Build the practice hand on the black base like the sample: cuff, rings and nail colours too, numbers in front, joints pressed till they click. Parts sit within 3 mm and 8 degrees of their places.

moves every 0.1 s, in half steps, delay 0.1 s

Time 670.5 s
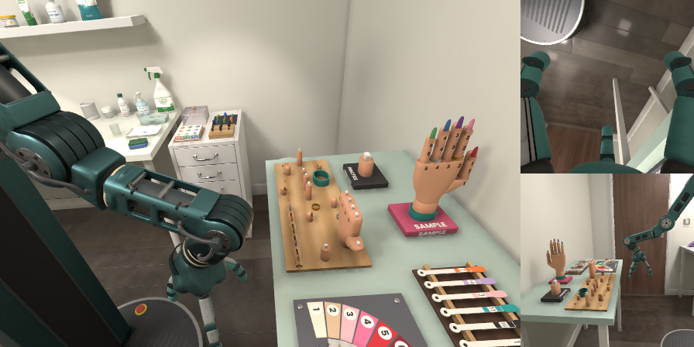C534 R463625325500600500597500475148t500416653i573542653m427542653e422541336

hold
R498498500498498491500
R494494499493498478500
R483482494487490468500
R472466487484480465500
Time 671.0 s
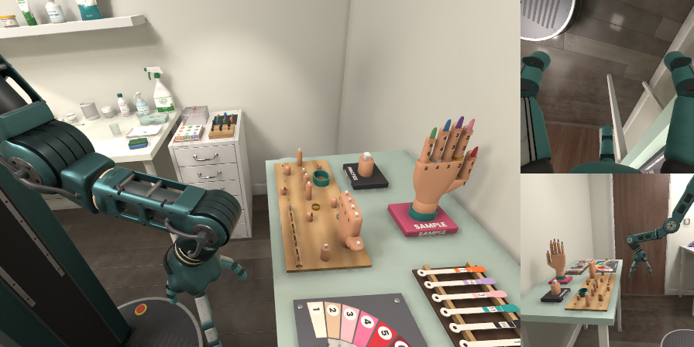C534 R463624324511599497597489476148t500416653i573542653m427542653e415545338

R467454482481470469500
R463442476475454477500
R460436471470442488500
R460434471465436502500
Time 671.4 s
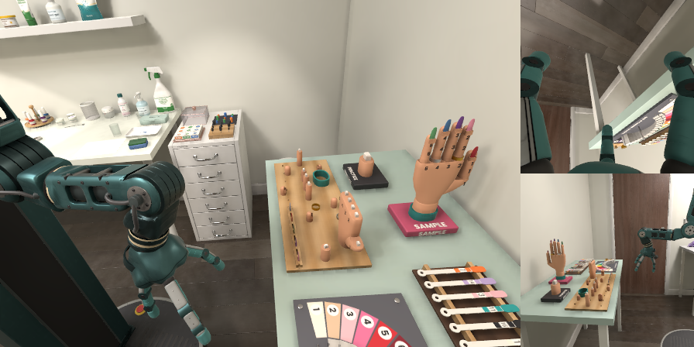C534 R456613320533594488594468507148t500416653i573542653m427542653e392553344

R462434472464436512500
R464434472464438522500
R464436472463440532500
R464434472466444539500
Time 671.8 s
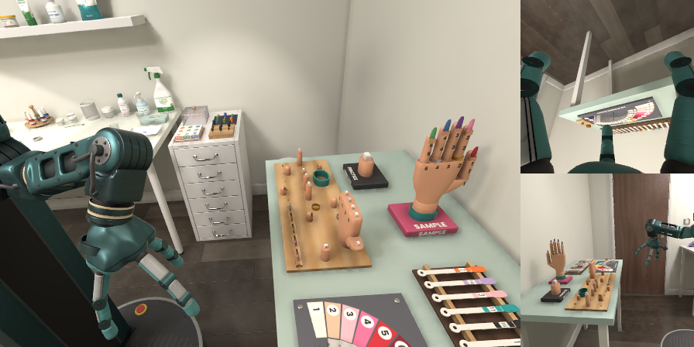C534 R447599313530593479582486556148t500416653i573542653m427542653e381554348

R462430470473450543500
R459424467481458545500
R455420464487464544500
R453420464496470540500
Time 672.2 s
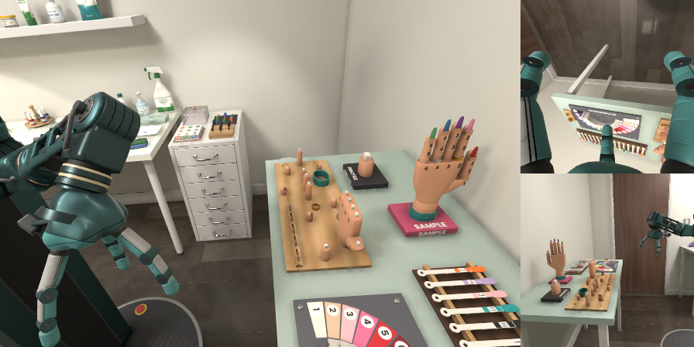C534 R438583307510595470556519581148t500416653i573542653m427542653e380554348

R457424465504476534500
R462434470506482524500
R469446476506488518500
R477462484501490511500
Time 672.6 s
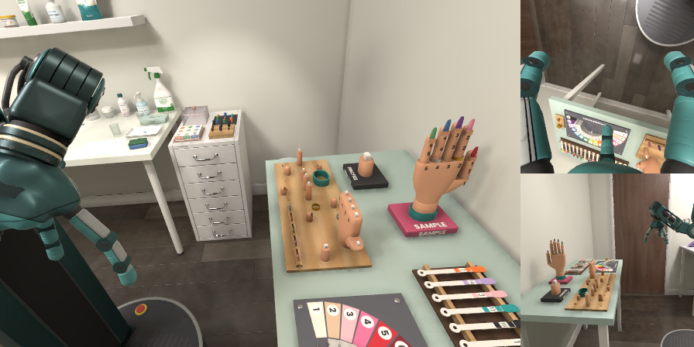C534 R428568300494596473536527589148t500416653i573542653m427542653e384554347

R486476490499492504500
R493490496500496502500
hold
hold
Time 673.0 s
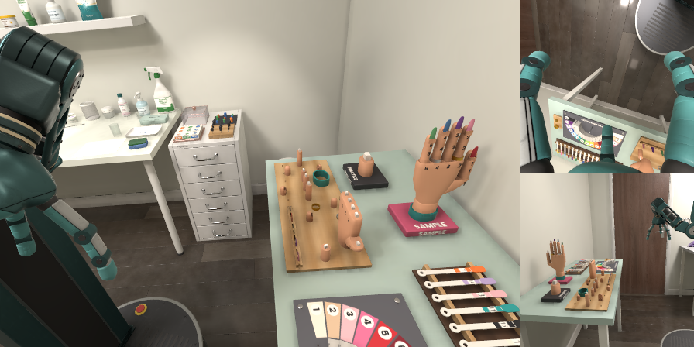C534 R425563298492596474531528591148t500416653i573542653m427542653e386553346

hold
hold
R500502500
R500512500e500512500
R500530500e500530500
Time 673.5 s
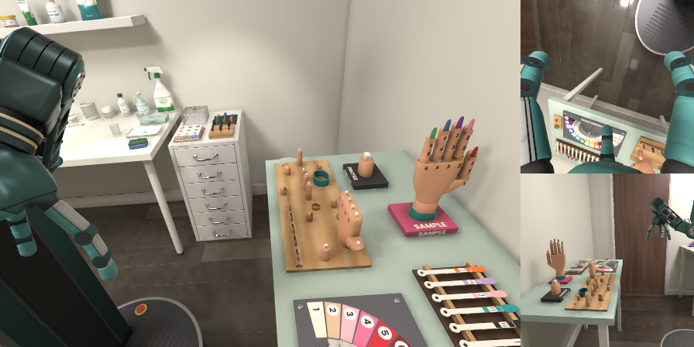C534 R425563298492596473531528591148t500416653i573542653m427542653e386553346

R500544500e498542500
R500550500e496544501
R500548500e496542501
R500544500e498542500
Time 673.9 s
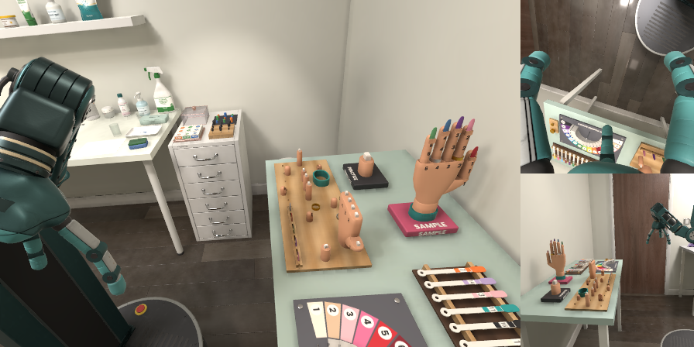C534 R425572298492596473531528591148t500416653i573542653m427542653e385561346

R500532500e507542498
R500514500e509528496
hold
hold
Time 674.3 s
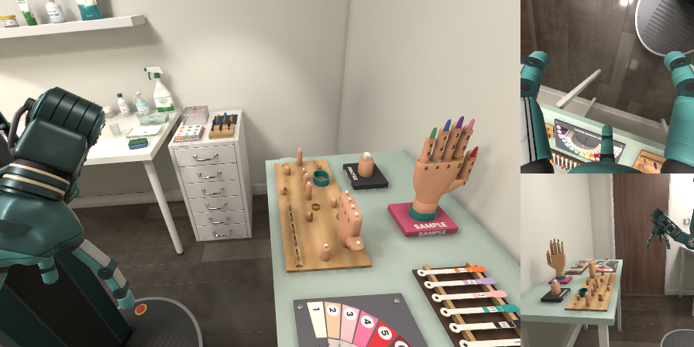C534 R425579298492596473531528591148t500416653i573542653m427542653e386569346

hold
hold
hold
B500500504
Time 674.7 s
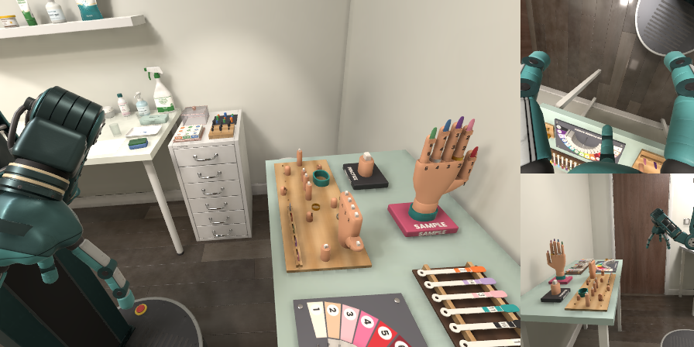C534 R425579298492596473531528591148t500416653i573542653m427542653e386569346

B500500510
B500500519
B500500527
B500500535
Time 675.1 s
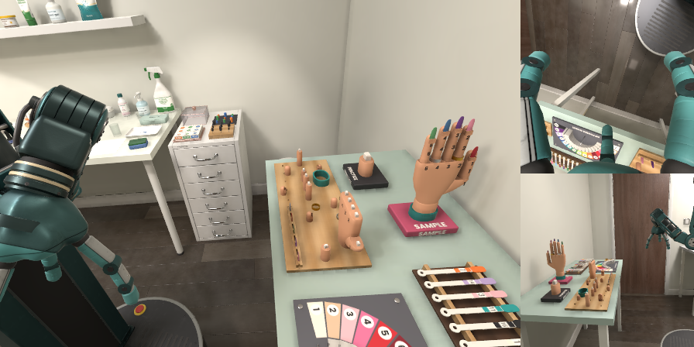C534 R427579300493596473529528592148t500416653i573542653m427542653e386569346

R502500501 B500500542
B500500549
B500500555
R499500502 B500500561
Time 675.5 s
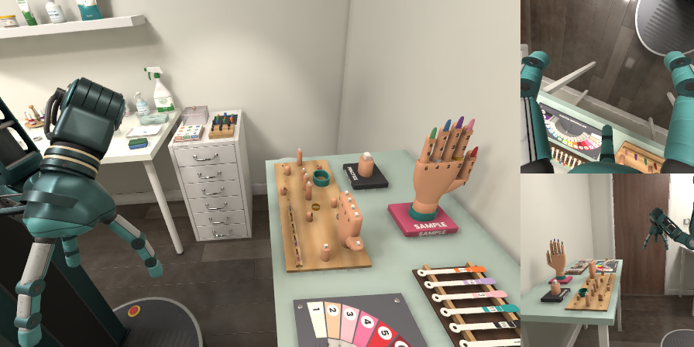C534 R433579309496596473517528595148t500416653i573542653m427542653e387569350

B500500566
B500500571
B500500575
B500500578
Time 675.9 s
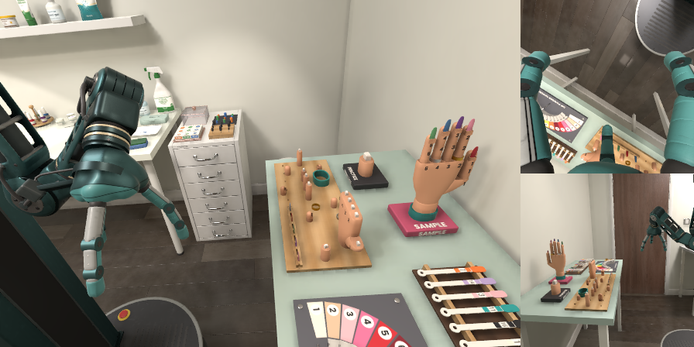C534 R440579324501596472498528596148t500416653i573542653m427542653e387569355

B500500581
B500500582
B500500584
B500500584
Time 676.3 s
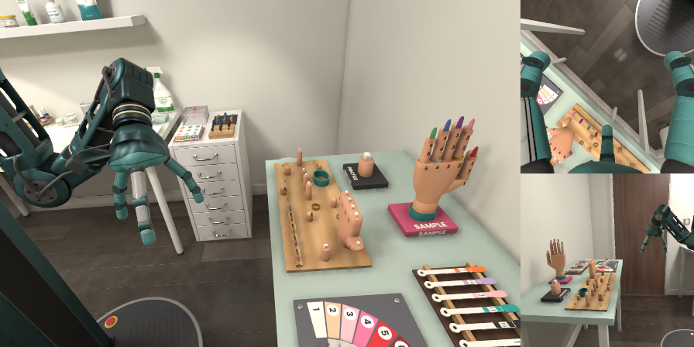C534 R445579344508596473475528593148t500416653i573542653m427542653e386569362

B500500583
B500500581
B500500579
B500500576
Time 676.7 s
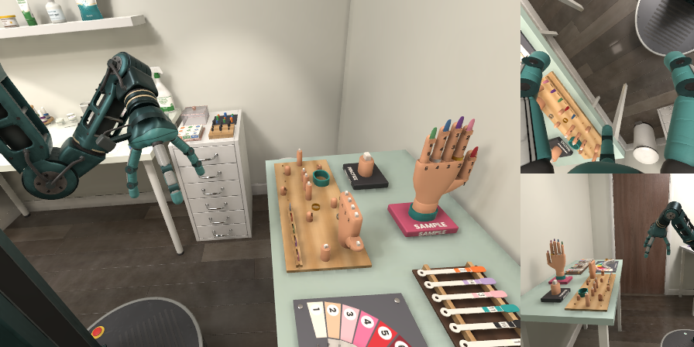C534 R444579366514596476453528584148t500416653i573542653m427542653e383569368

B500500572
B500500568
B500500563
B500500557
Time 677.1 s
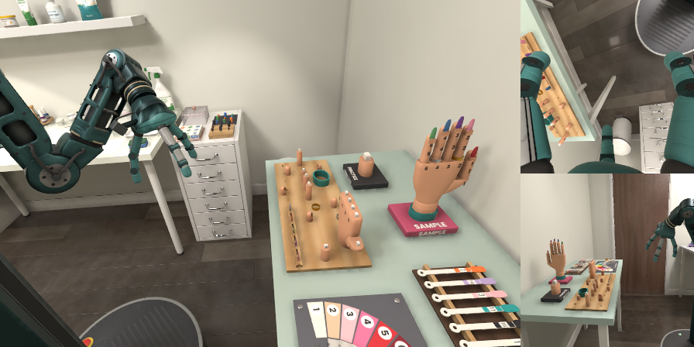C534 R440579384519596480436528571148t500416653i573542653m427542653e379569373

B500500550
B500500543
B500500536
B500500529
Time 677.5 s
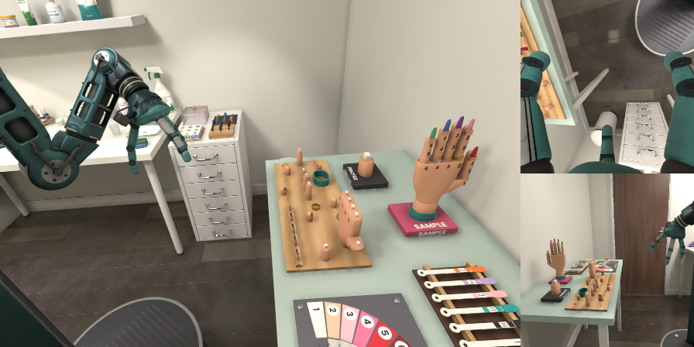C534 R434579396522596483425528560148t500416653i573542653m427542653e376569376

B500500521
B500500513
R502500498
B506500494
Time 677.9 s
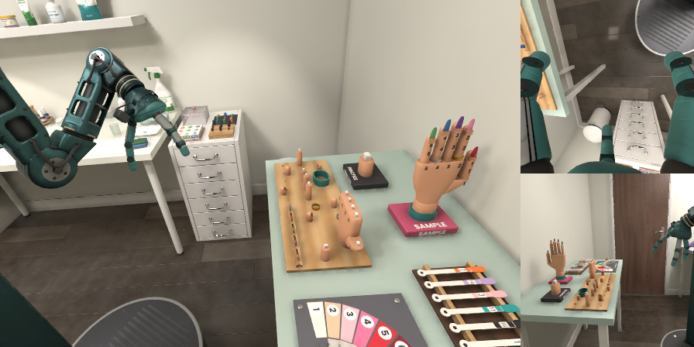C534 R431579401523596485421528555148t500416653i573542653m427542653e374569377

B517500481
R502502504 B529499467
R506504508 B539498455
B549498446
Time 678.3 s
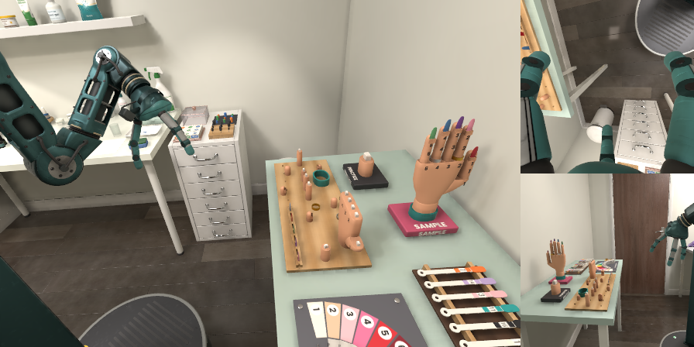C534 R436579402523596484424528559148t500416653i573542653m427542653e379569381

B556497439
B561496432
B564496428
B566496429
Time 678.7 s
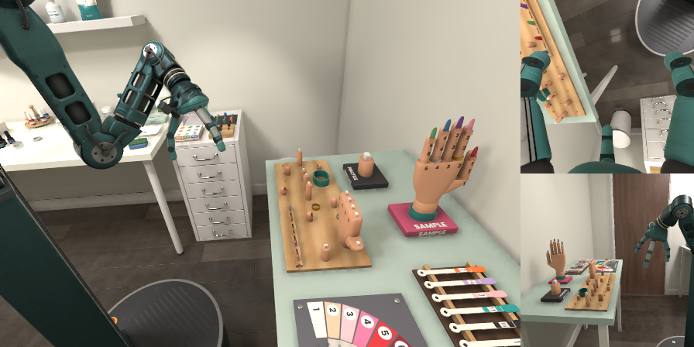C534 R458579407519596480436528572148t500416653i573542653m427542653e397569396

B565496429
B561496432
B555496439
B547497449
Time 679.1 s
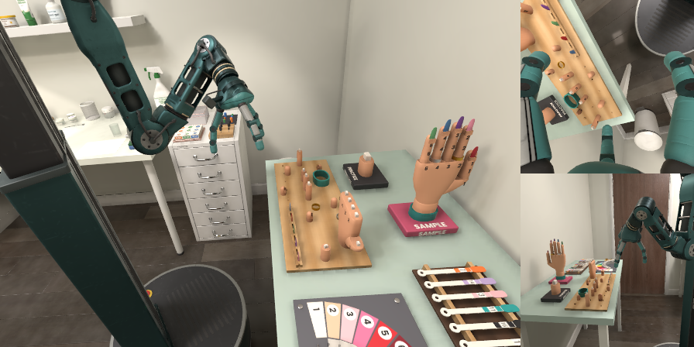C534 R485579407514596476453528584148t500416653i573542653m427542653e423569410

B538498460
B527499472
B515499484
hold
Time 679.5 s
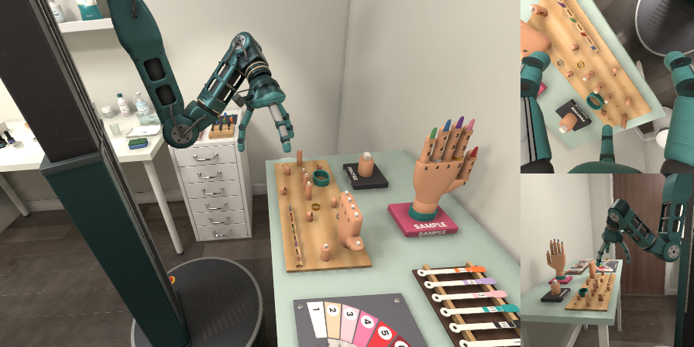C534 R501579404511596474464528589148t500416653i573542653m427542653e439569415

hold
R494498499
hold
hold
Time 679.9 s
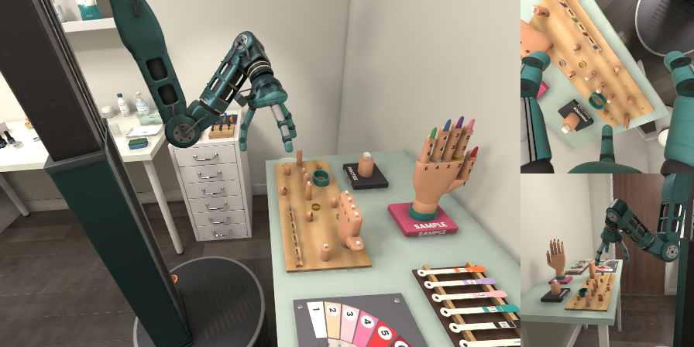C534 R501579404511596474465528590148t500416653i573542653m427542653e440569415

B500500500
E487501
E462504
E428508
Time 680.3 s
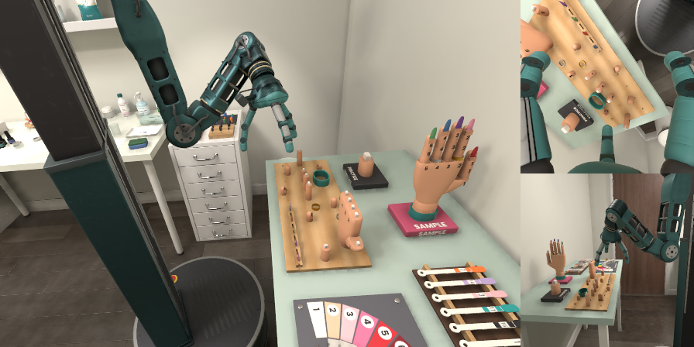C534 R501579404511596474465528590148t500416653i573542653m427542653e440569415

E396512
E372515
E361516
E365515
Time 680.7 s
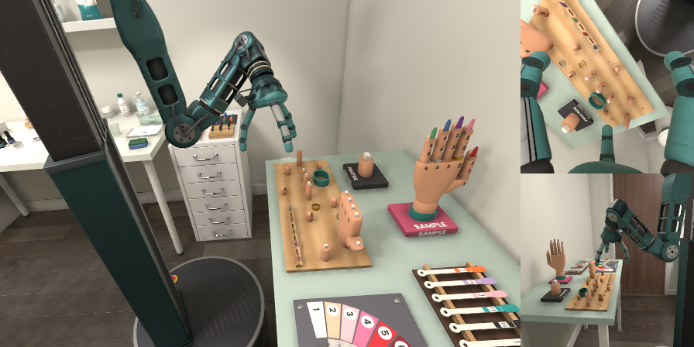C534 R501579404511596474465528590148t500416653i573542653m427542653e440569415

E382513
E412510
E448506
hold
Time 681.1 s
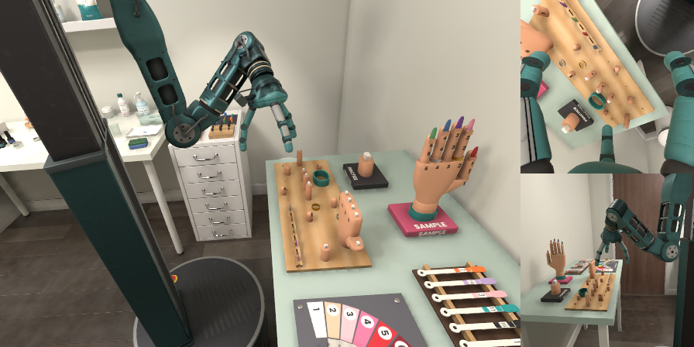C534 R501579404511596474465528590148t500416653i573542653m427542653e440569415

hold
hold
hold
hold
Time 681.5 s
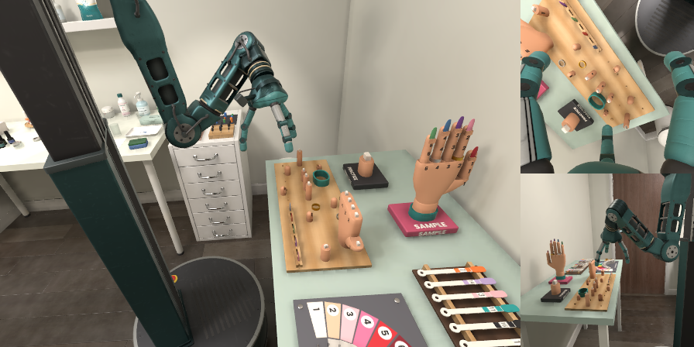C534 R501579404511596474465528590148t500416653i573542653m427542653e440569415

hold
R514512505502504498500t500503500i497498500m503498500
R533526512506510496500t500509500i492496500m508496500
R551538519514518493500t500512500i490494500m510494500
R566548524519528491500t500510500i491495500m509495500
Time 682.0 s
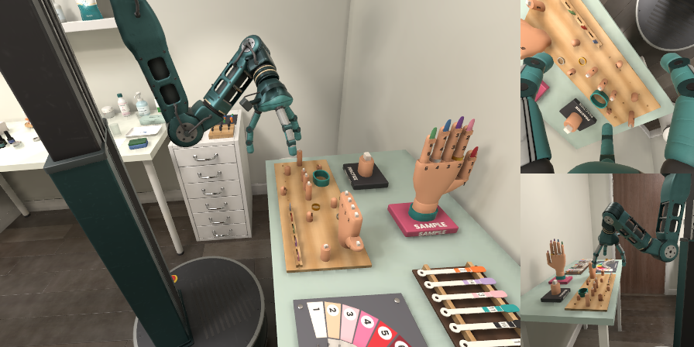C534 R506583406512597477470526592139t500422653i567539653m433539653e442569416

R576558525525536486500t500508500i491495500m509495500
R580562527527538484500t500505500i491495500m509495500
R576562527527538488500t500505500i491495500m509495500
R572560525528538492500t500506500i491495500m509495500
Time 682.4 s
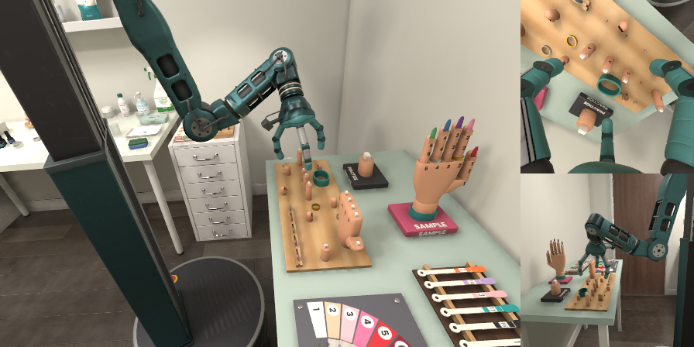C534 R522596412516598491498509600115t500432653i556533653m444533653e452567418

R559556520522532495500t500507500i491495500m509495500
R543552515516522497500t500508500i490494500m510494500
R523542509t500508500i490494500m510494500
R508532503t500508500i490494500m510494500
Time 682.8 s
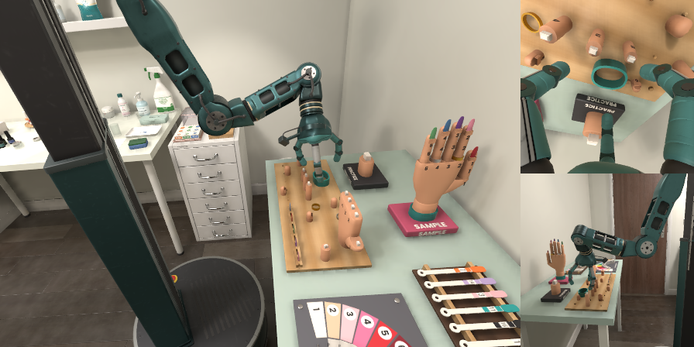C534 R534608416518598502518495598093t500440653i546526653m454526653e463564419

R500516502500500498500t500508500i490494500m510494500
Rt500508500i495497500m505497500
R500500500t500509500i495497500m505497500
Rt500512500
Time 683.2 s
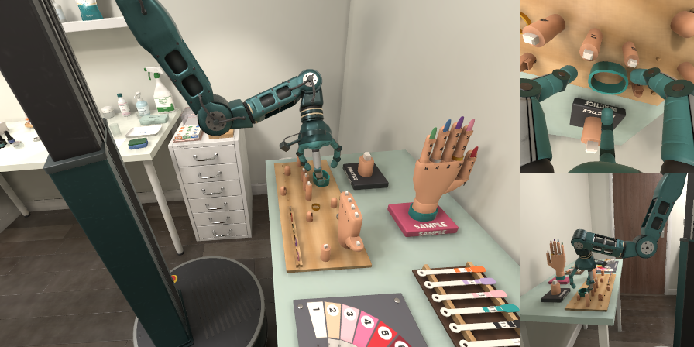C534 R534611417519598502518494598072t500450653i536521653m464521653e463564419

Rt500505499i491495498m509495498
Rt500517496i477487492m523487492
Rt500503500i501500500m499500500
R500502500
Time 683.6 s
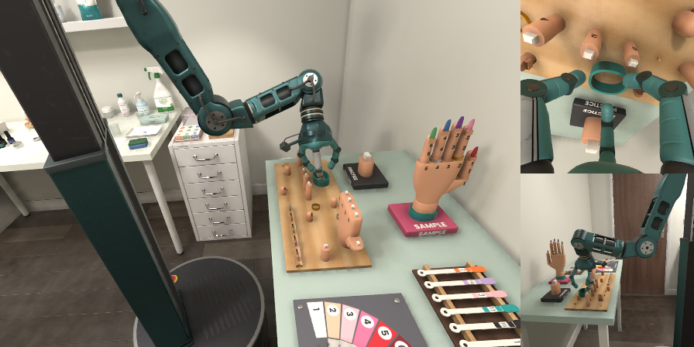C534 R534611417519598502518494598042t500464651i522513649m478513649e463564419

R500504500
R498506500
R498508498
R498516500
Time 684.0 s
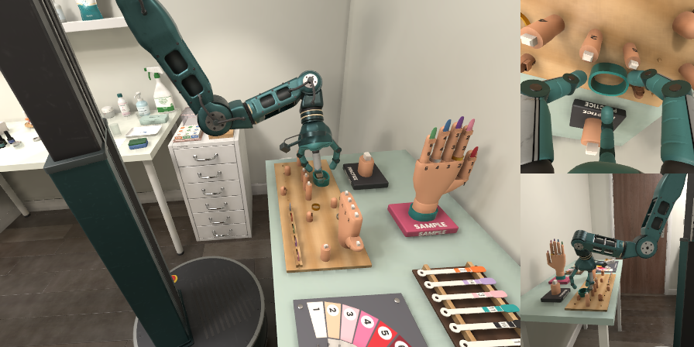C534 R534612417519598502518494598060t500462653i533519653m467519653e463564419

R498522500
R500522500
R500518500
R500510500
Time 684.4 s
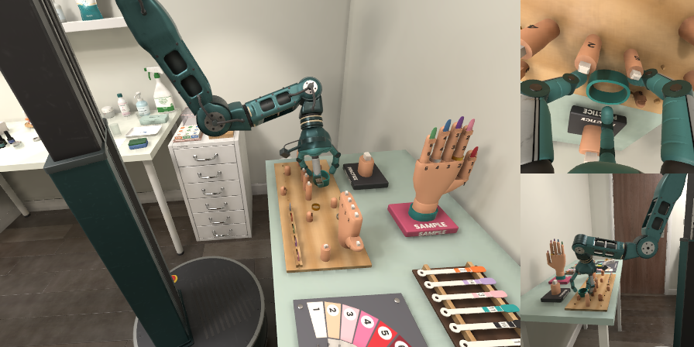C534 R534616417519598502518494598060t500462653i533519653m466519653e462564419

hold
hold
Rt500506500i496498500m504497500
hold
Rm505497500
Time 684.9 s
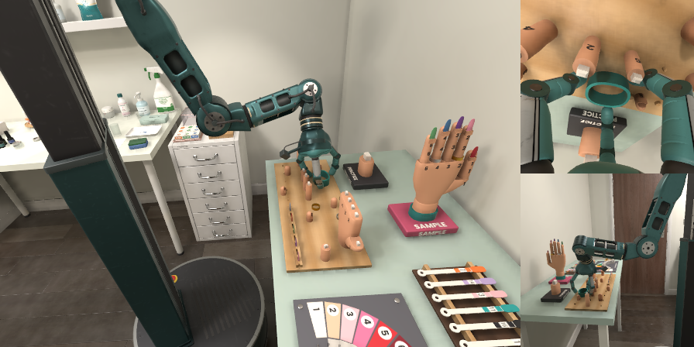C534 R534617417519598502518494598059t500462653i533519652m467519653e462564419

Rt500506500i496497500m505497500
Rt500501500i496498500m501500500
Rt500502499i498499499m503498499
R500502500t500506498i493496498m509495497
Rt500511496i488493495m514492495
Rt500512496i486492495m515491494
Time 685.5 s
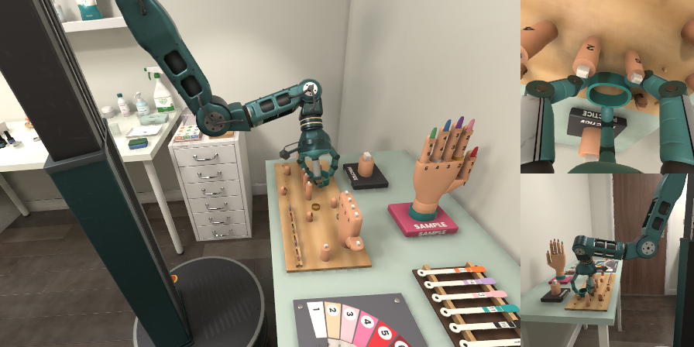C534 R534617417519598502518494598050t500468653i529517652m471517653e462564419

hold
hold
R500480500
R500460500500498500500
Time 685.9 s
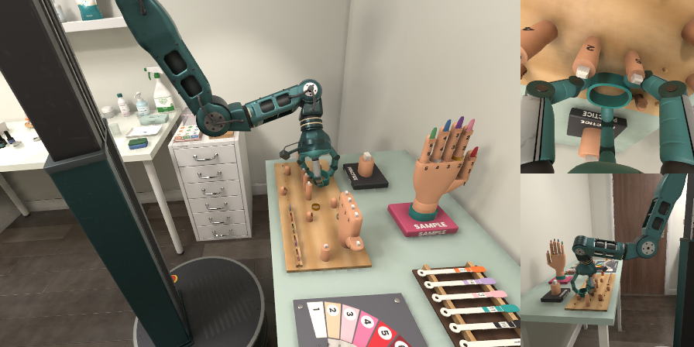C534 R534617417519598502518495598048t500469652i528516652m471517652e462564419

R502438500500494494500
R506422500499492488500
R522412503497492482500
R547412507495492480500
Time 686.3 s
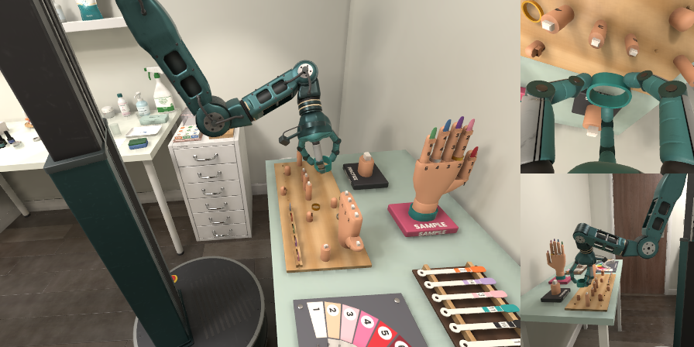C534 R535602417525597502514494599048t500469652i528516652m471517652e461565419

R579434509497500488500
R603462511502508500500
R605484509505516510500
R595496510505520516500
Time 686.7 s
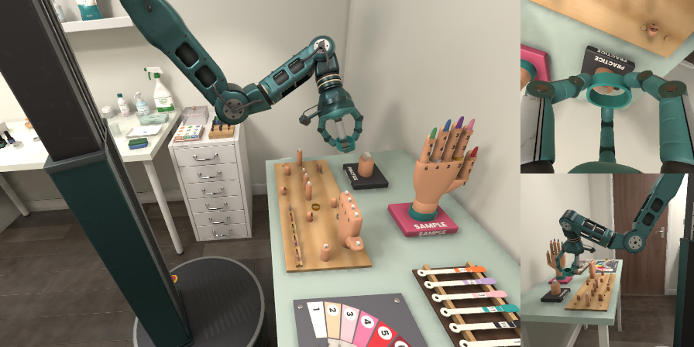C534 R553590419530595501515494599048t500469652i528516652m471517652e475558422

R575506507505518516500
R554514505503514512500
R528522502501510508500
R508524501
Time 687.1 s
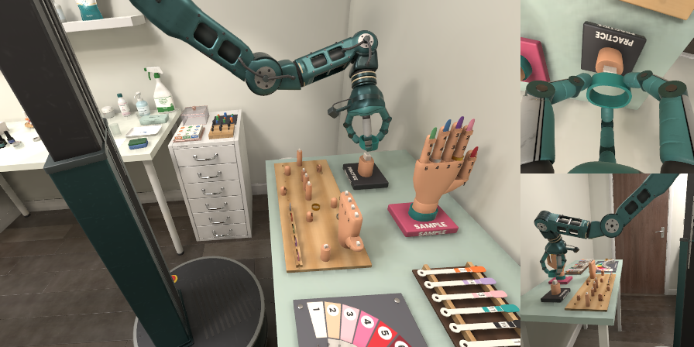C534 R568592420519598501528494596048t500469652i528516652m471516652e496541424

R500518500
hold
hold
hold
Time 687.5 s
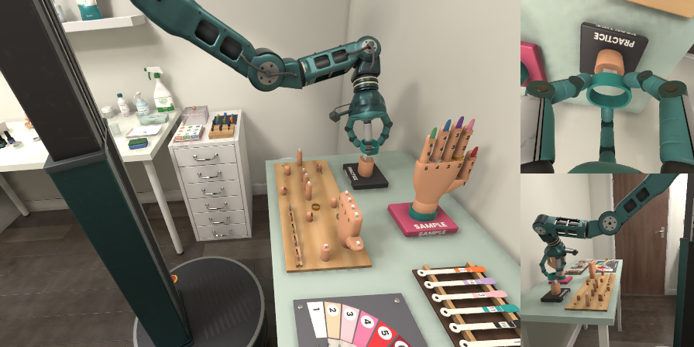C534 R568595420519598500529494595048t500469652i528516652m471516652e498539425

R498502500500502502500
R496508498498504504500
R498518498
R500526500
R500530500
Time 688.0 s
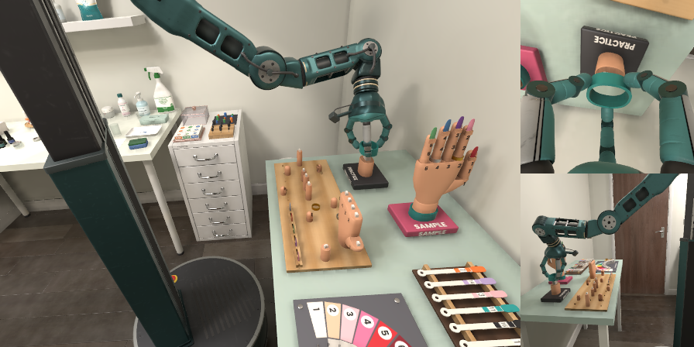C534 R567597420517599499531495595048t500469652i528516652m471516652e498538425

R498528500
R498524500
R500518500
R500510500
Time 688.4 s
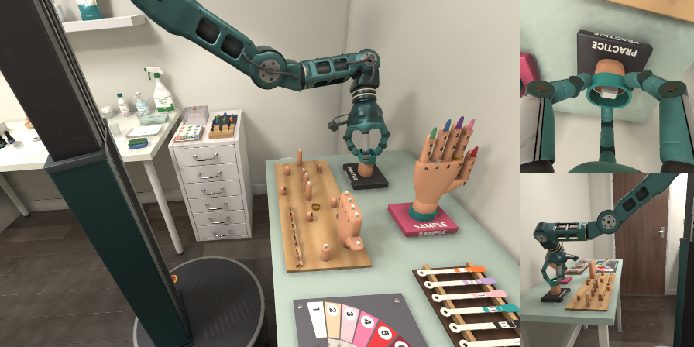C534 R567603420517599499531495595048t500469652i528516652m471516652e499538425

R500502500
hold
hold
R500510500
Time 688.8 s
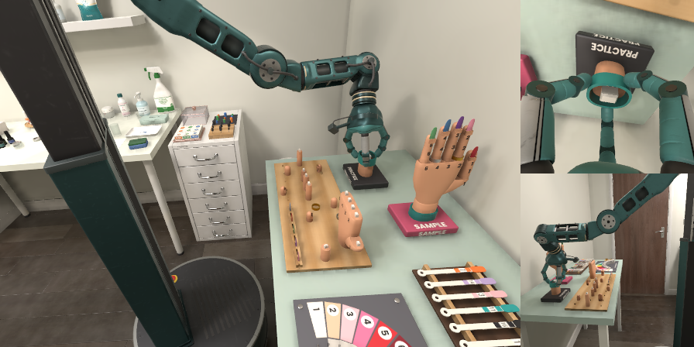C534 R567604420517599499531495595048t500469652i528516652m471516652e499538425

R500520500
R500526500
R500530500
R500530500i486494496
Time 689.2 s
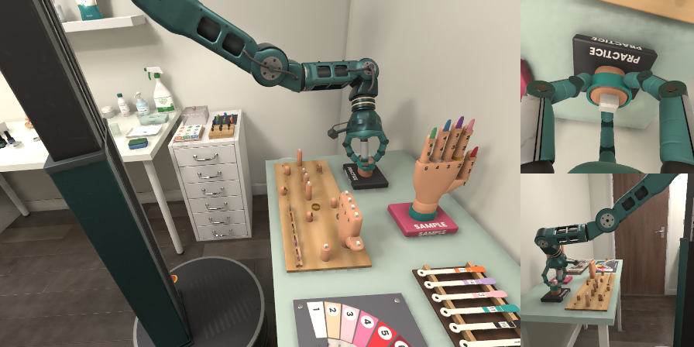C534 R567609420517599499531495595048t500469652i528516652m471516652e500537425

R500526500i486494496
R500518500i486494496
R500512500i486494495
Ri486494495
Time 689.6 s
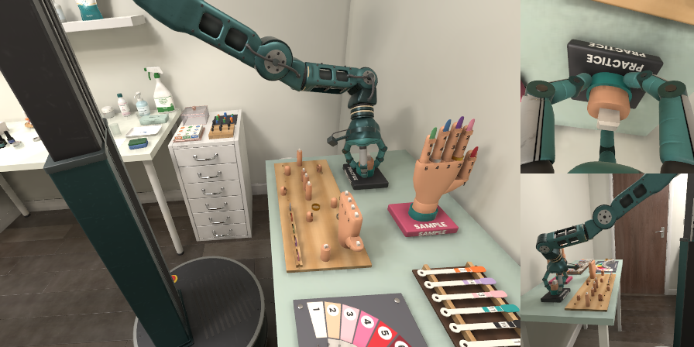C534 R567614420517599499531495595048t500469652i528516652m471517652e502533425

Ri486494495
Ri486494495
Ri486494495
Rt500508498i490495497m511494497
Rt500503499i496498499m504498499
Rt500499500i501500500m499500500
Rt500499500i501501500
Rt500498500i502501500m499501500
Rt500498500i502501500m498501500
Rt500494500i504502500m496502500
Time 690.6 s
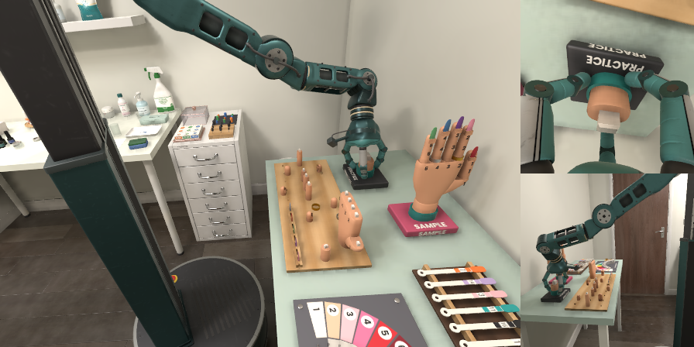C534 R567614420517599499531495595052t500467652i530517652m469518652e503533426

Rt500495500i505503500
Ri505503500m498501500
Ri504503500
R500498502
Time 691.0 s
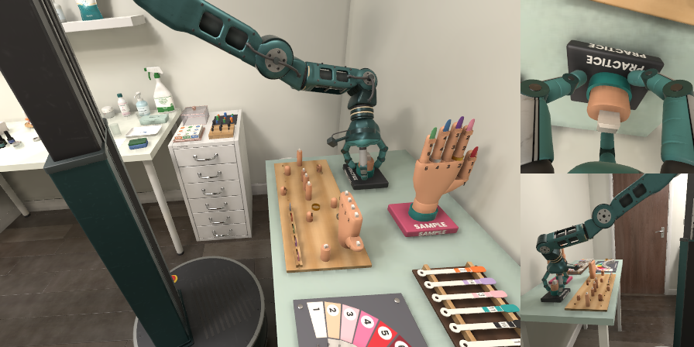C534 R567614420517599499531495595061t500461652i534519652m466520653e503532426

R502482502i503502501
R502460500i500500501
R500434498i498499500
R498412498500498500500
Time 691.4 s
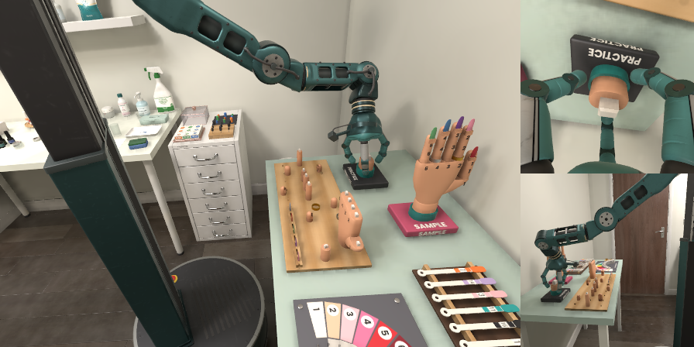C534 R568608420517599499531495595063t500461652i536521653m466520653e501535425

R496396494498488502500
R493392486496478506500
R483406459497472508500
R471432430497468508500
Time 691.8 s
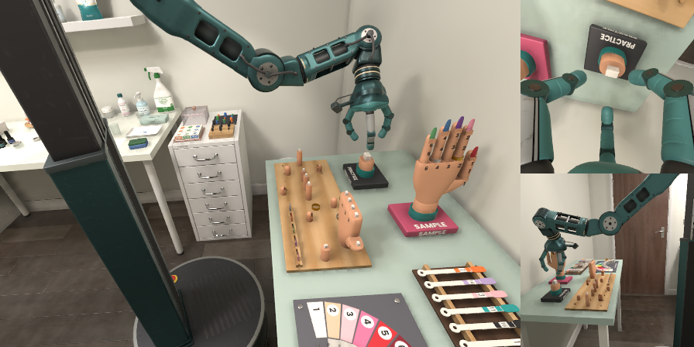C534 R566586418515599500520497598061t500461652i534520652m466520653e497539424

R460468408495464508500
R457496398495460508500
R455512397497460508500
R455516399497460508500
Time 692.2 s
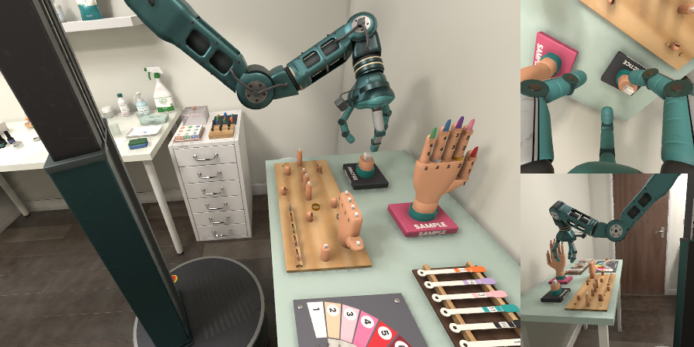C534 R558580398509600500493500600061t500461652i534520652m466520653e491547415

R455518399497460508500
R457518398496462506500
R458516402498466506500
R460516408498470506500
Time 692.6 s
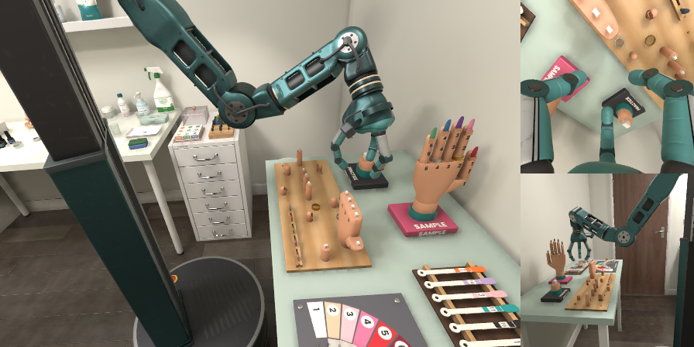C534 R548584376504600500465501594061t500461652i534520652m466520653e482554405

R465514422498478504500
R472510438498484502500
R479508455500490502500
R486504471500494502500
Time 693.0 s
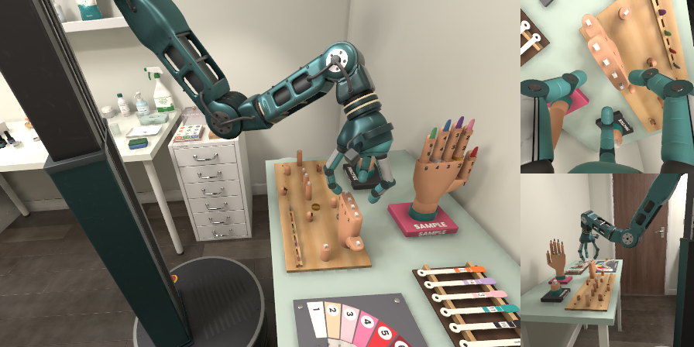C534 R541587360501600500450500587061t500461652i534520652m466520653e476556397

R493502484
hold
hold
hold
hold
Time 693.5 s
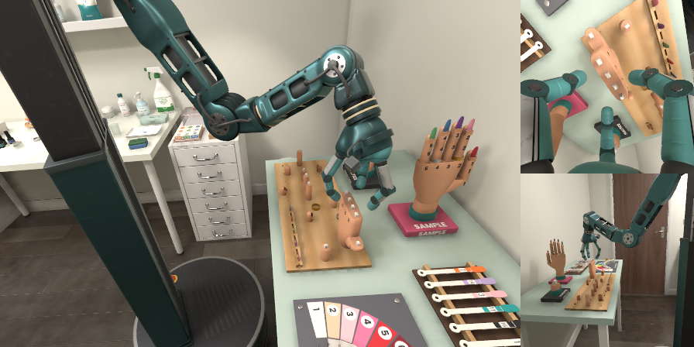C534 R540587357500600500449500586061t500461652i534520652m466520653e475557395

Rt500508498i490494497m510494497
Rt500502500i498499500m502499500
Rt500506499i494496499m507496499
Rt500515496i483490494m518490494
Rt500499501i501500501m499501501
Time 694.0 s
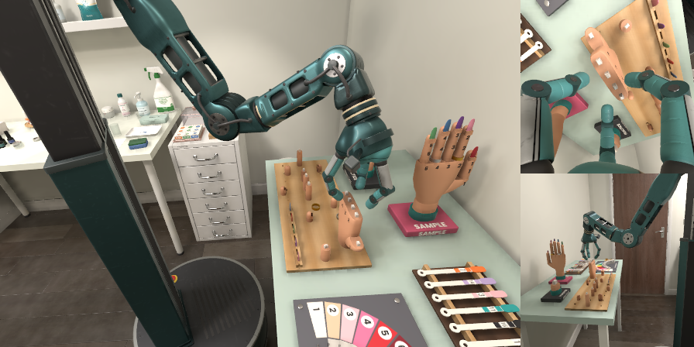C534 R540587357500600500449500586052t500465652i530517651m471517652e475557395

hold
R500504500
R500506500
R500506502
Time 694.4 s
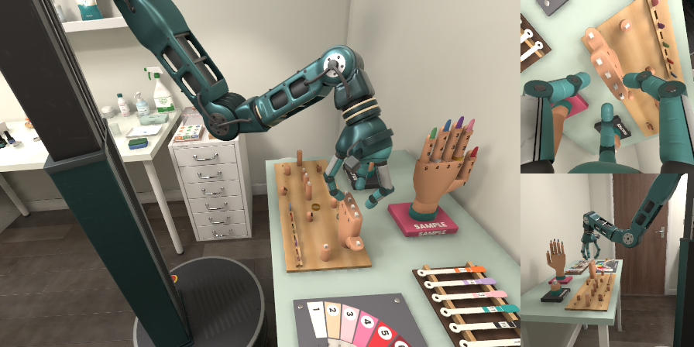C534 R540588357500600500449500586050t500465653i529517652m471516652e475557395

R500514502
R500528500
R500536500
R500534500
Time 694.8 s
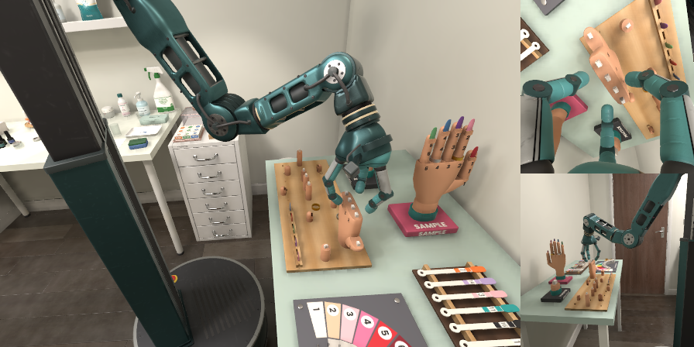C534 R540591357500600500449500586053t500465653i530517652m470517653e474557396

R500530500
R500524500
R498516500
R500508500
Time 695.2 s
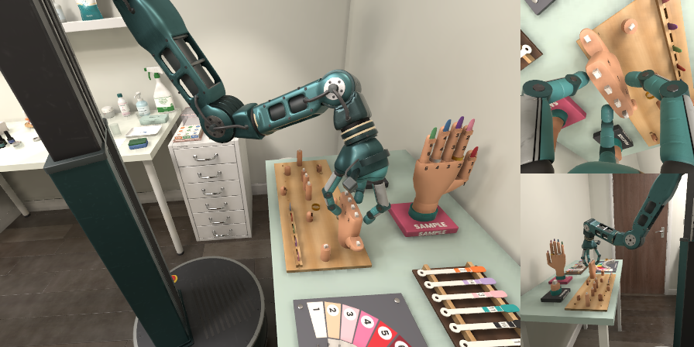C534 R540598357500600500449500586053t500465653i530517652m470517653e472558396

hold
hold
hold
Rt500506500i496498500m505497500
hold
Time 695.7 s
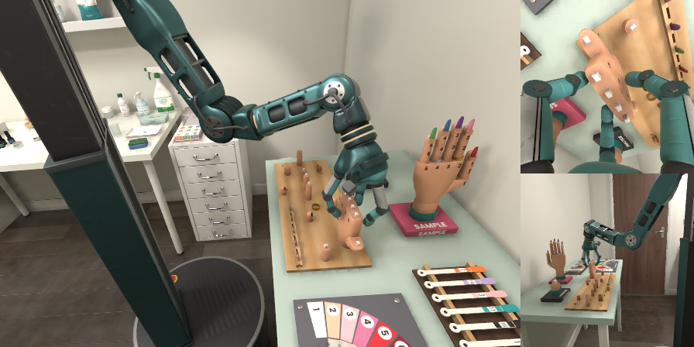C534 R540599357500600500449500586053t500465653i530517652m470517653e472559397

Rt500506500i496498500
Rt500506500i496498500m505497500
Rt500506500i496498500m505497500
Rt500506500i496498500m505497500
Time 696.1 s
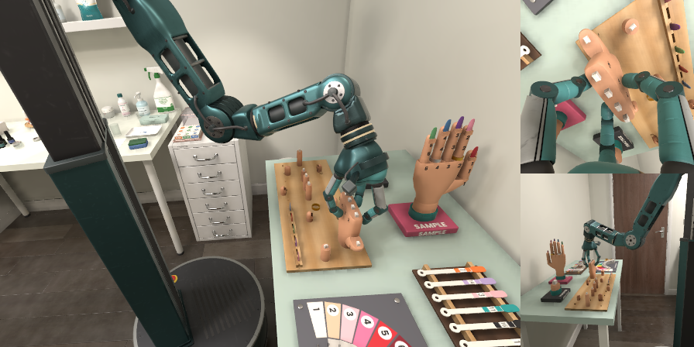C534 R540599357500600500449500586040t500473653i526515652m476514653e472559397

Rt500501500i501500500m502499500
Rt500504498i495497498m504498498
Rt500507497i490494496m508495496
Rt500510496i487492495m511494495
hold
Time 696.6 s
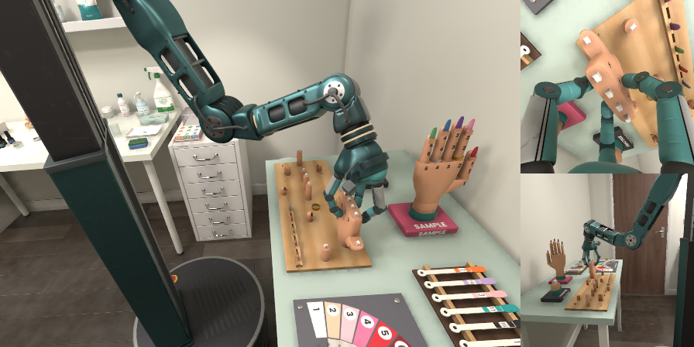C534 R540599357500600500449500586036t500475652i525515652m479512652e472559397

Rt500508497m509495496
Rt500506498i490494496m506497498
Rt500504499i492495497m504499499
Rm504499499
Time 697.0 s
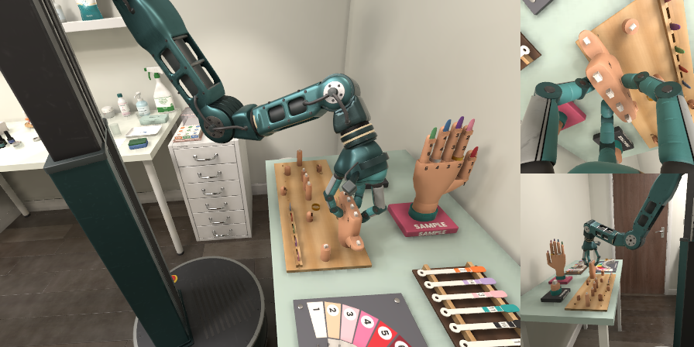C534 R540599357500600500449500586033t500477652i525515652m481511651e472559397

R498488500t500504498i490494496m504499498
R498470500m504499498
R502442502t500505498i489493496m505499498
R502414504t500506498i488492495m506498498
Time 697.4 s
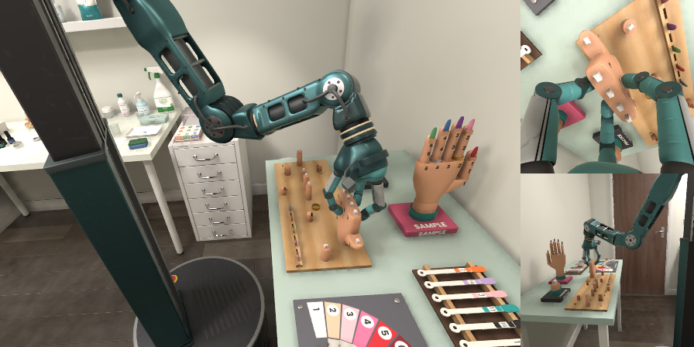C534 R540596357500600500449500586034t500476652i525515652m480511651e472558396

R511402521t500507497i487492494m507498497
R525408550i487491494m508498497
R539428580i488492495m508498497
R548458599i488492495m508498497
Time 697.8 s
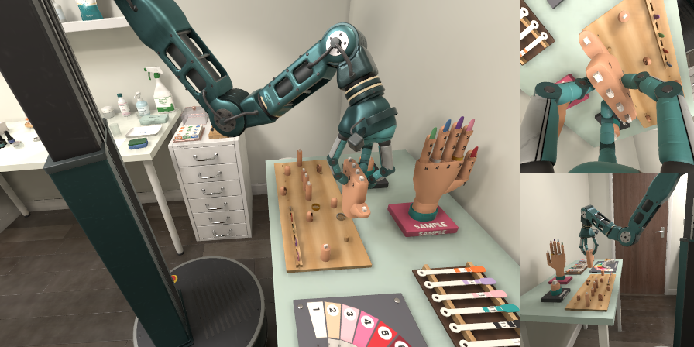C534 R542577363500600500449500586033t500477652i525515652m481511651e480554396

R553482611i488492495m508498497
R553492615i488492495m508499498
R553496613i488492495m508499498
R553496613i488492495m507499498
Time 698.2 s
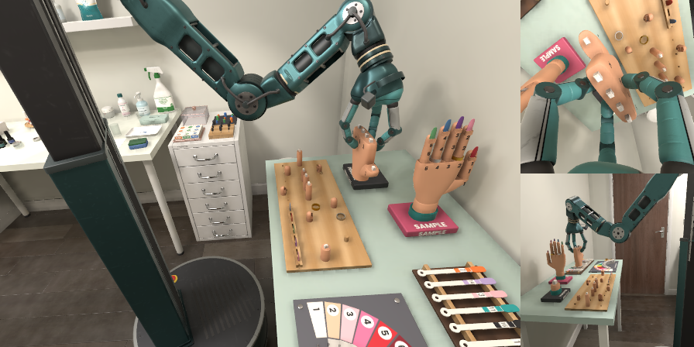C534 R553572386500600500449500586033t500477652i525515652m481511651e489549407

R553496609i488492495m508499497
R551498605i488492495m508499497
R544504593t501506498i488492495m507499497
R535512574t501506498i488491495m507500498
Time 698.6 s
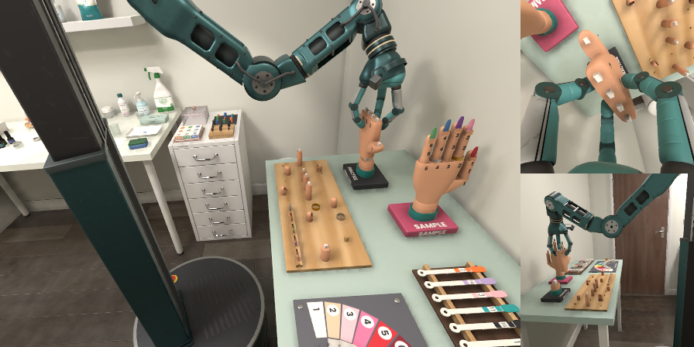C534 R565571409499600500449500586033t500477652i525515652m481511651e497541419

R523520549t501506498i488491495m507500498
R511524521t501506498i488491495m507500498
R502520504t501506498i488491495m507500498
Rt501506498i488491495m507500498
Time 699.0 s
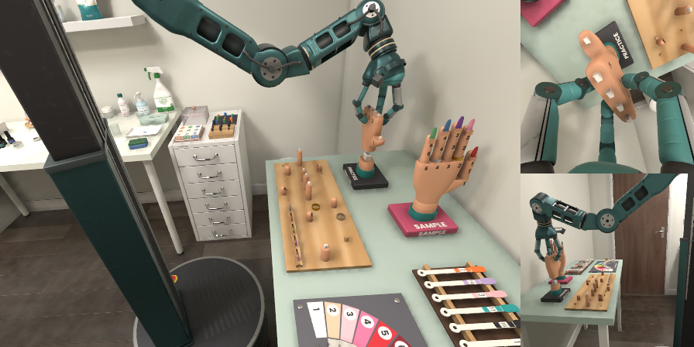C534 R570576421499600500449500586033t500477652i525515652m481511652e499537425

Rt501506498i488491495m507500498
Rt501506498i488491495m507500498
Ri488491495m507501498
R500500498i488491495m507501498
R502504498500502504500i488491495m507501498
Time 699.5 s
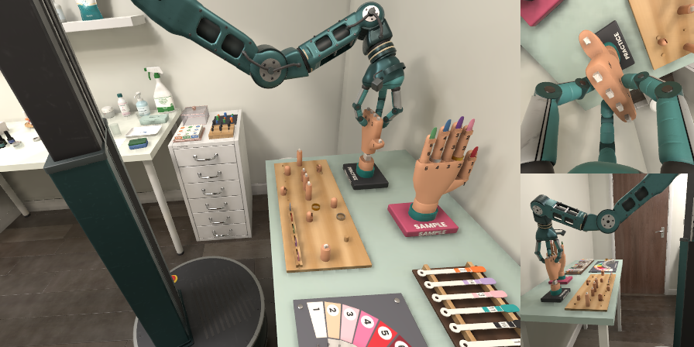C534 R570577421500600500449500586033t500477652i525515652m480511652e499537424

R502510498500504504500t501506497i488491494m507501498
R502518498t501506497i488491494m507501498
R500524500t501506497i488491494m507501498
R498524500t501506498i488491495m507501498
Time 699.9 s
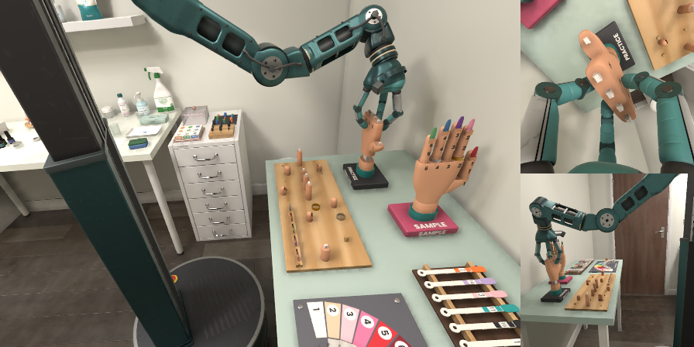C534 R571579420498600500451499587033t500477652i525515652m480511652e500537424

R498520500t501506498i488491495m507501498
R500516500t501506498i488491495m507502498
R500512500t501506498i488490495m507502498
Rt501506498i488490495m507502498
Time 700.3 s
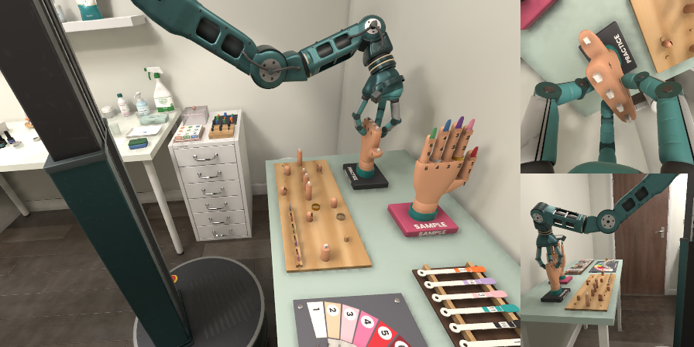C534 R571584420498600500451499587033t500477652i525515652m481511651e499537424

Rt501506498i488490495m507502499
Rt501506498i488490495m507502499
Rt501506498i488490495m507502499
R500512500t501512495i478484488m515497494
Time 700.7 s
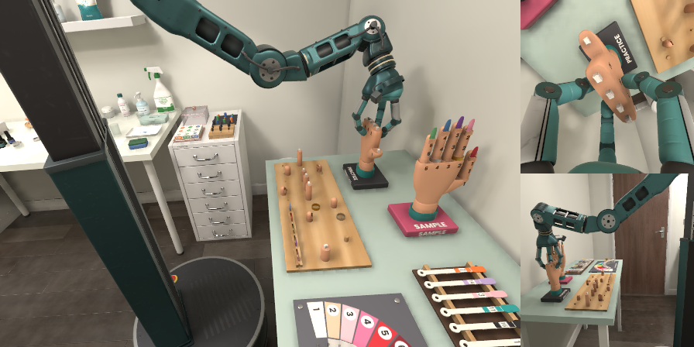C534 R571584420498600500451499587033t500477652i525515652m481511652e499537424

R502520500t501520491i470480481m525492487
R504530500t501520490i469479480m525491486
R504542500t501519490i471480482m524492487
R500544502t500519490i470483485m523487485
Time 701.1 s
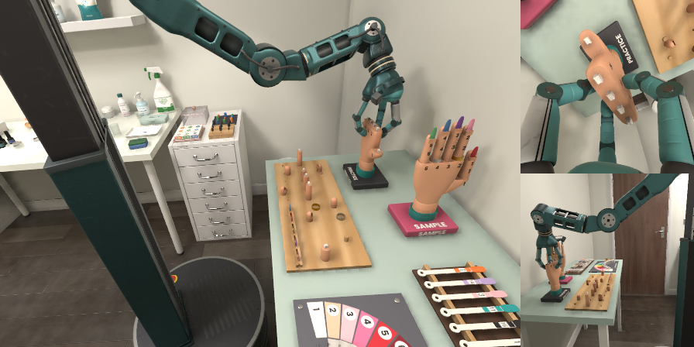C534 R571585420499600500451499587028t500481650i526515651m484509650e500537424

R500540502t500516492
R500530500m521488487
R500514500
R500500502
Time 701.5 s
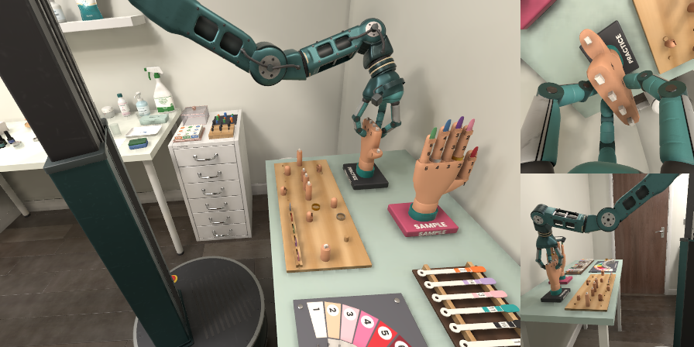C534 R571585420498600500451499587027t500483649i527515650m485509649e500536424

R500492502
R498490500
hold
R498492500
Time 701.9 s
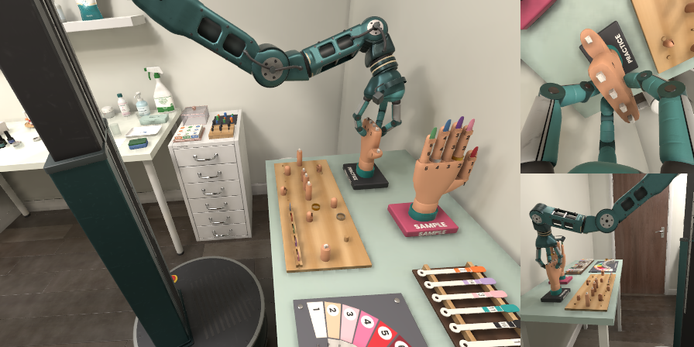C534 R571585420497600500451498587025t500485649i528516652m487508649e500537424

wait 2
Rt500510494i470483486m516491489
Rt500498499i482490493m503498496
Rt500485503i497498499m488507502
Rt500480503i503502500m483510503
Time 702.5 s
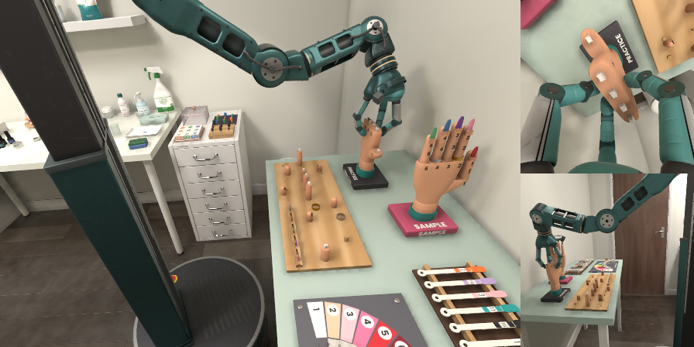C534 R572584420498600500451498587026t500483649i528516652m486508649e500537424

Rt500480504m481511504
Rt500490501i503502500m488507502
Rt500498501m496502501
R500504500
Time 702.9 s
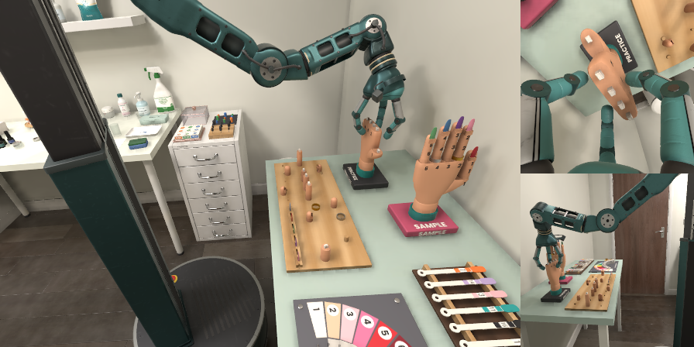C534 R571583420498600500451499587056t500463652i531518652m468518652e500537424

hold
Ri500500501
hold
Ri499500500
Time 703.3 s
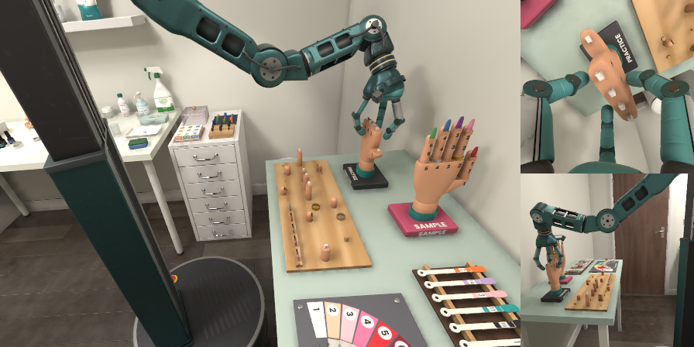C534 R571584420498600500451499587055t500465653i531518653m469518653e500537424

hold
R500496500
R500484500e500484502
R500468500e500466502
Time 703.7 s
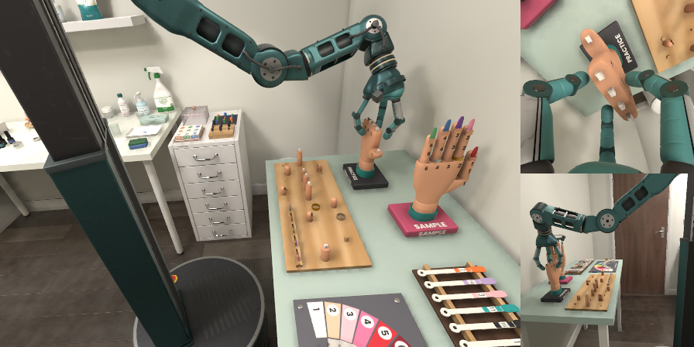C534 R571583420498600500451499587054t500465653i530518652m469518653e500537424

R500456500e500454502
R498448500e502454502
R500446500e502454502
R500452500e502456502
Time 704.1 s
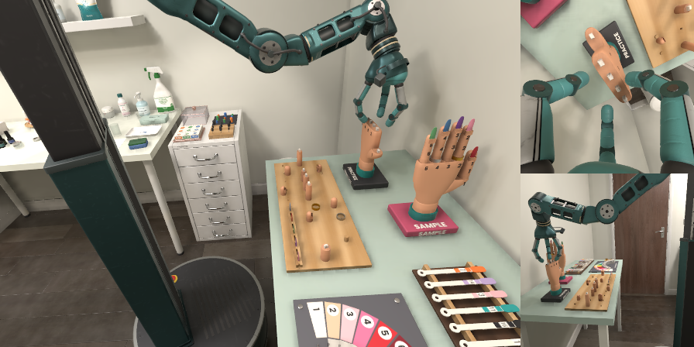C534 R571573420498600500451499587054t500465653i530518652m469518653e500528424

R500456500e500456500
R498458500e500456500
R498458500e500456500
R500464500e500456500
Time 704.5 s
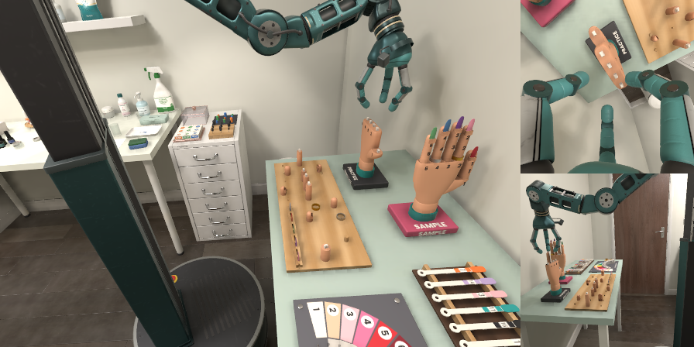C534 R571563420498600500451499587054t500465653i530518652m469518653e500519424

R500476500e500464500
hold
hold
hold
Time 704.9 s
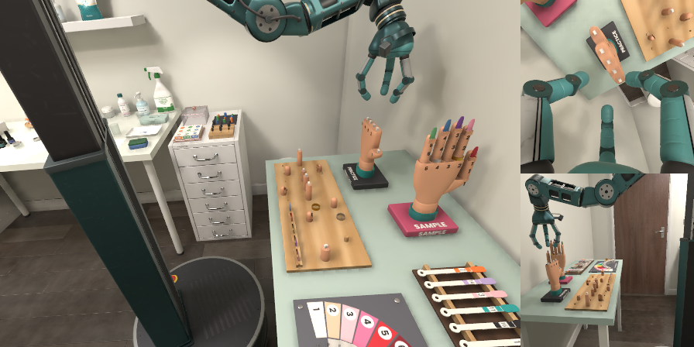C534 R571559420498600500451499587054t500465653i530518652m469518653e499512424

hold
hold
R495498478
R487500455502502498500
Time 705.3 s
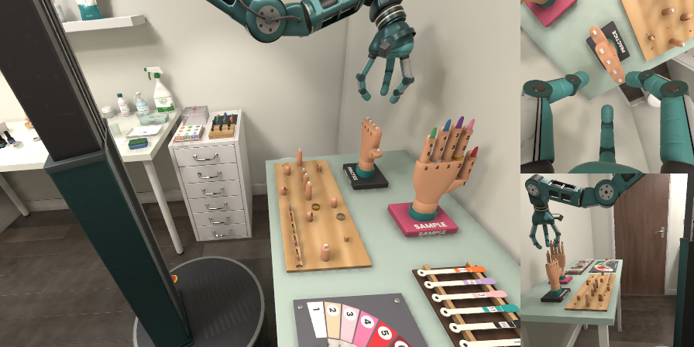C534 R571559420498600500450499587054t500465653i530518652m469518653e499512424

R479506425504506496500
R474508401506508496500
R469506386508512494500
R466506376509514491500
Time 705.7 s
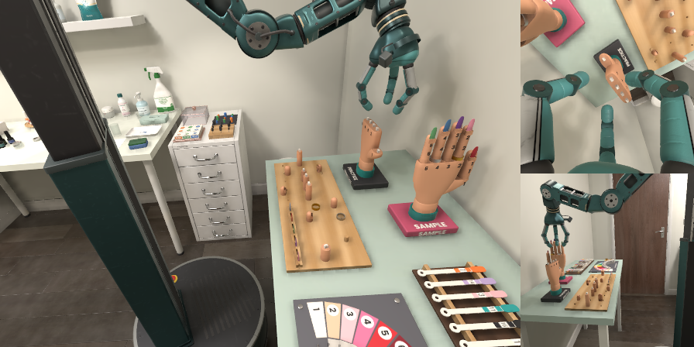C534 R567560402501600504455497589054t500465653i530518652m469518653e495518416

R466508374509514491500
R466508376509514491500
R466508378509514491500
R469506384507512492500
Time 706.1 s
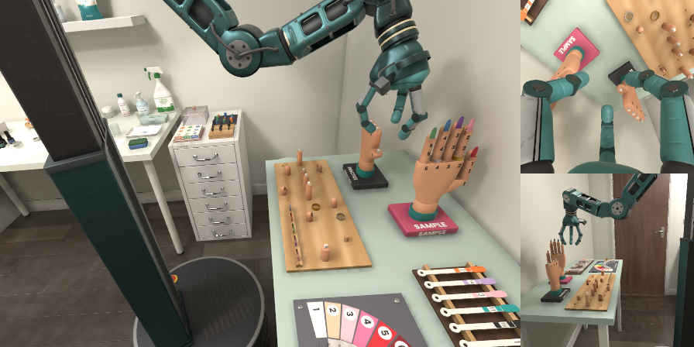C534 R559562375509599511464493593054t500465653i530518652m469518653e488524402

R472506400506508494500
R477504419504506496500
R484502443502504498500
R492502466
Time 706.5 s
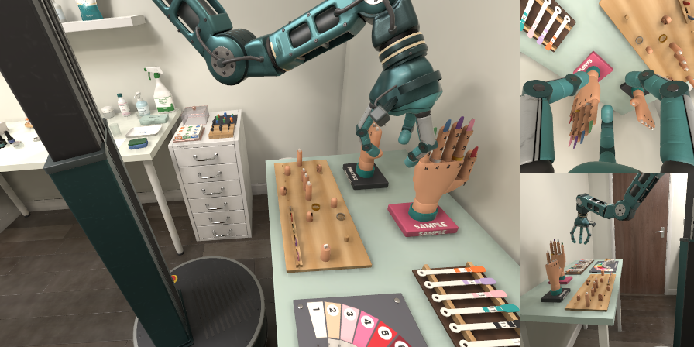C534 R554563355514598515469490595054t500465653i530518652m469518653e483525390

R497502484500502500500
R500500496
hold
hold
R488516499t500504500i498499500m503498500
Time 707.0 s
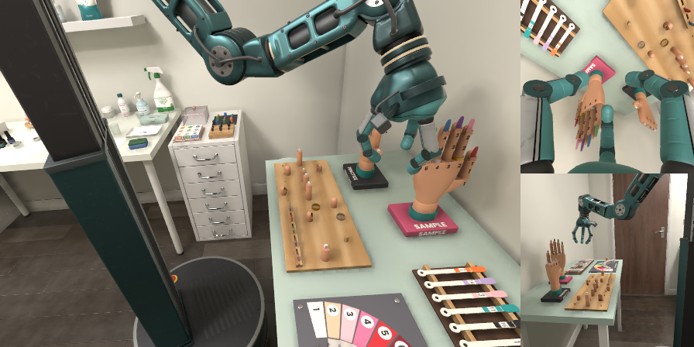C534 R553563352514598515470490595054t500465653i530518652m469518653e483524388

R476536496498500502500t500509500i493496500m508496500
R462558494494502504500t500512500i490494500m511494500
R451574493492502506500t500505498i495497498m505497498
R439588492491502511500t500517493i480488491m521488490
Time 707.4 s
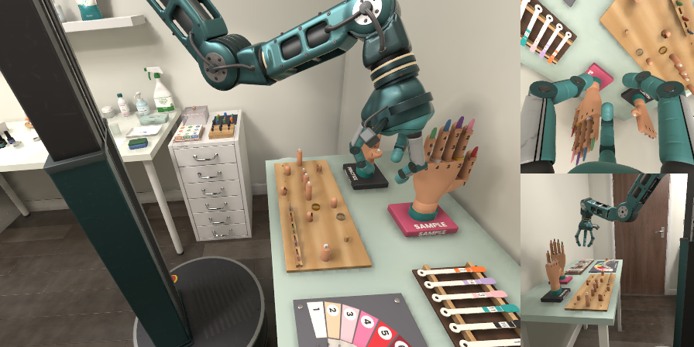C534 R549570351512598513471491595040t500472653i525515652m475515653e479527389

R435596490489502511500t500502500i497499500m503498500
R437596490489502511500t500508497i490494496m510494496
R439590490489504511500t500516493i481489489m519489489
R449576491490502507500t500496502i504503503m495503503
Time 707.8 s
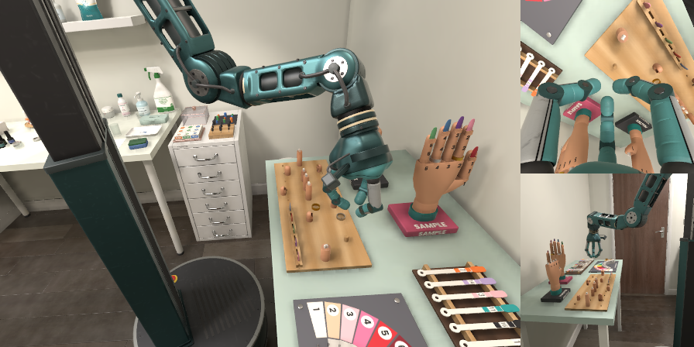C534 R535590349505600506473496596019t500481650i515509650m485508650e469534393

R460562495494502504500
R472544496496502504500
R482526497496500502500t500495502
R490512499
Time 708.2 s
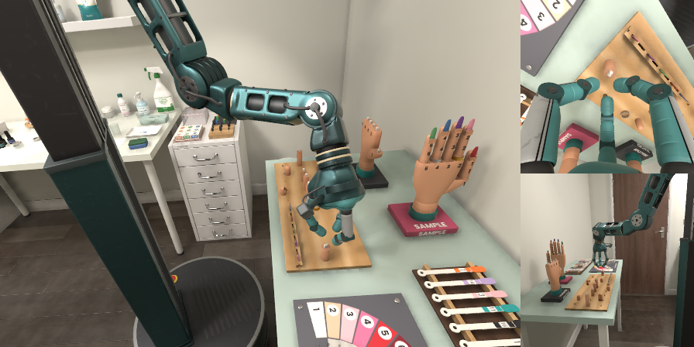C534 R526604347500600501475499597024t500478652i517510652m483510652e464537395

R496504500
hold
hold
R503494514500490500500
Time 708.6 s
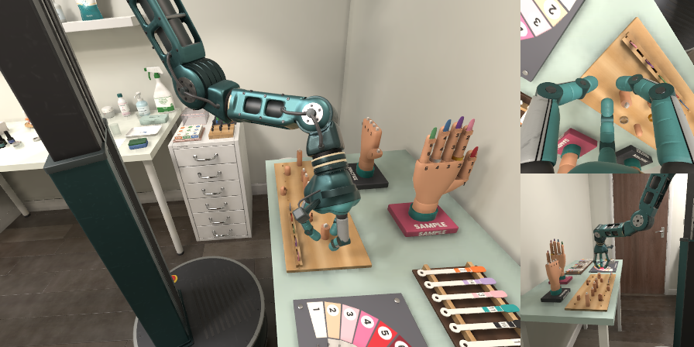C534 R524606347500600500474500597028t500477653i519511652m481511653e463537396

R506486528500476500500
R507482542500458500500
R505482550500446500500
R505490550500448500500
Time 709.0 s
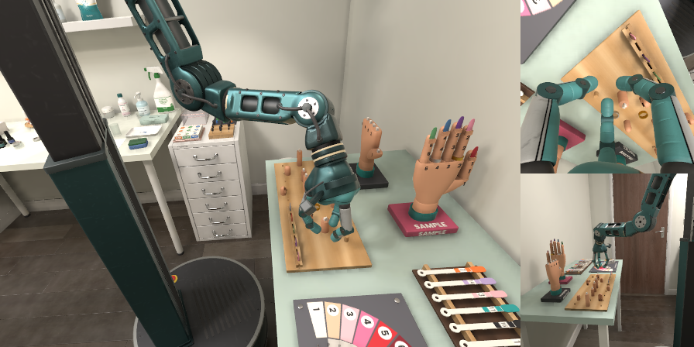C534 R525604352500600500458500591028t500477653i519511652m481511653e460539399

R507502544502458500500
R504516526502476500500
R503524510500490500500
R500518502
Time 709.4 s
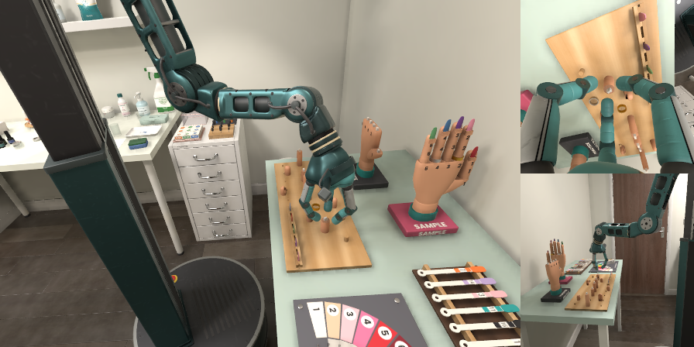C534 R526604361500600500433500574028t500477653i519511652m481511653e455541402

hold
hold
hold
R500486500
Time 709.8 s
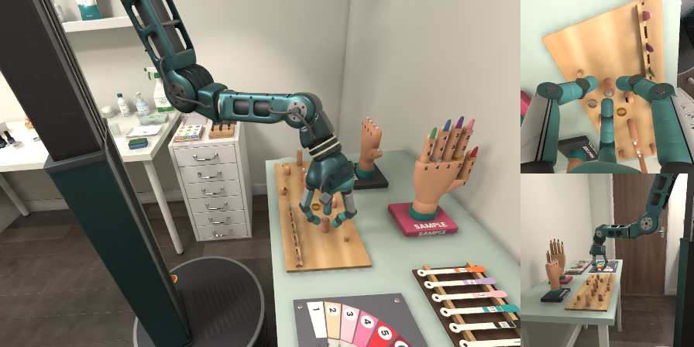C534 R527606361500600500432500573028t500477653i519511652m481511653e455541402

R500474504
R503488516502498500500
R504508526502496500500
R504516524
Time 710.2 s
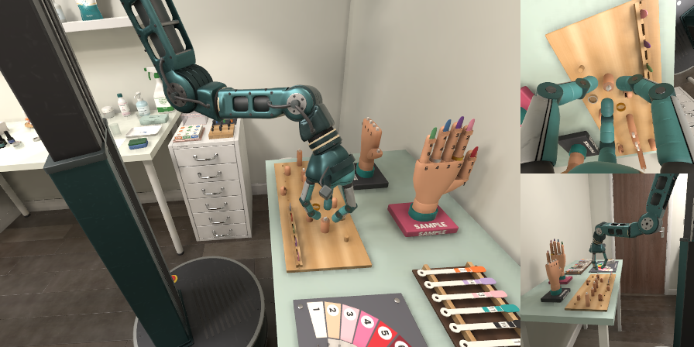C534 R527603363500600500431500573028t500477653i519511652m481511653e455541403

R503516516
R503510508
hold
hold
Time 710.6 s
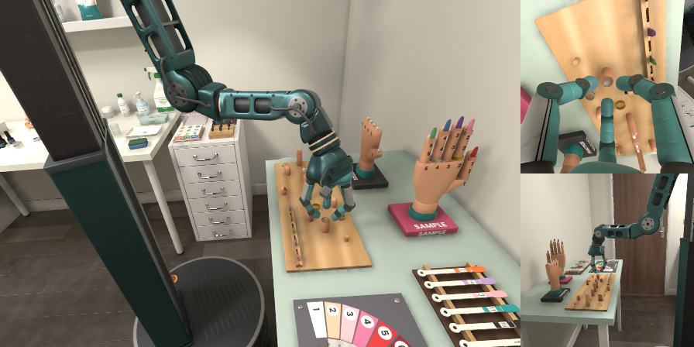C534 R527606366500600500430500572028t500477653i519511652m481511653e454541404

R500502500500498500500
R500504500
R500506500500498500500
R500508500
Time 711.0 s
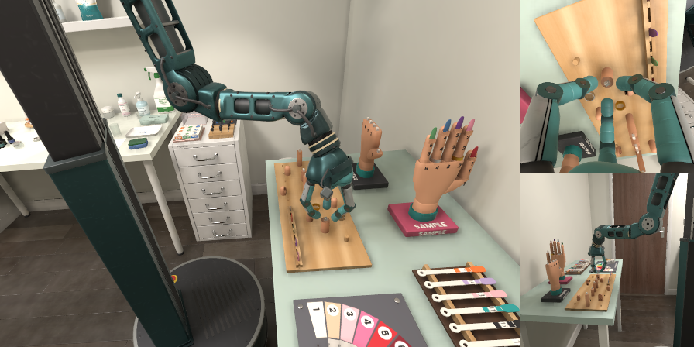C534 R527607366500600500430500571028t500477653i519511652m481511653e454541404

R500518500
R500530500
R500532500
R500526500
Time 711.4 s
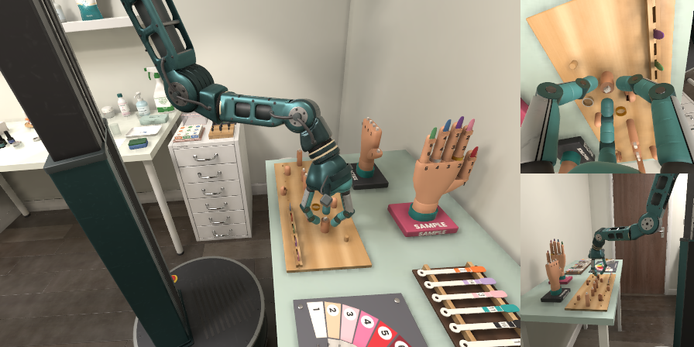C534 R527611366500600500429500571028t500477653i519511652m481511653e455541403

R500514500
hold
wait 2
Rt500505500i496498500m505497500
hold
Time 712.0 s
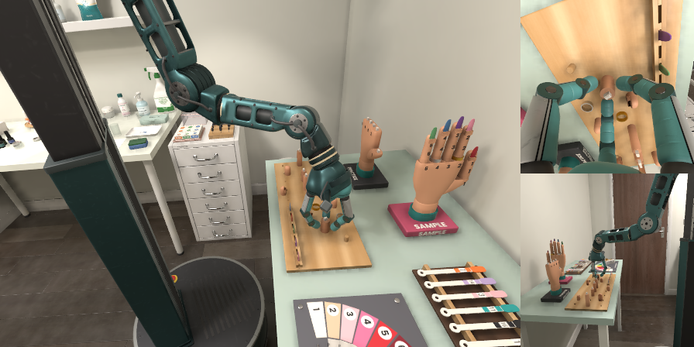C534 R527614366500600500429500571028t500477653i519511652m481511653e456541403

Rt500505500i496497500
Rt500505500i495497500m505497500
Rt500505500m505497500
Rt500502499i498499499m503498499
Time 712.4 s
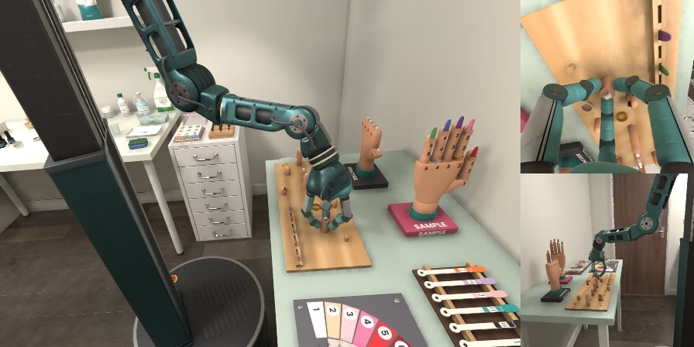C534 R527614366500600500429500571018t500482653i515509653m485509653e456541403

Rt500506496i492496495m508496495
Rt500510494i487493492m513493491
Rt500511494i486492491m514492491
Rt500510495i487492492
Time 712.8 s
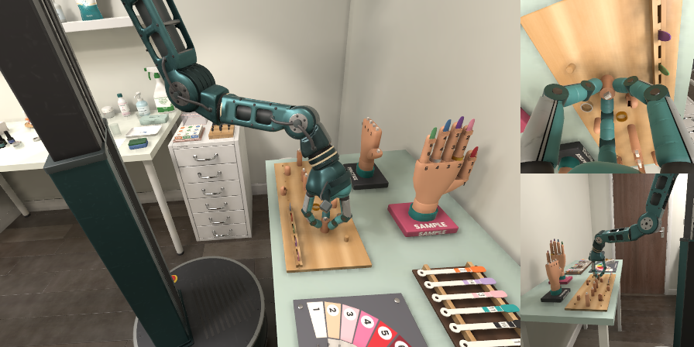C534 R527614366500600500429500571015t500484652i514508652m487508652e456541403

Ri487492493m513493493
hold
hold
R500478500t500515493i481489489m518490489
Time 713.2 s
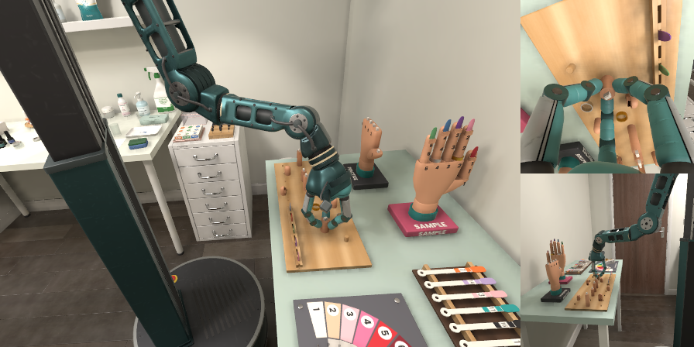C534 R527614366500600500429500571015t500484652i514508652m487508652e456541403

R500454500500502500500t500516492i480488487m520489487
R500436502500518500500
R502428504500538500500
R508432505500564500500
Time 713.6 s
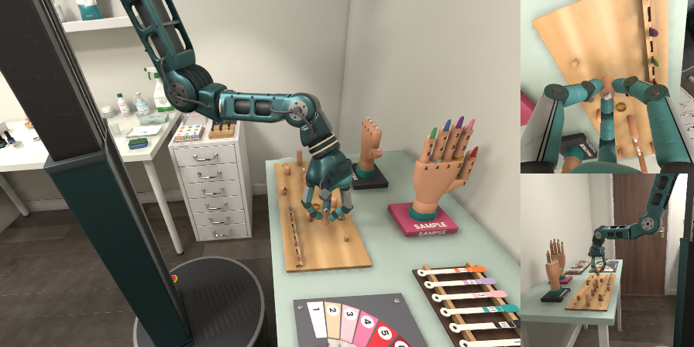C534 R527606366500600500433500574014t500484652i514508652m487507652e454541404

R513442509500584502500
R519452515500594502500
R523458519500598502500
R525466520500598502500
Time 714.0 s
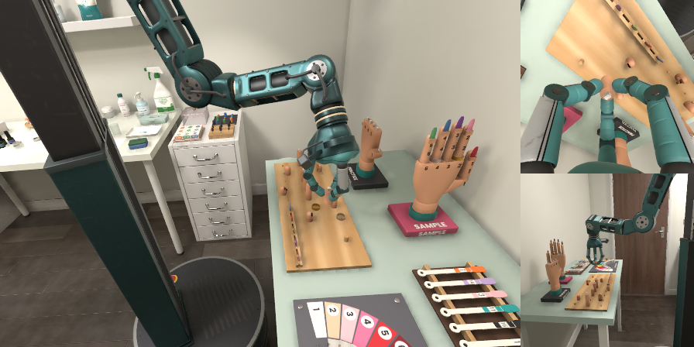C534 R530593369501600500484500599014t500484652i514508652m487507652e463539404

R526472524500598498500
R524476527501588478500
R524480527499576458500
R520486527504570444500
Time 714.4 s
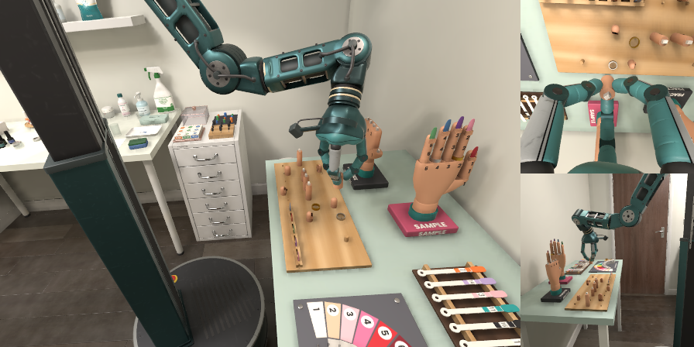C534 R536586373508600499552497585014t500484652i514508652m487507652e476533403

R518490525514570437500
R517494523524576440500
R519494519533582448500
R519494517540584459500
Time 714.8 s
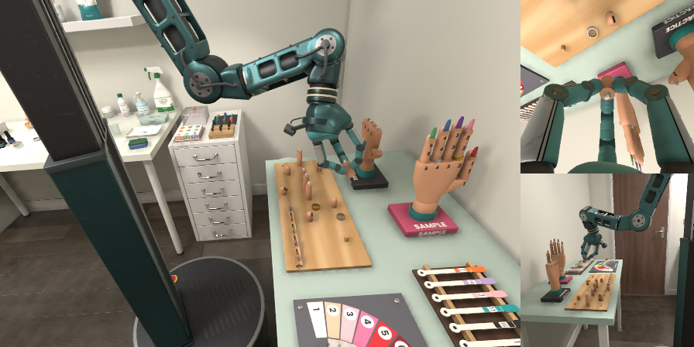C534 R541583379547588492580461545014t500484652i514508652m487507652e465538405

R519494517546586469500
R519494517551588481500
R519494517553588489500
R519492517554586501500
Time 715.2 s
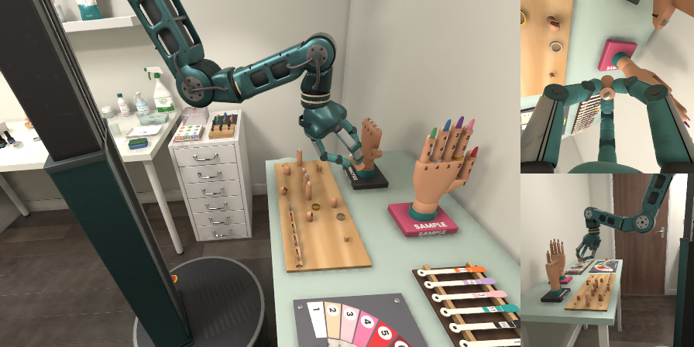C534 R545582383559579483575439475014t500484652i514508652m487507652e462539405

R523492517555584513500
R527492518554580529500
R527492518551572539500
R525490516539554544500
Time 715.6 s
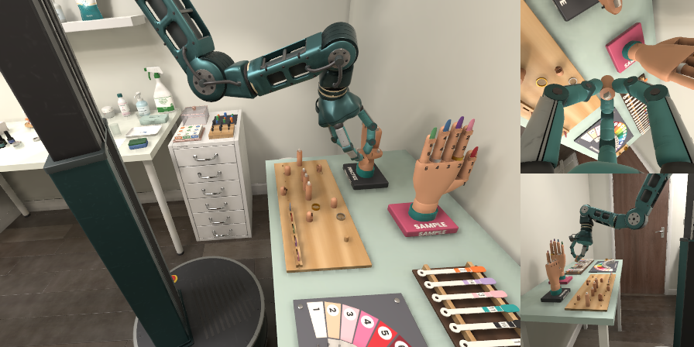C534 R550581387540590484543466416014t500484652i514508652m487507652e472534400

R523492515527538544500
R521492515521532543500
R521492521514552529500
R526490524507578512500
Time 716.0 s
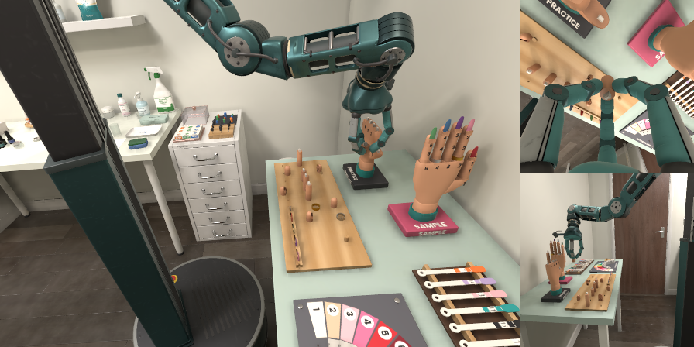C534 R554579390505600498517497401014t500484652i514508652m487507652e491519394

R528492530502594500500
R530490532500598498500
R532492534500594498500
R536492536500590498500
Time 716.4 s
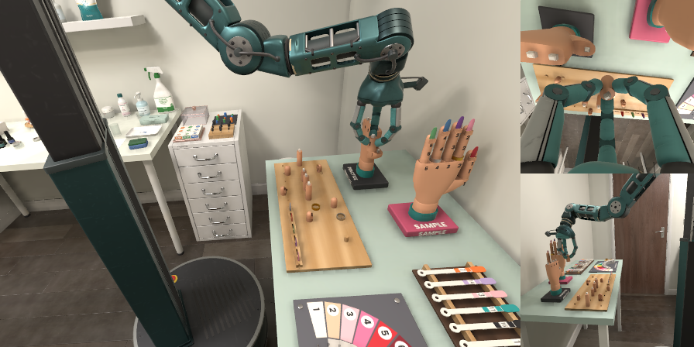C534 R560577396500600500454500411014t500484652i514508652m487507652e489522398

R534500534500578500500
R530506530500562500500
R517516519500538500500
R506524508500516498500
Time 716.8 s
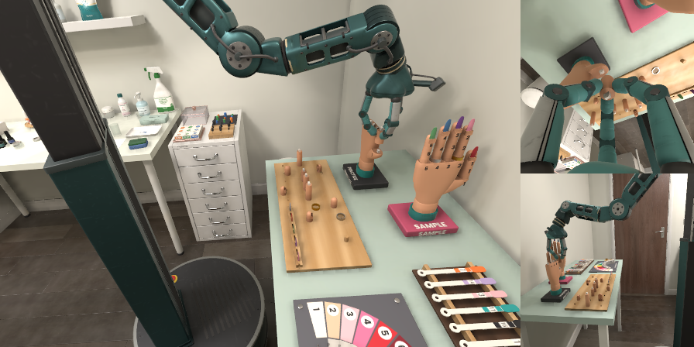C534 R568577403499600500413500451014t500484652i514508652m487507652e487525404

R500520502500506498500
hold
R500500500
hold
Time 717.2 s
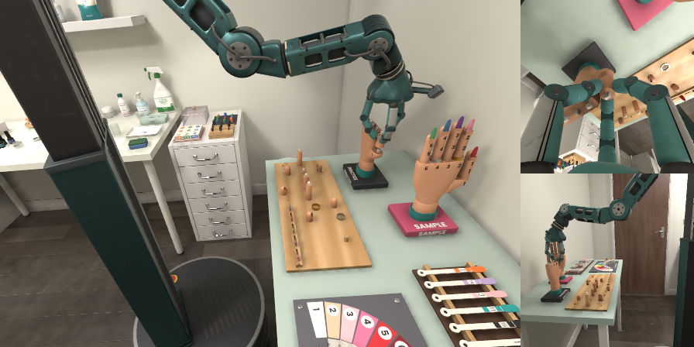C534 R569580405500600500409500458014t500484652i514508652m487507652e487525406

hold
R500502500
R500504500500502500500
R500510502
R500516502
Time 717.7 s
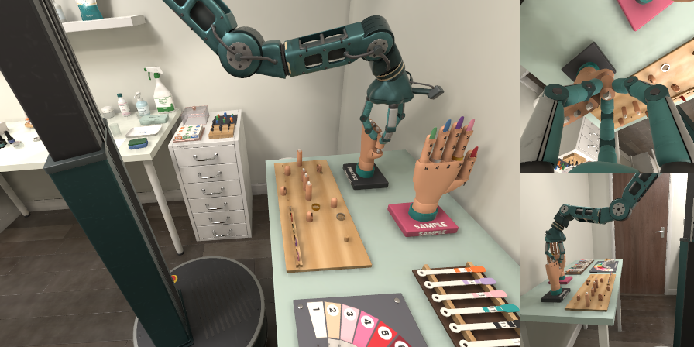C534 R569581404500600500409500459014t500484652i514508652m487507652e487525406

R500516500
R500514500
R500512500
R500510500i480487487
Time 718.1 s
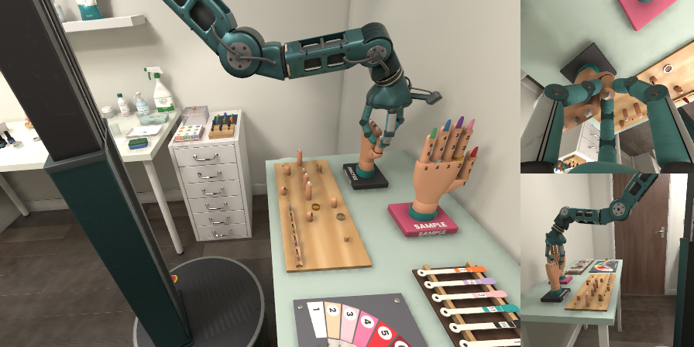C534 R569584405500600500409500459014t500484652i514508652m487507652e487525406

hold
hold
R500516500t500520489i476485483m524487484
R500524500t500530480i465479469m535480470
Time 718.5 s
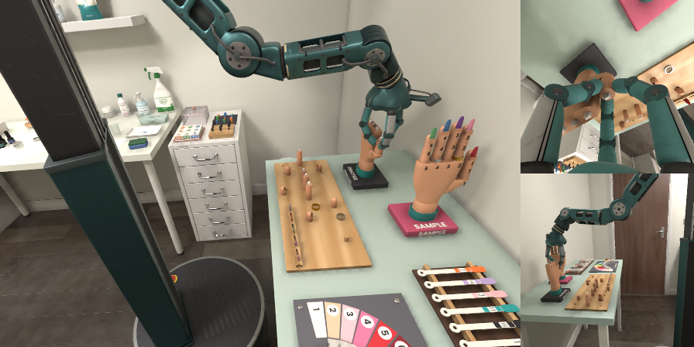C534 R569585405501600500409501459014t500484652i514508652m487507651e487525406

R498536500t500533476i461477463m538478464
R500544500m539478462
R500544500m539478463
R500540500
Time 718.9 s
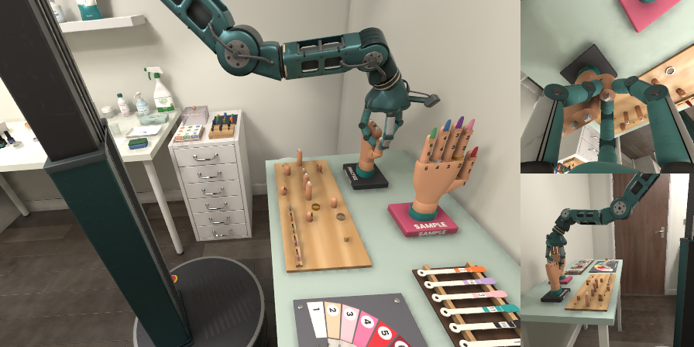C534 R569585405503600500409502459013t500486651i513508650m488507650e488524406

R500526500
R500510500
R500500500
R500494500
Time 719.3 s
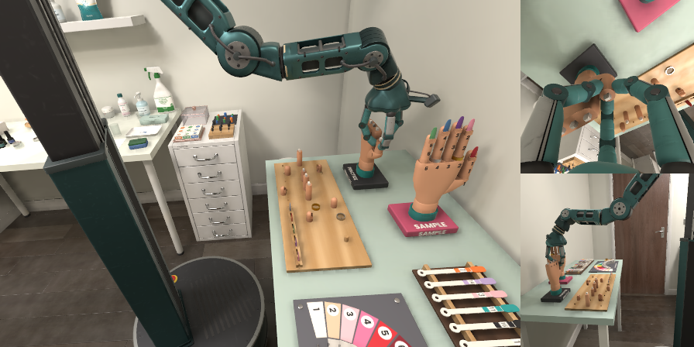C534 R569585405501600500409501459013t500485651i513508650m488507650e487525406

hold
R500494500
hold
hold
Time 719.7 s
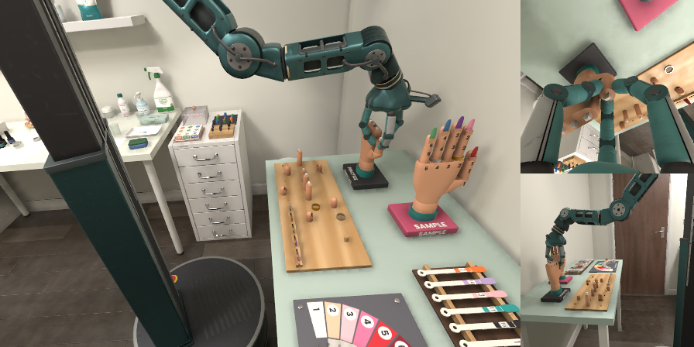C534 R569585405500600500409500459013t500485651i513508651m488507651e487526406

Rt500518490i477487485m523487485
Rt500499500i499500500m501500500
Ri501500500m499500500
Rt500499500
Rt500499499i501500499m499500499
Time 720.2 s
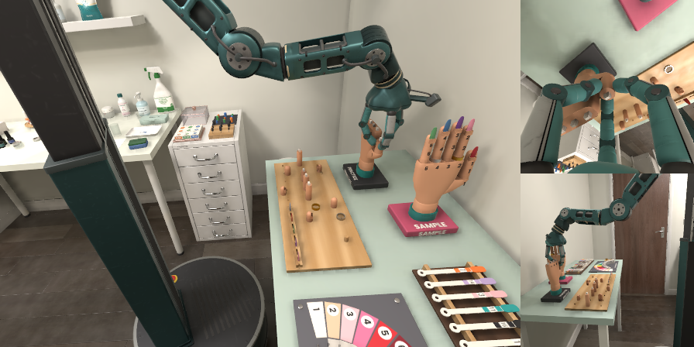C534 R569585405500600500409500459017t500483651i515509652m486508652e487525406

Rt500498499i501501499m499501499
hold
Rt500499500
R498490500
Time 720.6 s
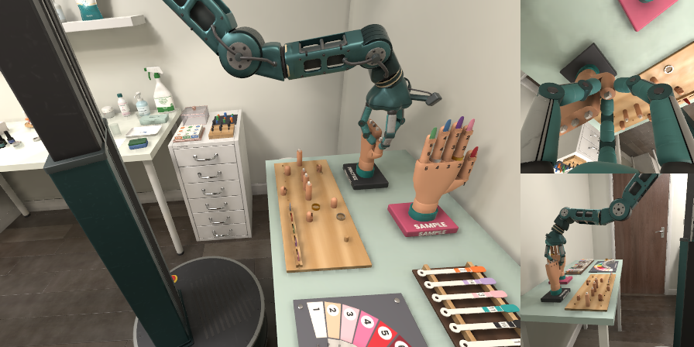C534 R569584405501600500409501459020t500481650i516510651m484509651e487525406

R498468500
R498446500500490502500t500499501i501501501m498501501
R498430500500474502500t500498501i502501501m497502501
R492430503500452500500t500497501i502501501
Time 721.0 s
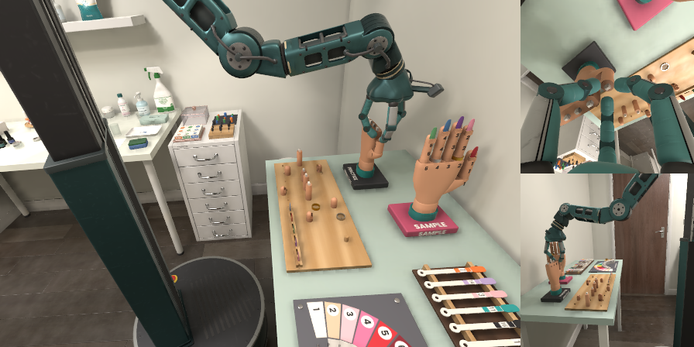C534 R568578405500600500410500457021t500481651i517510651m484509651e487525405

R478442505500426500500t500498501i502501501
R467468510500410502500t500498501m498501501
R461498513500404502500
R459518513500404502500
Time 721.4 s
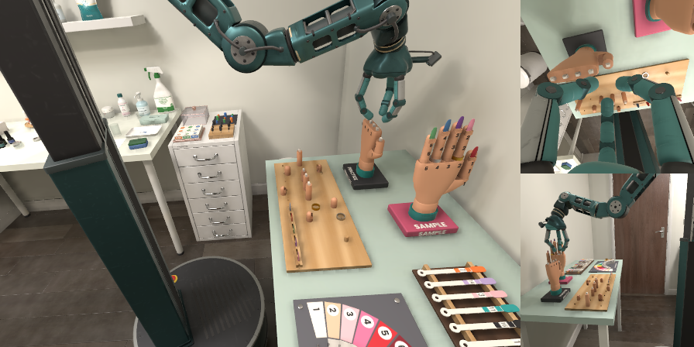C534 R564566406500600499442500419027t500478652i519511652m481511652e490522403

R463526512502404502500
R465532512497412488500
R465534512490428463500
R463532512485438447500
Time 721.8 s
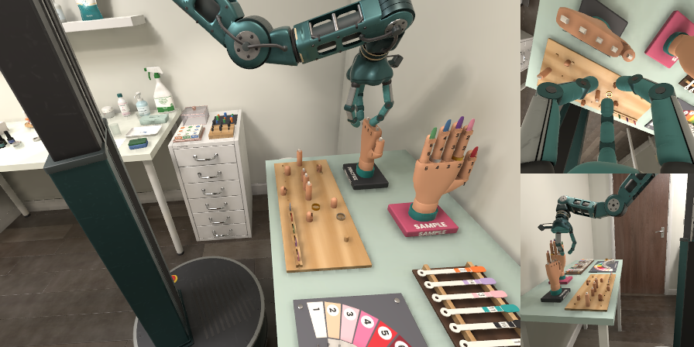C534 R556571408504600499508499400028t500478652i519511652m480511653e491522402

R463528510474434446500
R465528510463428450500
R473528510455422459500
R478526507452418469500
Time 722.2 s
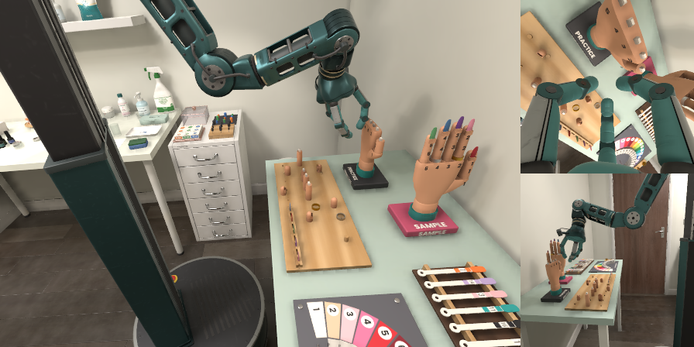C534 R549577411544590494550470419028t500478652i519511652m480511653e470536408

R480524507449416479500
R480522507447412487500
R480518505448412497500
R480518505448412505500
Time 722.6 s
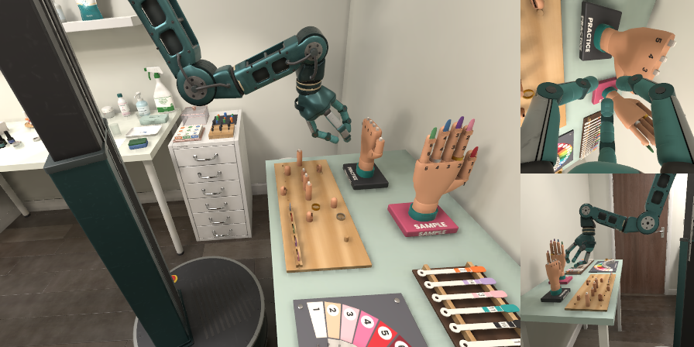C534 R545582412563578497576438479028t500478652i519511652m480511653e458541412

R480520507451414515500
R480522507451414523500
R482522507454416533500
R481524509459418541500
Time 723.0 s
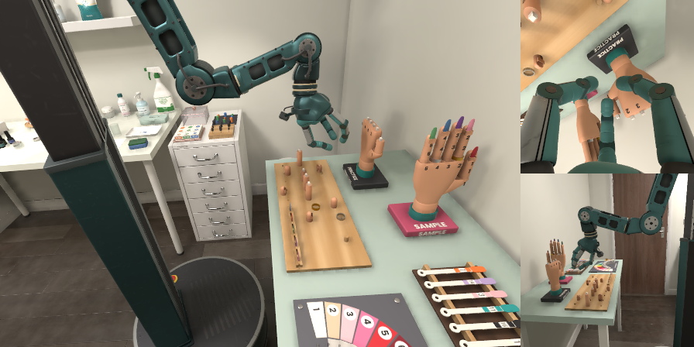C534 R541586414553584506571451551028t500478652i519511652m480511653e458541414

R477526512465422550500
R473530512471426554500
R471532512479426547500
R467536512486424535500
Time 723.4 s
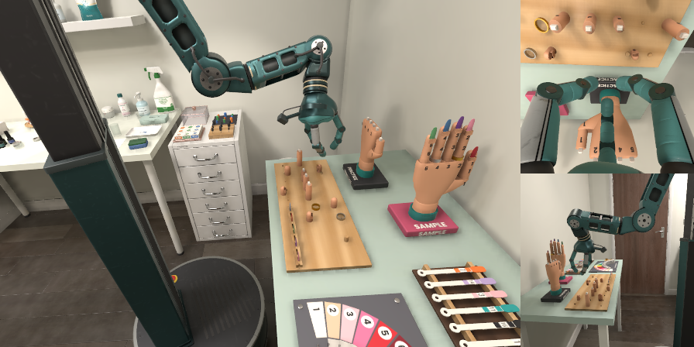C534 R535593416517598504537490593028t500478652i519511652m480511653e466538418

R463536512493418516500
R463534510498420504500
R465530510500432500500
R470526508500446500500
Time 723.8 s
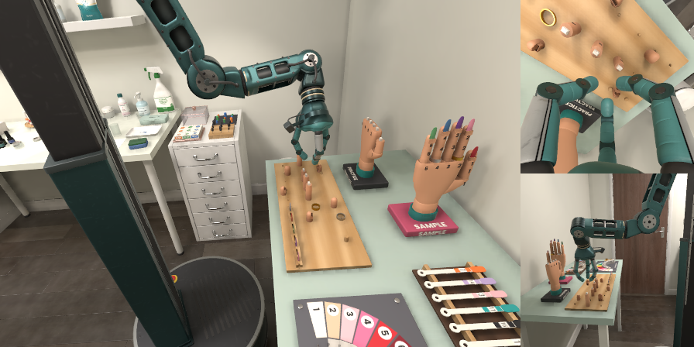C534 R527600418500600500479500598028t500478652i519511652m480511653e459540419

R480522507500464498500
R488516505500480498500
R494506502500490500500
hold
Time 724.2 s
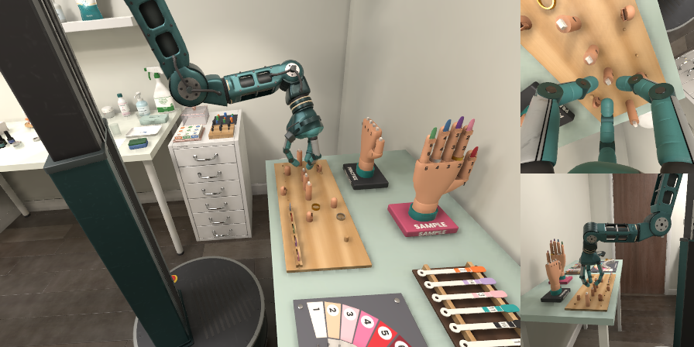C534 R522605420500600500451500587028t500478652i519511652m480511653e450543417

R500500500
hold
Rt500501499i499499499m502499499
Rt500506498i493496497m508495497
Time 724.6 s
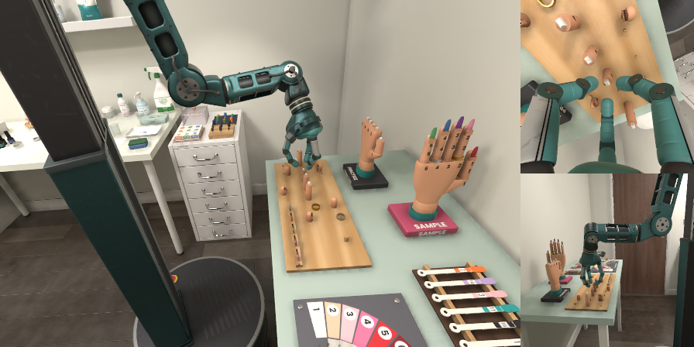C534 R522605420500600500450500586028t500478652i519511652m480511653e450543417

Rt500501500i499499500m502499499
Rt500506498i492495497m509495496
Rt500498501i502501501m497502501
R500502500t500499501i502501501
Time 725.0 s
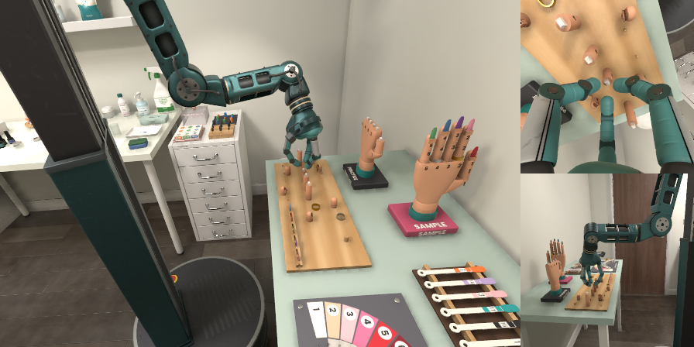C534 R522605420500600500450500587016t500482651i514508651m487508650e450543417

R500506500
R500506500
R500508500
R500518500
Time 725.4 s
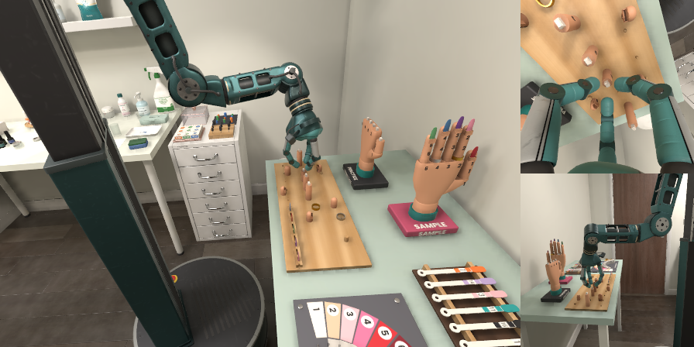C534 R522606420500600500450500587023t500480652i517510652m482510652e450543417

R500524500
R500524500
R500522500
R500518500
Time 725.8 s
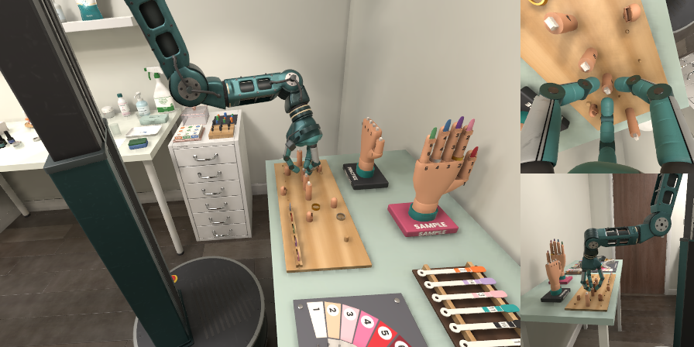C534 R522611420500600500450500587024t500480652i517510652m482510652e450543417

R500512500
R500506500
R500502500
hold
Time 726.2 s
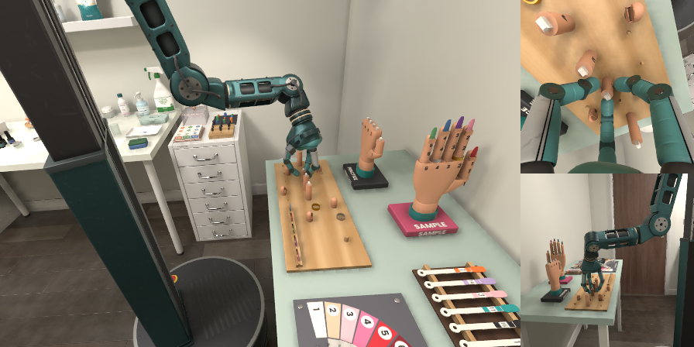C534 R522614420500600500450500587024t500480652i517510652m482510652e451542417

hold
Rt500504500i497498500m503498500
Rt500505500
Rt500505500i496498500
Rt500505500i496498500m503498500
Rt500505500i496498500m503498500
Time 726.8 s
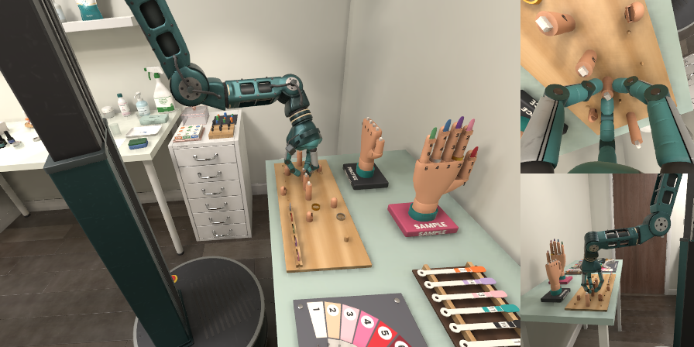C534 R522614420500600500450500587016t500485652i514508652m485509652e451542417

Rt500505500i496498500m503498500
Rt500502499i498499499m502499499
Rt500505497i493496496m507496496
Rt500509494i488493492m512493493
Rt500511494i486492492m513493493
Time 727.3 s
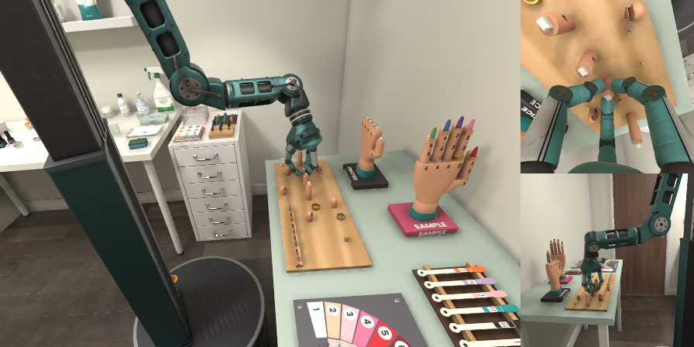C534 R522614420500600500450500587012t500487653i513507653m486508652e451542417

Rt500510495
Ri488493493
hold
hold
R500478500t500511494i485492491m515492491
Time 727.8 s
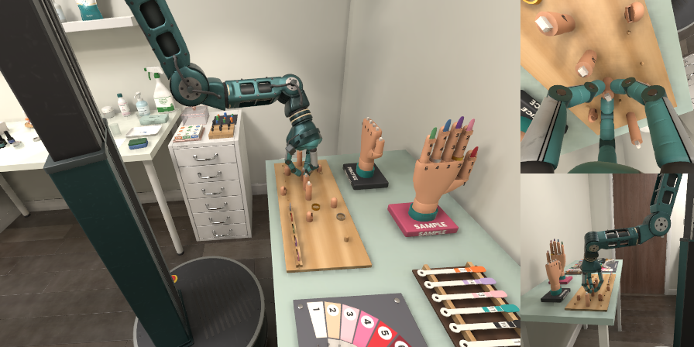C534 R522614420500600500450500587010t500488652i512507652m487508652e451542417

R500452500t500515492i481489488m519489488
R502422500i480489487
R510402501m519489488
R530390506
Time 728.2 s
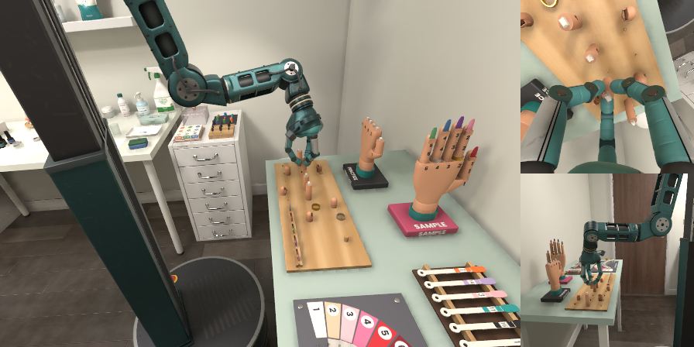C534 R522601420500600500450500587010t500488652i511507652m487507651e450543417

R553388511
R577400515
R597412520
R606420521
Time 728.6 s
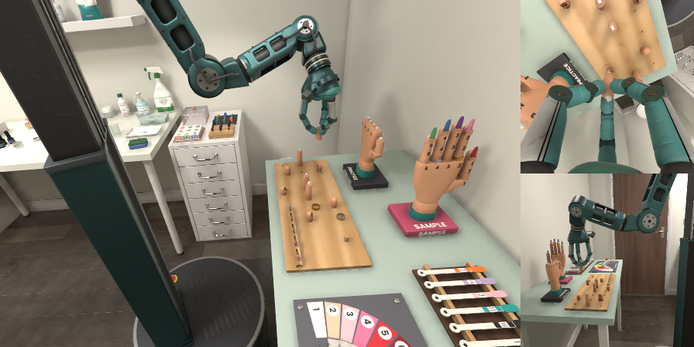C534 R535578422500600500450500586010t500488652i511507652m487507651e462539420

R606426521500498500500
R606432521
R600442522
R577480517
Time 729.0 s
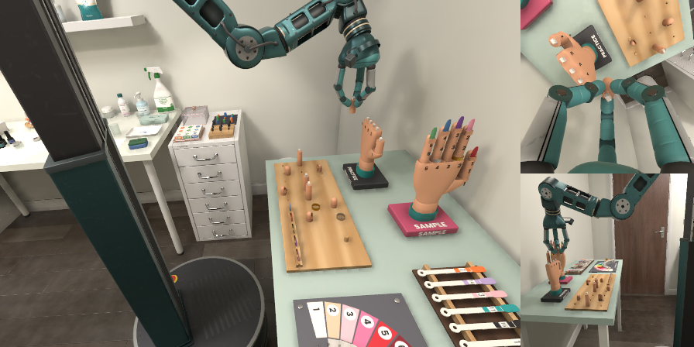C534 R559563427499600500449500586010t500488652i511507652m487507651e486525426

R553518511
R526536504
R508532501
R498520500
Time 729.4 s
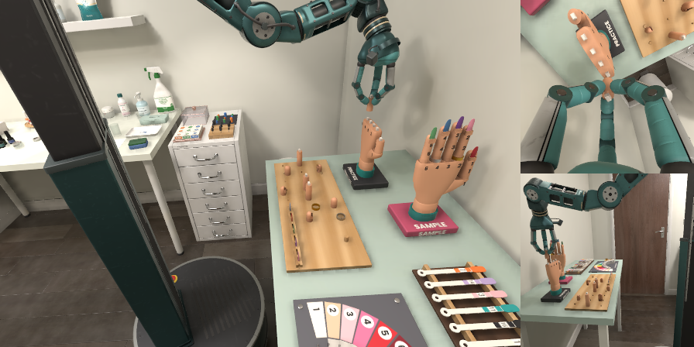C534 R569566429499600500449500586010t500488652i511507652m487507651e496515428

hold
hold
hold
R500504500500496500500
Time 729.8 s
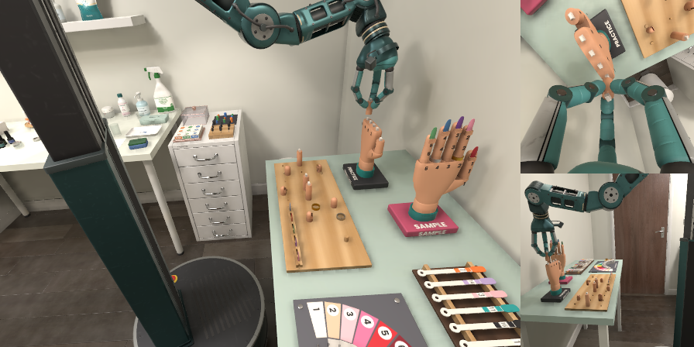C534 R568567429500600500449500586010t500488652i511507652m487507651e496515428

R500506498500492500500
R500512498
R500516498
R500516500
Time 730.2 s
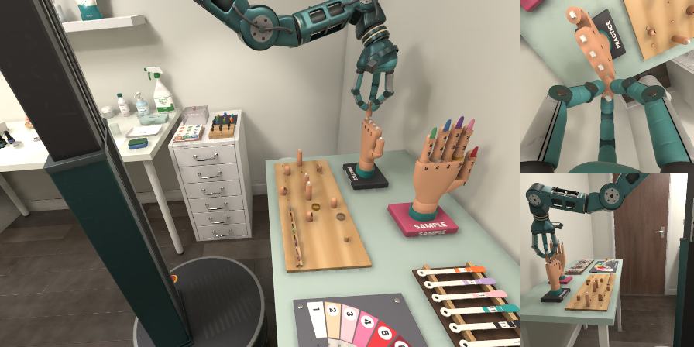C534 R568569429500600500446500584010t500488652i511507652m487507651e495516428

R500514500
R500512500
R500510500
hold
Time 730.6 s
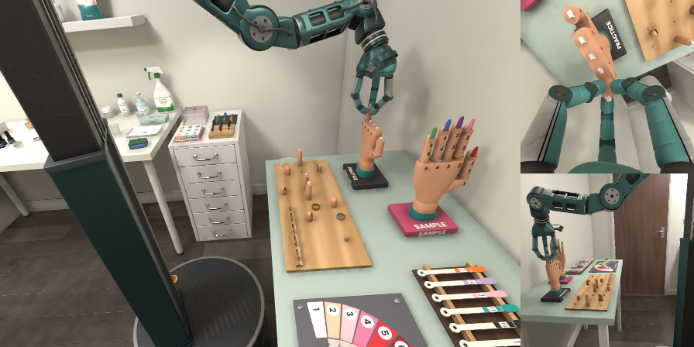C534 R568572429500600500446500584010t500488652i511507651m487507651e495516428

hold
hold
R500518500t500524485i470483476m529484477
R498526500t500532476i462478463m538479464
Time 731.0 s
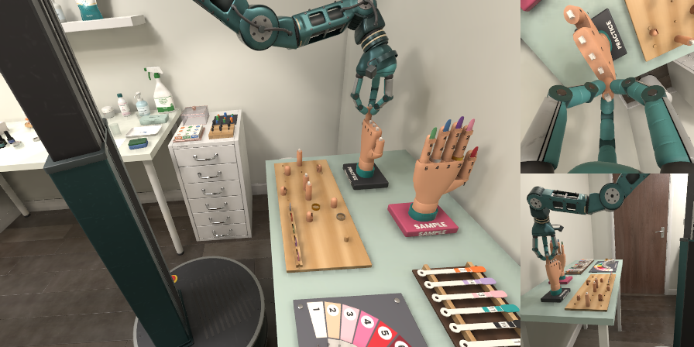C534 R569572429500600500446500584009t500488652i511507651m487507651e495516428

R498536500i461478462m538478464
R498546500t500532476
R500546500i462478463
R500542500
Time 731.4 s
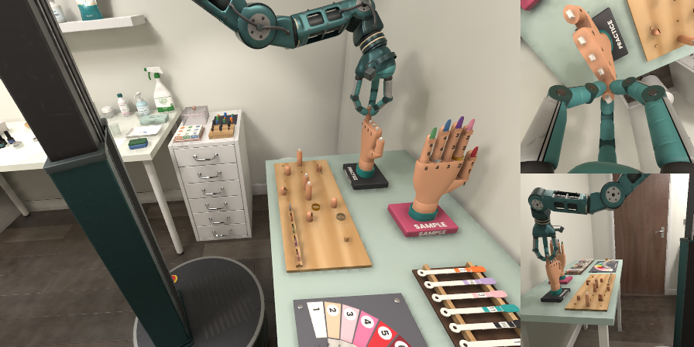C534 R568573429502600500446501584008t500490650i511506650m488507650e495516428

R500528500
R500512500
R500502500500500504500
R498496500
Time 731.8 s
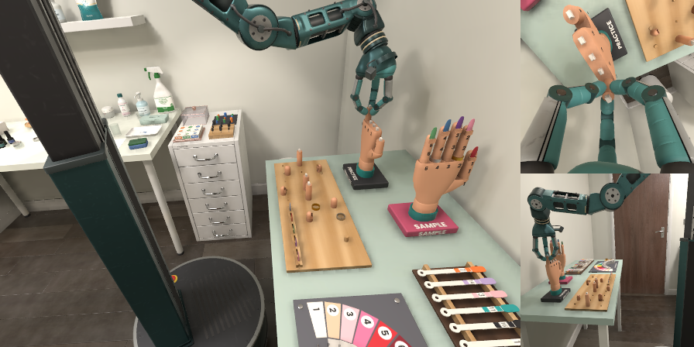C534 R568572429501600500446500584008t500490650i511506650m488507650e495516428

R498494500
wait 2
Rt500517490i478487485m522487485
Rt500500499i499500500m501500500
Rt500499500i501500500m499500500
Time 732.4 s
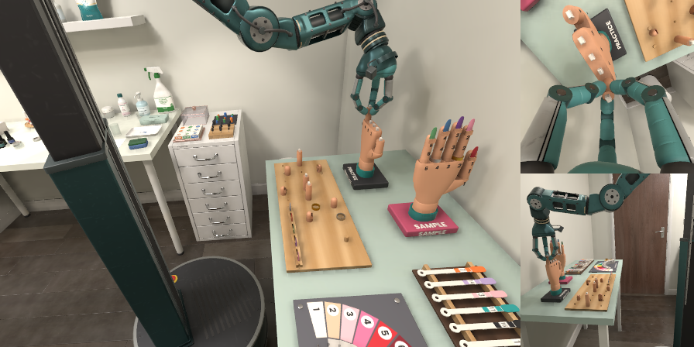C534 R568572429500600500446500584008t500489651i511506651m488507651e495517428

Rt500499500m499501500
Rt500499499i501500499m499500499
Rt500498499i501501499m499501499
hold
hold
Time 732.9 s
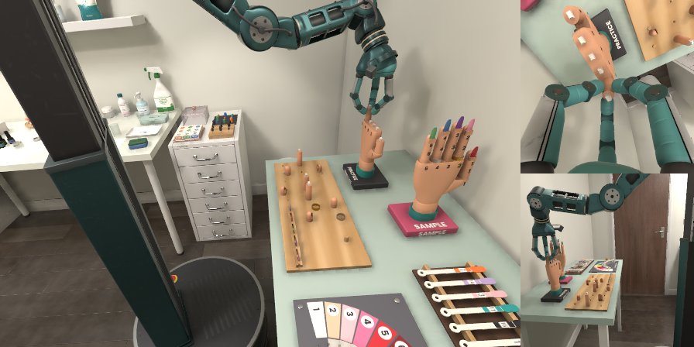C534 R568571429500600500446500584015t500486651i514508651m485509651e495517428

R500490500t500498500i501501500
R500468500t500497501i502501501m499500501
R498440500500498500500t500496501i503502501
R496414500500496500500t500497501m499501501
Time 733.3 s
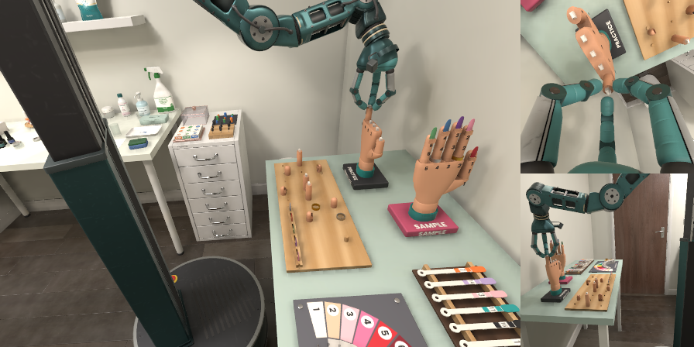C534 R568567429500600500446500584019t500483651i515509651m484509651e495516428

R478440501500492500500t500498501i502501501m499501501
R450510503500488500500
R432576504500484502500t500499501
R434606504500480502500
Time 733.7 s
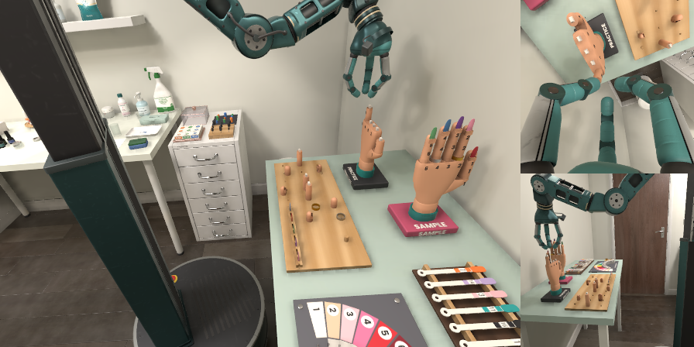C534 R561561429501600500440500580023t500480652i517510652m483510652e491520427

R440614504500478500500
R444616504500478500500
R444614504500480500500
R446610503500482500500
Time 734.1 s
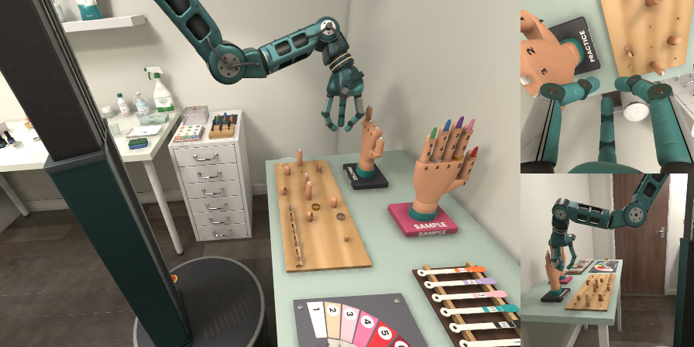C534 R548586430500600500428500569023t500480652i518510652m483510652e474533424

R450598503500486500500
R458580503500490500500
R468562502502492500500
R480544501
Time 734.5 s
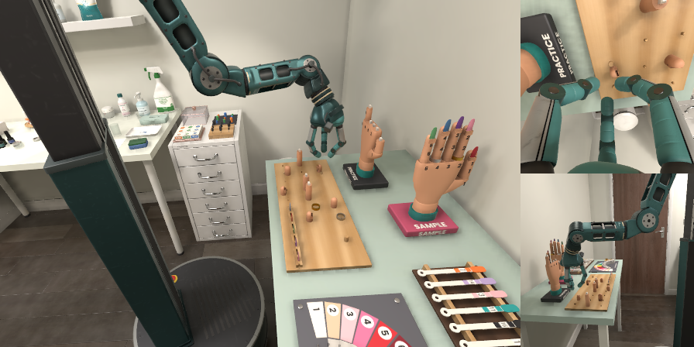C534 R538606431500600500421500562023t500480653i518510652m483510652e463539422

R490524501500498498500
R496510500
R498502500500500500500
hold
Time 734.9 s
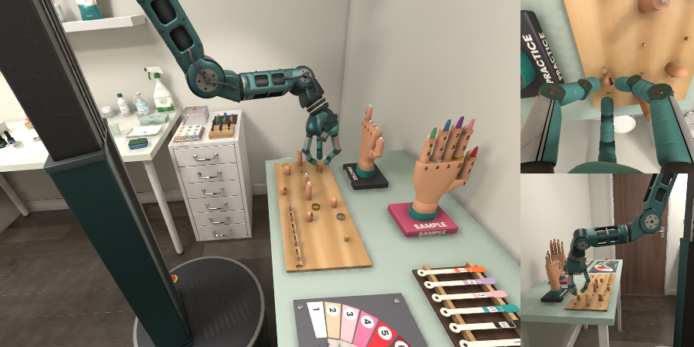C534 R536610431500600500420500561023t500480653i518510652m483510652e460540421

hold
hold
R502502500500496500500
R500504500500494500500
R500504500500494500500
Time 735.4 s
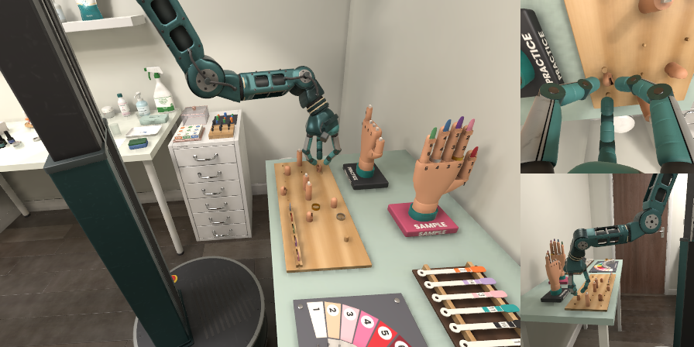C534 R536611431500600500419500559023t500480653i518510652m483510652e460540421

R500508500500494500500
R500520500500496500500
R500530500
R500530500
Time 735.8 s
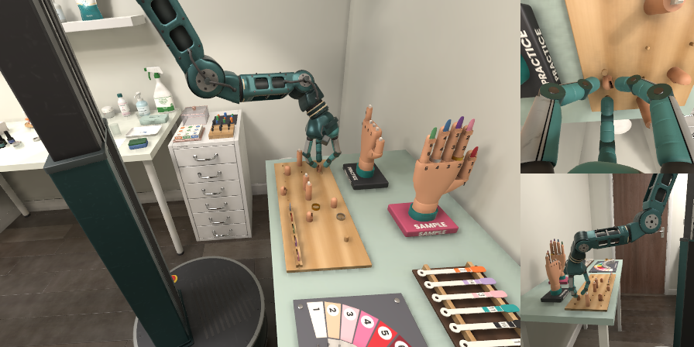C534 R536614431500600500417500556023t500480653i518510652m483510652e461540421

R500524500
R498514500
hold
hold
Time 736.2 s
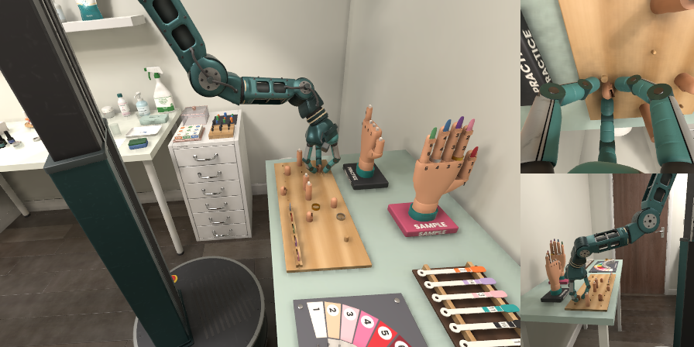C534 R536618431500600500417500556023t500480653i518510652m483510652e462539422

hold
Rt500503500i498499500m502499500
Rt500505500i496498500m504498500
Rt500505500
Rt500505500i496497500m504498500
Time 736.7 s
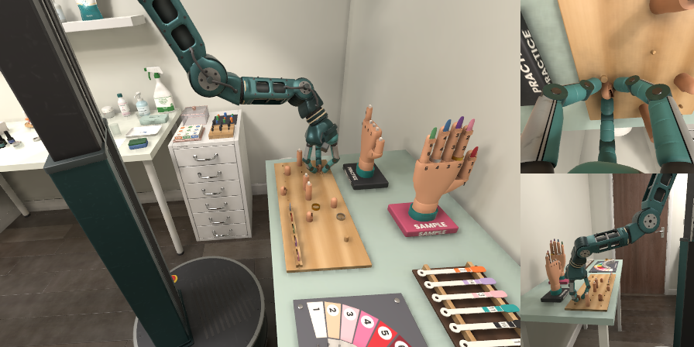C534 R536618431500600500417500556018t500483653i516509653m485509652e462539422

Rt500505500i496497500m504498500
Rt500505500i495497500m504498500
Rt500502499i497499499m502499499
Rt500505497i493496496m506496496
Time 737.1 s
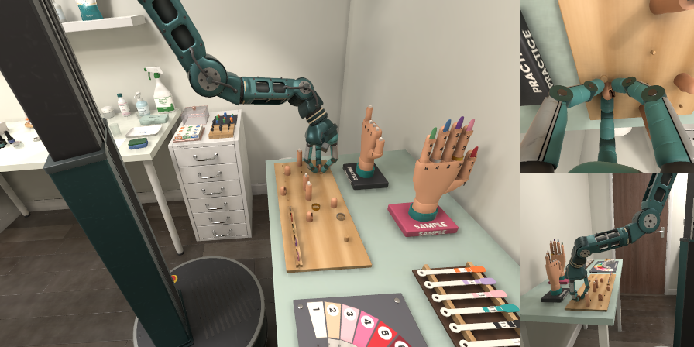C534 R536618431500600500417500556012t500487654i513508654m487507653e462539422

Rt500508495i489494493m510494493
Rt500509495i489494493m511494493
hold
Rm510494495
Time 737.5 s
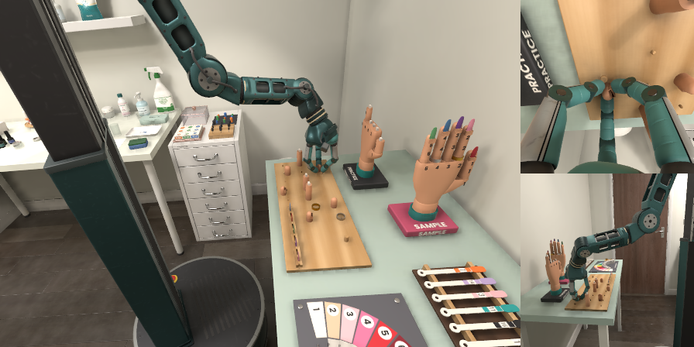C534 R536618431500600500417500556010t500487652i512507652m488507651e462539422

hold
hold
R502478500t500513493i483490489m516491490
R502454500t500519489i475486482m524486483
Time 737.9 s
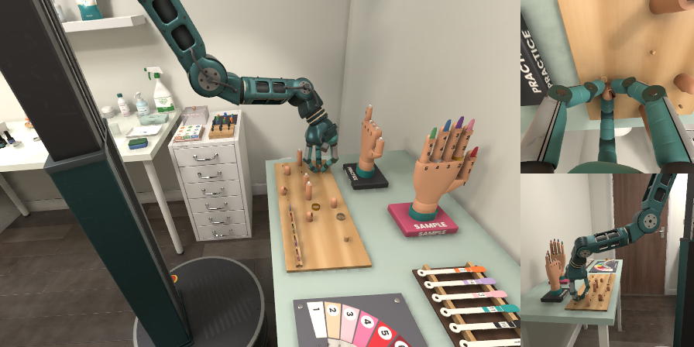C534 R536618431500600500417500556010t500488652i512507652m488507652e462539422

R502428500500502500500
R504406498500504500500t500519489i475486482m524486483
R518390499500510500500
R532384498500514502500
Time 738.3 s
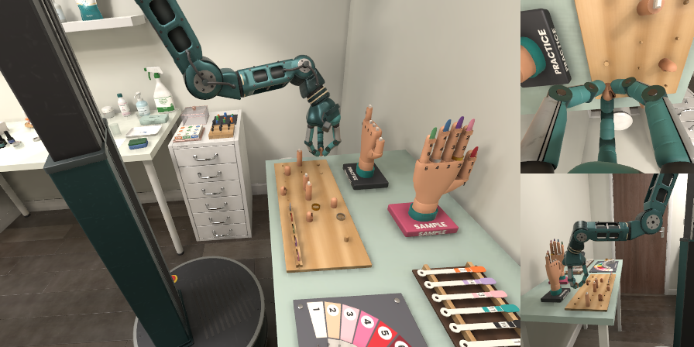C534 R537600431501600500419500558009t500488652i512507652m489506651e459540421

R550386499500518502500
R564394498500520502500
R574398497498522502500
R576402495498522500500
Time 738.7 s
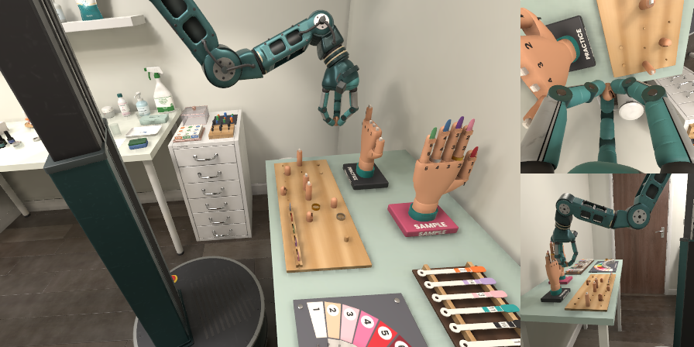C534 R549576430500600501428500569009t500488652i512507652m489506651e471535424

R576406495500518500500
R572420495500516500500
R558460498500512500500
R540504499500508500500
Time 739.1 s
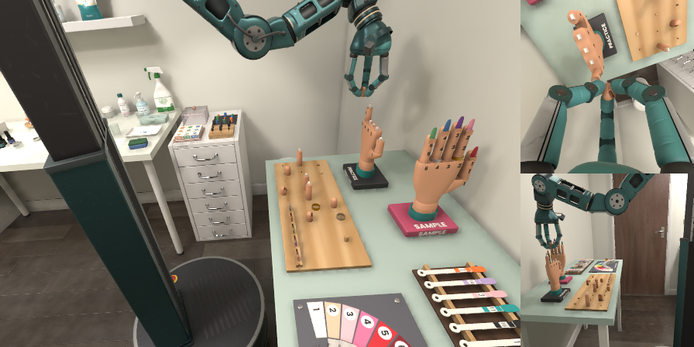C534 R565558429500600500438500578009t500488652i512507652m489506651e491521427

R522526501
R508528499500502498500
R500518500
hold
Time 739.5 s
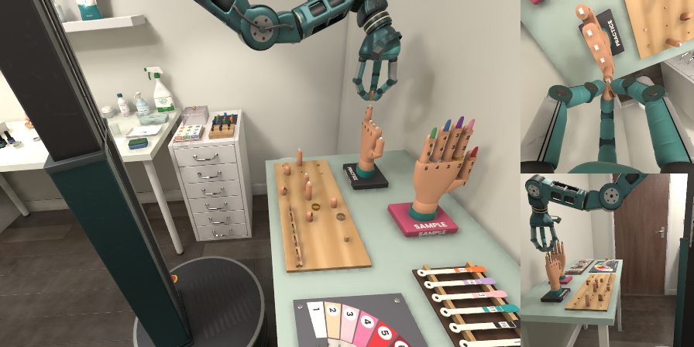C534 R569562429500600500440500580009t500488652i512507652m489506651e495516428

hold
hold
R500504500500504500500
R500508498500506500500
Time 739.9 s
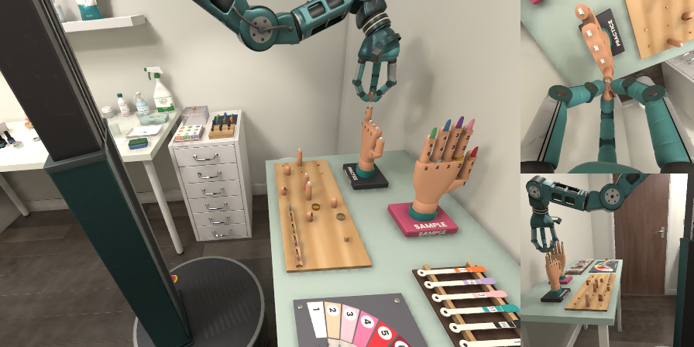C534 R569563429500600500440500580009t500488652i512507652m489506651e495517428

R500512500500504500500
R500514500500502500500
R500514500
R500512500
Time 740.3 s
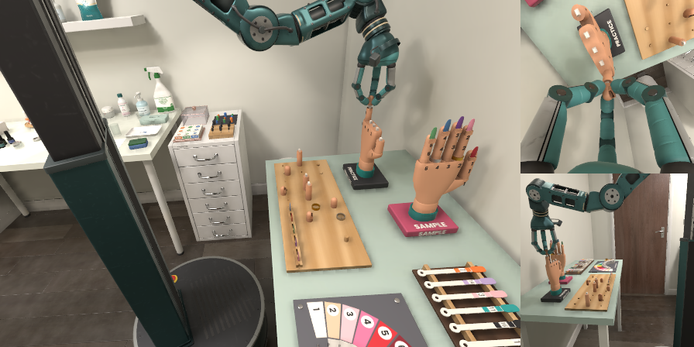C534 R569565429500600500443500582009t500488652i512507652m489506651e495516428

hold
hold
R500512500t500523485i471483477m528484478
R500516500t500532476i461478463m538479464
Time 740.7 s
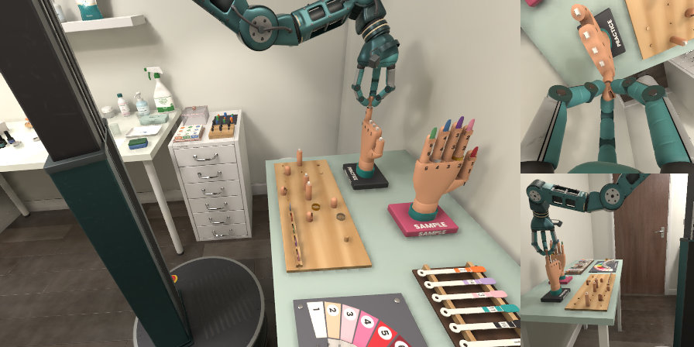C534 R569566429501600500443500582009t500488652i512507651m489506651e495516428

R498524500t500533475i460477461m539478462
R498532500i460477461
R498540500i460477460
R498548500
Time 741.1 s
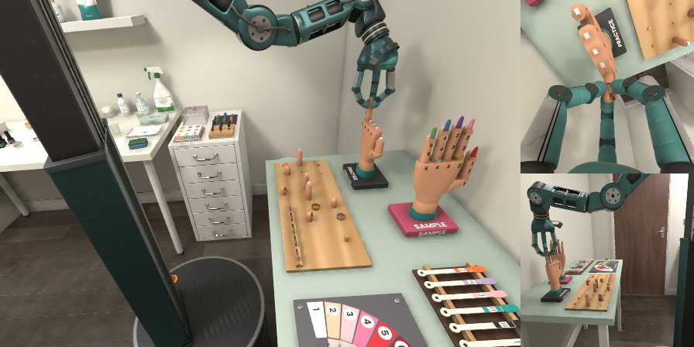C534 R569568429501600500443501582007t500490650i512507651m489506650e495516428

R498542500
R498540502
R498528502
R498518502
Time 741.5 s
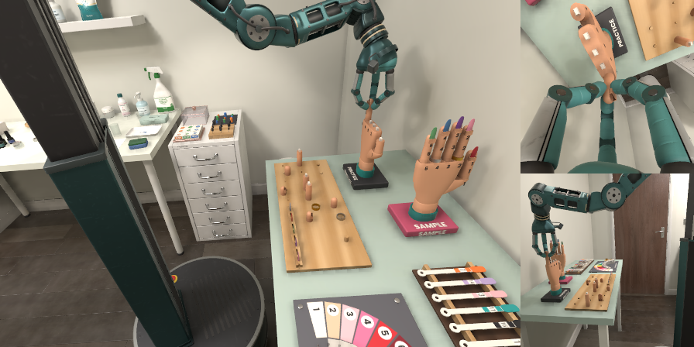C534 R569568429502600500443501582007t500490650i512507651m489506650e495516428

R498512500
R498506500
hold
R498506500
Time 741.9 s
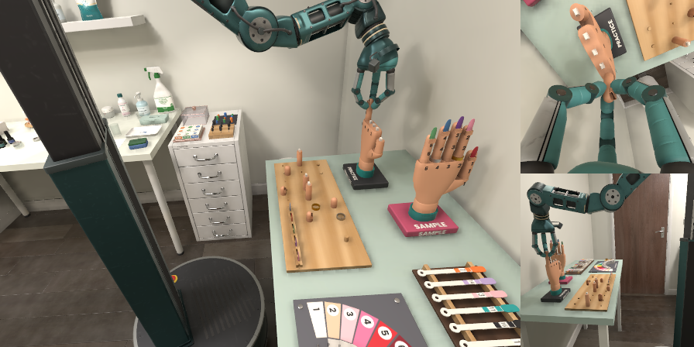C534 R569568429501600500443500582007t500490650i512507651m489506650e494517428

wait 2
R498504502t500527481i464479468m534480469
R498502502t500522486i470482476m529483477
R498498500t500518490i475486483m523486484
R498496500t500515492i478487486m520488487
Rt500514493i481489488m518489489
Rt500513493i482490489m516490490
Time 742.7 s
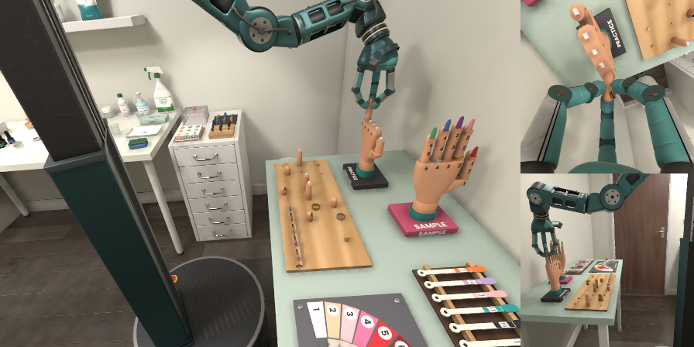C534 R569568429500600500443500582009t500489651i512507652m489506651e494517428

Rt500509496i487492493m511493494
hold
Rt500507496i490494494m509495495
Rt500503498i496498498m503498498
Rt500500499i500500499m500500499
Rt500499500i501501500m499500500
R500500500t500498500i501501500m499501500
Rt500498500i502501500m498501500
Rt500495500i504502500m496502500
Rt500495500m496502500
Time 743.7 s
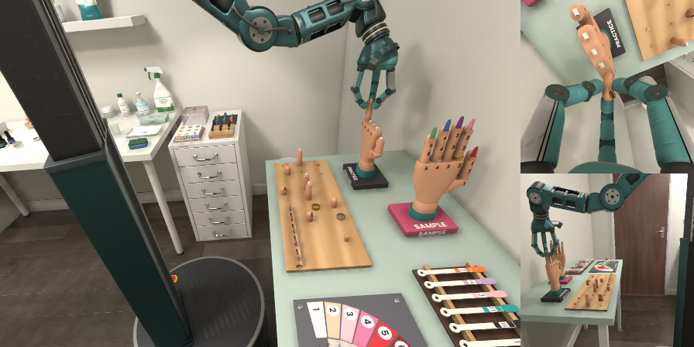C534 R568568429500600500443500582015t500485652i514508652m486508652e494517428

hold
Rt500498501m498501501
R500496500t500499501
R500478500
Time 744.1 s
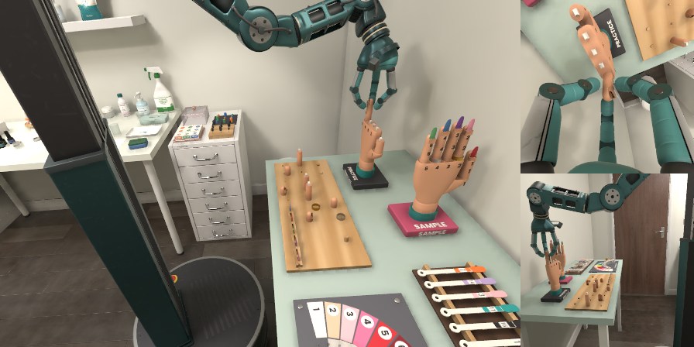C534 R568568429500600500443500582023t500480652i518510652m483510652e494517428

R500456500
R498428498500502500500
R490414493500506500500
R462452472500510500500
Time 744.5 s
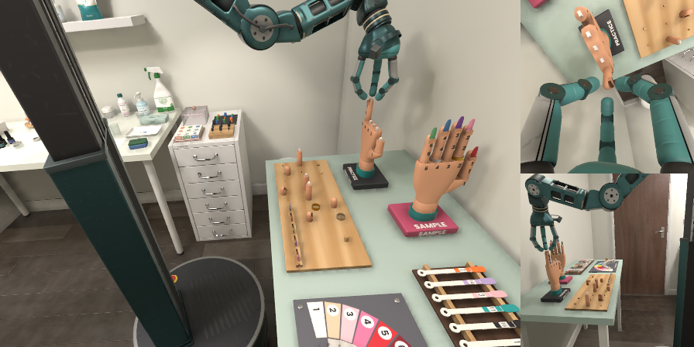C534 R568558429500600500443500582024t500480653i518510652m482510653e496516428

R433510454500514502500
R422558447500520502500
R425582449500522502500
R427592451500522502500
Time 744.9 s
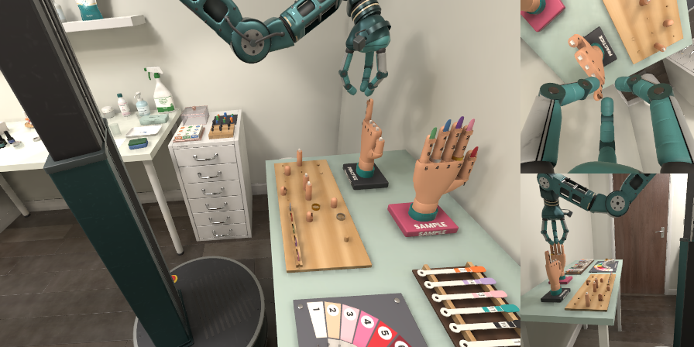C534 R557557421501600500452500588024t500480653i518510652m482510653e488524424

R431594452498522500500
R431594450498524500500
R429592452500522500500
R431588454500520500500
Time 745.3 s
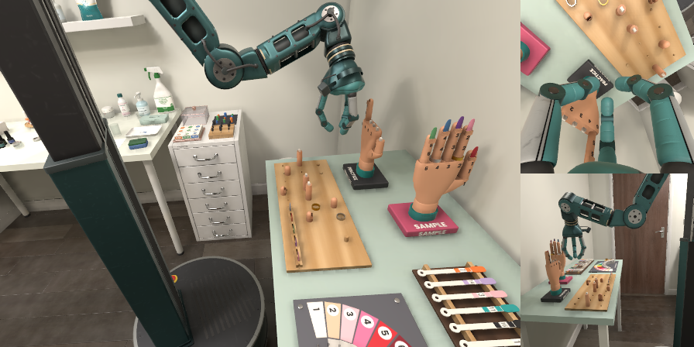C534 R541577410500600500468500595024t500480653i518510652m482510653e472535418

R435584456500518500500
R445572461500514500500
R456558471500510500500
R469542480
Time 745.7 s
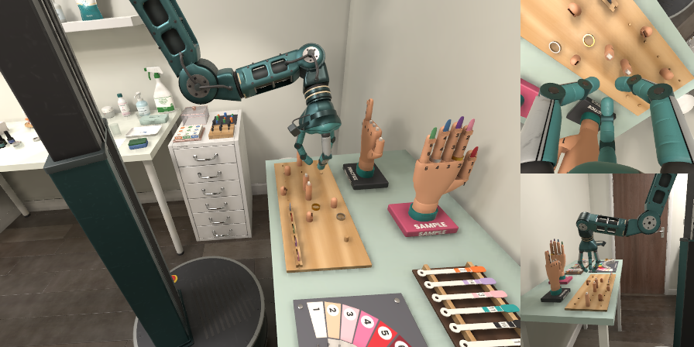C534 R527595400500600501481500598024t500480653i518510652m482510653e458541414

R479528485498502500500
R490514493
hold
hold
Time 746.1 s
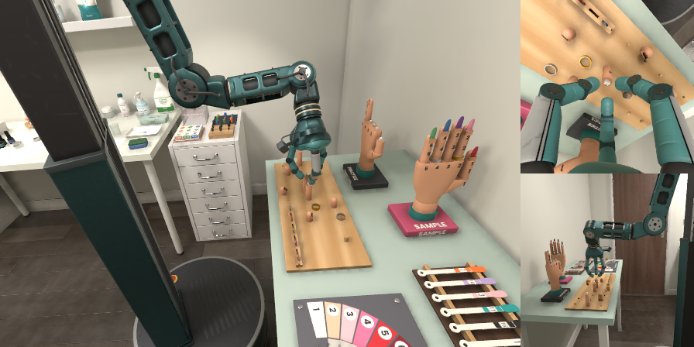C534 R522602397500600500483500599024t500480653i518510652m482510653e453542413

R500502500
R502504500
R500506500500498502500
R500508500500496500500
R500520500
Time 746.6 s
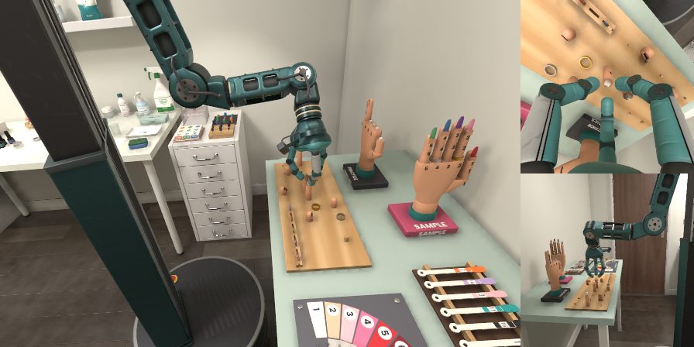C534 R522603397500600500483500599024t500480653i518510652m482510653e453542413

R500532500
R500532500
R500524500
R500514500
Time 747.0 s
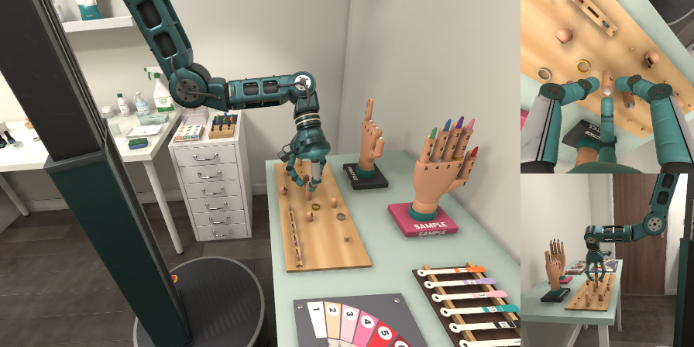C534 R522608397500600500482500598024t500480653i518510652m482510653e454542413

hold
hold
hold
Rt500505500i496498500m505497500
hold
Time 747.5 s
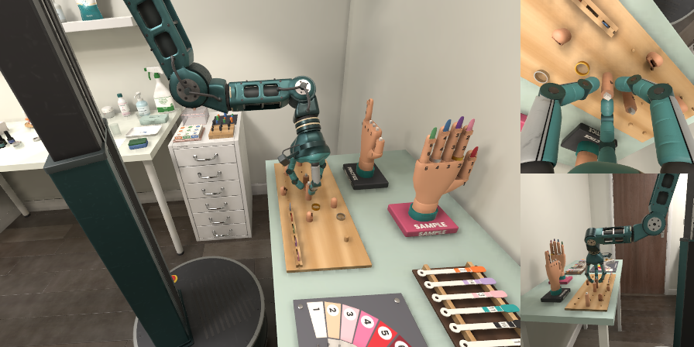C534 R522610397500600500482500598024t500480653i518510652m482510653e454542413

Rt500505500i496498500
Rt500505500i496497500m505497500
Rt500505500i496498500m505497500
Rt500501499i499499499m502499499
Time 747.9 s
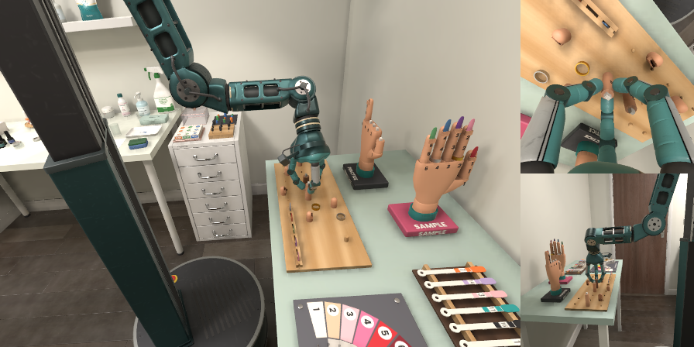C534 R522610397500600500482500598015t500485653i514508653m486508653e454542413

Rt500505497i494496496m507496496
Rt500509495i489493493m512493492
Rt500512494i486492492m514492491
hold
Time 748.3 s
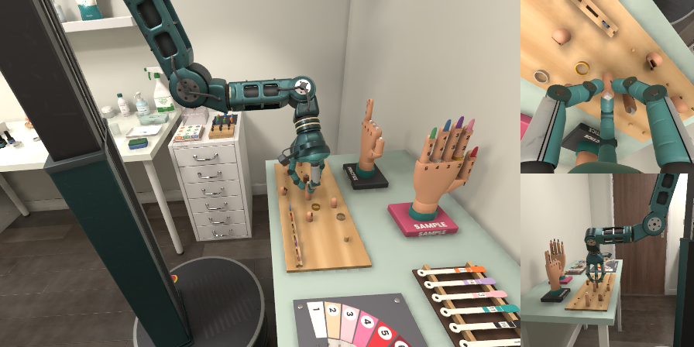C534 R522610397500600500482500598012t500486652i513508652m488507653e454542413

hold
Rt500510495
hold
hold
R500478500t500515492i481489488m519489488
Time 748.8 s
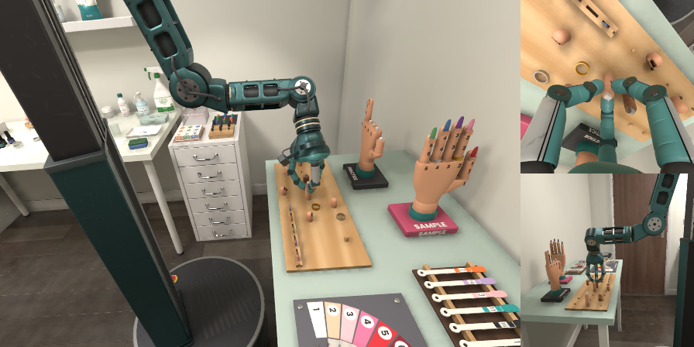C534 R522610397500600500482500598011t500487652i513507652m488507652e454542413

R502452500t500516491i480488487m520488486
R504424502m521488486
R508402503
R529392510
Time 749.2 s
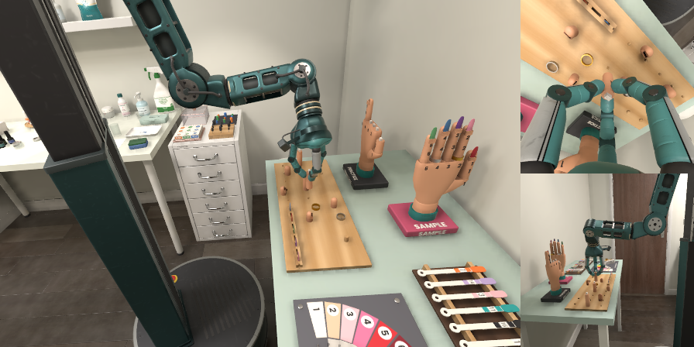C534 R523598397501600500482500598011t500487652i513507652m488507652e453542413

R555392517
R580404525
R598418530
R606430533
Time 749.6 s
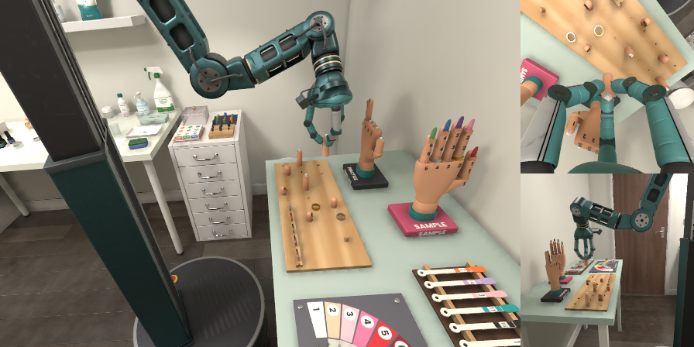C534 R536576401501600500482500598010t500487652i513507652m488507652e466538414

R607436537
R603446546
R594460556502498500500
R570484562
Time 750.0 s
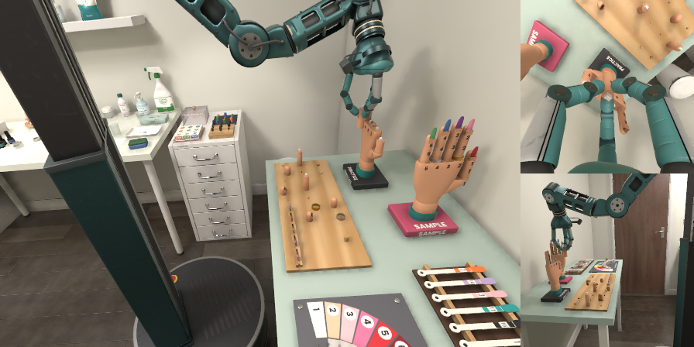C534 R559563410500600500481500598010t500487652i513507652m488507652e490523419

R544504561
R525512549
R514510533
R505506516
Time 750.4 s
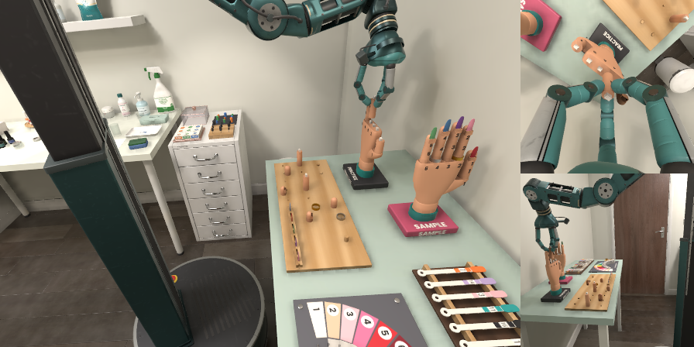C534 R568563422499600500481500598010t500487652i513507652m488507652e500511426

R502502504
hold
hold
R500504498
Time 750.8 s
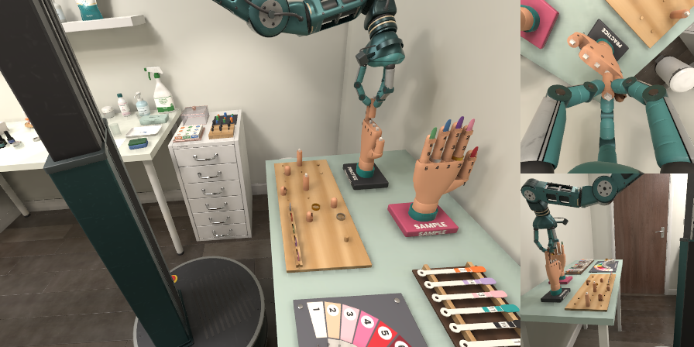C534 R569564423500600500481499598010t500487652i513507652m488507652e501509427

R500508498
R500512498
R500514500
R500516500
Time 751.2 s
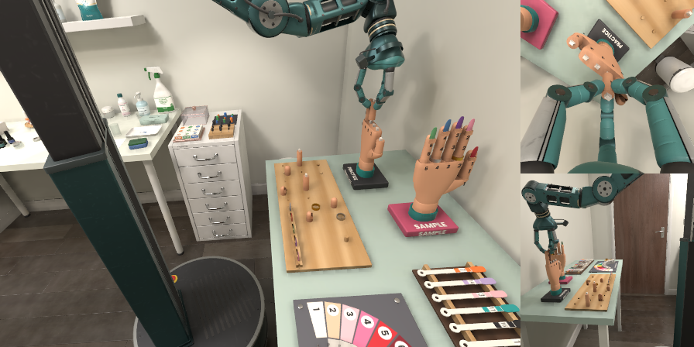C534 R569566423500600500481500598010t500487652i513507652m488507652e501510427

R500514500
R500512500
R500510500
hold
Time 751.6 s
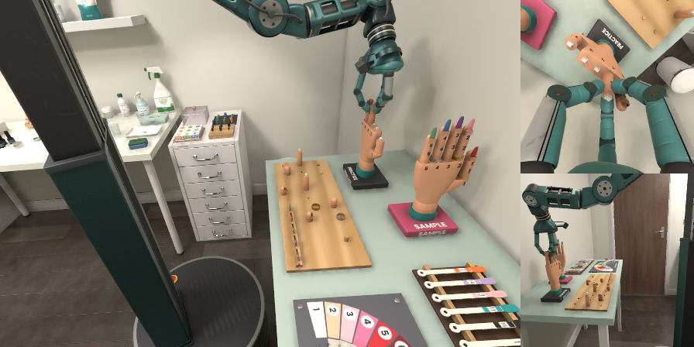C534 R569568423500600500481500598010t500487652i513507652m488507652e501509427

hold
hold
R500516500t500524485i470483476m531483475
R500526500t500532477i461478463m539478462
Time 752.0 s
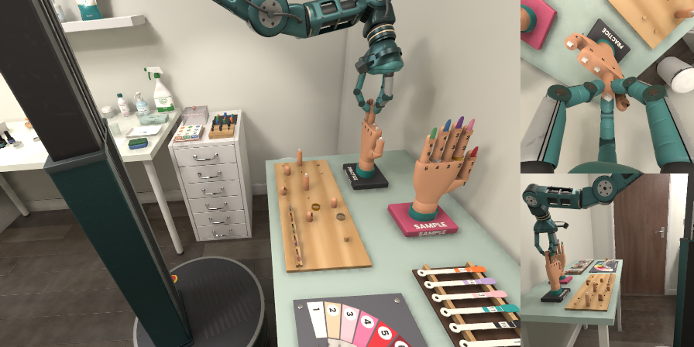C534 R569568423500600501481500598010t500487652i512507651m488507652e501509427

R498536500t500532476i461478462m540478461
R498546500t500533476i461478463
R500546500
R500542500t500532477
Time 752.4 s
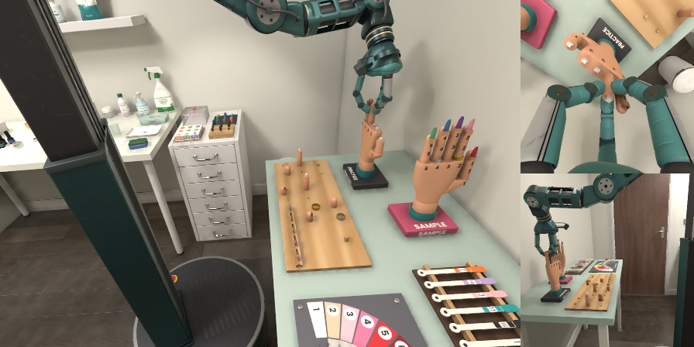C534 R569569423502600500481500598009t500489650i512507650m489506651e502508427

R500528500
R500512500
R500502500
R500496500
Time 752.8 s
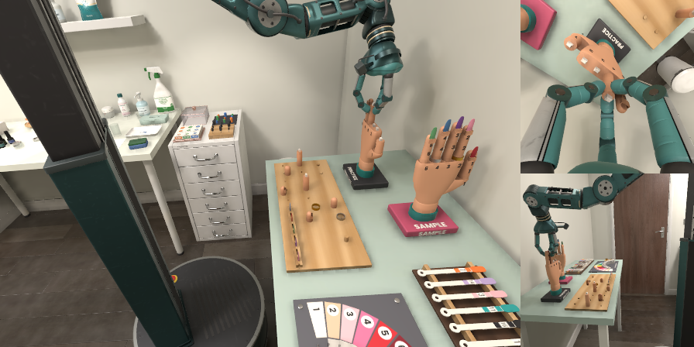C534 R569569423500600501481500598009t500488651i512507651m489506651e501509427

R500494500
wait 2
Rt500518490i477487485m523487484
Rt500500499i499500500m501500500
Rt500499500i501500500m499500500
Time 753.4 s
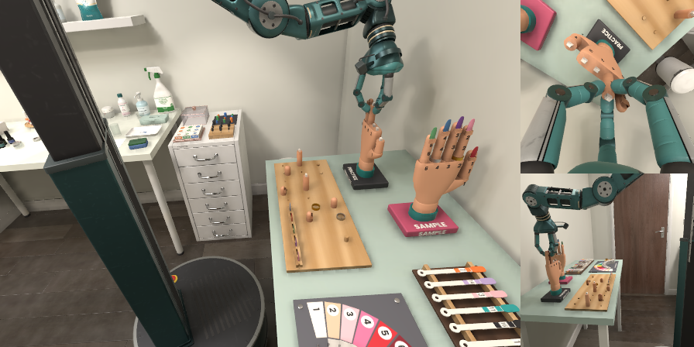C534 R569569423500600500481499598010t500488651i513507651m488507652e501510427

Rt500499500m499501500
Rt500499499i501500499m499500499
Rt500498499i501501499m499501499
Rt500497499i502501499m498501499
Rt500498500
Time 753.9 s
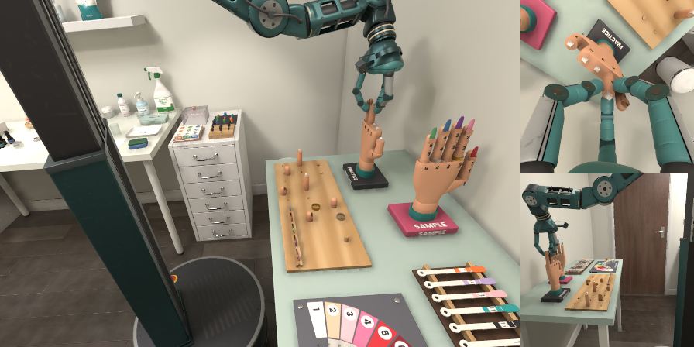C534 R569568423500600501481500598016t500485651i515509652m486508652e501510427

hold
Rt500498501i500500501m498501501
R500490500t500497501i501500501m498501501
R500470500t500497501m498501501
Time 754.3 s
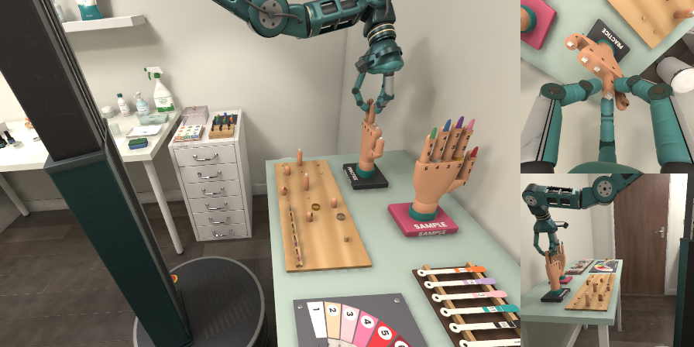C534 R569568423500600501481499598020t500482651i517510652m484509651e501510427

R498444498498500500500t500498501
R496420496i501501501
R479426481498502500500
R451460455496504500500
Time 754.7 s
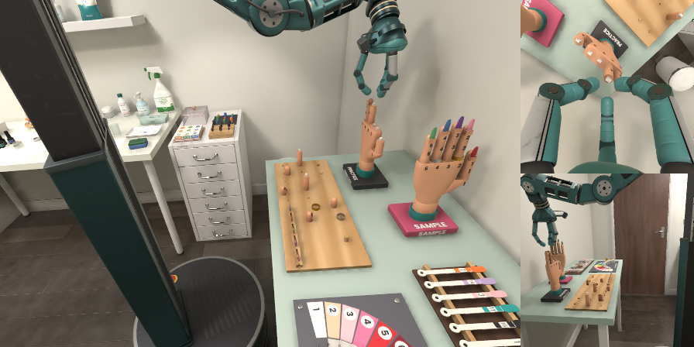C534 R568554423501600500481501598023t500480652i517510652m483510652e501509427

R432508434494504500500
R425550429494506500500
R425574429494508502500
R430580432492506503500
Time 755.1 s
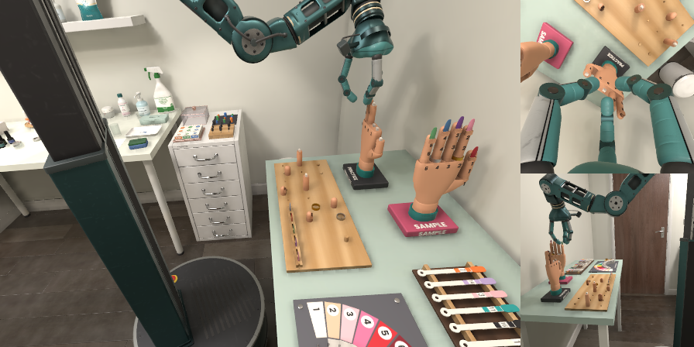C534 R554558409501600496485504599024t500480652i518510653m483510652e491521421

R430580432490506501500
R430578432490508499500
R430578434492508499500
R430578432492508499500
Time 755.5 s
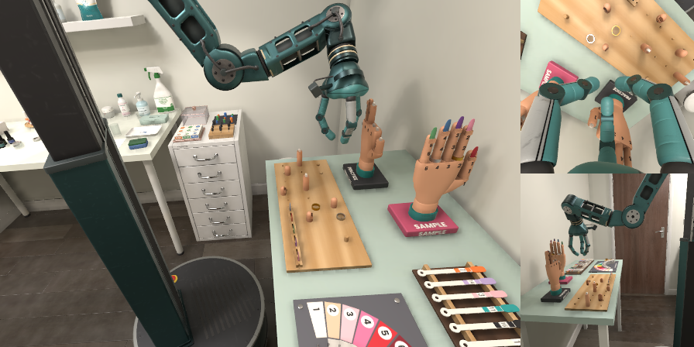C534 R539575394500599490490510599024t500480652i518510653m483510652e475534415

R430578432492506501500
R430578432492506501500
R432576436492506499500
R434572438494506498500
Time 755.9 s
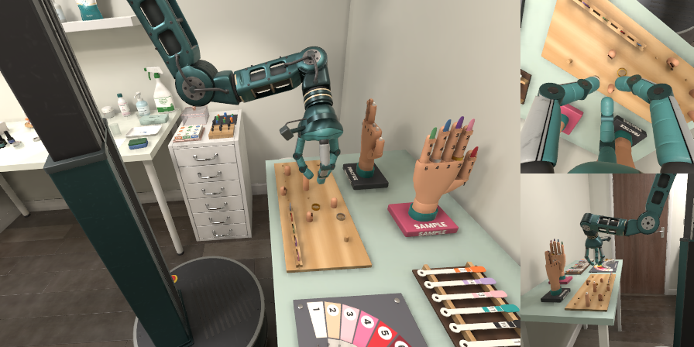C534 R523592379500599484495516599024t500480652i518510653m483510652e459541411

R440564444494504498500
R451554453
R464540466496502500500
R475526478
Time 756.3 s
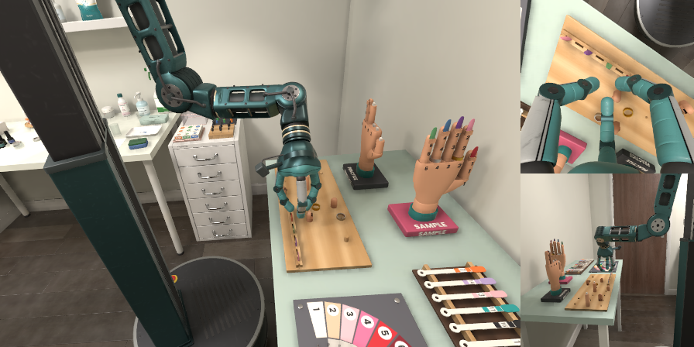C534 R511606367500598481498519598024t500480652i518510653m483510652e447543410

R485516487
hold
hold
hold
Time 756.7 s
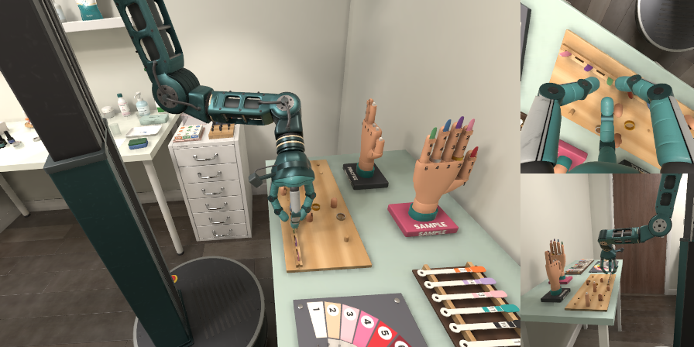C534 R509608365500598480498520598024t500480652i518510653m483510652e445544409

hold
R500500500t500503500i497498499m502499500
Rt500503499i495497498m504498499
Rt500513494i482490490m517490491
Rt500501500i499500500m501500500
Rt500509496i490494494m510494494
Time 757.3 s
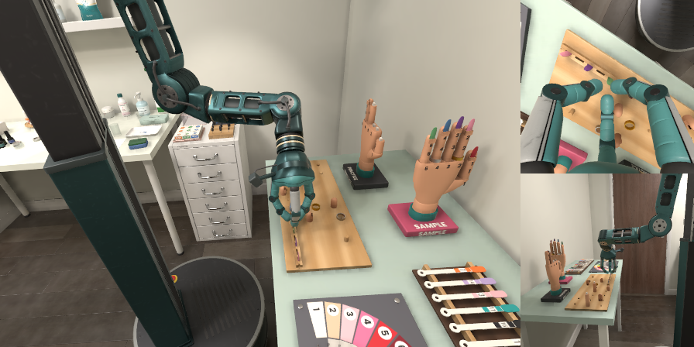C534 R509608365500598480498520598005t500487649i508505648m491505649e445544409

Rt500495504i507504505m493504505
Rt500502499i497498499m504498499
R500504494t500508496i489494494m511493494
R501510488500502500500t500497501i504502502m496502502
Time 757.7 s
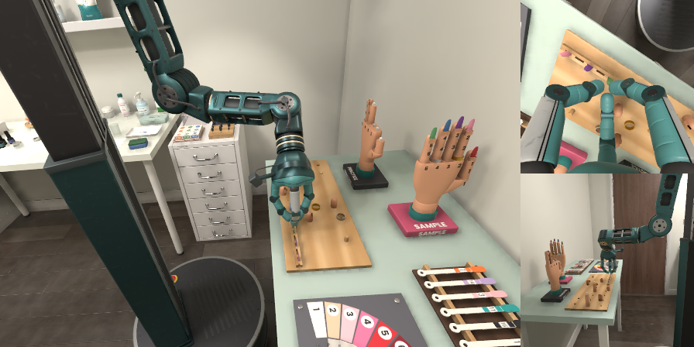C534 R509609365500598480498520598006t500487651i509505650m491505650e445544409

R501518492i507504504
R500524498
R498522500
R500516500
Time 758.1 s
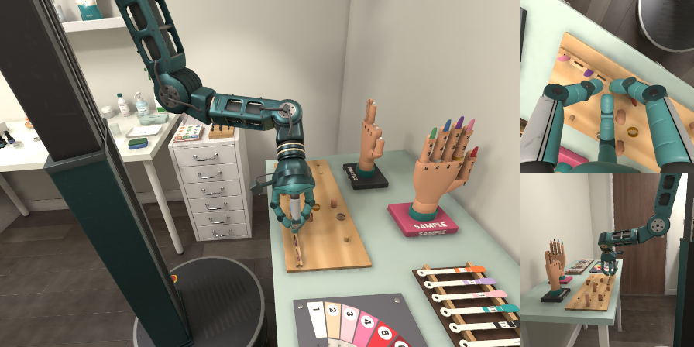C534 R509613363500598480499520598014t500484652i513508652m487507652e447543409

R500510500
hold
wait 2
Rt500504500i496497500m504498500
hold
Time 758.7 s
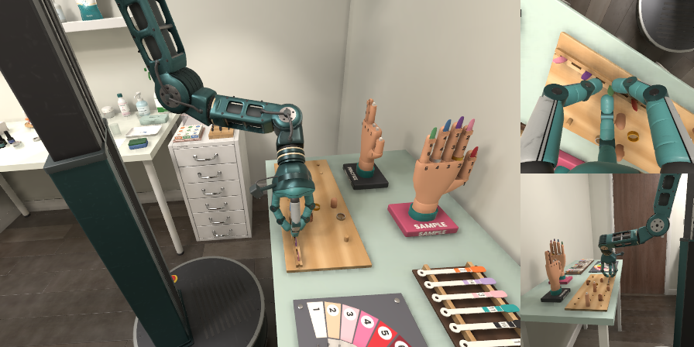C534 R509615363500598480499520598015t500484652i514508652m486508652e447543409

Rt500504500i495497500m504498500
Rt500504500i495497500m504497500
Rt500504500i495497500m504498500
Rt500504501i495497500m504497500
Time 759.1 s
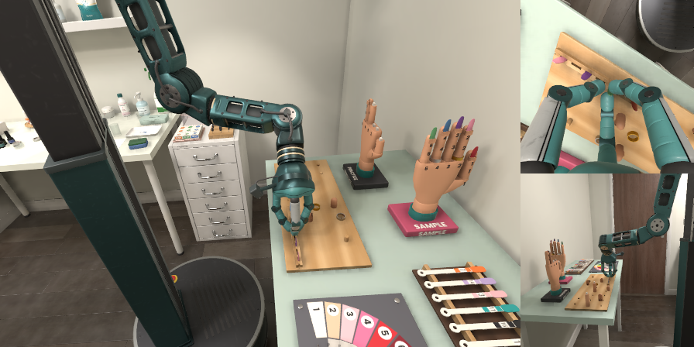C534 R509614363500598480499520598005t500488652i509505653m490506652e447543409

Rt500504500i499500499m500500499
R500500500t500505500m500500499
Rt500502498i494497496m505497497
Rt500502498i492496497m507496497
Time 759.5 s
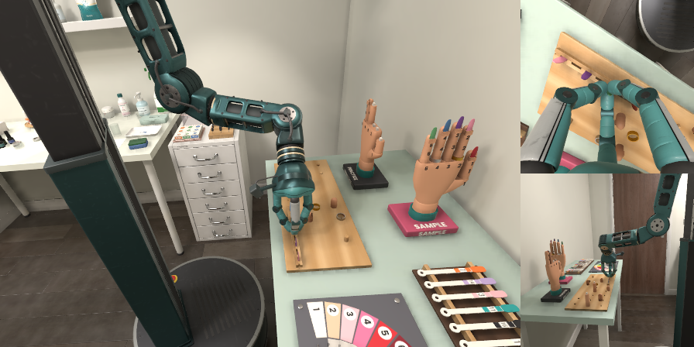C534 R509614363500598480499520598001t500492653i508505653m491505653e447543409

hold
hold
R500478500
R500452500
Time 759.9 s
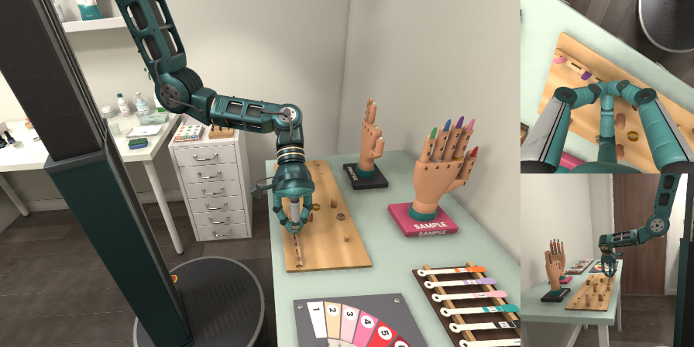C534 R509614363500598480499520598000t500492652i507504653m492505653e447543409

R500424500
R500402500
R506386506
R515380517
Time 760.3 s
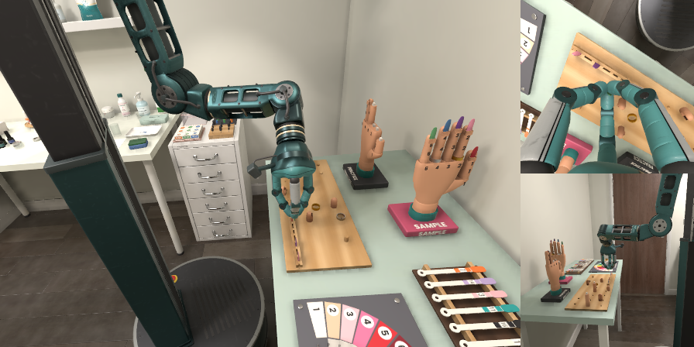C534 R509599363500598480499520598000t500492652i507504654m492505653e445544409

R536388538
R556406561
R573432578
R582452589500500502500
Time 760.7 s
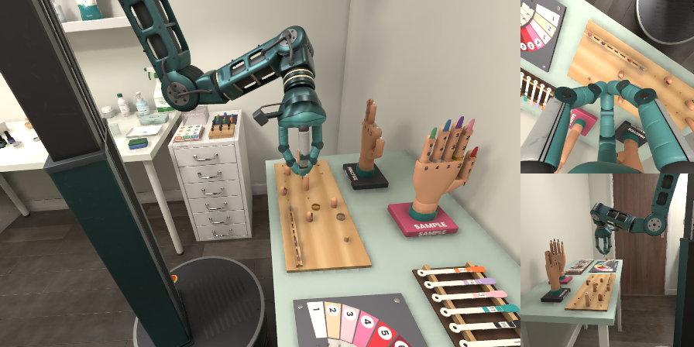C534 R516575371500598480499520598000t500492652i507504654m492505653e453542409

R584460593
R584462593
R582462591500496498500
R582462591500492496500
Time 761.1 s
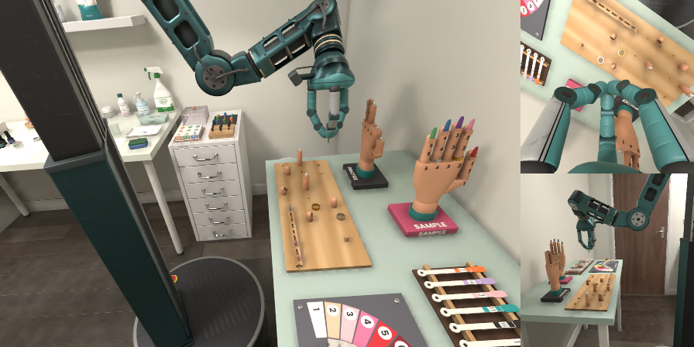C534 R534566391499598480499520598000t500492652i507504654m492505653e472535415

R582462591500490494500
R582464593500492494500
R580466591
R575470583504502502500
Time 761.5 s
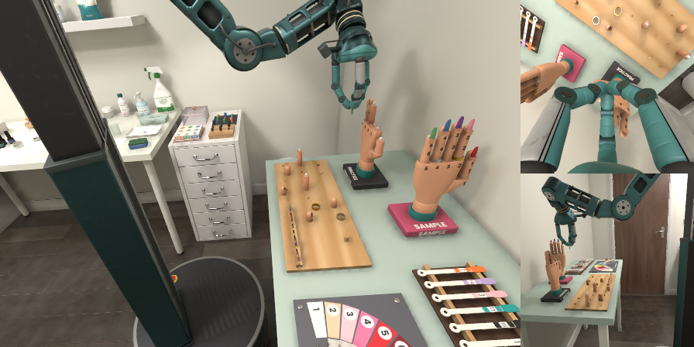C534 R552558411504598478494522597000t500492652i507504654m492505653e487524426

R562482566504506506500
R547494549502508506500
R530508530500508506500
R513520515
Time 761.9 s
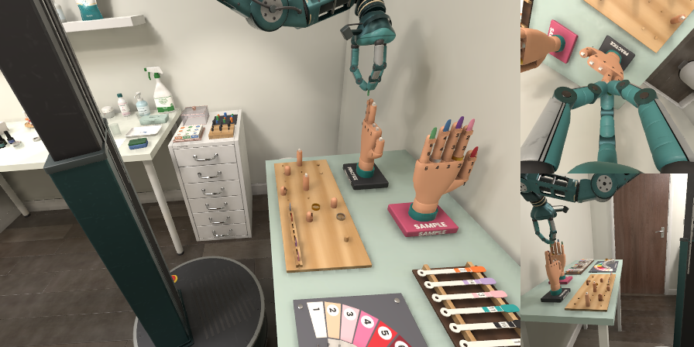C534 R565553426500598480497520598000t500492652i507504654m492505653e502505435

R500522504
R498512500
hold
hold
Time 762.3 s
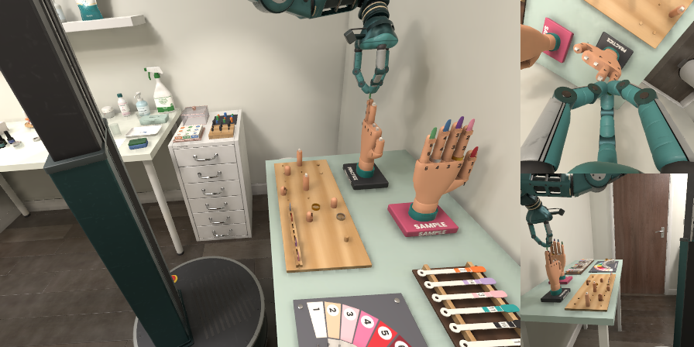C534 R567557428498598480498520598000t500492652i507504654m492505653e505499436

R504506500
R506510500
R506508500
R502508500
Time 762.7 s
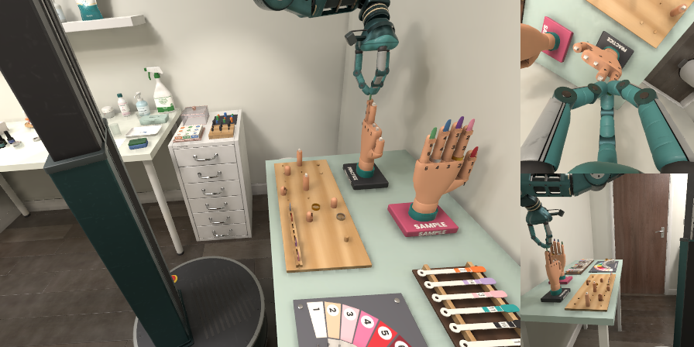C534 R568558428498598480498520598000t500492652i507504654m492505653e506497436

R500506502
R500508502
R500508500
R500508500
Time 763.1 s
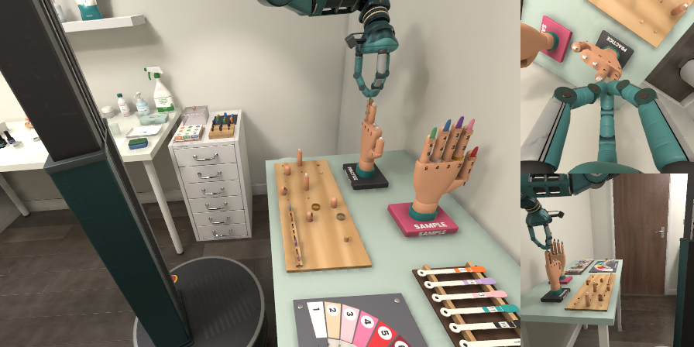C534 R568559428498598480498520598000t500492652i507504654m492505653e507495437

hold
R500504500
hold
hold
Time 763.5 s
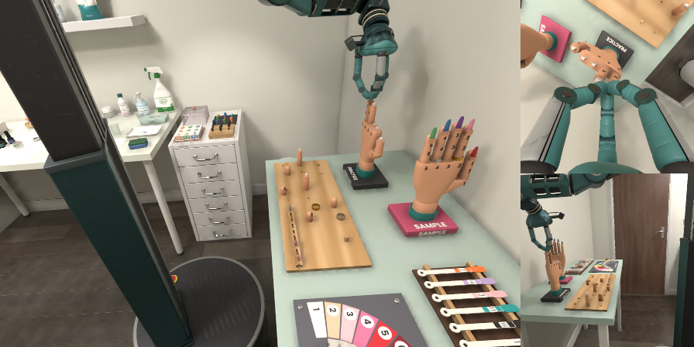C534 R568561428498598480498520598000t500492652i507504654m492505653e507495437

hold
Rt500500499i496498497m503498498
Rt500496500i502501498m499501499
Rt500494501i505503499m496503500
Ri505503499m495503500
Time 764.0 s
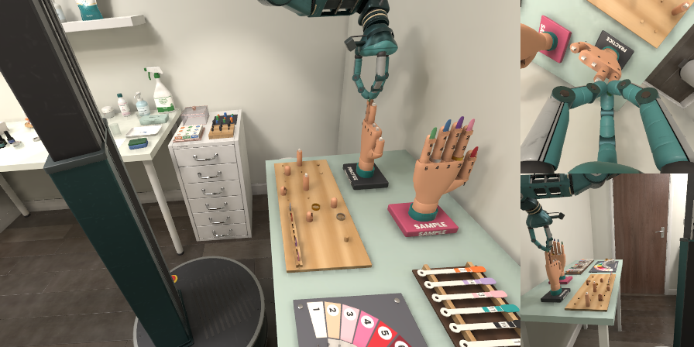C534 R568561428498598480498520598002t500490652i508505653m492505652e507495437

Ri505503500m495503500
Ri503501500m497502500
R500498500
R500496500m500500501
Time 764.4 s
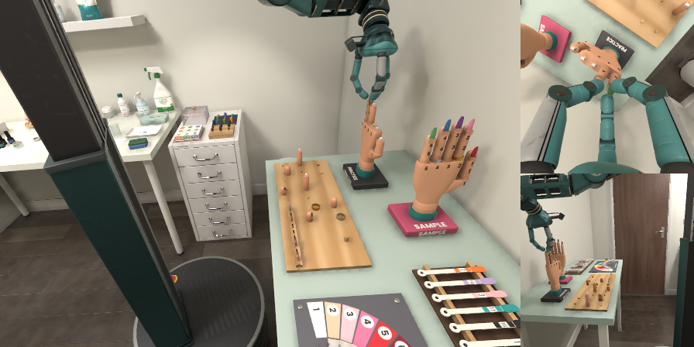C534 R568561428498598480498520598013t500486653i513508652m487508652e507495437

R500490500m501500500
R500484500
R500486500
hold
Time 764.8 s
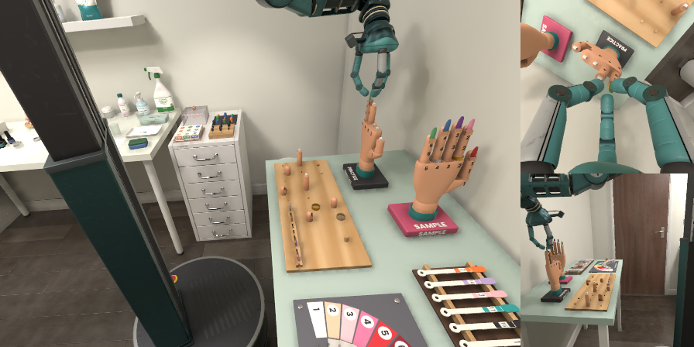C534 R568558428498598480498520598012t500486653i513508652m487507652e506496437

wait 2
Rt500496501i503501502m497502502
Rt500479506i517510506m483510506
Rt500456506i539522506m461523506
Rt500440500i552530500m448530500
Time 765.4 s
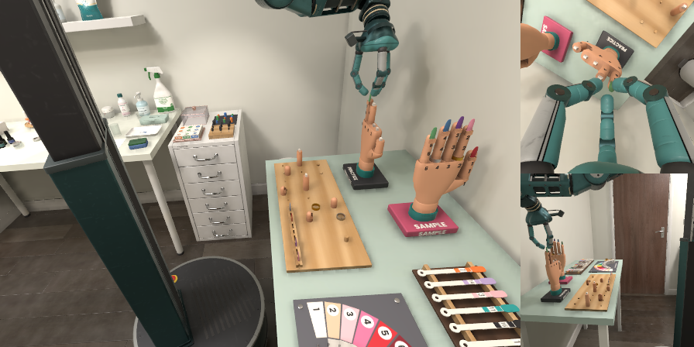C534 R568558428498598480498520598022t500480655i517510654m483510654e506497437

Rt500451495i545526495m454526495
Rt500469493i528516493m472516493
hold
hold
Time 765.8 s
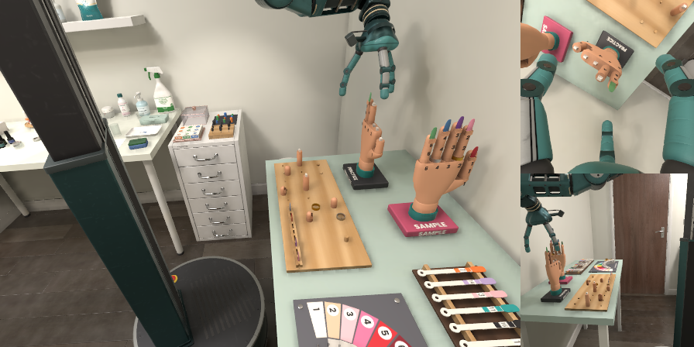C534 R568558428498598480498520598143t500420654i569540655m431540655e506497437

Rt500498499
Rt500501500
R500502496t500511500i495497500m504497500
R501502488502500500500t500513500i490494500m509495500
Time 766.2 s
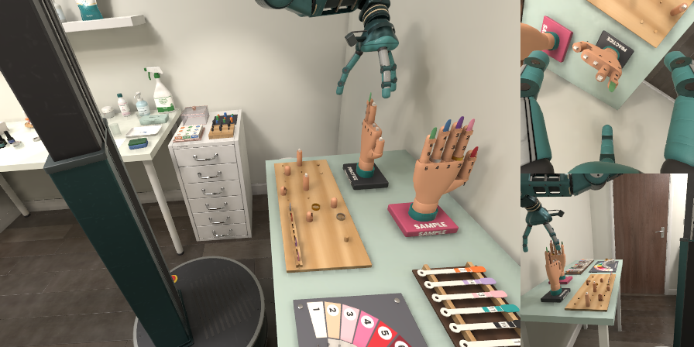C534 R568558428498598480498520598148t500415653i573542653m427542653e506497437

R502504476t500511500i490494500m510494500
R504504466502498500500t500507499i491495499m509495499
R505506458t500505500i491495500m509495500
R505506454502498500500t500505500i490494500m510494500
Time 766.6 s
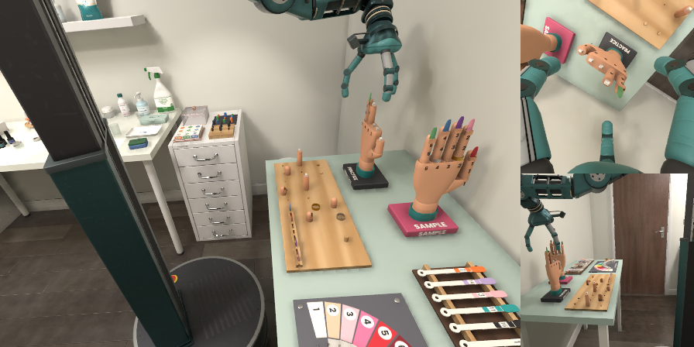C534 R568559424498598481498519598126t500429653i562536653m438536653e506500433

R505508452502498500500t500505500i489494500m510494500
R503510452502498500500t500507500i490494500m510494500
R501512452502498500500t500508500i490494500m510494500
R499512454502496500500t500508500i490494500m510494500
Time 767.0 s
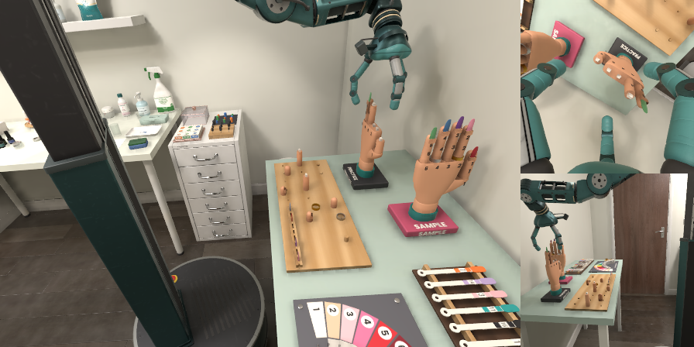C534 R569561413498598483496517598103t500436653i550529652m449529653e505503427

R493516454502496500500t500508500i490494498m510494499
R489520457504496500500t500508500i490494493m510494494
R485522459t500509500i490494489m510494490
R483524461502498500500t500509499i489494486m511494485
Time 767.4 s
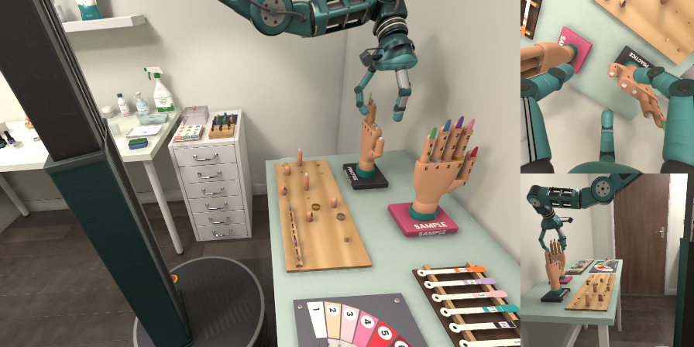C534 R568564403499599485493515599078t500446653i538522650m462522651e502509421

R480528465504496500500t500512494i490494490m510494489
R476530467504496500500t500512490i491495494m509495493
R474530470504496500500t500511487i493496498m508496498
R472530474504496500500t500512489
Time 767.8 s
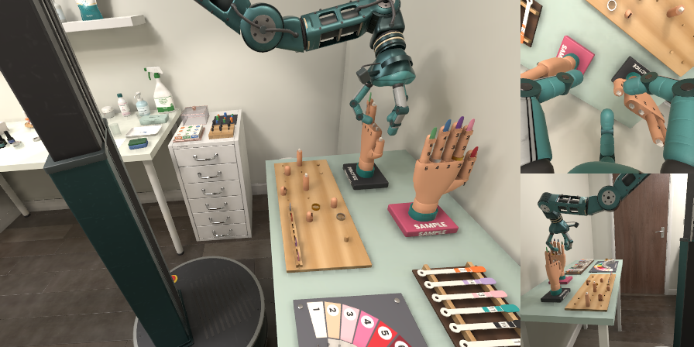C534 R564570396499599488491512599049t500460648i525514637m474515637e497516416

R470532476504496502500t500510493
R471532478t500508497
R470532476502496500500t500505499
R470532476504496500500t500497503
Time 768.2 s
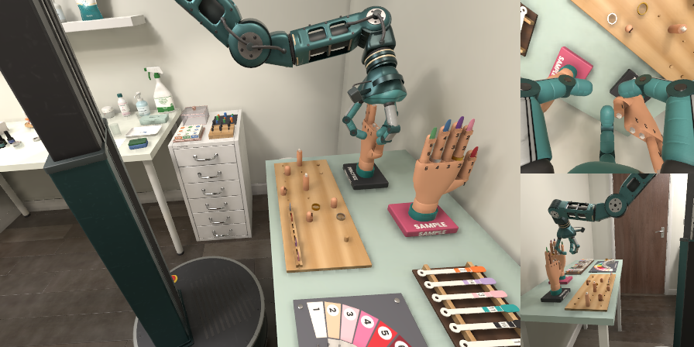C534 R558577390499600490488510599033t500472637i521512636m480512636e490523413

R471532478504496500500t500500499i491495496m508495496
R471530478504496500500t500503499i499500500m501500500
R471532478504496500500
R470534476t500503500m496502502
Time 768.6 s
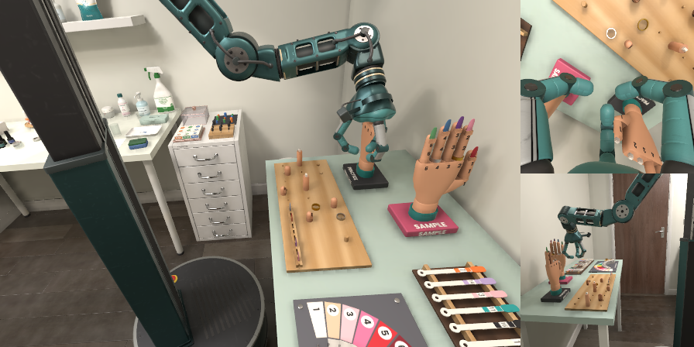C534 R551584385499600493485507599026t500473637i516509634m484509635e483528410

R473536478502496500500
R475536480504496500500
R477538481504496500500
R477540483
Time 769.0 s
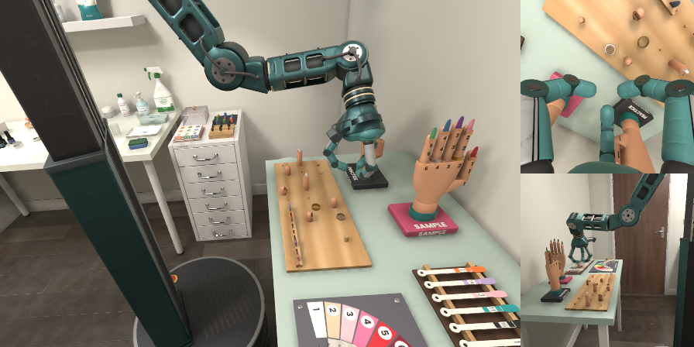C534 R545592380500600496482504598029t500476637i520511636m480511636e477532408

R481542485502498500500
R483544487504498500500
R487546491504496500500
R492548495
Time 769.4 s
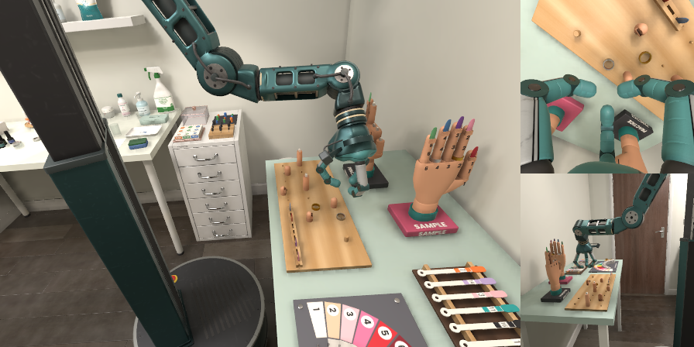C534 R541601377500600498481502598029t500476637i520511636m480512636e473534406

R496546494
R498544496502498498500
R500542500
R500536502
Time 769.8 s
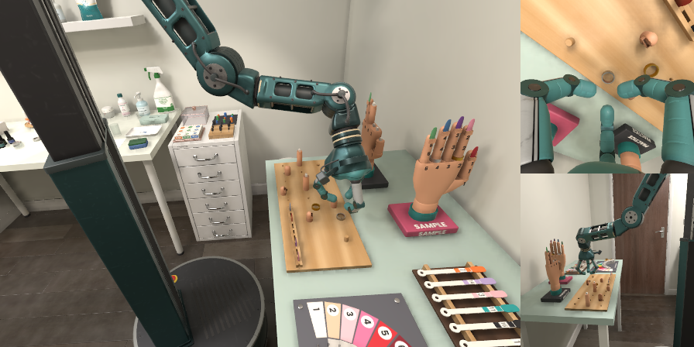C534 R540611376500600500479500598029t500476637i520511636m480512636e474534405

R500526500
R500516500
R500510500500500500500
hold
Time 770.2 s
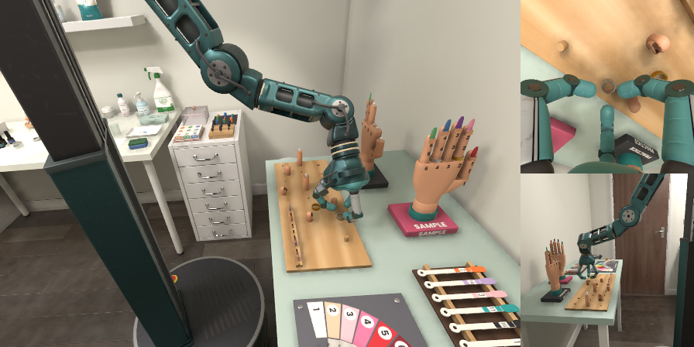C534 R540617376500600500478500598029t500476637i520511636m480512636e476532404

hold
hold
R500502500
R500504502
R500506502
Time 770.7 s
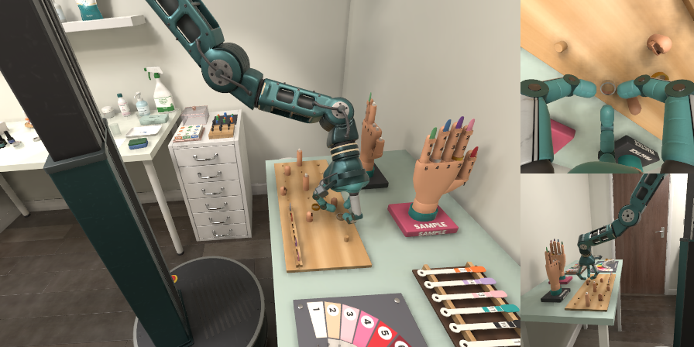C534 R540618376500600500478500598029t500476637i520511636m480512636e477532404

R500508502
R500514500
R500518500
R500518500
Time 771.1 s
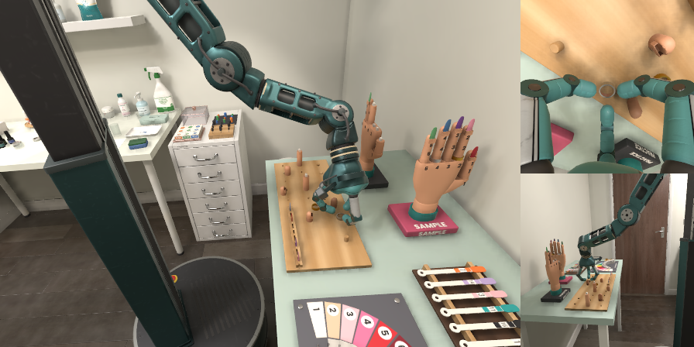C534 R540620376500600500478500598029t500476637i520511636m480512636e478531404

R500516500
hold
hold
hold
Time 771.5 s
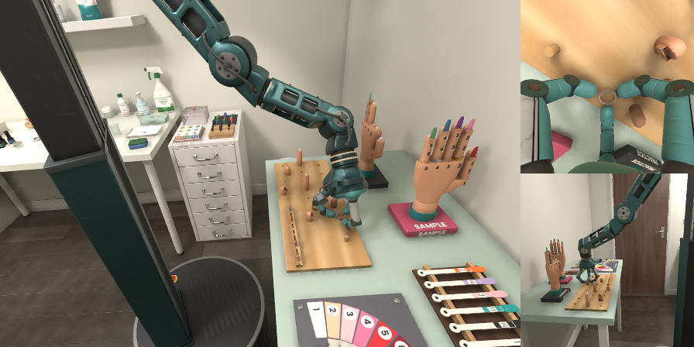C534 R540623376500600500478500598029t500477636i520511636m480511636e481529404

Rt500505500i496498500m504498500
hold
Rt500505500
Rt500504500i496498500m504498500
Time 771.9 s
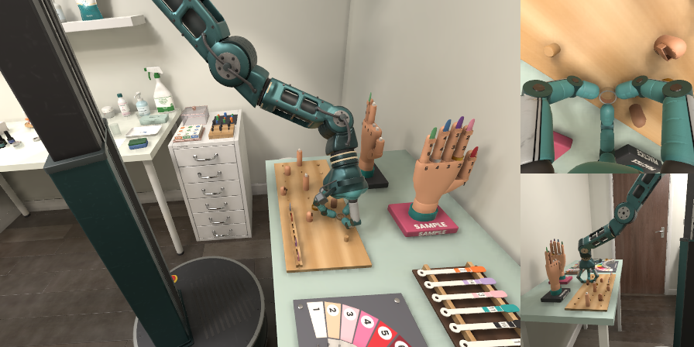C534 R540623376500600500478500598022t500481636i517510636m483510636e481529404

Ri496498500m504498500
Rt500503500m504498500
Rt500500499i499499499m501499499
Rt500501498i497498497m503498497
hold
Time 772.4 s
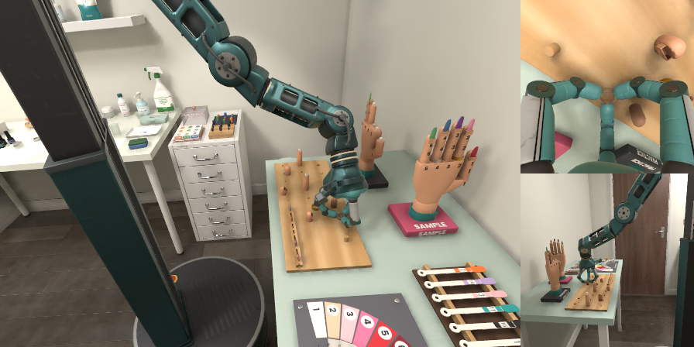C534 R540623376500600500478500598018t500483636i515509636m485509637e481529404

Ri497498498
Rm502499499
Ri498499499
hold
R500492500
R500476500
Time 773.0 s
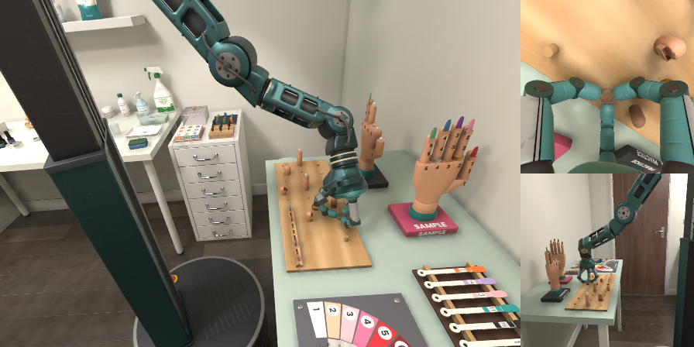C534 R540623376500600500478500598018t500482635i515509635m485509635e481529404

R500454500
R500432500i498498499
R502414506i498498499
R509406515t500501500i498498499
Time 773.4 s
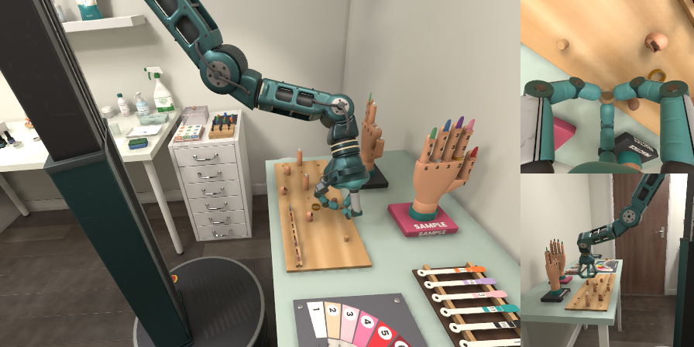C534 R540614376500600500478500598018t500482635i515509636m485509636e475533405

R518406527i498498499
R527412540i498498499
R533420552500502502500
R538428560i498498498
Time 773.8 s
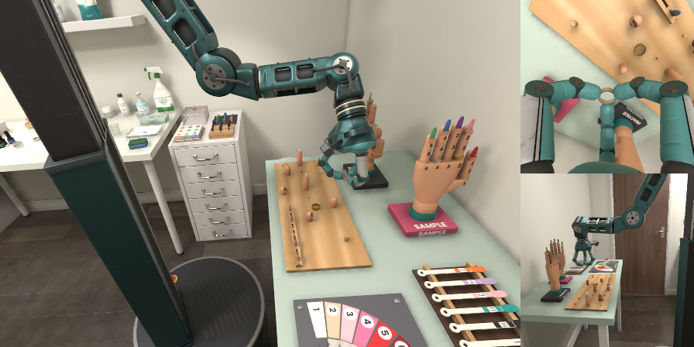C534 R543594382501600500478500598018t500482636i515509636m485509636e473534407

R542432565i498498498m502498499
R542434567i498498498m502498499
R542436567500502500500i498498499m502498499
R542436569i498498499m502498499
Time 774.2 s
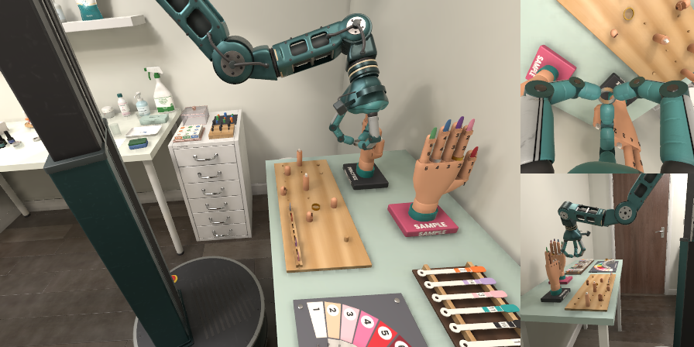C534 R552578396500600500479500598018t500482636i515509635m485509636e482529413

R542436569i498498499m502498499
R542436567502502500500i498498499m502498499
R542442567i498498499m502498499
R542450569i498498499m502498499
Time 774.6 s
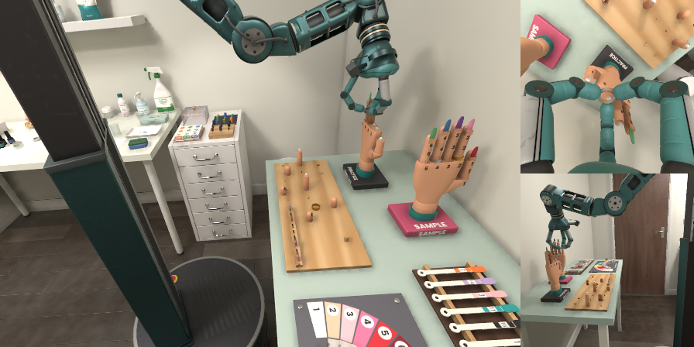C534 R561565411500600500481500598018t500482636i515509636m485509636e493520420

R536476558i498497499m502498499
R522514537i498497499m501498499
R509536517i498497499m501498499
R502534506t500502499i498497498m501498498
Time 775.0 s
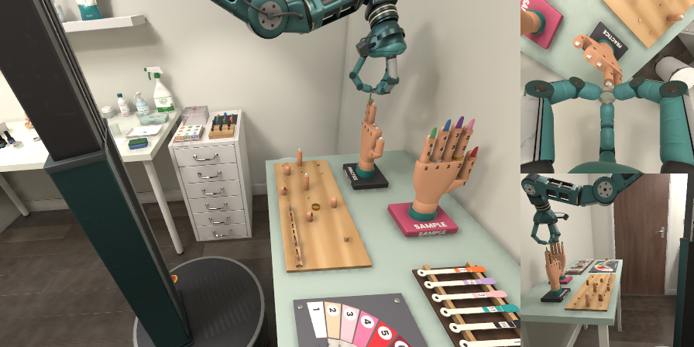C534 R568560423500600500481500598018t500482636i515509636m485509636e501510427

R502522500i498497498m502498499
Ri498497498m502498499
Ri498498498m502498499
Ri498498498m502498498
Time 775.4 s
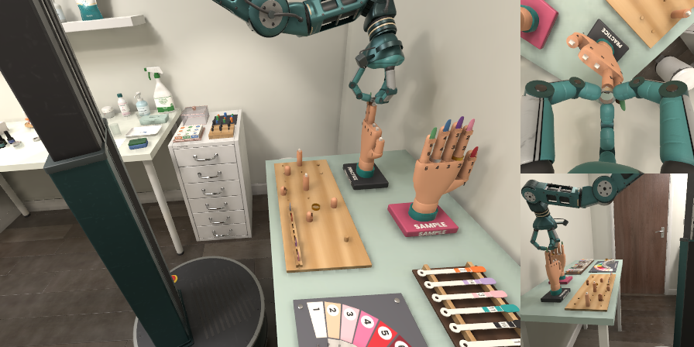C534 R569565423500600500481500598018t500483636i515509636m485509636e501510427

Ri498498498m502498498
R498502500i498498499m502498499
R498504500502500502500i498497499m501498499
R498508500502500504500i498497499m501498499
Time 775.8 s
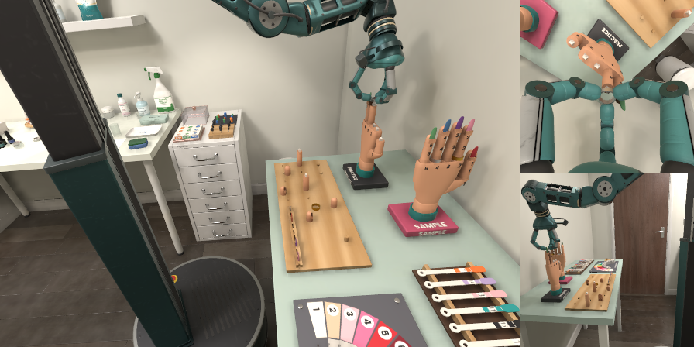C534 R569565423500600500481500598018t500483636i515509636m485509636e501510427

R500512500i498497499m501498499
R500514500i498497498m502498499
R500514500i498497498m502498499
R500512500i498497498m502498499
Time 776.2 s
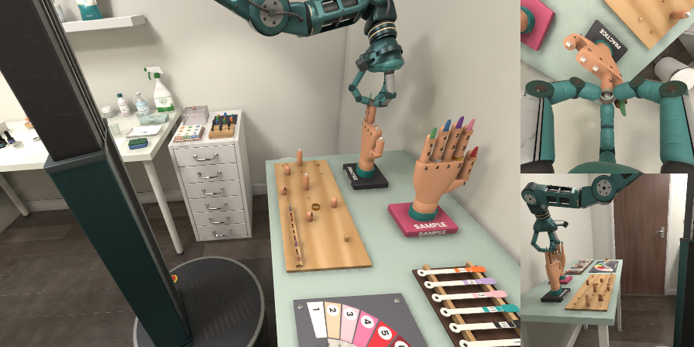C534 R568567424498600501481498598018t500483636i515509636m485509636e501509427

R500510500i499497498m502498498
R500506500i499497498m502498498
Ri499497498m502498498
Ri498497499m501498499
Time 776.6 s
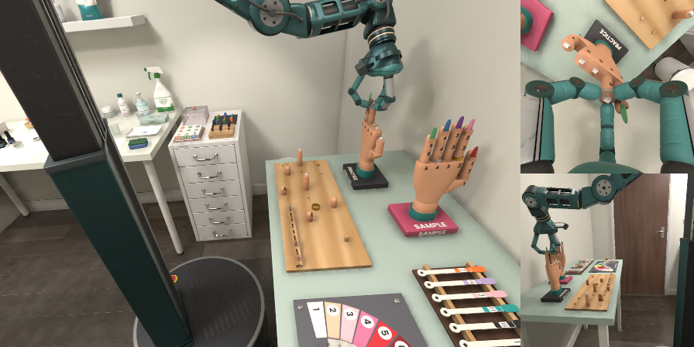C534 R568570424498600501481498598018t500483636i515509636m485509636e501509427

Ri498497499m501498499
Ri498497499m501498499
R500506500i498497499m501498499
R500514500i499497498m501498499
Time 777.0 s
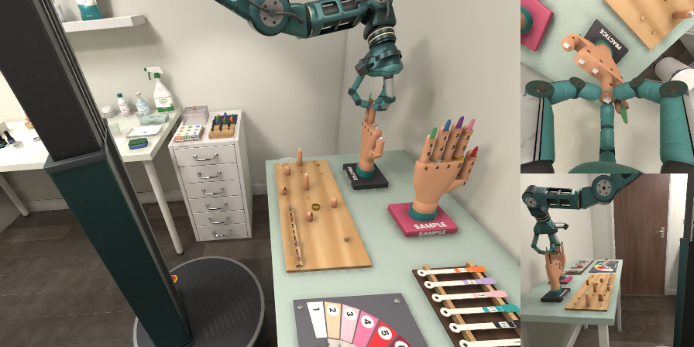C534 R568570424498600501481498598018t500483636i515509636m485509636e501509427

R500520500i499497498m501498499
R500524500i498497498m501498499
R500526500i499497499m501498499
R500524500i499497499m501498499
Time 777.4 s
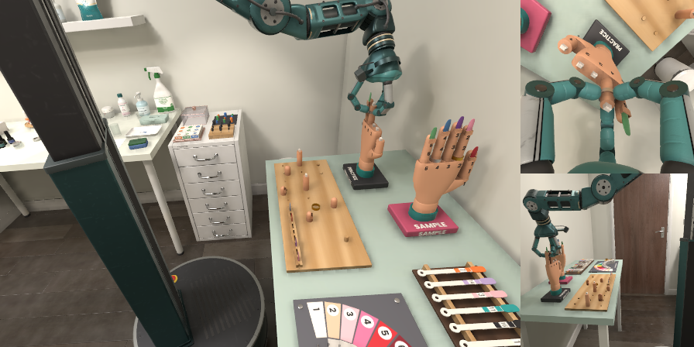C534 R568574424498600501481498598018t500483636i515509636m485509636e502508427

R500520500i499497499m501498499
R500514500i499497499m501498499
R500506500i499497499m501498499
Ri499497499m501498499
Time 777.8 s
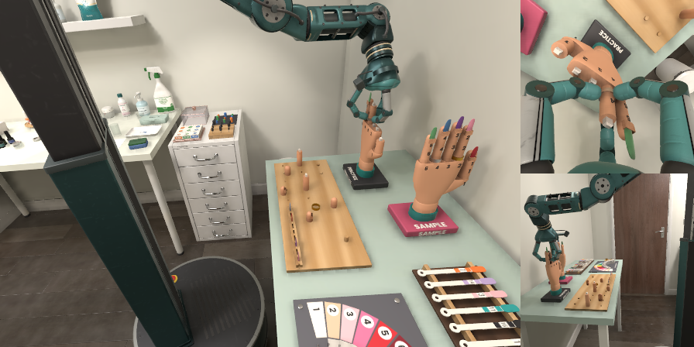C534 R568578424498600501481498598018t500483636i515509636m485509636e503507427

R500500500i498497499m501498499
Ri498497499m501498499
Ri498497498m501498499
Rt500501499i499499499m501499499
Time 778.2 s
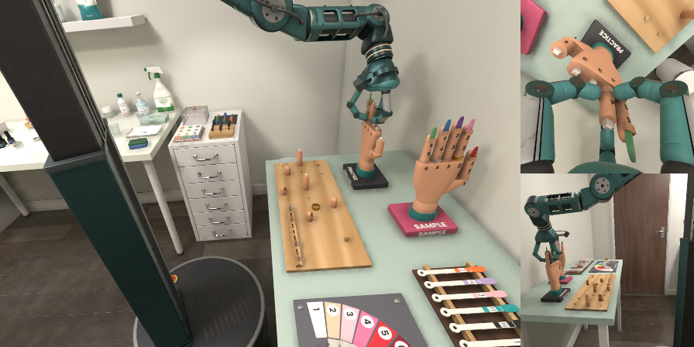C534 R568579424498600501481498598018t500483636i515509636m485509636e503507427

Rt500501500i500500499m501500500
Rt500499500i501501500m499500500
Rt500498500i502501500m498501500
Rt500497500i502501500m498501500
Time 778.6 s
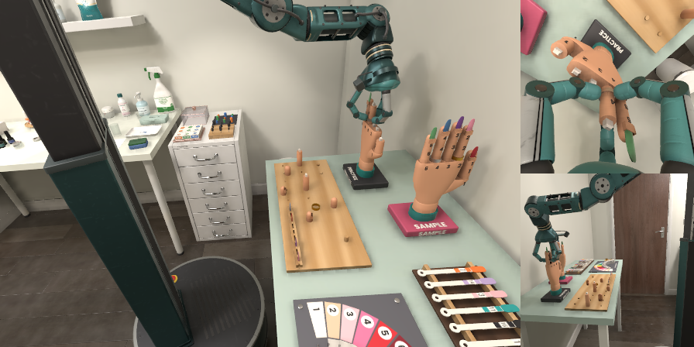C534 R568578424498600501481498598019t500482636i516509636m485509636e503507427

Rm498501500
hold
Rt500499500
R500490500
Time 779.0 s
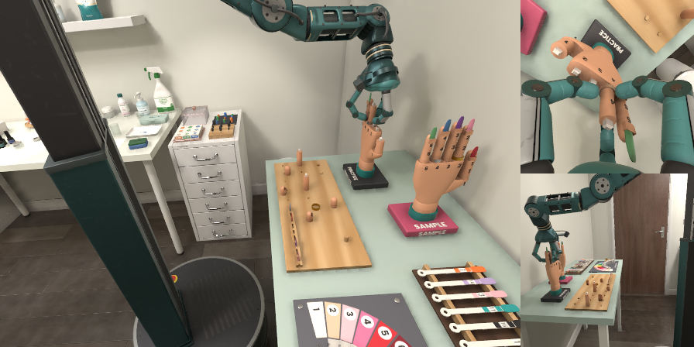C534 R568578424498600501481498598024t500480636i518510636m482510636e503507427

R500474500i501500500
R500460500
R500452500
R500456500
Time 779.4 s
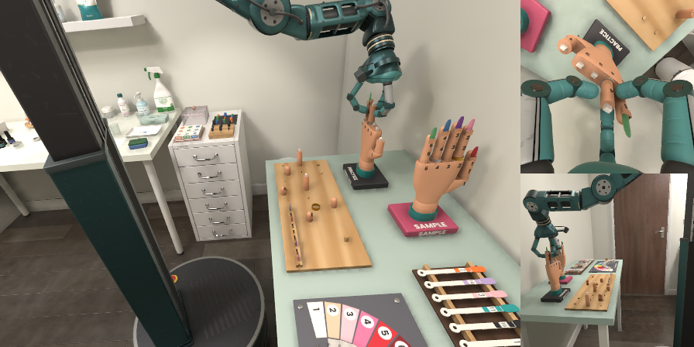C534 R568572424499600501481498598025t500479636i518510636m482510636e502508427

R500468500
R500482500
R500492500
hold
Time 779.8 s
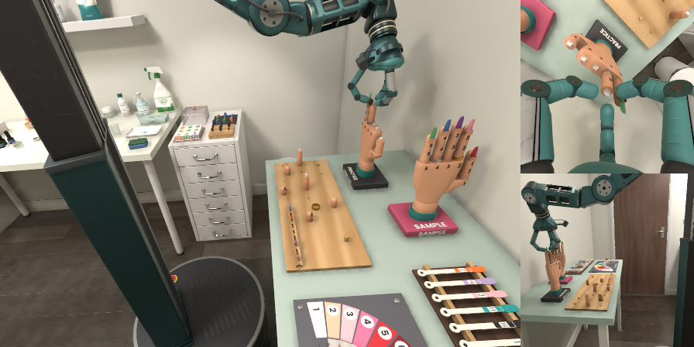C534 R568566424498600501481498598025t500479636i518511636m482510636e501509427

hold
Rt500499501i501500501m499501501
Rt500492507i507504507m493504507
Rt500478514i523513516m477514516
Rt500452517i539522517m461523517
Rt500450510i546527509m454527509
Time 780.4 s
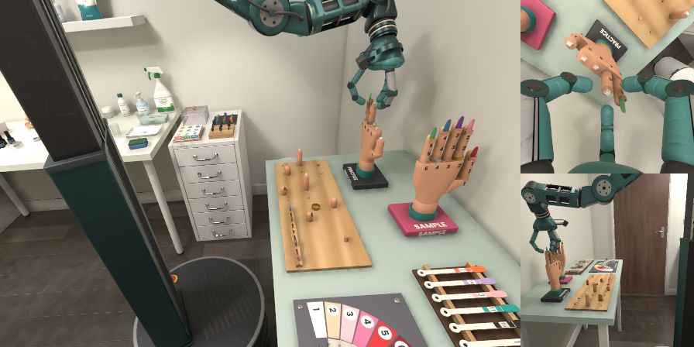C534 R568566424498600501481498598054t500465647i531518648m469518648e501509427

Rt500460502i532519502m468519502
Rt500479498i520511498m480511498
hold
hold
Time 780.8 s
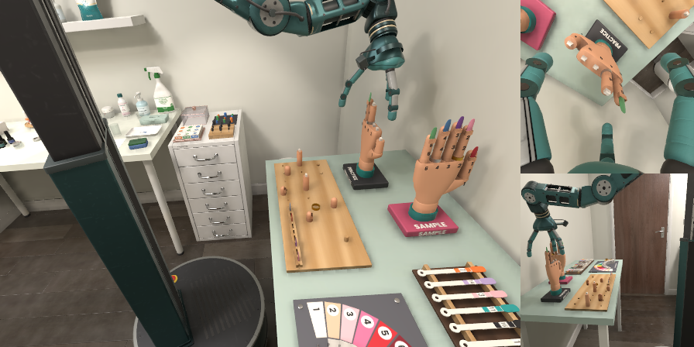C534 R568566423498600501481498598148t500417653i571541653m429541653e501509427

R500478500t500506500i498499500m502499500
R496456498500504500500t500513500i493496500m507496500
R482446495500518496500t500513499i490494499m510494499
R465454490499530490500t500509499i491495499m509495499
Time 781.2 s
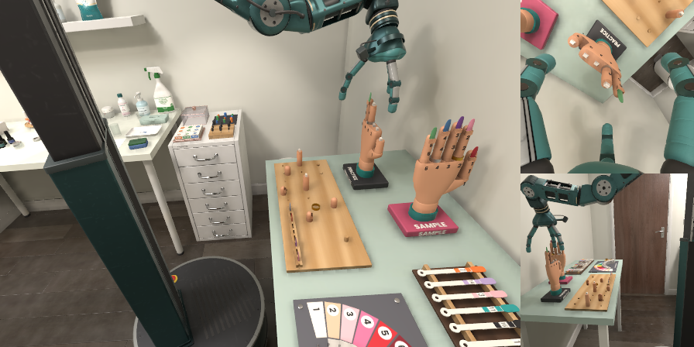C534 R568560423499600501484498599138t500425653i568539653m432539653e501509427

R453486487502532476500t500505499i491495499m509495499
R445522485504526462500t500504500i490494500m510494500
R441542484505528456500t500504500i490494500m510494500
R439550482517542455500t500506500i489494500m511494500
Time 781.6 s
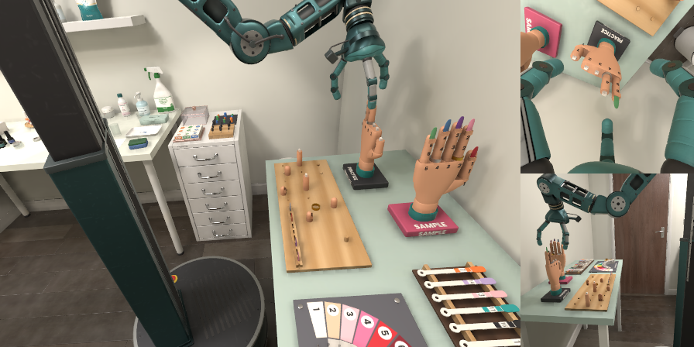C534 R558559420521598502505497600115t500433652i556532652m444533652e489522424

R439554482529556454500t500507500i490494500m510494500
R445552481540564459500t500508500i490494500m510494500
R453546485548568465500t500508500i490494500m511494500
R457542487554574474500t500508500i490494500m510494500
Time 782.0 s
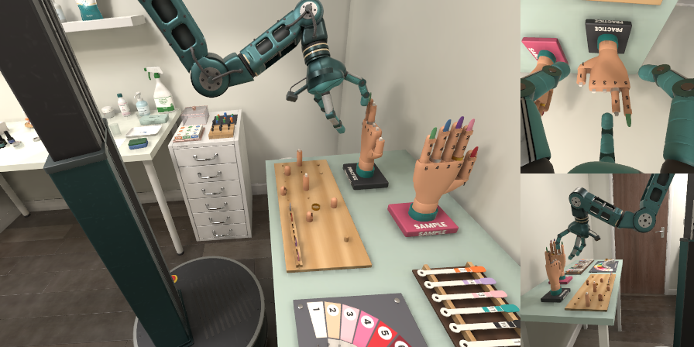C534 R546570417553584507541467585091t500441652i544526652m456526652e465538418

R461538488557576482500t500509500i490494500m510494500
R463534488557578486500t500508500i490494500m510494500
R465534490558580492500t500511500i490494500m510494500
R467534490558582502500t500512500i489494500m510494500
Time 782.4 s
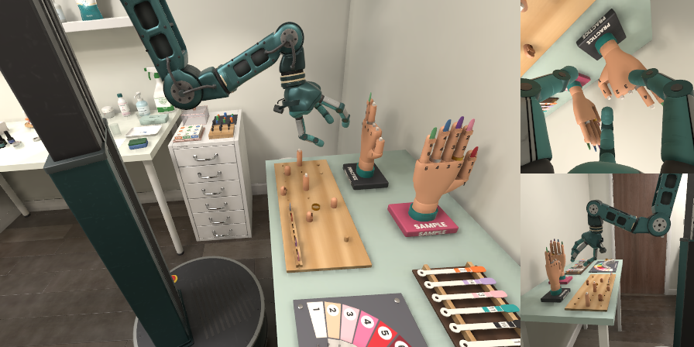C534 R538578414568573505569434530066t500451652i533519653m467519653e450543414

R467532490557582510500t500512500i489494500m510494500
R467532490553580519500t500512500i490494500m510494500
R465534488550578527500t500512500i495497500m505497500
R463538486544578533500t500512500i496498500m505497500
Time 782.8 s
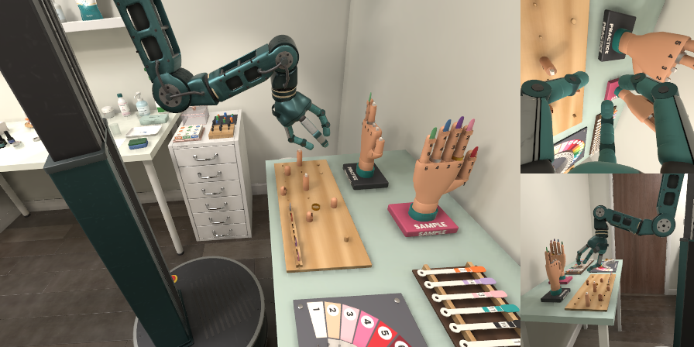C534 R531585412561579496571443459038t500466652i521512653m479512653e444544412

R461540486540576538500t500511500
R455546485535572544500t500505498i490494496m510494496
R451550483529564548500t500499500i499499500m501500500
R449554481521556549500t500501499i498499499m502499499
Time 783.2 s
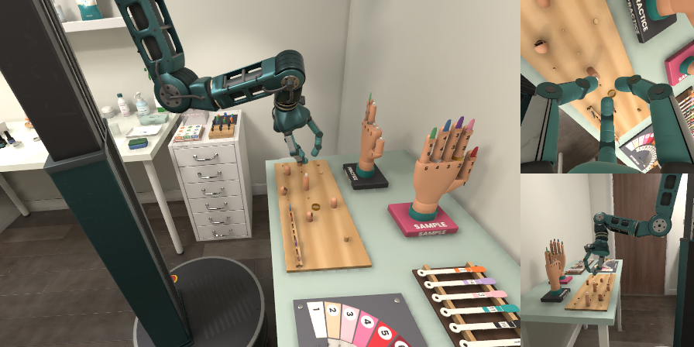C534 R521595409531595494546480414022t500477652i515509651m485509651e446543410

R447554481517550545500t500511497i490494495m510494495
R451548483510542531500t500520492i479488487m521488487
R459540487505534518500t500497502i504502502m496502502
R467530492503524508500t500493504
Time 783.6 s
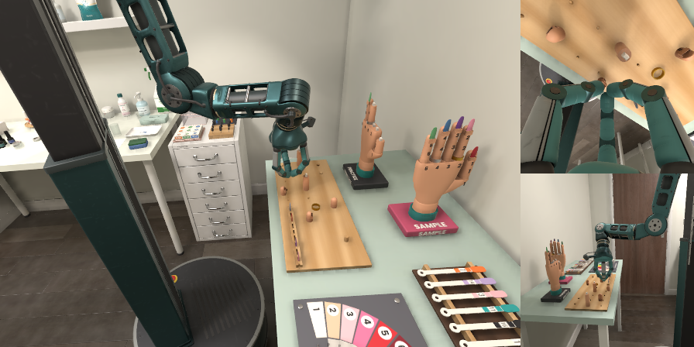C534 R509606405502600500516499401000t500489647i506504647m494503647e449543408

R480518495500516500500
R490510497
hold
hold
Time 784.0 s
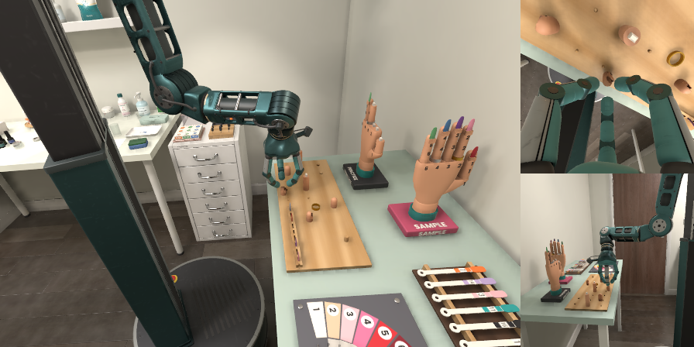C534 R505610404500600500506500400024t500479653i517510653m483510653e444544408

R502502500500502500500
R500504500500504500500
R500506500500504500500
R500508502
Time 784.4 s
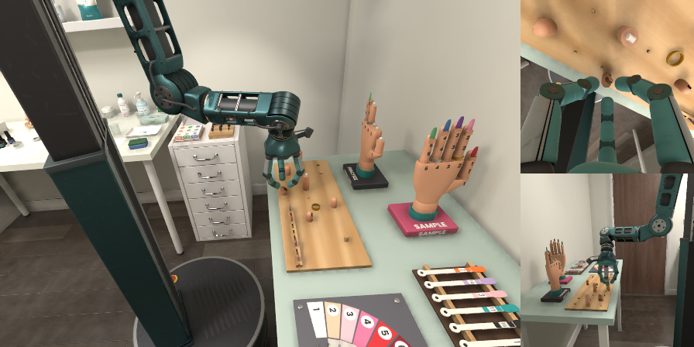C534 R505610404500600500504500400024t500479653i518510653m483510653e444544408

R500514500500502500500
R500522500
R500526500
R500524500
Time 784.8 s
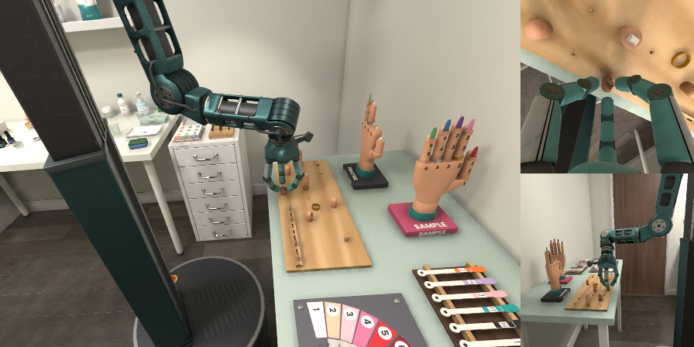C534 R505614404500600500503500400024t500479653i518510653m483510653e445544408

R500518500
R500514500
R500508500
hold
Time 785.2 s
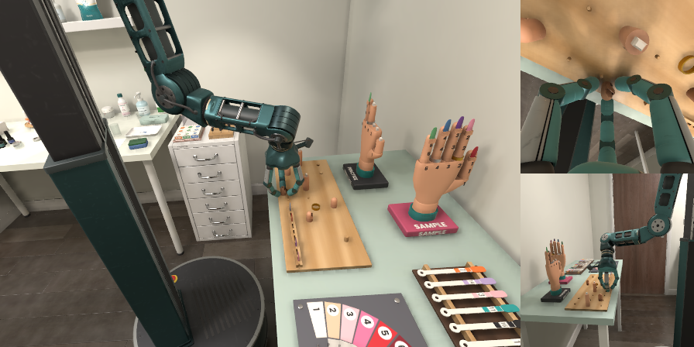C534 R505618404500600500503500400024t500479653i518510653m483510653e445543408

hold
R500500500t500503500i497498500m503498500
Rt500506500i495497500m505497500
hold
Rt500506500i495497500m505497500
Rt500506500i495497500m505497500
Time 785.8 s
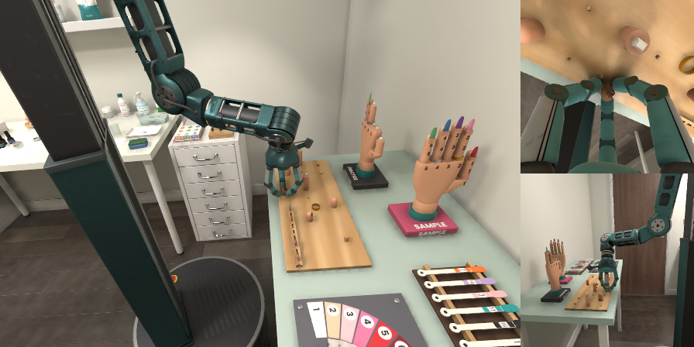C534 R505618404500600500503500400016t500484653i514508653m486508653e446543408

Rt500502499i497499499m503498499
Rt500505497i494496496m507496496
Rt500508495i490494493m511494493
Rt500509495i488493493m512493492
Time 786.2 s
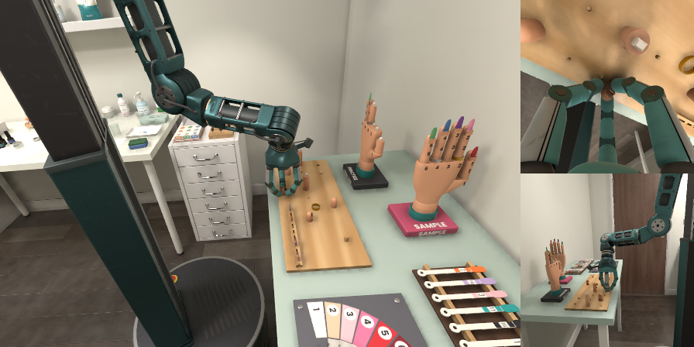C534 R505618404500600500503500400013t500485653i513507653m487507653e446543408

Ri489494494
hold
Rm511494494
hold
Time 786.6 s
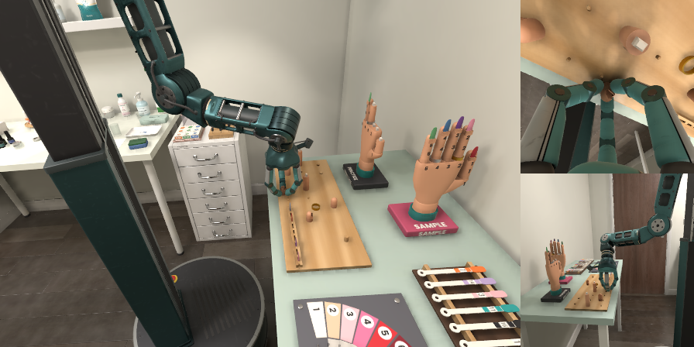C534 R505618404500600500503500400011t500486652i512507652m488507652e446543408

R500496500t500511495i487493493m514492492
R500478500t500517491i480488487m521487486
R500454500500498500500t500521488i476486482m525485481
R502428502498490496500i476486482
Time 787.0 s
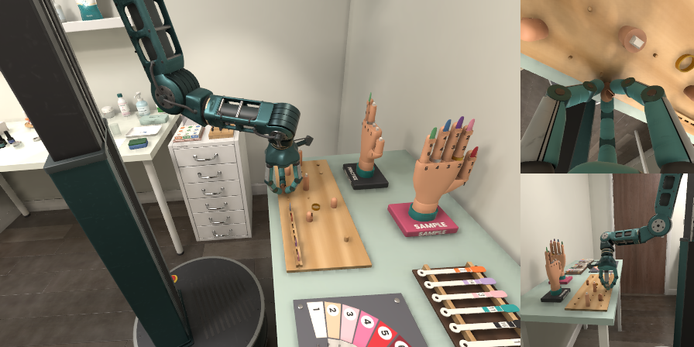C534 R505615404500600500503500400010t500486652i511506652m488507652e445544408

R504410504497480490500m526485481
R512404505492474470500i477487483
R525406508487470453500i477487484
R535416514482460445500
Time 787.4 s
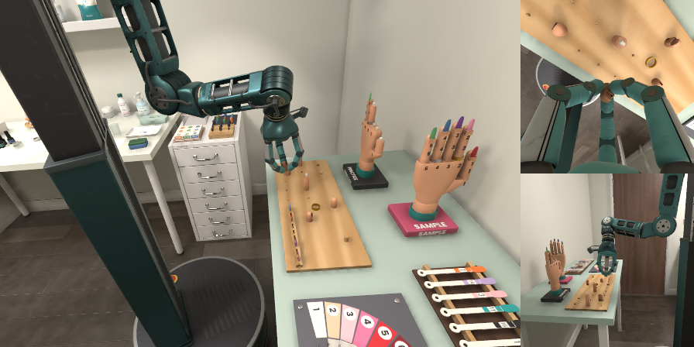C534 R508596405517599497518494402009t500486652i510506651m488507652e441544410

R543428517476450445500
R549442517469442450500
R551452517459436455500
R547462515451434461500
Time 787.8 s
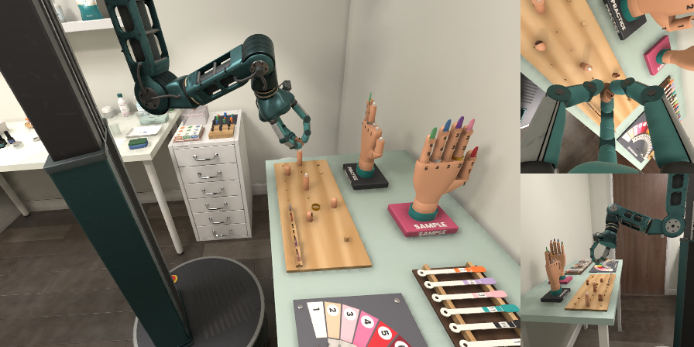C534 R519580408555583493546463419009t500486652i510506651m488507652e434544412

R543466513446432467500
R539468512440430472500
R537468512434428478500
R533470512431428486500
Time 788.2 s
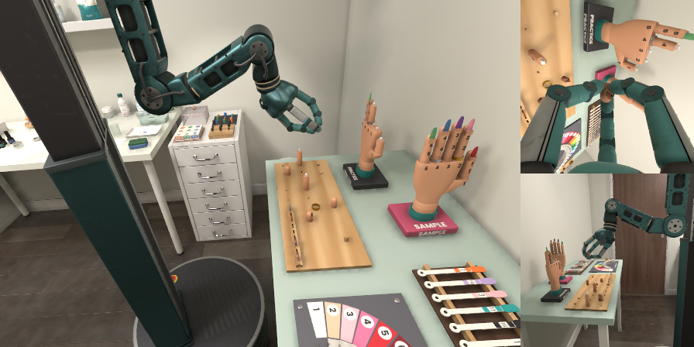C534 R528572411576565496562426473009t500486652i510506651m488507652e433545412

R533472510429430492500
R535472510428430501500
R537470510426432509500m525484481
R539468510429434519500m525484481
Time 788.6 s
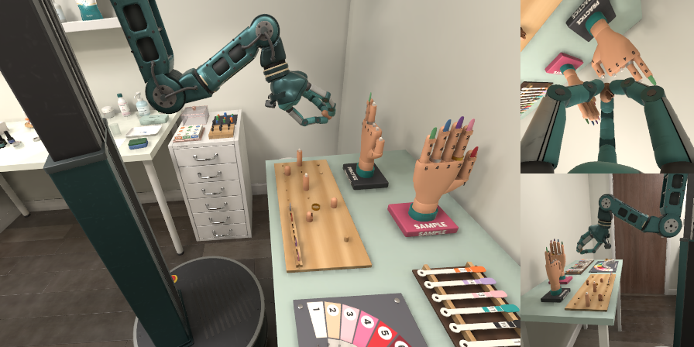C534 R536566414578563505554429546009t500486652i510506651m488507652e439544413

R541466511430438529500m525484481
R547462515434440534500m525484481
R551456517440442540500m525484481
R557452516449444543500i478487485m525484481
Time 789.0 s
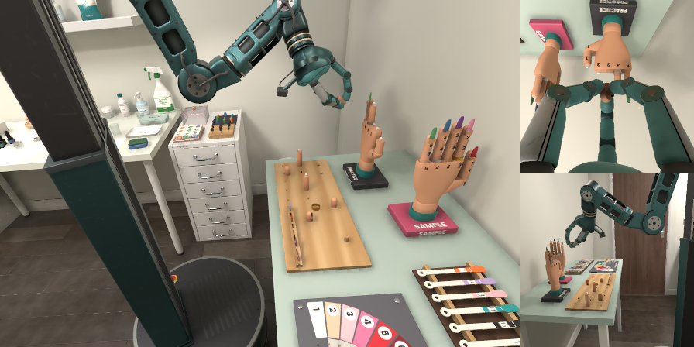C534 R545558416560580502531475592009t500486652i510506651m488507652e457541418

R565448520459446549500m525483481
R574446521473450552500m525483481
R577448521485456553500m525483481
R569478518497466548500m525483481
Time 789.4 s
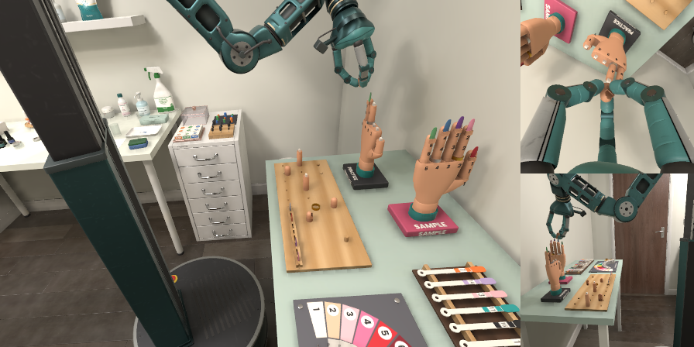C534 R559548421527596496495505600010t500486652i511506651m488507652e483528425

R555510515503476542500m525483481
R535536508504476530500t499521488m525483481
R514552505503470514500m525483481
R502558502502472502500m525483481
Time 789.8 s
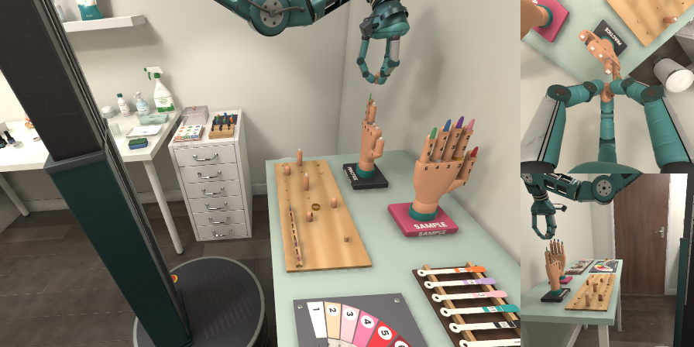C534 R569551423500600499473501596010t500486652i511506651m488507652e501509427

R498548500502484498500m525483481
R498530500m525483481
R500514500m525483481
Rm525483481
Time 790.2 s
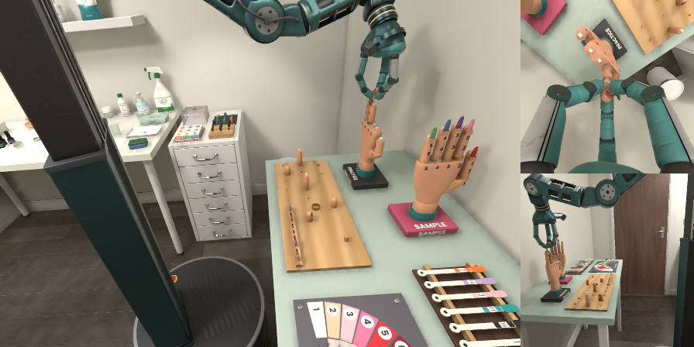C534 R568559423500600500463500593010t500486652i511506651m488507652e499512426

R500502500500500500500i478488485m525483481
Rt499521487i478488485m525483481
Rt499521487i478488485m525483481
R498504500500504500500t499521487i478488485m525483481
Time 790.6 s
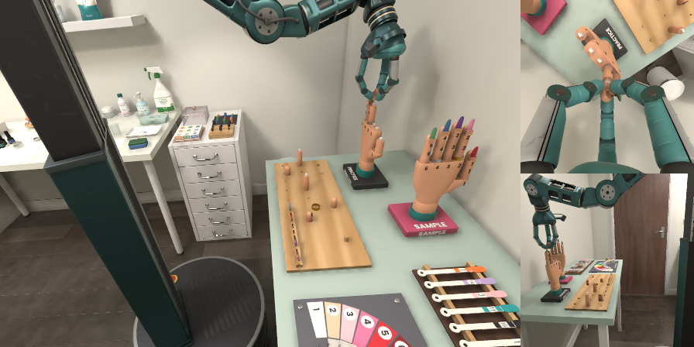C534 R569560423500600500463500593010t500487652i511506651m488507652e498513426

R498510500t499521488i478488485m525482481
R500514500500502500500t499520488i478488485m525482481
R500514500t499520488i478488485m525482481
R498512500t499520488i478488485m525482481
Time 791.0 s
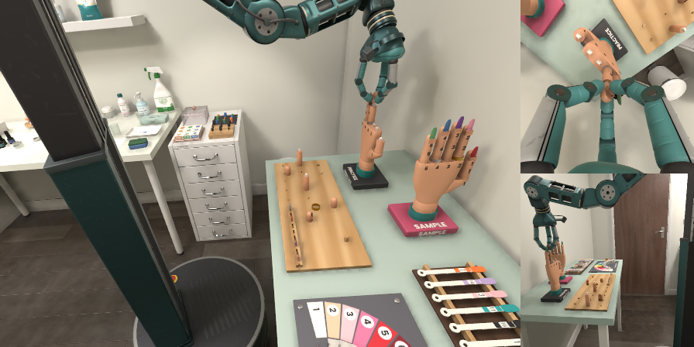C534 R568562423500600500465500594009t500487652i511506651m488507652e498513426

R498510500t499521488i478488485m525482481
Rt499520488i478488485m524482481
Rt499520488i478488485m524482481
Rt499520488i478488485m524482481
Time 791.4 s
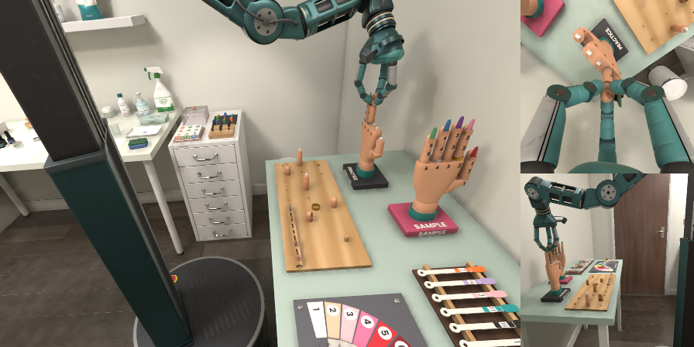C534 R568562423500600500465500594009t500487652i511506651m488507652e498513426

Rt499520488i478488485m524482481
R498510500t499529480i468482473m534477468
R500514500t499534474i462479464m539475459
R500520500t499534474i462479464m540474458
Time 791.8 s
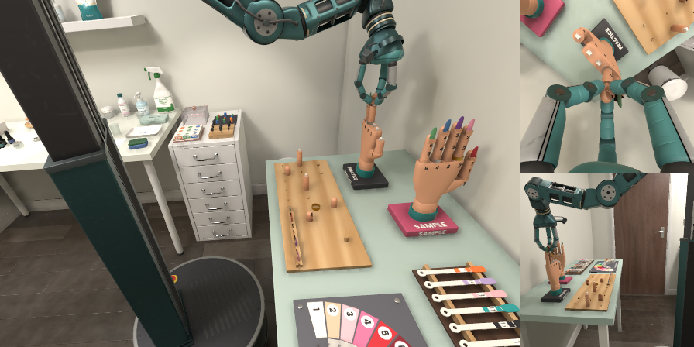C534 R568563423500600500465500594009t500487651i510506651m488507652e498513426

R498528500t499534474i462479464m540474458
R498538500t499534474m540474458
R500548500t500533475i461478461m540477460
R500548500
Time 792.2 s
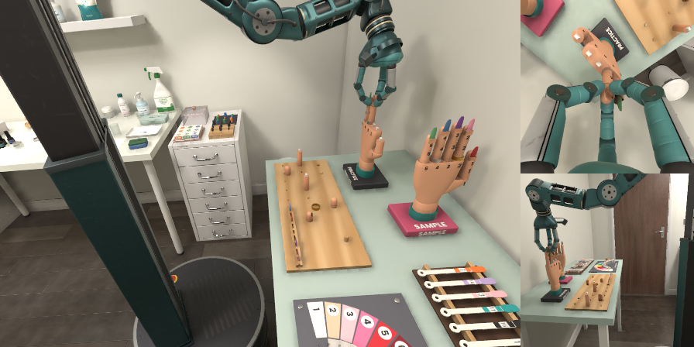C534 R568565423501600500465500594008t500488651i510506650m488507651e498513426

R500544500
R500536500
R500524500
R500516500
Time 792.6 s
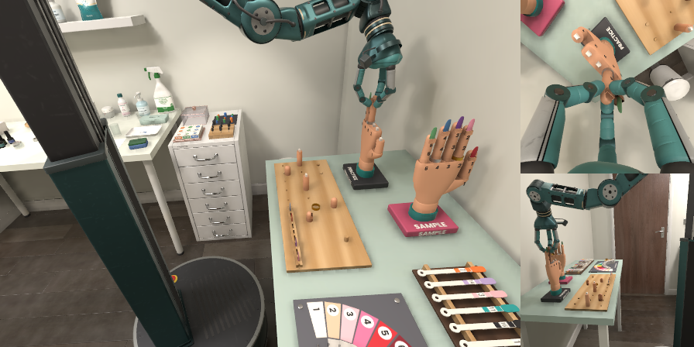C534 R568565423502600500465501594008t500487650i510506650m488507651e498513426

R500510500
R500508500
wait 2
R500504500t500529480i466480469m536479468
R500502500t500524485i471483477m531482476
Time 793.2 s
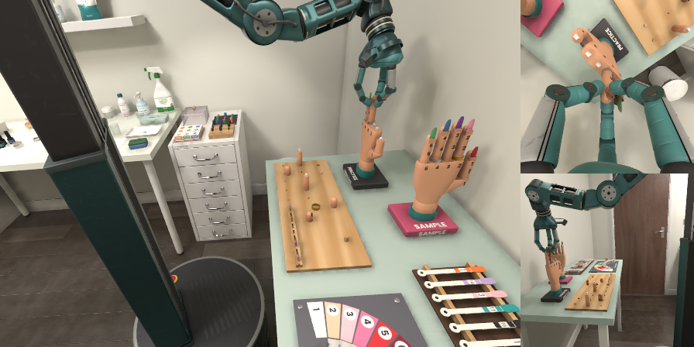C534 R568564423501600500465500594008t500487651i510506650m488507651e498513426

R500498500t500519490i477487484m525485483
R500496500t500517491i480488486m522487485
Rt500515492i482489488m520488487
Rt500514493i484490490m518489489
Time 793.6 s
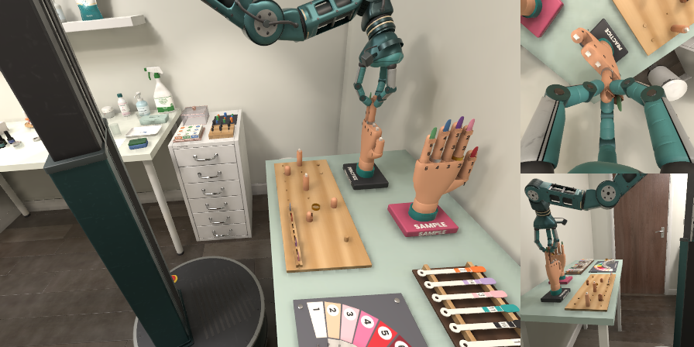C534 R568564423500600500465500594010t500486651i510506651m488507652e498513426

Rt500513494i485491491m517490490
Ri486492491m516490490
Rt500509496i489494494m512493493
Rt500503498i496498498m504497498
Rt500499500i501500500m499500500
Rt500499500
Rt500498500i501501500m499501500
Rt500498499i501501499m498501499
R500500500t500496499i503502499m497502499
Rt500498500
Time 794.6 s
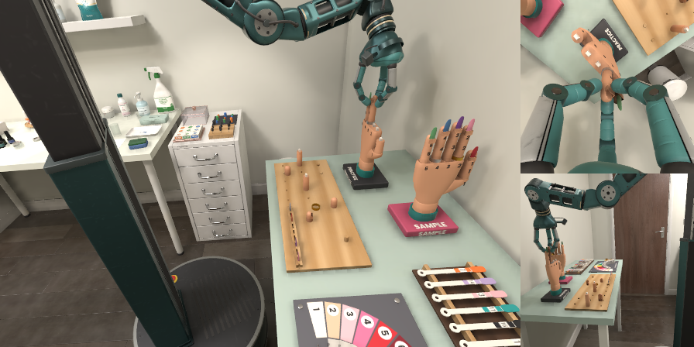C534 R568564423500600500465500594016t500483652i513508652m485508652e498513426

Ri503502500
Rt500499501i503501501m498501501
R500496500
R500480500
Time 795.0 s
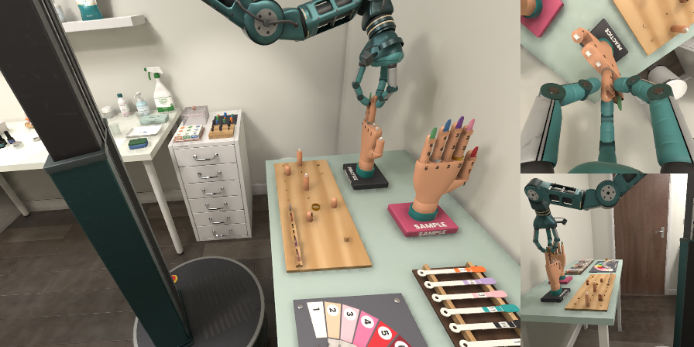C534 R568564423500600500465500594022t500481652i517510652m483510652e498513426

R500458500t500499500
R498432500500502500500
R490418505
R461454517500504500500
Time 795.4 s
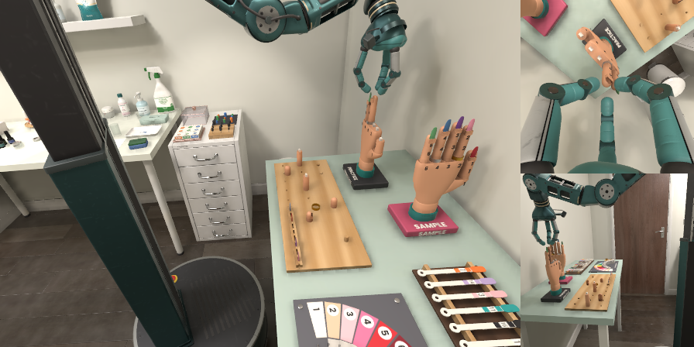C534 R568553423500600500466500594024t500480652i517510652m482510653e499512426

R432508528500506500500
R420558531500508502500
R424586531500510502500
R428598529500510502500
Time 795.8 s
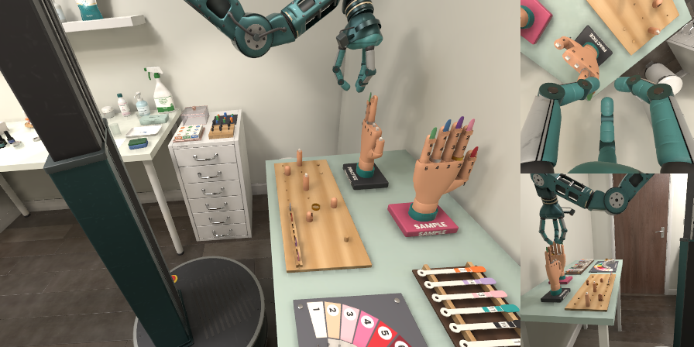C534 R554557429500600500471500596024t500480652i517510652m482510653e491520429

R428600529500510500500
R430598529500510500500
R430598529500510500500
R432592528500508500500
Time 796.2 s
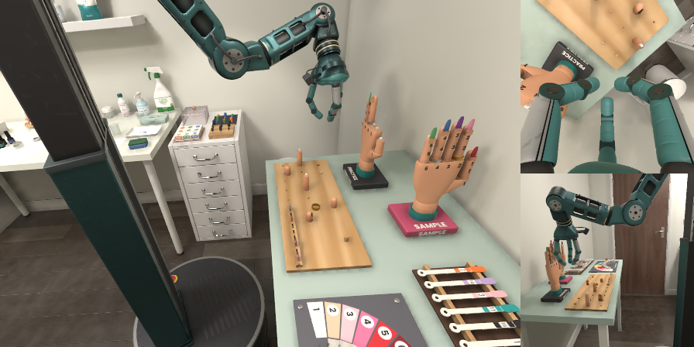C534 R539578435500600500478500598024t500480652i517510652m482510653e476531429

R434588526500508502500
R445574522500506502500
R457560517500504500500
R471542512
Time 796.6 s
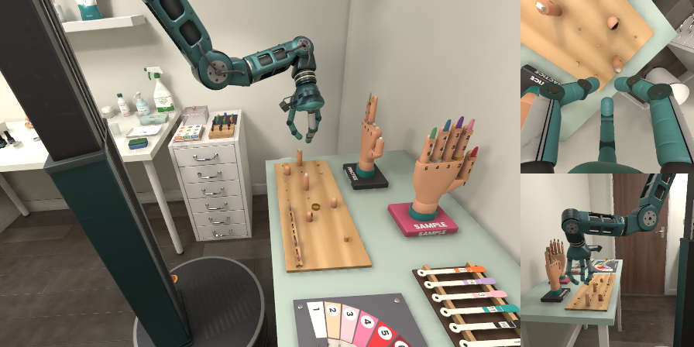C534 R525596441500600500483500599024t500480652i517510652m482510653e465537428

R479528509
R490512505
hold
R500500500
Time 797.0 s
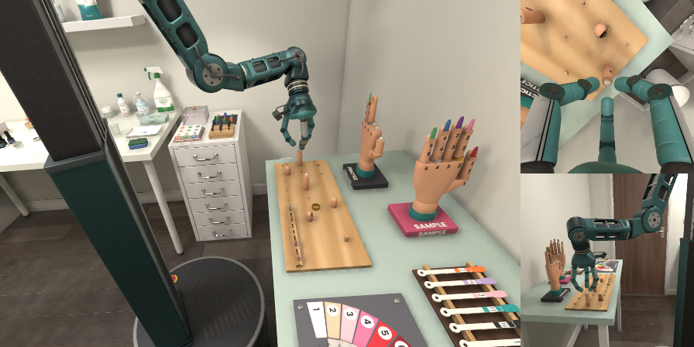C534 R522601442500600500484500599024t500480652i517510652m482510653e461538428

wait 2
R500502500
R500504500
R500506500500498500500
R500508500
R500520498
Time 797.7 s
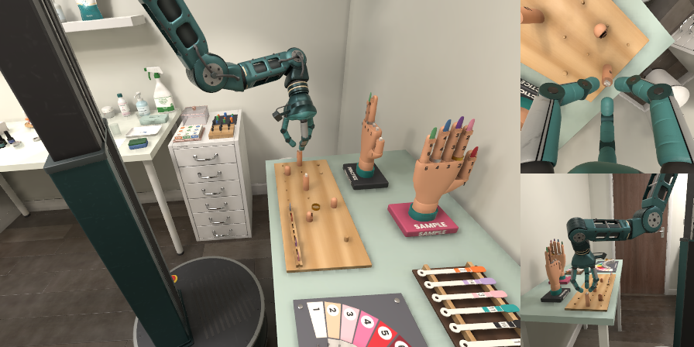C534 R522602442500600500483500599024t500480652i517510652m482510653e461538428

R500532500
R500532500
R500526500
R500514500
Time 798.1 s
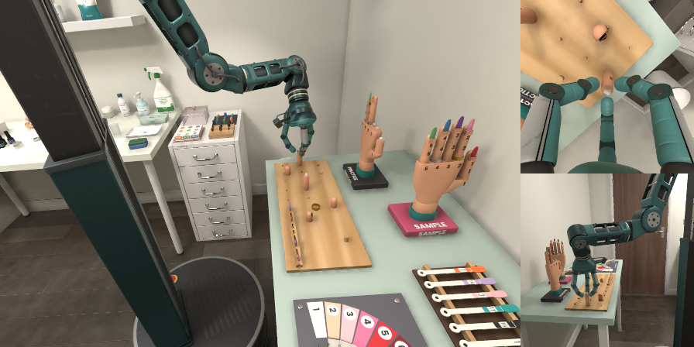C534 R522607442500600500483500598024t500480652i517510652m482510653e462538428

hold
hold
Rt500502500i499499500m503498500
Rt500504500i497498500m505497500
Rt500504500
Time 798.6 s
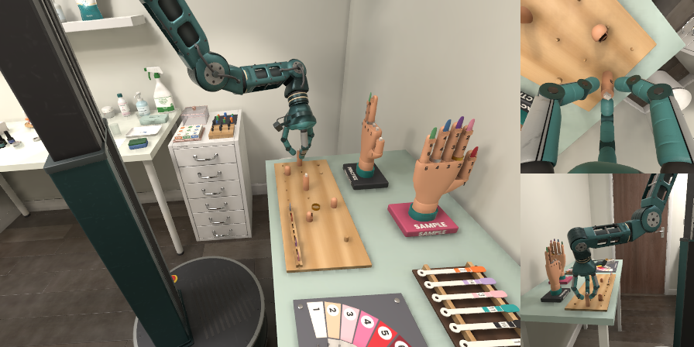C534 R522609442500600500483500598023t500480652i517510652m482510653e462538428

Rt500504500i497498500m505497499
Rt500504500i496498500m505497499
Rt500505500m501500500
Rt500503499i496498498m505497498
Rt500506496i491495494m510494494
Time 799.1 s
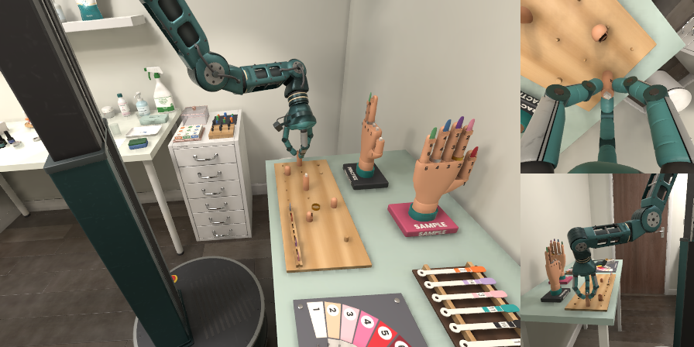C534 R522609442500600500483500598014t500485653i514508653m487507653e462538428

Rt500508495i489493493m513493492
Rt500507496i491495495m510495494
Rt500506497m509495495
hold
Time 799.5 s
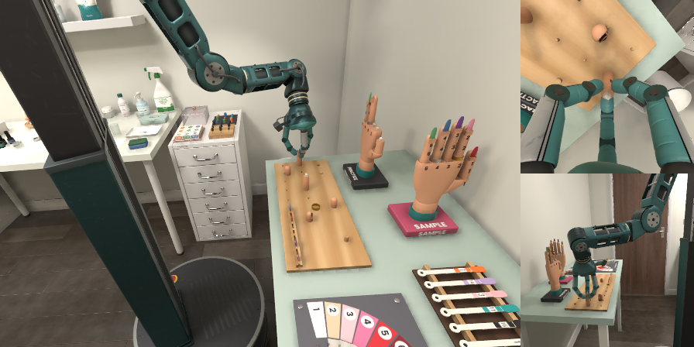C534 R522609442500600500483500598012t500485652i513508652m488507652e462538428

hold
R500478500t500510495i487493493m513493493
R500450500t500511494i486492492m514492491
R500420500
R500398500502496498500t500511494i485491491m515491491
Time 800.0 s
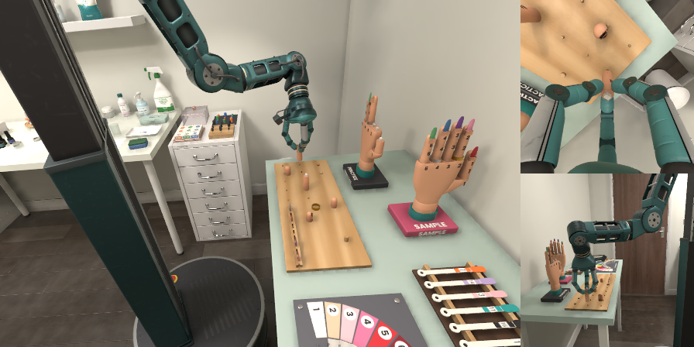C534 R522602442500600500483500598012t500486651i513508652m488507652e461538428

R498386500503486484500t500513493i483490489m517490489
R496382498502474470500t500515493i481489488m519489488
R494380498498470466500t500515492m520489487
R496378498492474466500i481489488
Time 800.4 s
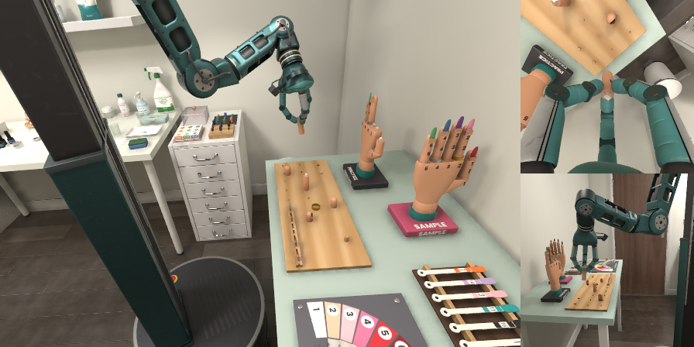C534 R522577442515599502470502595011t500486651i513507651m489507651e455541426

R496378496484478469500
R495380490476482471500
R492388470471492478500
R495402446469502486500
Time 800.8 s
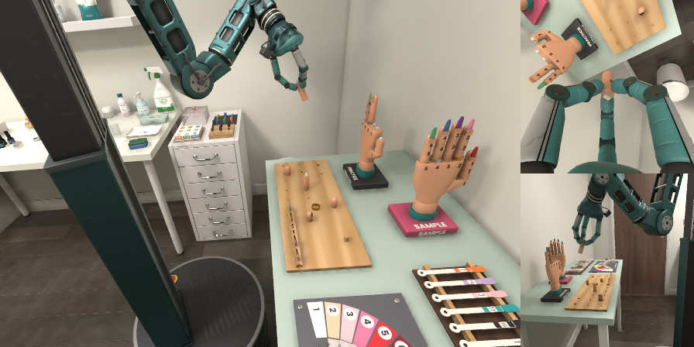C534 R521551440537593494459522588011t500486651i513507651m489507651e451541426

R525426428480510499500
R563448422493514510500
R602466439505512516500
R624478462513508515500
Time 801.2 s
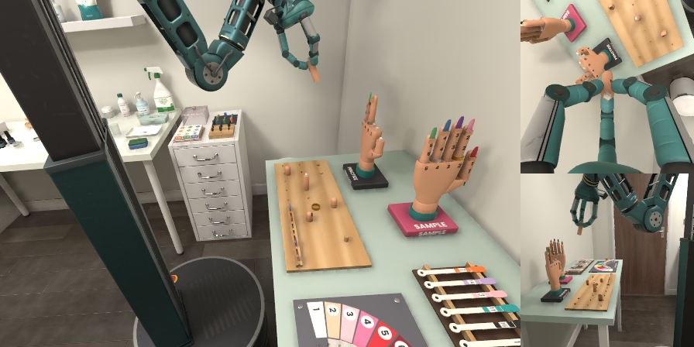C534 R529536425534592481465531588011t500486651i513507651m489506651e461538429

R633482474517510515500
R627488480519512517500
R605504483519514523500
R583524487518518525500
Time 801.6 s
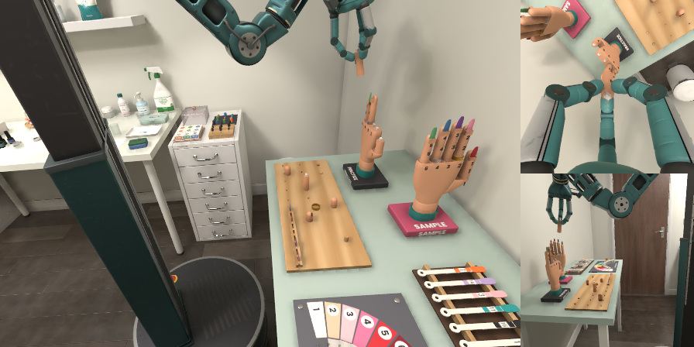C534 R556533420520598491469515594011t500486651i513507651m489507651e487524428

R567544490516520525500
R546576495511516519500
R526600498507512514500
R510600503502506506500
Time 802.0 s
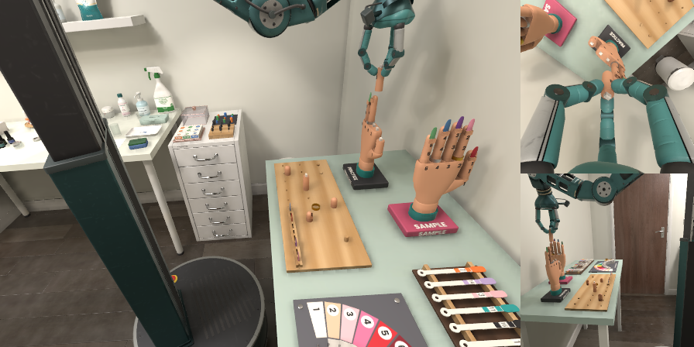C534 R568546417501600500480501598011t500486651i513507651m489507651e501509424

R502584504
R496562504
R498538502
R500518500
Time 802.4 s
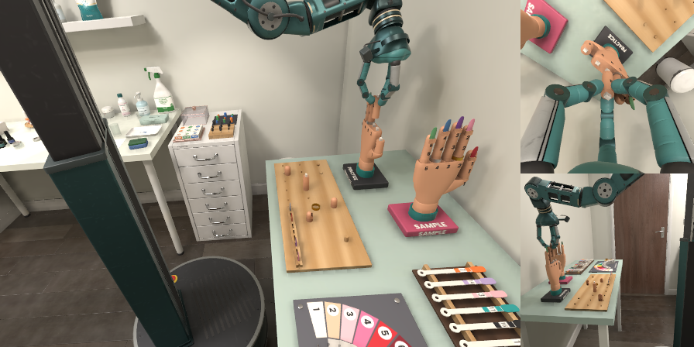C534 R568562418500600500481500598011t500486651i513507651m489507651e501510424

hold
hold
hold
R498502502500502500500
R500506502
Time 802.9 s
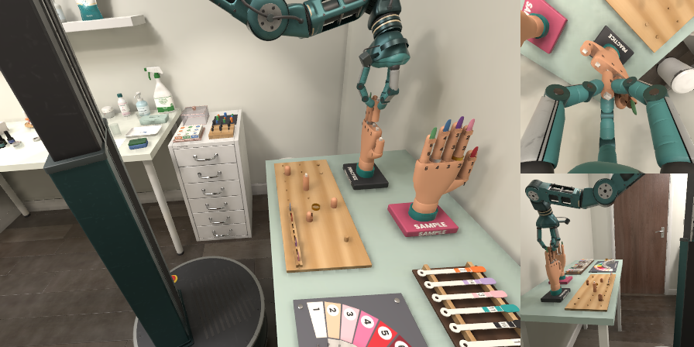C534 R569563418500600500481500598011t500486651i513507651m489507651e500511424

R500510500500502500500
R500514500
R500516500
R500514500
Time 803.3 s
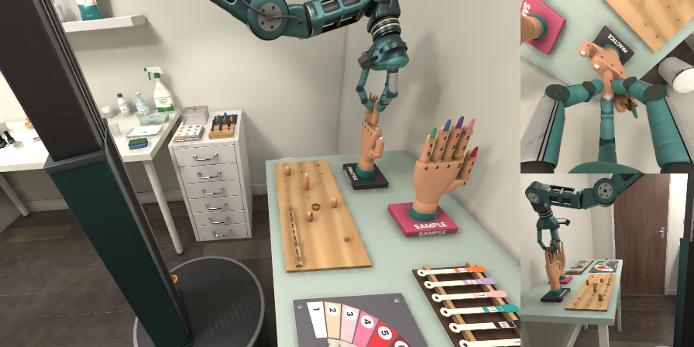C534 R569565418500600500483500598011t500486651i513507651m489507651e500511424

R500510500
R500508500
R500508500i481488487m519489488
hold
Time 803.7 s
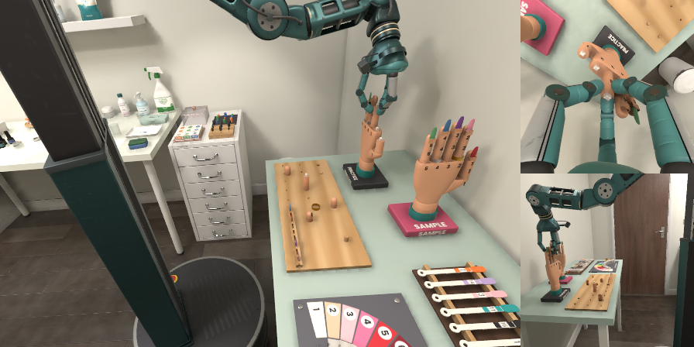C534 R569567418500600500483500598011t500486651i513507651m489506651e501511424

hold
R500516500t500524485i471483477m529484477
R498526500t500532477i463478464m538479464
R498536500i462478464m538478463
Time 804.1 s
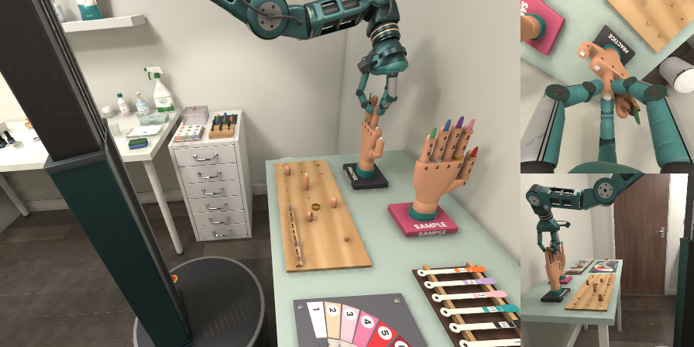C534 R569568418501600500483500598010t500486651i512507651m489506651e501510424

R498544500m538478462
R498544500m538478463
R500542500
R500526500
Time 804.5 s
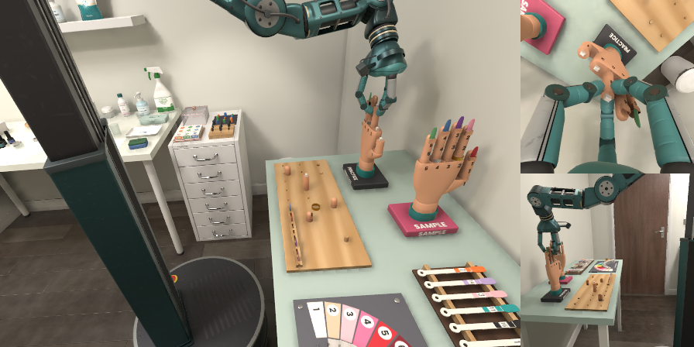C534 R569568418502600500483500598009t500487650i512507650m489506650e501510424

R498510500
R500502500
R498496500
R498494500
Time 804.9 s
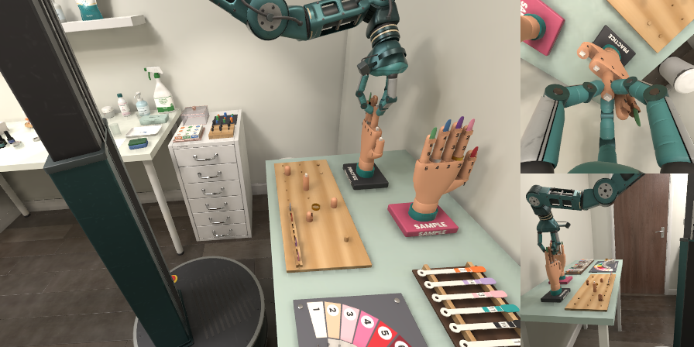C534 R569568418500600500483500598010t500487650i512507650m489506650e501511424

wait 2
Rt500517490i478487485m522487484
Rt500500499i499500500m501500500
Rt500499500i501500500m499500500
Rt500499500m499501500
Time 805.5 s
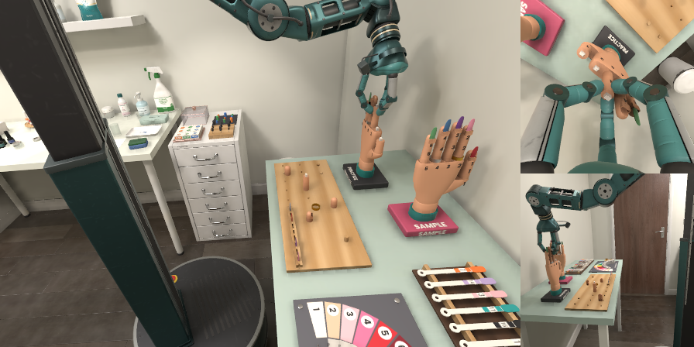C534 R569568418500600500483500598011t500486651i513507651m489507651e500511424

Rt500499499i501500499m499501499
Rt500499499i501501499
hold
Rt500499500
R500488500t500500501
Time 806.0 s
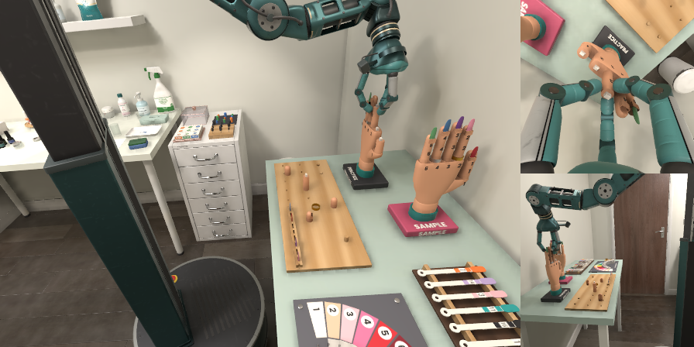C534 R569567418500600500483500598017t500483650i515509651m486508651e500511424

R500466498
R503454478500496500500t500501500
R504454442500492500500t500498500i501501501m497502501
R491484416500488500500t500497501i502501501m496502501
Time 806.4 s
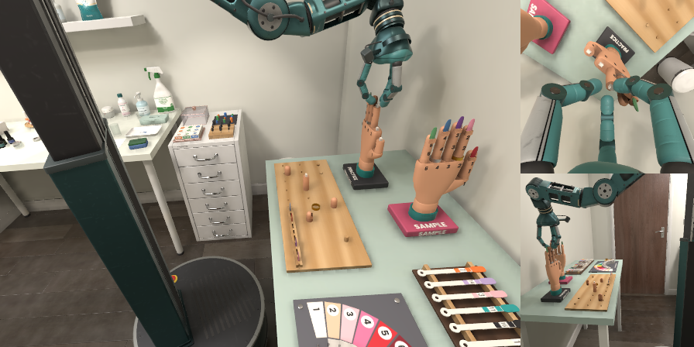C534 R569560414500600500481500598017t500483651i515509650m486508651e501511423

R462530410500484500500t500496501
R435566422500480500500t500497501i502501501m497502501
R416580443500478500500
R409586460498478500500
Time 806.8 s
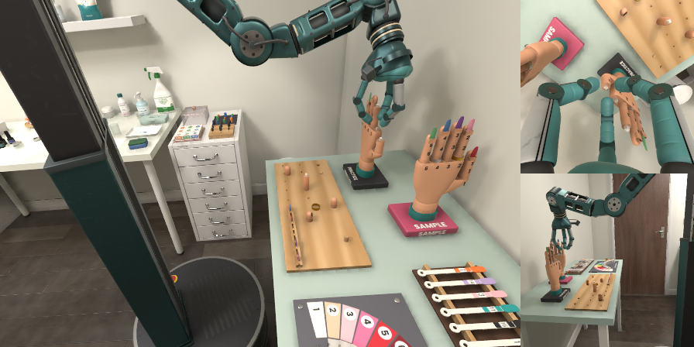C534 R560567397500600501468500595024t500479652i517510652m482510652e492521414

R410592466498478500500
R422600469500480500500
R438608474500482500500
R461606482500486500500
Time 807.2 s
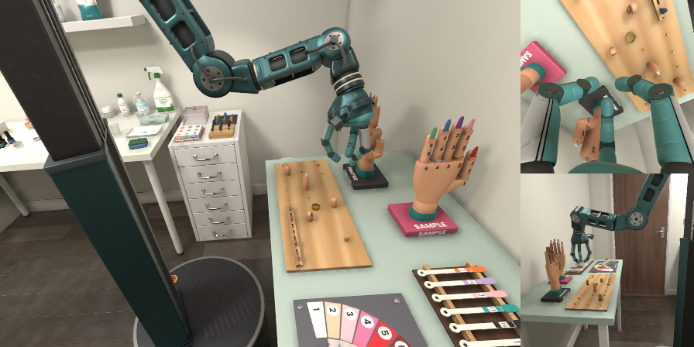C534 R541588389500600500454500589025t500479652i518510652m482511652e470536410

R481594491500490500500
R496572500500494500500
R500550502
R500528500
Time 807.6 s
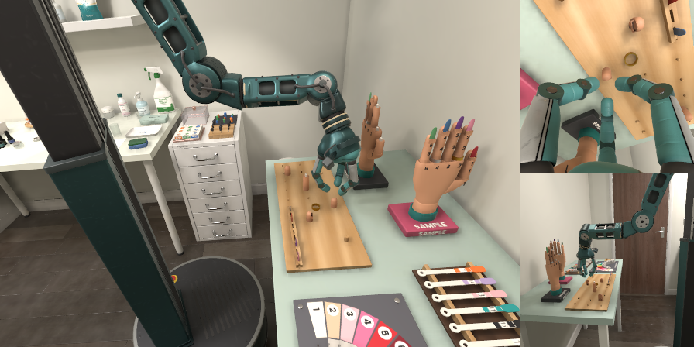C534 R538607388499600500448499585025t500479652i518510652m482511652e464539409

R500512500
R500502500
hold
hold
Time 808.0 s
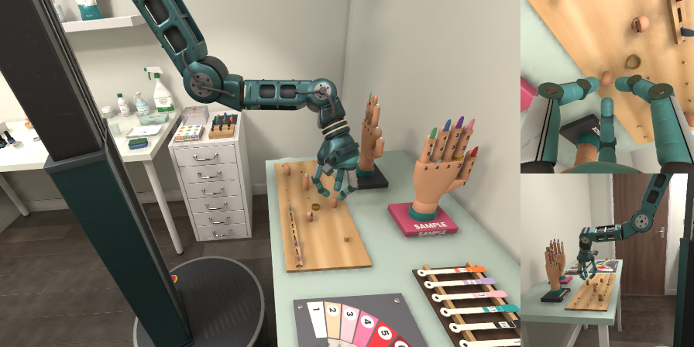C534 R538609388500600500448500585025t500479652i518510652m482511652e464539409

R500502500500498500500
R500504500
R500506500
R500508498
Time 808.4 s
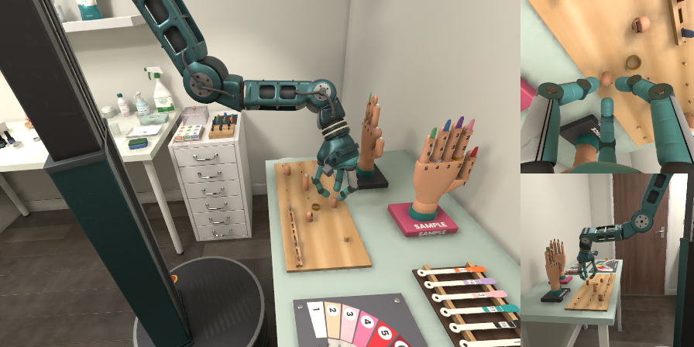C534 R538610388500600500447500585025t500479652i518510652m482511652e464539409

R500516498
R500524500
R500526500
R500524500
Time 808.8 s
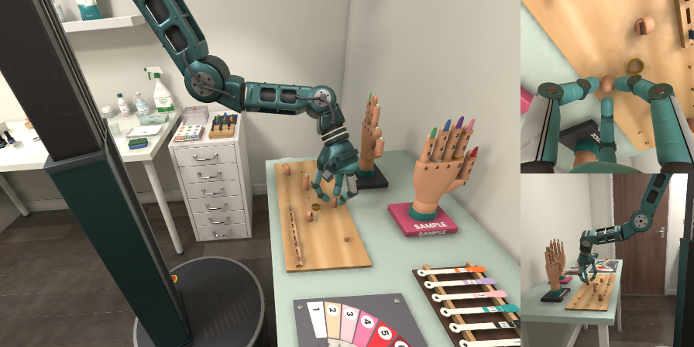C534 R538614388500600500447500585025t500479652i518510652m482511652e465538409

R500520500
R500516500
R500510500
hold
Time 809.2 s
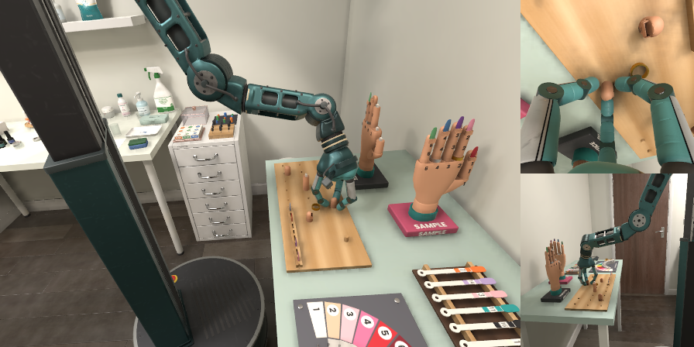C534 R538618387500600500447500585025t500479652i518510652m482511652e467538409

hold
hold
Rt500504500i497498500m504498500
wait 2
Rt500504500i496498500m504498500
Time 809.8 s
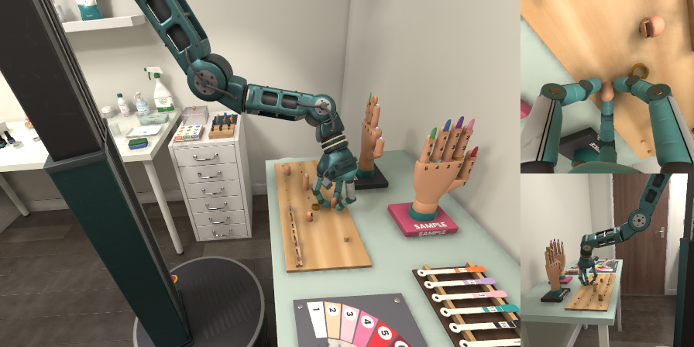C534 R538618387500600500447500585019t500482652i516509652m484509652e467538409

Rt500504500m504498500
Ri497498500m504498500
Rt500501500i499500500m501499500
Rt500503498i495497497m505497497
Rt500507497i491495495m509495495
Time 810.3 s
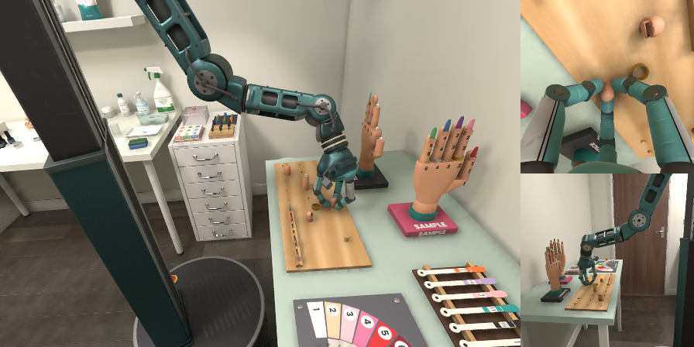C534 R538618387500600500447500585014t500485653i514508653m487508653e467538409

Rt500508496i489494494m511494493
Rm510494494
Ri491495495
hold
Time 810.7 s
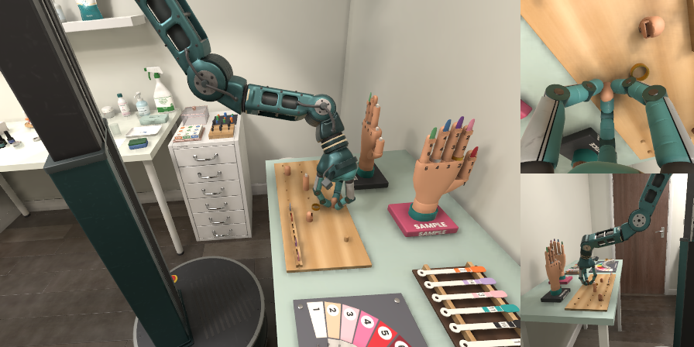C534 R538618387500600500447500585012t500485652i512507652m488507652e467538409

hold
R500476500t500513493i485491491m516491490
R500450500t500520489i477487484m523486484
R500424500500508500500t500520488m524486483
R498410500500520500500
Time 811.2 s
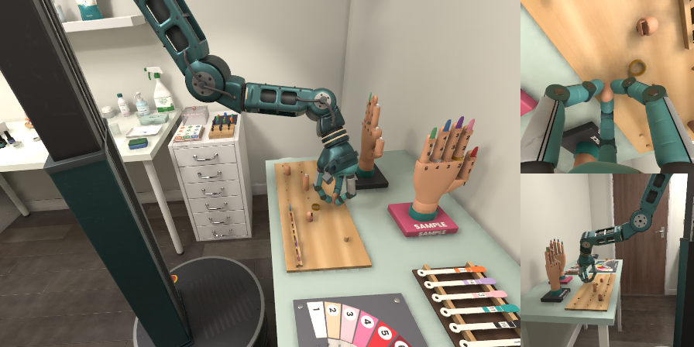C534 R538613387500600500447500585011t500486652i512507651m488507652e465538409

R502410502500548500500i478487484
R504422504500576502500t500519489i478487484
R510432503500590502500
R514440505500594498500
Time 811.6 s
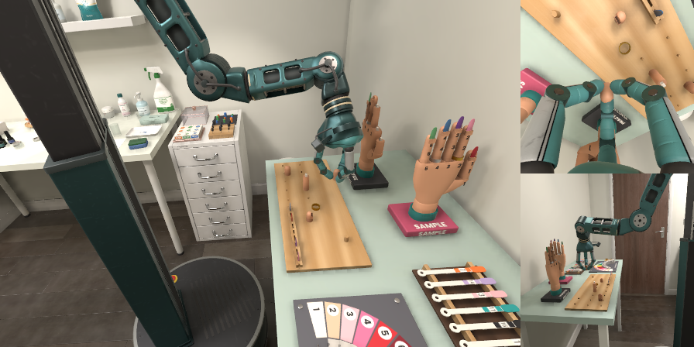C534 R538594388500600500478500598010t500486651i511506651m488507651e468537410

R516444507501588484500
R516448507502576466500
R517452509507568447500
R517458511514564433500
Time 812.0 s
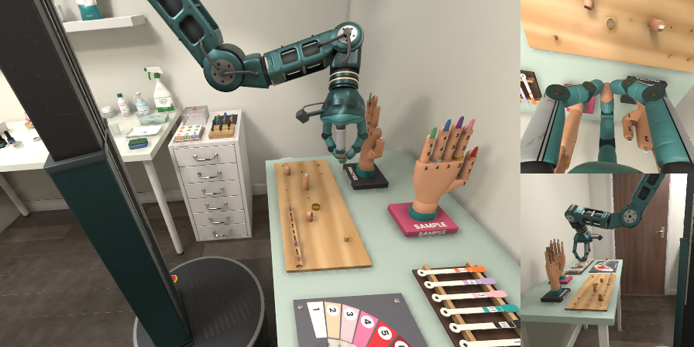C534 R542582389514599498541496591010t500486651i511506651m488507651e475533410

R517466511524566432500
R521472511536570440500
R523478509547574449500
R523482509553578457500
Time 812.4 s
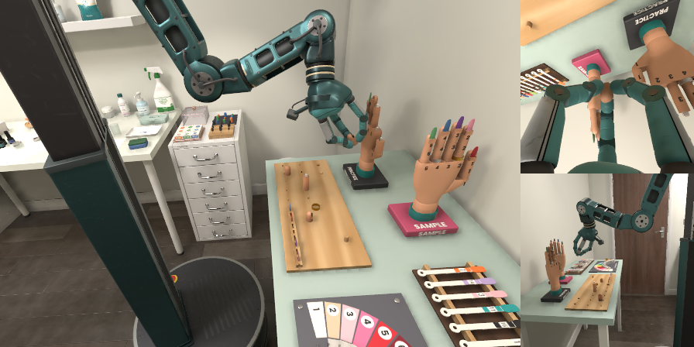C534 R546574392557582496569456558010t500486651i511506651m488507651e464539410

R521484509558580468500
R521482509563580478500
R523482509565580488500i478487485m524485483
R525482508568580498500m524485483
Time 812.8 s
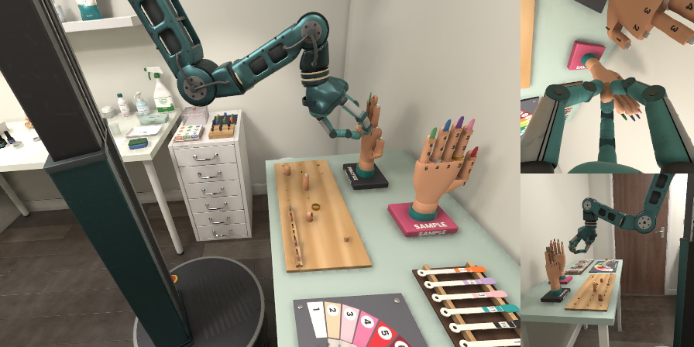C534 R552569393572569488568427489010t500486651i511506651m488507651e461540408

R527480508569578510500m524485483
R529478510567576520500m524485483
R531476510564574532500m524485483
R533474512557568542500m524485483
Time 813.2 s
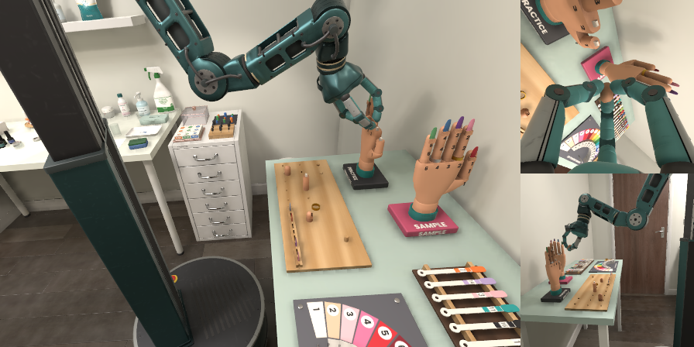C534 R557565395559579485543453423010t500486651i511506651m488507652e471535404

R533476514541552549500m524485483
R531478516528538554500i479487485m524485483
R529480518519534553500i479487485m524485483
R530478524515548539500i479487485m524484483
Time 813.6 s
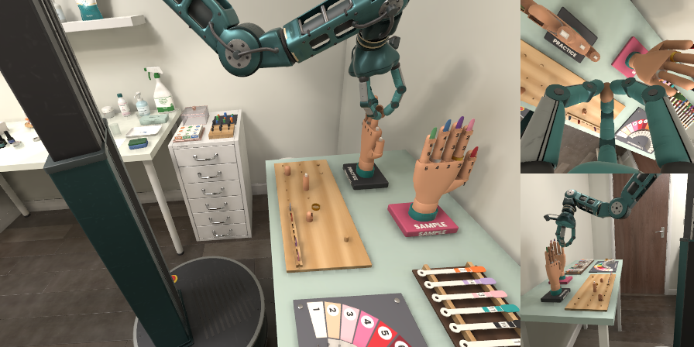C534 R563561399522597496515492401010t500486651i511506651m488507652e491521399

R528480534508568526500i479487485m523484483
R521488547503580512500i479487485m523484483
R512496555502584502500i479487485m523484482
R502504556502576498500m523484483
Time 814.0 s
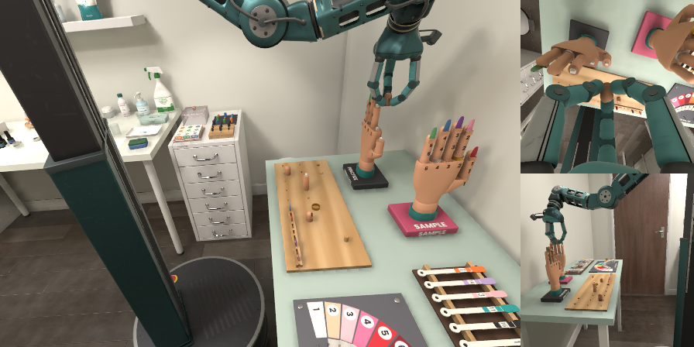C534 R569557406500600499470499405010t500486651i511506651m488507651e500512401

R497508548500560498500m523484483
R496508534500540500500m523484483
R496506524500526500500m523484483
R497504512500514500500m523484483
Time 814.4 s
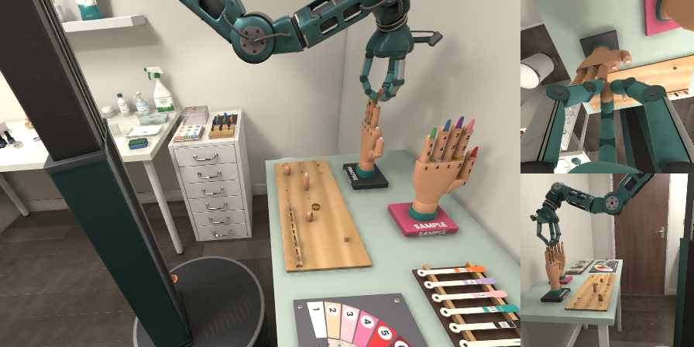C534 R569558416500600500431500428010t500486651i511506651m488507651e494519408

Rm523484483
Rm523484483
Rm523484483
Rm523484483
R500504500500502500500i479487486m523484483
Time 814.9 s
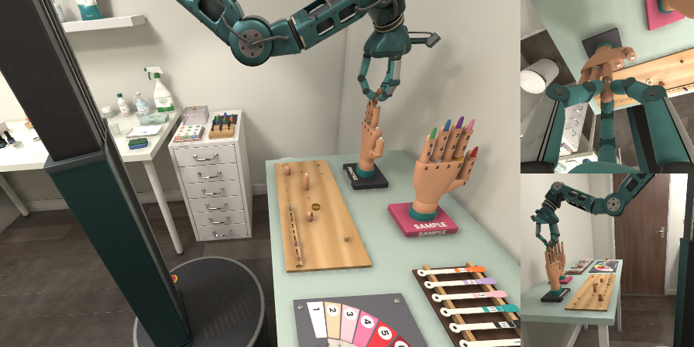C534 R568558418500600500426500432010t500486651i511506651m488507651e493521409

R500508498500504500500i479487486m523484483
R500512498500504500500i479487486m523484483
R500514500i479487485m523484482
R500514500i479487485m523484482
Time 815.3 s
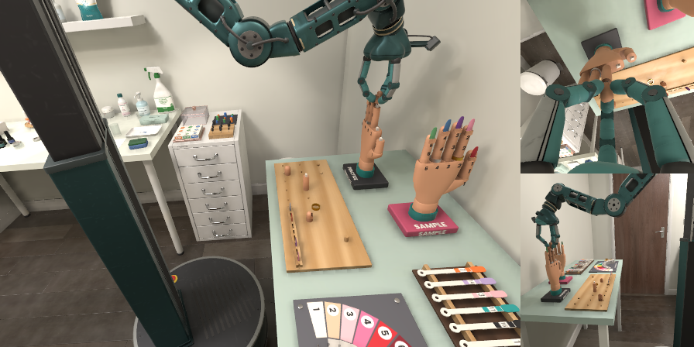C534 R569560417500600500425500434010t500486651i511507651m488507651e492521409

R500512500i479487485m523484482
Ri479487486m523484483
Ri479487486m523484483
Ri479487486m522484483
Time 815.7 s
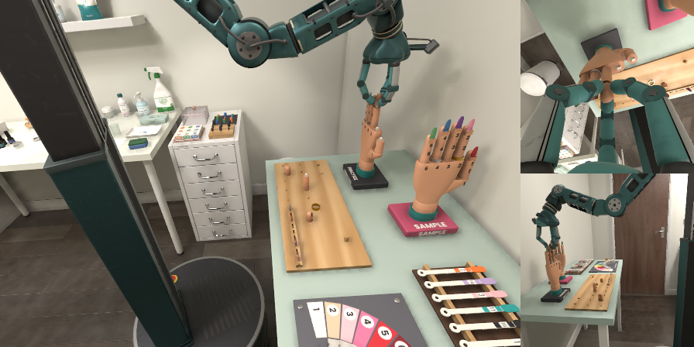C534 R569561417501600500425500434010t500486651i511507651m488507651e492521409

Ri479487486m522484483
R500508500t500523485i475484481m527481478
R500512500t500532476i464479467m537476464
R500516500t500533475i463478465m538476462
R498524500m538475461
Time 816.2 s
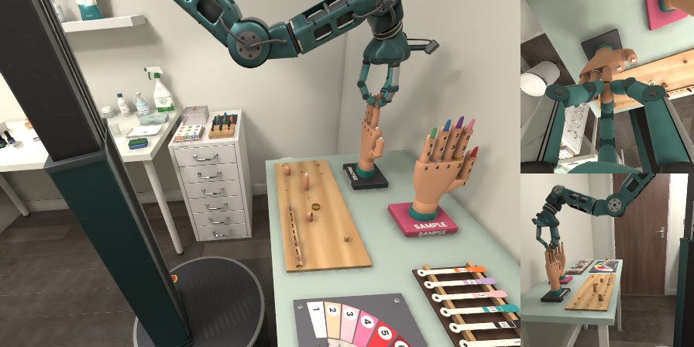C534 R569562417501600500425501434009t500487651i511506651m488507651e492521409

R498534500m538475461
R500542500i464478465m538475461
R500548500t500532477i462478463
R498544500
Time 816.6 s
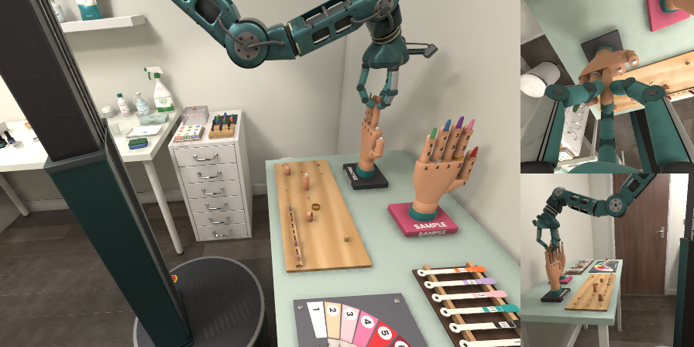C534 R569564418502600500425502434009t500487650i510506650m488507650e491522409

R500540500
R500530500
R500518500
R500512500
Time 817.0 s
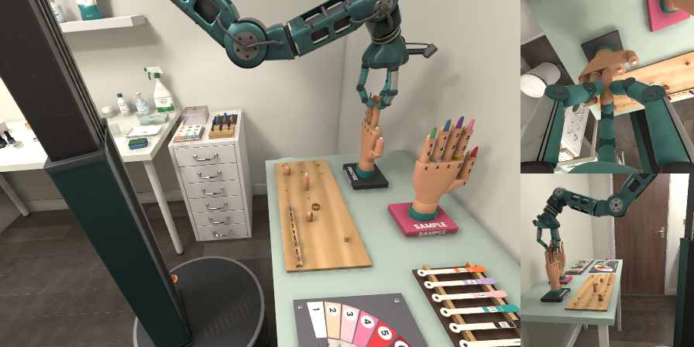C534 R569564417502600500425502434009t500487650i510506650m488507650e491522409

R500508500
hold
R500508500
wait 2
R500504500t500528481i467481470m535480469
R500502500t500523486i472484478m530483477
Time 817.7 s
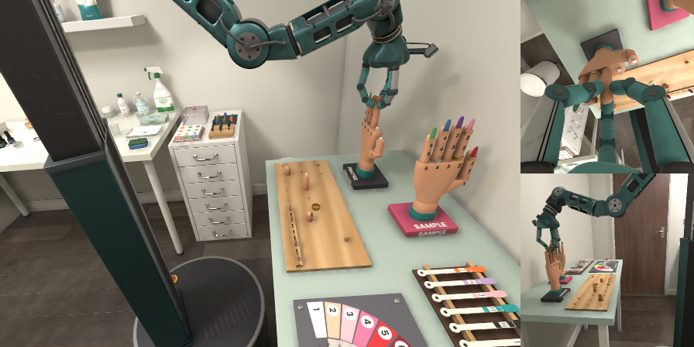C534 R569563417500600500425501434009t500487650i510506650m488507650e491522409

R500498500t500518490i478487484m524486483
R500496500t500516492i481489487m521488486
Rt500514493i483490489m519489488
Rt500513494i485491491m517490490
Rt500512494i486492491m516491490
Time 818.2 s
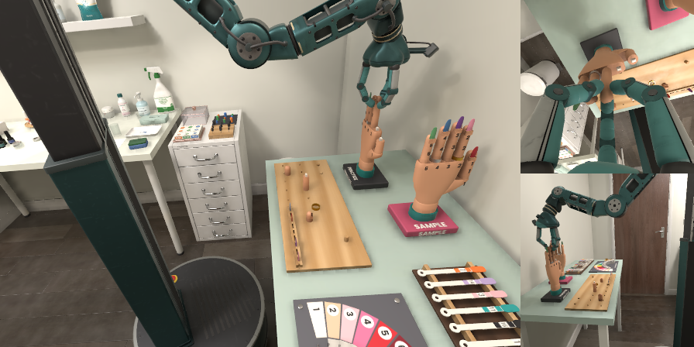C534 R568563417500600500425500434011t500486651i511506651m488507651e491522409

Rt500511494i487492492m515491491
Rt500508496i490494494m511493494
Rt500503499i496498498m504498498
Rt500499500i501500500m499500500
Rt500499500
Rt500498500i501501500m499501500
Rt500498500i502501500m499501500
Rt500497500i502501500m498501500
Rt500498500
Ri502501500m498501500
Rt500499500i503501500m498501500
R498496500t500499500m498501500
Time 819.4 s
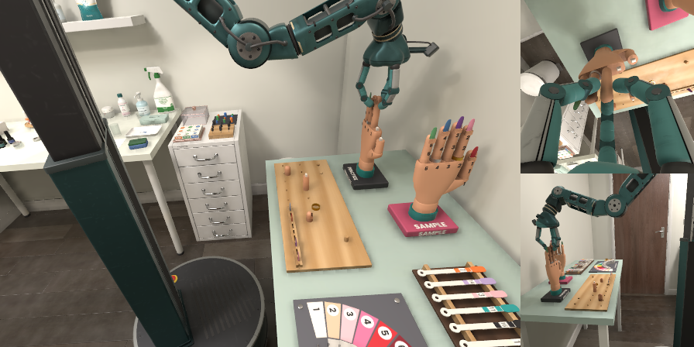C534 R569563417500600500425500434020t500481652i515509651m484509652e491522409

R498478500t500498500i502501501
R500456500500498500500i502501501
R500434500500486500500
R494424500500470500500
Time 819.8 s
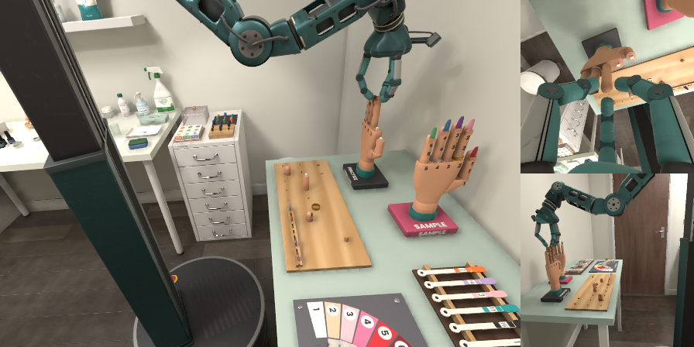C534 R568556418500600500426500433024t500479652i518510652m482510652e492521409

R478442495500446502500
R459474491500426500500
R453512489500418494500
R453540491501420486500
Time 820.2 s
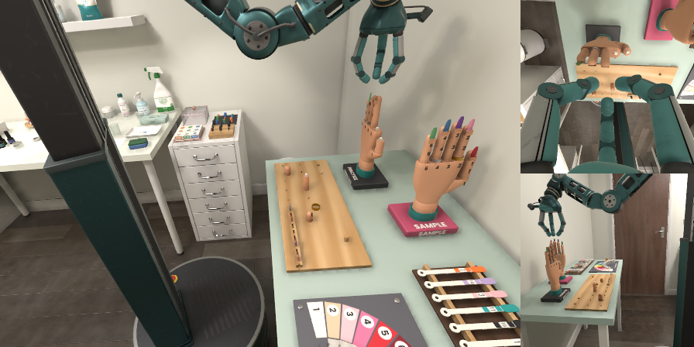C534 R563547416502600500462501408025t500479652i518510652m482510652e496517406

R451556491498430468500
R451560491495438448500
R455556493482440443500
R460552495468438444500
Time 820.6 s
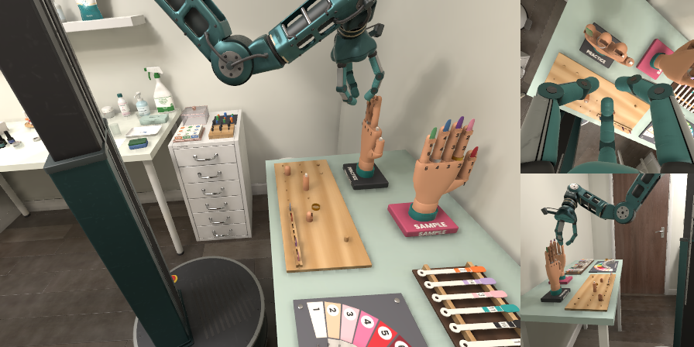C534 R553558414530595503513499401025t500479652i518510652m482510652e482529405

R466546498455436451500
R470542498447434457500
R476536498442430468500
R478532495436428476500
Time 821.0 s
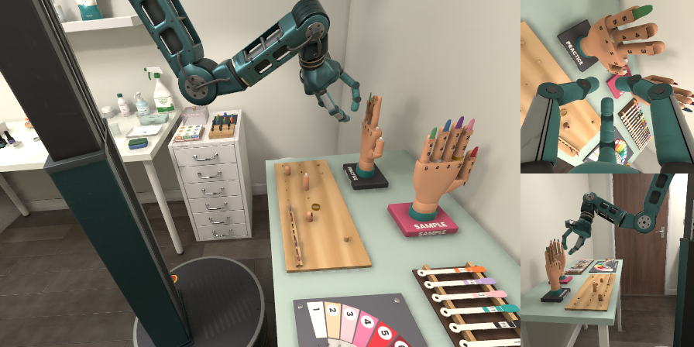C534 R547568413562579495550457425025t500479652i518510652m482510652e461540409

R480530495437426484500
R480530497437424490500
R480528497436422500500
R482528495436422508500
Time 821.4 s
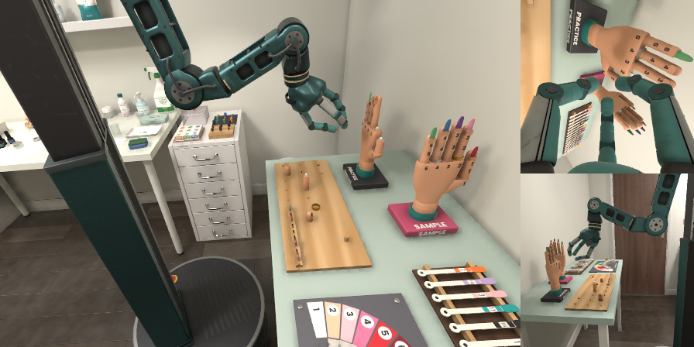C534 R542574412572569499569428488025t500479652i518510652m482510652e451543412

R482528495441422518500
R480530495444424528500
R480532495448426535500
R478536495453428541500
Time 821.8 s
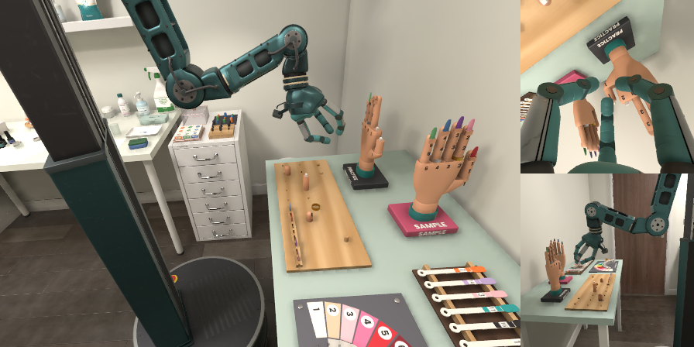C534 R538580411559581506565449557025t500479652i518510652m482510652e451543414

R474542496461432551500
R472546496470438558500
R469550492480448559500
R467554492487454555500
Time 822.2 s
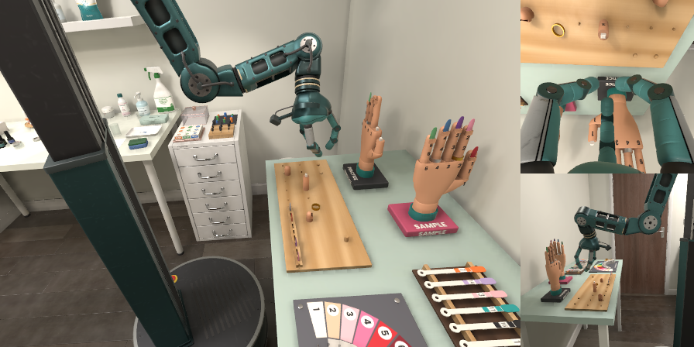C534 R531590410521598502538489592025t500479652i518510652m482510652e459540416

R468550494492456535500
R470542494497456512500
R474530496500466500500
R482520497500478498500
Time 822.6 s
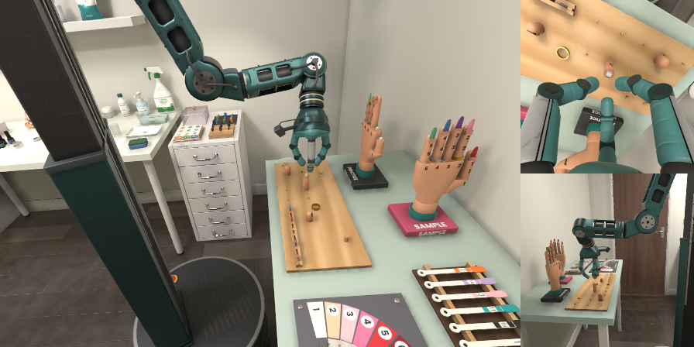C534 R524601408499600500508500600025t500479652i518510652m482510652e461540417

R492510499
R500504500
R502502500500500500500
hold
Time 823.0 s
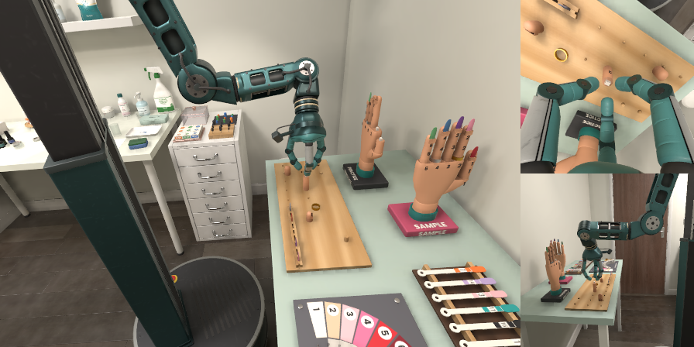C534 R522603408500600500501500600025t500479652i518510652m482510652e457541416

hold
R498502500
R500504502500502500500
R500506502500504500500
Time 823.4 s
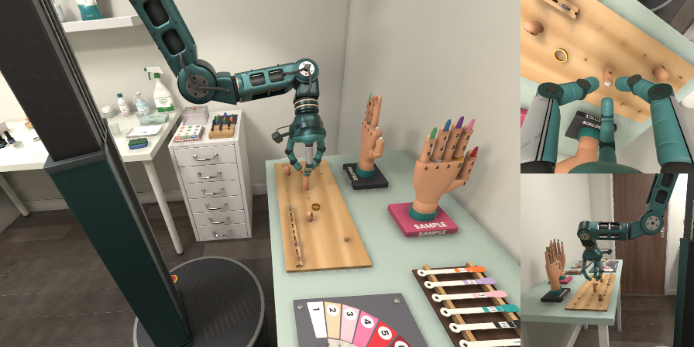C534 R522603408500600500501500600025t500479652i518510652m482510652e457541416

R502506500
R500514500
R500522500
R500526500
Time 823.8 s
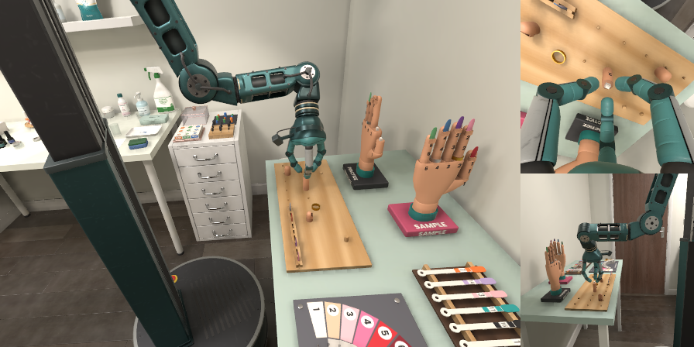C534 R522606408500600500503500600025t500479652i518510652m482510652e458541416

R500524500
R500518500
R500514500
R500508500
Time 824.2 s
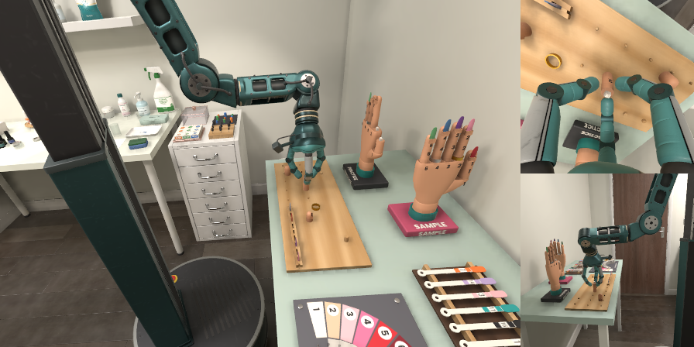C534 R522610408500600500503500600025t500479652i518510652m482510652e459541416

hold
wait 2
Rt500504500i496498500m504498500
hold
Ri496498500m504498500
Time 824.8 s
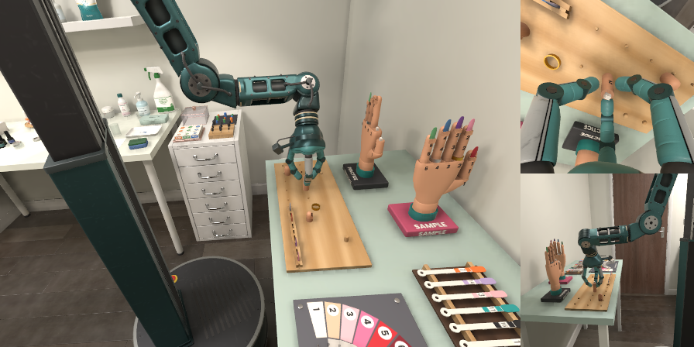C534 R522611408500600500503500600024t500479652i518510652m483510652e459541416

Rt500504501i496497500m504498500
Rt500504501i496498500m504498500
Rt500504500i495497500m504498500
Rt500502498i496498498m504498498
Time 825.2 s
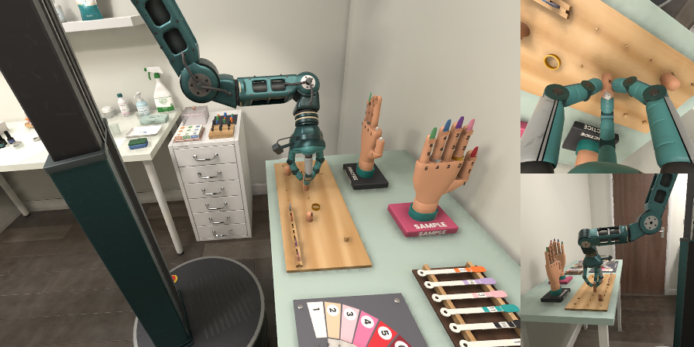C534 R522611408500600500503500600015t500484653i514508653m486508653e459541416

Rt500506496i491495494m509495494
Rt500510494i486492491m514492491
hold
hold
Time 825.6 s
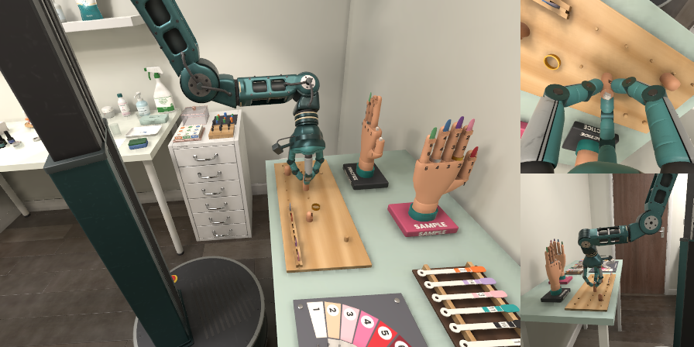C534 R522611408500600500503500600012t500485652i512507652m488507652e459541416

hold
R500478500t500514493i481489488m518489489
R500452500t500515492i480488487m520489487
R500426500
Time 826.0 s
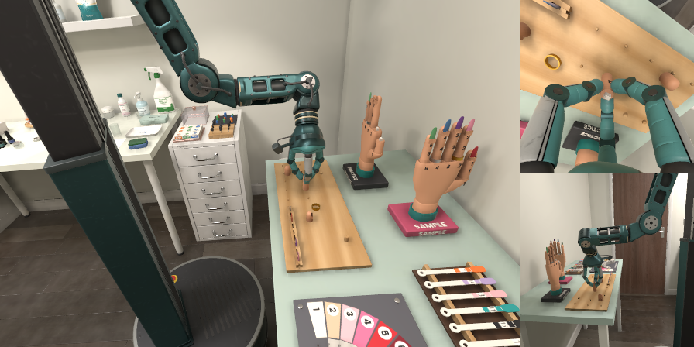C534 R522609408500600500503500600012t500485652i512507652m488507652e458541416

R500404500500500500500t500516492
R500388500500496494500
R500380500497490488500
R502378502493482480500t500515492
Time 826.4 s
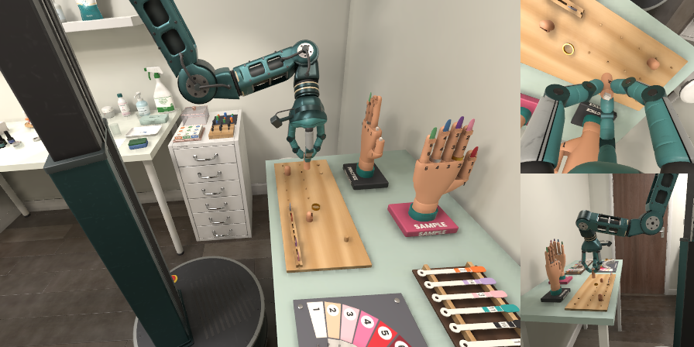C534 R522589408502600500502500600011t500486652i512507652m488507652e457541416

R512382503487478477500
R534388504485480479500
R562396504487486483500
R588410502491492491500
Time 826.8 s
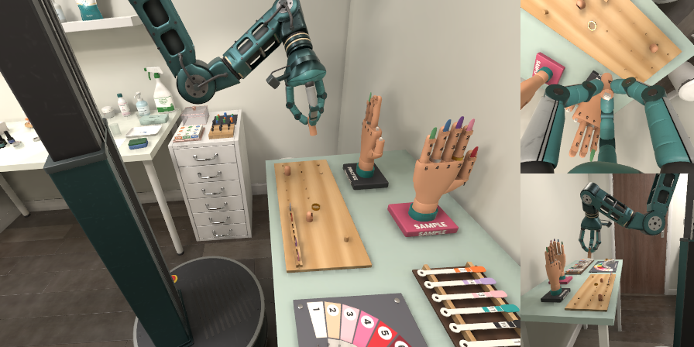C534 R526564409518598493488509599011t500486652i512507652m488507652e457541418

R604426503
R612434503500500502500
R613440505504504504500
R601464508509510509500
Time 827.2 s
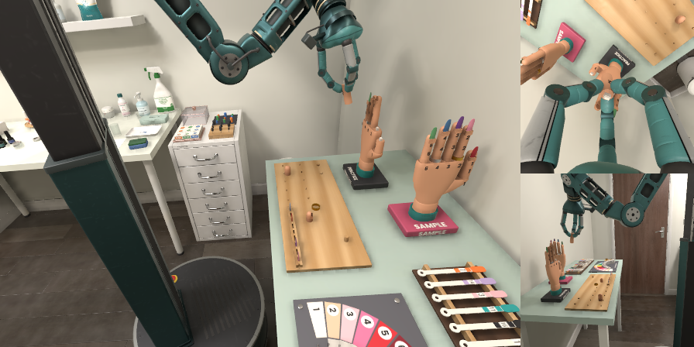C534 R547547409521597490485513598011t500486652i512507652m488507652e479530422

R591488510513514515500
R569524510513516521500
R541562507512520523500
R516584505507518520500
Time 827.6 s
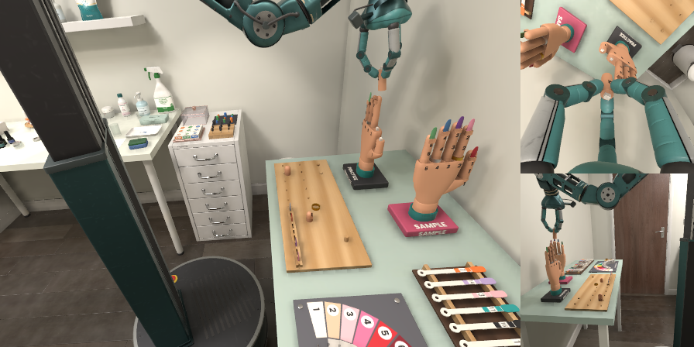C534 R567544411509600497494504600011t500486652i512507652m488507652e500512422

R504584502504510508500
R498570502
R496552500
R500532500
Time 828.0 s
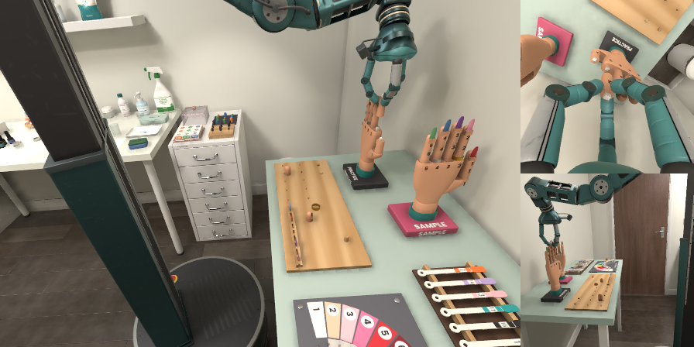C534 R569561412500600500502500600011t500486652i512507652m488507652e504507421

hold
R500502500500500500500
hold
hold
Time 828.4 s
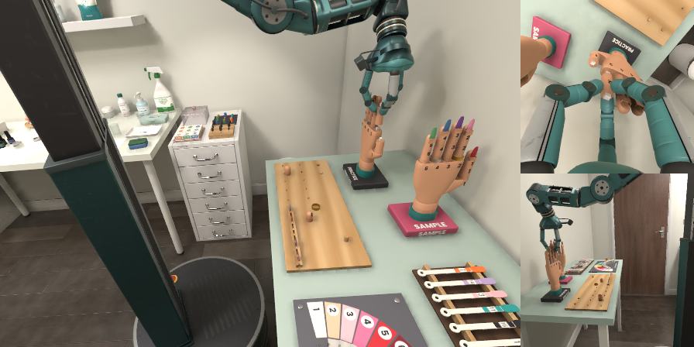C534 R569565412500600500502500600011t500486652i512507652m488507652e503507421

R500502502500502500500
R500506502
R500510500
R500516500
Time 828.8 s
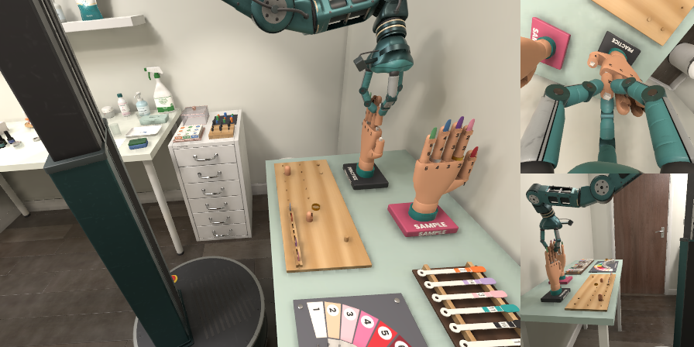C534 R568565412500600500503500600011t500486652i512507652m488507652e503507421

R500516500
R500514500
R500512500
R498510500
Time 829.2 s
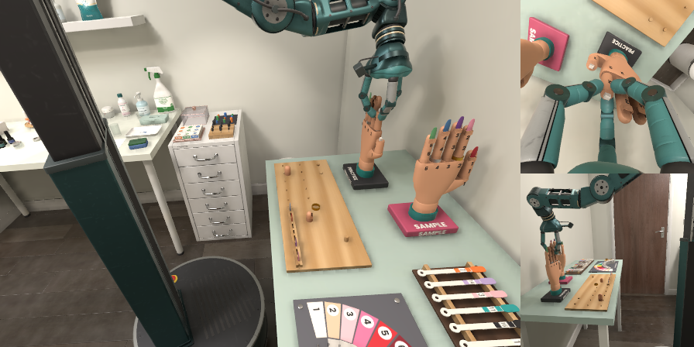C534 R568569412500600500503500600011t500486652i512507652m488507652e504507421

hold
hold
hold
R500516500t500524485i470482475m529482476
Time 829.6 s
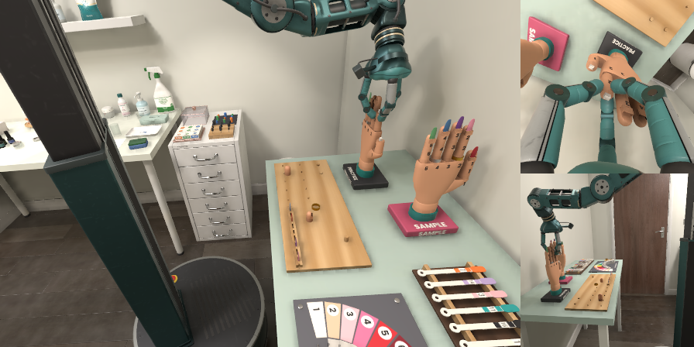C534 R568569412501600500503500600011t500486652i512507652m488507652e504507421

R498526500t500532477i462478462m538478463
R496536500t500532476i461478462m538477462
R498544500
R498544500t500532477
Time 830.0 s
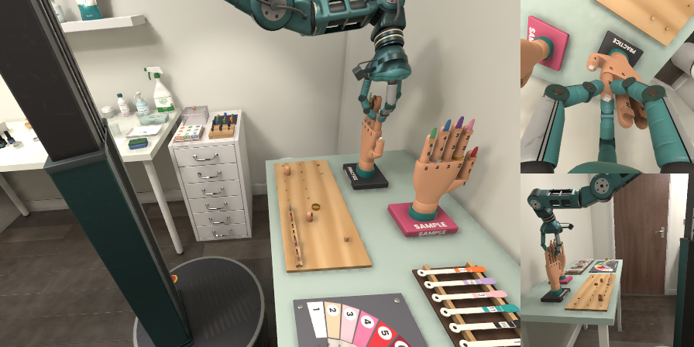C534 R569570412501600500503500600010t500487651i511506650m489507651e504506421

R498540500
R498526500
R498510500
R498500500
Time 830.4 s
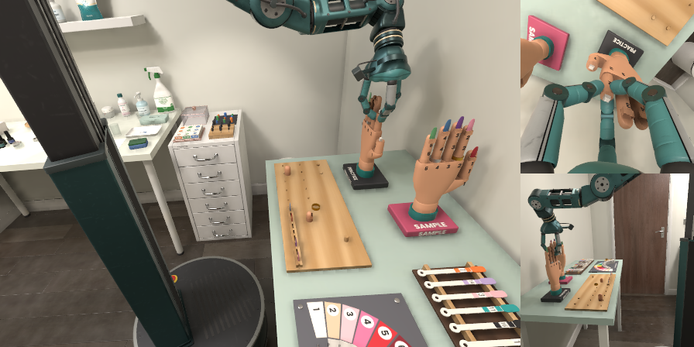C534 R569570412502600500503500600010t500486650i511506650m489507650e504506421

R498494500
hold
R498494500
hold
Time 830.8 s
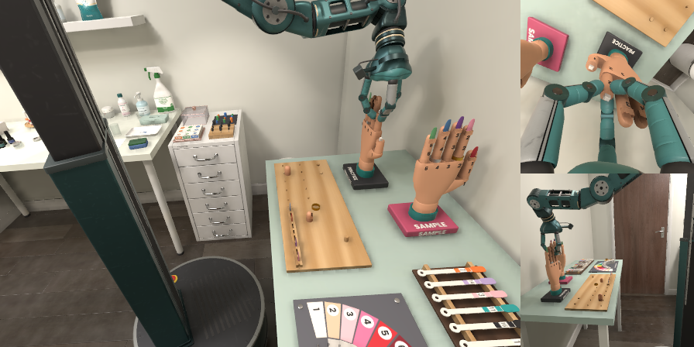C534 R569569412500600500503500600010t500486650i511506651m489507651e503507421

hold
Rt500518491i478487485m523487485
Rt500501500i499500500m501500500
Rt500499500i501500500m499500500
Rt500499499m499501499
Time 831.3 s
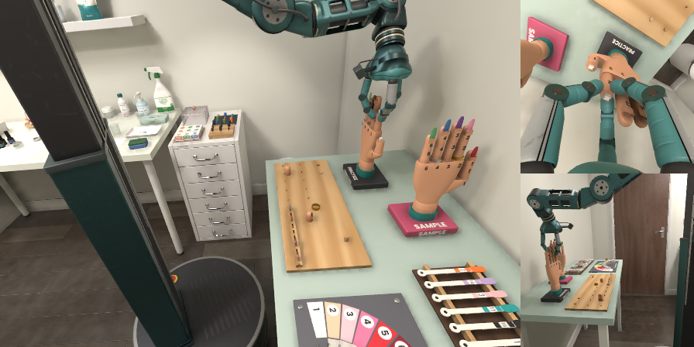C534 R569569412500600500503500600011t500485651i512507652m488507652e503507421

Rt500499499i501500499m499500499
Rt500499499
Ri501501499
hold
R500492500
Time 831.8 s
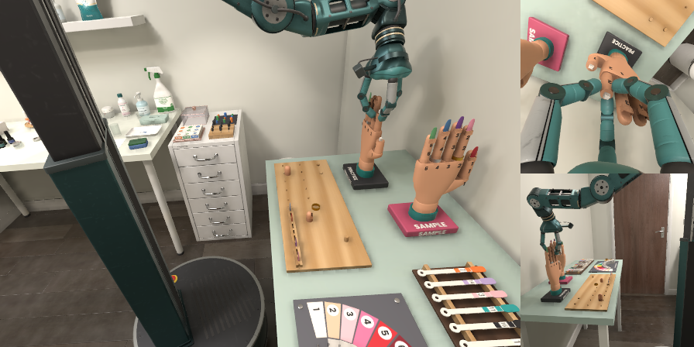C534 R568569412500600500503500600017t500483650i514508651m486508651e503507421

R500474500t500501500
R500460500
R498454500t500500501i502501501m498501500
R498456500t500498501i503502501m497502500
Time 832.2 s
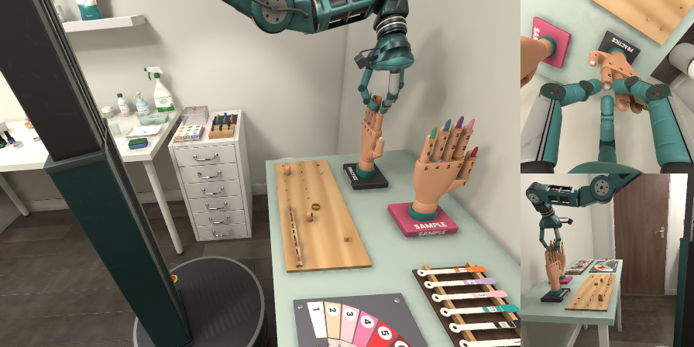C534 R568563412500600500503500600016t500483650i514508651m486508651e503507421

R500466500t500497501m497502501
R500480500t500497501i502501501
Ri502501501m498501501
R500500500t500498501
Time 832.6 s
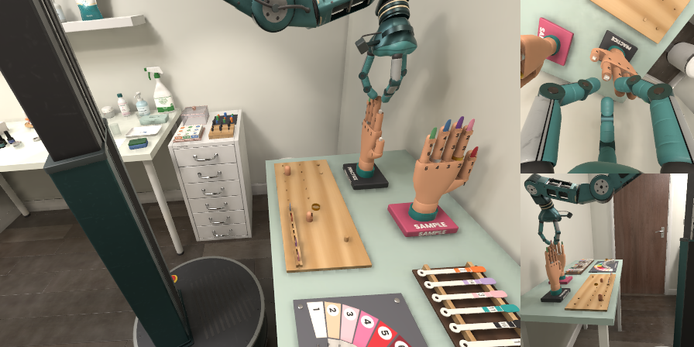C534 R568556412500600500503500600023t500480652i517510652m483510652e504507421

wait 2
Rt500497501i503502501m497502501
Rt500482505i516509505m484509505
Rt500462505i535520505m465520505
Rt500449501i547527500m453527500
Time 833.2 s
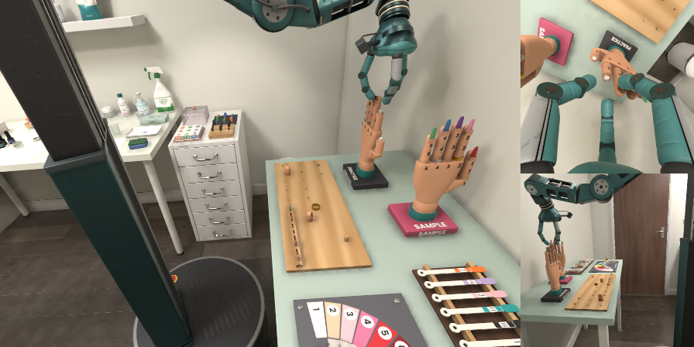C534 R568556412500600500503500600044t500469656i526515655m474515655e504507421

Rt500455496i541524496m459524496
Rt500471494i526515494
hold
hold
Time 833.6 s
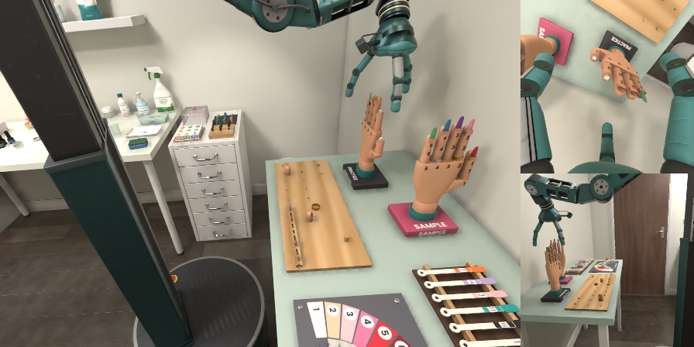C534 R568556412500600500503500600147t500418653i571541654m429541654e504507421

hold
hold
hold
R498502494t500510500i495497500m504497499
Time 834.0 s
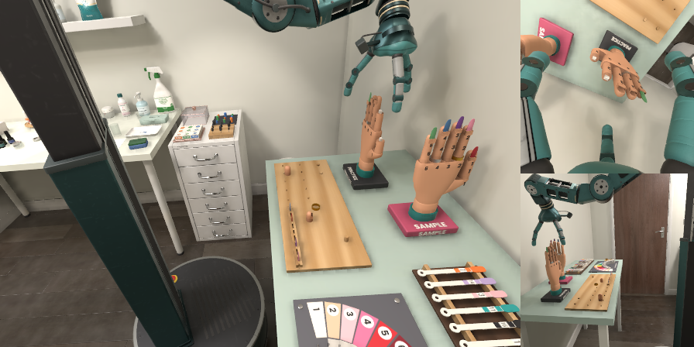C534 R568556412500600500503500600148t500415652i573542652m427542653e504507421

R495504486t500514500i490494500m509495499
R494508476i490494500m509495499
R492510468t500508500i490494500m510494500
R488514465t500505500i490494500m510494500
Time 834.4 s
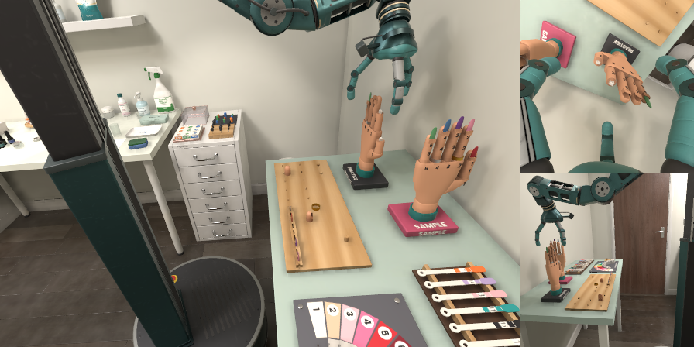C534 R567558408500600500503500600128t500429652i563536653m436537652e503508420

R484518463t500504500i490494500m511494500
R482520467t500505500i490494500m510494500
R476522471t500506500i490494500m510494500
R474524476t500507500i490494500m511494500
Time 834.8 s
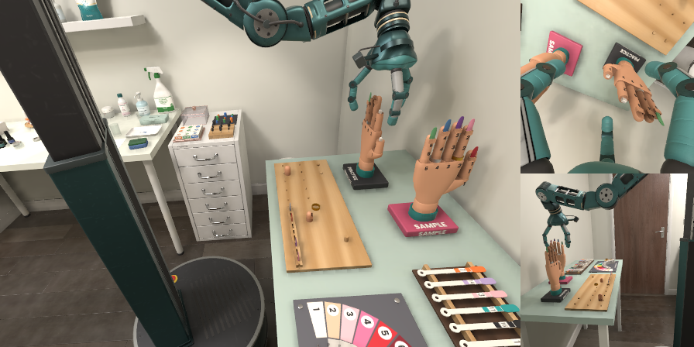C534 R564561401500600500503500600106t500435652i552530653m448530652e500513416

R473526478500498500500t500508500i490494500m510494500
R471528482t500509500i490494498m510494497
R469528484t500509500i490494493m510494492
R469528486t500509500i490494489m510494489
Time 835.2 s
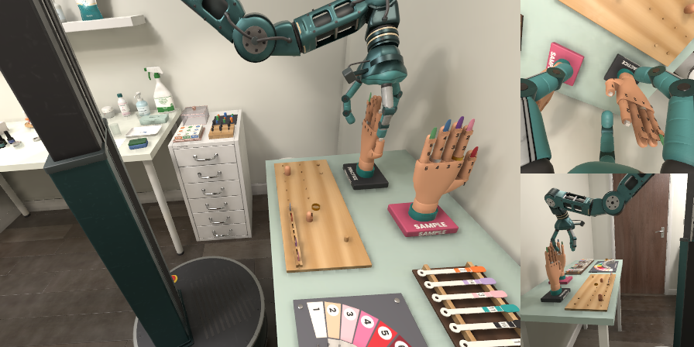C534 R558567396500600500502500600081t500445652i540523652m461523651e494520413

R467530488t500510500i489494486m511494487
R467530490498498500500t500512494i490494490m510494491
R467528492t500512489i491495494m510494495
R469528492t500511486i493496498
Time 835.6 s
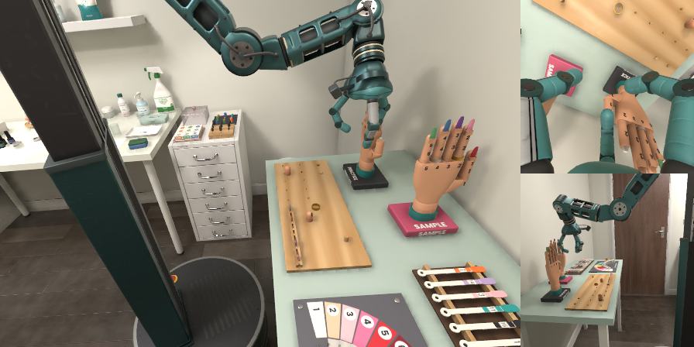C534 R551574394500600500501500600051t500458650i526515638m474515638e486526412

R469530492t500511489i496498499
R467530492500498500500t500509494i497498500
R467528490t500507498i499499500
R467528490t500506500
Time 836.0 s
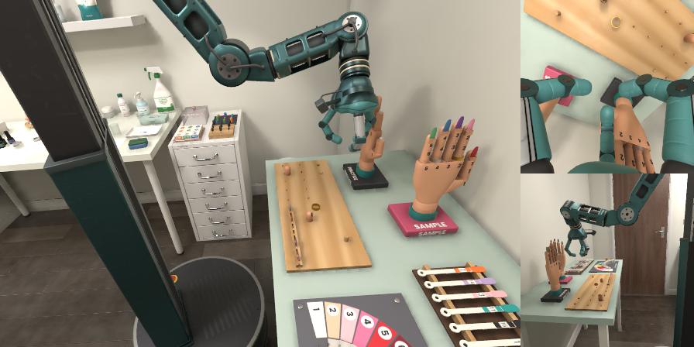C534 R544580392500600500500500600034t500471637i521512636m479512637e479531412

R467528492t500496502i496498498m504498498
R467530492500498500500t500503500i499500500m501500500
R469530492
R471530492i502501501m498501501
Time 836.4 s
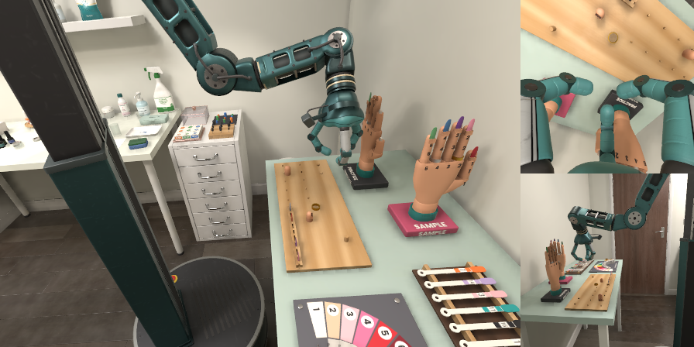C534 R537586390500600500499500600030t500473638i519511636m481511636e472535411

R471532492
R473534492
R474536494500498500500
R478538495
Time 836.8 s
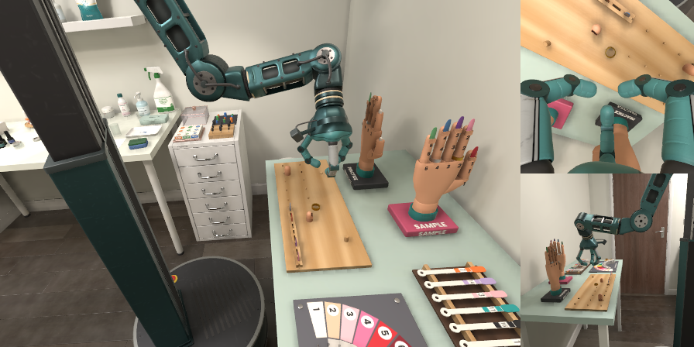C534 R531593388500600500499500600030t500477637i520512636m480512637e465538410

R480540495
R484540495
R488542497
R492542499
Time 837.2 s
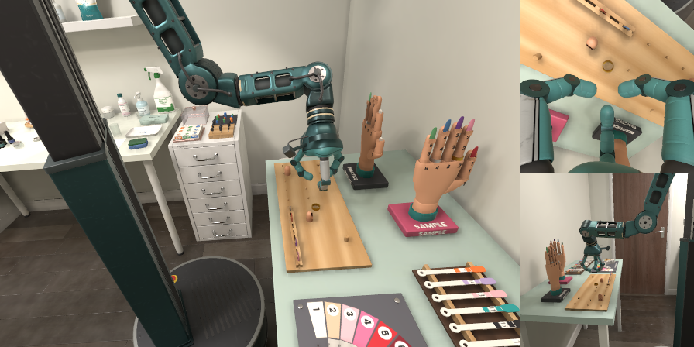C534 R527602387500600500498500600030t500477637i520512636m480512637e461540410

R494542498500498500500
R496542498
R498540500
R500534500
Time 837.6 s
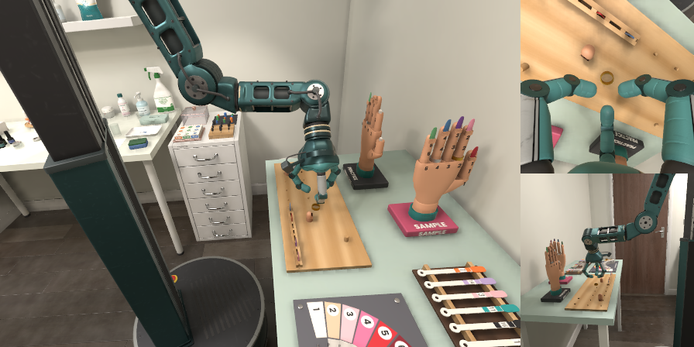C534 R525612387500600500497500600030t500477637i521512636m480512637e460540410

R502526500
R502518500
R500512500
R500506500
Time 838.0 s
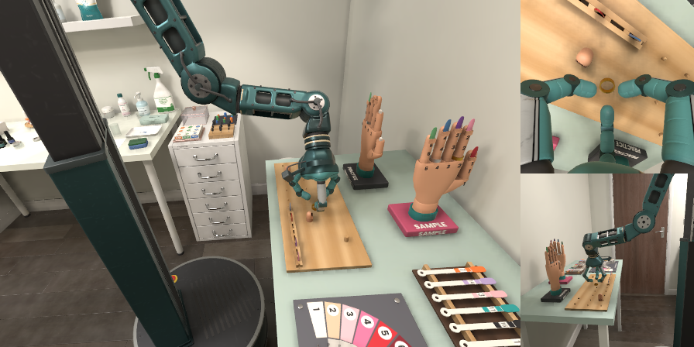C534 R526617387500600500497500600030t500477637i521512636m480512637e462539410

R500502500
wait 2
R500502500
R500504500
R500506500
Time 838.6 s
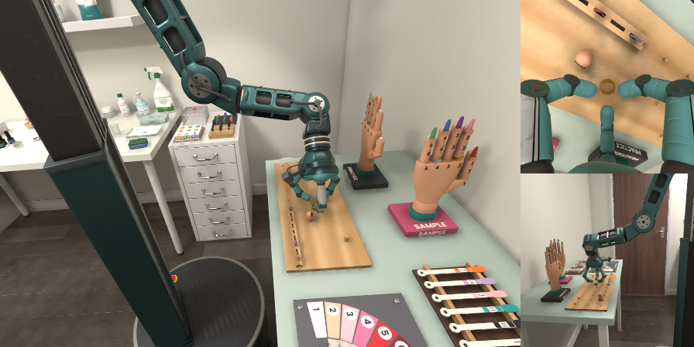C534 R526618387500600500497500600030t500477637i521512636m480512637e463539410

R500508500
R500514500
R500520500
R500520500
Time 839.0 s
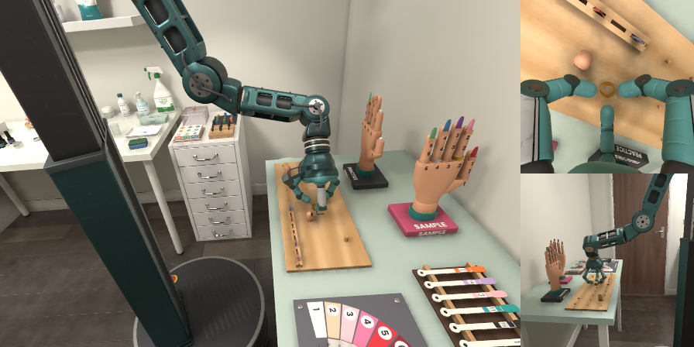C534 R526620387500600500497500600030t500477637i521512636m480512637e464539410

R500514500
R500508500
hold
hold
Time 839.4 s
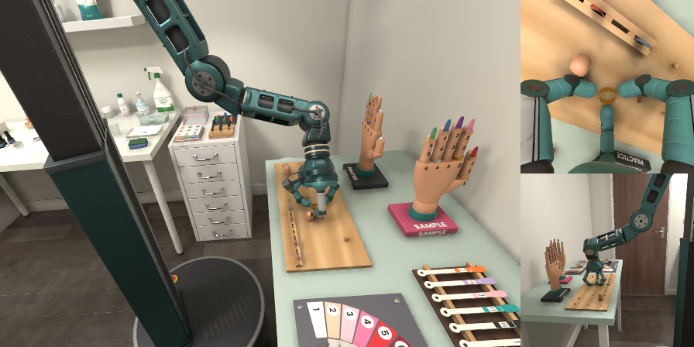C534 R526623387500600500497500600030t500477637i521512636m480512636e465538410

Rt500502500i498499500m502499500
Rt500505500i496498500m504498500
hold
Rt500504500i496498500m504498500
Rt500503500i496498500m504498500
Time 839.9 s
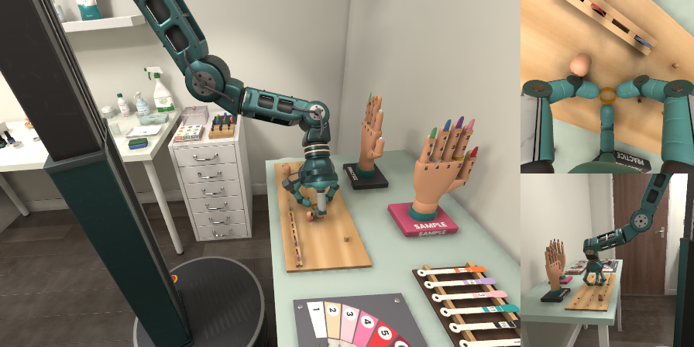C534 R526623387500600500497500600024t500480636i518511636m482510636e465538410

Rt500503500i496498500m504498500
Rt500504500i498499500m504498500
Rt500500499i498499499m502499499
Rt500501498i496498497m503498497
hold
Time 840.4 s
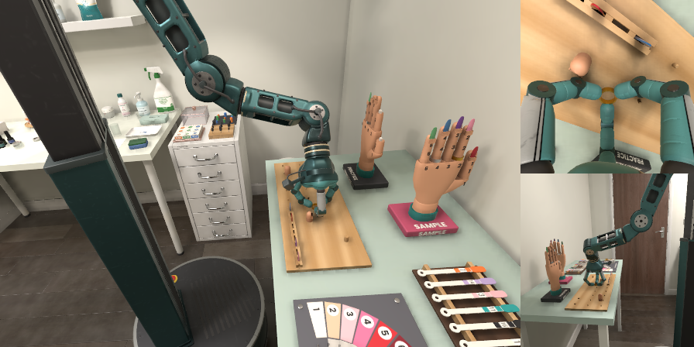C534 R526623387500600500497500600019t500483637i516509637m485509637e465538410

Ri497498498
Rm502499499
hold
R498498500
R498484500
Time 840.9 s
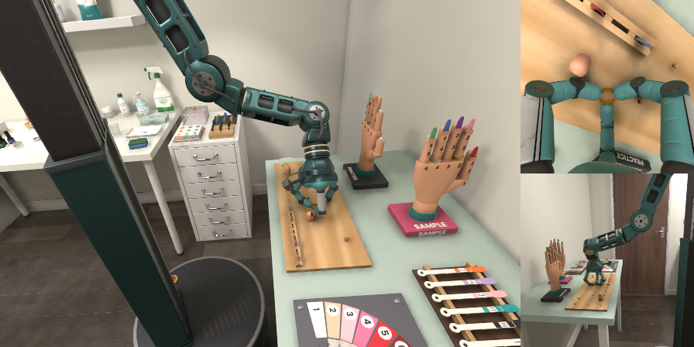C534 R526623387500600500497500600018t500483636i516509636m485509636e465538410

R500462500
R502436500
R504418502
R514406505500498500500
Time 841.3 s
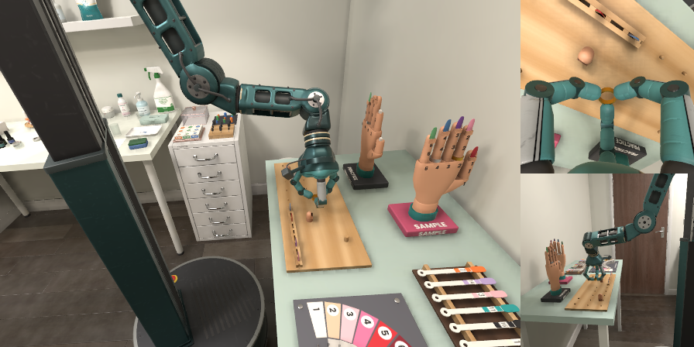C534 R526613387500600500497500600018t500483636i516509636m485509636e462540410

R529402508
R545406511500496502500
R559414514500496502500
R569422520500496502500
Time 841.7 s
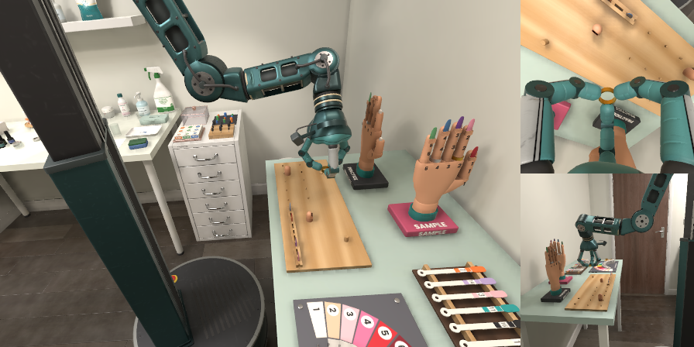C534 R533592389500600500495500600018t500483636i516509636m485509636e465539411

R576426521500496500500
R577430521500496500500
R580430523500496500500
R578432527502496500500
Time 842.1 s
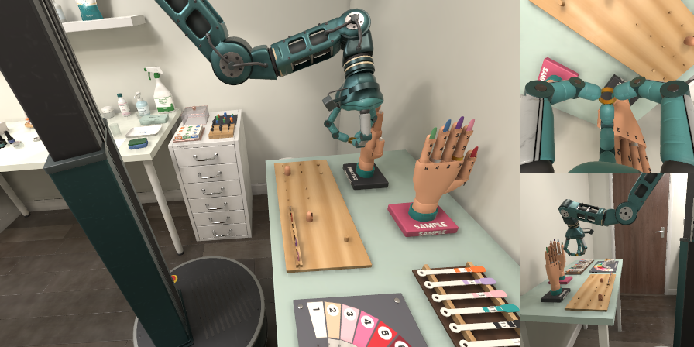C534 R549576394500600500492500600018t500483636i516509636m485509636e481530412

R576434533502496500500
R565442550500496500500
R552456563500496498500
R534482564
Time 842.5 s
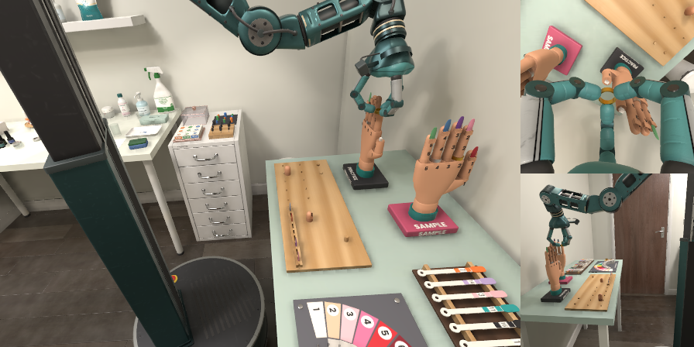C534 R565563403499600500489500599018t500483636i516509636m485509636e496517415

R520504555
R508518532
R503522510500500500500
R500518500
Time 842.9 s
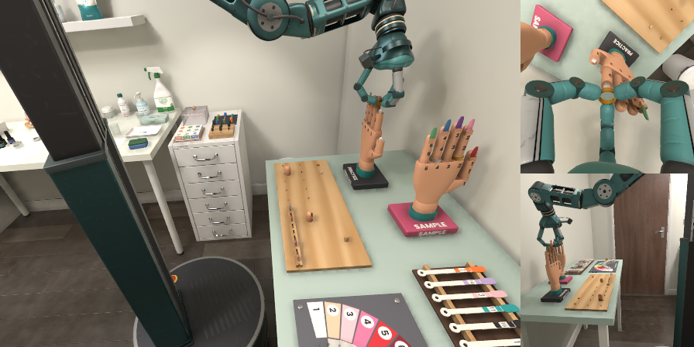C534 R568564412500600500489500599018t500483636i516509636m485509636e501511421

hold
hold
hold
R498502500498500502500
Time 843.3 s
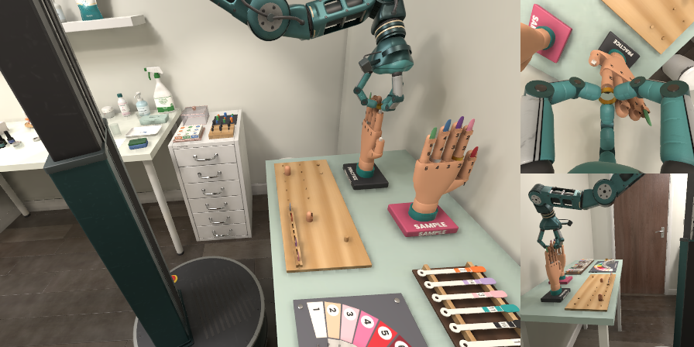C534 R569565412500600500488500599018t500483636i516509636m485509636e501511421

R500506500
R502510500498498502500
R500514498
R500514500500500500500
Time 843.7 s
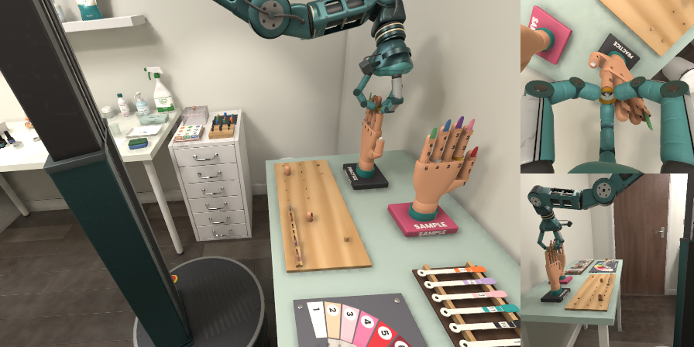C534 R568567412498600499488501599018t500483636i516509636m485509636e502510421

R500514500
R500510500
R500508500
hold
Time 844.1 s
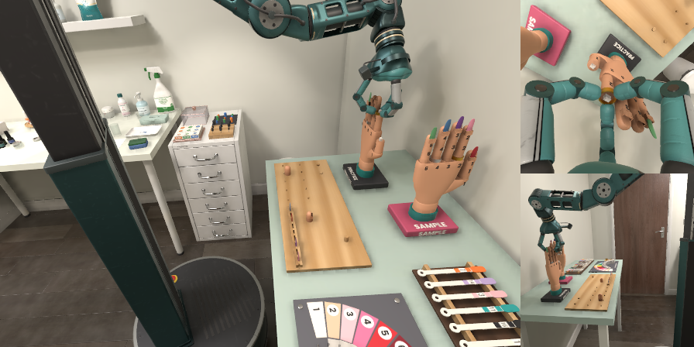C534 R568570412499600499488501599018t500483636i516509636m485509636e502509421

hold
R500500500
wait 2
R500508500
R500516500t500501500i498497499m502498499
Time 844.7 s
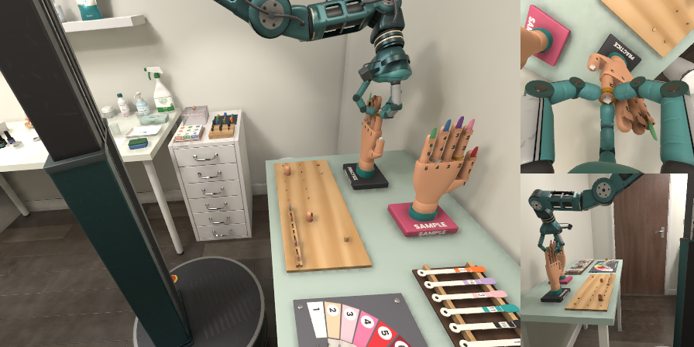C534 R568571412499600499488501599018t500483636i516509636m485509636e502509421

R500524500
R500526500
R500526500i498497498m502498498
R498522500i498497498m502498498
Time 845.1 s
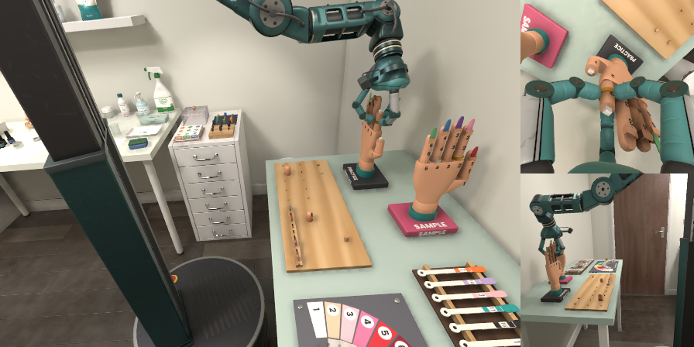C534 R568576412498600499488501599019t500482636i516509636m485509636e502509422

R500516500i498497498m502498498
R500512500i498497499m502498499
Ri499498499m501498499
Ri499498499m501498499
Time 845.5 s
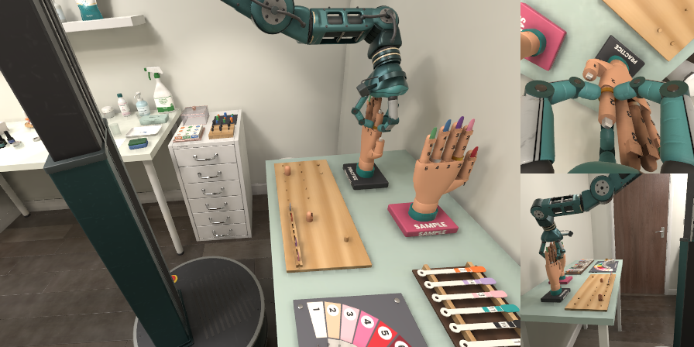C534 R568579412498600499488501599019t500482636i515509636m485509636e503507422

Ri499498499m501498499
Ri498497498m501498499
Ri499498499m501498499
Rt500501500i500499500m500499500
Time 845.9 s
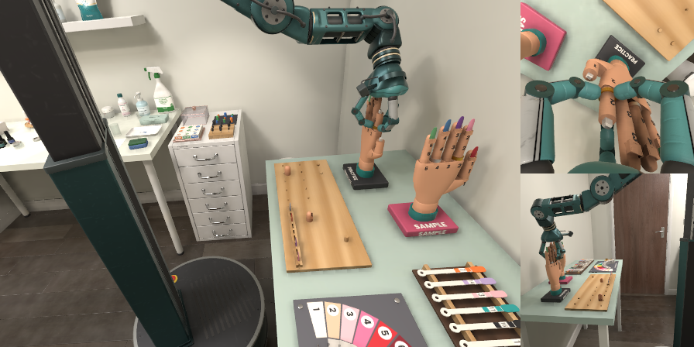C534 R568579412499600499488501599019t500482636i516509636m485509636e503507422

Rt500499500i501500500m499500500
Rt500498500i501501500m499501500
Rt500497500i502501500m498501500
Ri502501500m498501500
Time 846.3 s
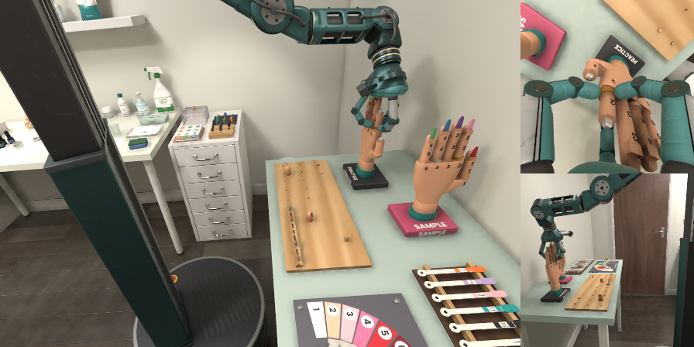C534 R568579412499600499488501599021t500481636i517510636m484509636e503507422

Rt500498500
hold
R500496500
R500476500
R500452500m499500500
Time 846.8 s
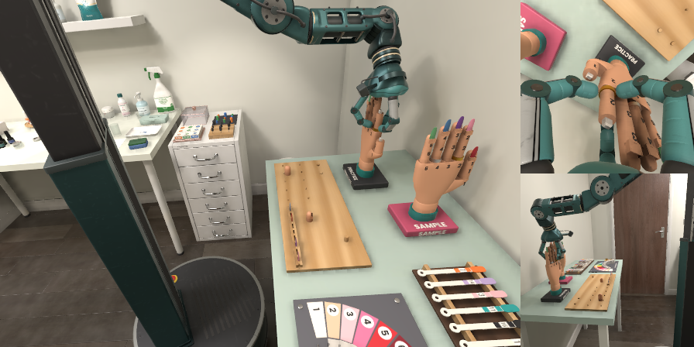C534 R568579412499600499488501599025t500479636i518511636m482510636e503508422

R498434500
R498428500
R500440500
R500460500
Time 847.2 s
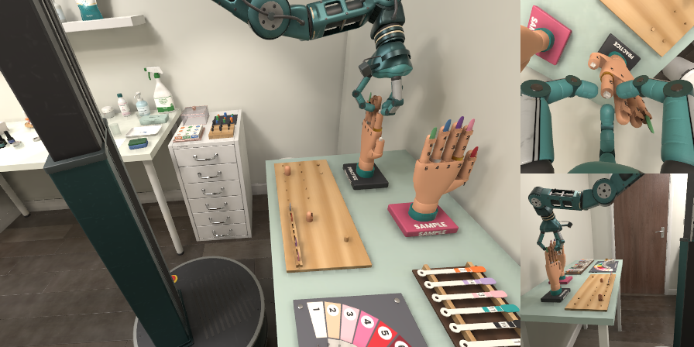C534 R568566412499600499488501599026t500478636i518511636m482511636e501510421

R500482500
hold
hold
Rm499500501
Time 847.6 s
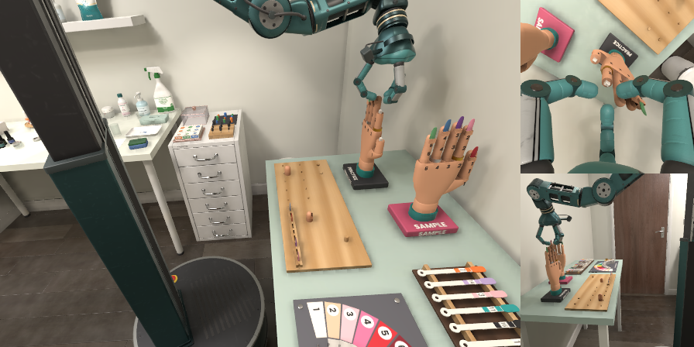C534 R568561412499600499488501599026t500478636i518511636m482511636e502509421

Rt500493507i507504507m493504507
Rt500477514i523513516m477513516
Rt500457517i539523517m461522517
Rt500450510i546527509m454526509
R500498500t500463503i533519502m468519502
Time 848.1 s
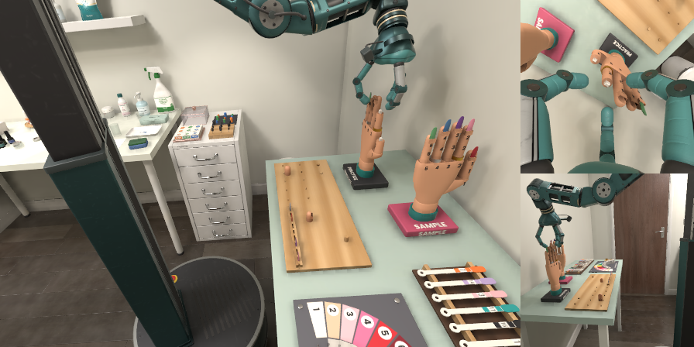C534 R568561412499600499488501599070t500457650i538522651m462522651e502509421

Rt500477498i520511498m480511498
hold
Ri503502499
R500498502t500505499i498499499m502499499
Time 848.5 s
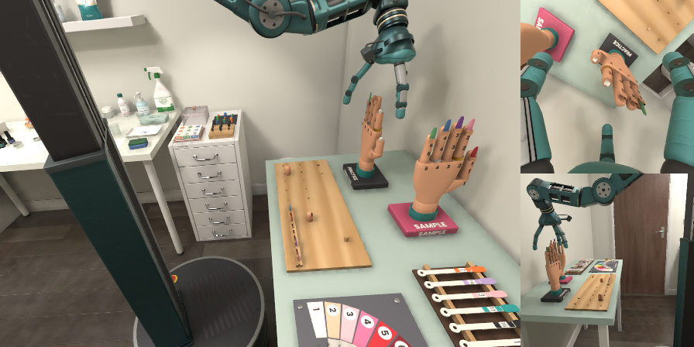C534 R568560412499600499488501599148t500417653i573542653m427542653e502509421

R496480504t500513500i493496500m508496500
R487460511500496498500t500514500i490494500m510494500
R460460533500490496500i490494500m510494500
R429472553498486494500t500505500i491495500m509495500
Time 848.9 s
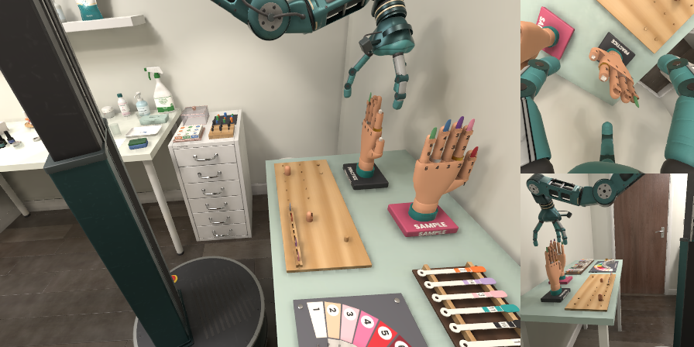C534 R566555414500600499486501599130t500429653i565537653m436537653e501510422

R401500554497478490500t500504499i491495499m509495499
R387530543497474488500t500504500i491495500m509495500
R380552530498476494500t500505500i491495500m510494500
R381560522500480502500t500507500i490494500m511494500
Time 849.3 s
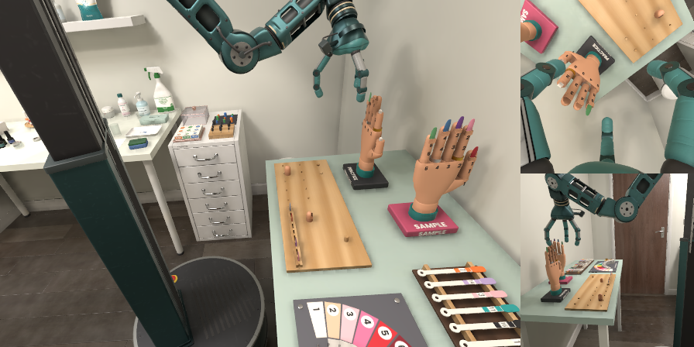C534 R545557424508600498470505595110t500434653i554531653m446531653e482528426

R385566517503482508500t500508500i490494500m510494500
R391572517503484510500t500508500i490494500m510494500
R403586516501486512500t500508500i490494500m510494500
R421600513501486510500t500508500i490494500m510494500
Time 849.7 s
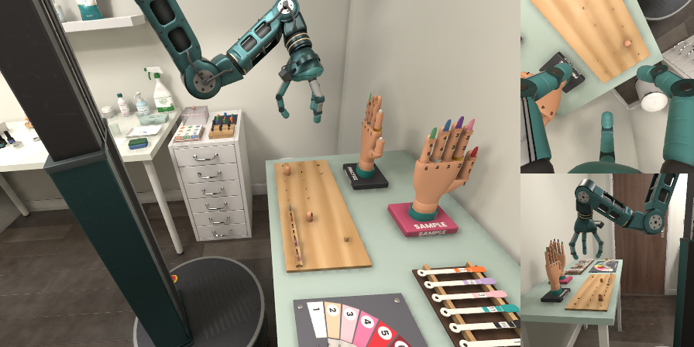C534 R521572428504600499458502591086t500444653i543525653m458524653e458540422

R448612507500486506500t500508500i489494500m510494500
R472618504502486502500t500510500i489494500m511494500
R488608503502488500500t500512500i489494500m511494500
R498588500502492500500t500512500i489494500m511494500
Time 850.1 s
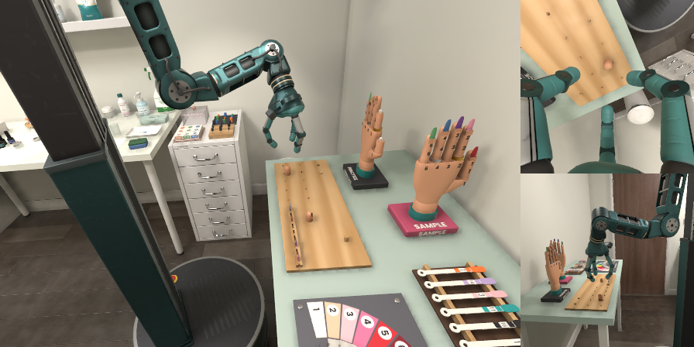C534 R510596430500600500448500586060t500454653i530518653m470517653e443544417

R502562500500496500500t500512500i491495500m506496500
R500540500t500512500i495497500m505497500
R500518502t500512500i496498500m503498500
Rt500504499i493496498m507496498
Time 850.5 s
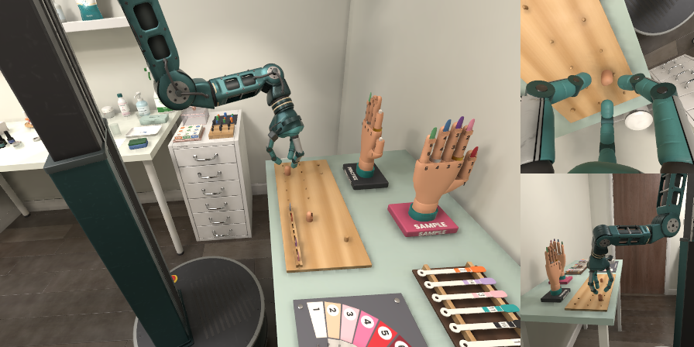C534 R510609430499600500446500584036t500470653i521512653m478512653e442544417

Rt500514494i480488489m521488489
Rt500504500i500500499m501500500
Rt500508498i494497497m506496497
R500502500t500497503i511506505m489506505
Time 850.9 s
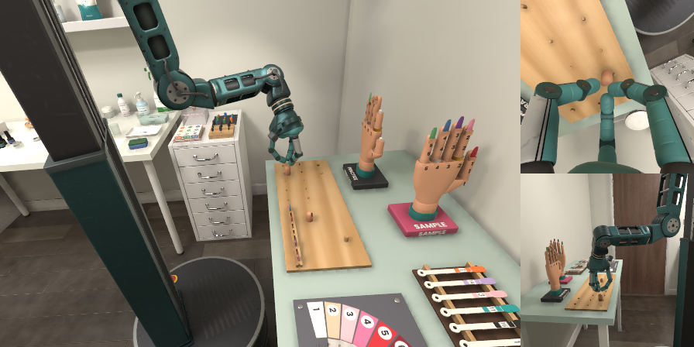C534 R510608430500600500446500584013t500480650i511506648m489506649e442544417

R500506500
R500506500
R502506500
R502516500
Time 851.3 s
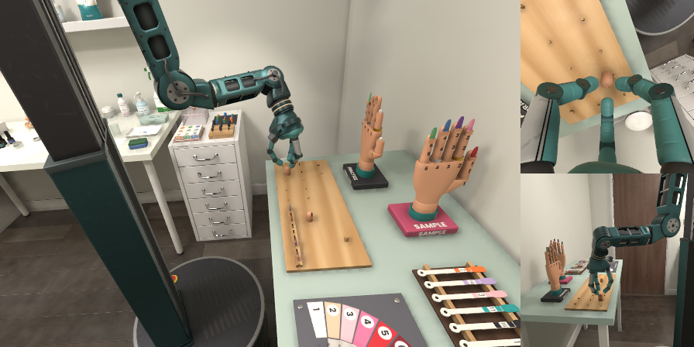C534 R510610430500600500446500584027t500478652i519511652m481511652e442544417

R500526500
R500530500
R500526500
R500522500
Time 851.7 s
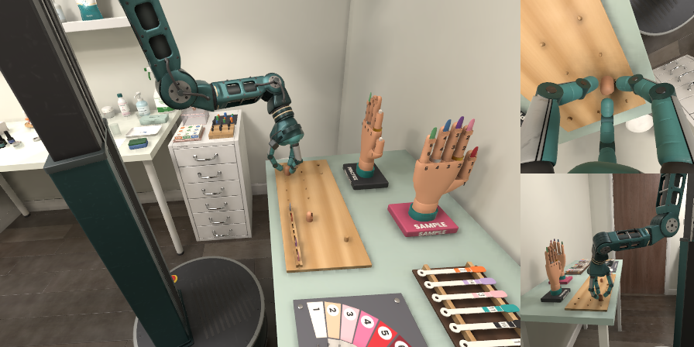C534 R511615430500600500446500584028t500478652i519511652m481511652e443544417

R500518500
R500510500
hold
hold
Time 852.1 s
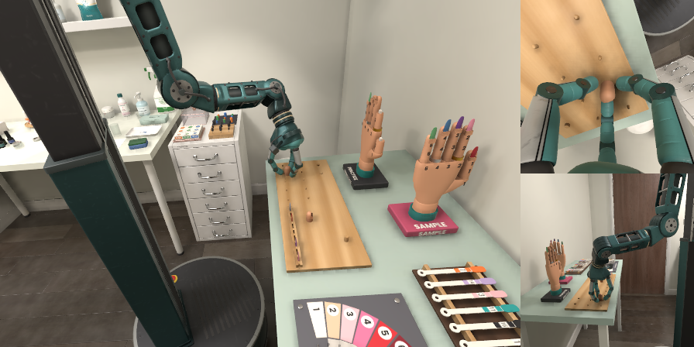C534 R511618430500600500446500584028t500478652i519511652m481511652e444544417

Rt500503500i499499500m502499500
Rt500505500i497498500m504498500
Rt500505500
Rt500505500i497498500m504498500
Rt500505500i496498500m504498500
Rt500505500m504498500
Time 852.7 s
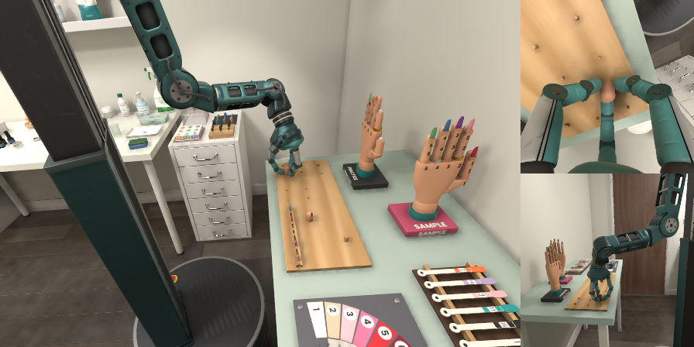C534 R511618430500600500446500584019t500483652i516509652m484509652e444544417

Rt500501499i499500499m501499499
Rt500504498i495497498m505497497
Rt500507496i491495495m509495494
Rt500509496i489494495m511494494
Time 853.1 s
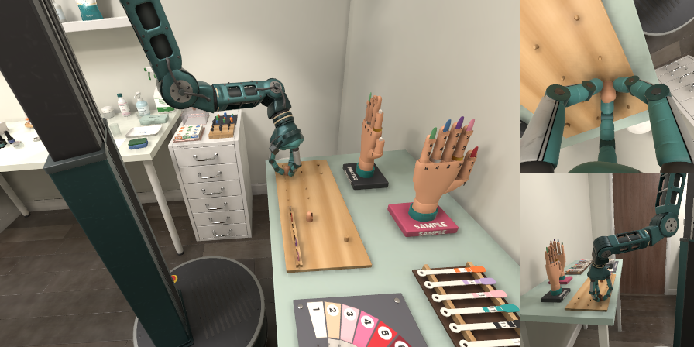C534 R511618430500600500446500584017t500484653i515509652m485508652e444544417

hold
hold
R500478500t500513493i484491490m516491490
R500452500t500519489i476486484m524486484
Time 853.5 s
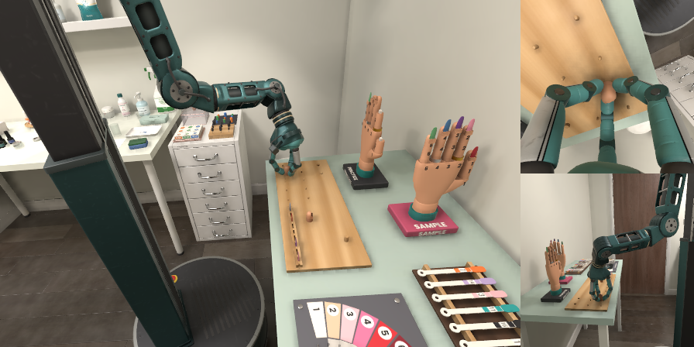C534 R511618430500600500446500584015t500486652i514508652m486508652e444544417

R500426500500504500500t500520488i476486483
R500408500500514500500t500519489m524486484
R502406500500540500500
R506412498502562496500
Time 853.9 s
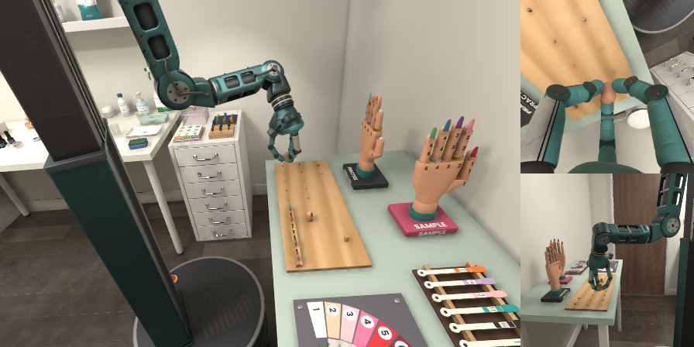C534 R511603430500600500450500587013t500487651i514508651m487508651e442544417

R510416495508562475500
R514422493515554455500
R517430487523552444500
R523436485528554442500
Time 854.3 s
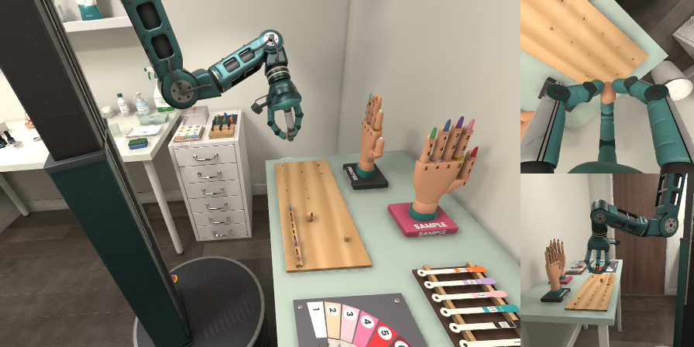C534 R513585429519598504490498600013t500487651i514508651m487508651e442544417

R529446482537560446500
R531458484547562453500
R531468486558564460500
R529472486564566468500
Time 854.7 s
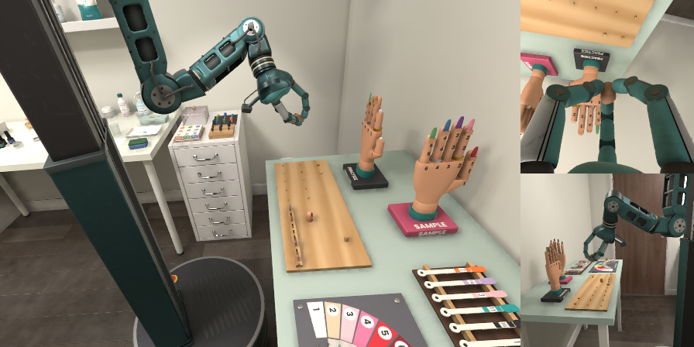C534 R520572426559580511527468591013t500487651i514508651m487508651e434544413

R525476486569566476500
R523478488573566483500
R521480491575566489500
R521482491576566495500
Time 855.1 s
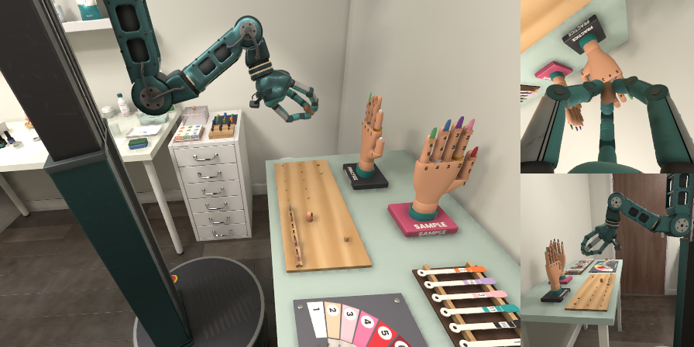C534 R526566423579561512551425542013t500487651i514508651m487508651e430544412

R521482491578566503500
R524480492579564509500
R524480492577562519500
R523478490576560527500
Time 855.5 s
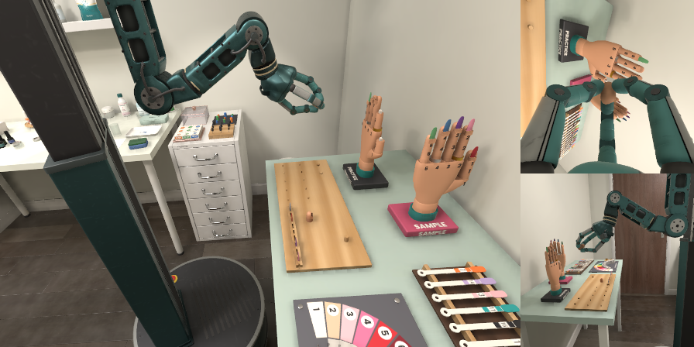C534 R531562421583556504554423467013t500487651i514508651m487508651e433545412

R527476488572558533500
R531474488569556542500
R535468486563554548500
R541464483555554553500
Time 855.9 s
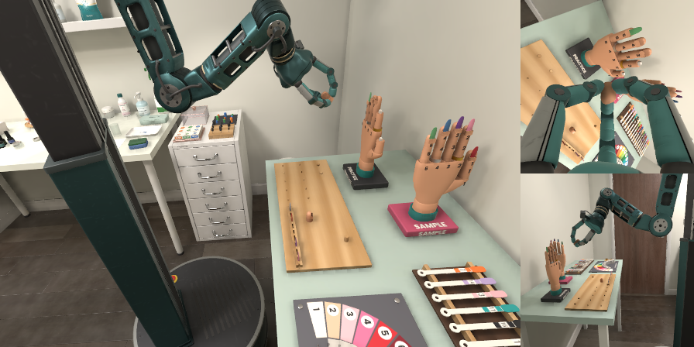C534 R536557419568573505541469414013t500487651i514508651m487508651e448543410

R547460481544556557500
R553454479532558558500
R557450478518560557500
R559448478505562554500
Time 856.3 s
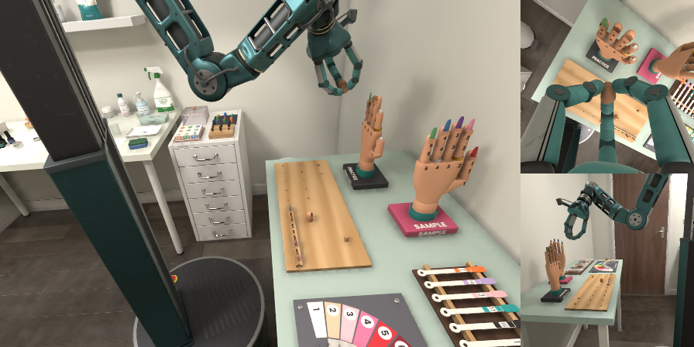C534 R546549414537592511504510401013t500487651i514508651m487508651e472535403

R561448478495564548500
R563452478493566541500
R565468476496570524500
R564496472497572508500
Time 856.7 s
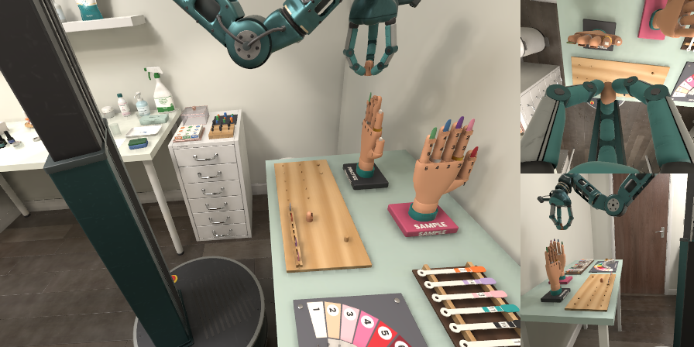C534 R558538409503600502455503411013t500487651i514508651m487508651e494518402

R547550477498550498500
R525600488500522496500
R508624496
R500624498498502498500
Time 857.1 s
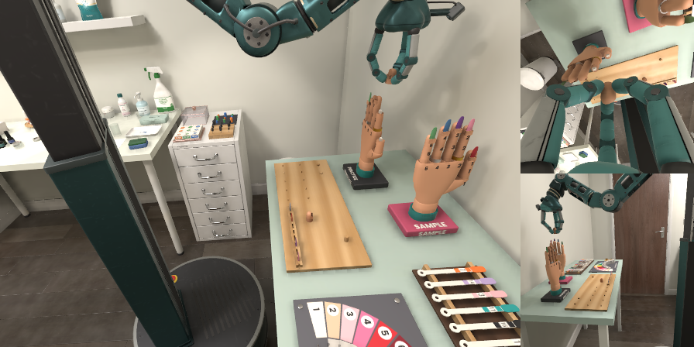C534 R569547405499600501426500433013t500487651i514508651m487508651e496516402

R498610500
R498588500i476488484
R498562500i476488484
R498542500i476488484
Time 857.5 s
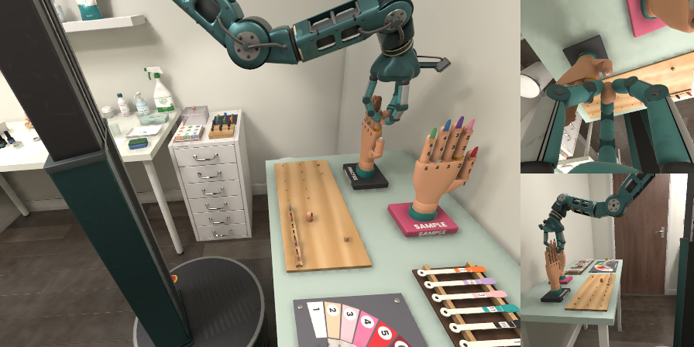C534 R569570405499600500425499434013t500487651i514508651m487508651e491521403

R498520500i476488484
Ri476488484
R500500500i476488484
Ri476488484
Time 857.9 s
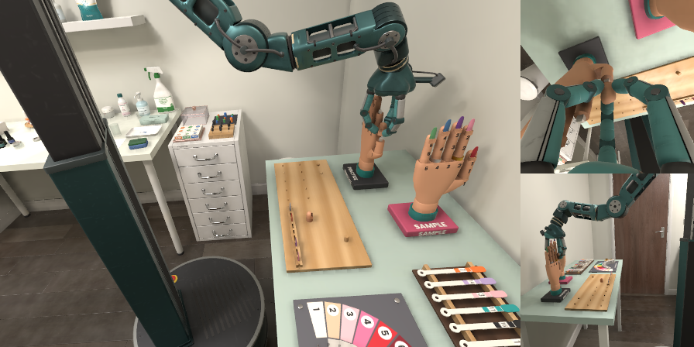C534 R569576405500600500425500434013t500487651i514508651m487508651e490522403

Ri476488484
R502502502i476488484
R502506502500502500500i476488484
R502512502i476488484
R500516502i476488484
R500514500i476488483
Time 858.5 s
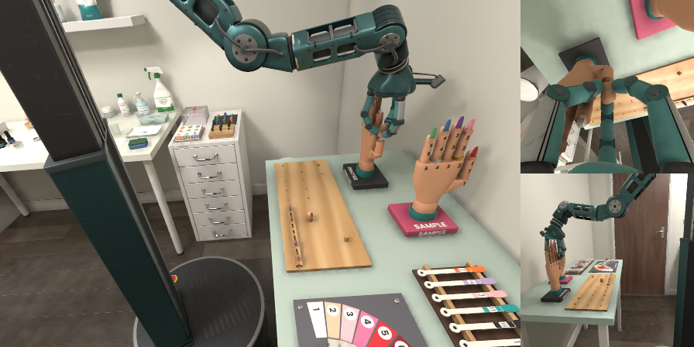C534 R569577405500600500425500434013t500487651i514508651m487508651e491522403

R500512500i476488483
Ri476488484
Ri476488485
Ri476488485
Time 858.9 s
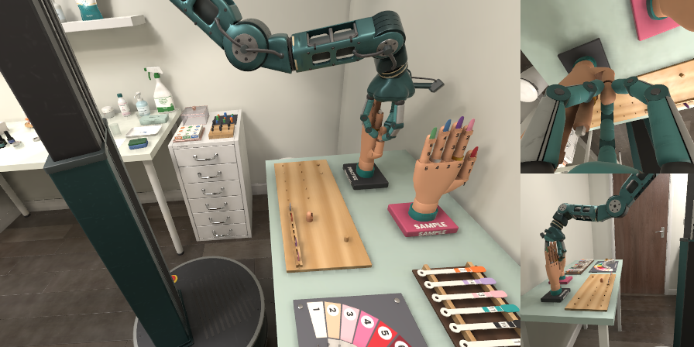C534 R569579405500600500425500434013t500487651i513508651m487508651e491522403

Ri476488485
R498506500t500522486i472486479m529484479
R498510500t500531478i462480466m538478465
R500516500t500532476i461479463m539477462
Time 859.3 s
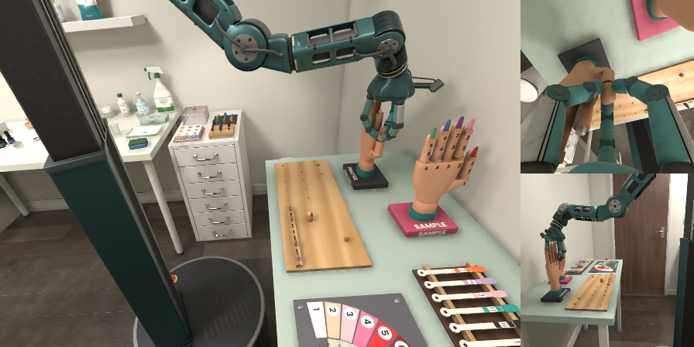C534 R569579405500600500425500434013t500487651i513508651m487508651e491522404

R500522500i461479463m540477462
R498530500i461479463
R498538500i461479464
R498540500
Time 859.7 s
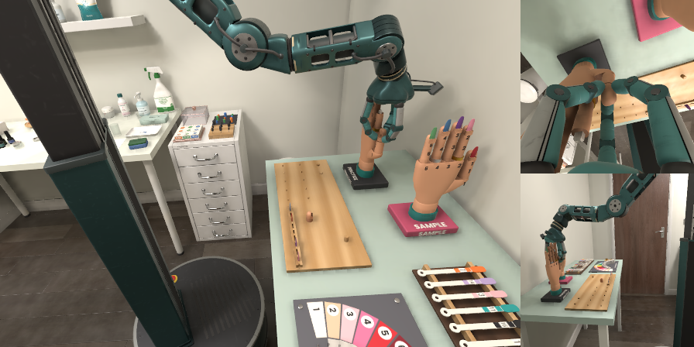C534 R569581405501600500425500434012t500488650i513508650m487508651e491521403

R498542500
R498540500
R498528500
R498518500
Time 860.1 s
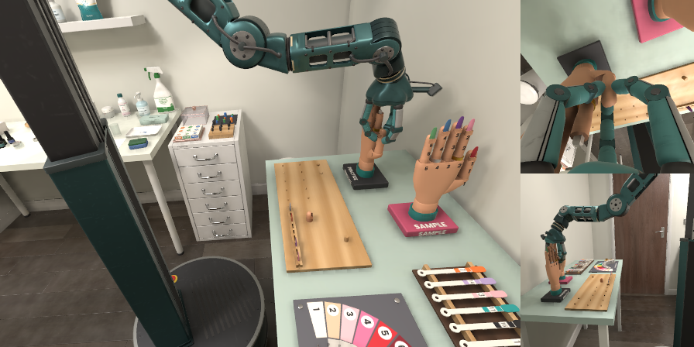C534 R569581405502600500424501435011t500489650i513508650m486508650e491521403

R498512500
R498506500
hold
hold
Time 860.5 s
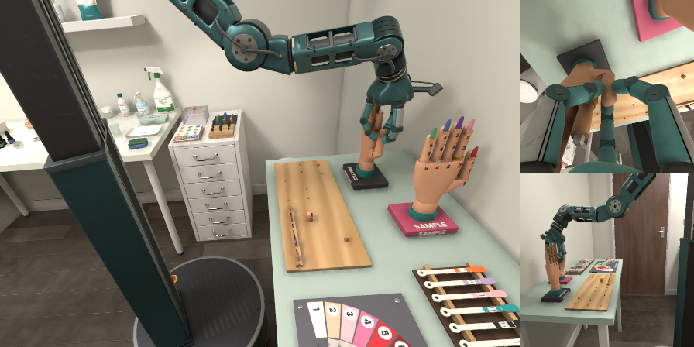C534 R569581405500600500425500434012t500488650i513508650m487508651e491522404

R498504500t500529479i464479467m538478465
R498502500t500525484i469482475m533481473
R498500500t500520489i475485483m527484481
R498496500t500516492i479488487m523487486
Rt500514493i482489489m520488488
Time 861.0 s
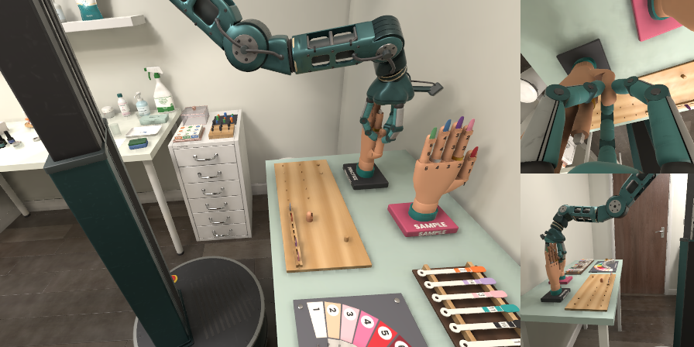C534 R569581405500600500425500434012t500488650i513508650m486508651e491522404

Rt500513493i483490490m518490489
Rt500512494i485491491m516490490
Rt500511494i486491492m515491491
R500500500t500508496i489494494m511493494
Rt500503498i496498498m504498498
Rt500499500i501500500m499500500
Rt500499500
Rt500498500i501501500m499501500
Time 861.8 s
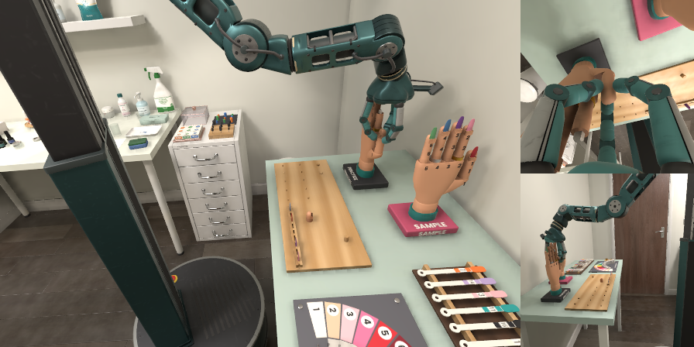C534 R569580405500600500425500434017t500485652i516509652m485509652e491522403

Rt500498500i501501500m498501500
Rt500497500i503502500m497502500
hold
Rt500497500i502501500
Rt500497500
R500496500t500497501i501500501
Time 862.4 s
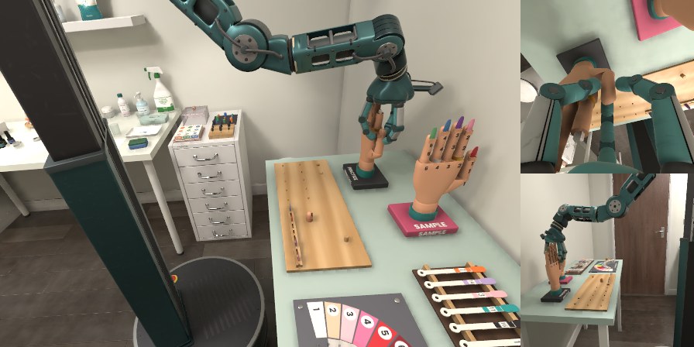C534 R569581405500600500425500434024t500481652i518511652m482511652e491522403

R500480500
R500458498
R495434490500494500500t500499500m499500500
R491420479500488500500
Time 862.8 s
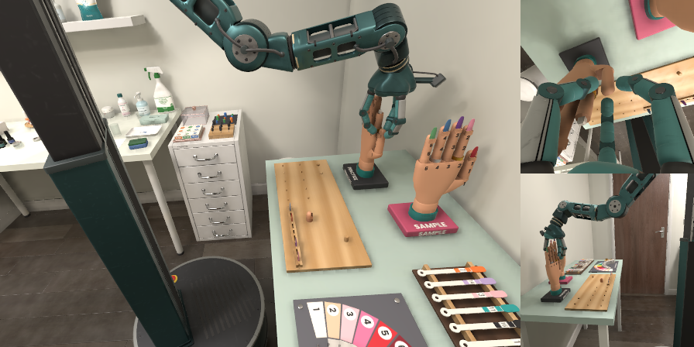C534 R569574404500600500425500434027t500478652i519511652m481511652e491522403

R475434448500480500500
R457462417500474500500
R435500416502470502500
R420530433500466502500
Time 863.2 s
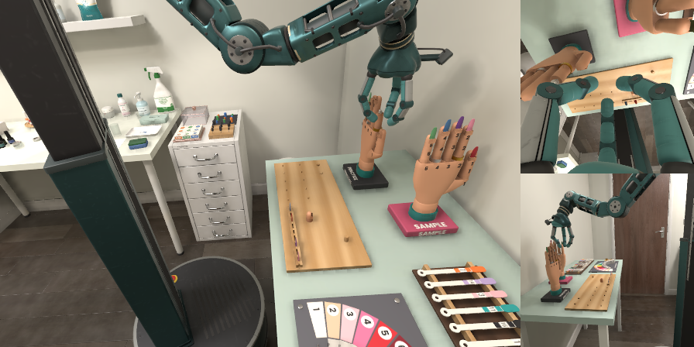C534 R562563392501600500437500423028t500478652i519511652m481511652e490521397

R409550452500464502500
R406558468500464500500
R406562474500462500500
R406564476498464500500
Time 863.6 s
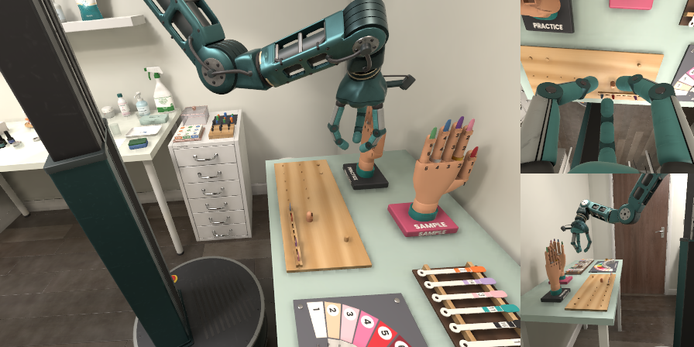C534 R542574382501600500460501408028t500478652i519511652m481511652e478529393

R410572476496470496500
R419580479496474494500
R439586484498472500500
R459588491503470508500
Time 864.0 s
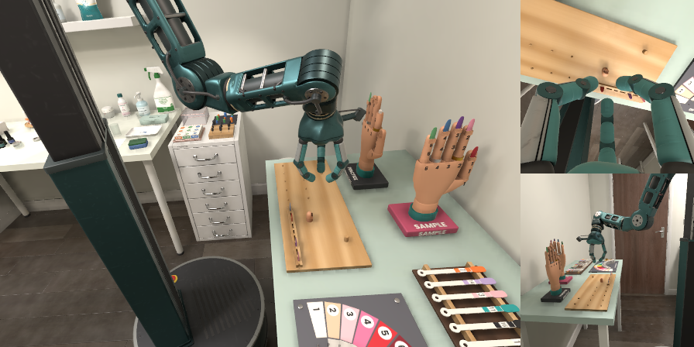C534 R524590377504600499482499402028t500478652i519511652m481511652e463537395

R482582495503474508500
R496570498500484504500
R500552498
R500534500500498500500
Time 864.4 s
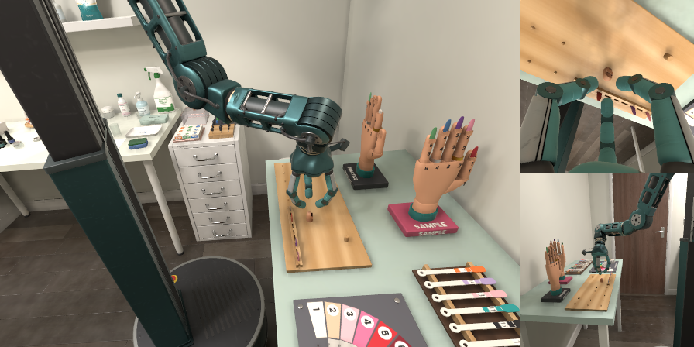C534 R520607376500600500498500400028t500478652i519511652m481511652e464536393

R500516500
R500504500
hold
hold
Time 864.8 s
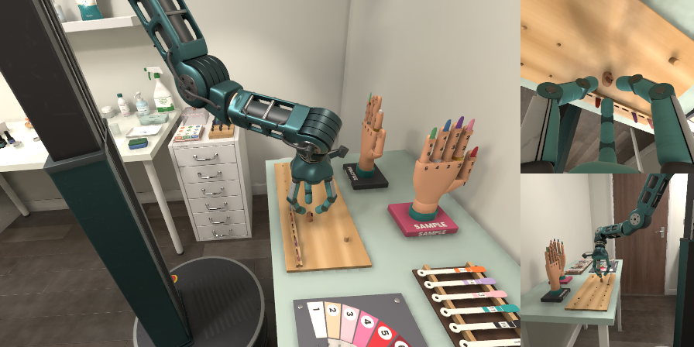C534 R520610376500600500498500400028t500478652i519511652m481511652e466535392

Rt500501499i498499499m502499499
Rt500506498i492495497m507496497
Rt500502500i497498499m502499500
R500504502t500506498i492495496m508496497
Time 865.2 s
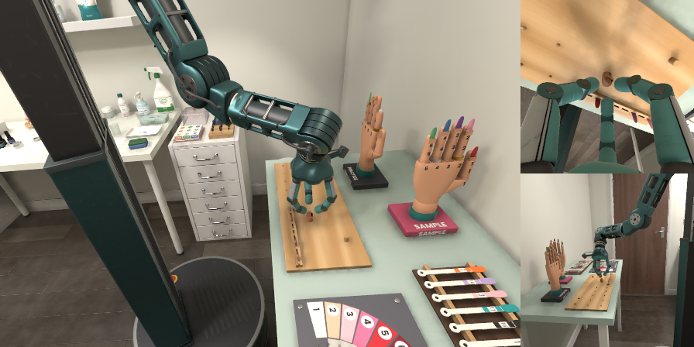C534 R520610376500600500498500400020t500481651i515509651m484509651e465536392

R500506502t500498502i504502502m497502502
R500506500t500498501
R502510498
R502518500
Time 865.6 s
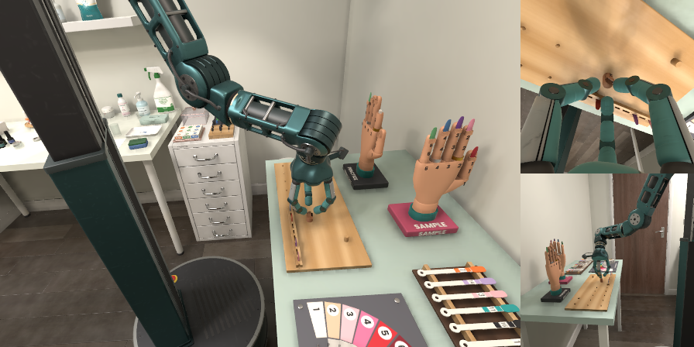C534 R520611376500600500498500400022t500480652i517510652m483510652e466535392

R500524500
R498526500
R498522500
R500516500
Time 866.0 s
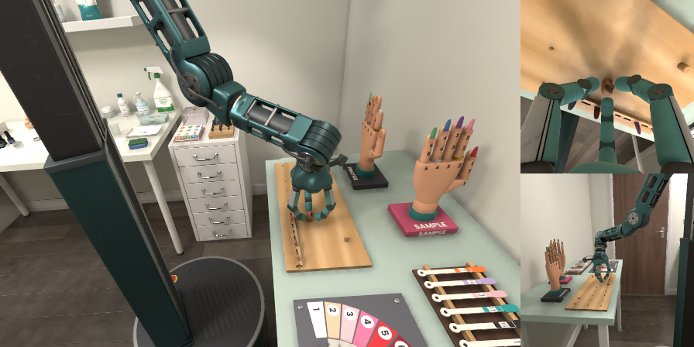C534 R520616376500600501498501400025t500479652i518510653m482510652e467534391

R500510500
R500506500
hold
hold
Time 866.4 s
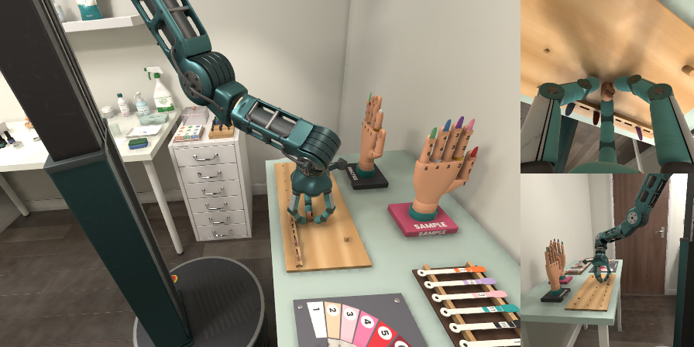C534 R520618376500600500498500400025t500479652i518510653m482510652e468534390

hold
Rt500505500i495497500m504498500
hold
Rm504498500
Rt500505500i495497500m504497500
Rt500505500i495497500m504497500
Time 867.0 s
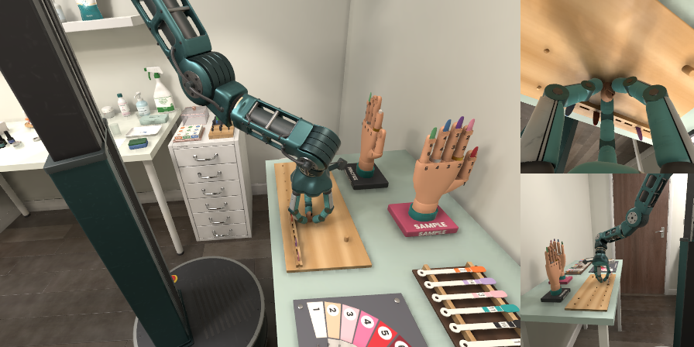C534 R520618376500600500498500400016t500484652i514508653m485508653e468534390

Rt500501500i498499499m501499499
Rt500503498i494497497m506497497
Rt500506496i490494494m510494494
Rt500508495i488493493m512493493
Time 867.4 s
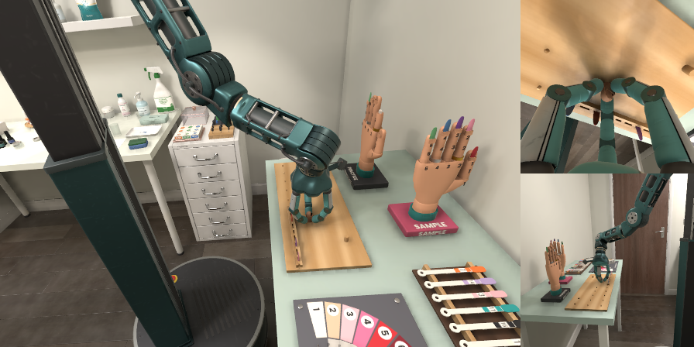C534 R520618376500600500498500400013t500485653i512507653m486508653e468534390

Ri489494493
Rm511494494
Rt500507497
hold
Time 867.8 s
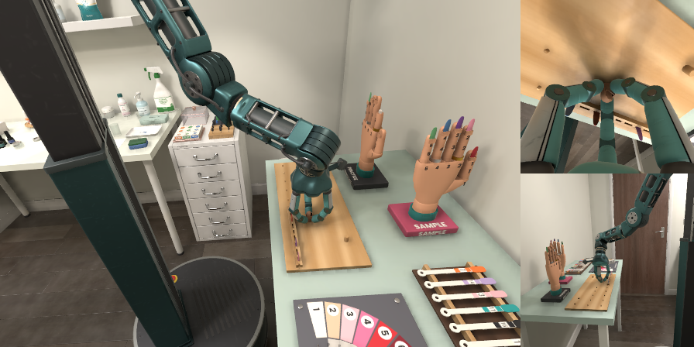C534 R520618376500600500498500400012t500486651i512507652m487508652e468534390

hold
R502478500t500513494i484491490m517490490
R500456500498498500500t500519489i476486483m525486483
R500434502498490498500t500520489m525485482
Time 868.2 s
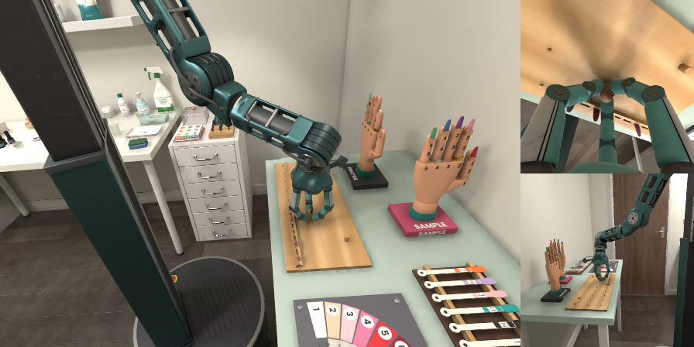C534 R520615376500600500498500400011t500486652i511507652m487508652e468534391

R502420504496480494500t500519489
R508422505485476477500m525485482
R510432507474476462500
R517438511467466456500
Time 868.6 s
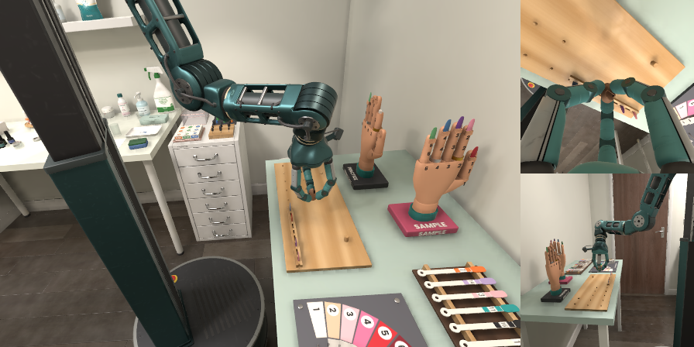C534 R521599376512599493512491401010t500487651i511506652m487507652e461538396

R525440514463450458500
R533448516458438465500
R537458516454432473500
R537464514453428483500
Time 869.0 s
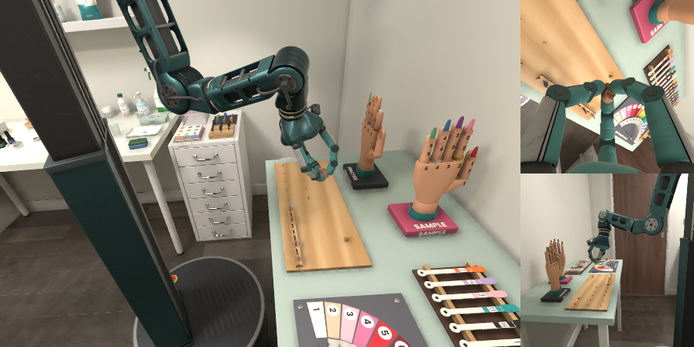C534 R528586379546586477540457419010t500487651i511506652m487507652e450542404

R537470514451424491500
R537472514450422497500
R535474514450422503500
R535474512450422509500
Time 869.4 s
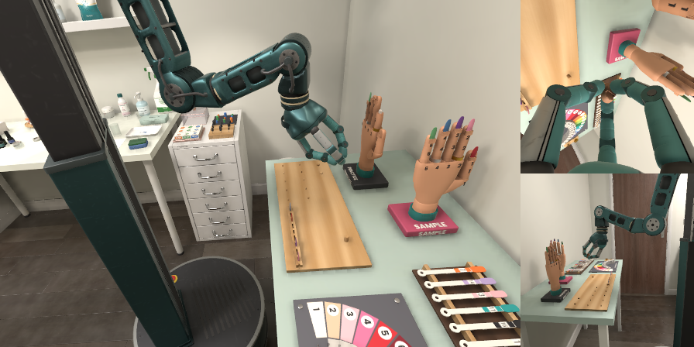C534 R537579382564574480569433473010t500487651i511506652m487507652e451543407

R535474512449422515500
R537472512451422521500t500518490i475487483
R539472514454424529500
R541470515458426537500
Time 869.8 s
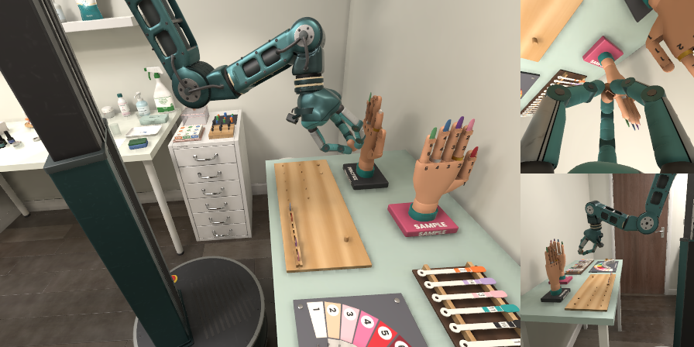C534 R544574385563577491574445540010t500487651i511506652m487507652e458541408

R543470517461428543500
R549468521469432546500
R554464527475438552500
R550468531485450551500i475487483m526485481
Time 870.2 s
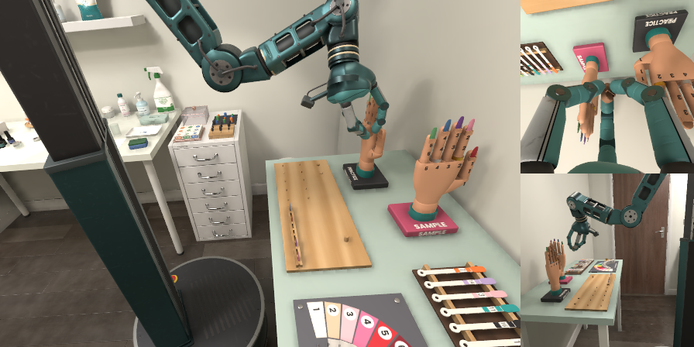C534 R554567389538592496551483584010t500487651i511506652m487507652e476533409

R542476535497464548500i475487483
R538480536503472546500i475487483
R533482542502464534500i475487483
R530486554501446516500i475487483
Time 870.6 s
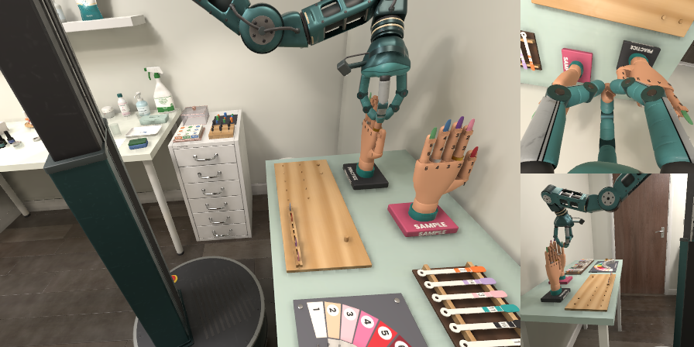C534 R563562396504600499528500596010t500487651i511507652m487507652e498515413

R526492560500442504500i475487482
R520496557500450500500i475487482
R515498545502464500500i475487482
R510500531502478498500i475487483
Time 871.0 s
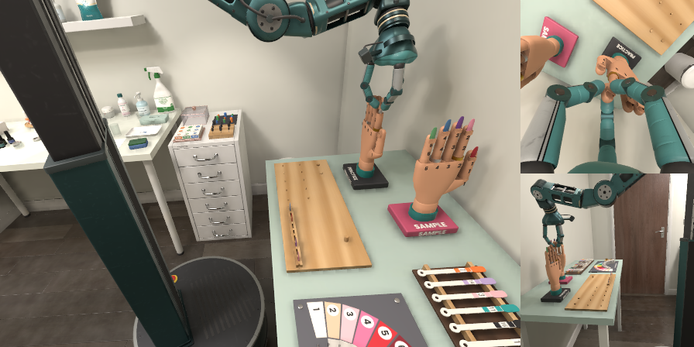C534 R567560409499600500490500599010t500487651i511507652m487507652e501511419

R507500518500488498500i475487483
R502502506i475487483
Ri475487482
Ri475488483
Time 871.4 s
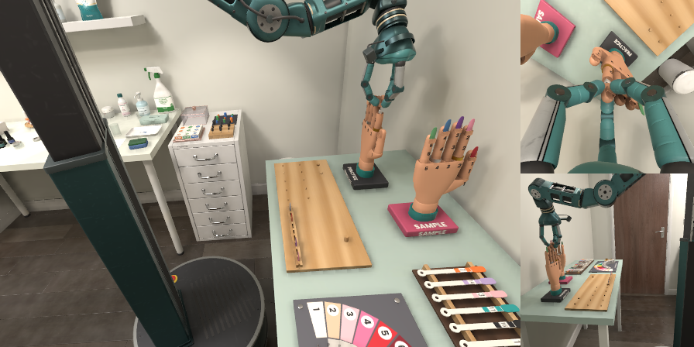C534 R569560412500600500482500598010t500487651i511507652m487507652e500511421

Ri475488483
R500502500500496500500i475488483
R500504498500488500500i475488483
R500510498500488500500i474488483
R498514498i474488483m526486481
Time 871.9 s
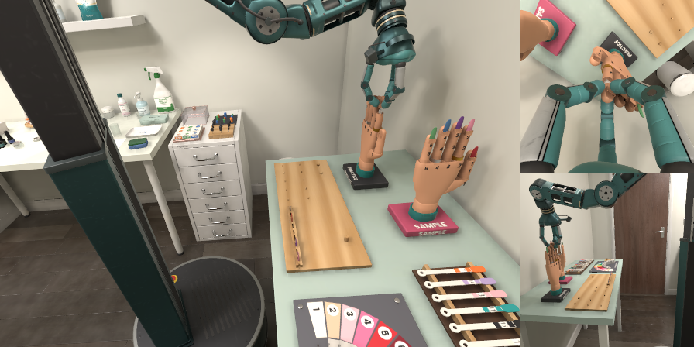C534 R569561412500600500477500597010t500487651i511507652m487507652e500512421

R498514500i474488483m526486481
R500514500t500517490i474488482m526486481
R500510500i474488482
Ri474488483m526486482
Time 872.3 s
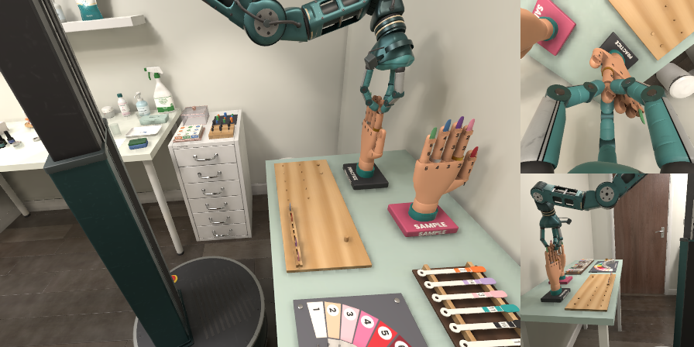C534 R569563412500600500476500597010t500487651i511507652m488507651e499513421

Ri474488482m526486482
Ri474488482m526486482
Ri474488482m526486482
R500510500t500527481i464481468m536480467
R500514500t500531477i460479461m540478460
R500520500t500531477i459479460m540477459
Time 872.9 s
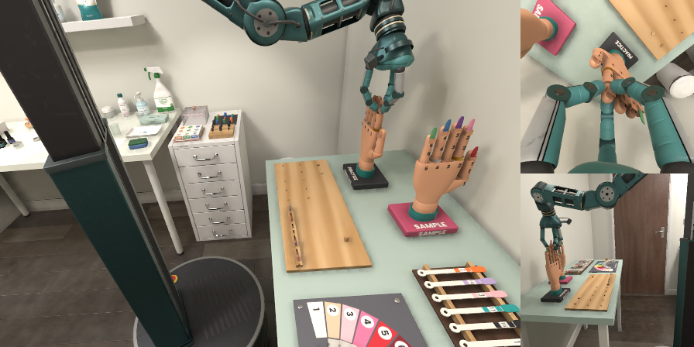C534 R569563412501600500476500597010t500488651i511507652m488507651e499513421

R500530502i459479460
R500538502i459479460m540478460
R500542500i459479460m540478460
R500544502t500531477m539477462
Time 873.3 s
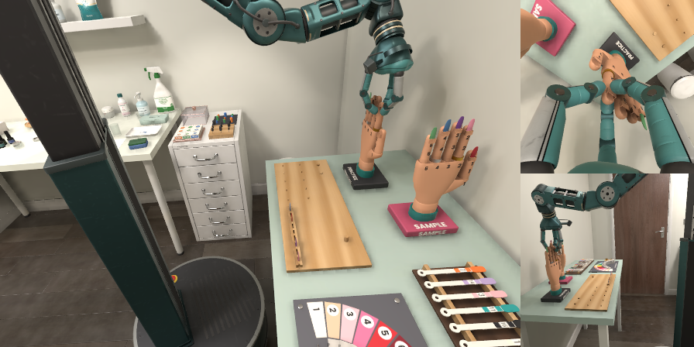C534 R569566412501600500476501597009t500489650i511507651m488507651e499513421

hold
R500534502
R500522502
R500514502
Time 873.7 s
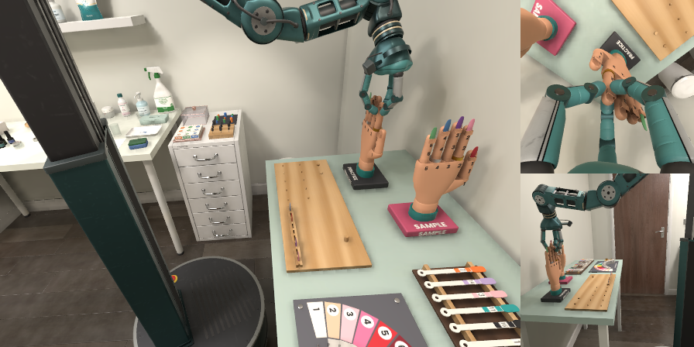C534 R569566411502600500476501597009t500489650i511506651m488507651e499513421

R500510502
R500508502
hold
hold
R500504502t500529479i462478464m538478465
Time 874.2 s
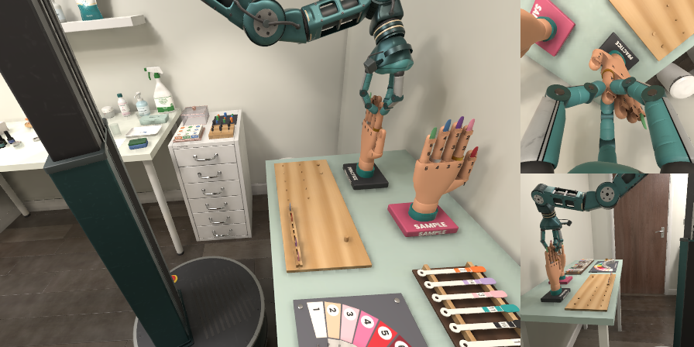C534 R569565412500600500476500597009t500489650i511506651m488507651e499513421

R500500502t500524484i467481472m533481473
R500498502t500519489i473484480m527484481
R500496502t500515492i477487485m523487485
Rt500514493i479488487m520488487
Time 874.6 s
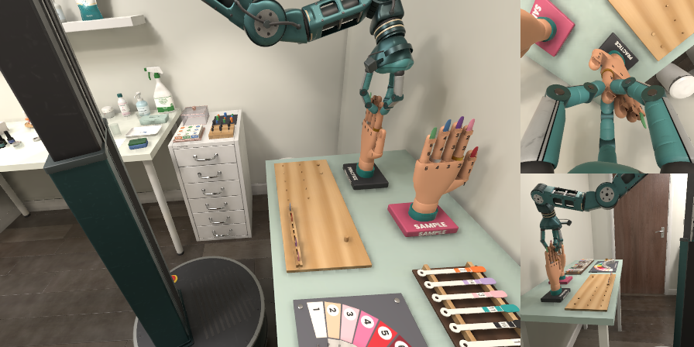C534 R568565412500600500476500597010t500488650i511507651m487507651e499513421

Rt500512494i481489489m518489489
R500498500t500512494i483490489m517490490
Rt500511494i484490490m515491491
Rt500508496i488493493m511493494
Rt500503499i496497498m504498498
Rt500499500i501500500m500500499
Rt500499500m499500500
Rt500498500i501501500m499501500
Rt500498500i502501500m499501500
Rt500496500i503502500m497502500
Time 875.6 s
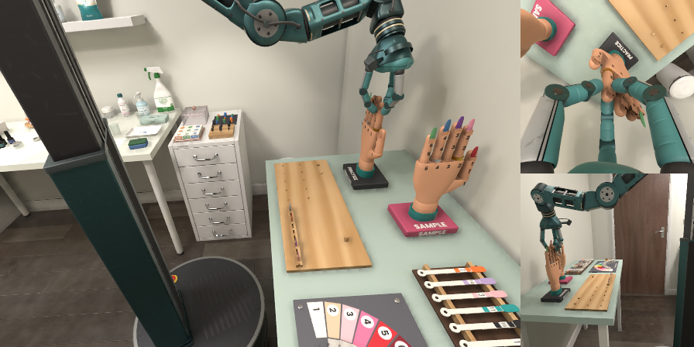C534 R569565412500600500476500597016t500484652i514508653m485509652e499513421

Rt500498500
Rt500498500i503502500m498501500
Rt500498500
R500496500
R500478500
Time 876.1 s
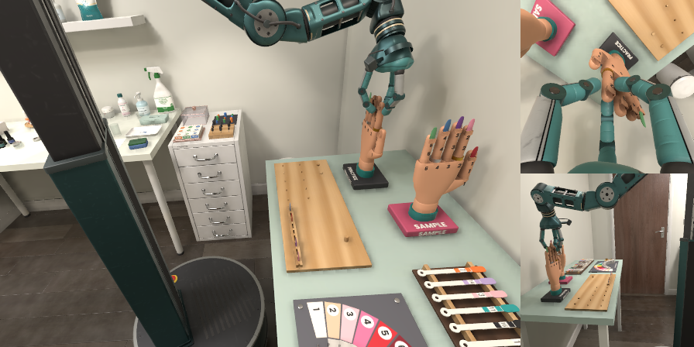C534 R569565412500600500476500597022t500481652i517510653m483510652e499513421

R500454500t500499501
R498424496
R491408485500502500500
R471446452500504500500m499500500
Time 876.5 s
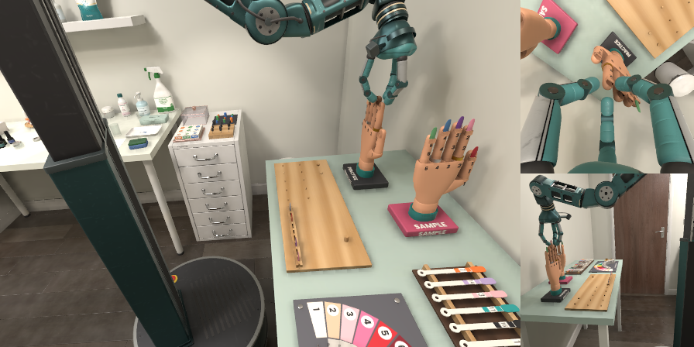C534 R568555411500600500476500597024t500479653i518510653m483510652e500512421

R451502421500506502500
R438552410502508502500
R435578418500510500500
R426592437500510502500
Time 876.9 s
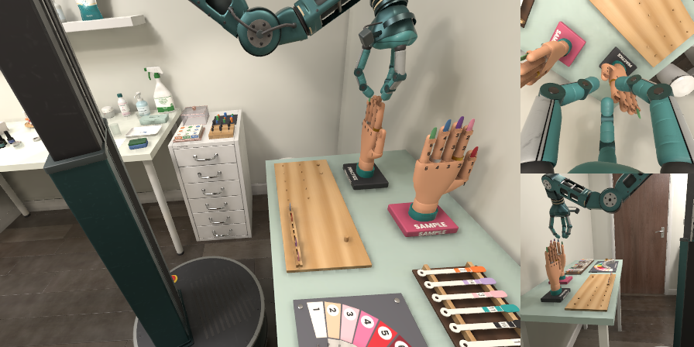C534 R560552397500600500480500598024t500479653i518510653m482510652e494519413

R421594451500510500500
R415594461498510500500
R410594468498512500500
R410596470500512500500
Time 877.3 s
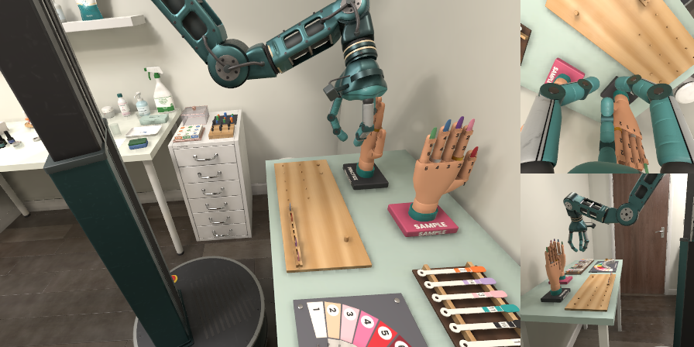C534 R543572386500600500487500599025t500479653i518510653m482510652e477532409

R410596472500510500500
R412592472500508500500
R418586473500506500500
R430574478498506500500
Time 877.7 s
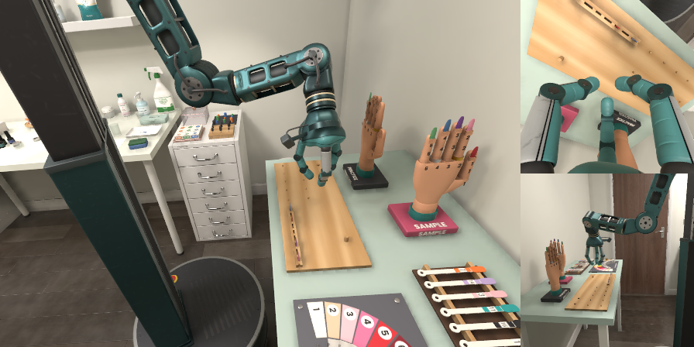C534 R523593379500600501495499600025t500479653i518510653m482510652e457541408

R441562482
R459544487500502500500
R473528492500502500500
R488514497
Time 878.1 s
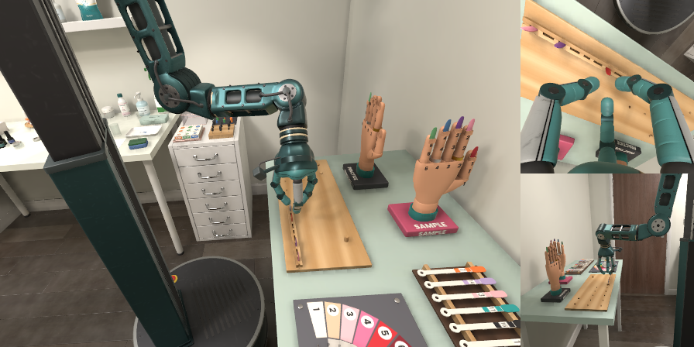C534 R510607375500600500498500600025t500479653i518510653m482510652e446543409

hold
hold
hold
Rt500504500i496498500m504498501
Rt500509496i490494495m509495496
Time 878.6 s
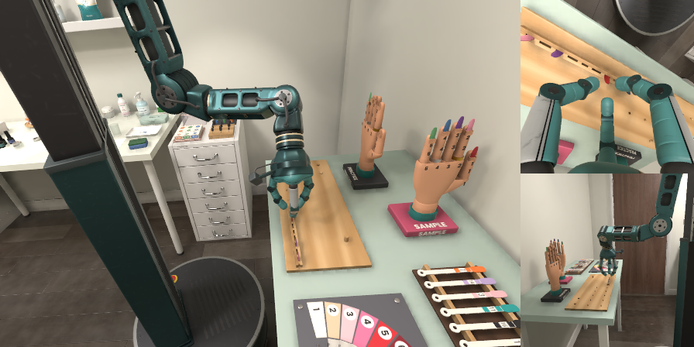C534 R509608375500600500499500600025t500479653i518510653m482510652e445544409

Rt500503500i498499500m501499500
Rt500504499i495497498m505497498
R500502496t500510496i487493493m513492493
R499506490t500501499i498499499m502499499
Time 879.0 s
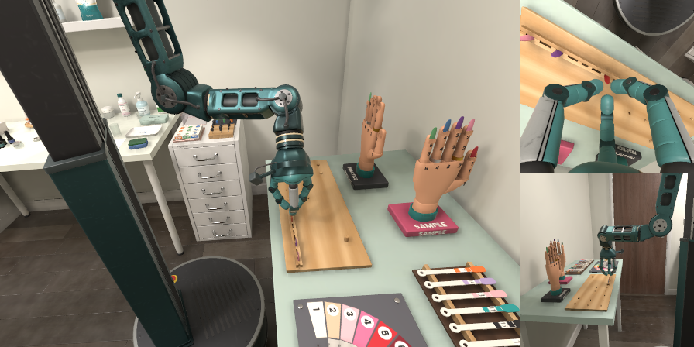C534 R509608375500600500499500600014t500485652i513507651m486508651e445544409

R499514490t500496502i504503503m496502503
R500520496t500493503m493504504
R500520500i505503503
R500518500
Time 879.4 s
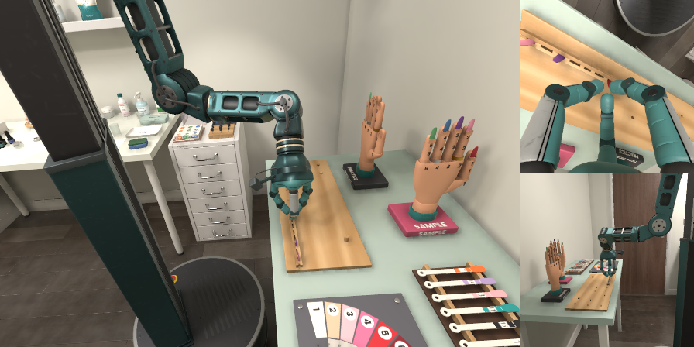C534 R508611373500600500499500600012t500485652i512507652m488507652e445544409

R500512500
R500506500
hold
hold
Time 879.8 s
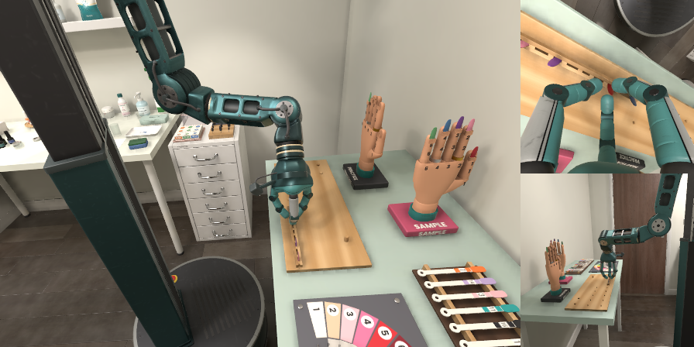C534 R508614373500600500499500600015t500484652i514508653m486508652e446543409

hold
Rt500505500i495497500m504498500
hold
Rt500505500m504498500
Rt500505500i495497499m504498500
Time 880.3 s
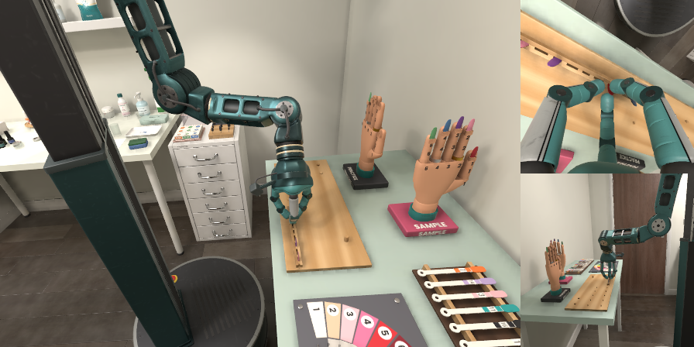C534 R508614373500600500499500600008t500488652i510506653m489506652e446543409

Rt500505500i495497500m504498500
Rt500505500i495497500m504498500
Rt500501499i499499499m501499499
Rt500503498i495497496m505497497
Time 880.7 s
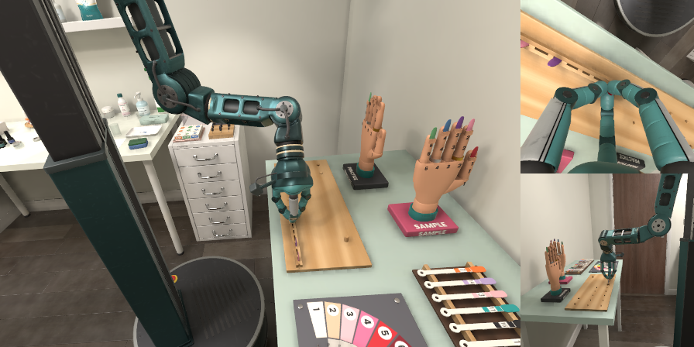C534 R508614373500600500499500600001t500492653i507504654m491505653e446543409

hold
hold
Rt500502499i496498498m504498498
hold
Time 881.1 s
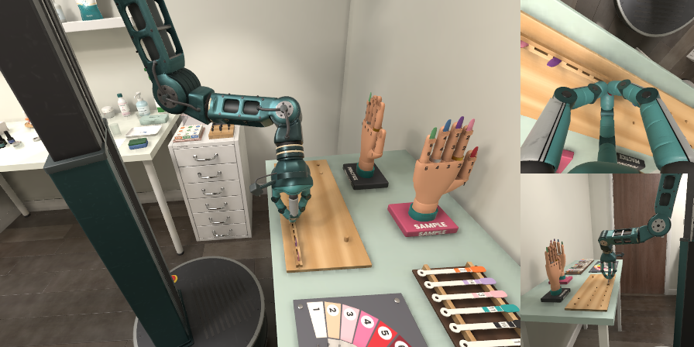C534 R508614373500600500499500600000t500492652i507504652m492505652e446543409

hold
hold
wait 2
R500478500
R500454500
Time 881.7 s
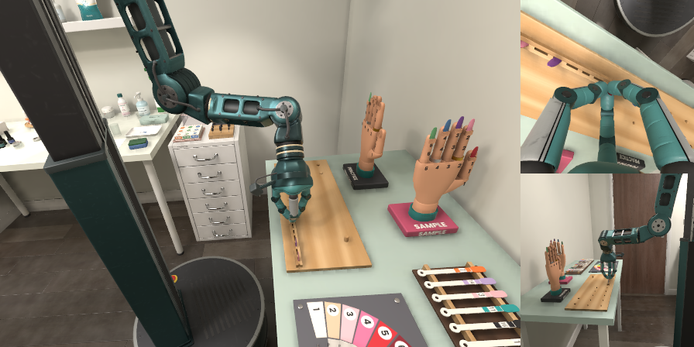C534 R508614373500600500499500600001t500492652i507504653m492505652e446543409

R502426502500500502500
R510406503
R530394506500500502500
R555396513500500504500
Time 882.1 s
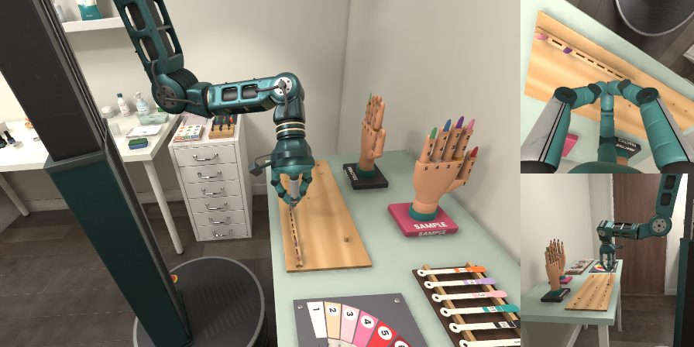C534 R509599373500600500499500600001t500492652i507504653m492505652e446544409

R581408519
R602426524500500504500
R610436525500500504500
R612440527500500504500
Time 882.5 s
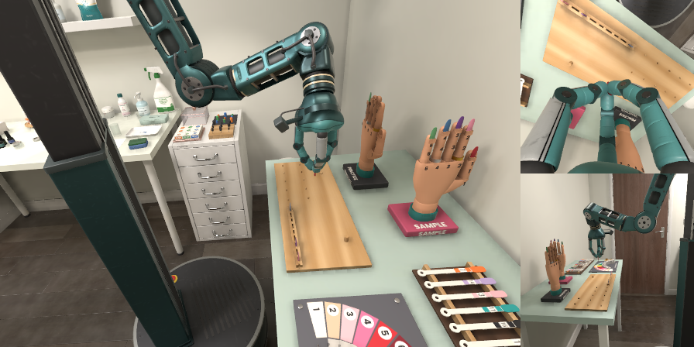C534 R525579377498600500499500600001t500492652i507504653m492505652e464539407

R610446535500500504500
R609454543500500504500
R600472558
R587492571500500502500
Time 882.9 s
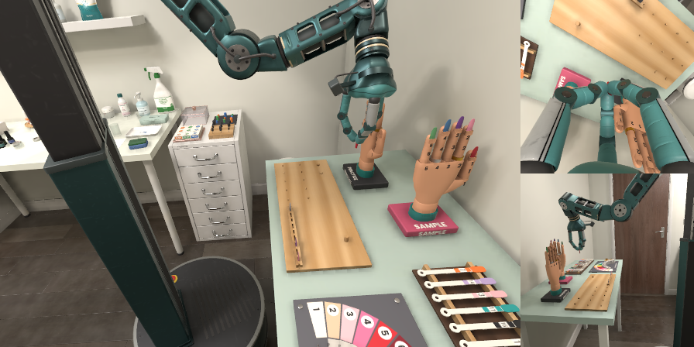C534 R549567384494600500499500600001t500492652i507504653m492505652e488524408

R567506572
R546514563
R529514546
R518508529
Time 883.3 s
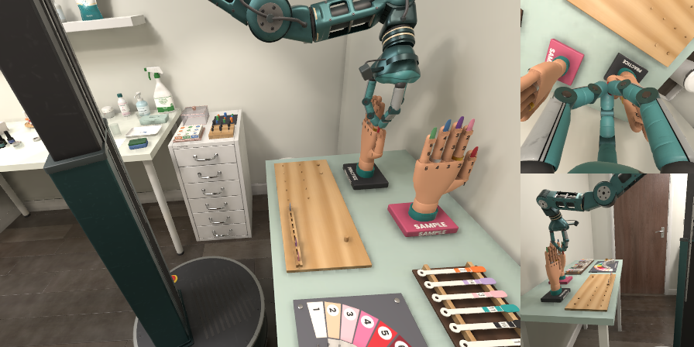C534 R565568399493600499499501600001t500492652i507504653m492505652e503509415

R509504513
hold
hold
hold
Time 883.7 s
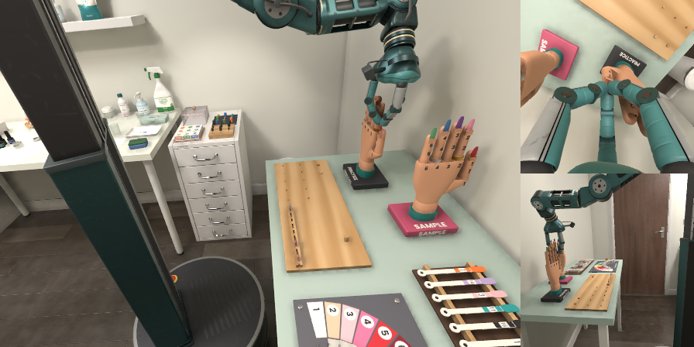C534 R567569403493600500499500600001t500492652i507504653m492505652e506505417

R502504500
R504508500
R504508500
R502508500
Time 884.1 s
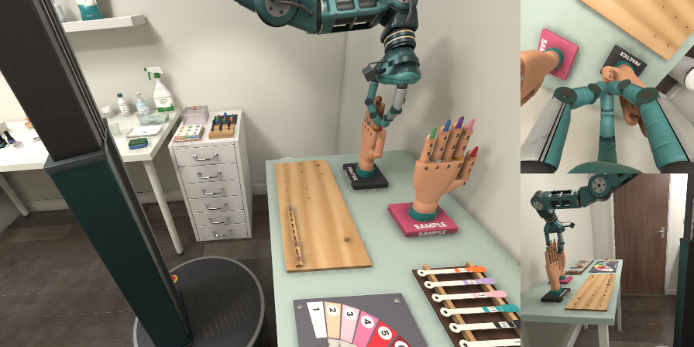C534 R568570403493600500498500600001t500492652i507504653m492505652e506504417

R502508500
R500508500
R500508500
R498508500
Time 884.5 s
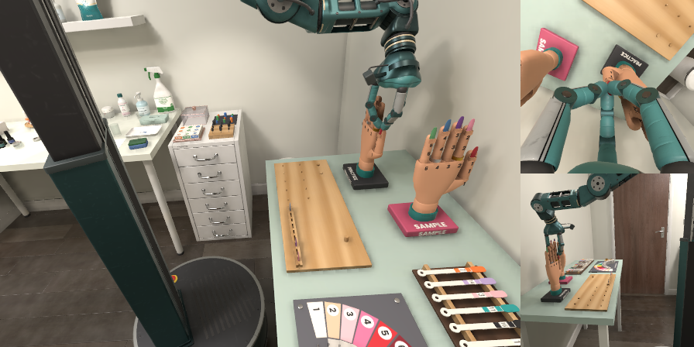C534 R568571403493600500498500600001t500492652i507504653m492505652e507502417

hold
R500502500
R500502500
hold
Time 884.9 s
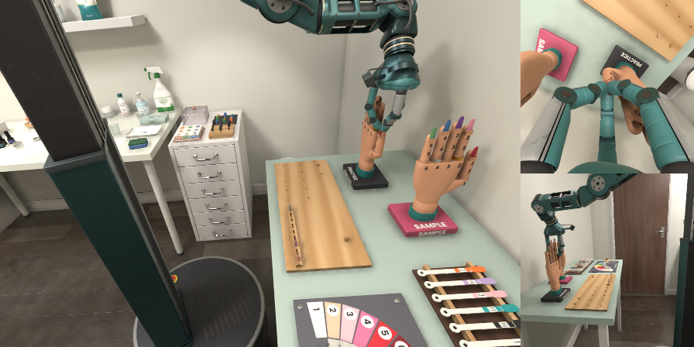C534 R568572403493600500499500600001t500492652i507504653m492505652e507502417

hold
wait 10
Rt500499500i499499499m501500499
Rt500495500i503502500m497502500
Rt500494500i505503500m496503500
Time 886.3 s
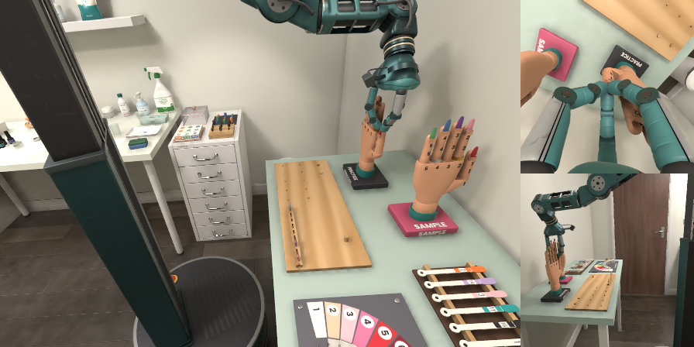C534 R568572403493600500499500600001t500491652i508505653m492505652e507502417

Ri505503500m495503501
hold
R500492500m496502501
R500474500t500499500m497502501
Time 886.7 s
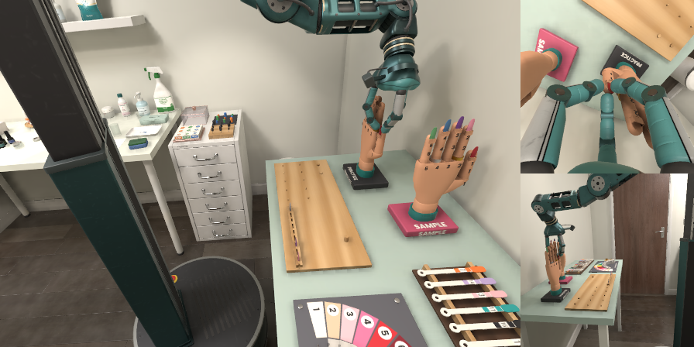C534 R568572403493600500499500600012t500486652i513507653m488507652e507502417

R498452496m499500500
R491428491498500500500m501499500
R473428478496500500500
R443456456494500498500
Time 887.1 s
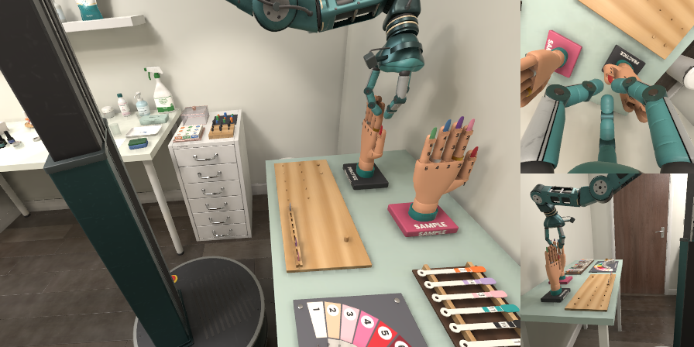C534 R567561402494600499498501600013t500485652i513508653m487508653e505506417

R416494441490500499500
R401528448488500499500
R396550465488498499500
R394562477486500499500
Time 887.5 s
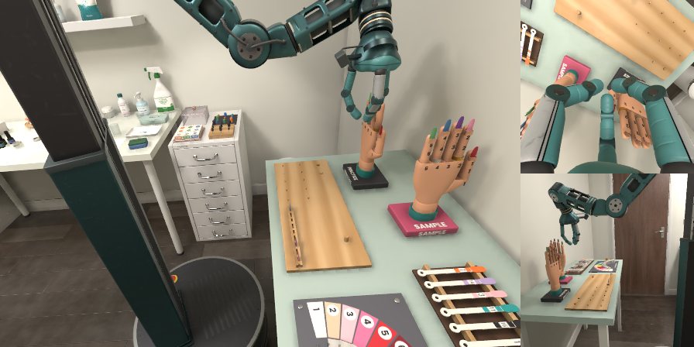C534 R549561391496600492498508600013t500485652i513508653m487507653e491522413

R397566485486500499500
R397568489486500497500
R399570488486500497500
R405576488486500499500
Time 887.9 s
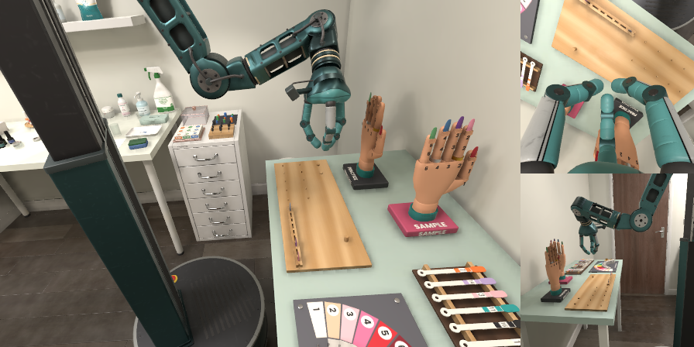C534 R526575387498598481498519598013t500485652i513508653m487507653e466538413

R415582491488500499500
R435592494490500499500i499500500
R458596497492500499500
R480586499494500498500
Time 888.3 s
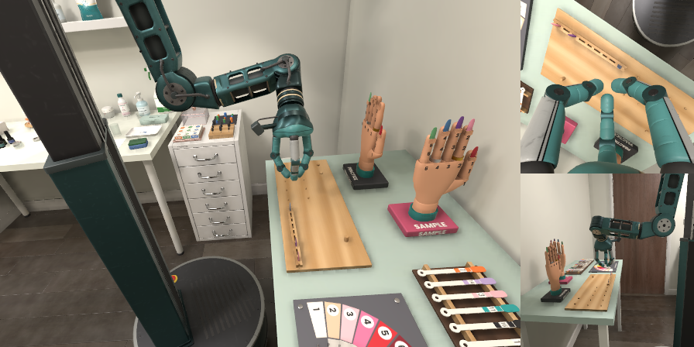C534 R510594385499596473499527596013t500485652i513507653m487507653e445544413

R494570500
R500548500
R500528500
R500512500
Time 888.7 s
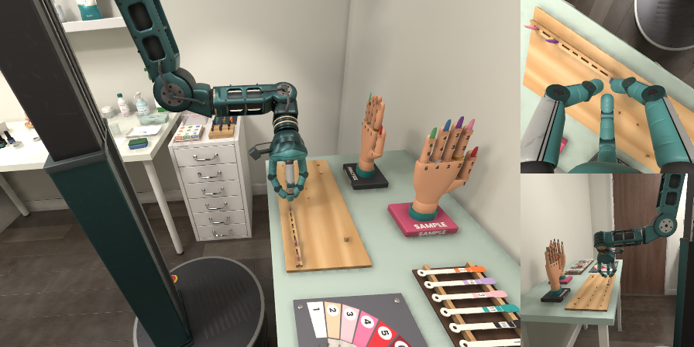C534 R508607385500596471499529596012t500485652i513507653m487507653e443544413

R500504500
hold
hold
R502504494498498500500t500498500i502501500m498501500
R501510490
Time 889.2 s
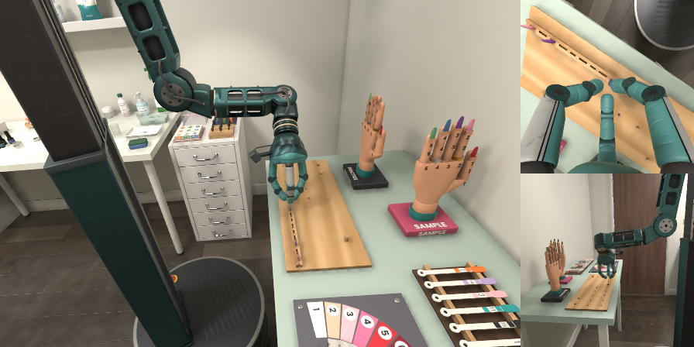C534 R508608385500596471499529596012t500485652i512507653m487507653e444544413

R499516492
R498522498
R500522500
R500516500
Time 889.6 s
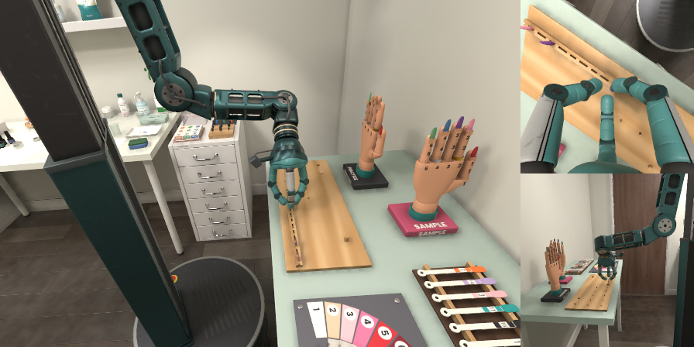C534 R508612383500595470498530595016t500483652i514508653m486508653e444544413

R500510500
hold
hold
hold
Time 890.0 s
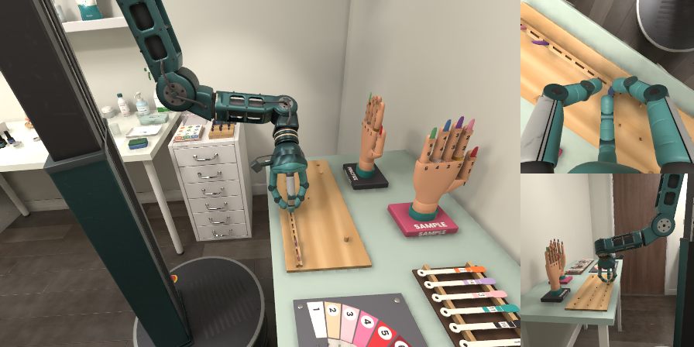C534 R508614383500595470498530595016t500483652i514508653m486508653e445544413

Rt500504500i495497500m505497500
hold
Rt500504500
Rt500504500i495497499m505497499
Rt500504501i495497500m505497500
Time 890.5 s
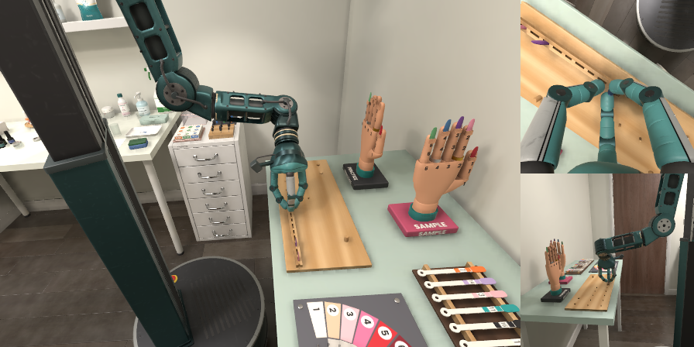C534 R508614384500595470498530595007t500487652i510506653m490506653e445544413

Rt500504500
Rt500505500i500500499m500500499
Rt500502499i497498498m503498498
Rt500503498i494496496m506496496
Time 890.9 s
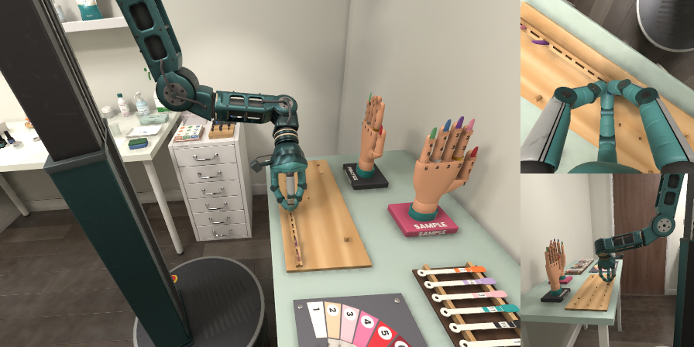C534 R508614384500595470498530595001t500492653i508505653m492505653e445544413

R500500500
hold
hold
R500480500
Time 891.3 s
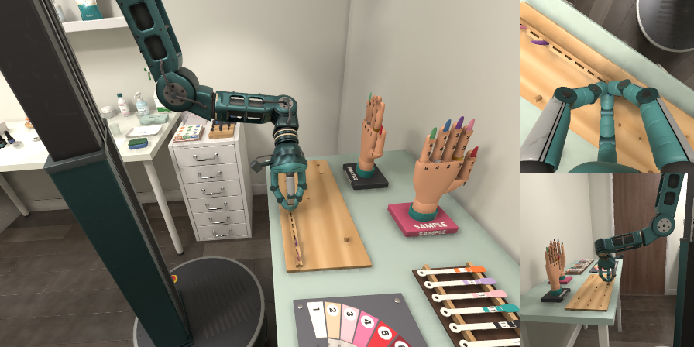C534 R508614384500595470498530595000t500493652i507504653m492504653e445544413

R500456500
R502430502
R506410504
R521396515
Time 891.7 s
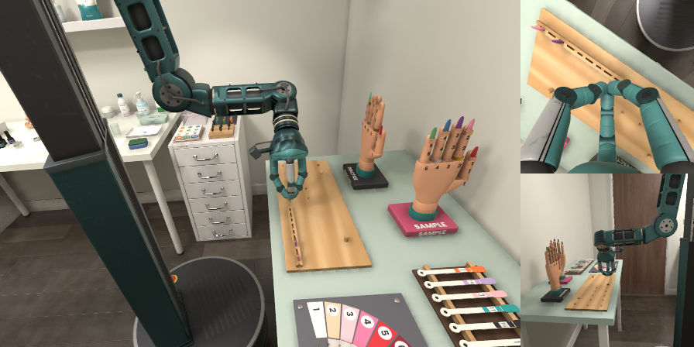C534 R509603384500596470498530595000t500493652i507504653m493504653e443544413

R540392526
R563404540500500502500
R579420551500500504500
R588430557
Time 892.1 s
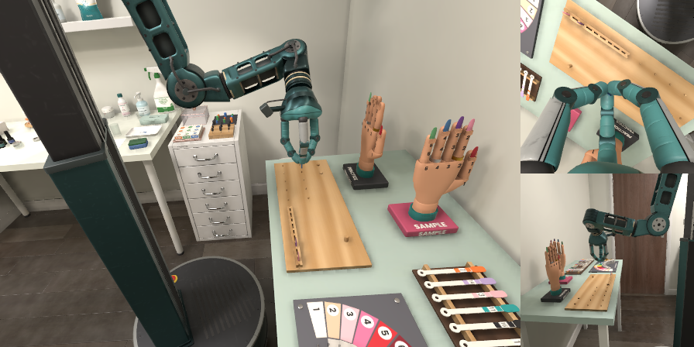C534 R519581391500596470498530595000t500493652i507504653m493504653e451543415

R590436558
R588438559500496500500
R588438561498494498500
R588436561498492496500
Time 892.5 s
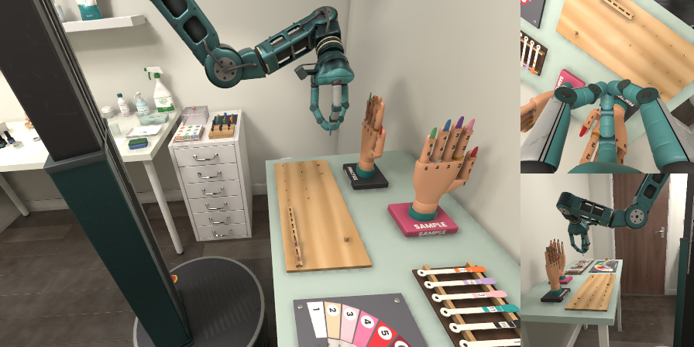C534 R538567403499595470496530595000t500493652i507504653m493504653e473534421

R588436559500494498500
R586440557502498500500
R582448553502502502500
R569464544502506504500
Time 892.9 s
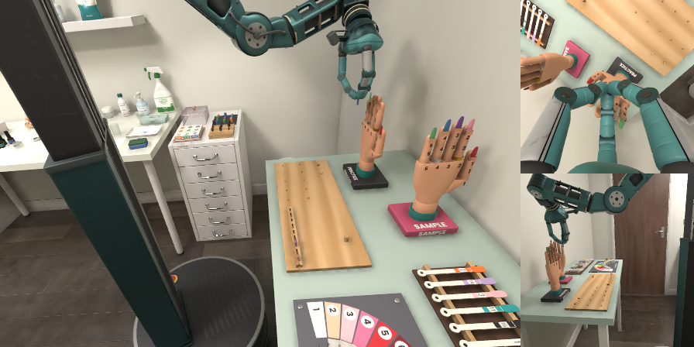C534 R557554416501595469493531595000t500493651i507504653m493504653e491519430

R552482533502508506500
R531500520500506504500
R513516509
R502520502
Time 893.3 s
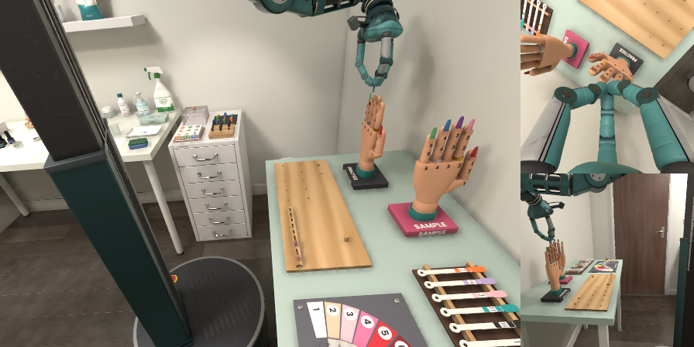C534 R567551422496595470497530595000t500493651i507504653m493504653e505499436

R500510500
hold
hold
R500502500m506497497
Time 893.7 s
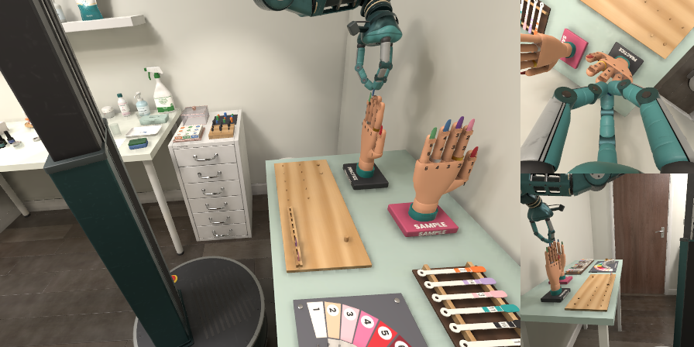C534 R567553422496595470497530595000t500493651i507504653m493504653e506497436

R502504500t500501500
R506508502
R506508502i494497497
R502506500
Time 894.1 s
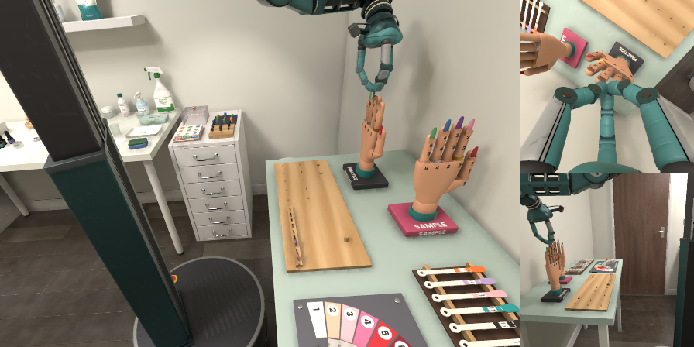C534 R568554422496595470497530595000t500493652i507504653m493504653e507496436

R500508500
R500510500
R500508500
R498506500
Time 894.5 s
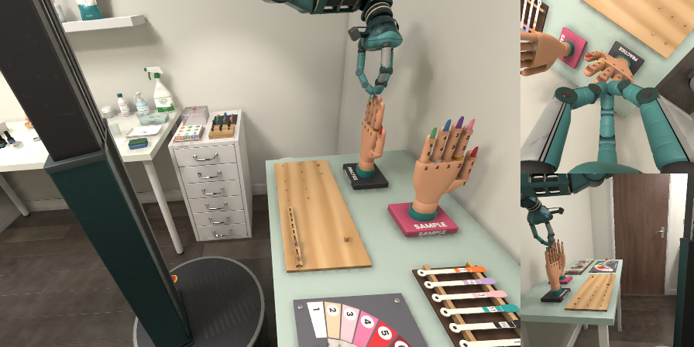C534 R568556422496595470497530595000t500493652i507504653m493504653e508494437

R500504500
hold
R500502500
hold
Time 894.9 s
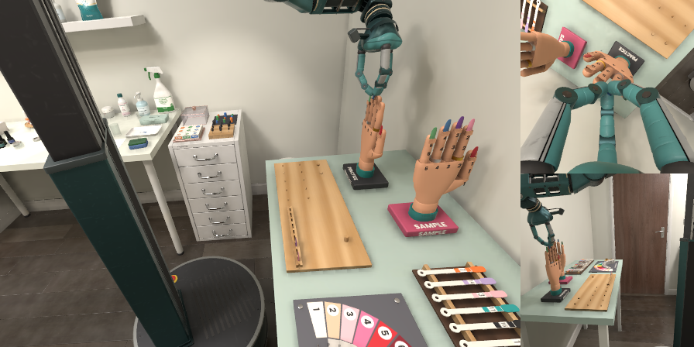C534 R568557422496595470497530595000t500493652i507504653m493504652e508493437

hold
Ri497498499m503499499
Rt500499500i499500500m500500501
Ri501500500m499501500
Rt500498500i501501499m498501500
Rt500498500i502501499m497502500
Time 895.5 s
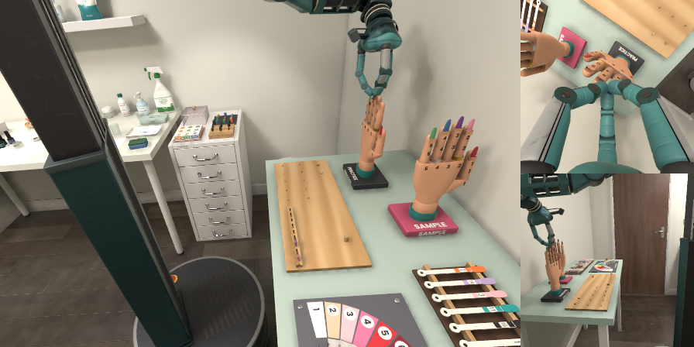C534 R568556422496595470497530595001t500492652i509505653m493504653e508493437

Rt500497500i502501500m497502500
Rt500495500i504502500m494503500
Rt500495500m494504501
Rt500495501i502501500m493504502
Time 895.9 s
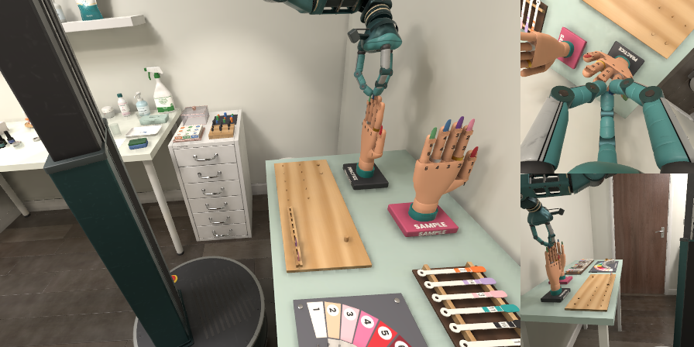C534 R568557422496595470497530595006t500489652i511506653m491505651e508493437

hold
R500490500t500499501
R500470500t500501500
R498444498m501499500
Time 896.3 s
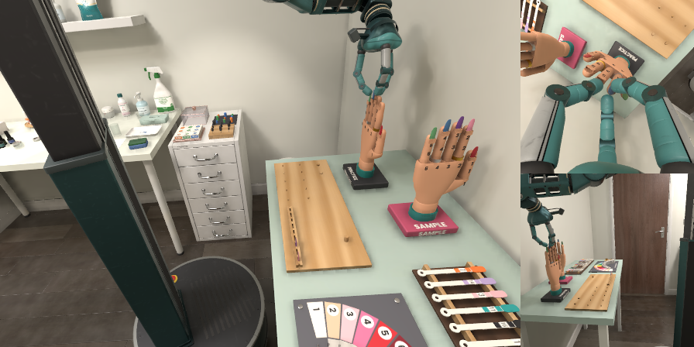C534 R568556423496595470497530595015t500484653i513507653m485508653e507494437

R496420496502500500500
R487426487502498498500m503499500
R472462468500492496500
R459490453498490494500m501499500
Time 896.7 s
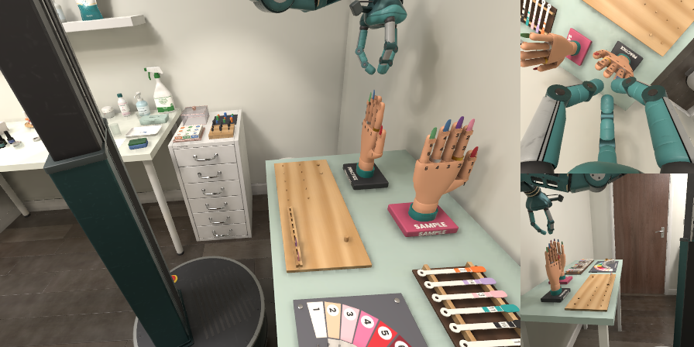C534 R567542421498596471496529596013t500486653i513507653m486508653e505500435

R450520443m501500499
R444552435502504502500
R439576430504508504500
R439582428504508504500
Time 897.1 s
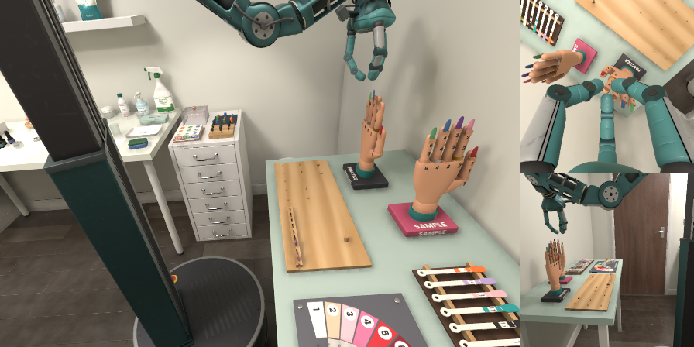C534 R556545410500596471494529596012t500486653i513507653m488507652e494517428

R439582428504506502500
R439580428504502500500
R437580430
R437580430502500500500
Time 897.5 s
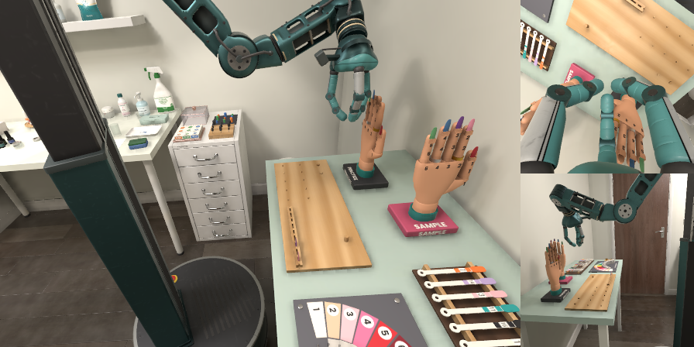C534 R543563394498597475497525597012t500486653i513507653m488507652e481530418

R437582430504500498500
R439582430504500498500
R439580430
R437580430502502498500
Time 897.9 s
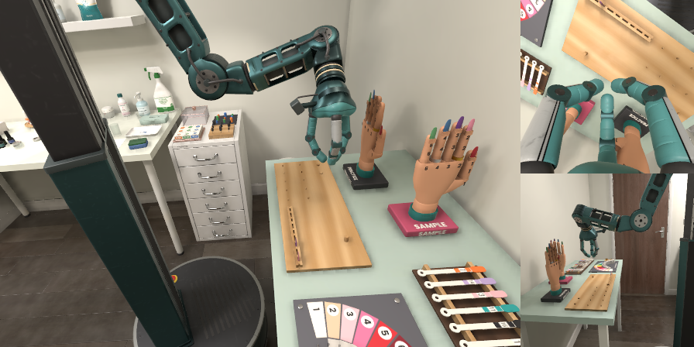C534 R530581379499597478498522597012t500486653i513507653m488507652e464539411

R438580432502502498500
R442576434502500500500
R450566443
R459554453500500498500
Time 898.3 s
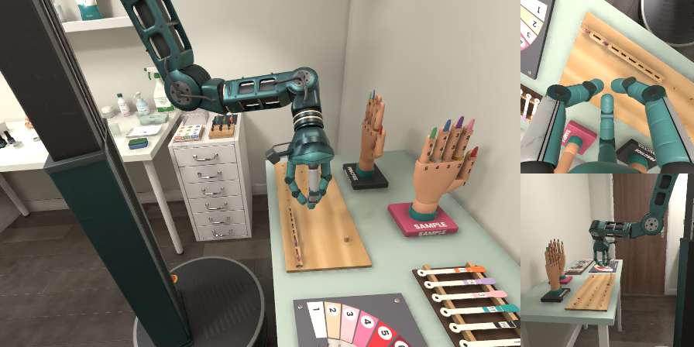C534 R516598364499598480498520598012t500486653i513507653m488507652e452542408

R470540464500500498500
R479526477
R487514487
R496506494
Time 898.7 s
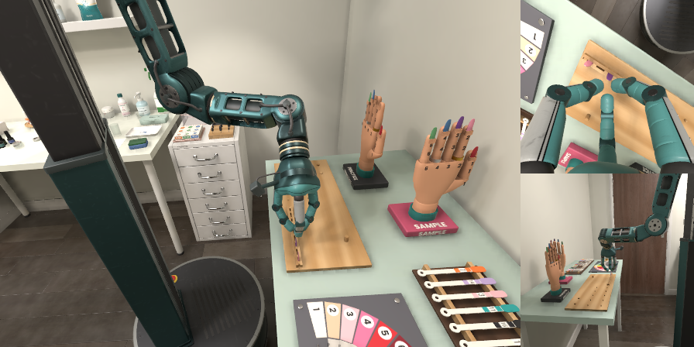C534 R509608356500598480498520598012t500486653i513507653m488507652e448543407

hold
hold
hold
hold
R502504494t500498500i501501500m498501500
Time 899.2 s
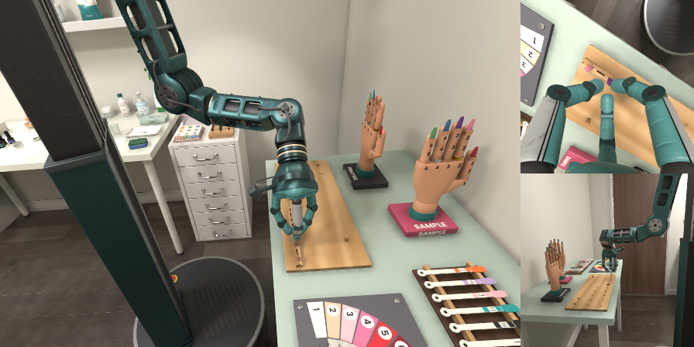C534 R509609355500598480498520598012t500486653i513507653m488507652e448543407

R501510490
R501516492
R500522498
R498520500
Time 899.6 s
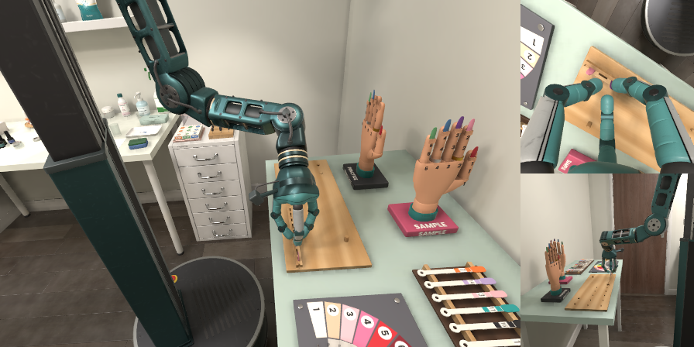C534 R509611353500598480499520598015t500484653i514508653m486508652e449543406

R500516500
R500508500
hold
hold
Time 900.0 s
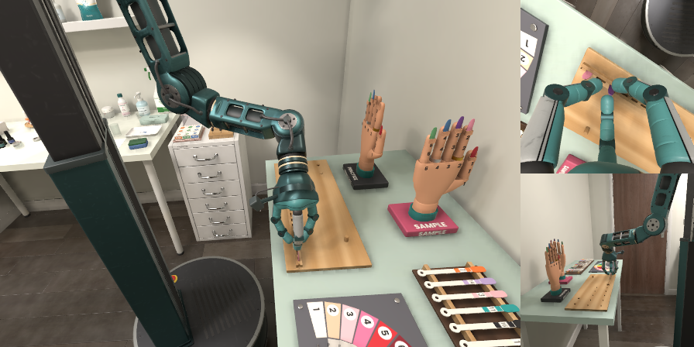C534 R509614353500598480498520598016t500484653i514508653m486508652e450543406

Rt500505500i495497500m504498500
hold
Rt500505500m504498500
Rt500505500i495497500m504498500
Rt500505500i495497500m504498500
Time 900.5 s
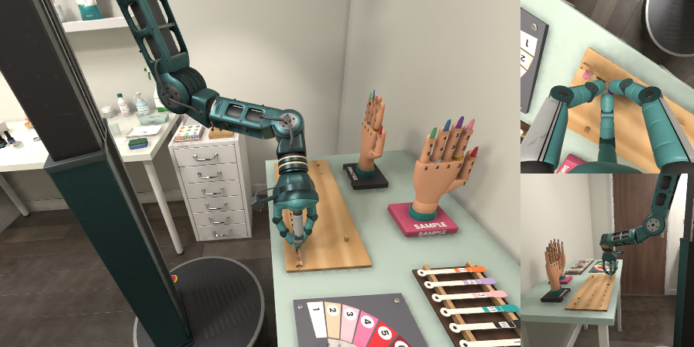C534 R509614353500598480498520598006t500489653i509505653m489506652e450543406

Rt500505500i495497500m504498500
Rt500501499i498499498m501499499
Rt500503498i494497496m504498497
hold
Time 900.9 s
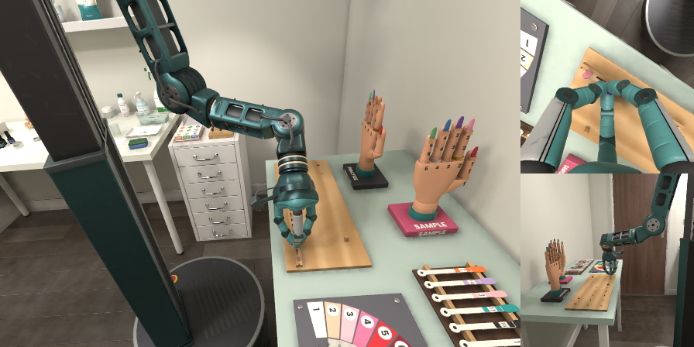C534 R509614353500598480498520598001t500492653i507504654m491505653e449543406

hold
R500480500
R500456500
R500430502
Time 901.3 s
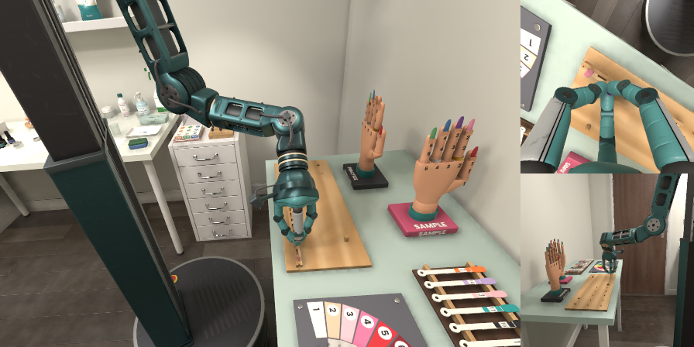C534 R509611353500598480498520598000t500492652i507504653m492505652e449543406

R504410508
R519396521500500502500
R536396538
R556410557
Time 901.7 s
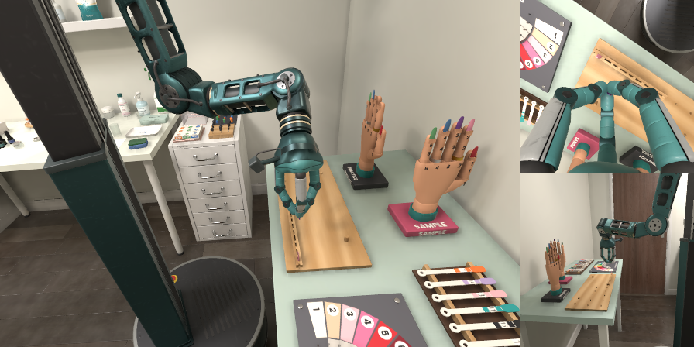C534 R511591357500598480498520598000t500492652i507504653m492505652e448543407

R567426572502500504500
R573438580
R577442581500500504500
R577444583500500504500
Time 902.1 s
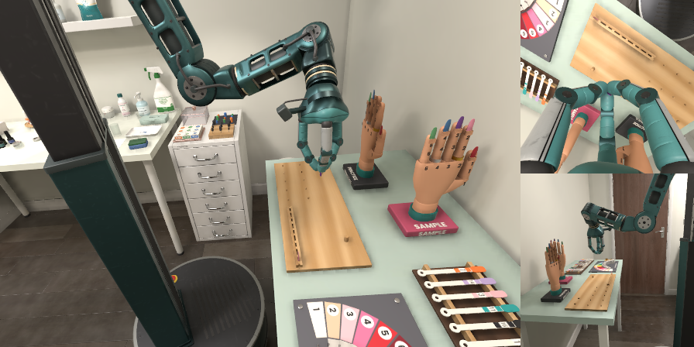C534 R526575372498598480498520598000t500492652i507504653m492505652e461540408

R577444583500500504500
R575446581
R577444581502500502500
R575444581500498502500
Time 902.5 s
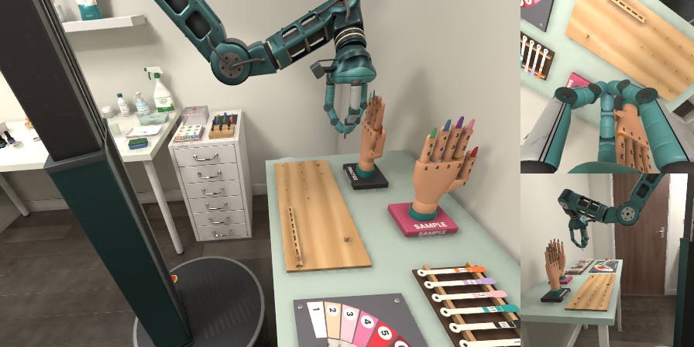C534 R543563390496598480497520598000t500492652i507504653m492505652e479531414

R575446581500496500500
R573448580500496498500
R569452576
R558468564502500502500
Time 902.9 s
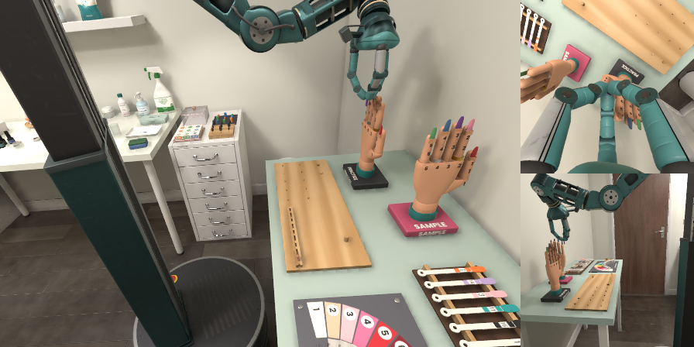C534 R559551408496598479495521598000t500492652i507504653m492505652e496516424

R547486551502504504500
R526508528
R509522509
R500518500
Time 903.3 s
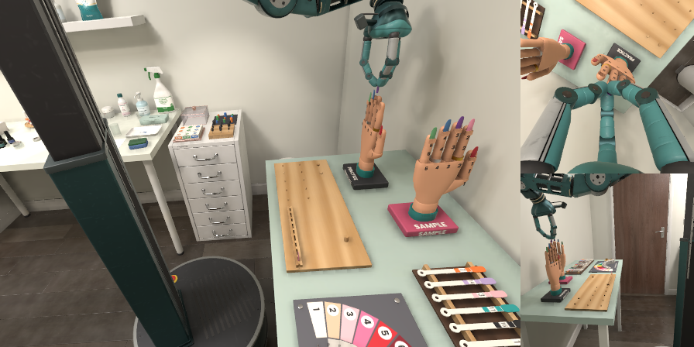C534 R567550417493598480497520598000t500492652i507504653m492505652e506501430

hold
hold
R504504498
R506508498
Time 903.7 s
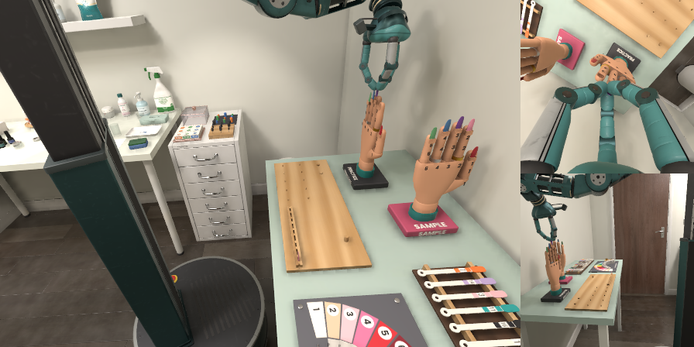C534 R567551417494598480497520598000t500492652i507504653m492505652e506501430

R506508500500502502500
R502508500
R502508500
R500510500
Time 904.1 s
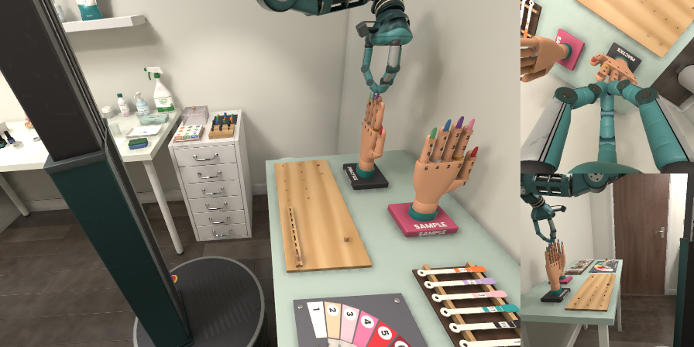C534 R568553417493598480497520598000t500492652i507504653m492505652e507498430

R498508500
R498508500
hold
R500502500
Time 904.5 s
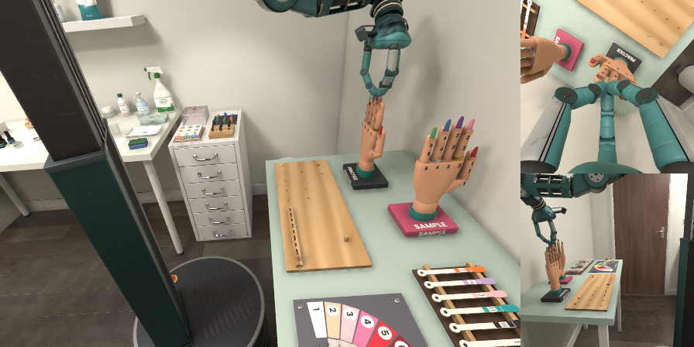C534 R568555417493598480497520598000t500493652i507504653m492505652e507498430

Rm504498498
hold
hold
Rt500501499i498499498m502499499
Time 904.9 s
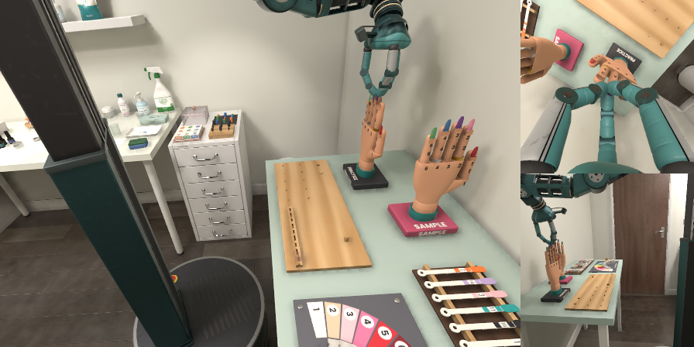C534 R568555417493598480497520598000t500493652i507504653m492505652e507498430

Rt500499500i499500500m500500501
Ri501501500m499501500
Rt500498500i501501500m498501500
Rt500498500i502501500m497502500
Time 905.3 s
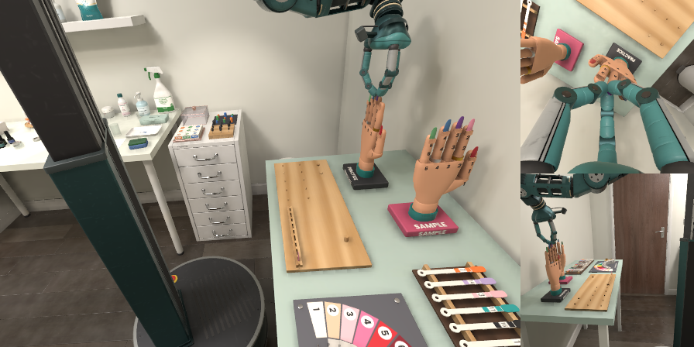C534 R568555417493598480497520598002t500492652i508505653m491505652e507498430

Rt500497500i502501500m497502500
Rt500496500i503502500m496502500
hold
Rt500497500i503502500m499501500
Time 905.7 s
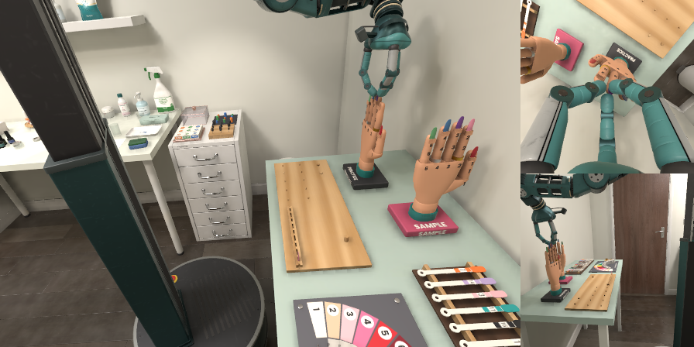C534 R568555417493598480497520598008t500488652i510506653m487507652e507498430

Rm501500500
R500488500
R500468500
R500444500500496496500t500499501
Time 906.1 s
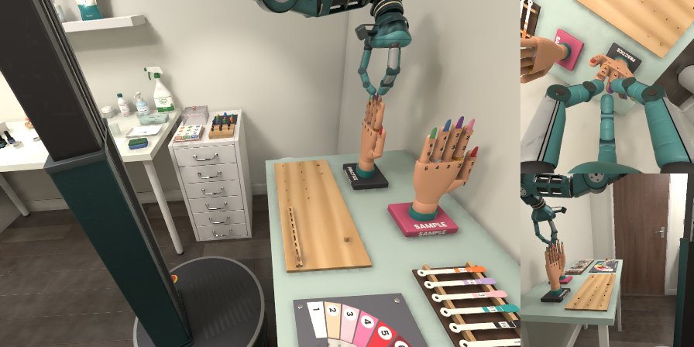C534 R568553417493598480497520598012t500486652i513507653m487507652e507498430

R498426498499488490500
R483430483497484486500
R459458455495484488500
R441500430498492494500
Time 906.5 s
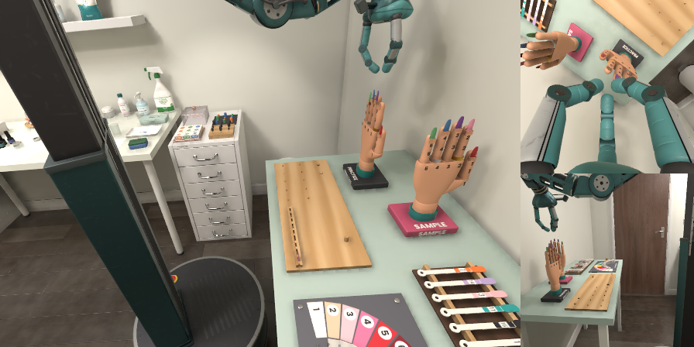C534 R566539414503598479490521597012t500485653i513507653m488507652e503505429

R437546420504502502500
R439574420508512507500
R441582424513516511500
R441582426513514511500
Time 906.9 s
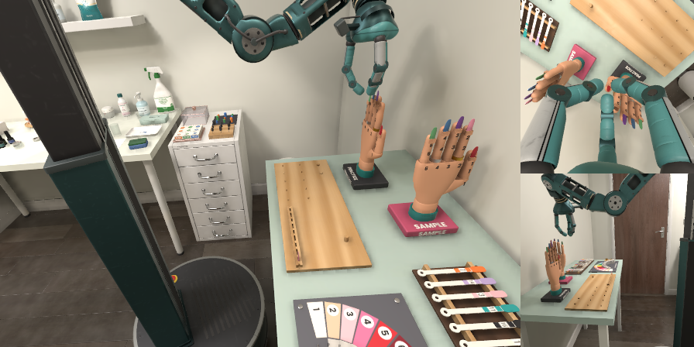C534 R552550397500598483493517598012t500485653i513507653m488507652e492521420

R439582426510508505500
R439582426508502499500
R437582424506500498500
R437582424506500498500
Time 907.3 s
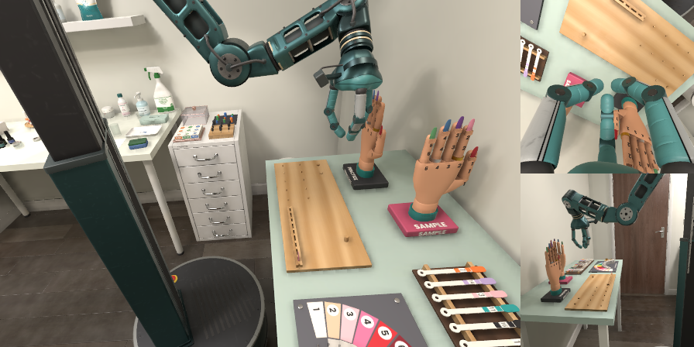C534 R539568381497600491498509600012t500485653i513507653m488507652e480531410

R437582424506500498500
R439582424506500498500
R439582426506500498500
R439582428506500498500
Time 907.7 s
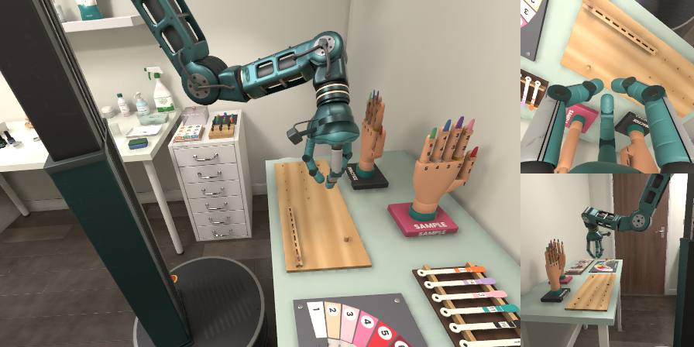C534 R526586365498600496498504600012t500485653i513507653m488507652e465538404

R441578430504500498500
R446570435502500498500
R454560445502500498500
R465546458
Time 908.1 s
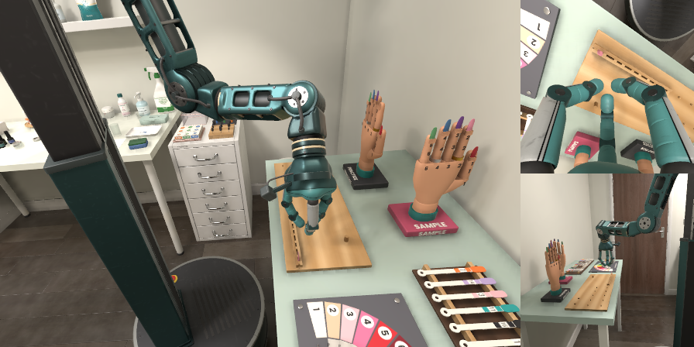C534 R513602350499600500498500600012t500485653i513507653m488507652e456540400

R476532469
R487518483
hold
hold
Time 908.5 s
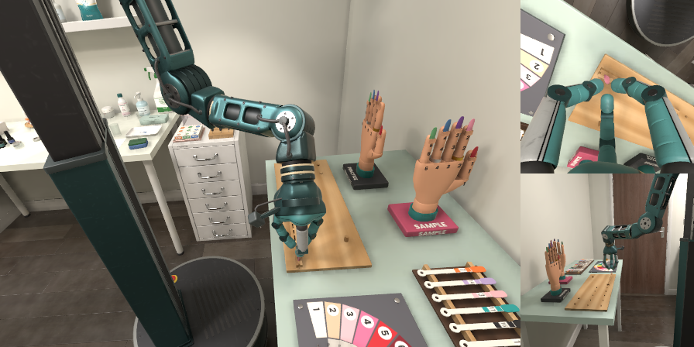C534 R509608344500600500498500600012t500485653i513507653m488507652e454541398

R500500500
R500500500
R500502498t500498500i501501500m498501501
R500506494500498500500
R501512492500496500500
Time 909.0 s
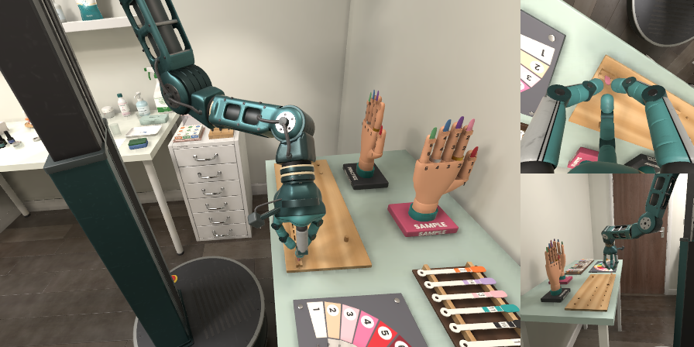C534 R509609344500600500498500600014t500485653i513508653m487507652e454541398

R502520496
R500524498
R500522500
R500516500
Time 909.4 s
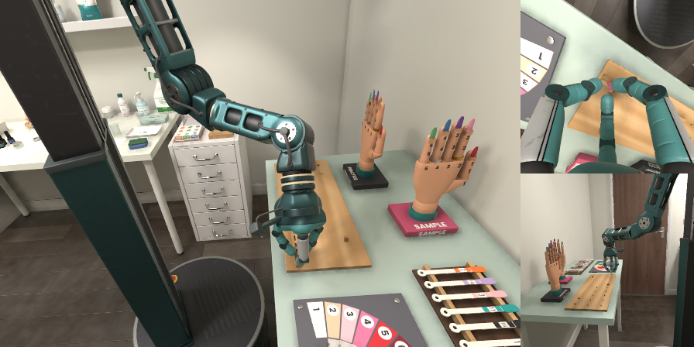C534 R509613343500600500496500600016t500483653i514508653m486508653e455540397

hold
hold
hold
Rt500506500i495497500m505497500
hold
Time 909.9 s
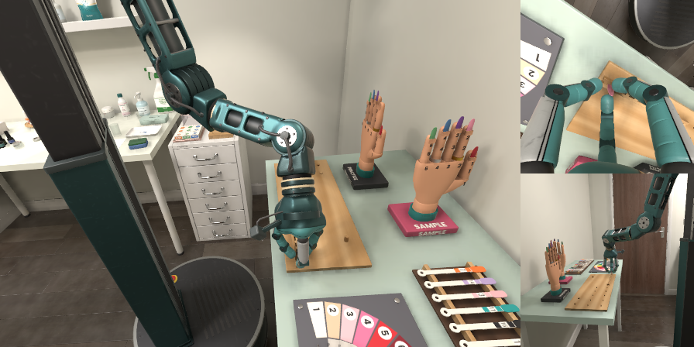C534 R509615343500600500496500600016t500483653i514508653m486508653e456540397

Rt500506499i495497499
Rt500506499i494497499m505497499
Rt500506500i495497500m505497500
Rm505497500
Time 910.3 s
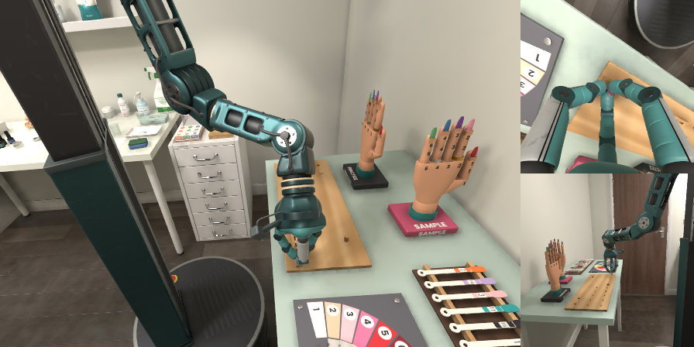C534 R509615343500600500496500600003t500490652i509505653m491505653e456540397

Rt500501499i497498498m503498498
Rt500502497i495497496m505497496
hold
hold
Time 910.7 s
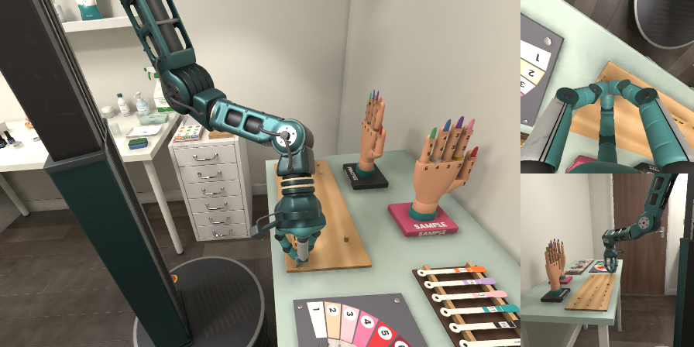C534 R509615343500600500496500600000t500493652i508504653m492505653e456540397

Rt500501500
R500490500
R500472500
R500446502
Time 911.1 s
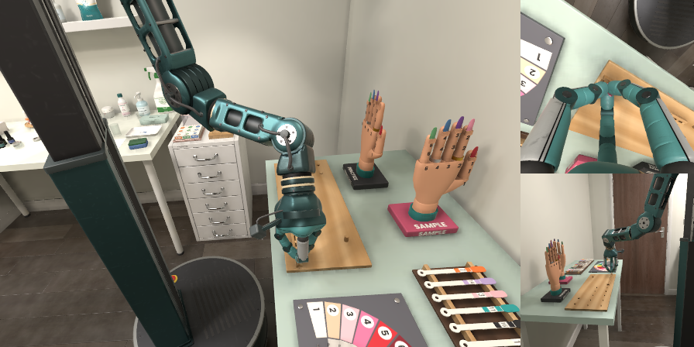C534 R509613343500600500496500600000t500493652i507504653m492504653e456540397

R502420504
R511402511
R526396530502500502500
R545400549
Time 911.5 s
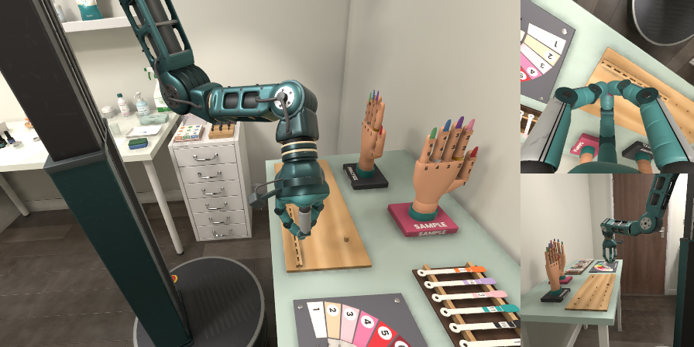C534 R511595345500600500496500600000t500493652i507504653m492504653e454541399

R562418568500502504500
R571434582
R576444585500500504500
R576446587502500504500i496498498
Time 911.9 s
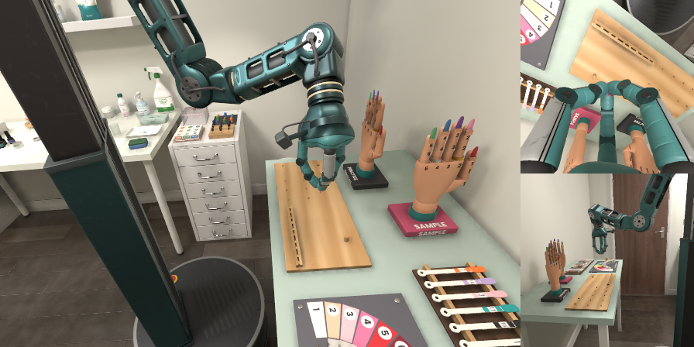C534 R524578360498600499497501600000t500493652i507504653m492504653e463538400

R576448587502502504500
R576448587
R576448585500500502500
R576448587500500502500m504498498
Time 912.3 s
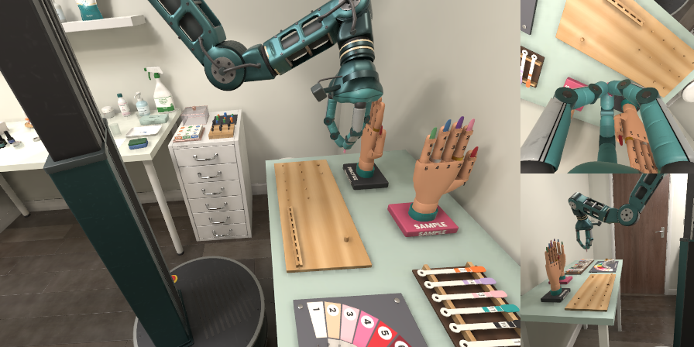C534 R540567379496600500498500600000t500493652i507504653m492504653e478531405

R576446587
R576448585502500502500
R571452582
R565460576500500500500
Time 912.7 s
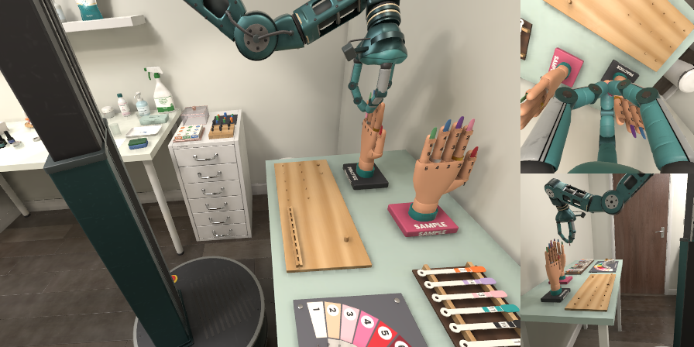C534 R557555398494600500498500600000t500493652i507504653m492504653e495519413

R554476563500500500500
R539496546502502502500
R519514523
R504520504
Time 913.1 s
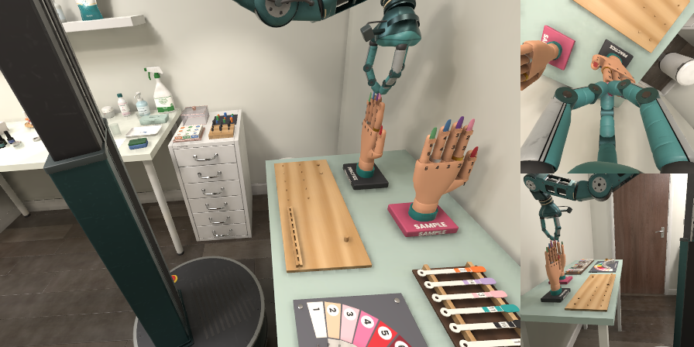C534 R567552410493600500499500600000t500493652i507504653m492504653e505504420

R500512498
hold
Rt500502499
hold
R502504500
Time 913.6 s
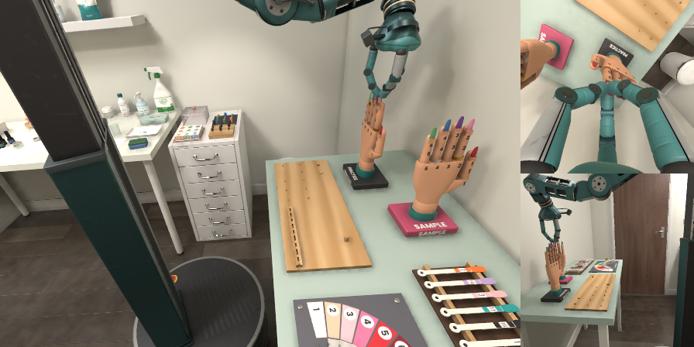C534 R567554410493600500499499600000t500493652i507504653m492504653e506504421

R504506500t500501499
R506508500
R504508500
R502506500
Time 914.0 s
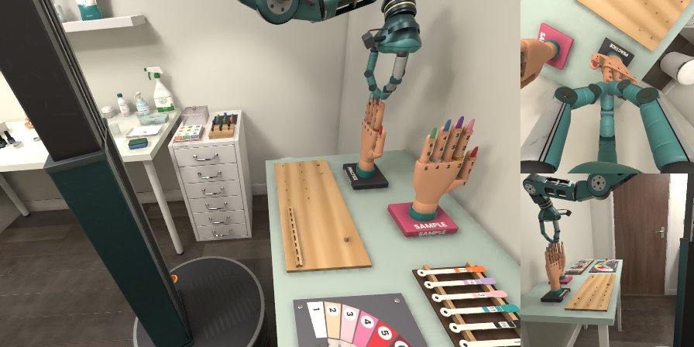C534 R568555410493600500499499600000t500493652i507504653m492504653e506503421

R500508500
R498508500
R498508500
R500506500
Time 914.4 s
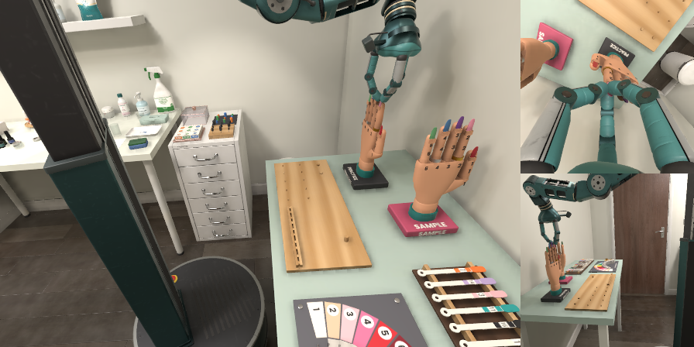C534 R568557410493600501499499600000t500493651i507504653m492504653e506503421

R500504500
hold
R500502500
hold
hold
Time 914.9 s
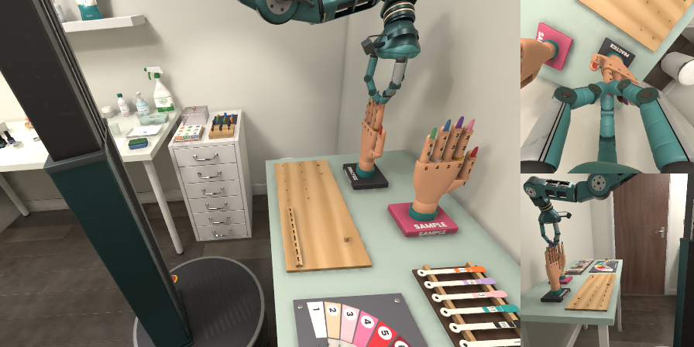C534 R568558410493600501499499600000t500493651i507504653m492504652e506503421

Rt500501500i498499499m502499499
Rt500501500i499500500m501500500
Rt500499500i501500500m499500500
Rt500498500i501501500m498501500
Rt500497500i502501500m497501500
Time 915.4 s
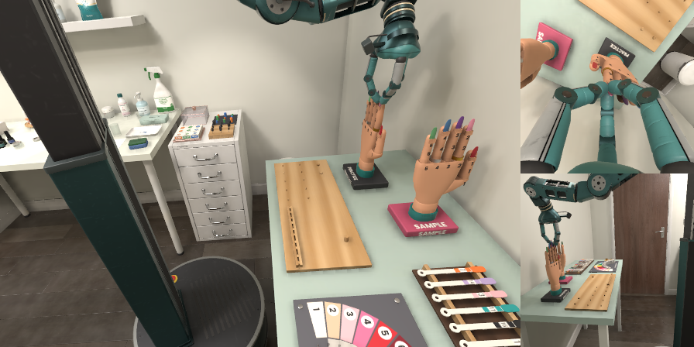C534 R568558410493600501499499600001t500492652i509505653m492505653e506503421

Rt500497500i502501500m497502500
Rt500496500i504502500m495503501
Rm494503501
Ri502501500m495503501
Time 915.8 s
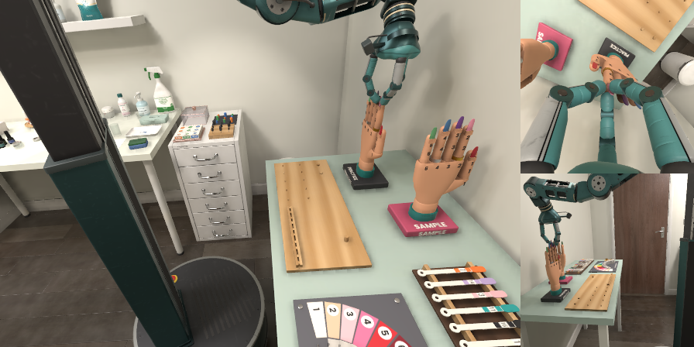C534 R568558410493600501499499600008t500488652i511507653m489506652e506503421

hold
Rt500499500m501500500
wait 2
R500480500t500494501i504502500m497502500
R498458498498498498500t500489501i509505500m491505500
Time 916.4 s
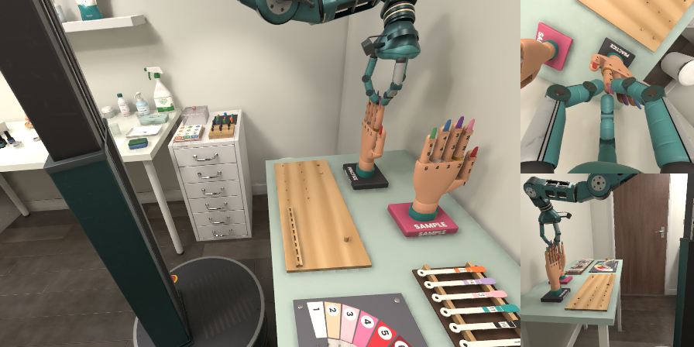C534 R568558410493600500499499600012t500486652i513507653m487508653e506503421

R492444493495494490500t500484501i514508500m487508500
R479440485495490482500t500485500i513508500m487508500
R454466465495492480500
R432502444493498482500
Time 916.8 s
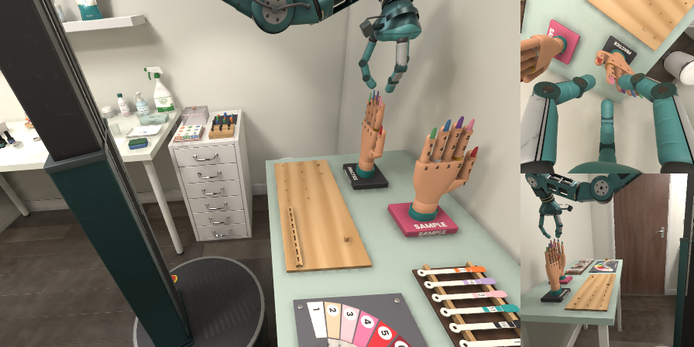C534 R566547409500600498495502600039t500471653i524514653m476514653e502509420

R430526442495502488500
R443530452500504494500
R462524464500506498500
R475518478
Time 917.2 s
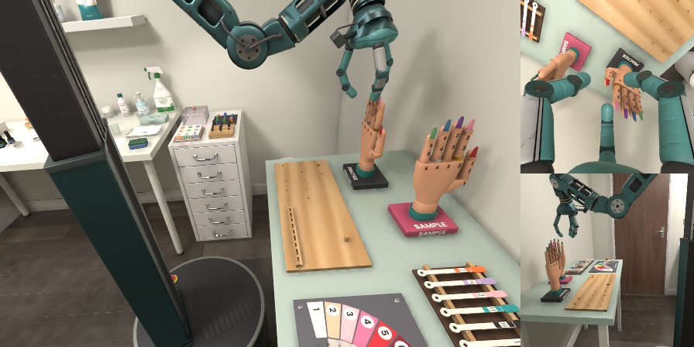C534 R553550397511599495495505600049t500467653i528516653m471517653e488524415

R487510489
hold
hold
hold
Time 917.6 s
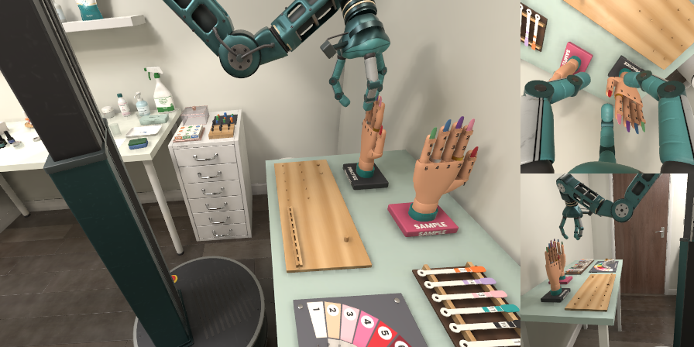C534 R549552394511599495497506600050t500467653i528516653m471517653e485527414

hold
hold
hold
hold
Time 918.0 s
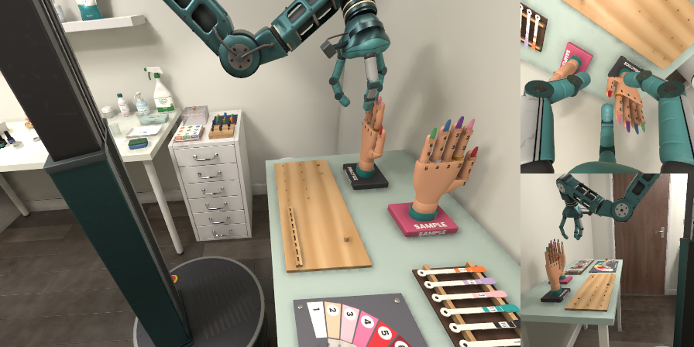C534 R550552394510599495497506600050t500467653i528516653m471517653e485527414

hold
hold
hold
hold
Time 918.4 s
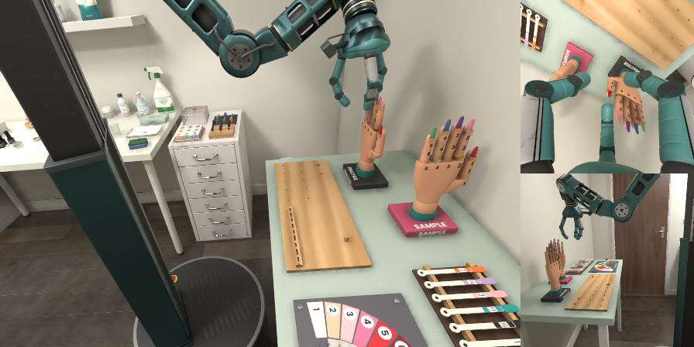C534 R550552394510599495497506600050t500467653i528516653m471517653e485527414

done
